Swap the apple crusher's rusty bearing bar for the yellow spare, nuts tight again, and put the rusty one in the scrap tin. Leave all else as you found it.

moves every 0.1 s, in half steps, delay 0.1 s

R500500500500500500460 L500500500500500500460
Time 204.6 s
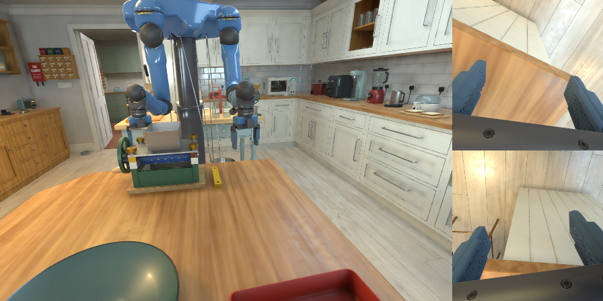C518 R399575500500600500592500540094e406541575 L516575479500600500592500540094e509527558

R508498497499498498460 L506496499500502500460
R520492495496496498460 L514488496500504500460
R545484489493492497500 L529476494500508500500
R571478482491486496500 L548464489500514500460
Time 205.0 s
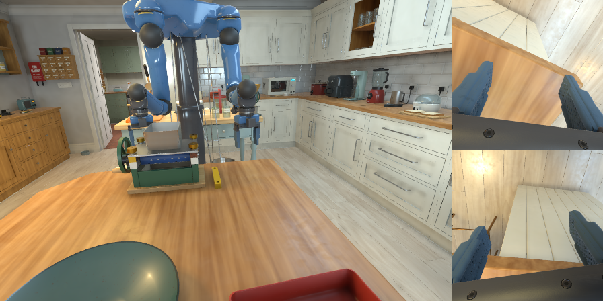C518 R403574499501600498591500542089e406541575 L518573479500600500593500538073e509527557

R590472475490482495460 L563454484500518500474
R600470471489480493472 L571448482500520500500
R603468469489480493500 L576444481500522500500
R603468469489480493500 L577442480500522500500
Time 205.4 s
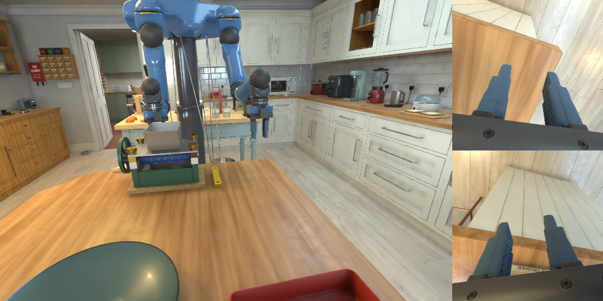C518 R422568493505599491584501554039e404542571 L532563475500600500597500524040e515522552

R601468470490478495500 L571446482500520500500
R602466472491478494500 L563452484500518500500
R604466471492480495500 L549462488500516500500
R604466471492480495500 L532474492499510498500
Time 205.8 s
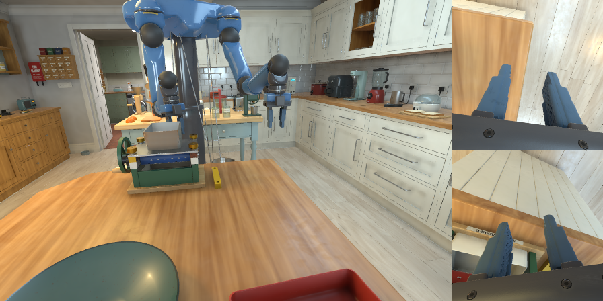C518 R445561486511598484575502567039e407542560 L547552471499600500600501510040e523514545

R598468472493480497500 L517486497501504497500
R592470473494482499500
R573476478494486499500 L500498500500500500500
R548484487494490499500
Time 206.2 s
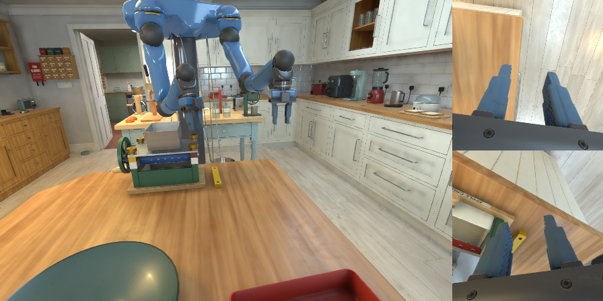C518 R466554480514597482565505576039e417539547 L550549470500600500600500506040e526512543

R525492494496494498500
hold
R500498500
hold
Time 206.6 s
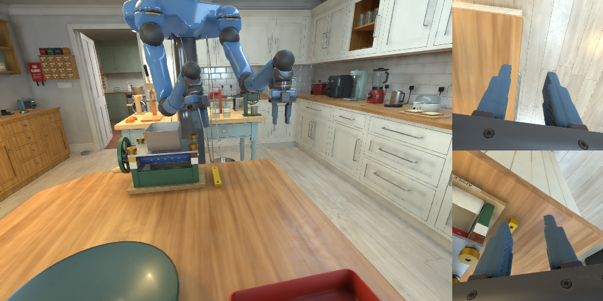C518 R471553479515597480562506578039e421538544 L550549470500600500600500506040e526512543

hold
B501496495
B503487481
B505475463
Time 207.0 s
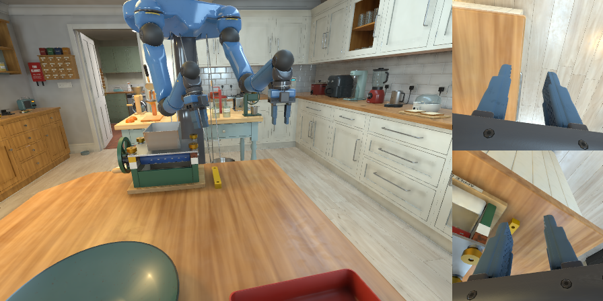C518 R469553478515597480563507578039e420538544 L549549469500600500600500505040e525512543

B507464448
B508458441
B508458440
B507462446
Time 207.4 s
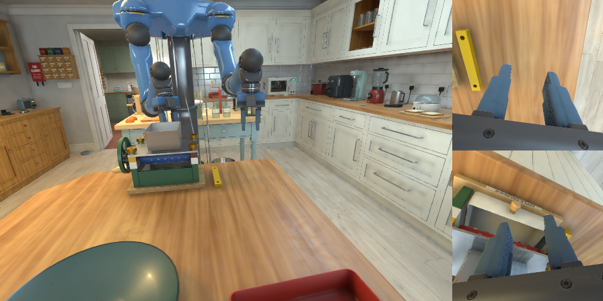C518 R434553467512597478574506567039e400538541 L511549445500600500599500489040e504512524

B506472458
B503484475
hold
hold
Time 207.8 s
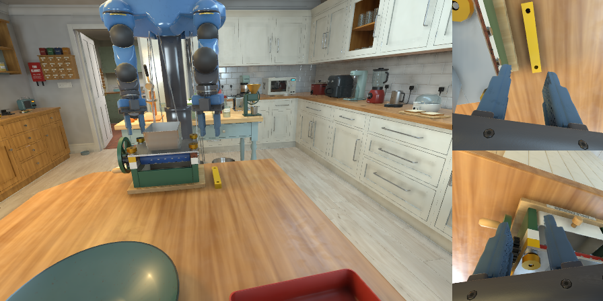C518 R408553463510597477581505558039e380538540 L482549432501600500598499478040e481511510

hold
hold
hold
hold
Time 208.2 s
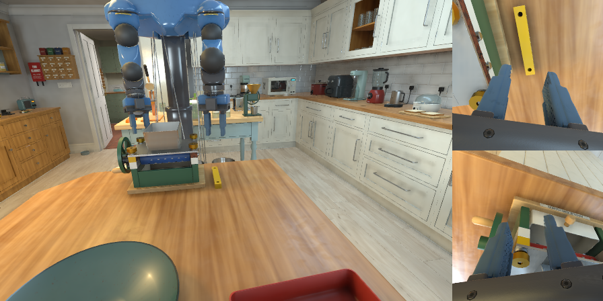C518 R412553464509597476581507558039e381538540 L487549434500600500598500479040e482512511

hold
hold
hold
hold
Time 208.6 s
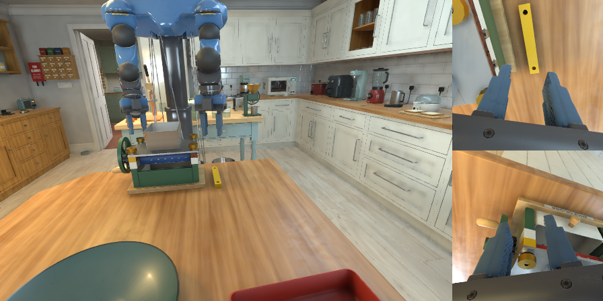C518 R410553463509597477581506558039e381538540 L484549433500600500598500478040e481512510

R500496500 L500496500
R497486499e500486500 L497484499e500486500
R497470499e500468500 L497468499e500468500
R498458501e500458500 L498458501e500458500
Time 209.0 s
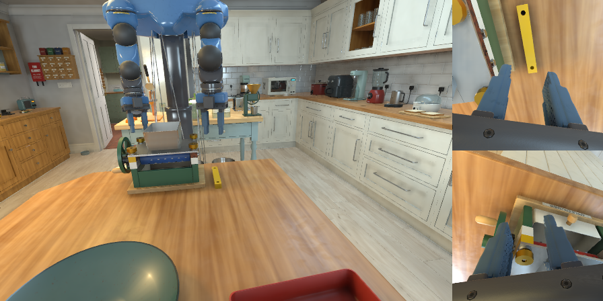C518 R411550463509597477581506558039e381537540 L485547433500600500598500478040e482510510

R499458503e500458500 L499460503e500458500
R501468502e499466503 L501468502e500466500
R503484501e499482503 L501484502e500482500
hold
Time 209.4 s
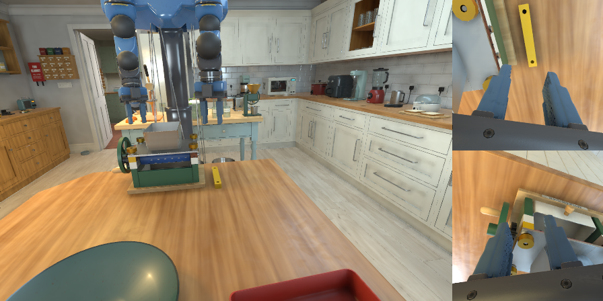C518 R411543463509597476581506558039e381528540 L485539433500600500598500478040e481502510

hold
hold
hold
R502500499502514496500 L497500499500512500500
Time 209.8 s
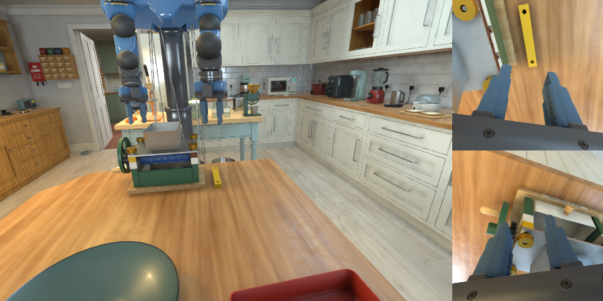C518 R411543463509597477581506558039e381528540 L485539433500600500598500478040e481501510

R501502494506532494500 L495504496500528500500
R504506488510558489500 L490508492500550500500
R507510481512580485500 L485510488500570500500
R508510479514590484500 L482514486500582500500
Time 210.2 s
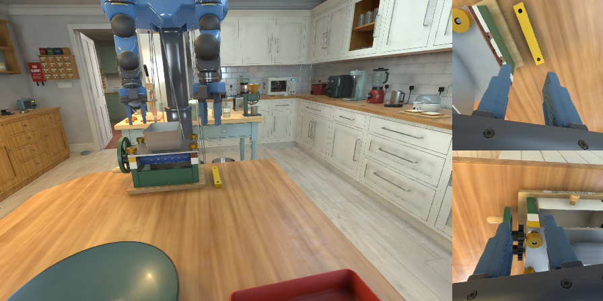C518 R412544461508597479596498529039e382527538 L483540432500600500588500452040e481500510

R508510479516594483500 L480516487500586500500
R508508479514598484500 L480514487500588500500
R509508480513598487500 L480512487498590501500
R509508480513598490500 L480512487498590501500
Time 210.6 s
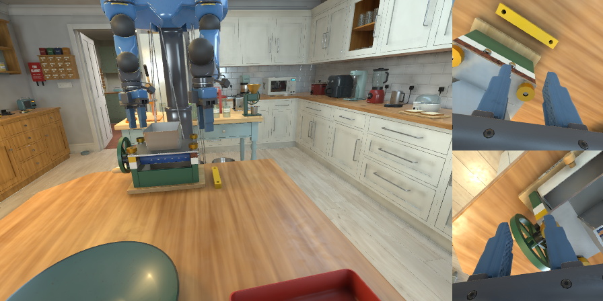C518 R413546456506599485590488457039e384525532 L479544429500600500539500408040e479498508

R509510480513598490500 L480514487500590500500
R509510480511598491500 L482514486500590500500
R508508479512598493500 L482514486500590500500
R508508479511598495500 L480516487500590500500
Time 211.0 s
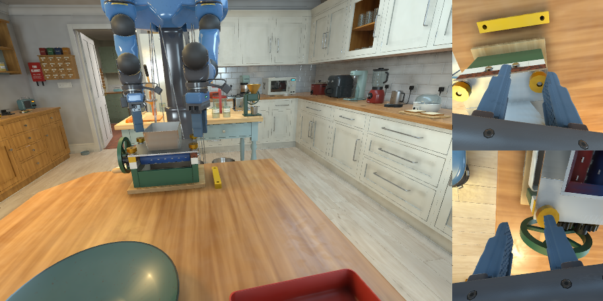C518 R415548452503600491535490407039e386522526 L475547426500600500472500404040e477495505

R508510479511598498500 L480514487498588501500
R509510480511596498500 L483512487498584501500
R508508483509590499500 L484512489499578498500
R506504487506568501500 L488508491499558498500
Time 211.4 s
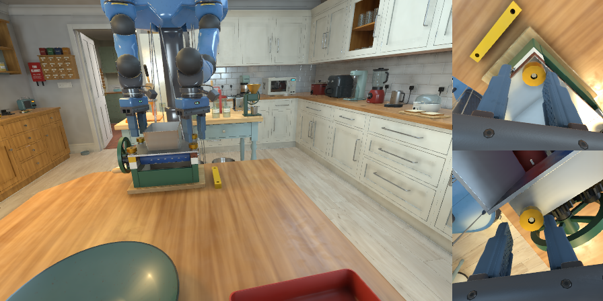C518 R417551447501600498464499407039e389518519 L470550423500600500419500441040e475492503

R504502491503544501500 L492504495500536500500
R501500497500522500500 L496500498498518501500
hold
L499500503500500500500
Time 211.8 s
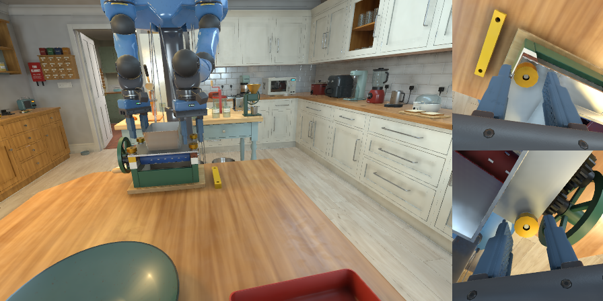C518 R418551445500600500439500421039e390516516 L469551421500600500407500462040e474490502

hold
R500500500
hold
hold
L500498500
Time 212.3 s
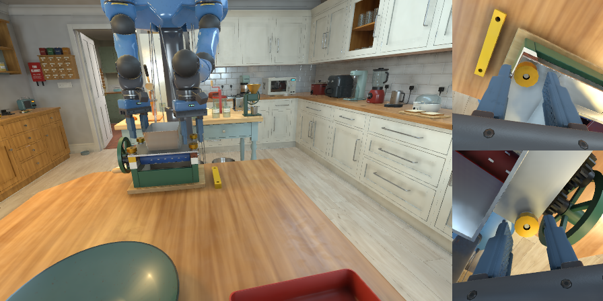C518 R418551445500600500439500421039e390516517 L469551422500600500407500462040e474490502

R498498501
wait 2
R500500500
hold
R500504500 L500504500
R501514502 L499514503
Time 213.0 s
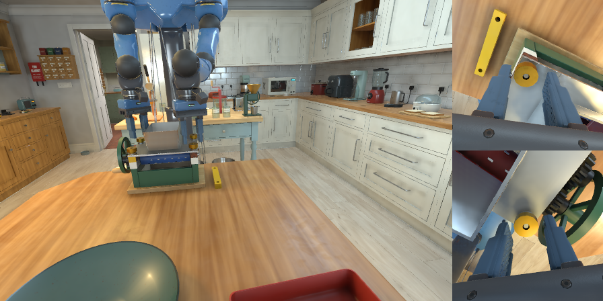C518 R418551445500600500439500421039e390516517 L469551421500600500407500462040e474490502

R502520503 L500520504
R501522502 L502522503
R500516500 L501516502
hold
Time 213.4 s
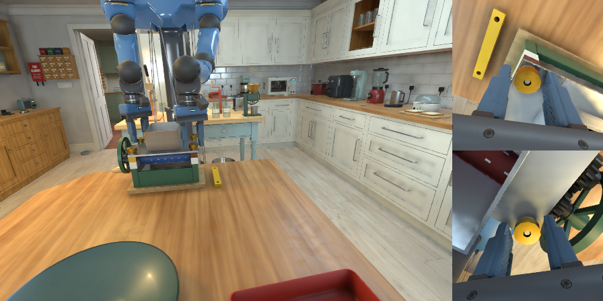C518 R418556445500600500439500421039e390517518 L469556422500600500407500462040e474490502

R499502503
R499500503500500500461 L500500500500500500461
hold
L500498500
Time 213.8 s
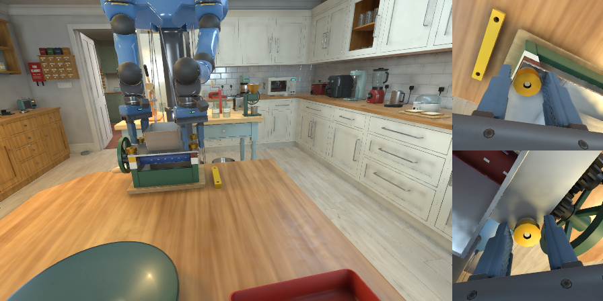C518 R418556446500600500439500421039e390517518 L469556422500600500407500462040e474490502

hold
hold
hold
R500498500500494500500 L500498500501494502500
R500498500500464500500 L500498500501464502500
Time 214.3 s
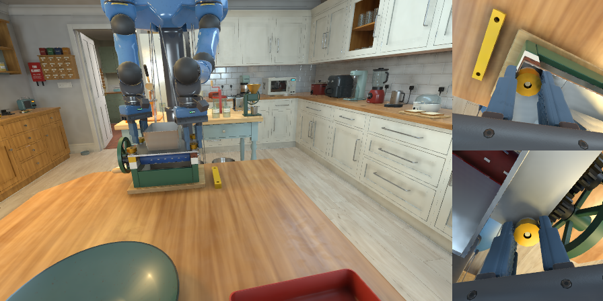C518 R418556446500600500439500421029e390517518 L469556422500600500407500462028e474490502

R500498500500430500500 L500498500500430500500
R500498500500408500500 L498498501500408500500
R500498500500396500500 L498498501500396500500
R500498500500390500500 L498498501500390500500
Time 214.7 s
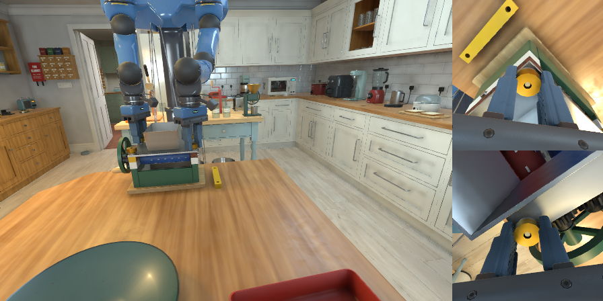C518 R418556446500600500480500402029e390517518 L469556422500600500434500425027e474489501

R500498500500390500500 L498498501500390500500
R500498500500390500500 L498498501502392499500
R500498500500390500500 L498498501502390499500
R500498500500390500500 L498498501502390499500
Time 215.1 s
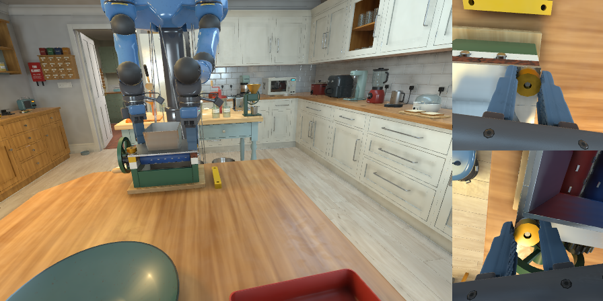C518 R418556446500600500560500420029e390517518 L469556422500600500511500401027e474489501

R501498502500390500500 L498498501502390499500
R501498502500392500500 L498498501500390500500
R501498502500390500500 L498498501500390500500
R498498501500390500500 L498498501500390500500
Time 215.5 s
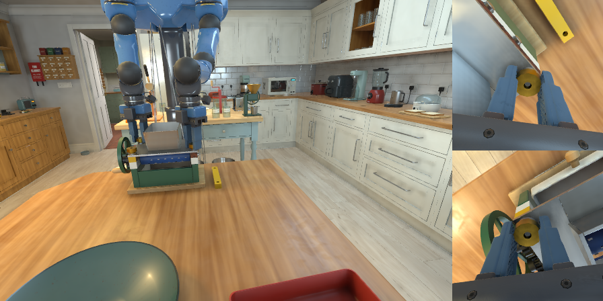C518 R418556445500600500599500490029e390517518 L469556422500600500581500442027e474490502

R498498501500390500500 L498498501500392500500
R498498501500390500500 L498498501500392500500
R498498501500390500500 L498498501500390500500
R498498501500390500500 L498498501500390500500
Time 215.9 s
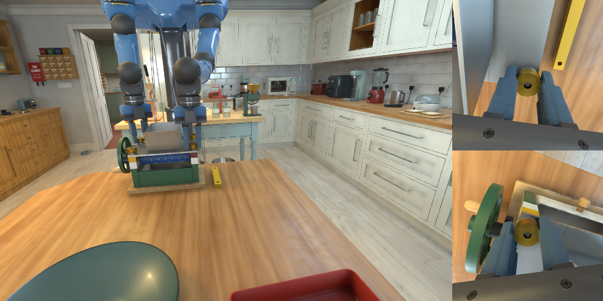C518 R418556446500600500574500567029e390517518 L469556422500600500598500520027e474489501

R498498501500390500500 L498498501500390500500
R498498501500392500500 L498498501500390500500
R498498501500390500500 L498498501500390500500
R498498501500390500500 L498498501500390500500
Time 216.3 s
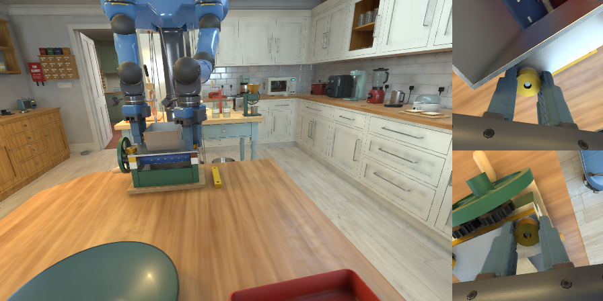C518 R418556446500600500501500600029e390517518 L469556422500600500551500586027e474489501

R497498499500390500500 L498498501500390500500
R497498499500390500500 L498498501500390500500
R497498499500392500500 L498498501500392500500
R497498499500402500500 L498498501500400500500
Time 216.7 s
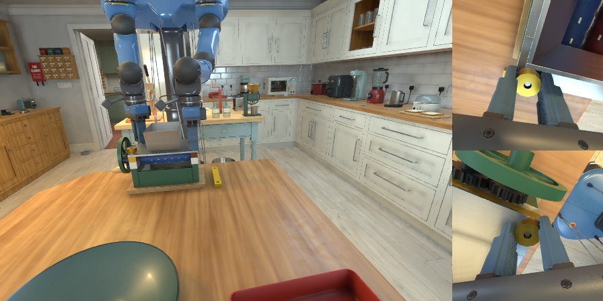C518 R418556446500600500426500567029e390517518 L469556422500600500470500595027e474489501

R499498498500418500500 L498498501500416500500
R499498498500450500500 L498498501500450500500
R499498498500482500500
hold
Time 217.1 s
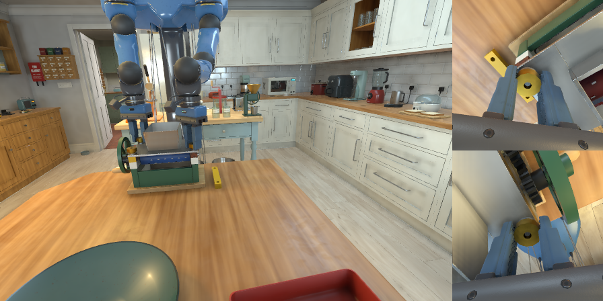C518 R418556446500600500401500514029e390517518 L469556422500600500421500562027e474489501

hold
R499498498500502500510 L498498501500500500510
R499498498500502500508
hold
hold
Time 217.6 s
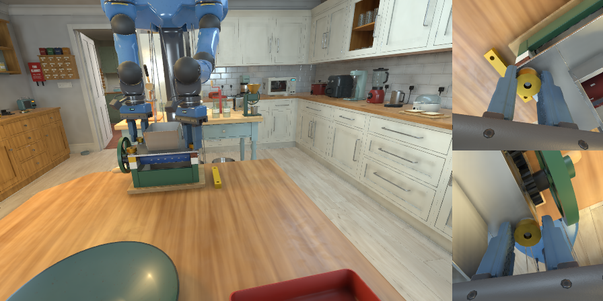C518 R418556445500600500401500513039e390517518 L469556422500600500420500561028e474489501

hold
R499500503
R501500502500516500500 L500500500500518500500
R501500502500544500500 L500500500500546500500
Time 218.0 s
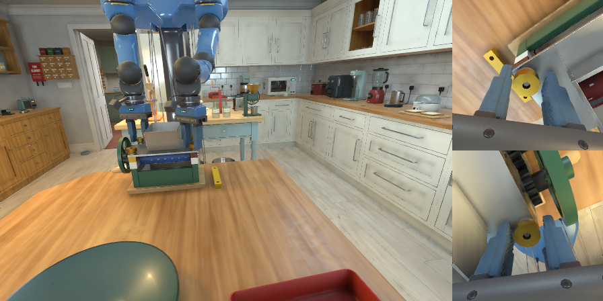C518 R418556446500600500401500515037e390517518 L469556422500600500422500562037e474489501

R500500500500572500500 L500500500500572500500
R500500500500594500500 L501500502500594500500
R500498500500606500500 L501498502500606500500
R500498500500610500500 L500498500500610500500
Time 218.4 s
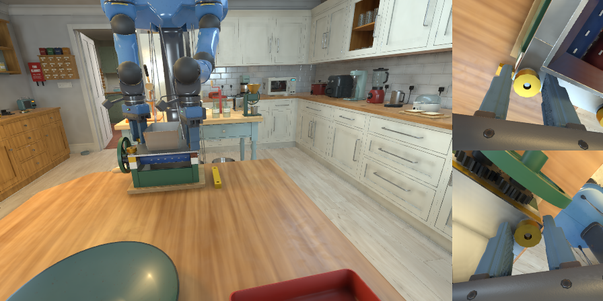C518 R418556445500600500426500568037e390517518 L469556422500600500470500596037e474489501

R498500501500610500500 L500498500500610500500
R499500503500610500500 L500500500500608500500
R501500502500610500500 L501500502500610500500
R500498500500610500500 L500498500500610500500
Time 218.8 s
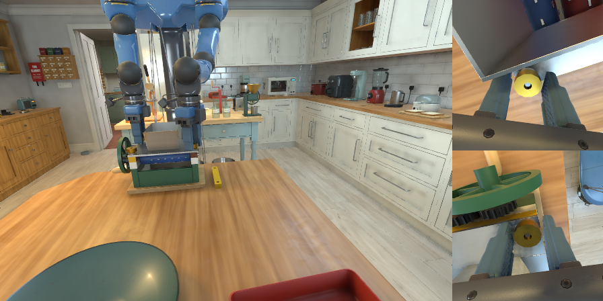C518 R418556446500600500501500600037e390517518 L469556422500600500551500586037e474489501

R500498500500608500500 L500500500500610500500
R500500500500608500500 L498498501500610500500
R500500500500610500500 L499500503500608500500
R500498500500610500500 L500500500500608500500
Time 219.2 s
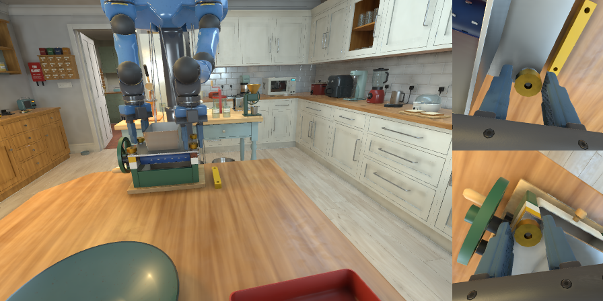C518 R418556446500600500575500567037e390517518 L469556422500600500598500520037e474489501

R501498502500610500500 L500498500500610500500
R501500502500610500500 L500498500500610500500
R498500501500610500500 L501500502500610500500
R498500501500608500500 L500498500500610500500
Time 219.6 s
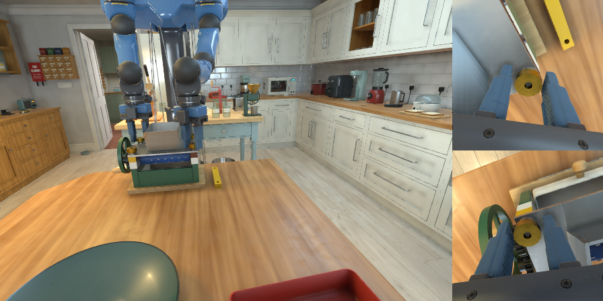C518 R418556446500600500599500489037e390517518 L469556422500600500581500441037e474489501

R500500500500608500500 L500498500500610500500
R500500500500610500500 L500498500500608500500
R500498500500610500500 L501500502500608500500
R500498500500610500500 L501500502500610500500
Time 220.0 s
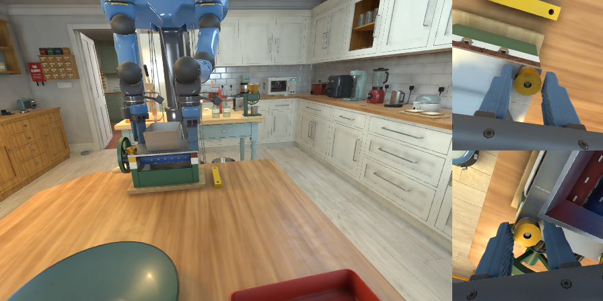C518 R418556446500600500559500419037e390517518 L469556422500600500511500401037e474489501

R501498502500600500500 L498500501500602500500
R501500502500586500500 L498500501500586500500
R500500500500558500500 L500500500500558500500
R498500501500526500500 L500500500500526500500
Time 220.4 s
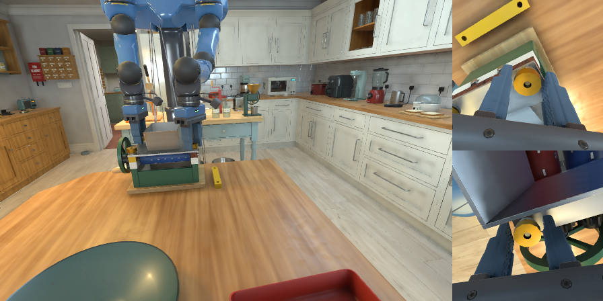C518 R418556446500600501493501400037e390517517 L469556422500600500444500417037e474489501

L500498500
hold
R500498500498498501463 L501500502500498500463
hold
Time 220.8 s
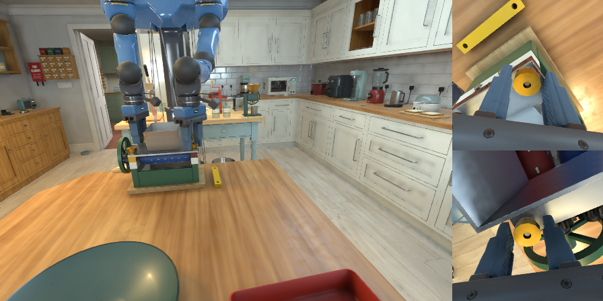C518 R418556446500600501486501401037e390517518 L469556422500600500439500421037e474489501

R501500502500500500500
hold
hold
hold
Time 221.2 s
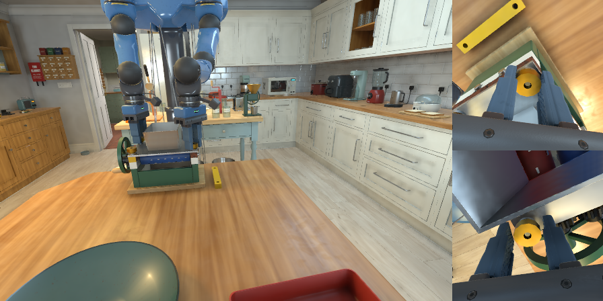C518 R418556446500600500487500401037e390517518 L469556422500600500439500421027e474489501

hold
hold
R500498500500484500500 L498498501500484500500
R500498500500456500500 L498498501500456500500
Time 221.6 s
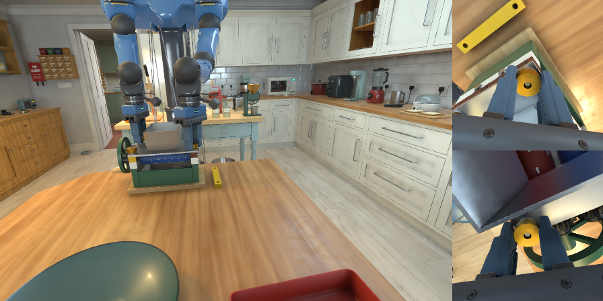C518 R418556446500600500488500401029e390517518 L469556422500600500440500420027e474489501

R500498500500426500500 L498498501500428500500
R500498500500404500500 L498498501500406500500
R500498500500394500500 L500498500500394500500
R500498500500392500500 L500498500500390500500
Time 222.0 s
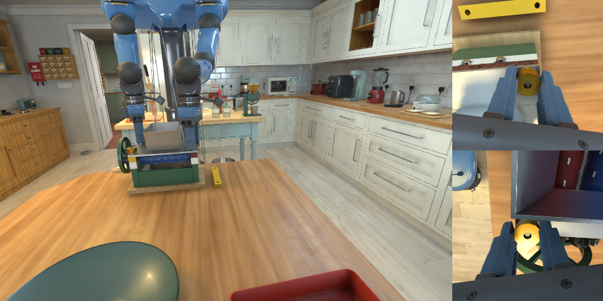C518 R418556446500600500547500411029e390517518 L469556422500600500495500400027e474489501

R500498500500390500500 L498498501500390500500
R500498500500390500500 L498498501500390500500
R500498500500390500500 L498498501500390500500
R500498500500390500500 L498498501500390500500
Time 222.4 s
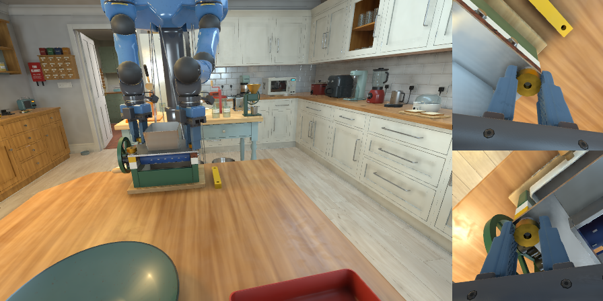C518 R418556446500600500597500475029e390517518 L469556422500600500571500430027e474489501

R500498500500392500500 L498498501502392499500
R498498501500390500500 L498498501502390499500
R498498501500390500500 L498498501500390500500
R500498500500392500500 L499498503500392500500
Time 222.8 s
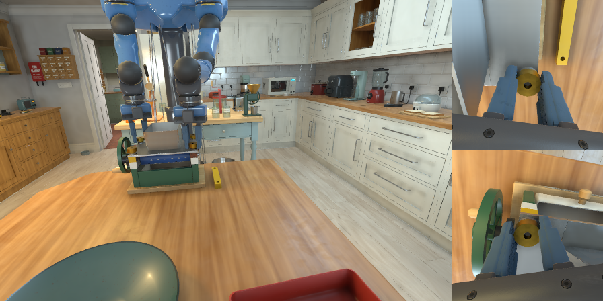C518 R418556446500600500584500555029e390517518 L469556422500600500600500506027e474489501

R500498500500392500500 L499498503500392500500
R498498501500390500500 L498498501500390500500
R498498501500390500500 L498498501500390500500
R498498501500390500500 L498498501500390500500
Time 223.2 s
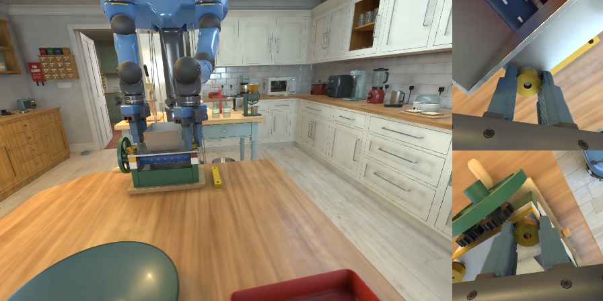C518 R418556446500600500516500599029e390517518 L469556422500600500563500577027e474490501

R498498501500390500500 L498498501500390500500
R500498500500390500500 L498498501500390500500
R500498500500390500500 L498498501500390500500
R500498500500390500500 L498498501500390500500
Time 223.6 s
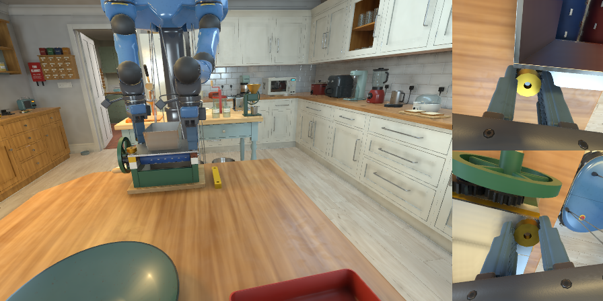C518 R418556446500600500437500578029e390517518 L469556422500600500485500599027e474490502

R500498500500400500500 L498498501500400500500
R500498500500416500500 L498498501500416500500
R500498500500440500510 L498498501500440500510
R500498500500472500508
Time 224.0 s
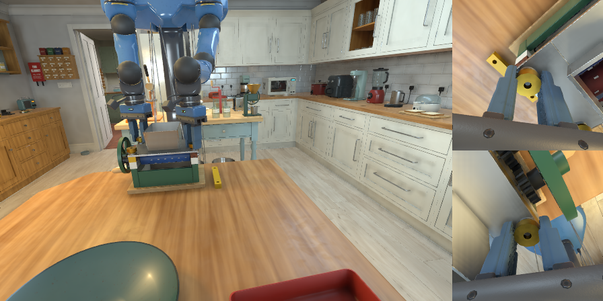C518 R418556446500600500402500520029e390517518 L469556422500600500425500566027e474490502

L498498501500494500500
hold
R498500501
hold
R500500500500516500500 L500500500500516500500
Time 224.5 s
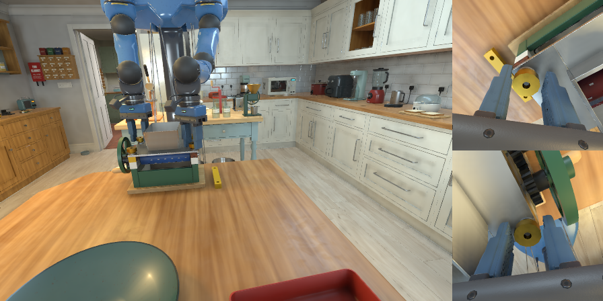C518 R418556446500600500401500513037e390517518 L469556422500600500421500561037e474490502

R500500500500546500500 L500500500500546500500
R500500500500574500500 L500498500500574500500
R499500503500594500500 L500498500500594500500
R499498503500606500500 L500498500500606500500
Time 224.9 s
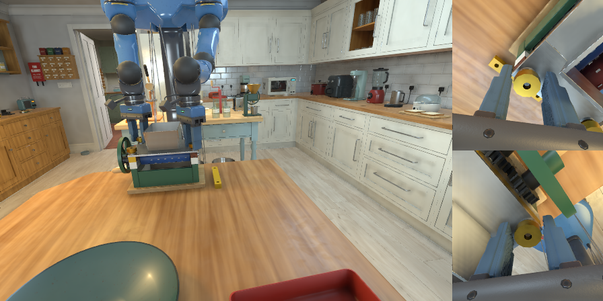C518 R418556445500600500410500544037e390517517 L469556422500600500444500583037e474489501

R500498500500610500500 L501500502500608500500
R500500500500610500500 L501500502500608500500
R500500500500610500500 L500500500500610500500
R500500500501608502500 L500498500500610500500
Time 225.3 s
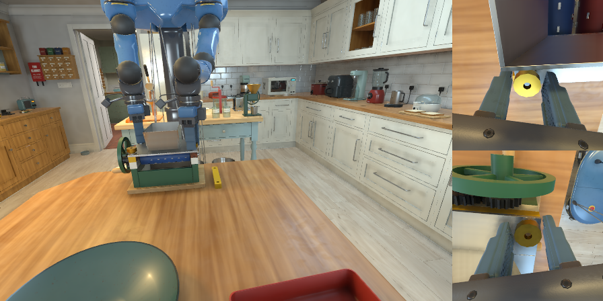C518 R418556446500600500471500596037e390517518 L469556422500600500522500598037e474490502

R500498500501608502500 L498498501500610500500
R501498502500610500500 L498500501500610500500
R501498502499610498500 L500500500500610500500
R498500501500610500500 L501498502500610500500
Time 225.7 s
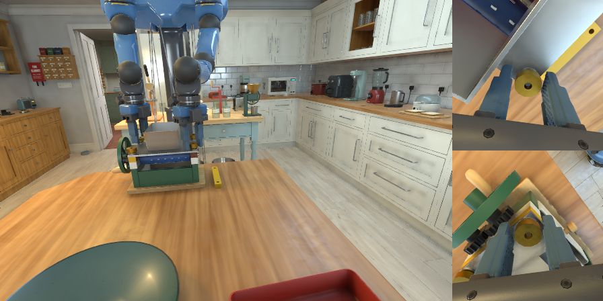C518 R418556446500600500551500586037e390517517 L469556422500600500587500549037e474490502

R498500501500608500500 L501498502500608500500
R500500500500610500500 L500500500500608500500
R500500500500610500500 L500500500500610500500
R500498500500608500500 L500498500500610500500
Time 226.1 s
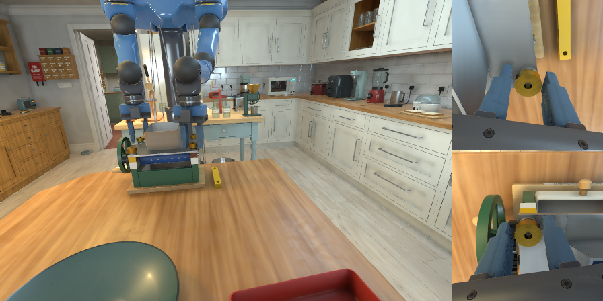C518 R418556446500600500598500520037e390517518 L469556422500600500595500469037e474490502

R501498502500608500500 L500500500500610500500
R501500502500610500500 L500500500500608500500
R500500500500610500500 L499500503500608500500
R500500500500610500500 L499498503500610500500
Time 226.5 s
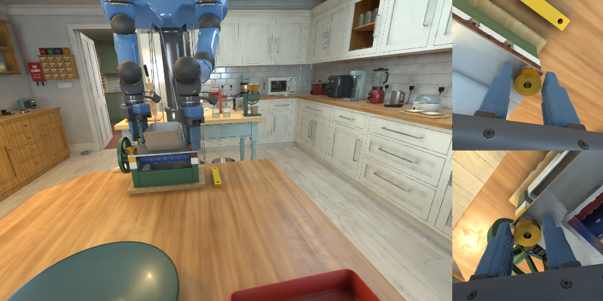C518 R418556446500600500581500441037e390517518 L469556422500600500541500409037e474489501

R500498500500610500500 L500500500500610500500
R498498501500600500500 L500498500500600500500
R498500501500584500500 L500498500500586500500
R501500502500558500500 L498500501500560500500
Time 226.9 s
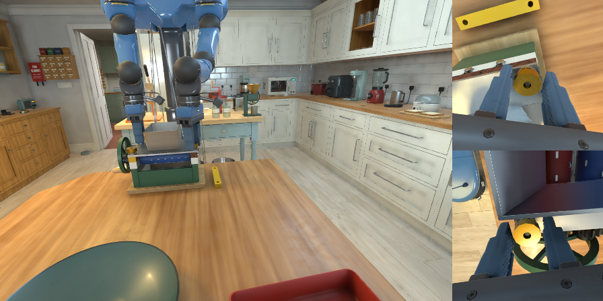C518 R418556446500600500514500401037e390517517 L469556422500600501462501407037e474489501

R501500502500526500500 L500500500498526501500
L501500502
hold
R500498500500500500463 L500498500500500500463
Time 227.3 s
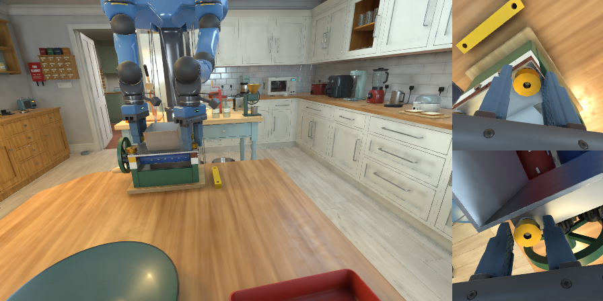C518 R418556446500600501487501401037e390517518 L469556422500600500439500421037e474489501

hold
hold
hold
hold
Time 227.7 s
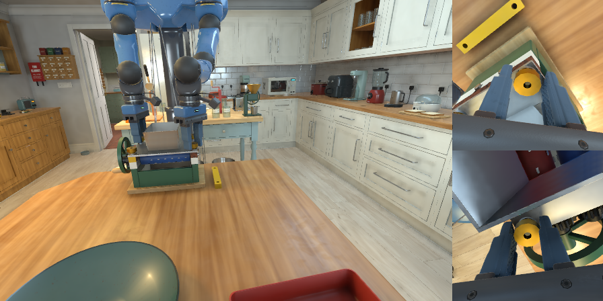C518 R418556446500600501487501401029e390517517 L469556422500600500439500421037e474489501

hold
hold
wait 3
R500500500500470500500 L498500501500470500500
R500500500500438500500 L498500501500436500500
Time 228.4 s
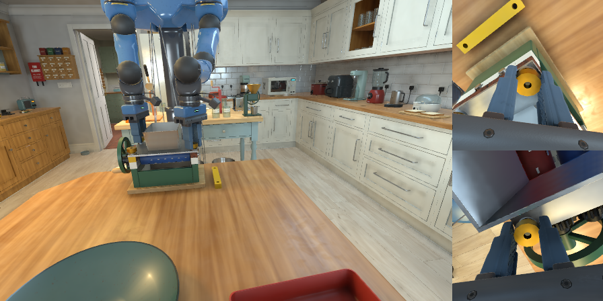C518 R418556446500600501487501401029e390517517 L469556422500600500439500421027e474489501

R500500500500414500500 L498500501500412500500
R500500500500398500500 L498500501502398499500
R500500500500392500500 L498500501502392499500
R500500500500390500500 L498500501502392499500
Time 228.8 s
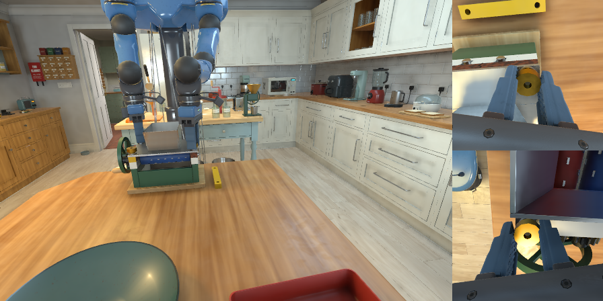C518 R418556446500600501546501411029e390517517 L469556422500600500496500400027e474489501

R500500500500390500500 L498500501502392499500
R500500500500390500500 L498500501502390499500
R500500500500390500500 L498500501502390499500
R500500500500390500500 L498500501502390499500
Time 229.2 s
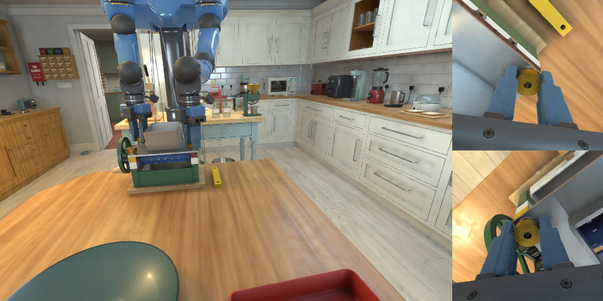C518 R418556446500600500597501475029e390517517 L469556422500600500571500430027e474490501

R500500500500390500500 L498500501502390499500
R500500500502390499500 L498500501500390500500
R500500500502390499500 L498500501500390500500
R500500500502390499500 L498500501501390502500
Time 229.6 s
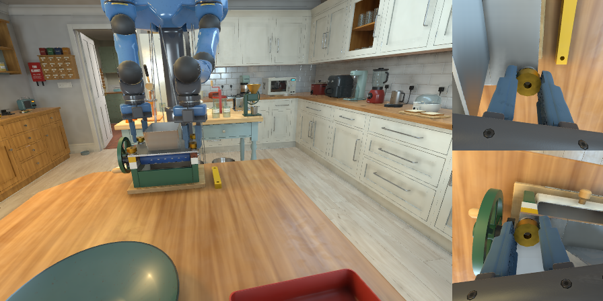C518 R418556446500600500584500555029e390517518 L469555422500600500600500506027e474490501

R500500500502392499500 L498500501501392502500
R500500500502392499500 L498500501500392500500
R500500500502390499500 L498500501500390500500
R500500500502390499500 L498500501501390502500
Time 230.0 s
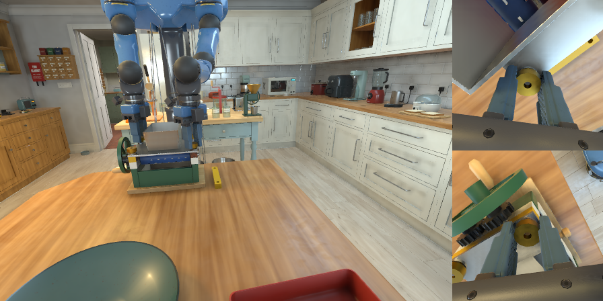C518 R418556446500600500516500599029e390517518 L469555422500600500563500577027e474489501

R500500500500390500500 L498500501501390502500
R500500500500390500500 L498500501500390500500
R500500500502390499500 L498500501500390500500
R500500500500394500500 L498500501500392500500
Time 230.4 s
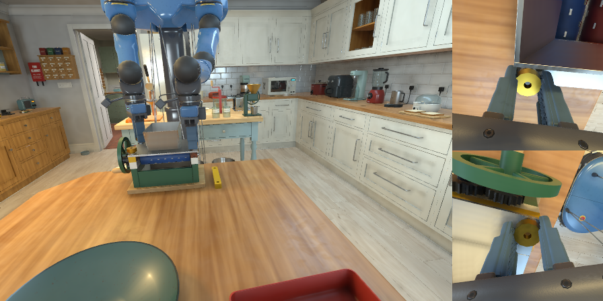C518 R418555446500600500446500584029e390517518 L469555422500600500495500600027e474489501

R500500500500408500500 L498500501500406500500
R500500500500426500510 L498500501500426500510
R500500500500456500508 L498500501500458500500
hold
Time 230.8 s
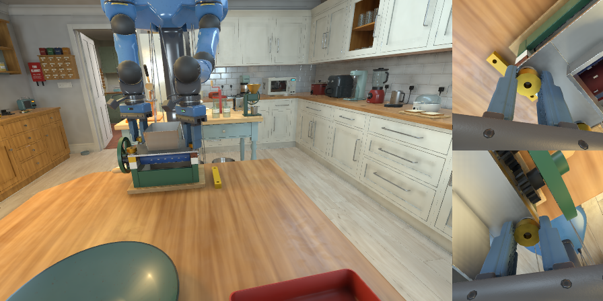C518 R418555446500600500402500520029e390517518 L469555422500600500425500566027e474489501

hold
hold
hold
R498498501500506500500 L500498500500504500500
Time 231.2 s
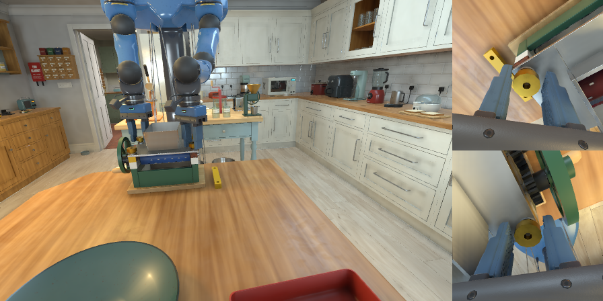C518 R418556446500600500401500513037e390517518 L469556422500600500421500561037e474489501

R498498501500530500500 L500498500500530500500
R500500500500560500500 L500500500500560500500
R500500500500584500500 L501500502500586500500
R500500500500600500500 L501498502500602500500
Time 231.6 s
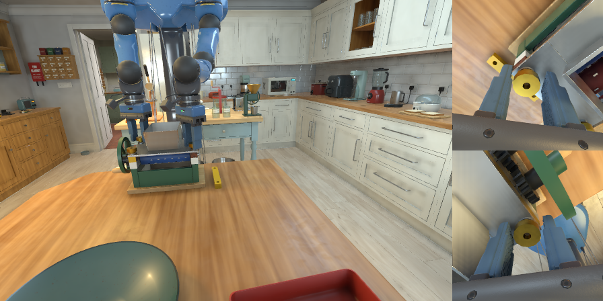C518 R418556446500600500407500536037e390517518 L469555422500600500437500578037e474489501

R501500502500608500500 L500500500500608500500
R501500502500610500500 L500500500500608500500
R498498501500610500500 L500498500501610502500
R498498501500610500500 L500498500501610502500
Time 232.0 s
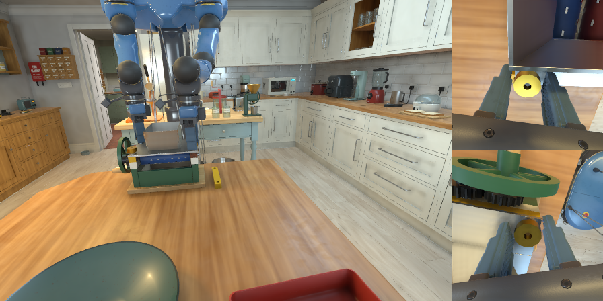C518 R418556446500600500460500592037e390517518 L469556422500600500511500599037e474489501

R500500500500610500500 L500498500500608500500
R500500500500610500500 L501500502500610500500
R500498500500610500500 L501500502500610500500
R501498502500610500500 L500500500500610500500
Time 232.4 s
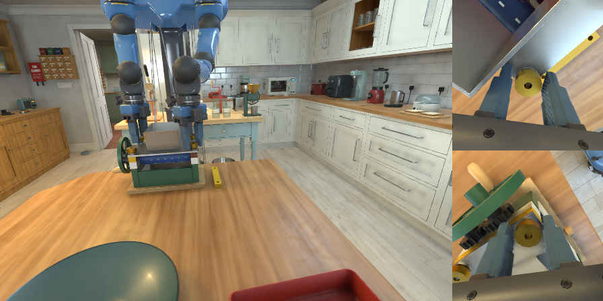C518 R418556446500600500542500591037e390517518 L469555422500600500581500558037e474489501

R501500502500608500500 L498500501500610500500
R500500500500608500500 L498498501500608500500
R500500500500610500500 L501500502500608500500
R500500500500610500500 L500498500500610500500
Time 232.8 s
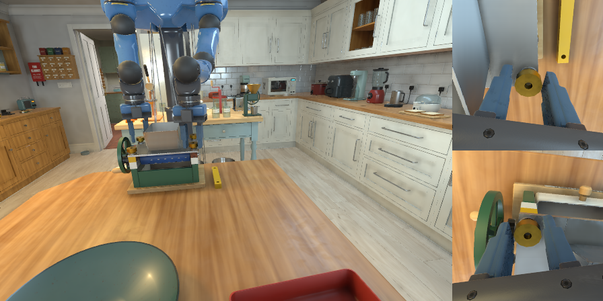C518 R418556446500600500595500531037e390517518 L469555422500600500598500479037e474489501

R500500500500610500500 L500498500500610500500
R500498500500608500500 L500498500500610500500
R498498501500608500500 L500500500500610500500
R498498501499610498500 L500500500500608500500
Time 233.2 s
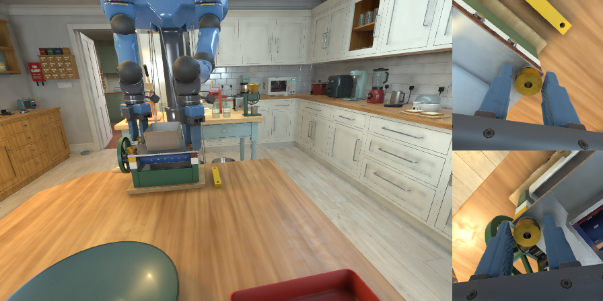C518 R418556445499600500587501450037e390517517 L469555422500600500549500413037e474489501

R501500502499610498500 L500500500500608500500
R501500502500606500500 L501500502500608500500
R500500500500594500500 L501498502500594500500
R500500500500574500500 L500498500500574500500
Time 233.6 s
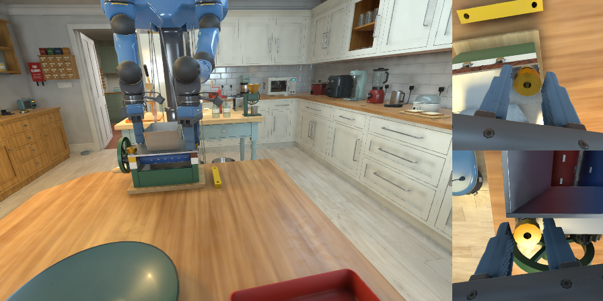C518 R418556446500600500522500402037e390517518 L469556422500600500470500405037e474489501

R500500500500542500500 L500500500500542500500
L498500501
hold
R499498503500500500463 L500498500500500500463
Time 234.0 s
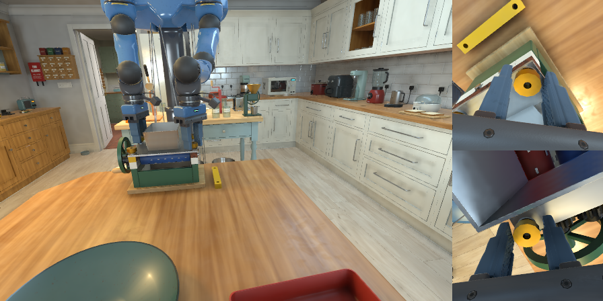C518 R418556445500600500487500401037e390517517 L469556422500600500439500421037e474489501

hold
hold
R500500500
hold
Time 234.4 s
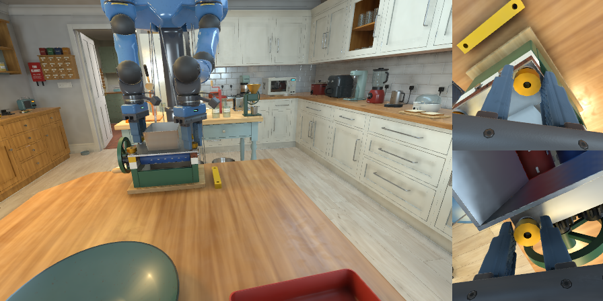C518 R418555446500600500486500401030e390517518 L469555422500600500439500421028e474489501

hold
R500500500500494500500 L498500501500494500500
R500500500500470500500 L498500501500470500500
R500500500500440500500 L498500501500440500500
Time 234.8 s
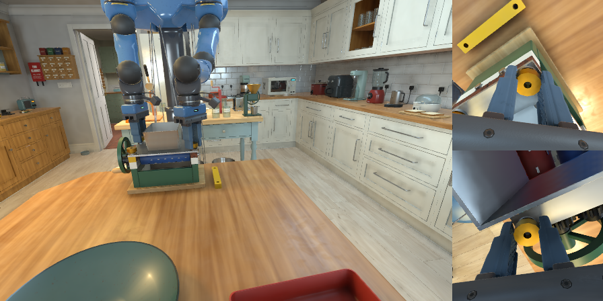C518 R418555446500600500487500401029e390517518 L469555422500600500439500421027e474489501

R500498500500414500500 L498500501500414500500
R500498500500400500500 L498498501500400500500
R500498500500392500500 L500498500500392500500
R500498500500390500500 L498498501500390500500
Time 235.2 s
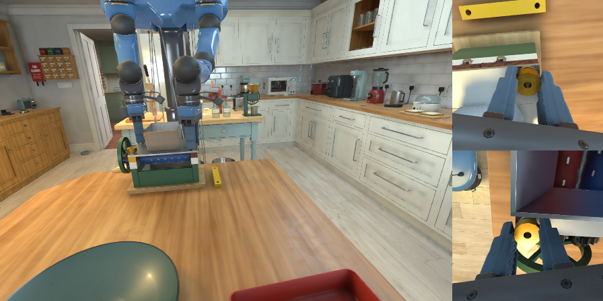C518 R418555446500600500546500411029e390517517 L469555422500600500496500400027e474489501

R500498500500390500500 L498498501500390500500
R500498500500390500500 L498498501500390500500
R500498500500390500500 L498498501500390500500
R498498501500392500500 L498498501500392500500
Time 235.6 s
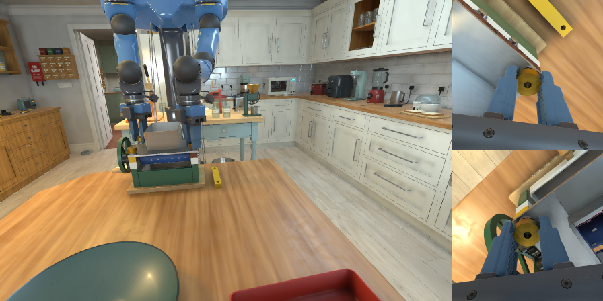C518 R418555445500600500597500475029e390517517 L469555422500600500571500430027e474489501

R498496501500390500500 L498498501500390500500
R498496501500390500500 L498496501500390500500
R498496501500390500500 L498496501500392500500
R498496501500390500500 L498496501500390500500
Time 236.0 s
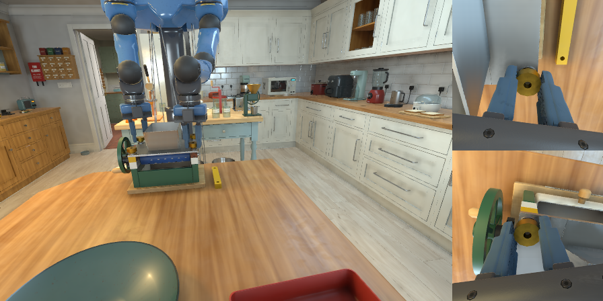C518 R418555446500600500589500546029e390517518 L469555422500600500600500495027e474490502

R498496501500392500500 L498496501500390500500
R498496501500392500500 L498496501500390500500
R498496501500390500500 L498496501500390500500
R498494501500390500500 L498496501500390500500
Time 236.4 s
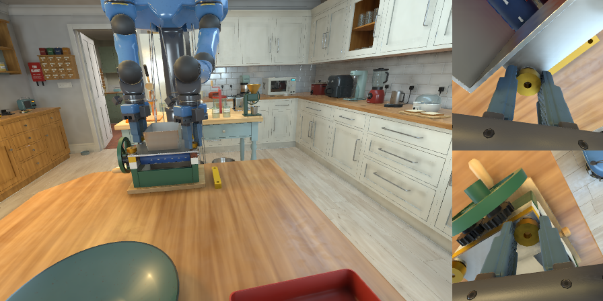C518 R418555446500600500516500599029e390517518 L469555422500600500563500578027e474490502

R498494501500390500500 L498494501500390500500
R497494499500390500500 L498494501500390500500
R497494499500390500500 L498494501500392500500
R497494499500394500500 L498494501500394500500
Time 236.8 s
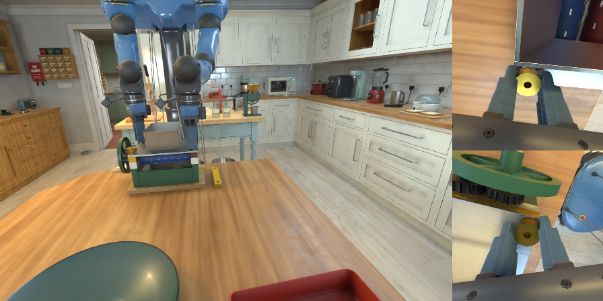C518 R418555446500600500446500584029e390517518 L469555422500600500495500600027e474490502

R497494499500408500500 L498494501500406500500
R498496501500426500500 L498494501500426500500
R500498500500458500500 L498498501500458500500
R500500500500486500500
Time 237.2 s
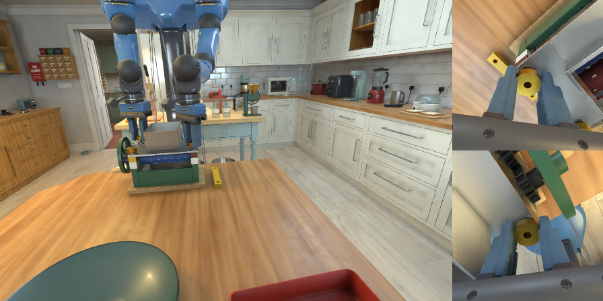C518 R418555446500600500402500520029e390517517 L469554422500600500425500566027e474490502

L498500501501498502500
hold
hold
hold
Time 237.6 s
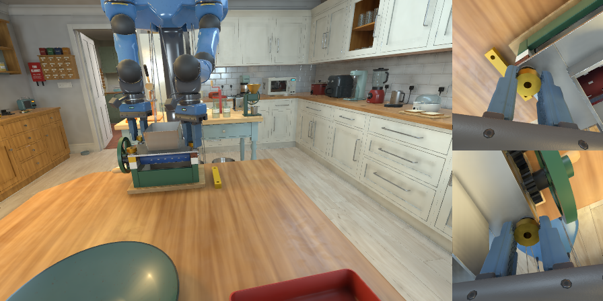C518 R418555446500600500401500513029e390517517 L469554422500600500421500561027e474489501

hold
R498486501 L498490501
R496474500500504500500 L501480502500502500500
R484472501494520499500 L506474506500512500500
R466474502490540495500 L515476512500524500500
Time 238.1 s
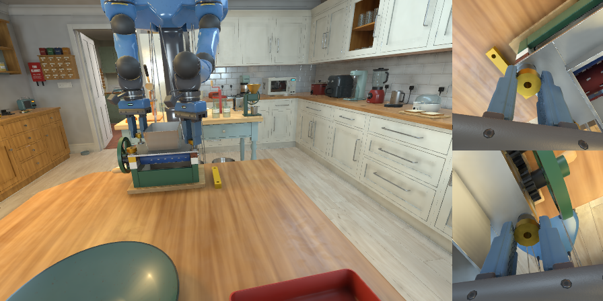C518 R417551445500600500401500517029e390516517 L469552422500600500422500563027e474490502

R447480505489566493500 L525492517500540500500
R433486506490584492500 L531510523500556500500
R426494506495594492500 L536528527500570500500
R428500505497596492500 L537540526500580500500
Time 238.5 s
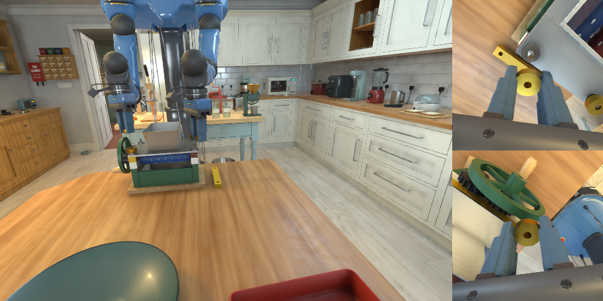C518 R405547446503599490424509564029e384520522 L475552426500600500448500586027e476495505

R436510500503598493500 L539546525500584500500
R446524496510598494500 L539548525500584500500
R457538491511596495500 L537548526500584500500
R467548488511596498500 L536548524500584500500
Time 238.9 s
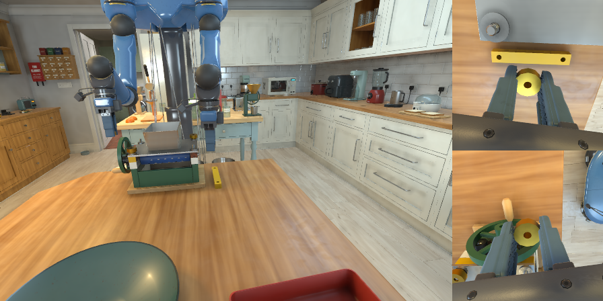C518 R391551446502600493488507599029e379522524 L483562432500600500509500600027e480502511

R474560485511598498500 L537548526500584500500
R479568485509598499500 L537548526500584500500
R482572483504598500500 L537548526499584498500
R481570481500598500500 L536548527499584498500
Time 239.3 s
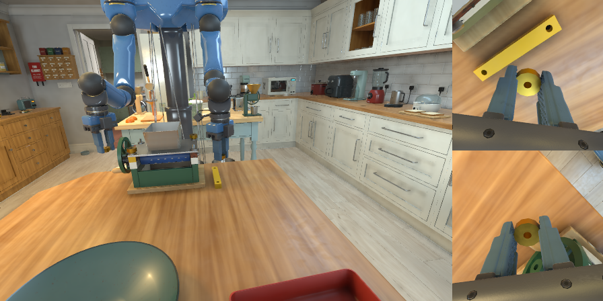C518 R386563443500600500551500586029e377521521 L491572437500600500561500579027e484507516

R482570483500596500500 L534546524500580500500
R483570484500592500500 L530546521500572500500
R487562487498572501500 L524542516500552500500
R491552489498550501500 L514536510500532500500
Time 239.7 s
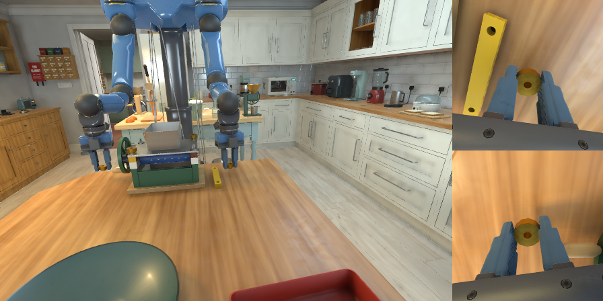C518 R382582439500600501597500524029e376519518 L499584442500600500596500526027e487510520

R495538496497526499500 L506528506500516500500
R498528501499508498513 L502522503500506500515
R499514503
hold
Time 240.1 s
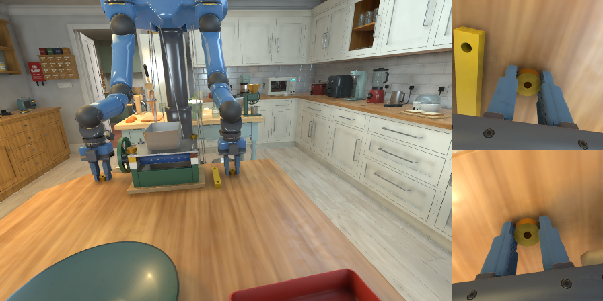C518 R381590438500600500600500507029e375518517 L500590443500600500599500516027e488509519

L500500500
hold
hold
hold
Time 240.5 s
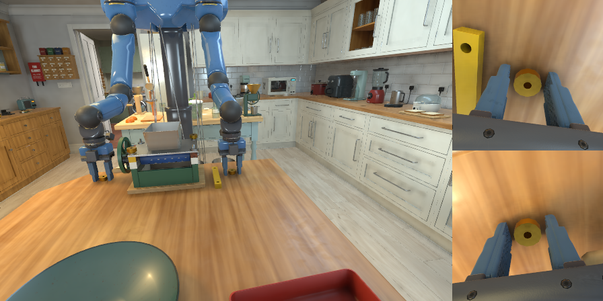C518 R381590438500600500600500507042e375518517 L500590443500600500599500516042e488509519

hold
R500488500500500500497 L500486500500500500497
R500474500500502500500 L498472501500502500500
R502458496500510500500 L493458504500516500500
R506444494500524500500 L487450506500536500500
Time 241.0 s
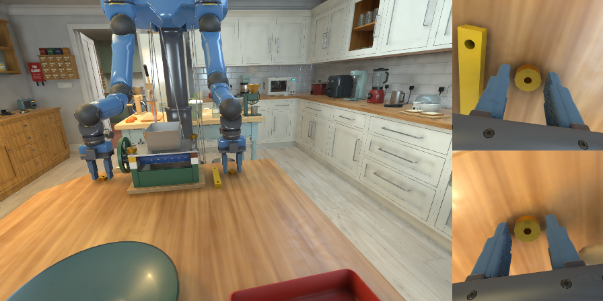C518 R381587438500600500600500507039e375518517 L500587443500600500599500515042e488510520

R511430484500544500500 L475446506500564500500
R514420477501564502500 L468444508500586500500
R518414472501576502500 L463444509500596500500
R520412471500580500500 L463444509500600500500
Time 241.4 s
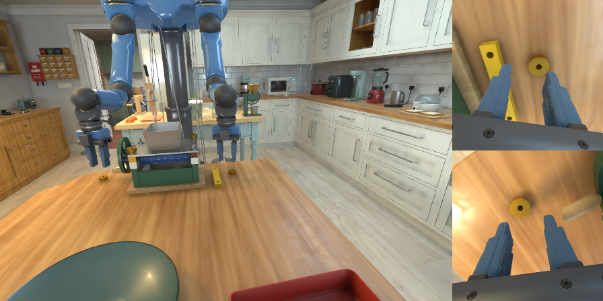C518 R383572435500600500597500475039e376517514 L495575444500600500596500470039e485513524

R523412469500584500500 L461446510502602499500
R526416470500586500500 L461446510502602499500
R536430471500588500500 L461444510501602502500
R549448469500590500500 L463446509501600502500
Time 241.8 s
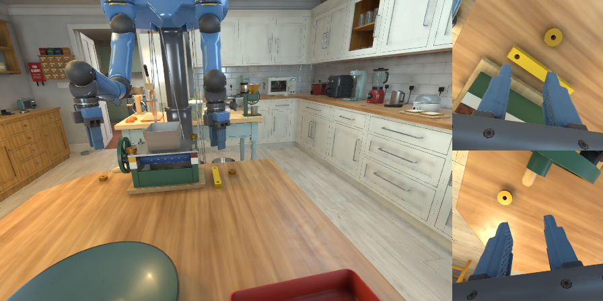C518 R388553428500600500563500422039e379510505 L487563446500600500548500412039e482515526

R565472471500590500500 L461450510500600500500
R577494473500588500500 L461458510500600500500
R586512475500586500500 L457470510500602500500
R586520475497582499500 L452482511500600500500
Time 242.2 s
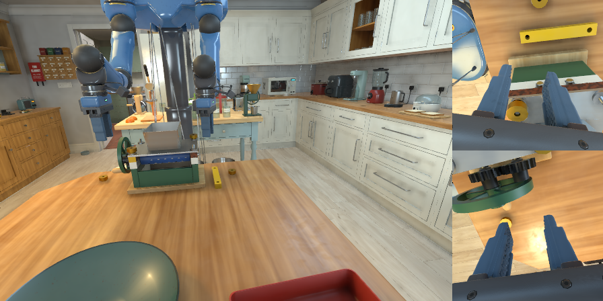C518 R399546422500600501509501400039e386502498 L479553448500600500483500401039e478515526

R574520480497572499500 L451496512500596500500
R562516485499558498500 L455504511500588500500
R543510490499540498500 L466508509502564499500
R525506494500524500500 L478508507500538500500
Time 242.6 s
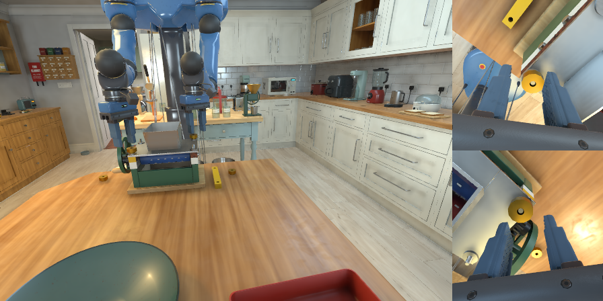C518 R418550417500600501449500414039e394492493 L468550451500600500416500446039e474516527

R512504497500510500500 L489504505501518502500
R503500498
L500498500500500500500
hold
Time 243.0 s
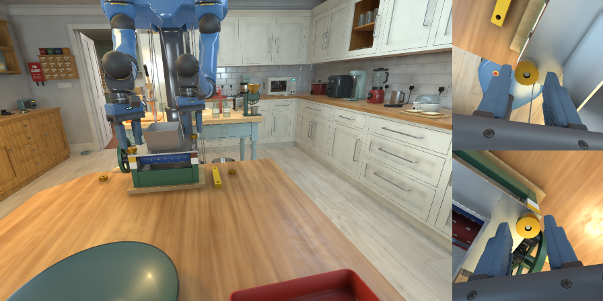C518 R422551416500600501439500420039e397489491 L465551452500600501408500462039e473516527

R498502501 L500500500
R498508501500502500500 L500510500
R497516502 L502518499
R498520501 L503520501
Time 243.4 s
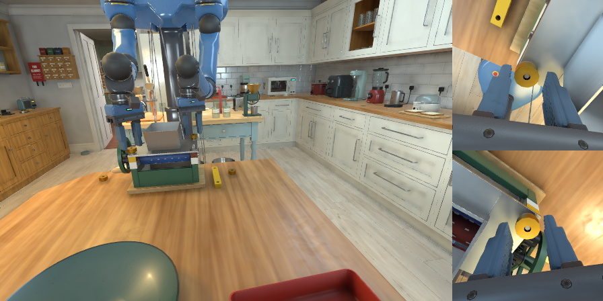C518 R422552416500600501439500421039e396489491 L465552452500600500408500462039e473516528

R500520500 L501520502
R500512500
L500504500
hold
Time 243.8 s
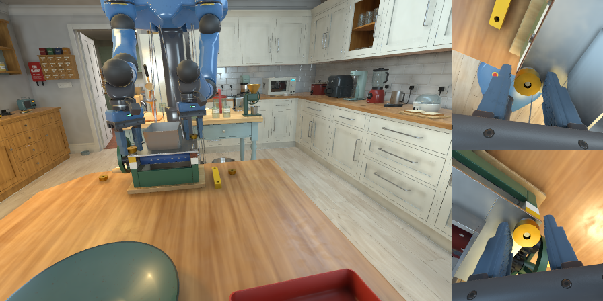C518 R422556416500600501439500421039e396489491 L465556452500600500408500462039e473517529

R500500500500500500461 L500498500500502500461
hold
R501498502
hold
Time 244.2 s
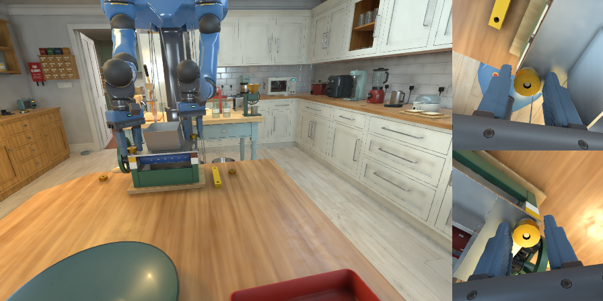C518 R421556416500600501439500421039e396489491 L465556452500600500407500462034e473517528

L498500501
hold
R499500498500494500500 L498500501500494500500
R499500498500464500500 L498500501500464500500
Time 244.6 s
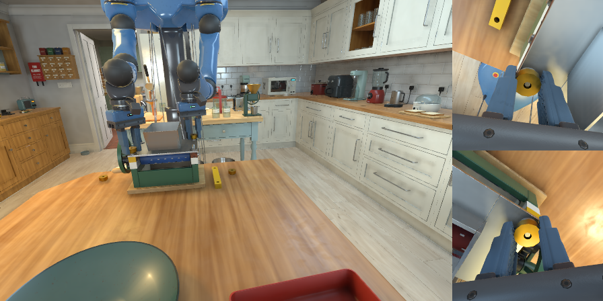C518 R422556416500600501439500421029e396489491 L465556452500600500408500462028e473517528

R499500498500430500500 L500500500500430500500
R499500498500408500500 L500500500500408500500
R499500498500396500500 L500500500500396500500
R499500498500390500500 L500500500500390500500
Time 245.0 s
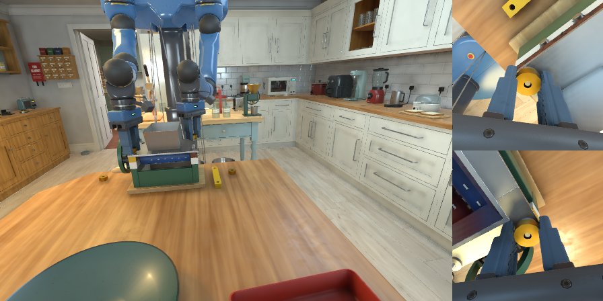C518 R422556416500600500490500401029e396489491 L465556452500600500442500419027e473517529

R499500498500390500500 L500500500500390500500
R499500498500390500500 L500500500500390500500
R499500498500390500500 L500500500500390500500
R499500498502392499500 L500500500500390500500
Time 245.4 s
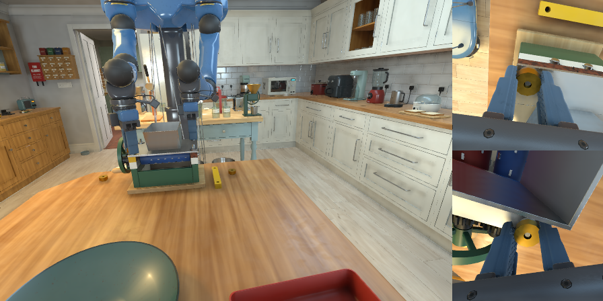C518 R422556416500600500567500426029e396489491 L465556452500600500521500402027e473517529

R499500498502392499500 L500500500500390500500
R499500498500390500500 L500500500500390500500
R499500498500390500500 L500500500502390499500
R499500498500390500500 L500500500502390499500
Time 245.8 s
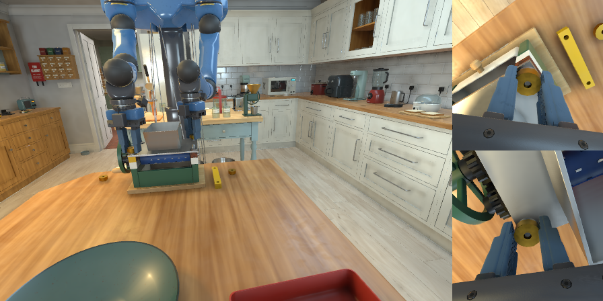C518 R422556416500600500600500500029e396489491 L465556452500600500587500450027e473517529

R499500498500390500500 L500500500500392500500
R499500498500390500500 L498500501500392500500
R499500498500390500500 L498500501500390500500
R499500498500390500500 L498500501500390500500
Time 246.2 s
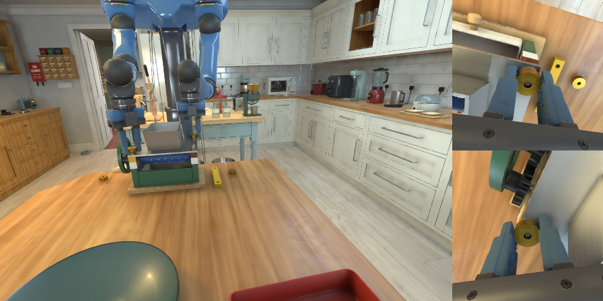C518 R422556416500600500567500574029e396490491 L465556452500600500595500531027e473517529

R499500498500390500500 L498500501500390500500
R499500498502390499500 L498500501500390500500
R500500500502390499500 L498500501500390500500
R500500500500392500500 L498500501500392500500
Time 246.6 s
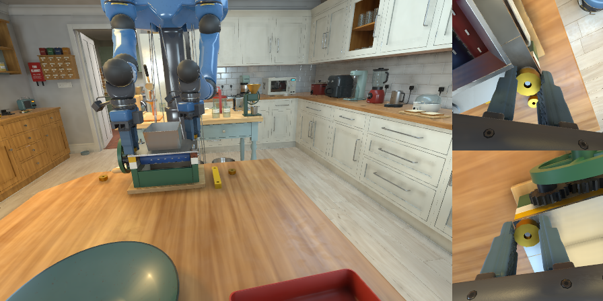C518 R422556416500600500490500599029e396490491 L465556452500600500541500591027e473517529

R500500500500392500500 L498500501500392500500
R500500500500390500500 L498500501500390500500
R500500500500392500500 L498500501500392500500
R500500500500400500500 L498500501500400500500
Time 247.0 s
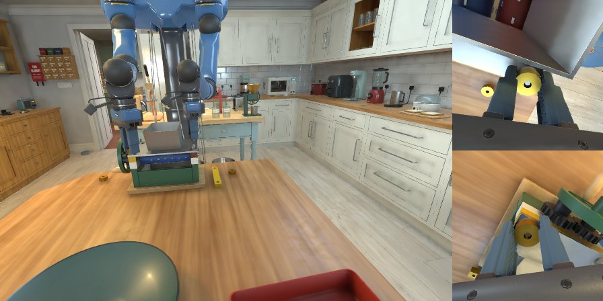C518 R422556416500600500420500560029e396490491 L465556452500600500460500592027e473517529

R500500500500416500500 L497500499500416500500
R500500500500450500500 L497500499500450500500
hold
hold
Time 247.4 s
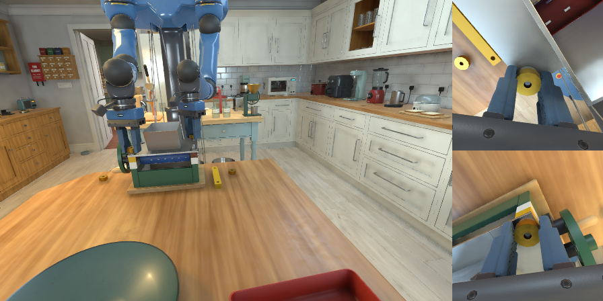C518 R422556416500600500401500514029e396490491 L465556452500600500421500561027e473517529

hold
R500500500500500500510 L499500498501500502510
R500500500500500500508
hold
L500500500
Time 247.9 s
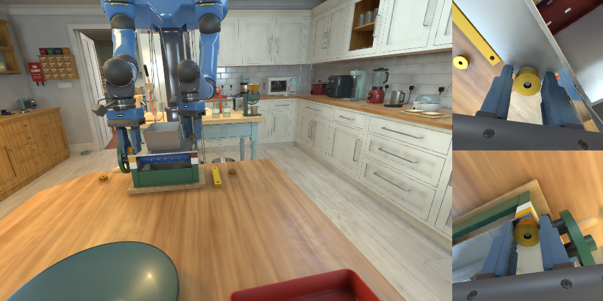C518 R422556416500600500401500514029e396490491 L465556452500600500421500561037e473517529

hold
hold
R498498501500516500500 L500498500500516500500
R498498501500544500500 L498498501500546500500
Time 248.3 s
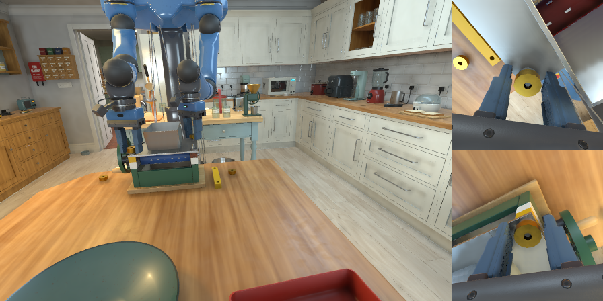C518 R422556416500600500401500514039e396490491 L465556452500600500421499561037e473517529

R500500500500572500500 L498498501500574500500
R500500500500594500500 L500500500500594500500
R500498500500606500500 L500500500500606500500
R500498500500610500500 L500500500498610501500
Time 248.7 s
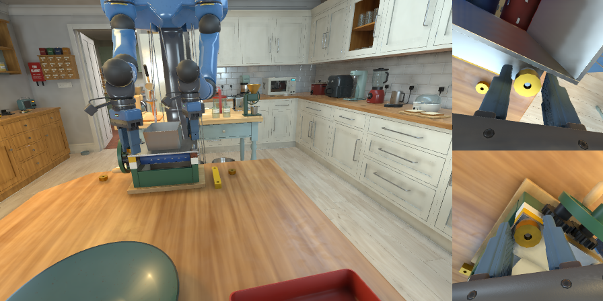C518 R421556416500600500427500568037e396490491 L465556452500600501470499596037e473517528

R500500500500610500500 L501498502498610501500
R501500502500608500500 L501498502500608500500
R499498503500608500500 L500500500500608500500
R498500501500610500500 L500500500500610500500
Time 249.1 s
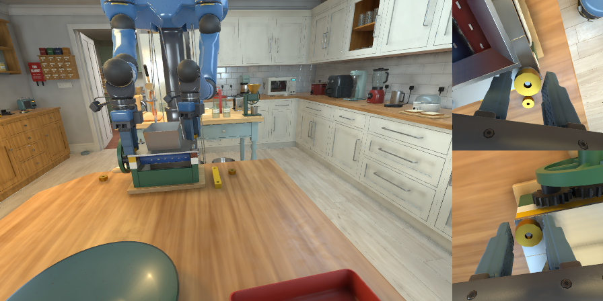C518 R422556416500600500491500600037e396489491 L465556452500600500542500591037e473517529

R500500500500610500500 L500500500500610500500
R500498500500610500500 L498500501500610500500
R500498500500610500500 L498500501500610500500
R500500500500610500500 L501498502500608500500
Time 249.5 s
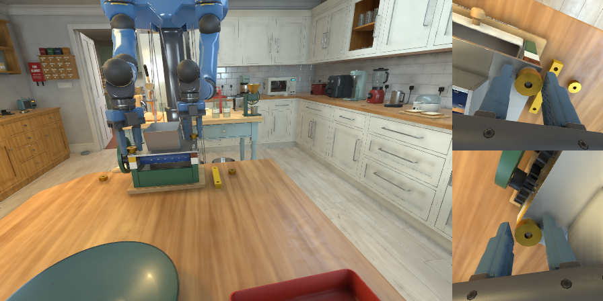C518 R421556416500600500575500566037e396489491 L465556452500600500598500520037e473517529

R501500502500608500500 L501498502500608500500
R501500502500608500500 L500500500500610500500
R498500501500610500500 L500500500500610500500
R498498501500610500500 L500498500500610500500
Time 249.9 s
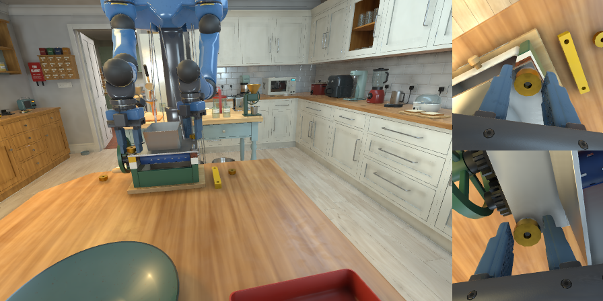C518 R422556416500600500599500489037e396489491 L465556452500600500581500441037e473517529

R500500500500610500500 L500498500500610500500
R500500500500610500500 L500500500500608500500
R501498502500610500500 L498500501500610500500
R501498502500608500500 L498500501498610501500
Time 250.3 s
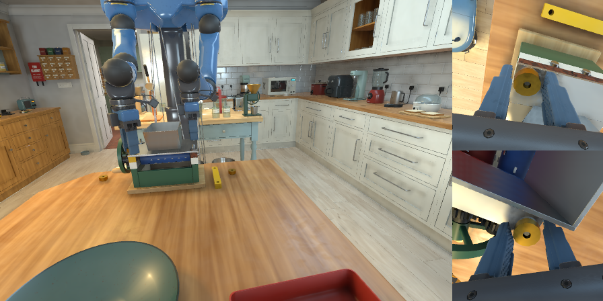C518 R421556416500600501558501419037e396489491 L465556452500600501511501401037e473517528

R500500500500600500500 L501498502498600501500
R500500500498586501500 L501498502500584500500
R498500501498558501500 L500500500500558500500
R499500503500526500500 L500500500500526500500
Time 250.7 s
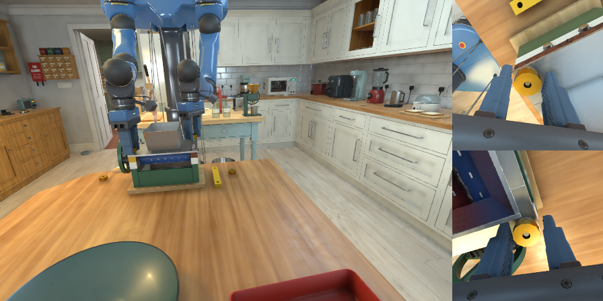C518 R422556416500600500493500400037e396489491 L465556452500600500444500417037e473517529

L501500502500506500500
R500498500
R500498500500500500463 L500500500500500500463
hold
hold
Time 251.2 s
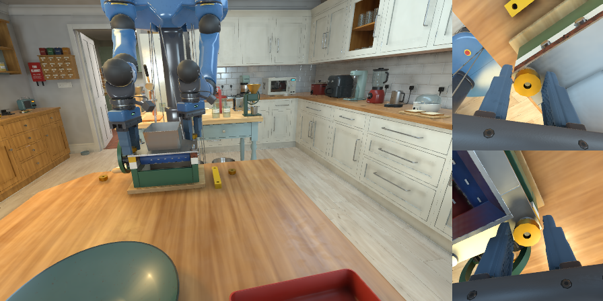C518 R421556416500600500486500401037e396489491 L465556452500600500439500421037e473517529

hold
hold
hold
R500500500500482500500 L498498501500484500500
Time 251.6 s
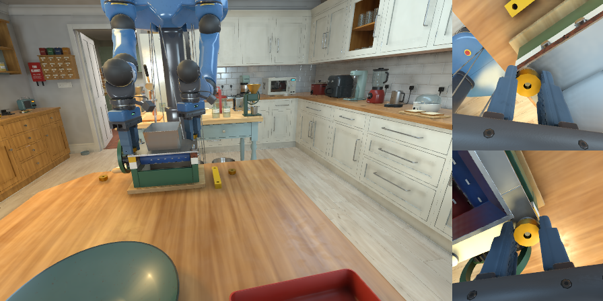C518 R421556416500600501486501401029e396489491 L465556452500600500439500421027e473517529

R500500500500454500500 L498498501500454500500
R500500500499426498500 L498498501500426500500
R500500500499406498500 L498498501500406500500
R500500500500394500500 L498498501500396500500
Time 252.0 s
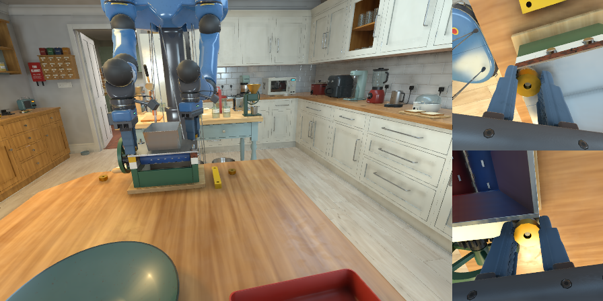C518 R422556416500600500527501404029e396489491 L465556452500600500476500403027e473517529

R500500500500390500500 L498498501500390500500
R500500500500390500500 L498498501500390500500
R500500500500390500500 L498498501500390500500
R500500500500392500500 L498498501502390499500
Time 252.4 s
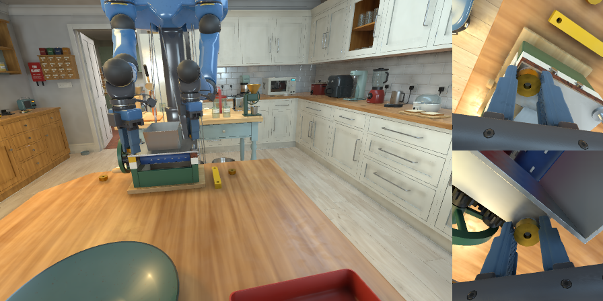C518 R422556416500600500589500455029e396489491 L465556452500600500555500416027e473517529

R500500500502392499500 L500498500502390499500
R500500500502390499500 L500498500500392500500
R500500500500390500500 L500498500500392500500
R498500501500390500500 L500498500502390499500
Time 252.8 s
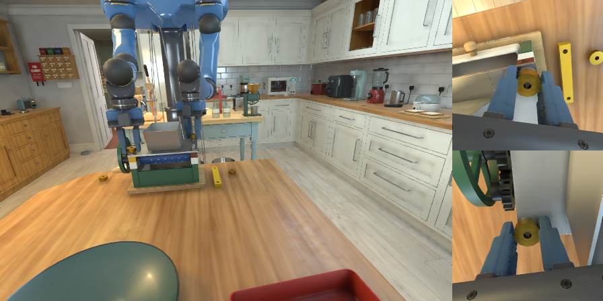C518 R422556416500600500593500536029e396489491 L465556452500600500599500484027e473517529

R498500501500390500500 L500498500500390500500
R498500501502390499500 L500498500500390500500
R497500499502390499500 L500498500500390500500
R497500499500390500500 L500498500500390500500
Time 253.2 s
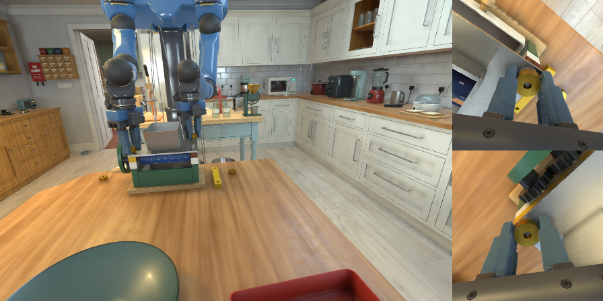C518 R422556416500600500536500593029e396490491 L465556452500600500578500563027e473517529

R497500499500392500500 L500498500500390500500
R497500499500392500500 L500498500500390500500
R497500499500390500500 L500498500500390500500
R499500498500390500500 L500498500500390500500
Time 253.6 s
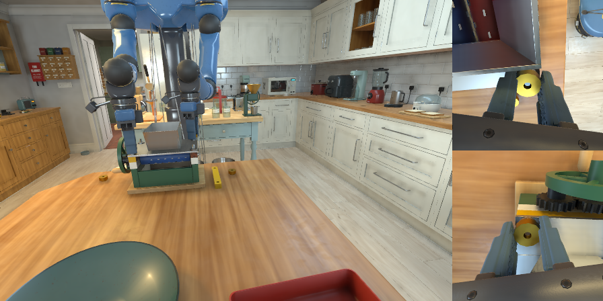C518 R422556416500600500455500589029e396490491 L465556452500600500506500600027e473517529

R499500498500390500500 L500498500500390500500
R499500498500400500500 L500498500500400500500
R499500498500416500500 L500498500500416500500
R499500498500442500510 L500498500500442500510
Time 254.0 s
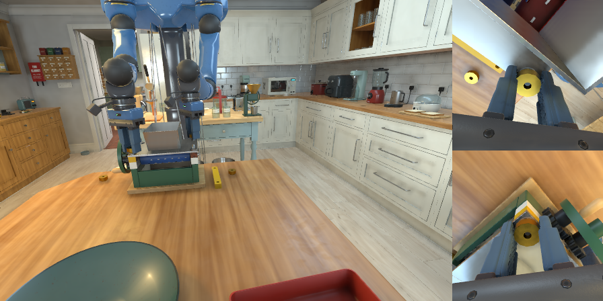C518 R422556416500600500405500532029e396490491 L465556452500600500434500575027e473517529

R499500498501472502508 L500498500500472500500
hold
R499500498500500500500
hold
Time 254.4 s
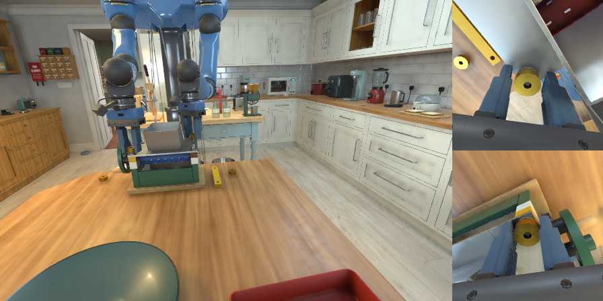C518 R422556416500600500401500513037e396489491 L465555452500600500421500561037e473517529

hold
R500498500500518500500 L499500503500518500500
R501498502500546500500 L499500503500546500500
R501498502500572500500 L498500501500572500500
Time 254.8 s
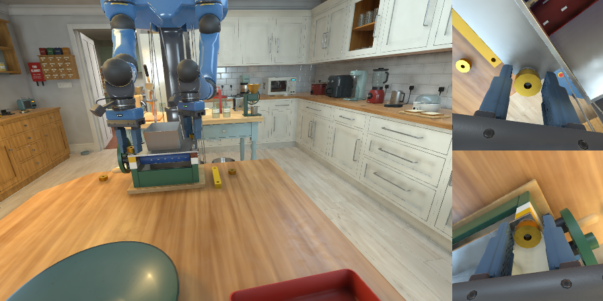C518 R422556416500600500403500523037e396489491 L465556452500600500427500569037e473517529

R500498500500594500500 L500500500500594500500
R500500500500606500500 L500498500500606500500
R498500501500610500500 L500498500500610500500
R498500501501610502500 L500500500500610500500
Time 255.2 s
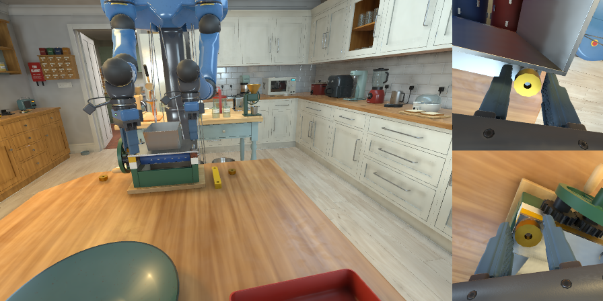C518 R422556416500600500434500575037e396489491 L465556452500600500481500598037e473517529

R500498500501610502500 L501500502500608500500
R503498501500610500500 L501500502500608500500
R501500502500608500500 L500500500500610500500
R498500501500608500500 L500500500500610500500
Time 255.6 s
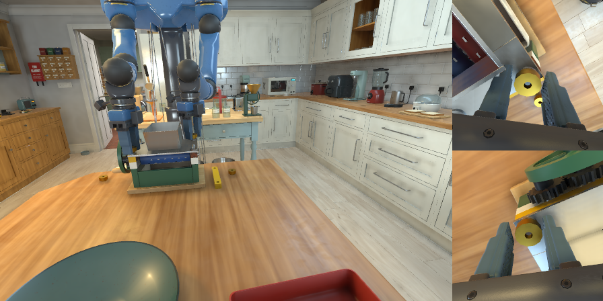C518 R422556416500600500522500598037e396489491 L465556452500600500567500574037e473517529

R498500501500610500500 L498498501500610500500
R498500501500610500500 L498498501500610500500
R500498500500610500500 L500500500500610500500
R500498500500610500500 L501500502500610500500
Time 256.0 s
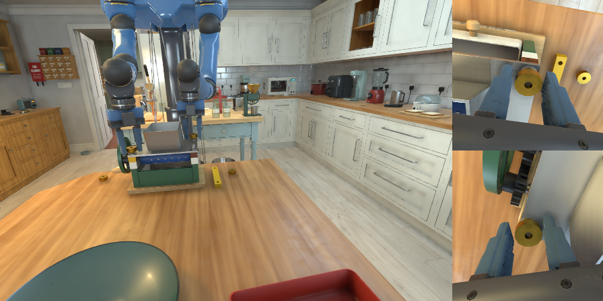C518 R421556416500600500587500549037e396489491 L465556452500600500600500499037e473517529

R501498502500610500500 L501498502500610500500
R501500502500608500500 L500498500500608500500
R500500500500608500500 L500500500500608500500
R500498500500610500500 L500500500500610500500
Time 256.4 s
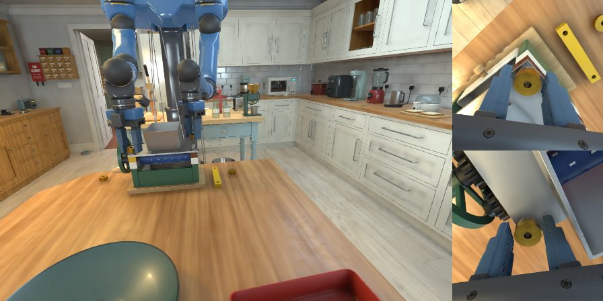C518 R422556416500600500595500469037e396489491 L465556452500600500567500426037e473517529

R500498500500610500500 L500500500500610500500
R500500500500610500500 L500498500500610500500
R500500500500610500500 L498498501500608500500
R499500503500600500500 L498500501500600500500
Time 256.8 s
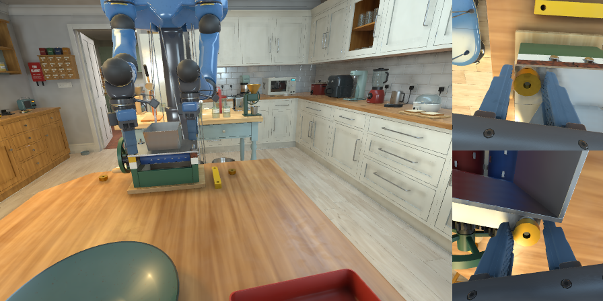C518 R422556416500600500540500408037e396489491 L465556452500600501489501401037e473517528

R499500503500584500500 L500500500498586501500
R500500500500558500500 L500498500498558501500
R500498500500526500500 L501498502500526500500
R500498500
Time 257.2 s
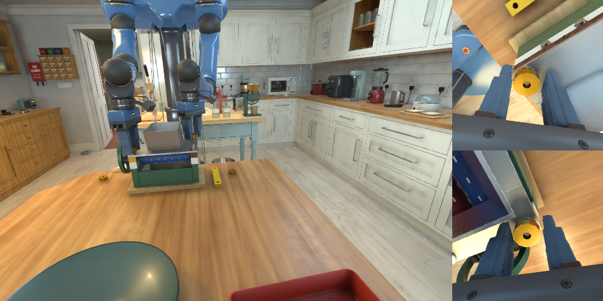C518 R422556416500600500487500401037e396489491 L465556452500600500439500420037e473517528

hold
R500498500498500501463 L500500500500500500463
hold
hold
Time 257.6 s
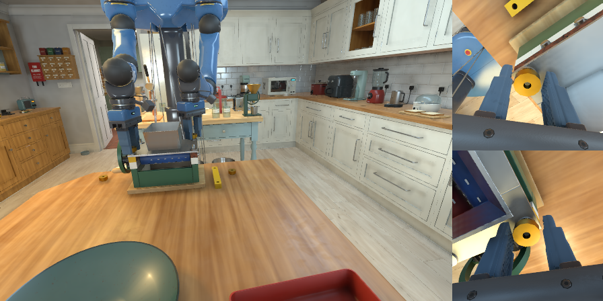C518 R421556416500600500486500401037e396490491 L465556452500600501438500421037e473517528

hold
hold
hold
hold
hold
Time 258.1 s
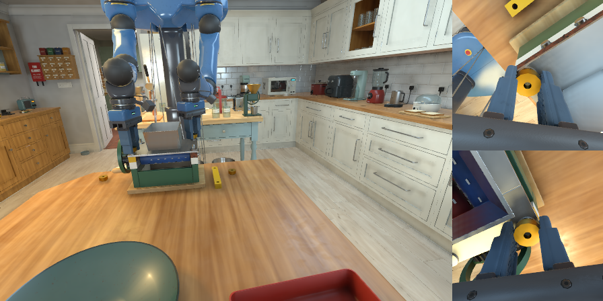C518 R422556416500600500486500401029e396490491 L465556452500600501439500421027e473517528

R500500500500470500500 L498498501500470500500
R500500500500436500500 L498498501499436498500
R500500500500414500500 L498498501499412498500
R500500500500398500500 L498498501500398500500
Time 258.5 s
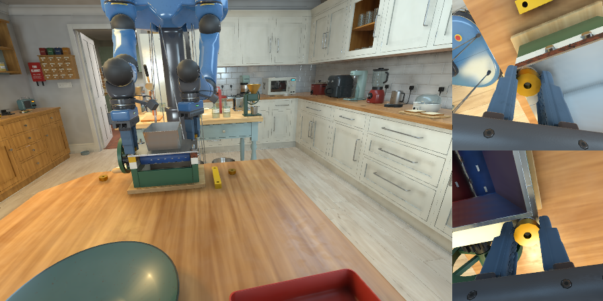C518 R422556416500600500518500402029e396490491 L465556452500600500466500406027e473517528

R500500500500390500500 L498498501500392500500
R500500500500390500500 L500498500500390500500
R500500500500390500500 L500498500500390500500
R500500500500390500500 L500498500500390500500
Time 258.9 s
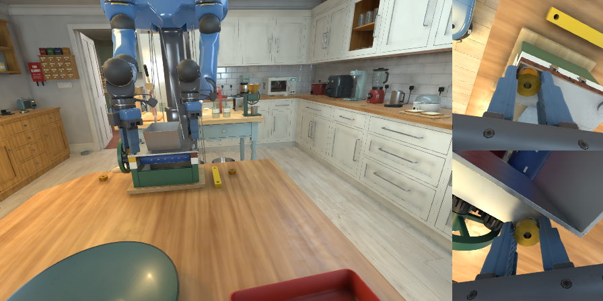C518 R422556416500600500584500446029e396490491 L465556452500600500546500411027e473517529

R500500500500390500500 L500498500500390500500
R500500500500390500500 L500498500500390500500
R500500500500390500500 L500498500502390499500
R498500501500392500500 L500498500502392499500
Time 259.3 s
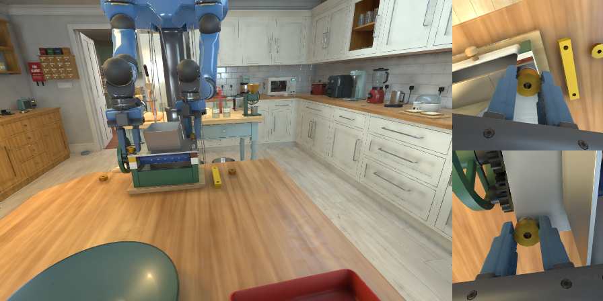C518 R422556416500600500599500516029e396490491 L465556452500600500594500465027e473517529

R498500501500390500500 L500498500500390500500
R498500501501390502500 L500498500500390500500
R497500499500392500500 L500498500500390500500
R499500498500392500500 L500498500500390500500
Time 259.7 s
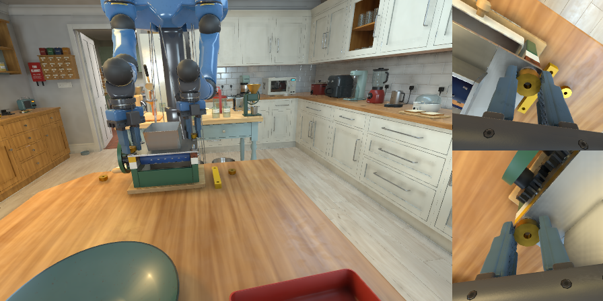C518 R422556416500600500546500589029e396490491 L465556452500600500584500554027e473517529

R499500498500390500500 L500498500500392500500
R499500498500390500500 L500498500500392500500
R497500499500390500500 L500498500500390500500
R497500499500390500500 L500498500500390500500
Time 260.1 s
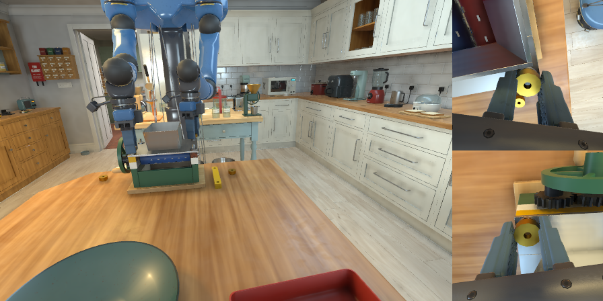C518 R422556416500600500465500594029e396489491 L465555452500600500516500599027e473517529

R499500498500390500500 L500498500500390500500
R499500498500394500500 L500498500500392500500
R499500498500406500500 L500498500500406500500
R499500498500426500510 L500498500500426500510
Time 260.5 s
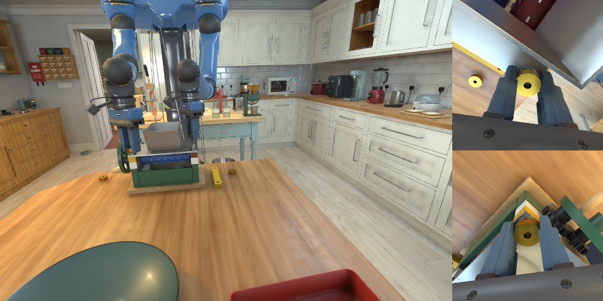C518 R422556416500600500408500539029e396489491 L465555452500600500440500580027e473517529

R499500498500458500508 L500498500500458500500
hold
R499500498500498500500
L500500500500500500500
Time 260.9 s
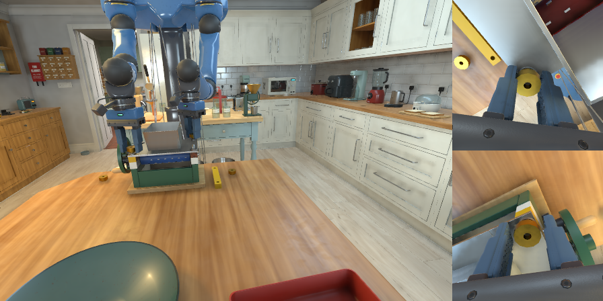C518 R422556416500600500401500513038e396489491 L465555452500600500421500561034e473517529

hold
R501498502500506500500 L499500503500506500500
R501498502500530500500 L499498503500530500500
R500498500500560500500 L498498501500560500500
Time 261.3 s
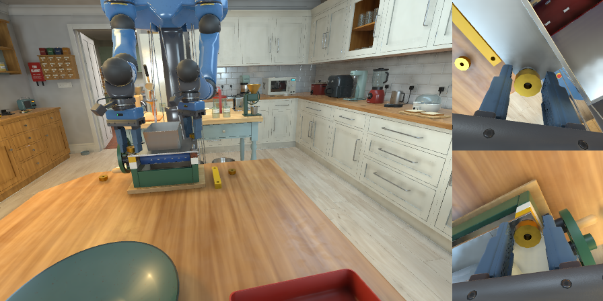C518 R422556416500600501402500518037e396489491 L465555452500600500424500565037e473517529

R498500501500586500500 L500500500500584500500
R498500501500600500500 L500500500500600500500
R500500500500606500500 L500500500500608500500
R500498500498610501500 L500500500500610500500
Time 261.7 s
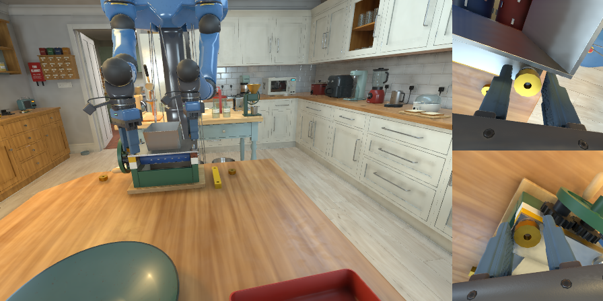C518 R421556416500600501434500575037e396489491 L465555452500600500480500598037e473517529

R501498502500610500500 L501500502500610500500
R501500502500610500500 L501498502500610500500
R500500500500610500500 L500498500500610500500
R500500500500610500500 L500498500500610500500
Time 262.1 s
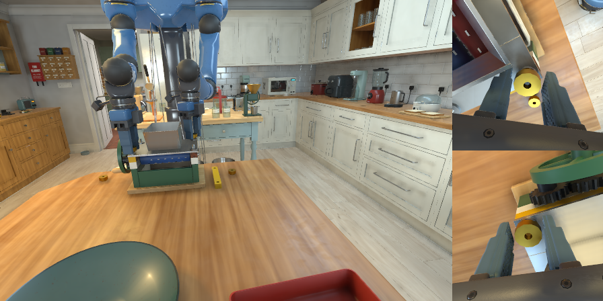C518 R422556416500600500512500599037e396490491 L465555452500600500560500580037e473517529

R500498500500608500500 L498500501500608500500
R500498500500610500500 L498500501500608500500
R500498500500610500500 L500500500500610500500
R500500500500610500500 L500500500500610500500
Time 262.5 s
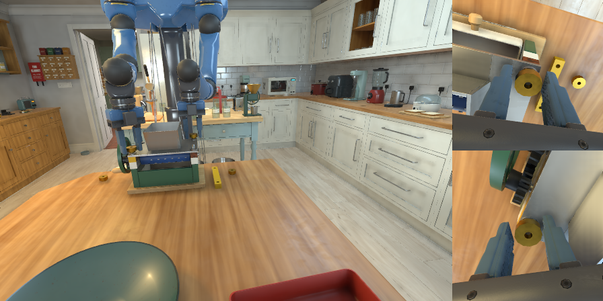C518 R422556416500600500582500558037e396490491 L465555452500600500599500510037e473517529

R499500503500610500500 L501498502500610500500
R499500503500608500500 L501498502500610500500
R500498500500608500500 L500500500500610500500
R500498500500610500500 L500500500500608500500
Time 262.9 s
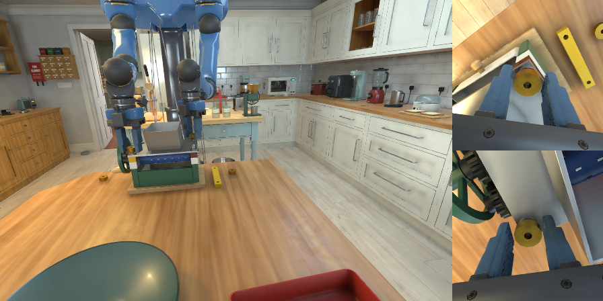C518 R421556416500600500598500479037e396490491 L465555452500600500574500433037e473517529

R500500500500610500500 L500498500500608500500
R500500500500608500500 L500498500500610500500
R500498500500610500500 L498500501500610500500
R499500503500608500500 L498500501500606500500
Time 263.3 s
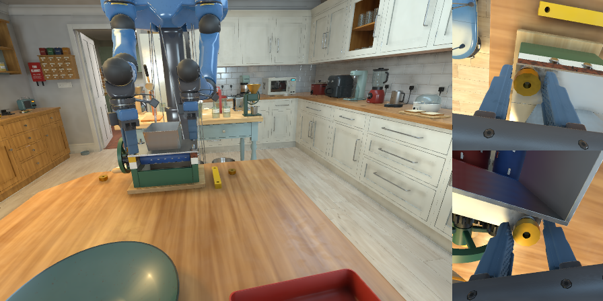C518 R422555416500600500550500413037e396489491 L465555452500600501500501400037e473517528

R499500503500594500500 L500500500498594501500
R500500500500572500500 L500498500498574501500
R500498500500542500500 L501498502500542500500
hold
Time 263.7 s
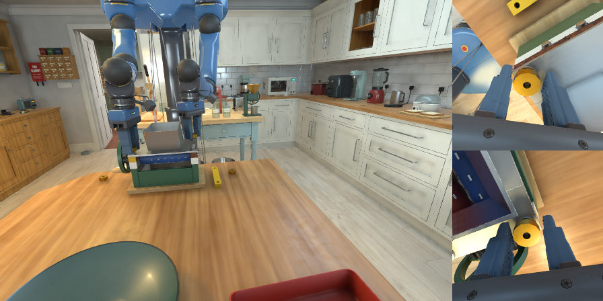C518 R422556416500600501489501401037e396489491 L465555452500600500441500419037e473517528

hold
R500500500498500501463 L500500500500500500463
hold
hold
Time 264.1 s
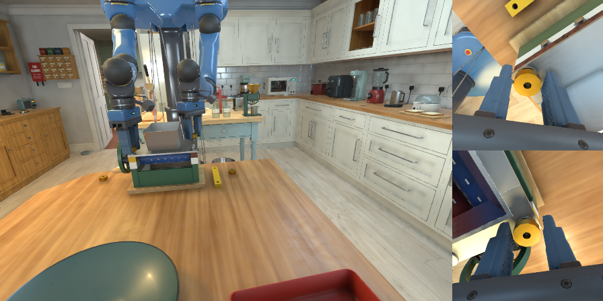C518 R421556416500600500486500401037e396489491 L465555452500600501439500421037e473517528

hold
hold
hold
R500498500500494500500 L498498501500494500500
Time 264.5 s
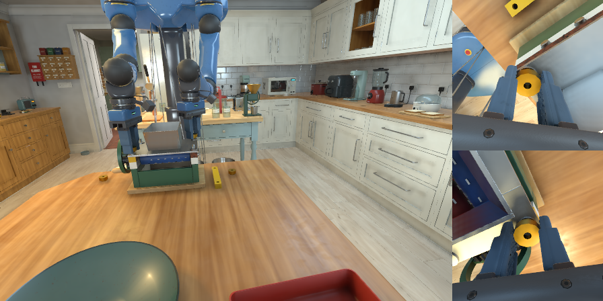C518 R422556416500600500486500401029e396490491 L465555452500600501439500421027e473517528

R500498500500470500500 L498498501500470500500
R500498500500440500500 L498498501499440498500
R500498500500414500500 L498498501499416498500
R500498500502398499500 L498498501500398500500
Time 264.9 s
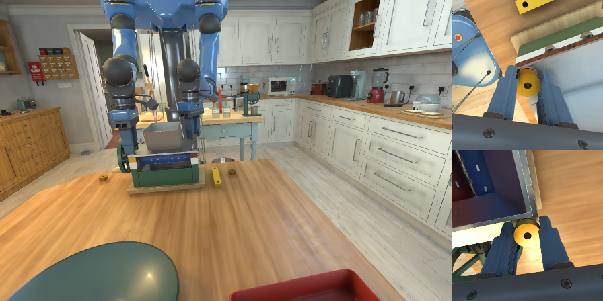C518 R422556416499600500518500402029e396490491 L465555452500600500466500406027e473517528

R500496500502392499500 L498498501500392500500
R500496500500390500500 L498498501500392500500
R500496500500390500500 L498496501500390500500
R500496500502390499500 L500496500500390500500
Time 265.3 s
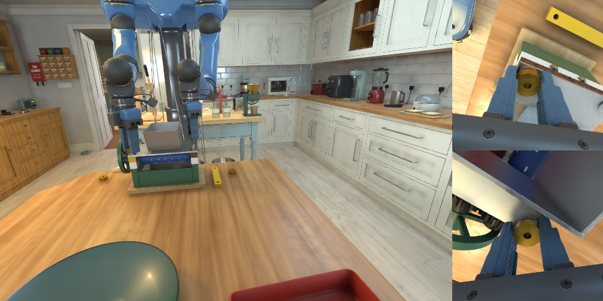C518 R422556416500600500584500446029e396490491 L465555452500600500546500411027e473517529

R500496500500392500500 L500496500500390500500
R500496500500390500500 L500496500500390500500
R500496500500390500500 L500496500500390500500
R500496500500390500500 L500496500502390499500
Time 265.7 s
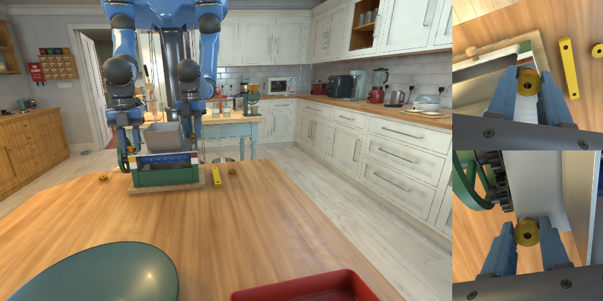C518 R422556416500600500597500526029e396490491 L465555452500600500597500474027e473517529

R498494501500390500500 L500496500502390499500
R498494501500390500500 L500496500500390500500
R498494501500392500500 L500494500500390500500
R497494499500392500500 L500494500500390500500
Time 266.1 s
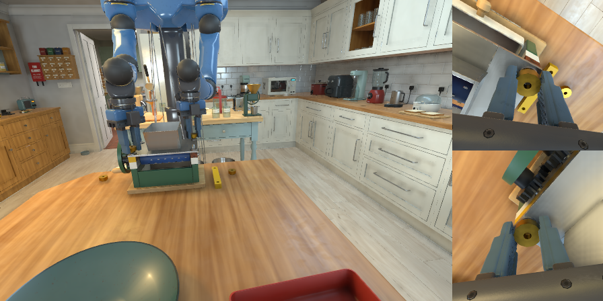C518 R422556416500600500545500589029e396490491 L465555452500600500584500554027e473517529

R497494499500390500500 L500494500500390500500
R499494498500390500500 L500494500500392500500
R499494498500390500500 L500494500500392500500
R499492498500390500500 L500494500500390500500
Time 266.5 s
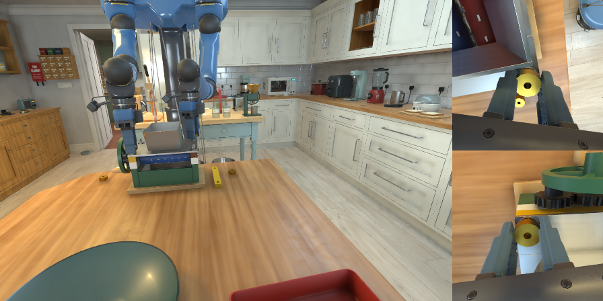C518 R422555416500600500465500594029e396490491 L465555452500600500517500599027e473517529

R497492499500390500500 L500494500500390500500
R499492498500394500500 L500494500500392500500
R499492498500408500500 L500492500500406500500
R499494498500426500500 L500492500500426500500
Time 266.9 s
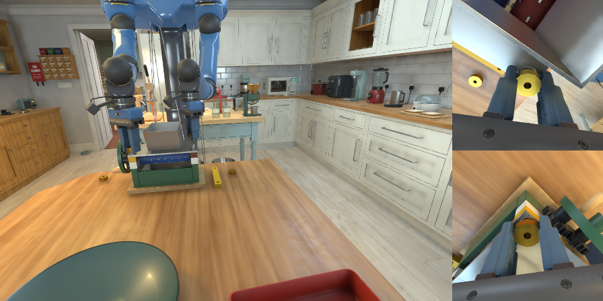C518 R422555416500600500412500547029e396490491 L465555452500600500447500585027e473517529

R497498499500458500500 L499498503500458500500
R499500498500486500500
hold
hold
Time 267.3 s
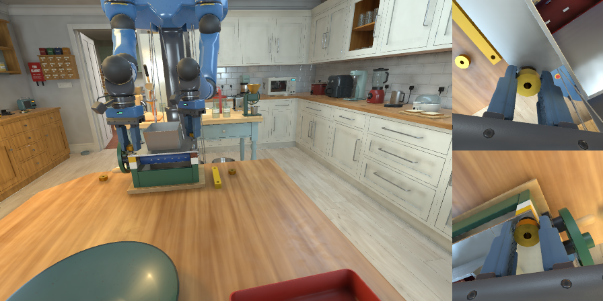C518 R422554416500600501401500513029e396489491 L465554452500600500421500561027e473517529

R499490498 L500490500
R496480500498506501500 L502482499
R483476499498524501500 L509476499500512500500
R467480500500546500500 L520476502497528499500
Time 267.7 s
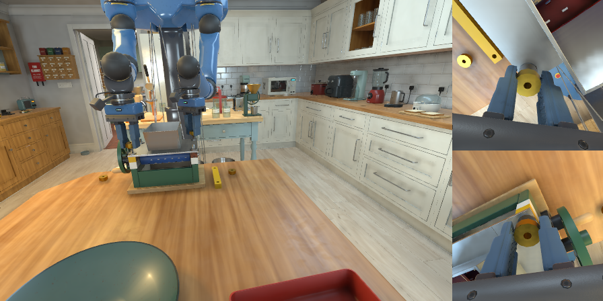C518 R421552416500600500401500517029e396490491 L466552452500600500422500562027e473516528

R448486499500568500500 L534486502497548499500
R434496501500586500500 L547502504500564500500
R434504501500594500500 L547518504502574499500
R438514503500596500500 L544532503502580499500
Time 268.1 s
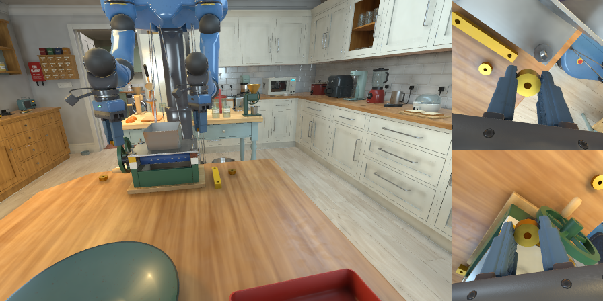C518 R409550415500600500425500567029e391494493 L474551452500600499452501588027e476517528

R446524508500596500500 L542542502502582499500
R452534513502596499500 L539548502502582499500
R458542516500596500500 L537550503500582500500
R463552520501594502500 L537550503500584500500
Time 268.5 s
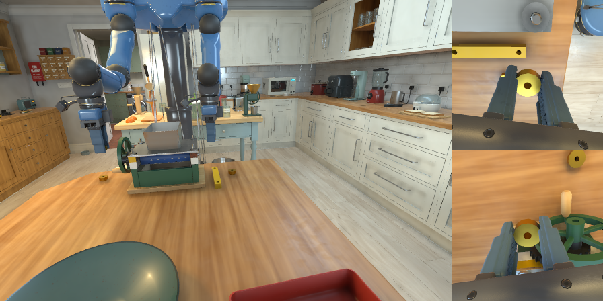C518 R397556417500600500489500599029e384499495 L483561452500600501513499599027e480518530

R467556523501596502500 L537552503500584500500
R470558523498596501500 L534552502498582501500
R471560525500596500500 L534552502498582501500
R470560523500596500500 L534550502499582498500
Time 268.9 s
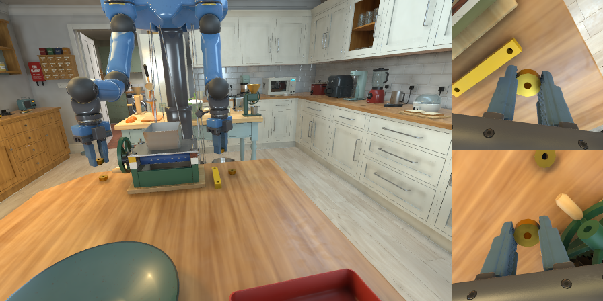C518 R390569422500600500558500581029e380505500 L491572453499600501569500572027e483519532

R470560523500596500500 L534550502499578498500
R472560522500590500500 L530550503500570500500
R478554518498572501500 L522544501500550500500
R484546512498550501500 L513536502500530500500
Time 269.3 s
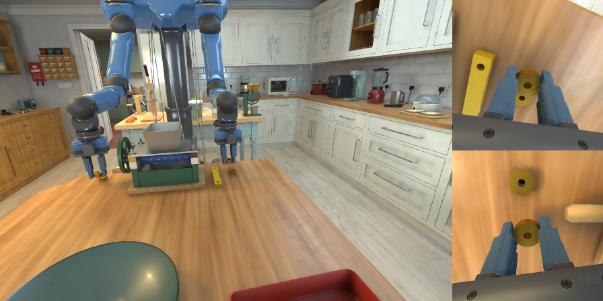C518 R384582427500600501597500525029e377510505 L498584453500600501597500526027e485518532

R493536507500526500500 L506526501500514500500
R498526504500508500513 L501520502497504499515
R500514500 L500510500
L500502500500500500500
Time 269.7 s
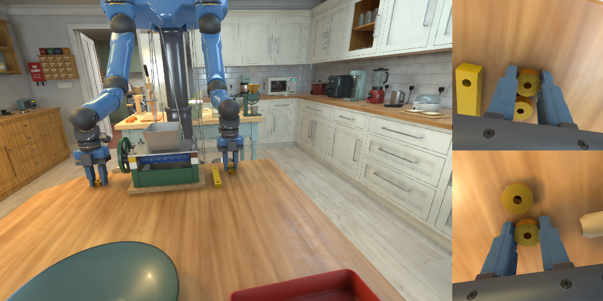C518 R382589428500600500600500508029e376510505 L499589453500600500599500516027e486518531

hold
R500498500
hold
hold
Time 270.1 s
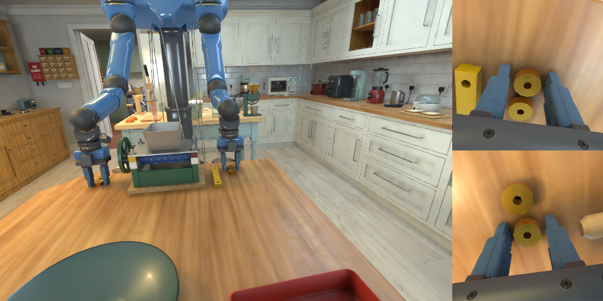C518 R382590428500600500600500509042e376510505 L499590453500600500599500516042e486518531

hold
R500486500500500500490 L499494503500500500497
R500472500 L498486501
R504452502 L500476500
R507436503 L500468500
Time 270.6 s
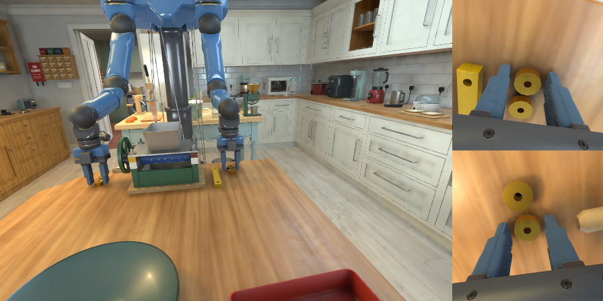C518 R382587428500600500600500509034e376510506 L499588453500600500599500516042e486518531

R513418502 L500460496
R517408501 L497456492
R520404502500498500500 L496450486
R523402502 L496446482500502500500
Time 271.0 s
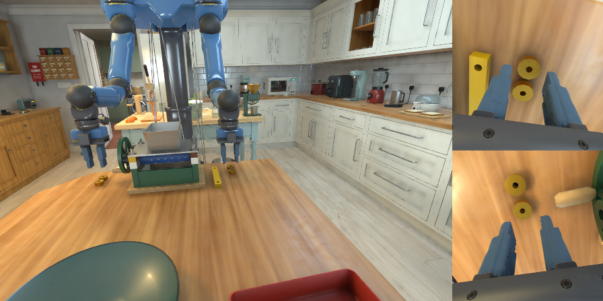C518 R385570428500600500600500509032e377512508 L499580452500600500599500516039e486518531

R524400501494498499500 L493442478
R527400502489498497500 L493440478500502500500
R538408505486498497500 L493436478
R553422505486498497500 L493436478500502500500
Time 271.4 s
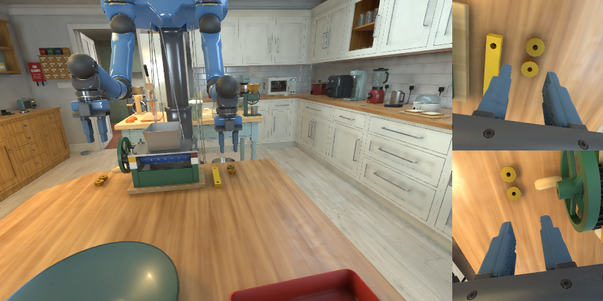C518 R390548429500600495599500510032e379512507 L497568447500600500599500515039e486515527

R571452505 L493440478
R587480507501498497500 L495446480500502500500
R597498508507498500500 L498454482
R600506509511498503500 L499464487
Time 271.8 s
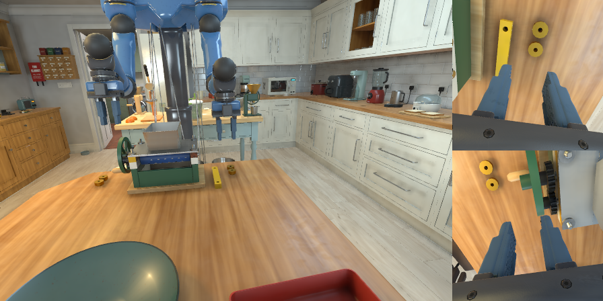C518 R405536430503599489599499511032e386510507 L496554443500600500599500514039e486511521

R595508509514500503500 L499476491501502502500
R585508508514500503500 L499484494
R561506507508498502500 L499492498500500500500
R536504506
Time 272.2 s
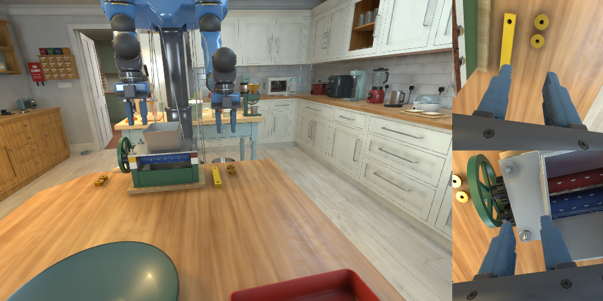C518 R424538431500600498599500512032e397503503 L496549440500600500599500512039e486508518

R517502504
hold
hold
hold
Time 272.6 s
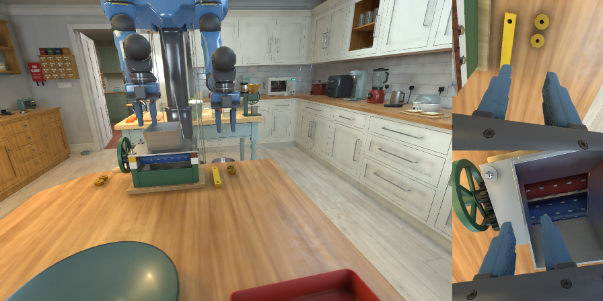C518 R431539432499600500599501513032e400501502 L495548440500600500599500513039e486508518

R499512498
R499528498
R498546501
R498556501
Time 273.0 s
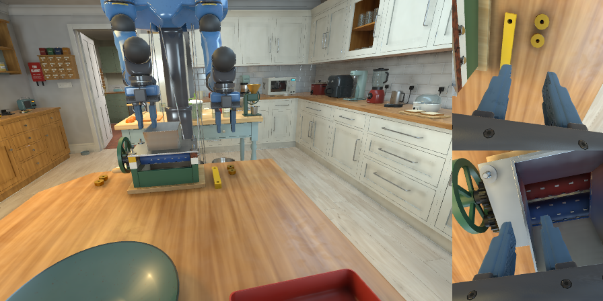C518 R431542432500600500599500513032e399502503 L496548440500600500599500513039e486508518

R498550501
R500534500
R500516500
R501504502
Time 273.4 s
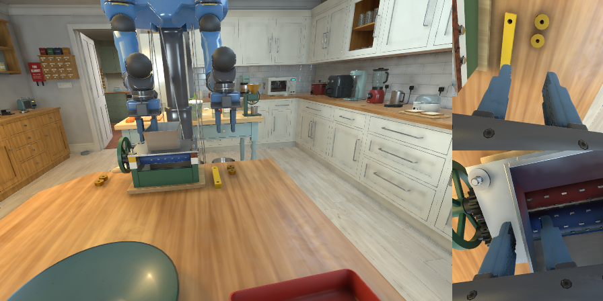C518 R431552432500600500599500513032e399504504 L495548440500600500599500513039e486508518

hold
R501498502500500500468
hold
R498500501
hold
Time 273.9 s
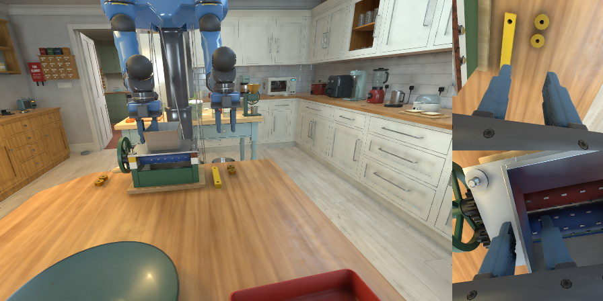C518 R431553432500600500599500513032e399504504 L496548440500600500599500513039e486508518

hold
hold
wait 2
R500494500
R500486500
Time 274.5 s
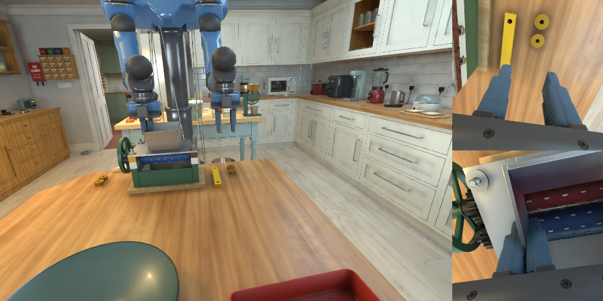C518 R431553432500600500599500513008e398504504 L496548440500600500599500513039e486508518

R500476500
R502468499
R501466502
R501466502
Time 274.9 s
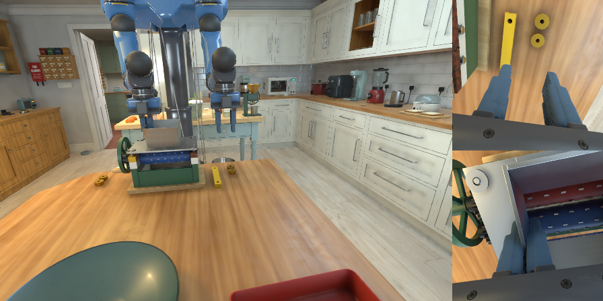C518 R431550432499600500599501513008e399503504 L496548440500600500599500513039e486508518

R501474502501500497500
hold
hold
hold
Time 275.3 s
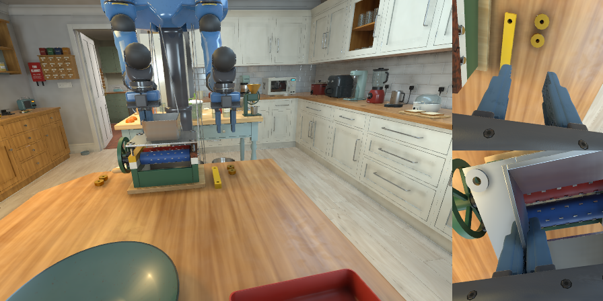C518 R431545432500600500599500513008e399503503 L496548440500600500599500513039e486508518

hold
hold
R494486501 L491500501497500499494
R486478500501500497500 L477502498492500498500
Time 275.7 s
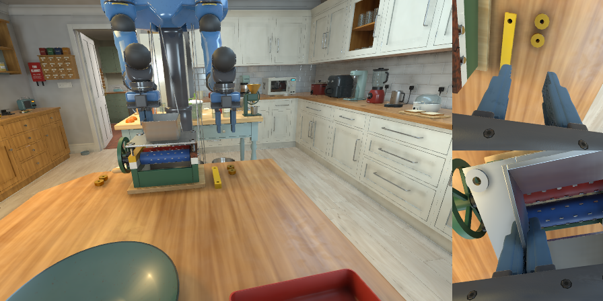C518 R431545432499600501599500513008e399503503 L495548440500600500599500513039e486508518

R474476495 L459504495482500497500
R461478494 L442508489475500497500
R449484494 L426510487467500497500
R443490491 L416510486464500494500
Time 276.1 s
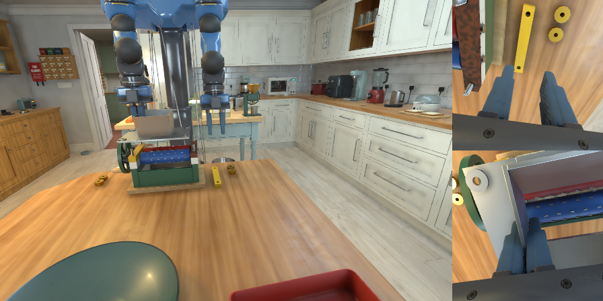C518 R424541431500600501599500513008e396503502 L485550438502599485599500513033e482513523

R440494490 L422510488466500495500
R444496490 L436508488470500497500
R458498493 L455506493478500499500
R474496495 L475502497487500498500
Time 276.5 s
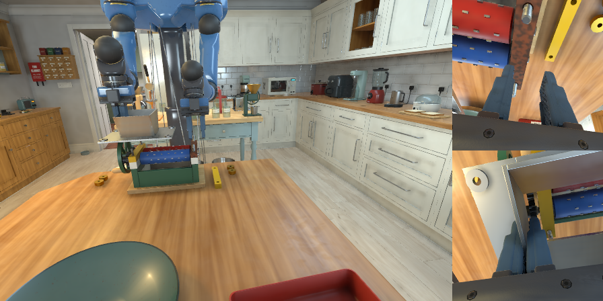C518 R411540428500600501599500513008e390504502 L469552435505592462599500513033e475520533

R488496500 L490500499
R498496501
hold
hold
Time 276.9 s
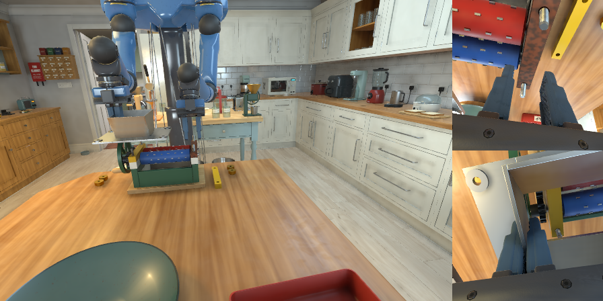C518 R409540428500600501599500513008e389505502 L467552435505591459599500513033e473521536

hold
hold
R499496503
R499494503
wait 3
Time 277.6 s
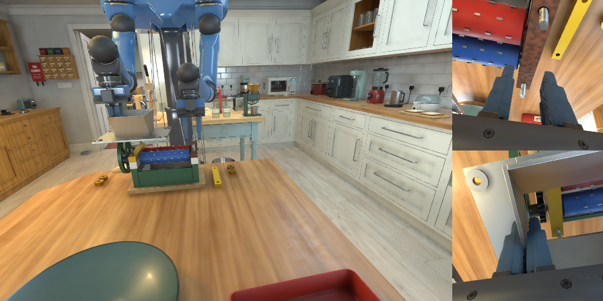C518 R409540428500600501599500513008e389505502 L467552435505591459599500513033e473521536

L499506503
L499516503
L499526503
L501530502
L501526502
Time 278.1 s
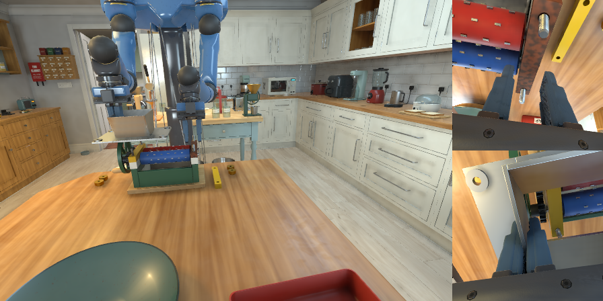C518 R409540428500600501599500513008e389505502 L467556435505591459599500513033e473521537

L501518502
L499508503
hold
hold
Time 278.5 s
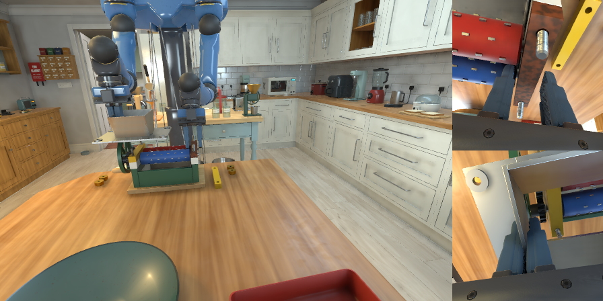C518 R409540428500600501599500513008e389505502 L467560435505591459599500513033e474522538

L501498502500500500467
hold
hold
hold
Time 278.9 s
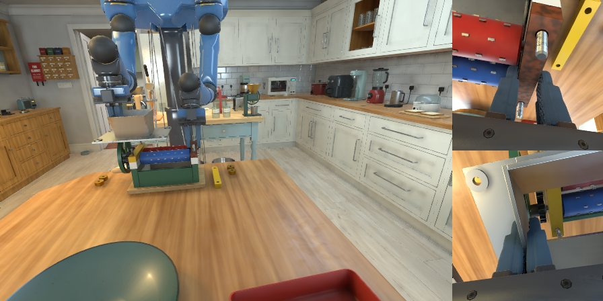C518 R409540428500600501599500513008e389505502 L467560435505591459599500513025e474522538

hold
L498492501
L498488501
L500490500
hold
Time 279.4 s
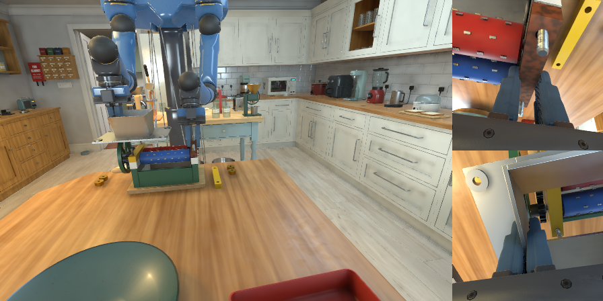C518 R409540428500600501599500513008e389505502 L467559435505591459599500513021e473522537

hold
L499496503
L499494503
L499486503
L501476502
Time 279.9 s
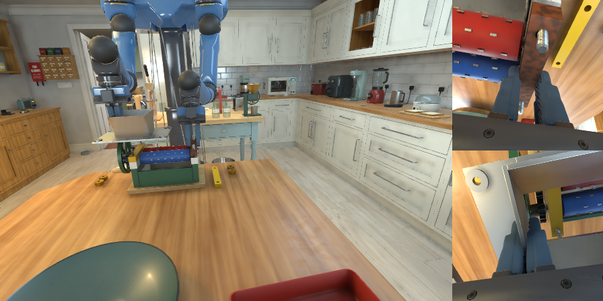C518 R409540428500600501599500513008e389505502 L467559435505591459599500513021e474522537

L501466502
L498458501
L499462503
L499472503
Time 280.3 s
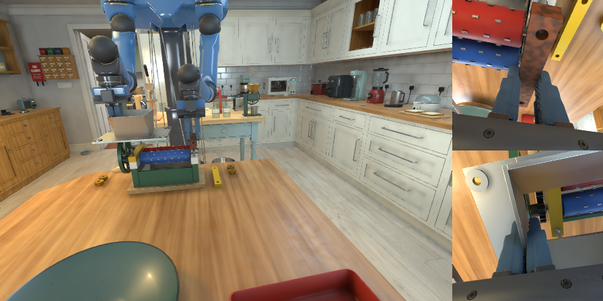C518 R409540428500600501599500513008e389505502 L467552435505591459599500513021e473521536

L501484502
hold
hold
hold
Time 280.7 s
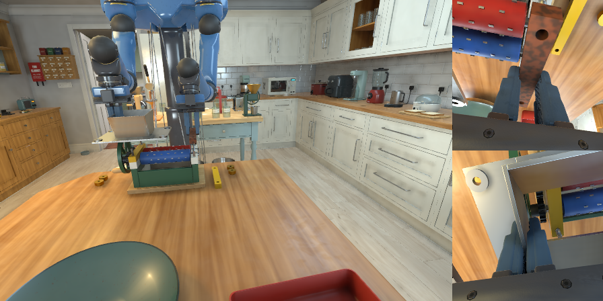C518 R409540428500600501599500513008e389505502 L467549435505591459599500513021e473520535

L512494504
L528492511
L555494520498500501500
L578502527
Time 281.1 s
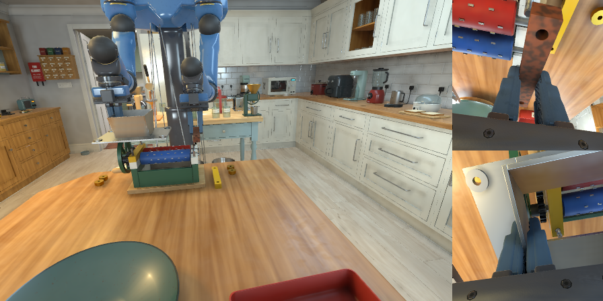C518 R409540428500600501599500513008e389505502 L472548436505591459599500513021e474521535

R502496503499500498500 L589522529
L589542529499500498500
L582560526
L574570525
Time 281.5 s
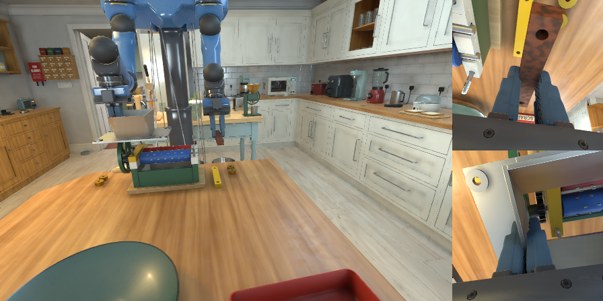C518 R409540428500600500599500513008e389505502 L491555442505591458599500513021e481524542

L571576524
L569576523498500501500
L563572522
L557566519
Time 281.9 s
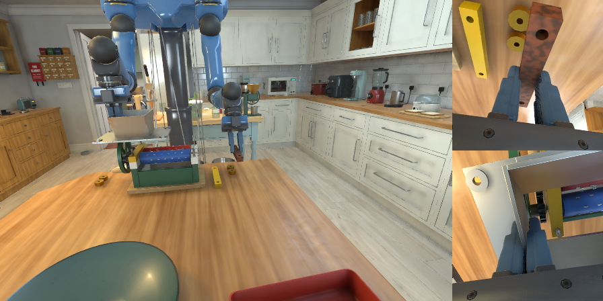C518 R409540428500600500599500513008e389505502 L507572447504590458599501512021e485527549

L546558516499500498500
L532550513
L514538508
L503526505500498500518
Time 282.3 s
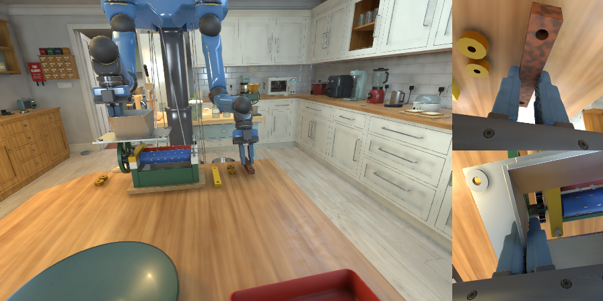C518 R409540428500600500599500513008e389505502 L516585450505590457599500512021e487527551

L499512503
L498502501500500500500
L498502501
hold
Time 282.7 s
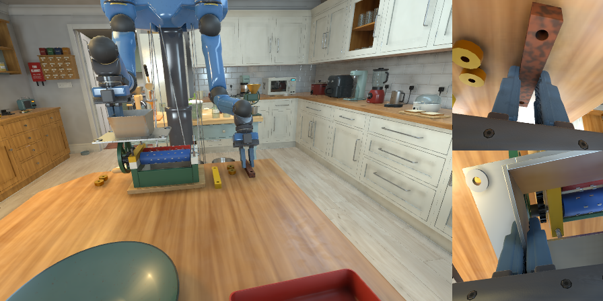C518 R409540428500600500599500513008e389505502 L516587450505590458599500513028e488527551

hold
hold
hold
L501486502
L498474501
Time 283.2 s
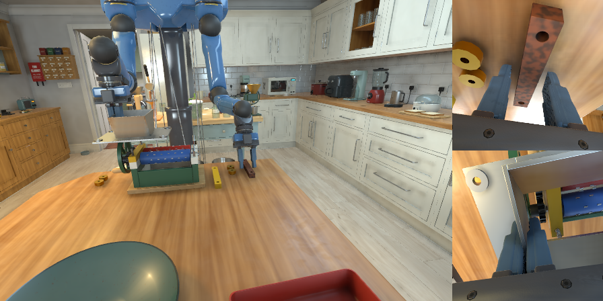C518 R409540428500600500599500513008e389505502 L516587450505590457599500513039e488527551

L492468495
L481466488
L458476474
L436492462
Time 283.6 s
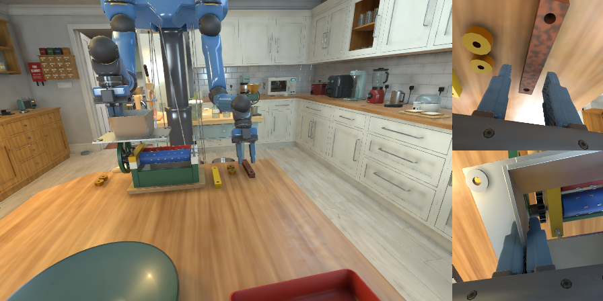C518 R409540428500600500599500513008e389505502 L514581448505590457599500513039e487527550

L422500454502500499500
L417502450
L424502453
L434502461501500502500
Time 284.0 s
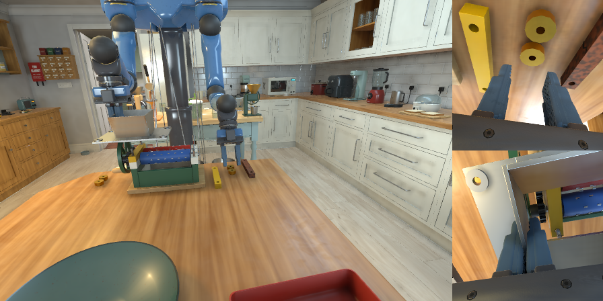C518 R409540428500600500599500513008e389505502 L498581439506591458599500513039e483524543

L453500473
L472500485
L487500494
hold
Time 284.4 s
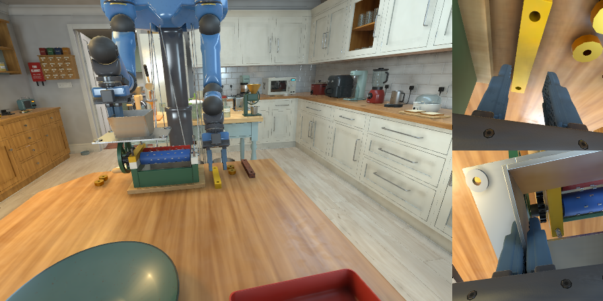C518 R409540428500600500599500513008e389505502 L487581432505591459599500513039e480521536

hold
hold
L498510501
L496520500
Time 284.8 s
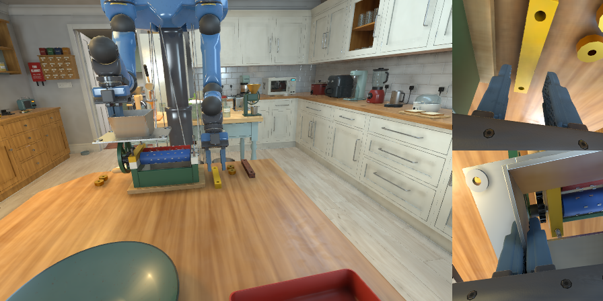C518 R409540428500600500599500513008e389505502 L486582432505591458599500513039e480521536

L496524500
L498522501
L501514502
hold
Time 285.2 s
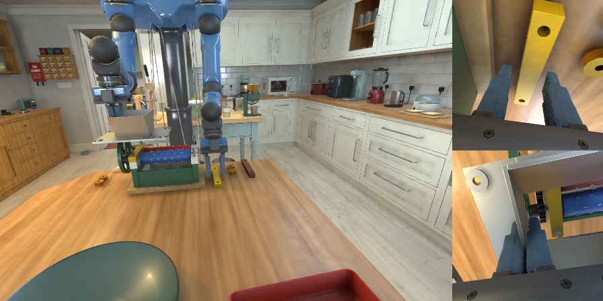C518 R409540428500600500599500513008e389505502 L486587432505591459599500513039e480521535

hold
L500498500500500500461
hold
hold
L499498503
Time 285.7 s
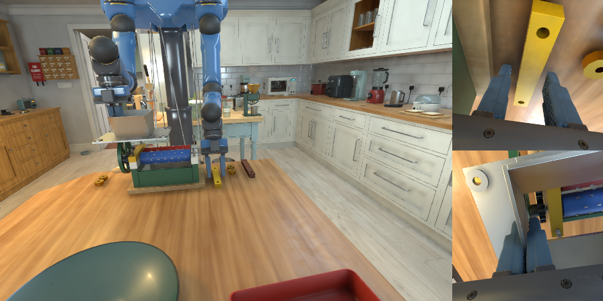C518 R409540428500600500599500513008e389505502 L486587431505591458599500513039e480521535

hold
hold
L501496502
L504488502
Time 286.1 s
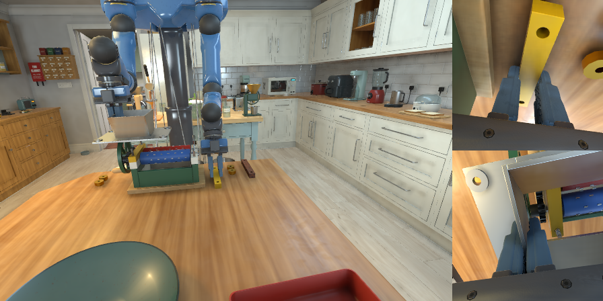C518 R409540428500600500599500513008e389505502 L486587432505591458599500513022e480521535

L507474503
L508456505
L508438509
L505420511
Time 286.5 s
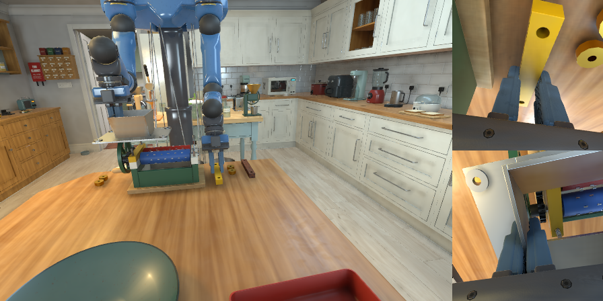C518 R409540428500600500599500513008e389505502 L487584432505591459599500513021e480521536

L499408510
L496402509
L494404509
L486410508
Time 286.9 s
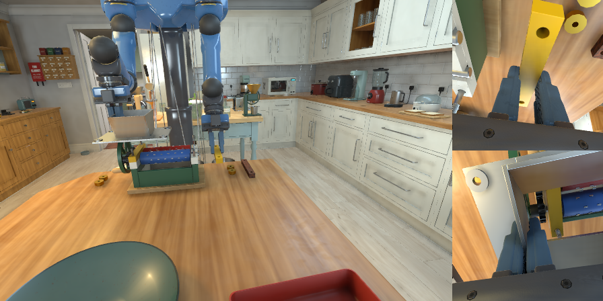C518 R409540428500600500599500513008e389505502 L487563434505591458599500513021e480522538

L472420508
L450446503
L432472500
L427490501
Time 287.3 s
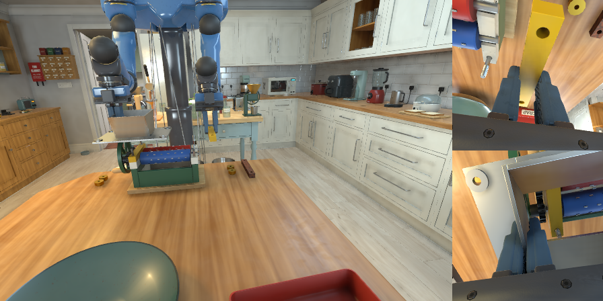C518 R409540428500600500599500513008e389505502 L481547435505591459599500513021e478521535

L434500501
L458510500
L481514500
L494510501
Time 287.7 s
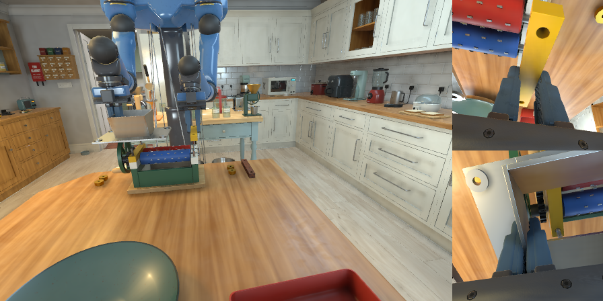C518 R409540428500600500599500513008e389505502 L468547435506591459599500513021e473520535

hold
hold
hold
L501504502497502499500
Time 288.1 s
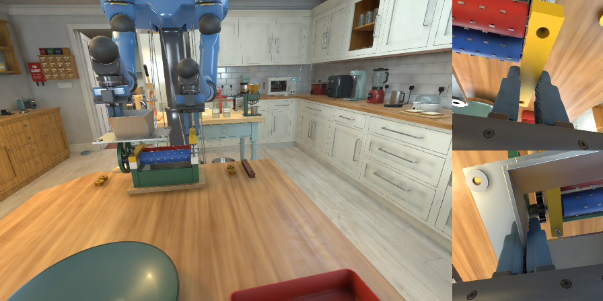C518 R409540428500600500599500513008e389505502 L467549435505591458599500513021e473520535

L503510501
L503512501
L501512502
hold
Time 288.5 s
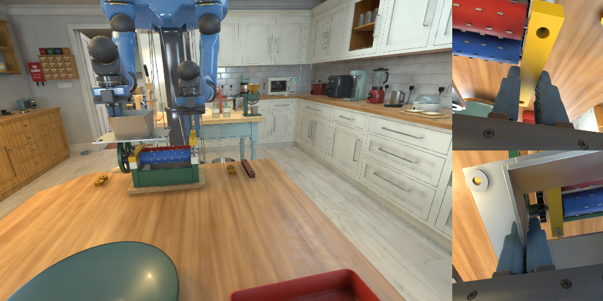C518 R409540428500600500599500513008e389505502 L467551435505590457599500512021e473521536

hold
hold
L499508503
L499518503
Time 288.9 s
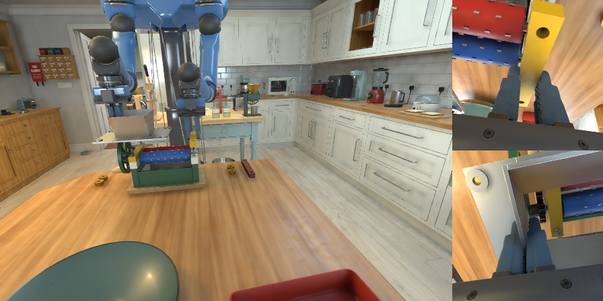C518 R409540428500600500599500513008e389505502 L467552435505590457599500512021e474521536

L501526502
L501530502
L499528503
L498520501499500498510
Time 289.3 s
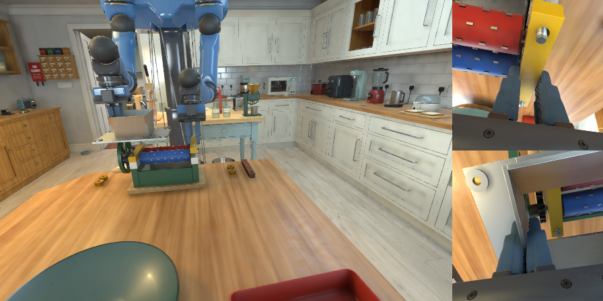C518 R409540428500600500599500513008e389505502 L468558435505590458599500512021e474522537

hold
hold
L501500502498500501500
hold
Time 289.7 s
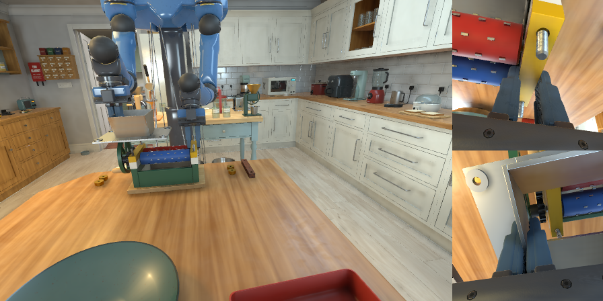C518 R409540428500600500599500513008e389505502 L467560435506590458599500512021e474522538

hold
hold
hold
L499484503500500500508
R501494502 L502470503
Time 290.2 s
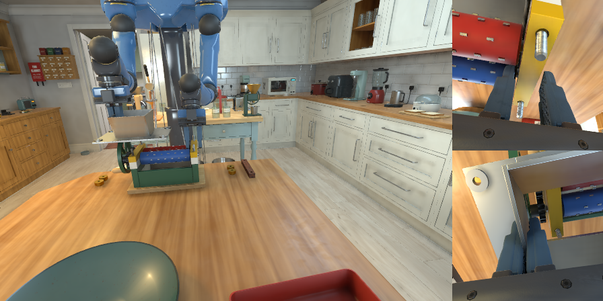C518 R409540428500600500599500513008e389505502 L467561435505590457599500512031e474522538

R512494504 L514462508504500500500
R528496506 L528464515510502501500
R546496509 L544484525514502500500
R560496512 L559512534520504502500
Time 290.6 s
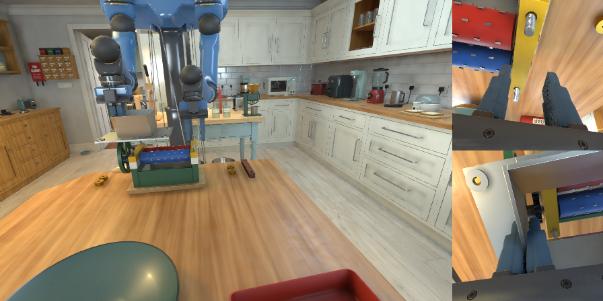C518 R410540429500600500599500513008e390505502 L469554436505591459599500512039e475521537

R565496514 L566546539524504501500
R563498515 L566570539527504502500
R554506511 L561580537527504502500
R543516509 L555582536527504502500
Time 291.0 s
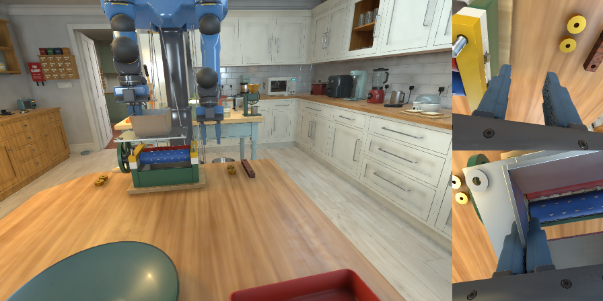C518 R425540431500600500599500513008e396503503 L484562444503597477600499509039e480521536

R524520504 L552580534524504501500
R507520503 L547570530523504502500
R499510503 L534550521515504502500
R499500503 L520528513510502501500
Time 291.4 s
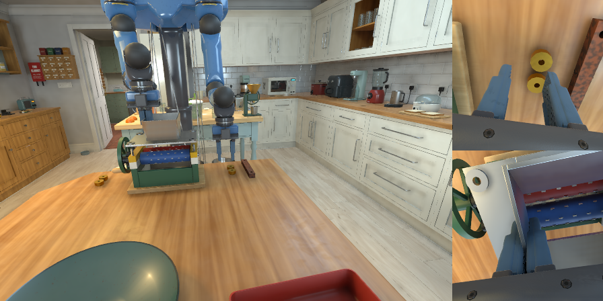C518 R431545432500600500599500513008e399503503 L496580451500600496600500505039e485519533

L509510506
L502502503
R499496503499500498500
hold
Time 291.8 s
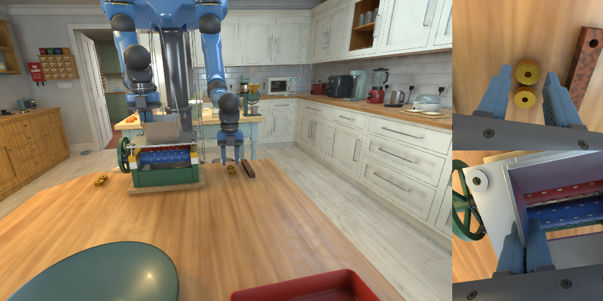C518 R431546432500600500599500513008e399503504 L499584453500600500600500504039e486518531

hold
hold
R502502499
R502506499
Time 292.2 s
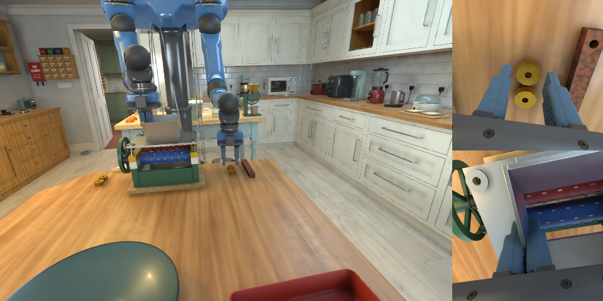C518 R431546432500600500599500513008e399504504 L499584453500600500600500504039e486518531

R500508500
R498508501
R499504503
hold
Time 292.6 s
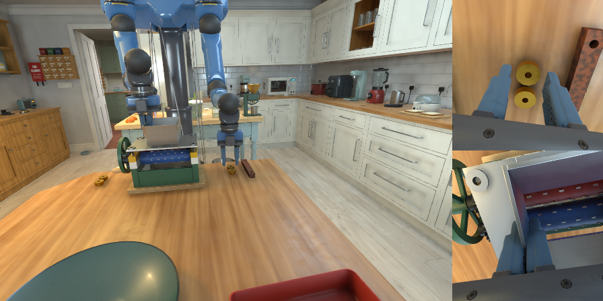C518 R431549432500600500599500513008e399504504 L499584453500600500600500504039e486518531

hold
hold
R500500500
R500506500
R501510502
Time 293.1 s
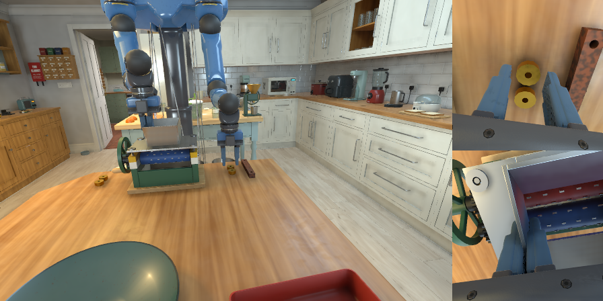C518 R431549432500600500599500513008e399504504 L499584453500600500600500504039e486518531

R499512503
R499510503
R498510501500500500525
R501506502
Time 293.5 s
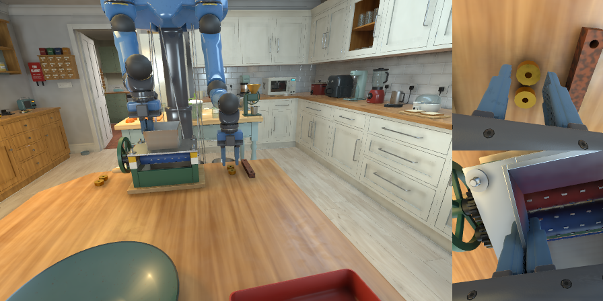C518 R431552432500600500599500513008e398504505 L499584453500600500600500504039e486518531

hold
hold
hold
hold
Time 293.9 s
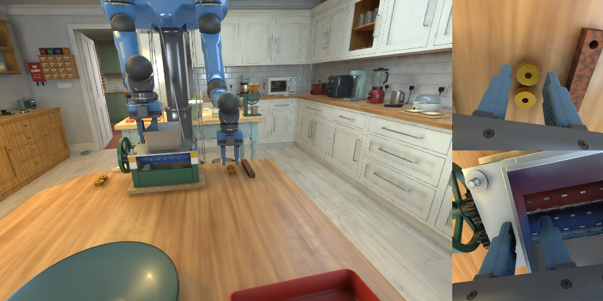C518 R431553432500600500599500513032e398504504 L499584453500600500600500504039e486518531

hold
hold
R498486501500500500507
R498472501
R500456500
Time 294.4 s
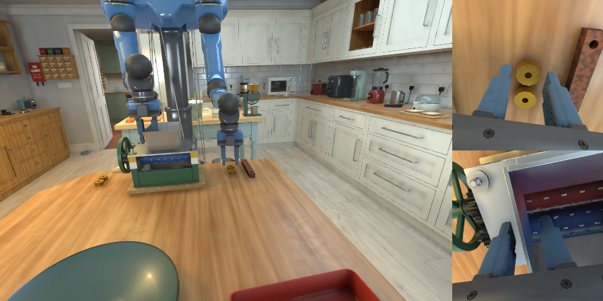C518 R431551432500600500599500513033e398504505 L499584453500600500600500504039e486518531

R500446500
R497444499
R490454499
R466474498
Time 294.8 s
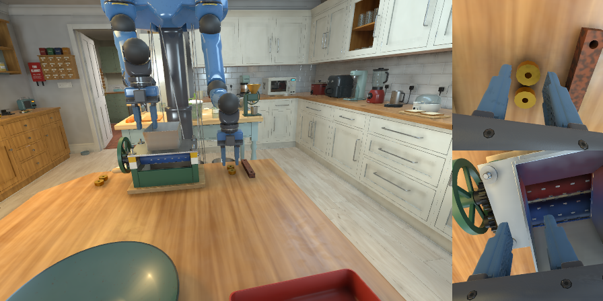C518 R431541432500600500599500513040e399503503 L499584453500600500600500504039e486518531

R440490495
R419506494499502498500
R403514492497502499500
R397522493
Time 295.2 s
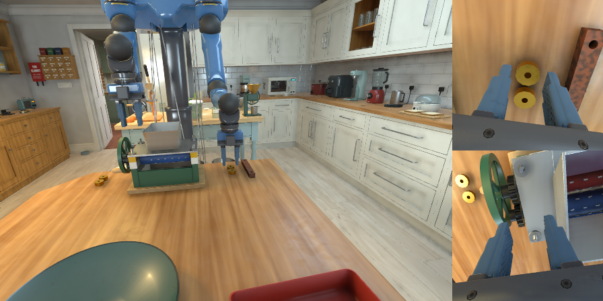C518 R419538431501600499599499512040e393505503 L499584453500600500600500504039e486518531

R401526493501500502500
R409540493503502501500
R419556494
R437576494501502502500
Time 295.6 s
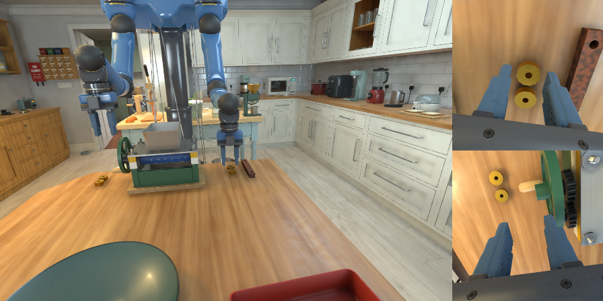C518 R395547429501600500599499511040e383509505 L499584453500600500600500504039e486518531

R455588495
R468596498
R478598499
R483594499
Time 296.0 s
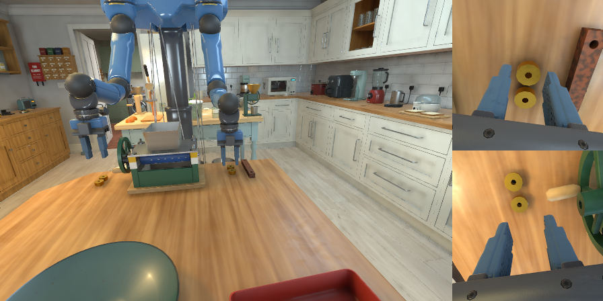C518 R385567428500600501599500510040e378512507 L499584453500600500600500504039e486518531

R486584500
R490560499500502500500
R493536500
R497514499
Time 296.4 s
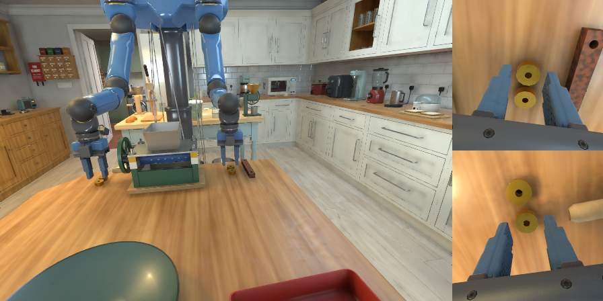C518 R383583428500600501600500510040e376511507 L499584453500600500600500504039e486518531

hold
hold
hold
R501510502 L501510502
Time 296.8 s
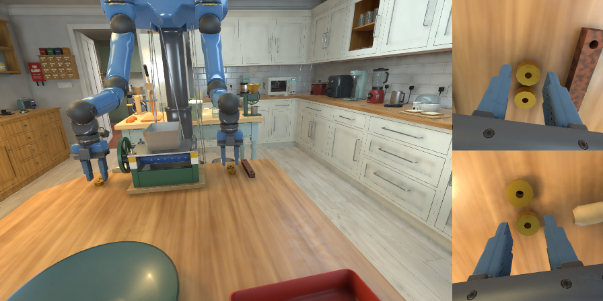C518 R382584428500600501600500510040e376511506 L499584453500600500600500504039e486518531

R500520500 L501520502
R500524500 L499524503
R500522500498500501461 L500522500500500500461
R499514503 L500514500
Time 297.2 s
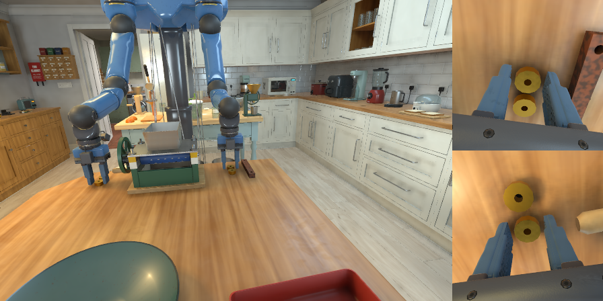C518 R382588428500600501600500510040e376510505 L499588453500600500600500504039e486518531

hold
hold
hold
R500498500
R500496500 L500496500
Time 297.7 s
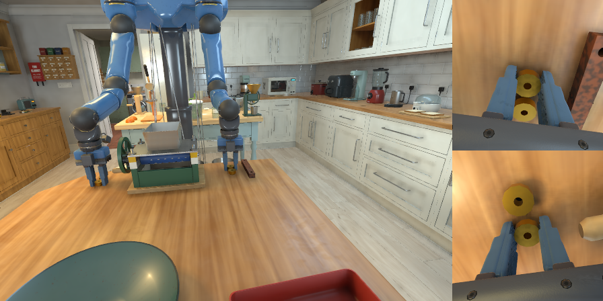C518 R382590429500600500600500510029e376510506 L499590453500600500600500504028e486518531

R502486499500498500500 L498486501
R503470498500490500500 L498476501500494500500
R509452492500464500500 L491462501500472500500
R518438487502436499500 L479450501500448500500
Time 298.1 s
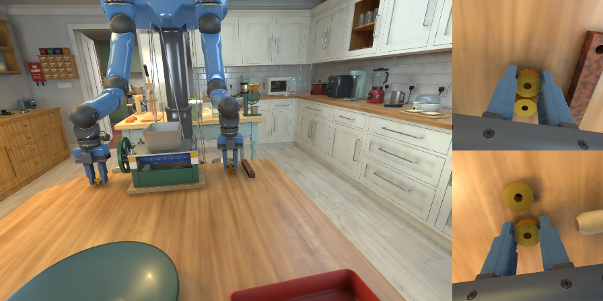C518 R383586428500600500599500513029e377511506 L499587453500600500600500506028e486518531

R526430481502414499500 L471444499500428500500
R531430478500402500500 L467444500500414500500
R532430475500396500500 L466444498500406500500
R530430477500394500500 L466444498500404500500
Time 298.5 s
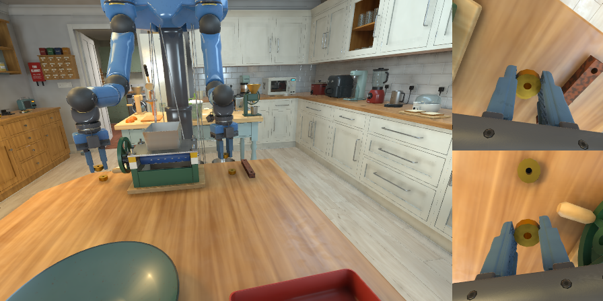C518 R388572424500600500574500567029e379508503 L493575453500600500584500555028e484519533

R531430478500394500500 L464444499500404500500
R531430478500396500500 L464444499501404502500
R532436480500396500500 L464444499501406502500
R538444481500396500500 L465444501500406500500
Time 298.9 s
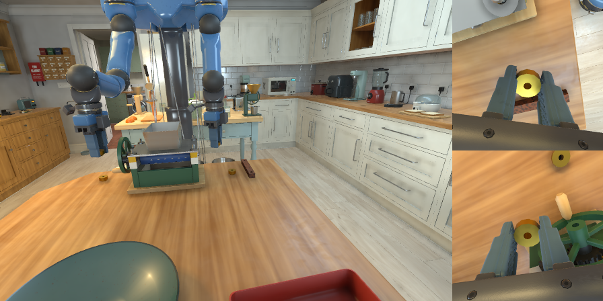C518 R395557419500600500503500600029e382502498 L485563453500600500526500597028e481519531

R545456486500396500500 L464448499498404501500
R554468492500396500500 L461452498494404501500
R564484498500396500500 L457460499492406503500
R570496499500396500500 L452470499495408503500
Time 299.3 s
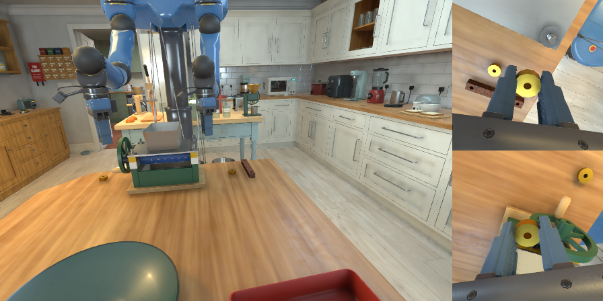C518 R405547416500600500431500572029e388496493 L477552452500600498456502590028e478518530

R568508503500404500500 L452488499500416504500
R560516505499418498500 L457504499505430504500
R540520503499446498500 L472516501507456500500
R517522501500476500500 L487520501506482499500
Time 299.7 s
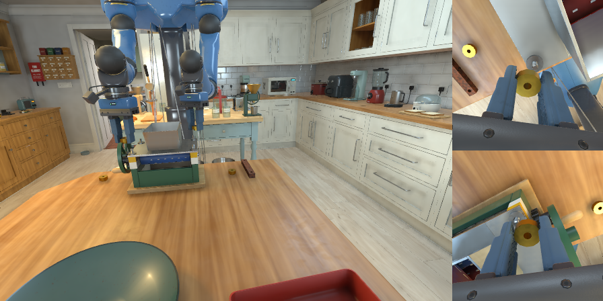C518 R419549416500600500400500509029e395492492 L467549452500600497411501546028e474517528

R504514500500492500500 L496514500
hold
hold
R499498503
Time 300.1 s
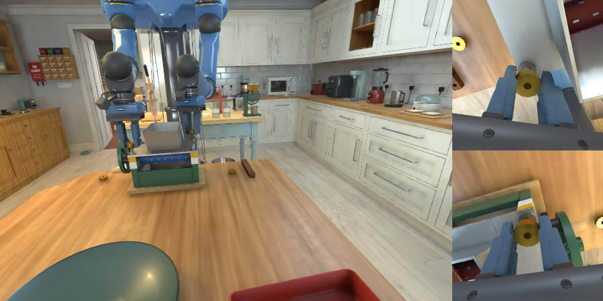C518 R422552416500600500400500497029e396490492 L465552452500600500408500539028e473516528

hold
R500504500 L502504499
R499508498 L501510497
R499510498 L499512498
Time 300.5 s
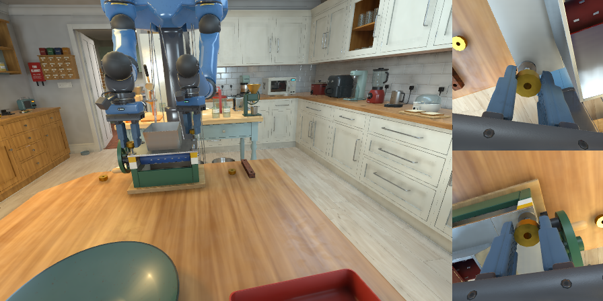C518 R422552416500600500400500497029e396491492 L465552452500600500408500539028e473516528

R500512500 L500512500
R501512502 L501512502
R501510502 L501512502
hold
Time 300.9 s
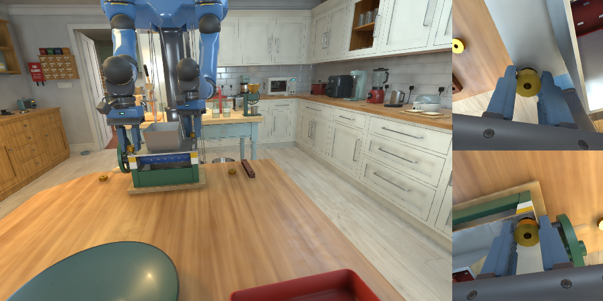C518 R422555416500600500400500497029e396490492 L465555451500600500408500539028e473517528

hold
R500502500500536500500 L501504502501536502500
R500502500500574500500 L501504502500574500500
R500502500500594500500 L501504502500594500500
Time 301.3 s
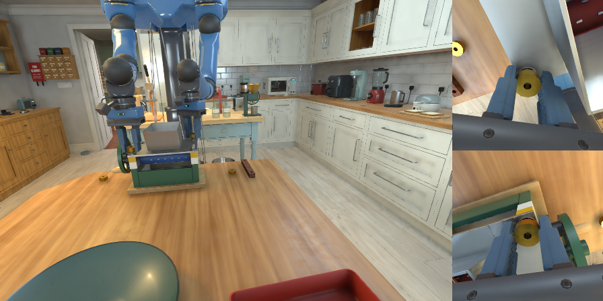C518 R422555416500600500400500508029e396490491 L465555452500600500413500549028e473517529

R500502500500604500500 L501504502502604499500
R500502500500610500500 L501504502500610500500
R500502500500610500500 L500504500500612500500
R500502500500610500500 L500504500500612500500
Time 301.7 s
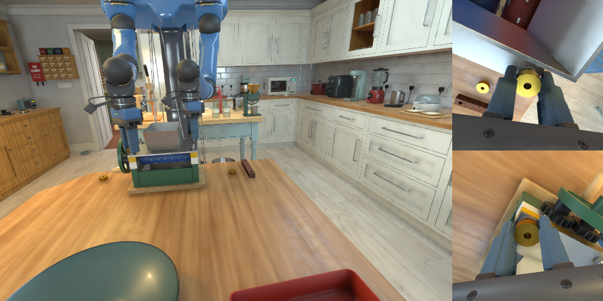C518 R422555416500600500434500575029e396490491 L465555452500600500470500596028e473517529

R500502500500610500500 L502504499500610500500
R500502500500608500500 L502504499500610500500
R500502500500610500500 L502504499500612500500
R500502500500610500500 L500504500500610500500
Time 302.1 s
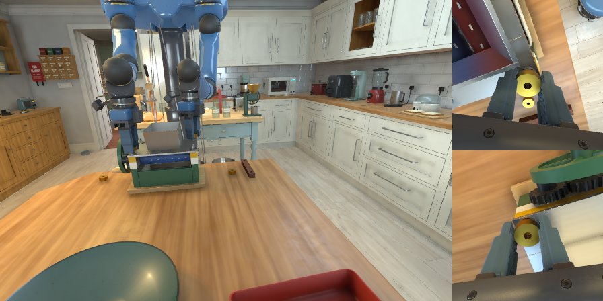C518 R422555416500600500511500599029e396489491 L465555452500600500551500586027e473517529

R500502500500610500500 L500504500500610500500
R500502500500610500500 L500504500500612500500
R500502500500610500500 L500504500500612500500
R500502500500610500500 L500504500500610500500
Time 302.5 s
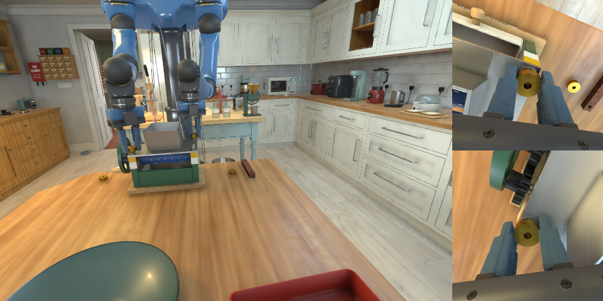C518 R422555416500600500581500559029e396489491 L465556452500600500598500520027e473517529

R500502500500610500500 L500504500500610500500
R500502500500608500500 L500504500500612500500
R500502500500608500500 L500504500500612500500
R500502500500610500500 L500504500500610500500
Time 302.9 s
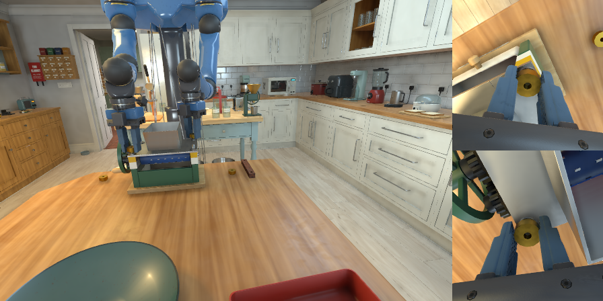C518 R422555416500600500598500480029e396490491 L465556452500600500580500441027e473517528

R500502500500610500500 L500504500500610500500
R500502500500610500500 L500504500500612500500
R500502500500610500500 L500504500500610500500
R500502500500610500500 L500504500500610500500
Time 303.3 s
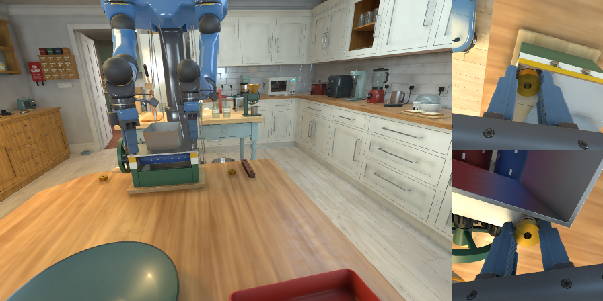C518 R422555416500600500559500420029e396490491 L465556452500600500521500402027e473517528

R500502500500608500500 L500504500500610500500
R500502500500600500500 L500504500500602500500
R500502500501584502510 L500504500500586500510
R500502500501550502508 L500504500500550500500
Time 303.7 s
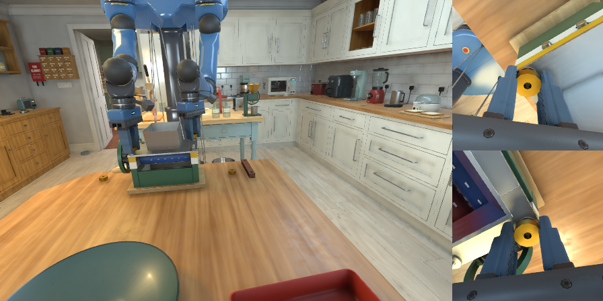C518 R422556416500600500473500404029e396490491 L465556452500600500436500423027e473517528

L500504500500518500500
R500502500500502500500
hold
hold
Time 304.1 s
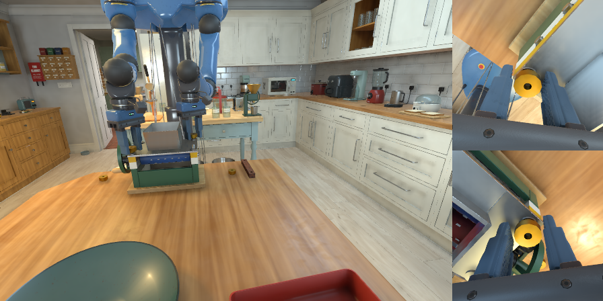C518 R422556416500600500452500412037e396489491 L465556452500600500420500440037e473517529

R500498500500494500500 L501498502500494500500
R498498501500470500500 L499498503500470500500
R498498501500440500500 L498498501500442500500
R500500500500416500500 L500498500500416500500
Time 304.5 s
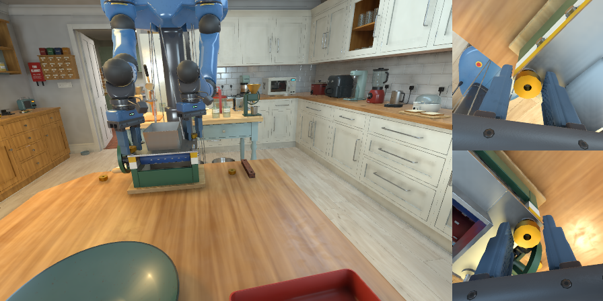C518 R422556416500600500457500410037e396489491 L465556452500600500423500436037e473517529

R500500500500400500500 L500500500500398500500
R500500500500392500500 L500500500500392500500
R501500502502390499500 L500500500500390500500
R501498502502390499500 L500498500500390500500
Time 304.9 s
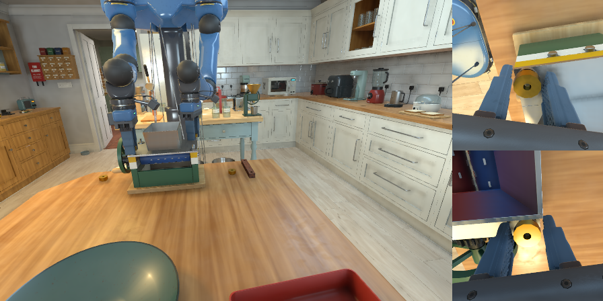C518 R422556416500600500522500402037e396490491 L465556452500600500479500402037e473517529

R500498500500390500500 L501498502500390500500
R498498501500390500500 L501498502500390500500
R499498503500390500500 L498500501500392500500
R500500500500390500500 L498500501500392500500
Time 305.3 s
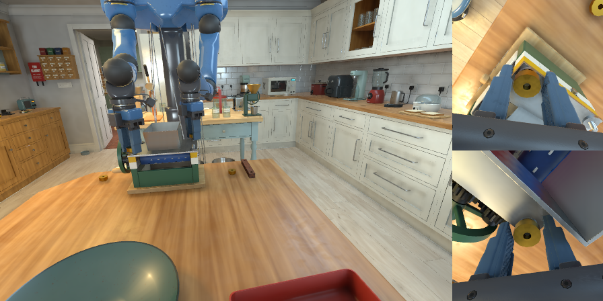C518 R422556416500600500592500461037e396489491 L465556452500600500567500426037e473517529

R500500500500392500500 L500500500500390500500
R500498500500392500500 L500498500500390500500
R500498500500390500500 L500498500500390500500
R500498500500390500500 L500498500500390500500
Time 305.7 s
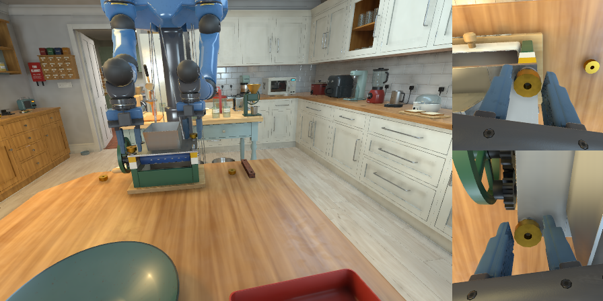C518 R422556416500600500591500541037e396490491 L465556452500600500600500499037e473517529

R500498500500390500500 L501500502500392500500
R501500502500390500500 L501500502500392500500
R501500502500392500500 L500498500500390500500
R500498500500392500500 L500498500500390500500
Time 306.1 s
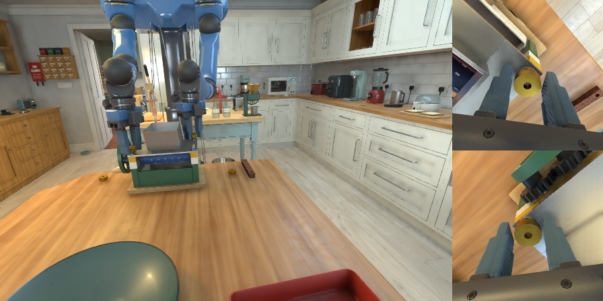C518 R422556416500600500530500595037e396490491 L465556452500600500568500573037e473517529

R500498500500390500500 L498500501500390500500
R498500501500390500500 L498500501500390500500
R498500501500394500500 L500498500500394500500
R500498500500406500500 L501498502500408500500
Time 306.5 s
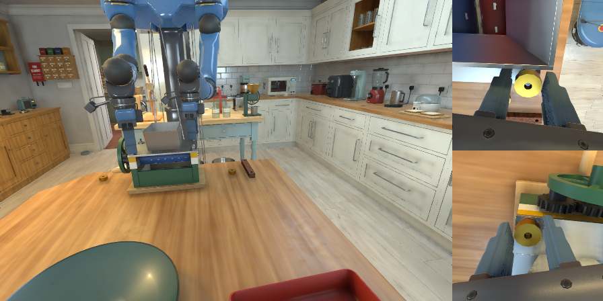C518 R422556416500600500450500587037e396490491 L465556452500600500491500600037e473517529

R500498500500426500500 L501500502500426500500
R501498502500458500500 L500500500500458500500
L500498500500486500500
R500500500
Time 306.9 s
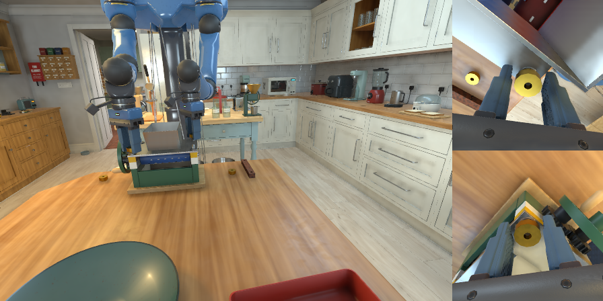C518 R422555416500600500412500548037e396490491 L465556452500600500441500581037e473517528

R500500500500500500463 L498500501500500500463
hold
hold
hold
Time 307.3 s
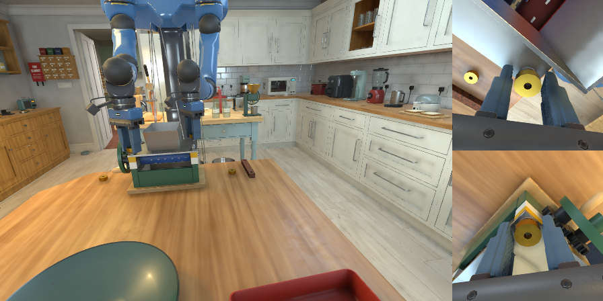C518 R422555416500600500412500547030e396490491 L465556452500600500440500580029e473517528

R500500500500506500500 L500498500500506500500
R500500500500530500500 L500498500500530500500
R500500500500560500500 L500500500500560500500
R500500500500586500500 L500500500500586500500
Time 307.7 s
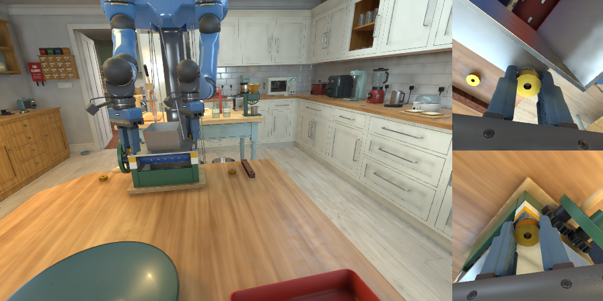C518 R422555416500600500417500556029e396489491 L465556452500600500448500585027e473517528

R500500500500600500500 L500500500500602500500
R500500500500606500500 L500500500500606500500
R500500500500610500500 L500500500500608500500
R500500500500610500500 L500500500500610500500
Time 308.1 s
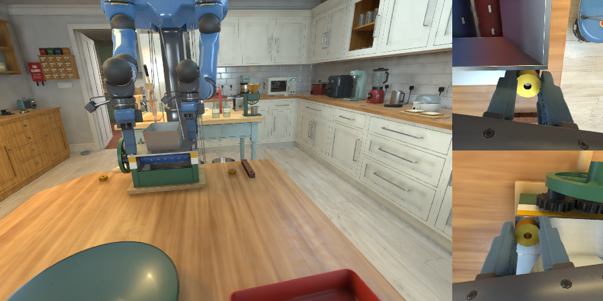C518 R422555416500600500474500597029e396489491 L465556452500600500517500598027e473517528

R500500500500610500500 L500500500500610500500
R500500500500610500500 L500500500501610502500
R500500500500610500500 L500500500501610502500
R500500500500610500500 L500500500500610500500
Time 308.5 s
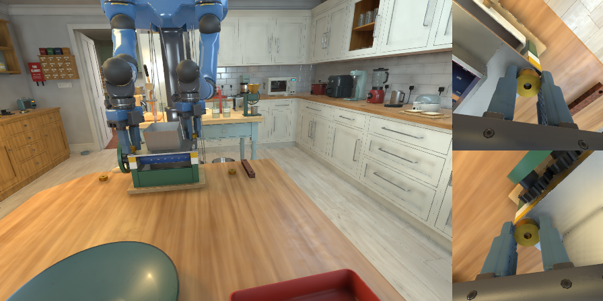C518 R422556416500600500555500584029e396490491 L465556452500600500585500553027e473517529

R500500500500610500500 L500500500501610502500
R500500500500608500500 L500500500501608502500
R500500500501608502500 L500500500501608502500
R500500500500610500500 L500500500501610502500
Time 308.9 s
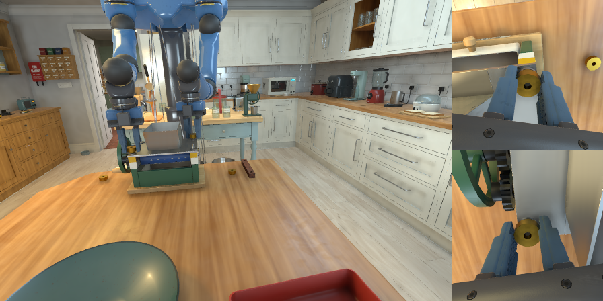C518 R422556416500600500597500526029e396490491 L465556452500600500599500483027e473517529

R500500500500610500500 L500500500501610502500
R500500500500610500500 L500500500501610502500
R500500500500610500500 L500500500501610502500
R500500500500610500500 L500500500500610500500
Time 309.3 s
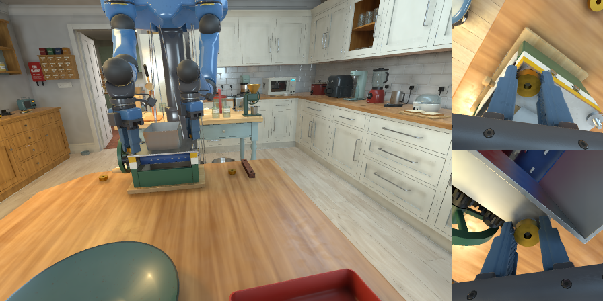C518 R422556416500600500584500446029e396490491 L465556452500600500554500416027e473517529

R500500500500610500500 L500500500500610500500
R500500500500610500500 L500500500500610500500
R500500500500606500500 L500500500500606500500
R500500500500592500500 L500500500500592500500
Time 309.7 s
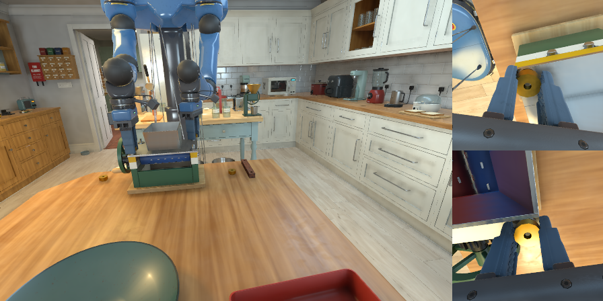C518 R422556416500600500516500401029e396490491 L465556452500600500473500404027e473517529

R500500500500574500510 L500500500500574500510
R500500500500544500508 L500500500500544500500
hold
hold
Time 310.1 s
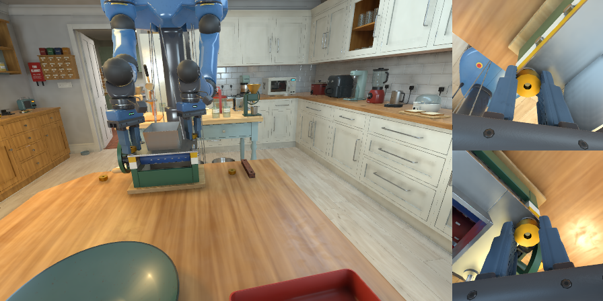C518 R422556416500600500453500412029e396490491 L465556452500600500420500439027e473517529

hold
hold
R498498501
hold
hold
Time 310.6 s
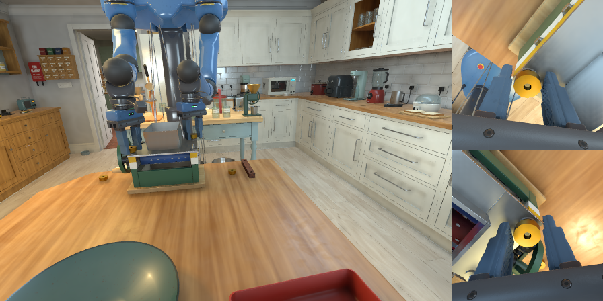C518 R422556416500600500453500412037e396490491 L465556451500600500420500440037e473517529

hold
R500500500500470500500 L500498500500470500500
R500500500500438500500 L500498500500438500500
R500498500500414500500 L500498500500414500500
R501498502500398500500 L499500503500398500500
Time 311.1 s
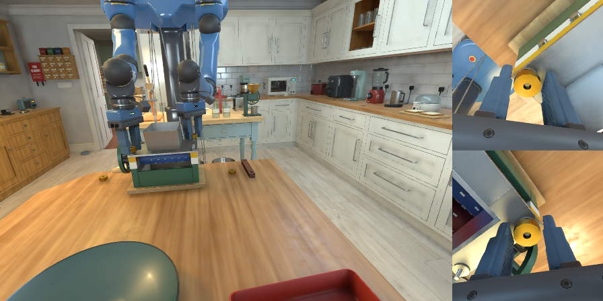C518 R421556416500600500474500403037e396490491 L465556451500600500436500423037e473517529

R501498502500392500500 L499500503500392500500
R501500502500392500500 L500500500500392500500
R500500500500390500500 L500498500500390500500
R500500500500390500500 L500500500500390500500
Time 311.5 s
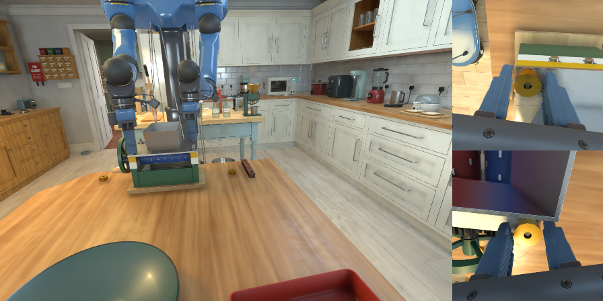C518 R422556416500600500551500414037e396490491 L465556452500600500510500401037e473517529

R500498500500390500500 L500500500501390502500
R498500501500390500500 L500500500501390502500
R498500501500390500500 L501498502500390500500
R500500500500390500500 L499498503502392499500
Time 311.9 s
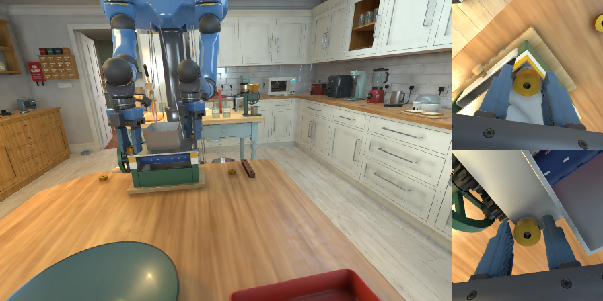C518 R422556416500600500598500480037e396490491 L465556451500600500581500441037e473517529

R500498500500392500500 L498500501500392500500
R501498502500392500500 L500500500500390500500
R501498502500390500500 L500500500500390500500
R500500500500390500500 L500498500500390500500
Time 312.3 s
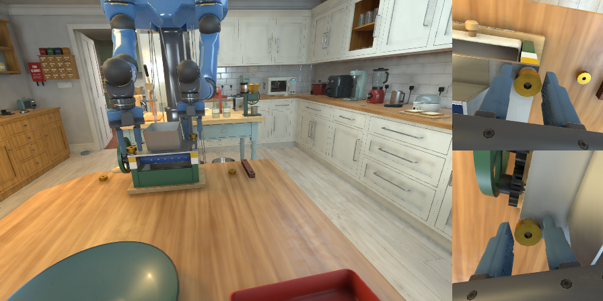C518 R422556416500600500581500559037e396490491 L465556452500600500598500520037e473517529

R500500500500390500500 L500498500500390500500
R500498500500390500500 L500498500500390500500
R498498501500390500500 L500500500500390500500
R498500501500392500500 L500500500500392500500
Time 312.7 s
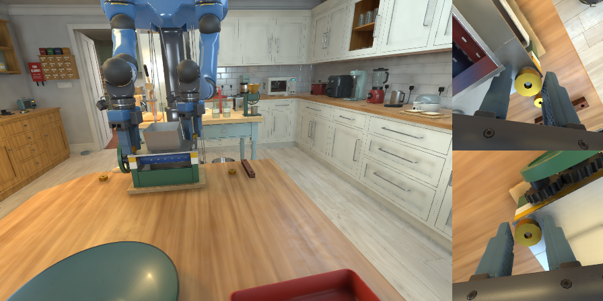C518 R422556416500600501510499600037e396489491 L465556451500600500551500586037e473517528

R501500502500392500500 L501500502500392500500
R501500502500394500500 L499498503500394500500
R500500500500406500500 L498498501500406500500
R500500500500426500500 L500500500500426500500
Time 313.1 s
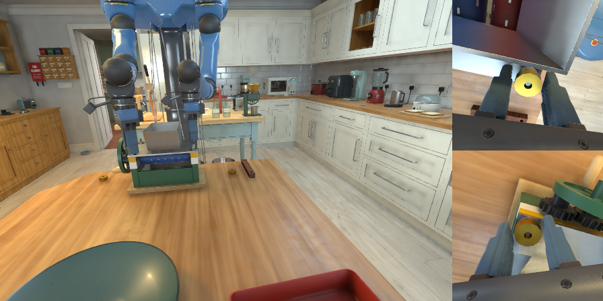C518 R422556416500600501434499575037e396489491 L465556452500600500472500596037e473517529

R500498500499458498500 L500500500500458500500
hold
R498500501500498500500
R500498500500500500463 L500500500500500500463
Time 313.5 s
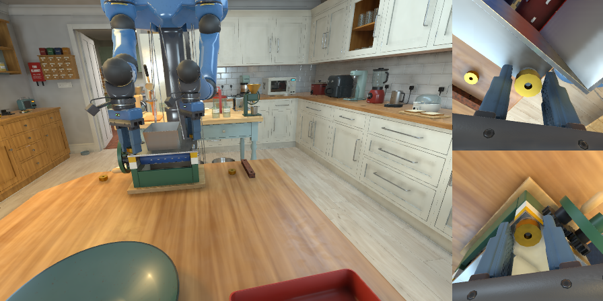C518 R422556416500600500412500547037e396490491 L465556452500600500440500580037e473517528

hold
hold
hold
hold
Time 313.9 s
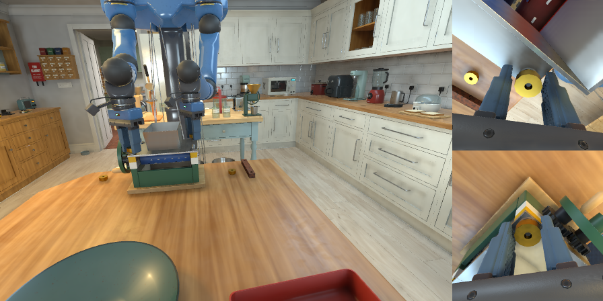C518 R422556416500600501412500547030e396489491 L465556451500600500440499580033e473517528

L500498500
R500500500498506501500 L500498500499504498500
R500500500498530501500 L500498500499530498500
R500500500500558500500 L500498500500560500500
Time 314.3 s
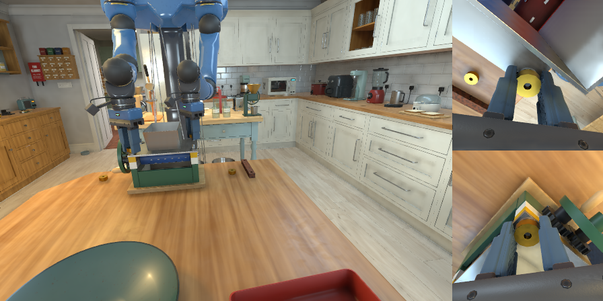C518 R422556416500600500414500552029e396490491 L465556452500600501443499582027e473517528

R500500500500584500500 L500498500498586501500
R500500500500602500500 L500498500498602501500
R500500500500608500500 L500498500498608501500
R500500500500610500500 L500498500498610501500
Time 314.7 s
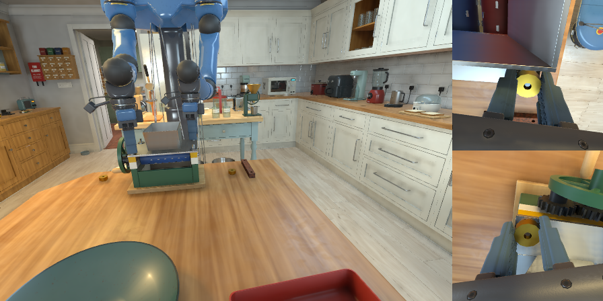C518 R422556416500600500465500594029e396490491 L465556452500600501508499600027e473517528

R500500500500610500500 L500498500498610501500
R500500500500610500500 L500498500498608501500
R500500500500610500500 L500498500498610501500
R500500500500610500500 L500498500499610503500
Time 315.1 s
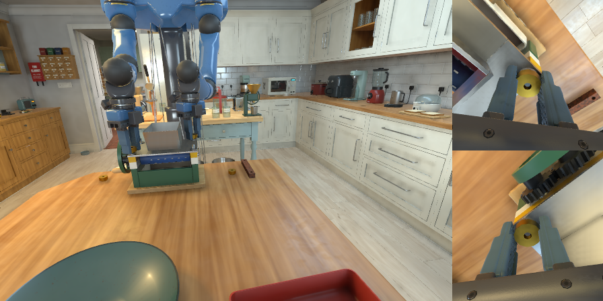C518 R422556416500600500546500589029e396490491 L465556452501600500579499562027e473517529

R500500500500610500500 L500498500501610502500
R500500500500610500500 L500498500501610502500
R500500500500610500500 L500498500501608502500
R500500500500610500500 L500498500501610502500
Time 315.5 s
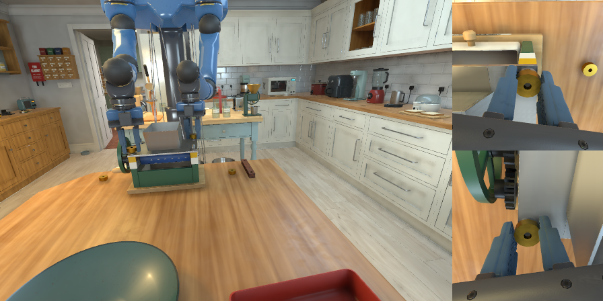C518 R422556416500600500597500526029e396490491 L465556452501600500599499483027e473517529

R500500500500610500500 L500498500501610502500
R500500500500608500500 L500498500501610502500
R500500500500608500500 L500498500501610502500
R500500500500610500500 L500498500501610502500
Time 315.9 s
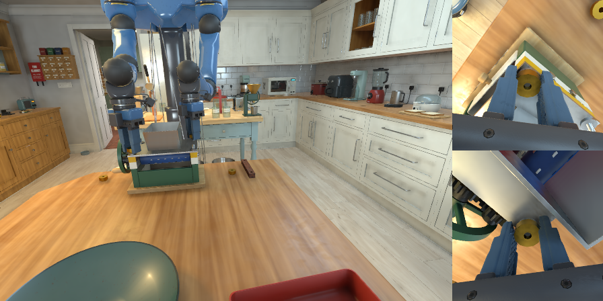C518 R422556416500600500584500446029e396490491 L465556452500600500553500415027e473517529

R500500500500610500500 L500498500501608502500
R500500500500610500500 L500498500502608499500
R500500500500610500500 L500498500502610499500
R498500501500606500500 L500498500502608499500
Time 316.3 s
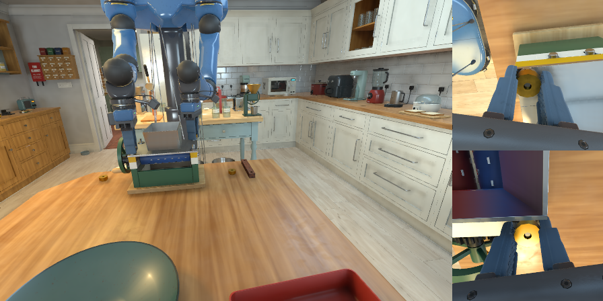C518 R422556416500600500516500401029e396490491 L465556452500600500474500403027e473517529

R498500501500594500500 L500498500502594499500
R498500501500574500510 L500498500502574499510
R498500501500542500508 L500498500502542499500
R498500501500514500500
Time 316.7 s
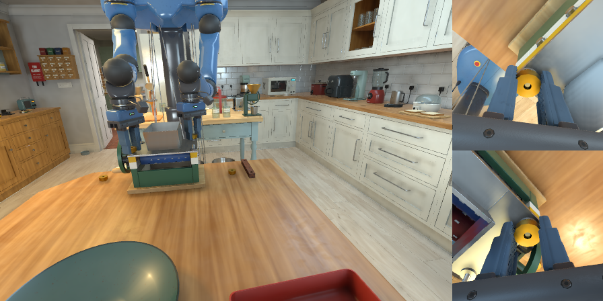C518 R422556416500600500455500411029e396490491 L465556452500600500422500438027e473517529

L500498500502502499500
hold
hold
R502498499500494500500 L501500502500494500500
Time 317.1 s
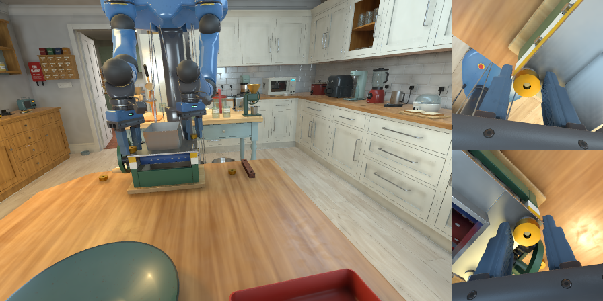C518 R421556416500600500453500412037e396490491 L465556451500600500420500440037e473517528

R502498499500470500500 L501500502500470500500
R501498502500442500500 L501500502500440500500
R499500503500416500500 L498500501500414500500
R500500500500398500500 L498498501500400500500
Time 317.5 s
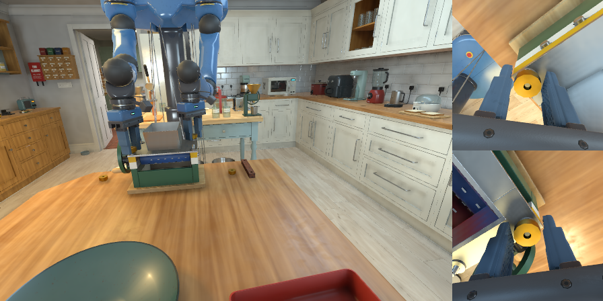C518 R422556416500600500482500402037e396490491 L465556452500600500443500418037e473517529

R500498500500392500500 L500498500500394500500
R500498500500390500500 L500500500500390500500
R500500500500390500500 L500500500500390500500
R500500500500390500500 L501500502500390500500
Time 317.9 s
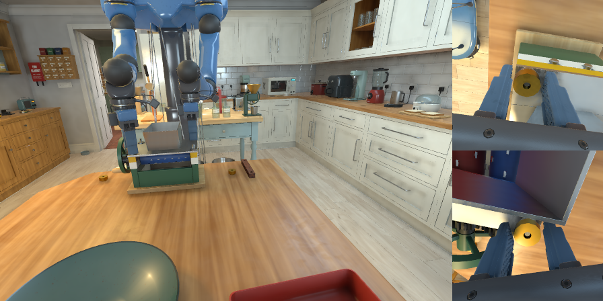C518 R422556416500600500560500420037e396490491 L465556451500600500521500402037e473517529

R498500501500390500500 L501500502500390500500
R499498503500392500500 L498498501500390500500
R501498502500392500500 L498498501500392500500
R500500500500390500500 L500500500500392500500
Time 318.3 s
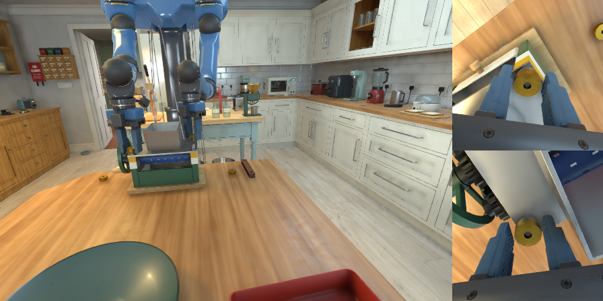C518 R422556416500600500598500480037e396490491 L465556452500600500581500441037e473517529

R500500500500390500500 L500500500500390500500
R500498500500390500500 L500498500500390500500
R500498500500390500500 L500498500500390500500
R500500500500392500500 L501500502500390500500
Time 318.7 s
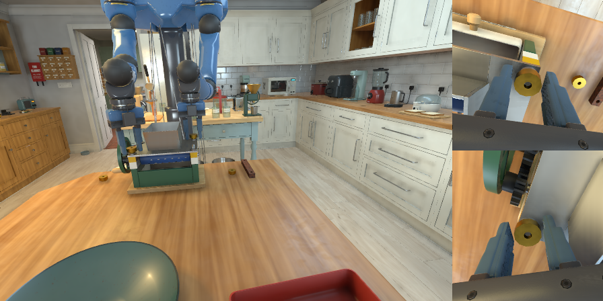C518 R422556416500600500574500568037e396490491 L465556451500600500595500530037e473517529

R500500500500392500500 L501500502500392500500
R499498503500390500500 L500500500500390500500
R499498503500390500500 L500498500500390500500
R500500500500390500500 L498498501500390500500
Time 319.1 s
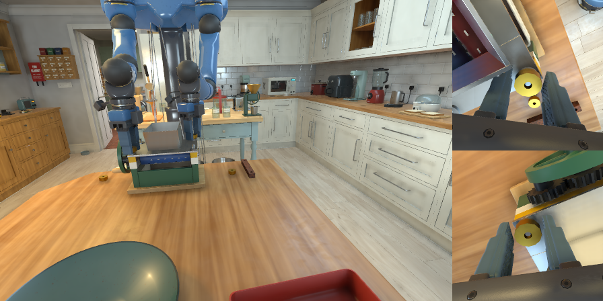C518 R422556416500600501500499600037e396490491 L465556451500600500541500591037e473517529

R500500500500390500500 L498500501500392500500
R500500500500394500500 L500500500500394500500
R501500502500408500500 L500498500500406500500
R500498500500426500500 L501498502500426500500
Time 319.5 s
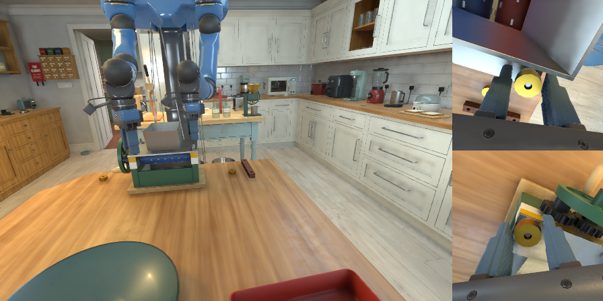C518 R422556416500600501434499575037e396489491 L465556451500600501472500596037e473517528

R498500501500458500500 L501500502500458500500
hold
R501500502500498500500
R501498502500500500463 L498498501498500501463
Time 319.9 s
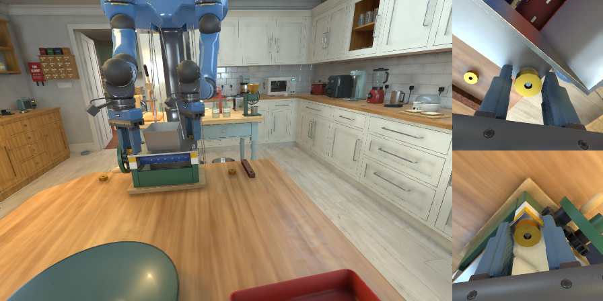C518 R422556416500600501412500547037e396489491 L465556452500600501440499580037e473517528

hold
L500500500
R500500500
hold
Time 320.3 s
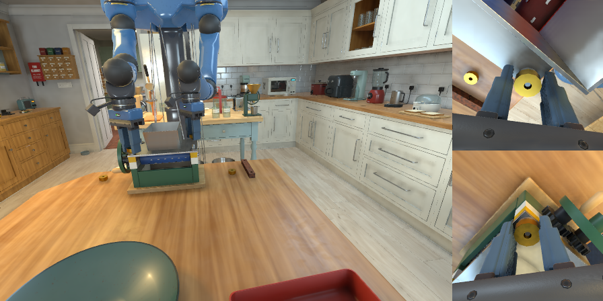C518 R422556416500600501412499547029e396489491 L465556452499600500440500580028e473517529

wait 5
R499502498
L502500499
hold
hold
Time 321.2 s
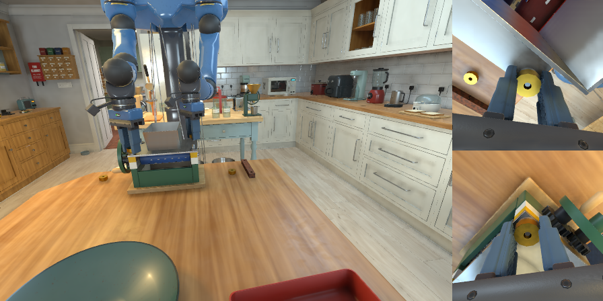C518 R422556416500600501412500547029e396489491 L465556452499600500440500580027e473517529

R499502498500524500500 L502500499500524500500
R499502498500552500500 L502500499500552500500
R499502498498580501500 L502500499499580498500
R499502498498600501500 L502500499499600498500
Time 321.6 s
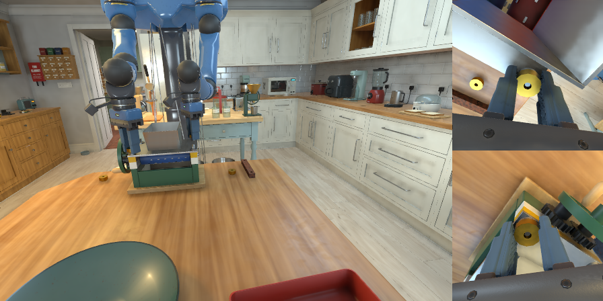C518 R422556416500600501422499563029e396489491 L465556452499600500456500590027e473517529

R499502498500608500500 L502500499500608500500
R499502498500610500500 L502500499500610500500
R499502498498612501500 L501500497500610500500
R499502498498610501500 L501500497500610500500
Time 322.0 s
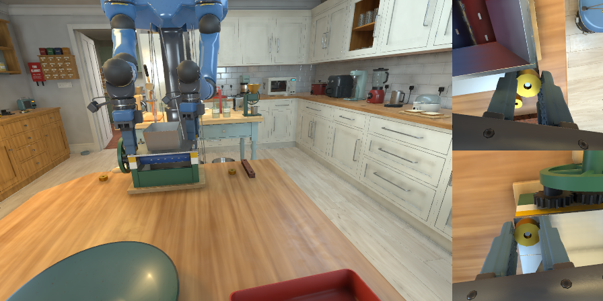C518 R422556416500600501489499599029e396489491 L465556452500600501533500594027e473517528

R499502498500610500500 L501500497498610501500
R499502498500610500500 L501500497498610501500
R499502498500610500500 L501500497498610501500
R499502498500610500500 L501500497498610501500
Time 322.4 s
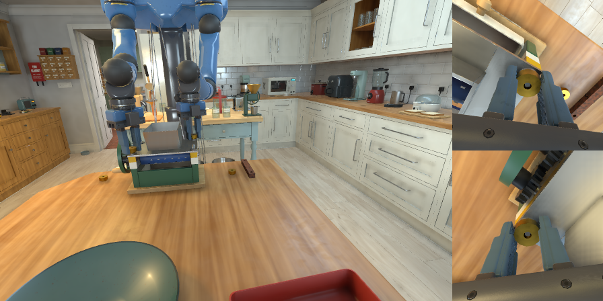C518 R422556416500600500567500574029e396489491 L465556452500600501592500539027e473517528

R499502498501610502500 L501500497498610501500
R499502498501610502500 L501500497500610500500
R500502500500610500500 L501500497501610502500
R500502500498608501500 L501500497501608502500
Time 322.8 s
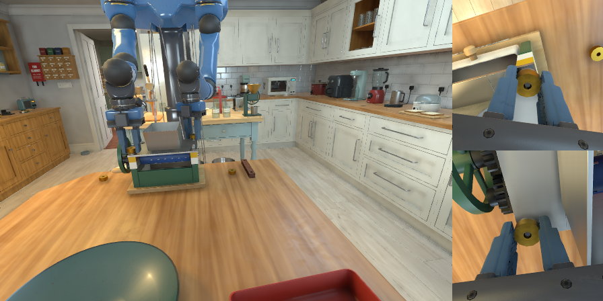C518 R422556416500600501600500500029e396489491 L465556452501600500591500458027e473517528

R500502500501608502500 L501500497501608502500
R500502500501610502500 L501500497501610502500
R500502500500610500500 L501500497501610502500
R500502500500610500500 L501500497501610502500
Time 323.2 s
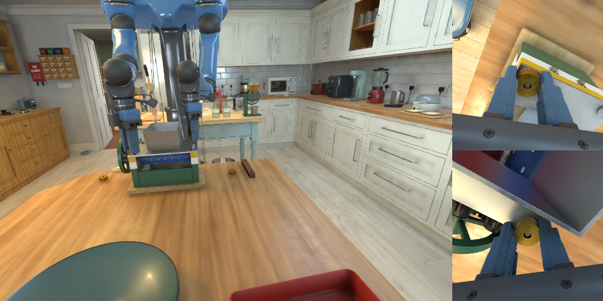C518 R422556416500600500567500426029e396489491 L465556452501600500530500405027e473517529

R500502500501610502500 L501500497501610502500
R499502498501606502500 L501500497500606500500
R499502498500588500500 L501500497500588500500
R499502498500566500500 L501500497500566500500
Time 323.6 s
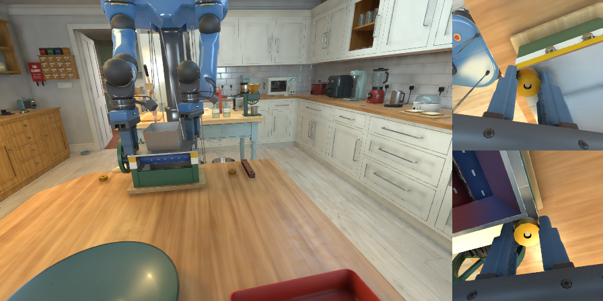C518 R422556416500600500492500400029e396489491 L465556452500600500451500413027e473517529

R502502499500538500500 L501500497500538500500
L499500498500516500500
L500500500500508500500
hold
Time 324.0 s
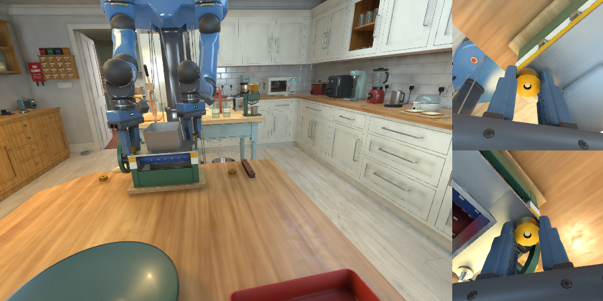C518 R421556416500600500462500408028e396489491 L465556452500600500429500430027e473517528

R501502497500506500500
R501502497500546500500
R501500497500580500500
R499500498500560500500
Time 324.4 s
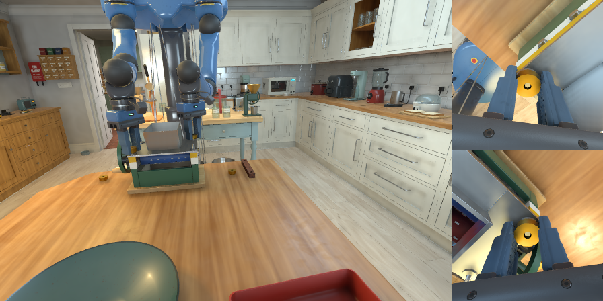C518 R422556416500600500449500414028e396489491 L465556452500600500428500430027e473517529

hold
hold
hold
R499500498500506500512 L500500500500504500512
hold
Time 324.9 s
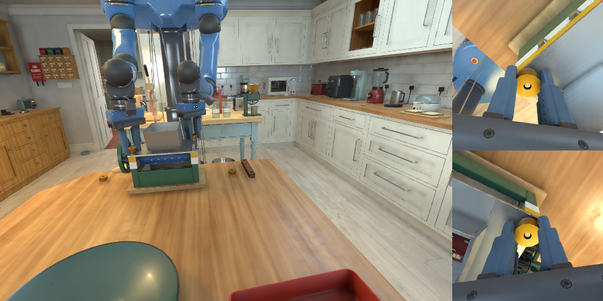C518 R422556416500600500429500429027e396489491 L465556452500600500428500431027e473517529

hold
hold
hold
hold
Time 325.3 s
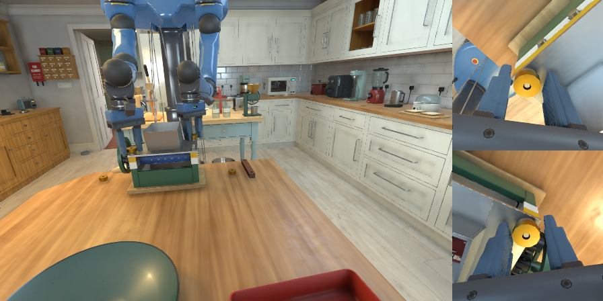C518 R421556416500600501428500431039e396489491 L465556451500600500427500431039e473517529

R501492502 L500492500
R501482502 L500482500
R497474502500494500500 L503472501500496500500
R486468500500486500500 L508468497500490500500
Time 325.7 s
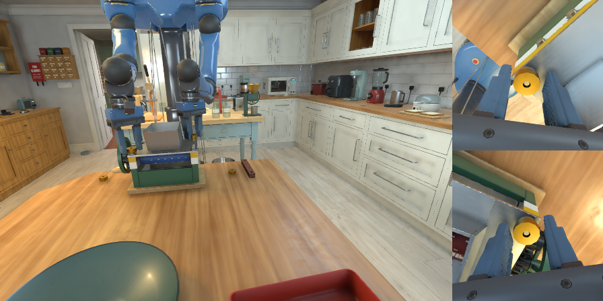C518 R421555416500600501428500431039e396489491 L465555451500600500427500432039e473516528

R465474501500470500500 L522472493500472500500
R439484500500446500500 L539484490500446500500
R418494501500428500500 L549502491500428500500
R406498500500416500500 L550522490500416500500
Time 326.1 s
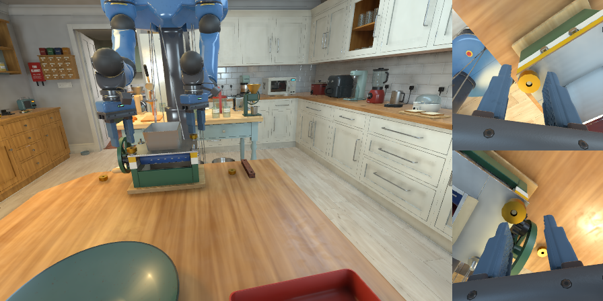C518 R414549416500600500447500415039e392493492 L470549450500600500444500417039e475515526

R403504504500410500500 L548536489500410500500
R409510509500406500500 L545546489500410500500
R423524517501404502500 L541552491500410500500
R440542525501404502500 L540554492500410500500
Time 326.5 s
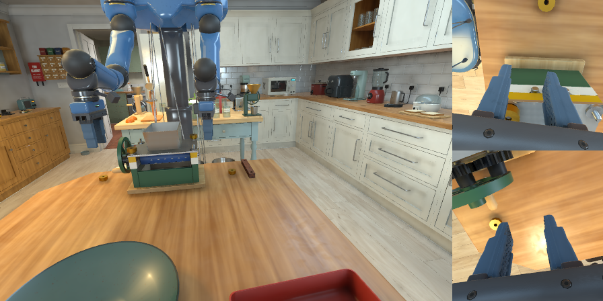C518 R393550417500600500511500401039e382500495 L481557448500600500507500400039e480515526

R459560537500404500500 L540556492500408500500
R476574548500406500500 L540556492499408498500
R486580553500408500500 L540554492499410498500
R491582553500408500500 L539554490500410500500
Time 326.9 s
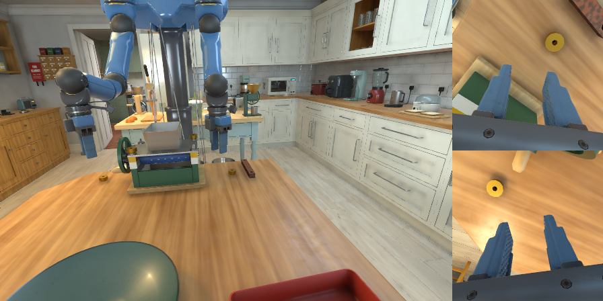C518 R384563424500600500574500433039e377509504 L490569446500600500570500428039e483514525

R492578547500414500500 L537552491500414500500
R493568542500426500500 L532546494500424500500
R494550532500446500500 L525534494499440498500
R497532521500464500500 L517522497499460498500
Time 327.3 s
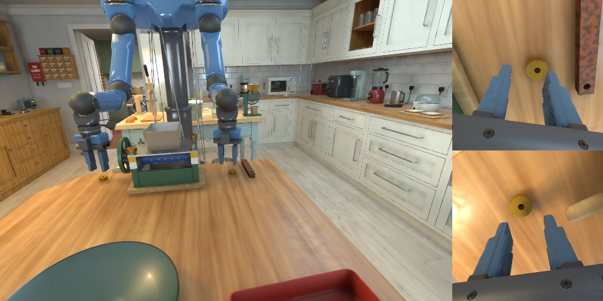C518 R382580435500600500600500490039e375517514 L498581444500600501599500484039e487512522

R497516511500480500500 L509512499500480500500
hold
R499500503
L500500500500500500500
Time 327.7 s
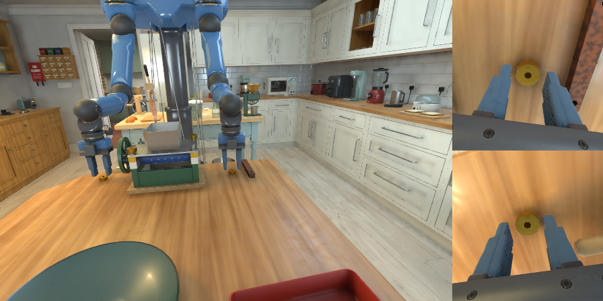C518 R381584438500600500600500508039e375519517 L500584443500600501600500504039e488510520

hold
L500498500
R500504500 L500504500
R500514500 L499514503
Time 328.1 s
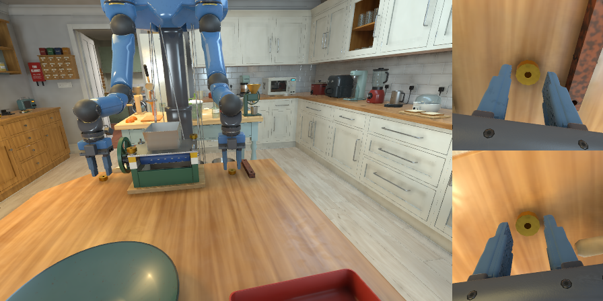C518 R381584438500600500600500508039e375519517 L500584443500600501600500504039e488510520

R499522503 L499522503
R499524503 L500524500
R500518500500500500461 L500518500500500500461
R500508500
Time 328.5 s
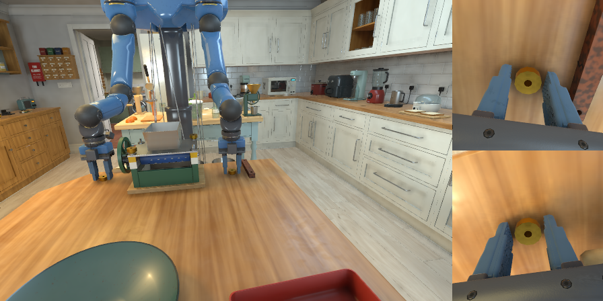C518 R381589438500600501600500508039e375518517 L500589443500600501600500504039e488509519

hold
hold
hold
hold
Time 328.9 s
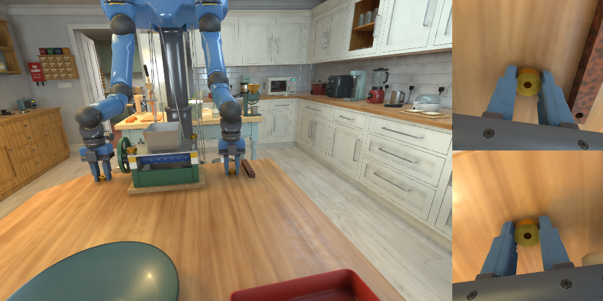C518 R381590438500600501600500508029e375518517 L500590443500600501600500504028e488509519

R500492500 L500494500
R500480500500498500500 L500484500
R505466504500484500500 L496472498500488500500
R511450510500458500500 L489462493500468500500
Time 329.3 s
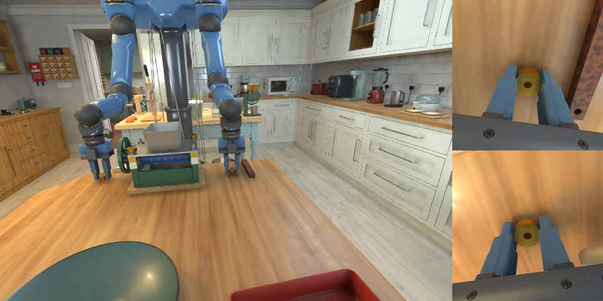C518 R381587438500600500600500510029e375518517 L500587443500600501600500505028e488510520

R517438513500434500500 L478454488500446500500
R521434515500416500500 L472450482500426500500
R525434517500406500500 L468452480500416500500
R526436519500404500500 L467452478500412500500
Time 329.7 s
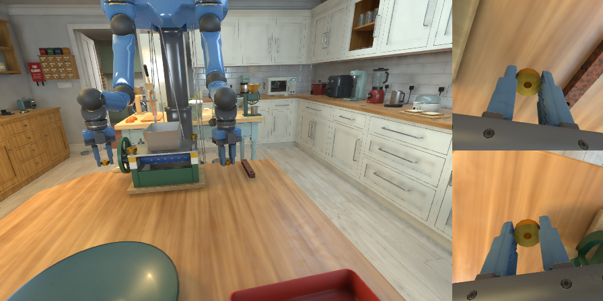C518 R385573441500600500580500560029e376520520 L495577440500600500587500549028e486509519

R523436518498404501500 L466452476500412500500
R525434517496404500500 L467454478500412500500
R525436517493404500500 L467454478500412500500
R526438519489404502500 L466454479500410500500
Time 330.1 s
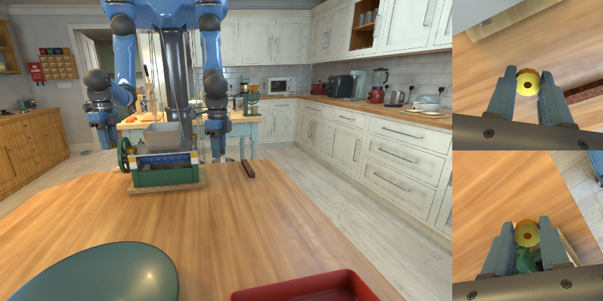C518 R391559445501600497520503598029e378521522 L488567435500600500538500593028e483506515

R530442519486404504500 L467452478500410500500
R534450517483404506500 L468452480500412500500
R543462516485404507500 L467454478500412500500
R554478516489404509500 L467456478500412500500
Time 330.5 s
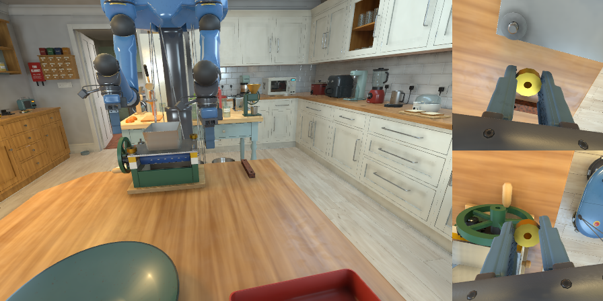C518 R398547449503599487449513585029e380523526 L480557430500600500471500596028e480501510

R563492506495404510500 L466458476500412500500
R563502496503404512500 L466462476500412500500
R560510486508410514500 L467476478500422500500
R553518479515420512500 L470496479500438500500
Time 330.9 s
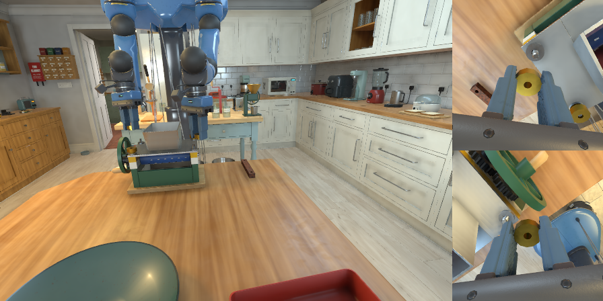C518 R411546449504599488404507529029e384522525 L473548425500600500419500558028e476495505

R537522480517442508500 L479512485500460500500
R517524489513468506500 L489518493500480500500
R504518500507488503500 L497514499
L498504501
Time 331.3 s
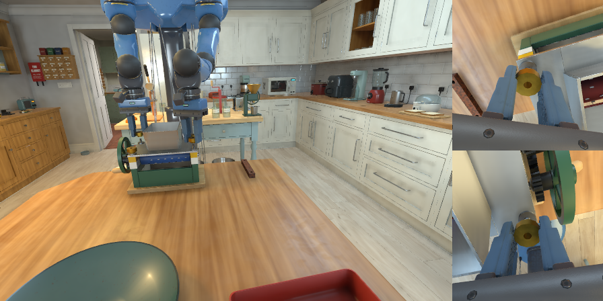C518 R418552446500600500400500492029e390516517 L469551422500600501406500535028e474489501

R499498503
hold
hold
R501504497 L501506502
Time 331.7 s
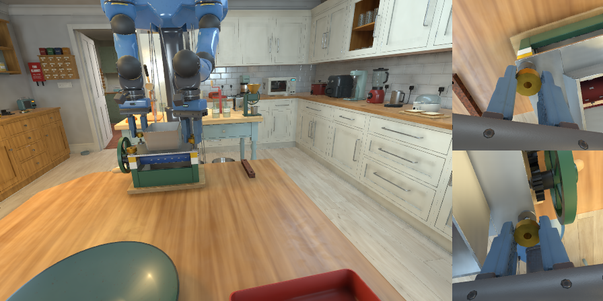C518 R418552446500600500400500492029e390516517 L469551422500600500406500535028e474489501

R500508496 L501510502
R501512497 L501512502
R500512500 L501512502
R500516500 L500512500
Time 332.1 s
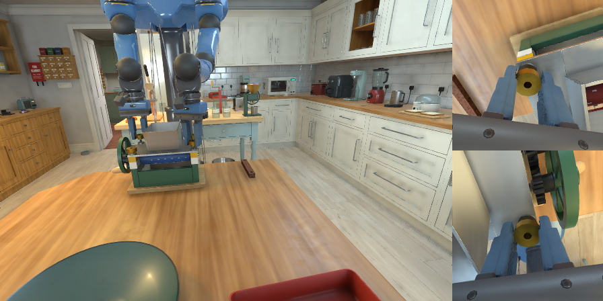C518 R418553445500600501400500492029e390516517 L469554422500600501406500535028e474490502

R500516500 L500512500500500500500
R500506500 L500508500
hold
hold
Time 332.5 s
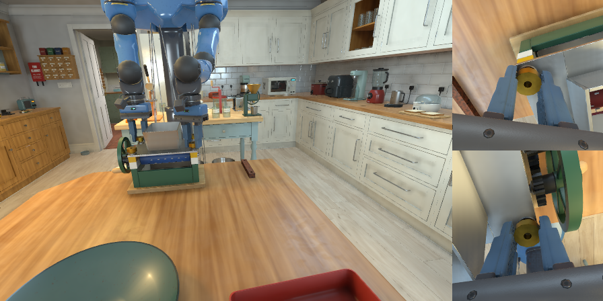C518 R418555446500600500400500492029e390517517 L469555422500600500406500535027e474489501

R500502500500536500500 L500504500500536500500
R500502500500574500500 L500504500500574500500
R500502500500594500500 L500504500500594500500
R500502500500604500500 L498504501500606500500
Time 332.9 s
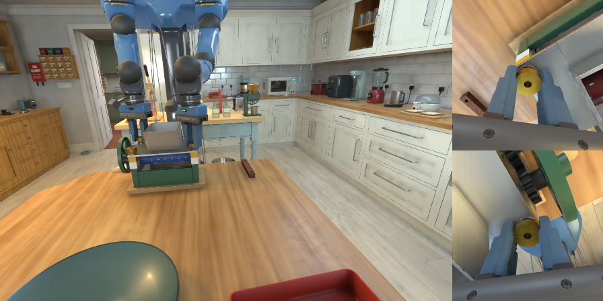C518 R418555446500600500404500528029e390517517 L469555422500600500425500566027e474489501

R499502498500610500500 L498504501500610500500
R499502498500612500500 L498504501500610500500
R499502498500612500500 L498504501500610500500
R499502498500612500500 L497504502500612500500
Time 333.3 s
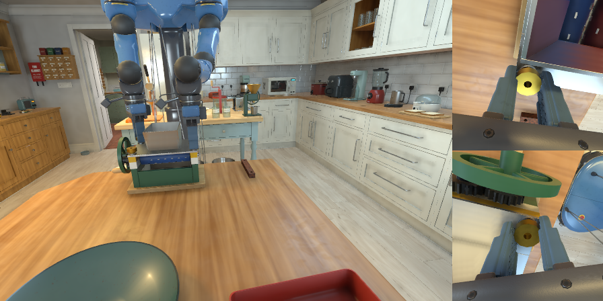C518 R418555446500600501455500589029e390517517 L469555422500600500497500600027e474489501

R499502498498610501500 L498504504500612500500
R499502498498610501500 L498504504500612500500
R499502498500610500500 L498504504500610500500
R499504498500612500500 L498504504500610500500
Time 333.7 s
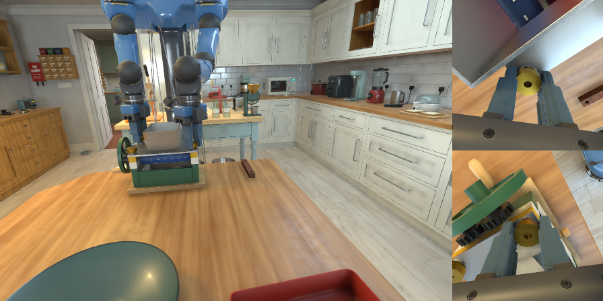C518 R418556446500600500536500593029e390517518 L469555422500600500572500569027e474489501

R499504498500612500500 L499504506500612500500
R499504498500612500500 L499504506501612502500
R499502498500612500500 L499504506503612501500
R499502498500612500500 L499504506502612499500
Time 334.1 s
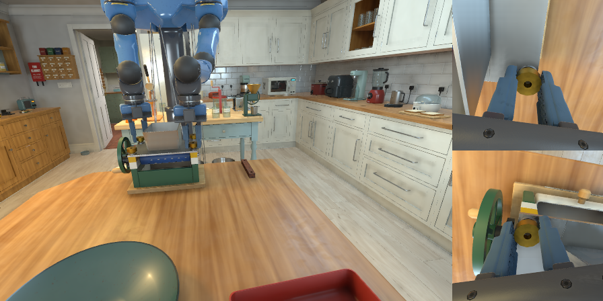C518 R418556446500600500589500546029e390517518 L469555422500600499600500504027e474489501

R499502498500610500500 L500504504502610499500
R500502500500610500500 L501504506502610499500
R500502500500612500500 L501504506502610499500
R500502500500612500500 L503504505502612499500
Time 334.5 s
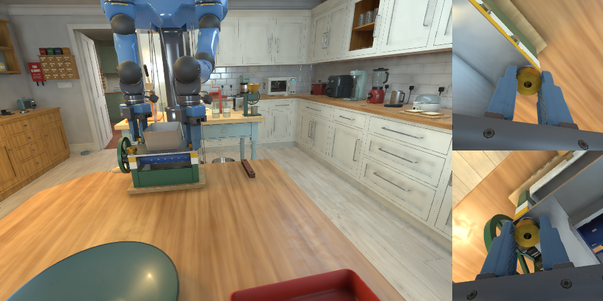C518 R418556446500600500589500455029e390517518 L469555422500600499562500421027e474490502

R500502500500610500500 L502504503502610499500
R499502498500610500500 L502504503502610499500
R499502498500610500500 L502504503500612500500
R500502500500608500500 L504504502499610498500
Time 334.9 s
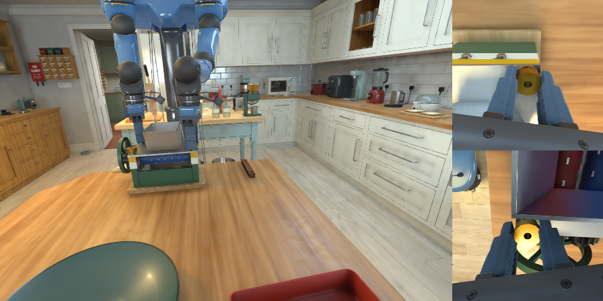C518 R418556446500600500527500404029e390517518 L469555422499600500483500401027e474489501

R500502500500600500500 L504504502499600498500
R500504500500586500510 L503504501500584500510
R500504500500550500508 L503504501500550500500
R500504500500518500500
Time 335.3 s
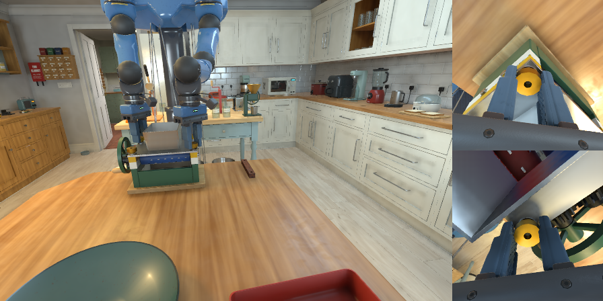C518 R418556446500600500460500408029e390517518 L469555422499600500425500434027e474489501

hold
hold
R500498500 L500500500
R500498500500494500500 L498498501499496498500
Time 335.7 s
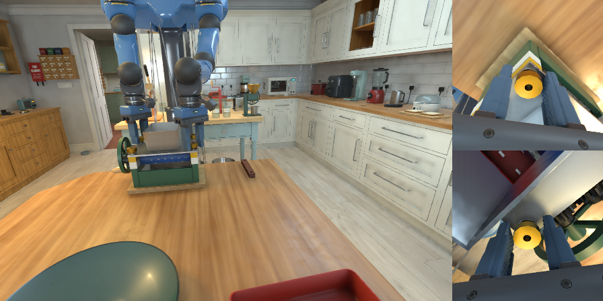C518 R418556445500600500457500410037e390517518 L469556422500600501423500436037e474489501

R500498500500470500500 L498498501499470498500
R499498503500440500500 L498498501500440500500
R500498500500414500500 L501500502500416500500
R500500500500398500500 L500500500500400500500
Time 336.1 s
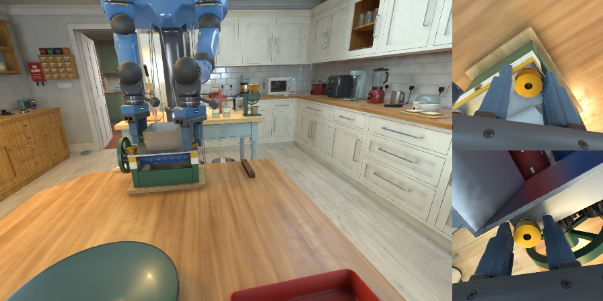C518 R418556446500600500479500402037e390517518 L469556422500600500440500420037e474490502

R500500500500392500500 L500500500500392500500
R500500500500392500500 L500498500500390500500
R500498500500392500500 L501498502500390500500
R499498503500390500500 L501498502500390500500
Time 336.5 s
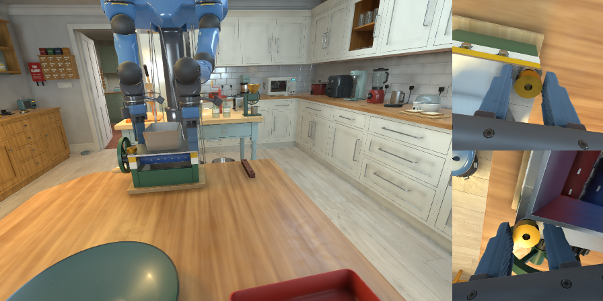C518 R418556445500600500563500423037e390517518 L469556422500600500525500403037e474490502

R499498503500390500500 L500498500500390500500
R500500500501390502500 L500498500500390500500
R500500500501390502500 L500498500500392500500
R500500500500390500500 L500500500500392500500
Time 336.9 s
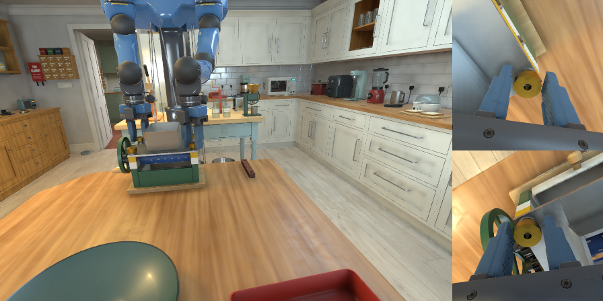C518 R418556445500600500600500495037e390517518 L469556422500600500589500454037e474490502

R500498500500392500500 L498500501500390500500
R500498500500392500500 L498498501500390500500
R501498502500390500500 L500498500500392500500
R501500502500390500500 L500498500500390500500
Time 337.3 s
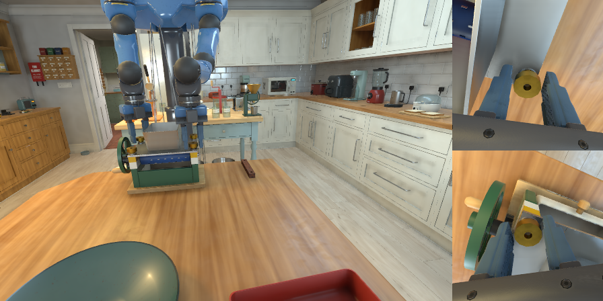C518 R418556445500600500571500571037e390517517 L469556422500600500594500534037e474490502

R500500500500390500500 L501500502500390500500
R500500500500390500500 L501500502500392500500
R498498501500392500500 L500498500500390500500
R498498501500392500500 L500498500500390500500
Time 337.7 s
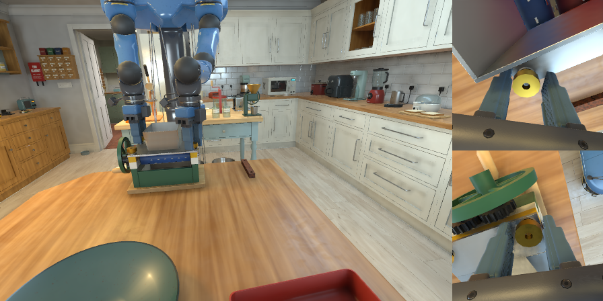C518 R418556445500600500495500600037e390517518 L469556422500600500538500593037e474490502

R500498500500390500500 L498500501500390500500
R501500502500392500500 L498500501500394500500
R501500502500406500500 L500498500500408500500
R500498500500426500500 L500498500500426500500
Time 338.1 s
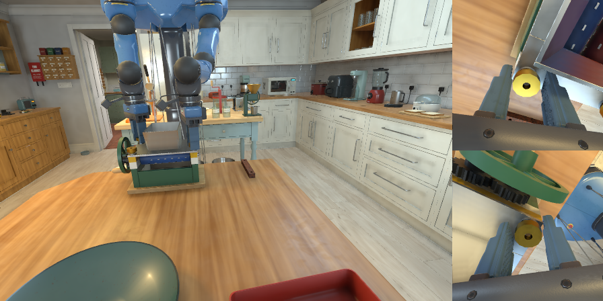C518 R418556446500600500424500565037e390517517 L469556422500600500459500591037e474490502

R500498500500458500500 L500498500500458500500
L500500500500486500500
hold
R500500500500500500463 L501500502500500500463
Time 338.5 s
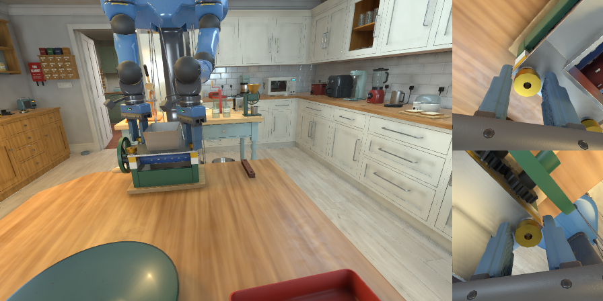C518 R418556445500600501410500543037e390517517 L469556422500600500436500577037e474489501

hold
hold
hold
L498498501
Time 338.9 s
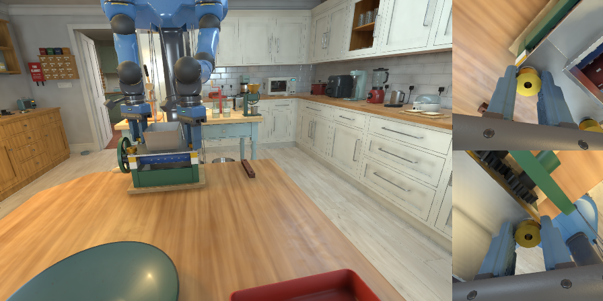C518 R418556445500600501410500543030e390517517 L469556422500600500436500577027e474490501

hold
R500498500500506500500 L498498501500506500500
R500498500500530500500 L498498501500530500500
R501498502498560501500 L498498501500560500500
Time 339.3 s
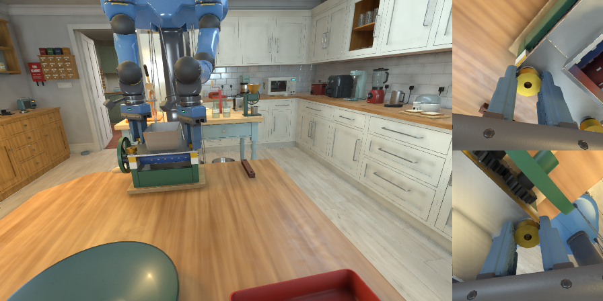C518 R418556445500600501412500547029e390517517 L469556422500600500440500580027e474490501

R501498502498586501500 L498498501500586500500
R501498502500602500500 L498498501500602500500
R502498499500608500500 L498498501500608500500
R502498499500610500500 L497498502500610500500
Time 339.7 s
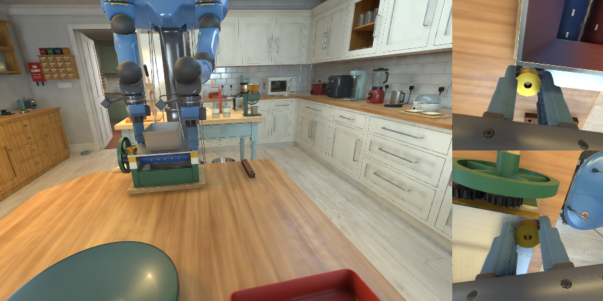C518 R418556446500600501451499587029e390517518 L469556422500600500492500600027e474489501

R502498499500612500500 L498498504500612500500
R502498499500612500500 L498498504500612500500
R502498499498610501500 L498498504500612500500
R502498499498610501500 L498498504501612502500
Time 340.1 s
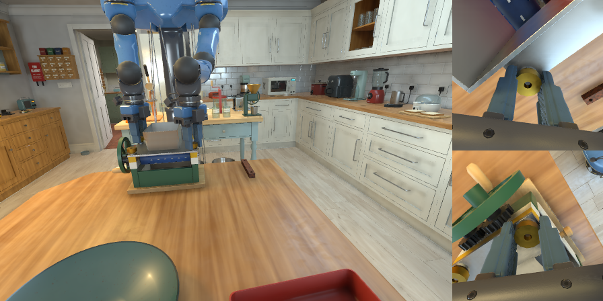C518 R418556446500600501541499591029e390517518 L469556422500600500576500565027e474489501

R501498497500612500500 L499498506501610502500
R501498497498612501500 L499498506501610502500
R501498497498612501500 L499498506501610502500
R501498497498612501500 L500498504501612502500
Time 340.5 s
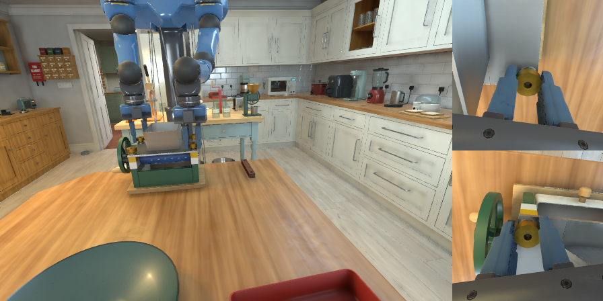C518 R418556446500600501591500541029e390517518 L469556422500600500600500498027e474489501

R501498497498612501500 L500498504501612502500
R501498497498610501500 L500498504501610502500
R501498497498610501500 L501498506501610502500
R498498497499612503500 L503498505501610502500
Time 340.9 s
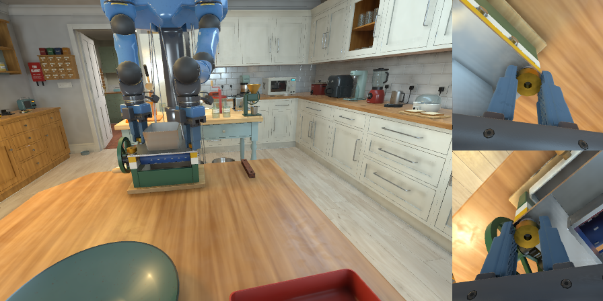C518 R418556446501600501587500451029e390517518 L469556422500600500558500418027e474489501

R498498497499612503500 L502498503502610499500
R499498498499612503500 L502498503502612499500
R499498498499612503500 L502498503502612499500
R499498498501608502500 L504498502502608499500
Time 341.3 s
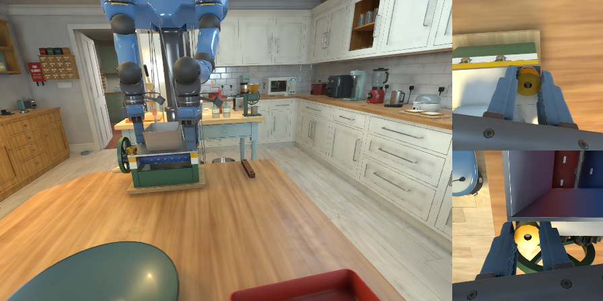C518 R418556446500600500521500402029e390517518 L469556422500600500478500403027e474490502

R499498498500594500500 L504498502502592499500
R499498498500574500510 L503498501500572500510
R497498499500544500508 L503498501500542500500
hold
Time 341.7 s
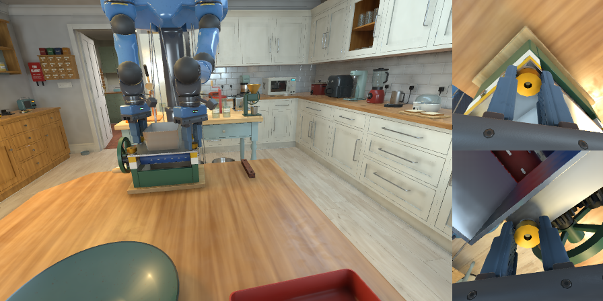C518 R418556446500600500460500408029e390517518 L469556422500600500424500434027e474490502

L503498501500502500500
hold
hold
hold
R501500502
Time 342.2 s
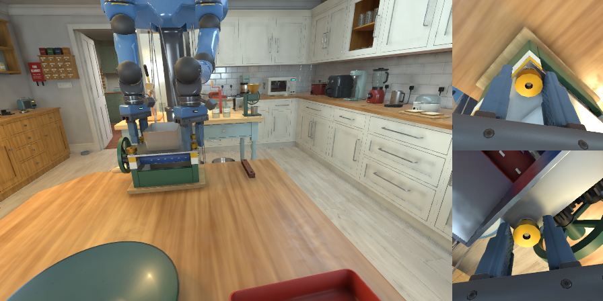C518 R418556445500600500457500410037e390517518 L469556422500600500423500437037e474490502

hold
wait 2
R500500500500470500500 L498500501500470500500
R500500500500438500500 L498500501502438499500
R500498500500414500500 L500500500502414499500
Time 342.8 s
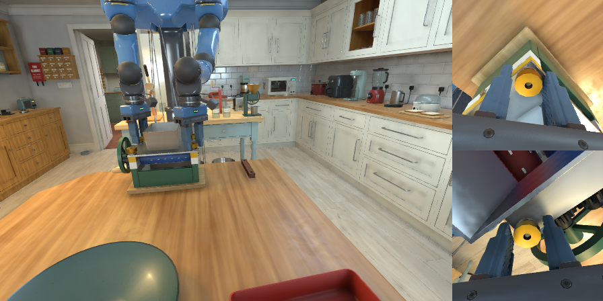C518 R418556445500600500472500404037e390517518 L469556422500600500434500425037e474490502

R500498500500398500500 L500498500500398500500
R500498500500392500500 L501500502500392500500
R498500501500390500500 L501500502500390500500
R499500503500390500500 L500498500500390500500
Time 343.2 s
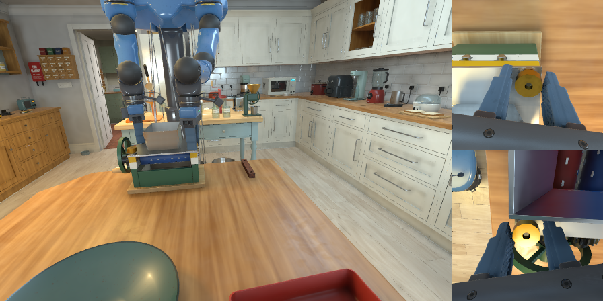C518 R418556445500600500546500411037e390517517 L469556422500600500504500400037e474490502

R501500502500392500500 L500498500500390500500
R500498500500392500500 L500498500500392500500
R500498500500390500500 L501500502500392500500
R500500500500390500500 L499500503500390500500
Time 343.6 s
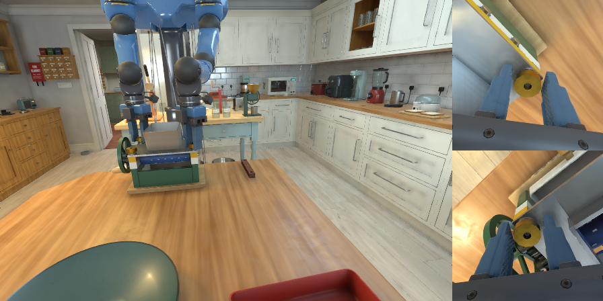C518 R418556445500600500597500474037e390517518 L469556422500600500577500436037e474490502

R500500500500390500500 L500498500500390500500
R500498500500390500500 L500498500500390500500
R500498500500390500500 L500500500500390500500
R500500500500392500500 L498500501500390500500
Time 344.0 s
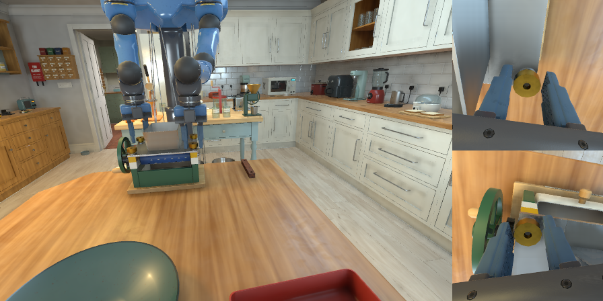C518 R418556445500600500589500546037e390517517 L469556422500600500600500504037e474490502

R499500503500392500500 L498498501500390500500
R499498503500390500500 L500498500500392500500
R500500500500390500500 L500500500500392500500
R500500500500390500500 L501500502500390500500
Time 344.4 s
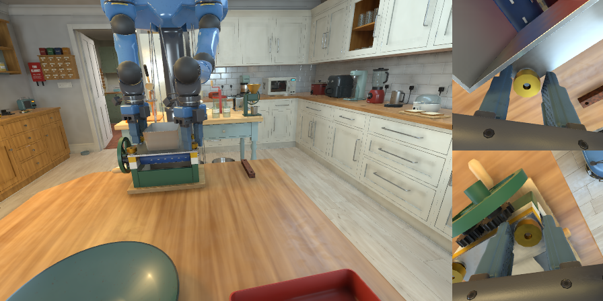C518 R418556446500600500526500597037e390517518 L469556422500600500565500576037e474490502

R500500500500390500500 L501500502500390500500
R500498500500390500500 L500498500500390500500
R500498500500394500500 L500498500500392500500
R501498502500408500500 L500498500500408500500
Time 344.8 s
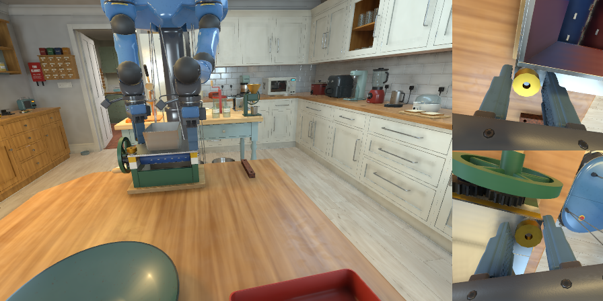C518 R418556445500600501438499578037e390517517 L469556422500600500476500597037e474490502

R501500502500426500500 L500500500500426500500
R500500500500458500500 L500500500500458500500
R498500501500486500500 L500500500500486500500
hold
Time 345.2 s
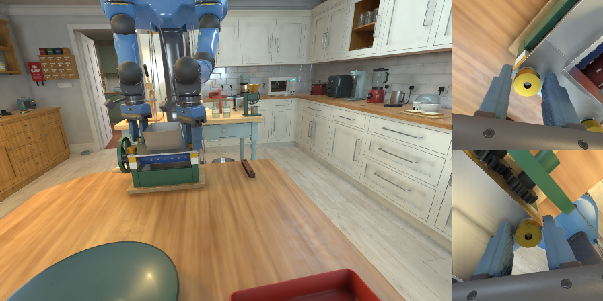C518 R418556445500600501410499543037e390517517 L469556422500600500437500577037e474489501

R500498500500500500463 L499498503500500500463
hold
hold
hold
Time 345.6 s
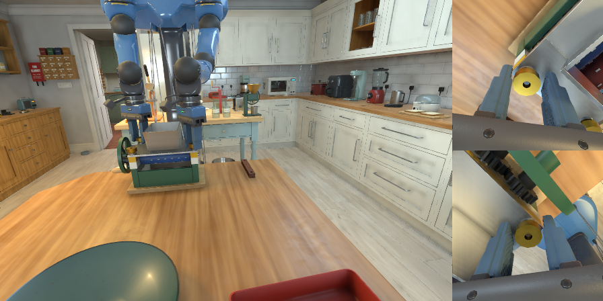C518 R418556445500600501410499543037e390517517 L469556422500600501436500577032e474490502

L498500501
hold
R501500502499506498500 L498500501500506500500
R501500502499530498500 L498500501500530500500
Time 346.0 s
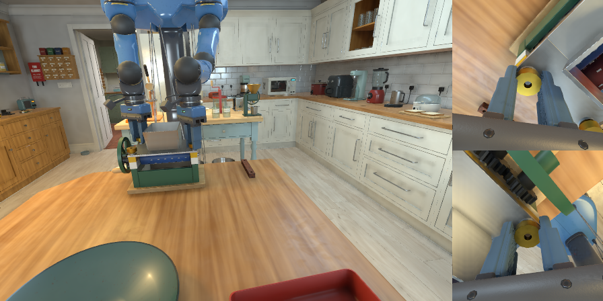C518 R418556445499600501410499544029e390516517 L469556422500600500437500577027e474489501

R501500502499558498500 L498500501500560500500
R501500502499584498500 L498500501500586500500
R503500501500602500500 L498500501500602500500
R503500501498610501500 L497500502500610500500
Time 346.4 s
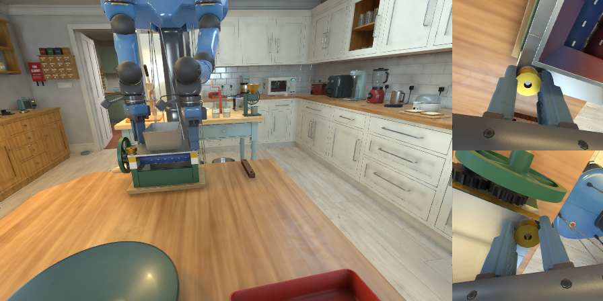C518 R418556445500600501442499581029e390517517 L469556422500600500482500598027e474490502

R502500499498612501500 L497500502500612500500
R502500499500610500500 L498500504501612502500
R502500499499610498500 L498500504501612502500
R502500499497612499500 L498500504500610500500
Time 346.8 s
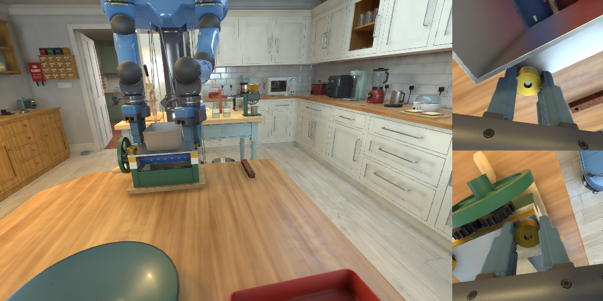C518 R418556446500600501521499598029e390517517 L469556422500600500561500579027e474489501

R502500499498612501500 L498500504500610500500
R501500497498610501500 L499500506501610502500
R501500497498610501500 L499500506501612502500
R501500497498612501500 L499500506500612500500
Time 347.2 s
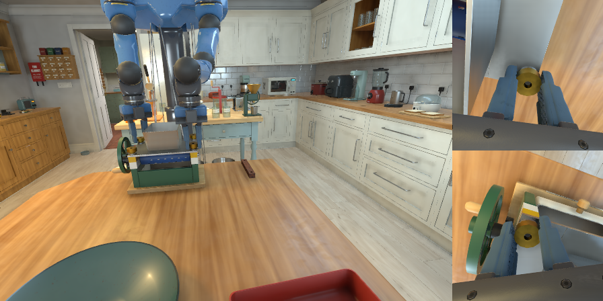C518 R418556446500600501586499550029e390517518 L469556422500600500600500509027e474489501

R501500497498612501500 L499500506500610500500
R501500497498610501500 L500500504502610499500
R500500496498610501500 L501500506502612499500
R500500496499612503500 L501500506502612499500
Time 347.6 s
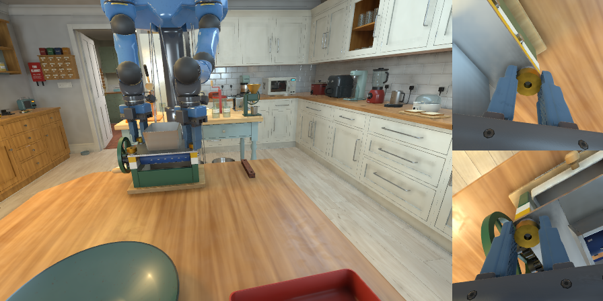C518 R418556446501600501598500480029e390517518 L469556422500600499580500440027e474489501

R498500497499612503500 L503500505502610499500
R498500497499610503500 L503500505502610499500
R498500497499612503500 L502500503502610499500
R499500498499612503500 L502500503502610499500
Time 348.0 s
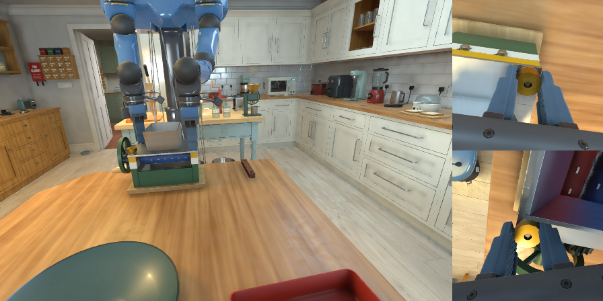C518 R418556446501600501542500409029e390517518 L469556422499600500499500400027e474489501

R499500498499608503500 L504500502500608500500
R499500498501594502500 L504500502500596500500
R497500499500574500510 L504500502499576498510
R497500499500542500508 L503500501500542500500
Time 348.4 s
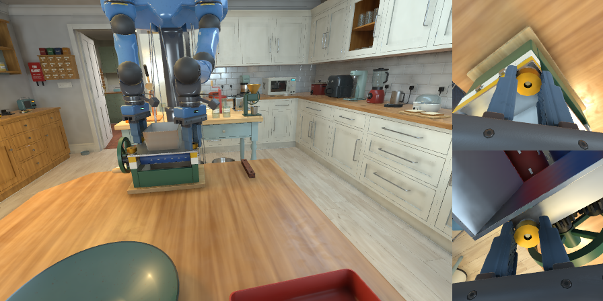C518 R418556446500600500468500405029e390517518 L469556422500600500431500428027e474489501

R497500499501516502500 L503500501500514500500
hold
hold
R500500500500498500500
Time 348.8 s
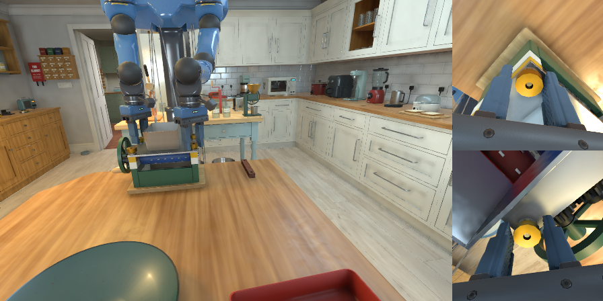C518 R418556445500600500456500410037e390517517 L469556422500600500423500437037e474490502

R501498502500494500500 L500498500500494500500
R501498502500470500500 L500498500500470500500
R501500502500440500500 L498498501500442500500
R500500500500414500500 L498498501500416500500
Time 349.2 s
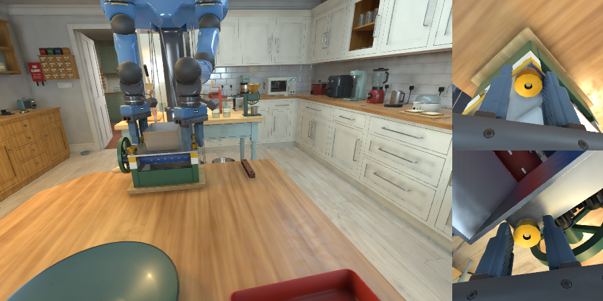C518 R418556445500600500466500406037e390517517 L469556422500600500429500429037e474490501

R498500501500398500500 L501500502500398500500
R498498501500392500500 L501500502500390500500
R500498500500392500500 L500500500500390500500
R500500500500390500500 L500500500502392499500
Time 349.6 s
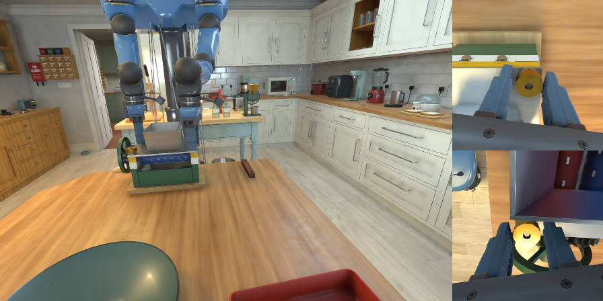C518 R418556445500600500546500411037e390517518 L469556422500600500505500400037e474490502

R500500500502390499500 L500498500502390499500
R501500502502390499500 L500498500500390500500
R500498500500390500500 L498500501500390500500
R498498501500392500500 L499500503500390500500
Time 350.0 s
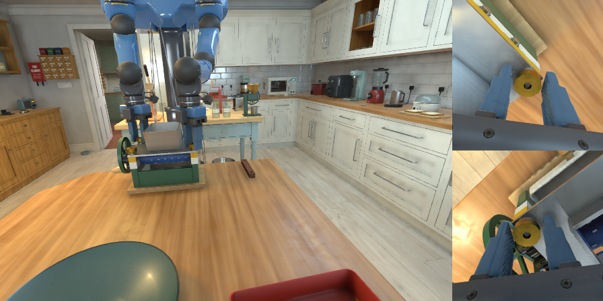C518 R418556445500600501597500475037e390517517 L469556422500600500577500436037e474489501

R501500502500390500500 L500498500500390500500
R501500502500390500500 L501500502500392500500
R500500500500392500500 L500498500500392500500
R500500500500392500500 L500500500500390500500
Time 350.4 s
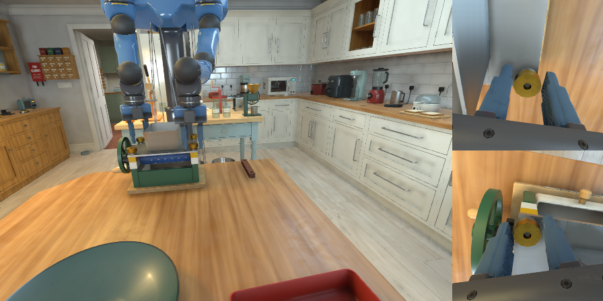C518 R418556445500600500584500555037e390517517 L469556422500600500599500514037e474490502

R500498500500390500500 L500498500500390500500
R498498501500390500500 L501500502500390500500
R498498501500390500500 L500500500500392500500
R501500502500390500500 L500498500500392500500
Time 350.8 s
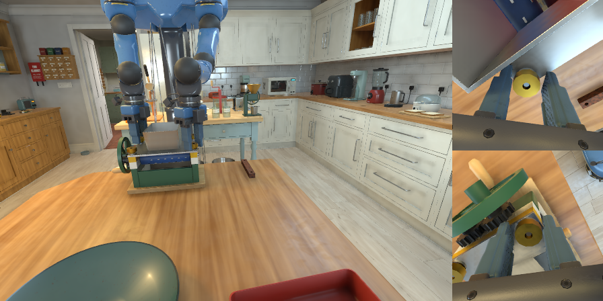C518 R418556445500600500516500599037e390517517 L469556422500600500556500583037e474490502

R501500502500390500500 L498498501500390500500
R500500500500392500500 L499500503500390500500
R500500500500394500500 L500500500500394500500
R500500500500406500500 L500500500500406500500
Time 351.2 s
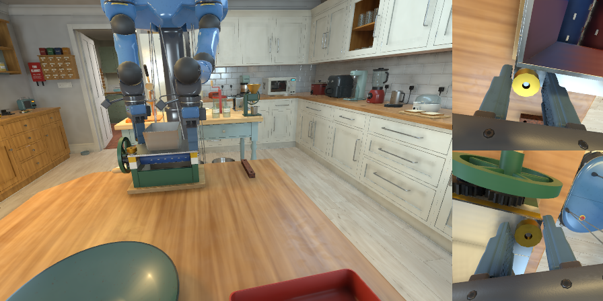C518 R418556445500600500438500578037e390517518 L469556422500600500477500597037e474490502

R500498500500426500500 L500498500500426500500
R500498500500458500500 L500498500500458500500
L500498500
hold
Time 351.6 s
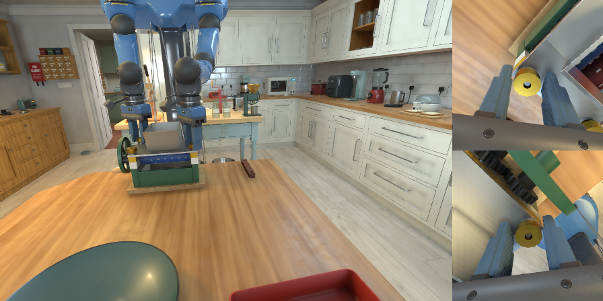C518 R418556445500600500410500543037e390517517 L469556422500600500437500577037e474490502

R498500501500500500463 L501500502500500500463
L500500500
hold
hold
hold
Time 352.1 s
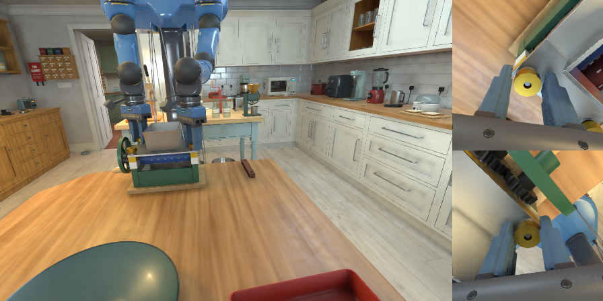C518 R418556445500600500410500543030e390517517 L469556422500600500436500577037e474490501

hold
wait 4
L499498503
hold
hold
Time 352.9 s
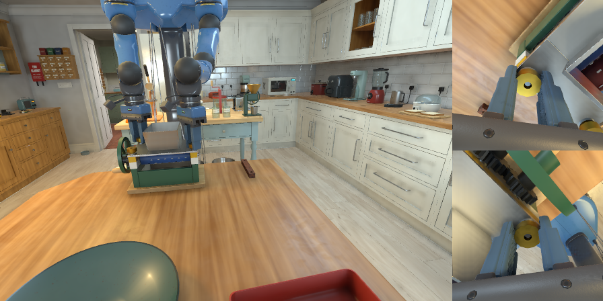C518 R418556445500600500410500543029e390517517 L469556422500600500436500577027e474490502

R501498502500524500500 L498498504500524500500
R501498502500552500500 L498498504500552500500
R501498502500580500500 L498498504500580500500
R501498502500600500500 L498498504500600500500
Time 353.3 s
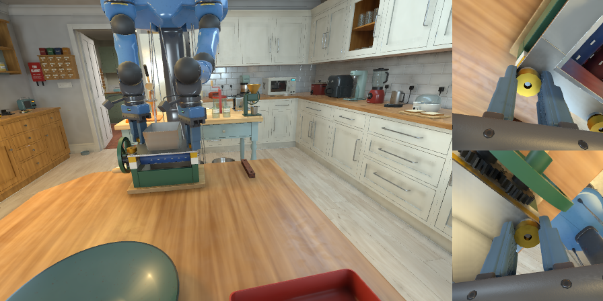C518 R418556445500600500419500559029e390517518 L469556422500600500452500588027e474490502

R503500501500608500500 L498500504500610500500
R502500499500610500500 L498500504500612500500
R502500499500610500500 L498500504500612500500
R502500499500610500500 L498500504500612500500
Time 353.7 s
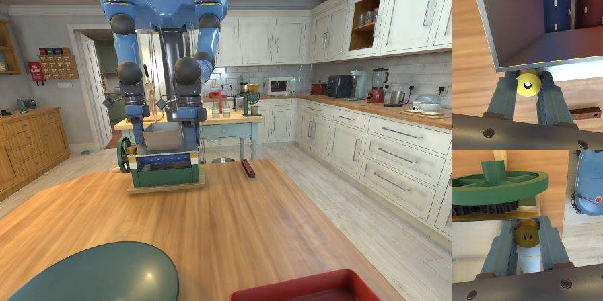C518 R418556446500600501485499599029e390517518 L469556422500600500528500596027e474489501

R502500499498612501500 L498500504500610500500
R502500499498612501500 L499500506500610500500
R502500499500610500500 L499500506500612500500
R501500497500610500500 L499500506500612500500
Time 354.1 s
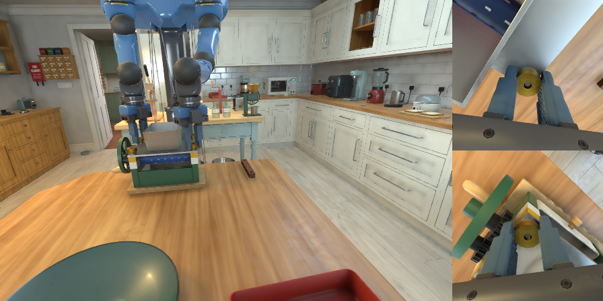C518 R418556446500600501563500577029e390517518 L469556422500600500590500544027e474489501

R501500497498612501500 L499500506500612500500
R501500497498612501500 L499500506500610500500
R501500497498610501500 L499500506500610500500
R501500497498610501500 L499500506500612500500
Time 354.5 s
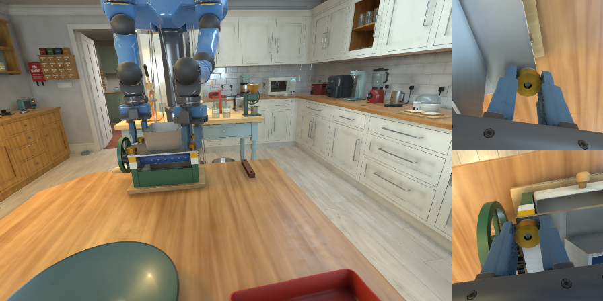C518 R418556446500600501600500505029e390517518 L469556422500600500593500463027e474490502

R500500496498612501500 L500500504500612500500
R500500496499612503500 L500500504502612499500
R498500497499610503500 L500500504502610499500
R498500497499610503500 L500500504500610500500
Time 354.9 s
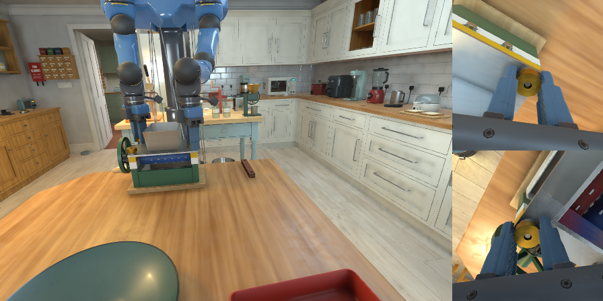C518 R418556446500600501571500429029e390517518 L469556422500600500535500406027e474489501

R499500498499612503500 L500500504500612500500
R499498498498608501500 L500500504502608499500
R499498498500588500500 L500500504500588500500
R497498499500564500500 L500498504500566500500
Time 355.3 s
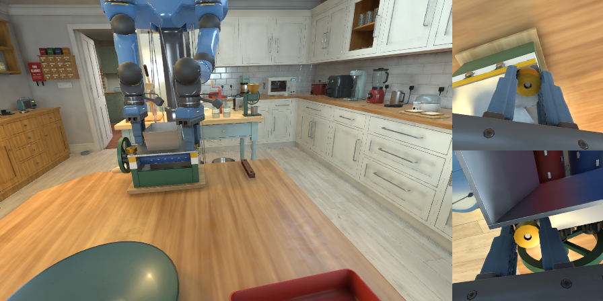C518 R418556446500600500497500400029e390517518 L469556422500600500455500411027e474490502

R497498499500536500500 L500498504500538500500
R500498500498514501500
hold
hold
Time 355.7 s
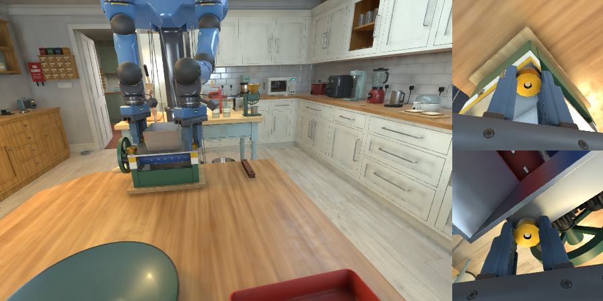C518 R418556446500600501467501405029e390517518 L469556422500600500431500428027e474490502

R499498498500548500500
R499498498500586500500
R501498497498562501500
R501498497497524499500
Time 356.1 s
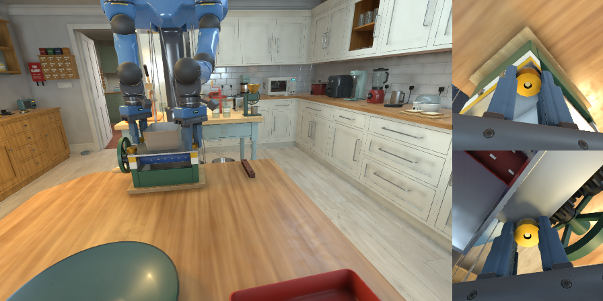C518 R418556446500600501439501421028e390517517 L469556422500600500431500428027e474490502

hold
hold
R499498498498520501500 L499498503502520499500
R500498500498536501500 L499500503502534499500
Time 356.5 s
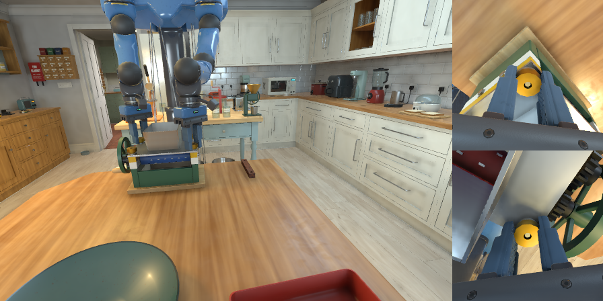C518 R418556446500600501432501426027e390517518 L469556422500600500431500428027e474490502

R500498500500528500500 L499498503500528500500
R500498500500514500500
hold
hold
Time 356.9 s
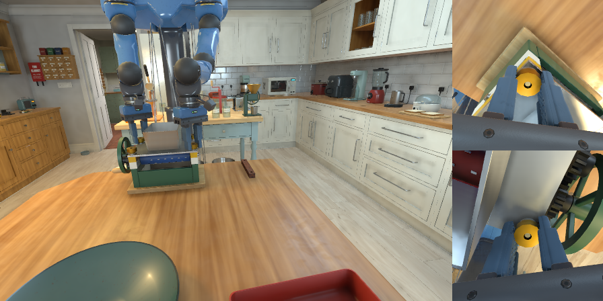C518 R418556446500600501422500437027e390517518 L469556422500600500421500439027e474490502

R500498500500506500512 L501498502500506500512
hold
hold
hold
hold
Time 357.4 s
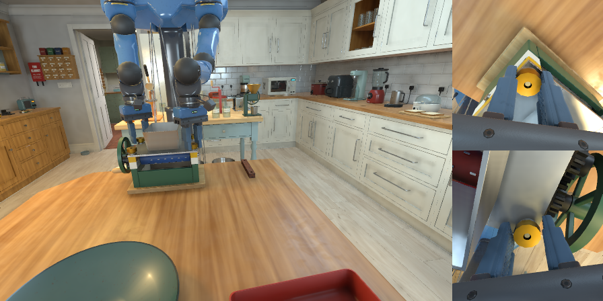C518 R418556445500600501421500438039e390517517 L469556422500600500421500439027e474490502

hold
R500494500 L501492502
R500484500 L500482500
R497470499497494499500 L504474502500494500500
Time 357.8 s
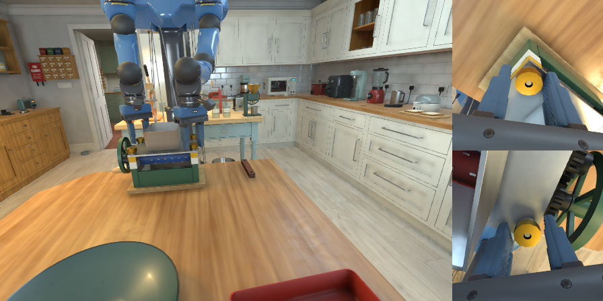C518 R418556445500600501421500439039e390517517 L469556422500600500419500441039e474490502

R493460497493484497500 L510468508500484500500
R485460491492462498500 L526472519500466500500
R474470485491434501500 L545484531502440499500
R465480482492418503500 L559500538502420499500
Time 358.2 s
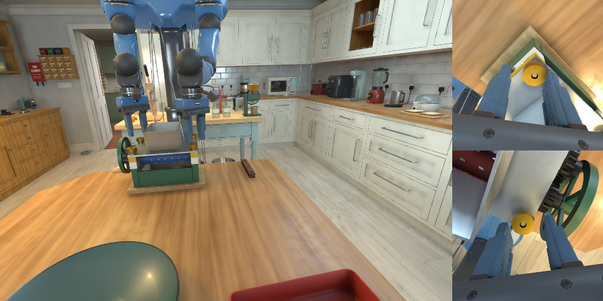C518 R416548444501600497431499428039e389516517 L472550424500600500428500430039e475494504

R460488478496412505500 L565516540500410500500
R458492474499408506500 L562530539500404500500
R459496476500408507500 L558542537500402500500
R457500477501408506500 L557550535500404500500
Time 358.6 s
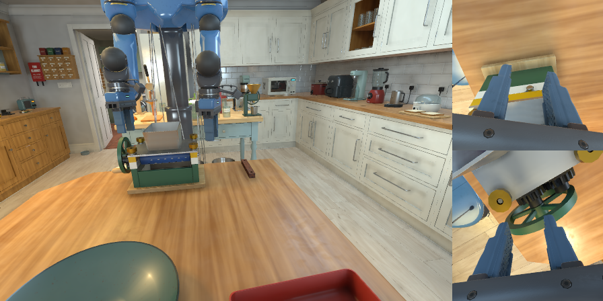C518 R408545439502600494489494401039e386516514 L485552433500600500487500401039e482503512

R456500475504408507500 L555554536500404500500
R456498475503408505500 L555556536502402499500
R457500477505408504500 L554556534500402500500
R459500476504408502500 L554556534500404500500
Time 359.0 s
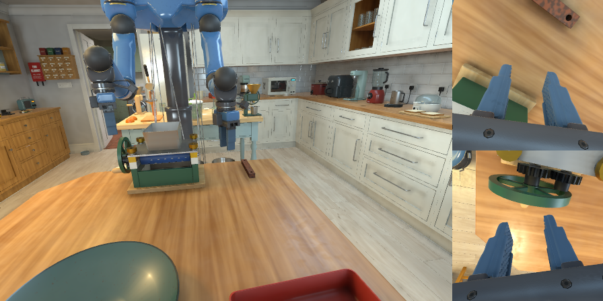C518 R398545434501600497556497417039e383513510 L498564440500600500558500418039e487510519

R459498476504408502500 L554556534500402500500
R459498476501412502500 L551552532500408500500
R461500479500418500500 L544546529500420500500
R469500484500434500500 L534536524500436500500
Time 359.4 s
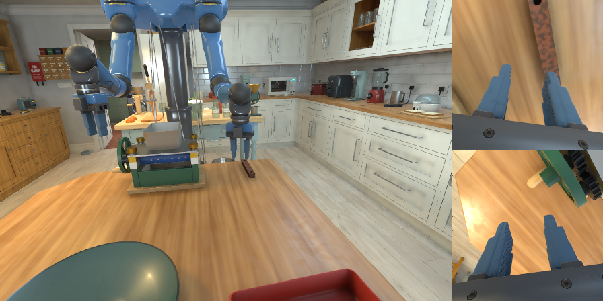C518 R389545429500600500596500472039e379509505 L510577448500600500597500477039e491514525

R479498489500456500500 L522524517500458500500
R489498493500474500500 L511512507500478500500
R496498498 L505504504
hold
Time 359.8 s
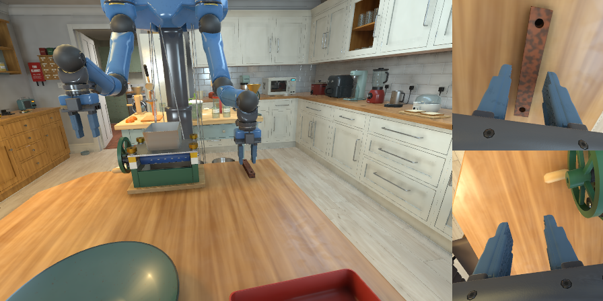C518 R384545426500600501600499508039e377507502 L515583451499600500599501512039e493515528

hold
hold
hold
L500510500
L501524497
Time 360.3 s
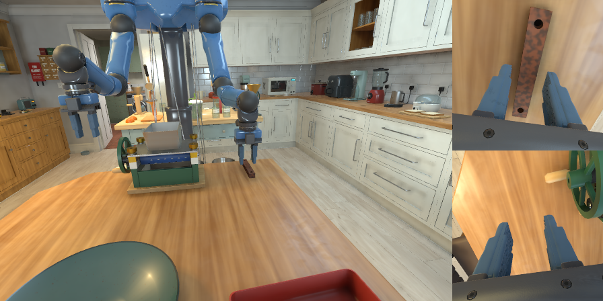C518 R384545426500600500600500509039e377508502 L515583452500600500599500512039e493515528

R500500500 L502528499
L500524500
L500514500
hold
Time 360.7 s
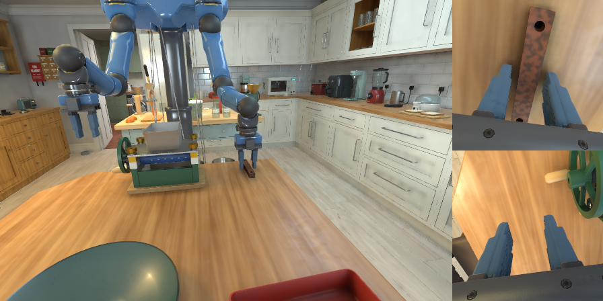C518 R384545426500600500600500509039e377508502 L515588451499600500599500512039e494514527

hold
L499500503499498498461
hold
L500500500500500500500
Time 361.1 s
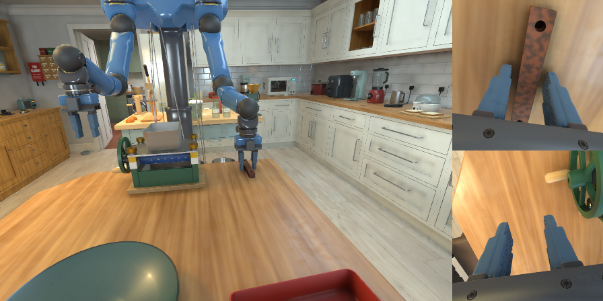C518 R384545426500600500600500509039e377507502 L515589451500600500599500513039e494514527

hold
L500498500
hold
hold
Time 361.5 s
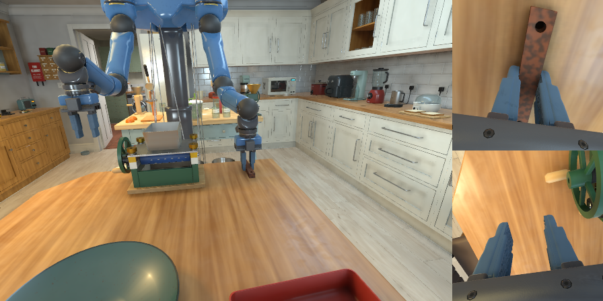C518 R384545426500600500600500509039e377507502 L515589451500600500599500513022e493514527

hold
L500496500
L501486502
L506476506
L524472523500498500500
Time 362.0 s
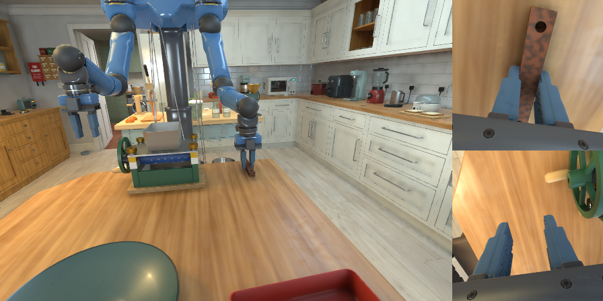C518 R384545426500600500600500509039e377507502 L516587452500600500599500513021e493514527

L543472542500496500500
L559478560500494500500
L569482570500494500500
L574484574502494499500
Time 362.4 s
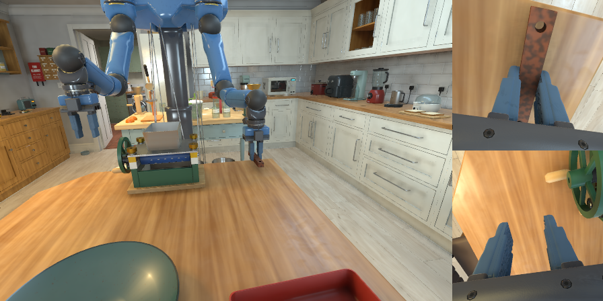C518 R384545426500600500600500509039e377507502 L526582462500600500599500516021e495519534

L576484573502494499500
L576484573500494500500
L574486574500494500500
L576486573502492499500
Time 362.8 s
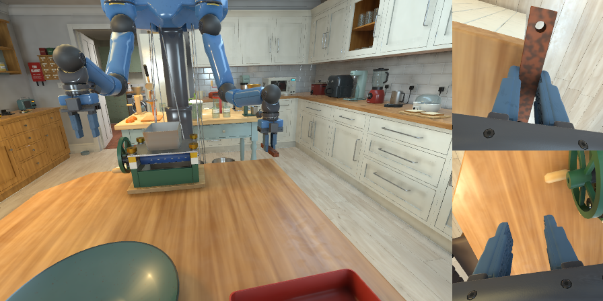C518 R384545426500600500600500509039e377507502 L543579478500600499598500521021e499522544

L576484573502492499500
L576484573500494500500
L574484574500494500500
L574484574502494499500
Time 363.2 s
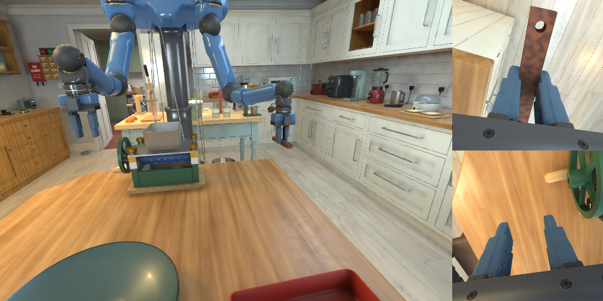C518 R384545426500600500600500509039e377507502 L560576494500600499597501526021e504524551

L576484573502494499500
L576486573502492499500
L576484573500492500500
L571484569500494500500
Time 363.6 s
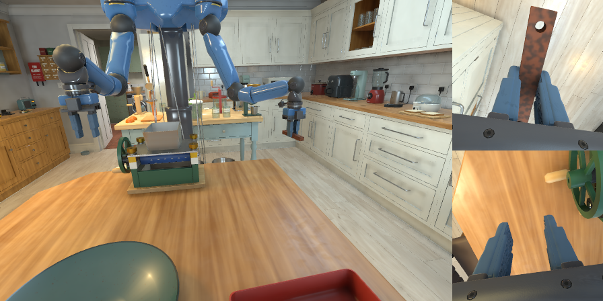C518 R384545426500600500600500509039e377507502 L577573510500600500595500531021e510523555

L562486562502494499500
L545490545
L529494527500498500500
L512494511
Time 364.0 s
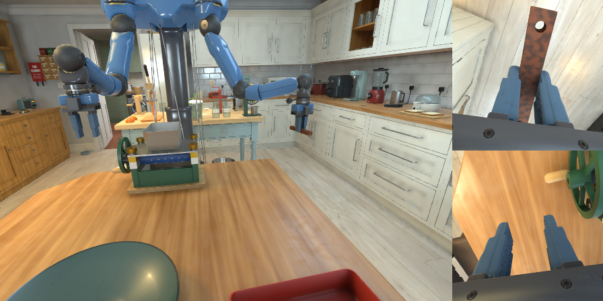C518 R384545426500600500600500509039e377507502 L589570522500600500594500534021e518520558

L502496503
hold
hold
hold
hold
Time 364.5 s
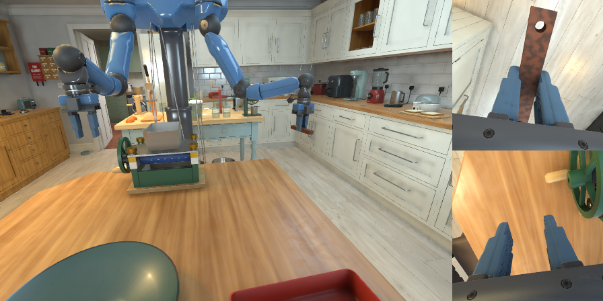C518 R384545426500600500600500509039e377507502 L590570523500600500594500535021e519520558

B500500499
B500502498
B499504496
B498507494
B498510491
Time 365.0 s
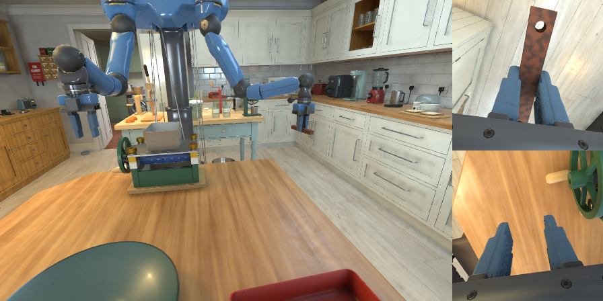C518 R383545426500600500600500508039e377507503 L590570522500600500594500534021e519520558

B498513489
B497515487
B497516485
B497518483
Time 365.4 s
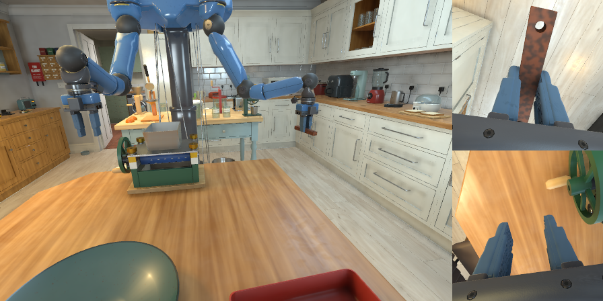C518 R384545430500600500600500504039e380507506 L593570518500600500595500530021e523520556

B496521481
B495524479
B495526477
B495528476
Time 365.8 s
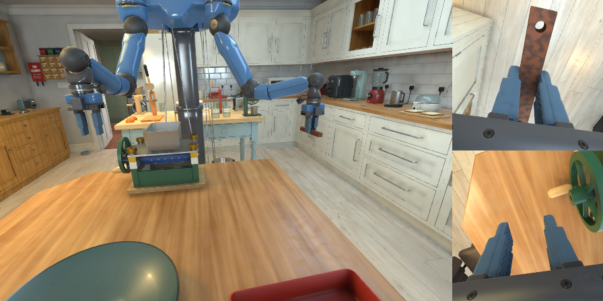C518 R383545435501600500600499498039e384507512 L598570510500600500597500524021e530520553

B495530474
B495532471
B495534469
B494536468
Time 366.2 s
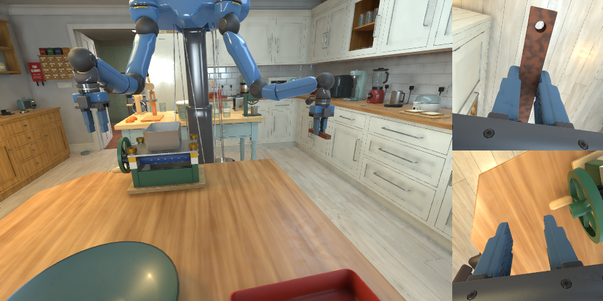C518 R383545443500600500599500490039e390507519 L604570500500600500599500516021e539520548

B493538467
B493539465
B493541463
B493543462
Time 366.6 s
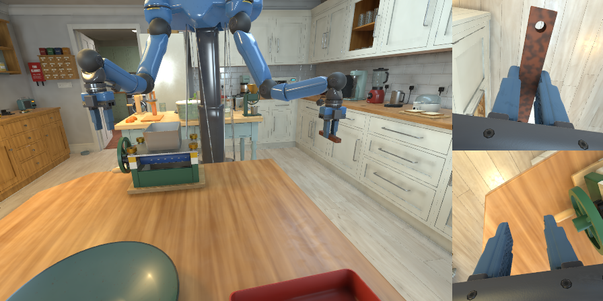C518 R385545453500600500598500479039e399508527 L610570486500600500600500506021e551520541

B493545461
B493546460
B492547458
B492548457
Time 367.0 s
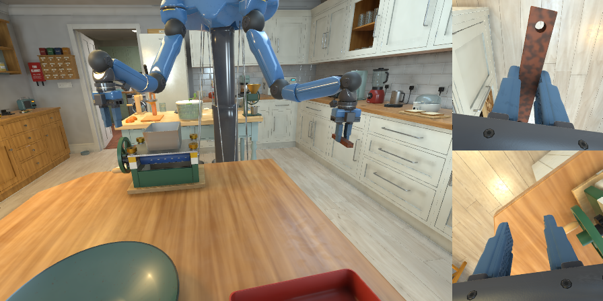C518 R388545464500600500595500468039e411508536 L615570469500600500600500493021e563520531

B492550456
B492551455
B492552454
B492552453
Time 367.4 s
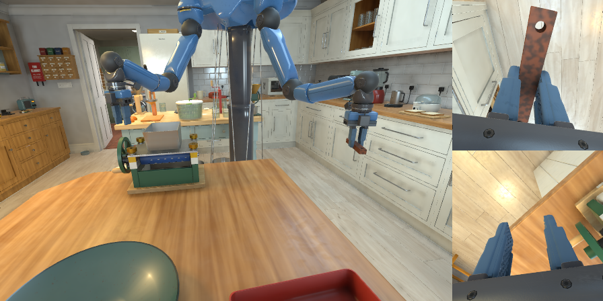C518 R392545476501600500589500455039e425507544 L618570450500600500598500480021e575520519

B492553452
B492554452
B491555452
B491555451
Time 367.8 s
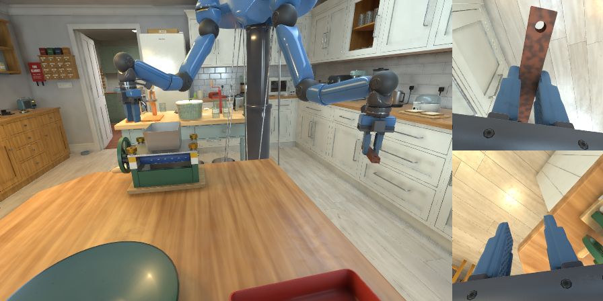C518 R399545488501600500582500442039e441508550 L618570428500600500594500466021e586520503

B491556450
B492556451
B491556451
B491556451
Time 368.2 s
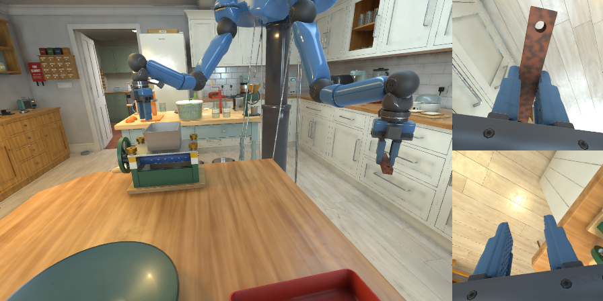C518 R408545499500600500572500431039e459508554 L616570407500600500588500452021e595520485

B491556450
B492555450
B492555451
B492555452
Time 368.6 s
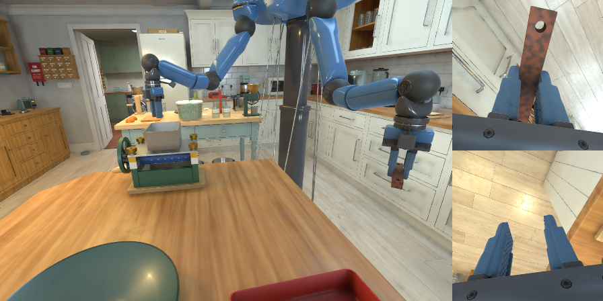C518 R418545508500600500560500420039e477508555 L610570385500600501579500439021e601520467

B491554452
B491554452
B492553453
B492552453
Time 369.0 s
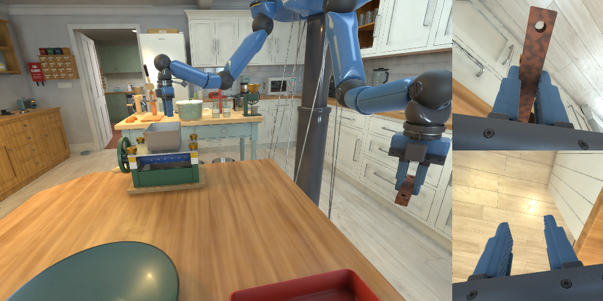C518 R430545516500600500548500412039e495508553 L601570366500600501569500428021e604520448

B492551454
B492551455
B492550456
B492548457
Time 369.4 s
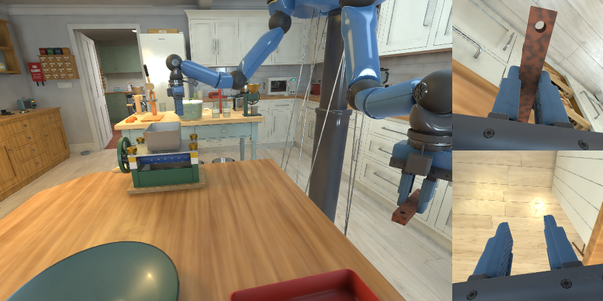C518 R441545522500600500535500406039e511508549 L589570349500600500558500419021e605520429

B492546459
B493545460
B493544461
B493543462
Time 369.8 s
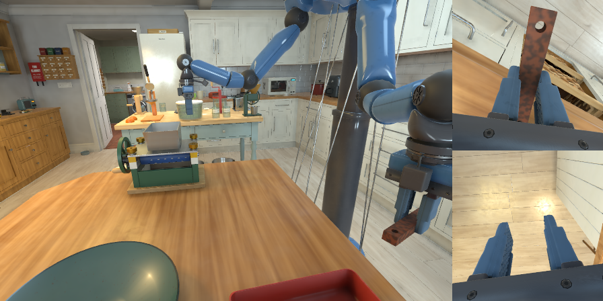C518 R452545525500600500523500403039e525508544 L578570335500600501548500412021e603520413

B493541464
B493539466
B494537467
B494535469
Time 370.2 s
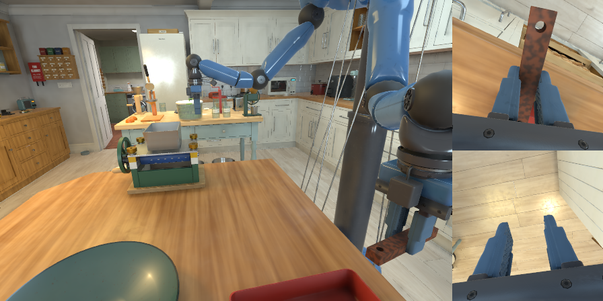C518 R462545527500600500512500401039e537508537 L566570324500600501538500407021e599520398

B494533470
B494531472
B495529474
B496527476
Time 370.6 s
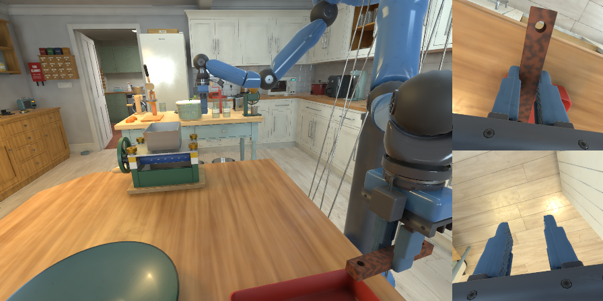C518 R470545528500600500504500400039e547508531 L556570318500600501530500405021e595520387

B496525478
B496523480
B496520482
B496518484
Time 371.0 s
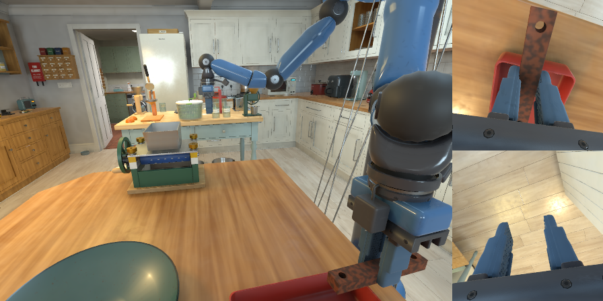C518 R477545528500600500496500400039e553508526 L547570312500600501523500403021e591520379

B497516486
B497514488
B498511490
B498508492
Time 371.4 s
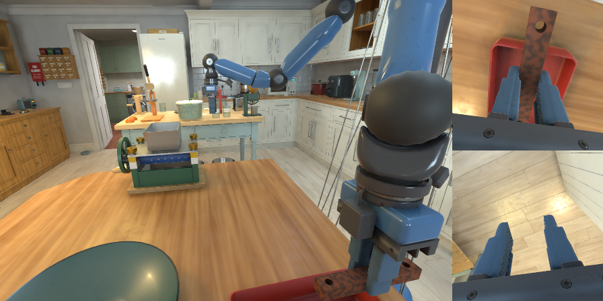C518 R481545528500600500492500400039e557507522 L542570309500600500519500402021e589520374

B499506494
B499504496
hold
hold
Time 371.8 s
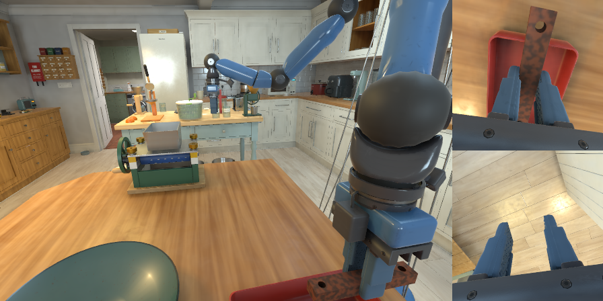C518 R482545528500600500491500400039e558508521 L540570308500600500517500401021e588520372

hold
L486500497
L469504491
L446512484499498503500
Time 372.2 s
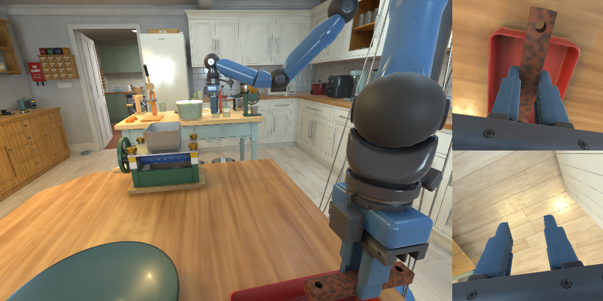C518 R482545528500600500491500400039e559508521 L538570308500600500517500401021e587519371

L429520481499496503500
L437526483
L458536489
L481548496499500503500
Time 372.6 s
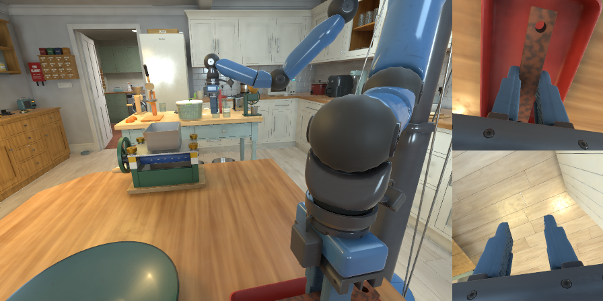C518 R482545528500600500491500400039e559507521 L525576304500600500519501402021e578512365

L497554499
L503546501
L503532501498500501521
L500514500
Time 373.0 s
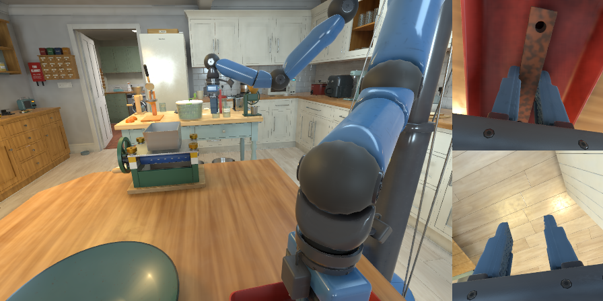C518 R482545528500600500491500400039e559508521 L523587304498600500519501402021e575509362

hold
hold
hold
hold
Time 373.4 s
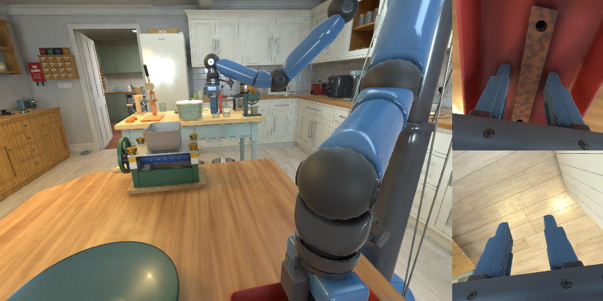C518 R482545528500600500491500400039e559507521 L523588304498600500519500402042e575509362

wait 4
L499500498
L498500497
hold
hold
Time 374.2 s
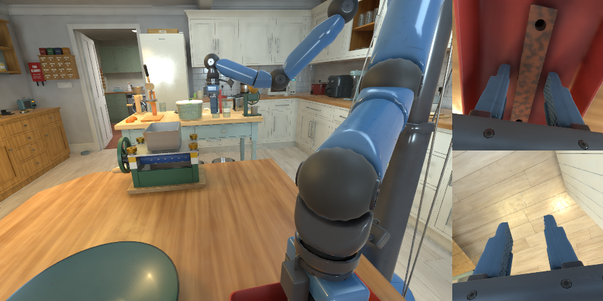C518 R482545528500600500491500400039e559507521 L523588304498600500519500402042e575508362

hold
L503488501
L503472501
L500454500
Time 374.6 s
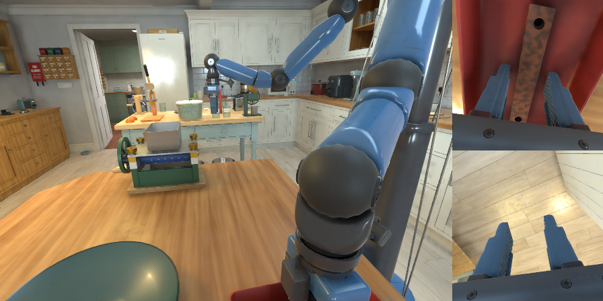C518 R482545528500600500491500400039e559507521 L523587303498600500519500402042e575509362

L501440502
L509436511
L518436522502498499500
L525434529
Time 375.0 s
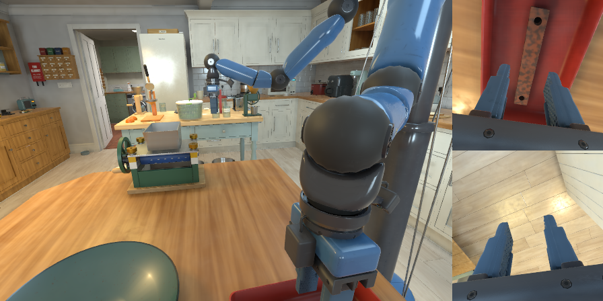C518 R482545528500600500491500400039e559507521 L524573305498600500519500402042e577512365

L529436531
L523454526
L515472517
L507486507
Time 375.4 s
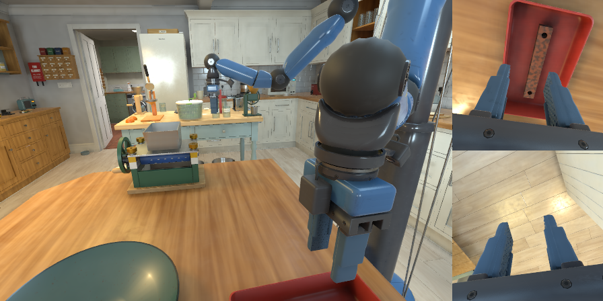C518 R482545528500600500491500400039e559507521 L529562311498600500520500402042e582517370

hold
hold
hold
hold
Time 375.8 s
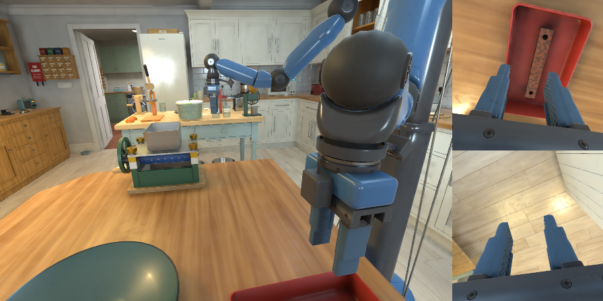C518 R482545528500600500491500400039e559507521 L530561311499600500520501402042e582517370

hold
hold
hold
hold
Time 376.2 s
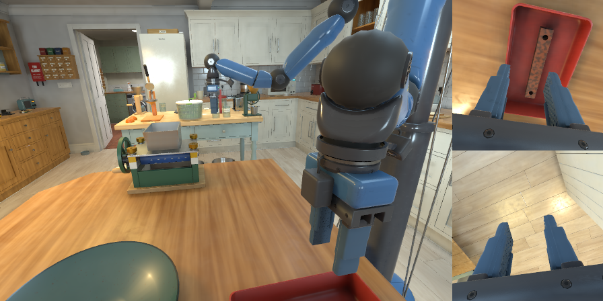C518 R482545528500600500491500400039e559507521 L530561311499600500520501402042e582517370

hold
hold
hold
hold
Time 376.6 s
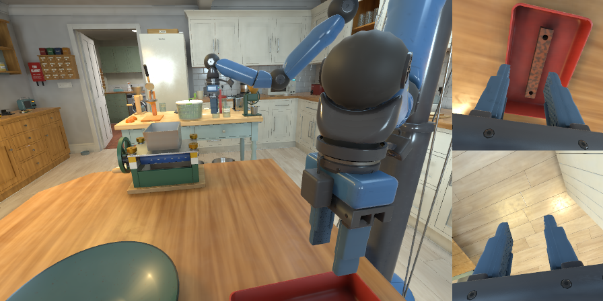C518 R482545528500600500491500400039e559507521 L530561311499600500520501402042e582517370

done
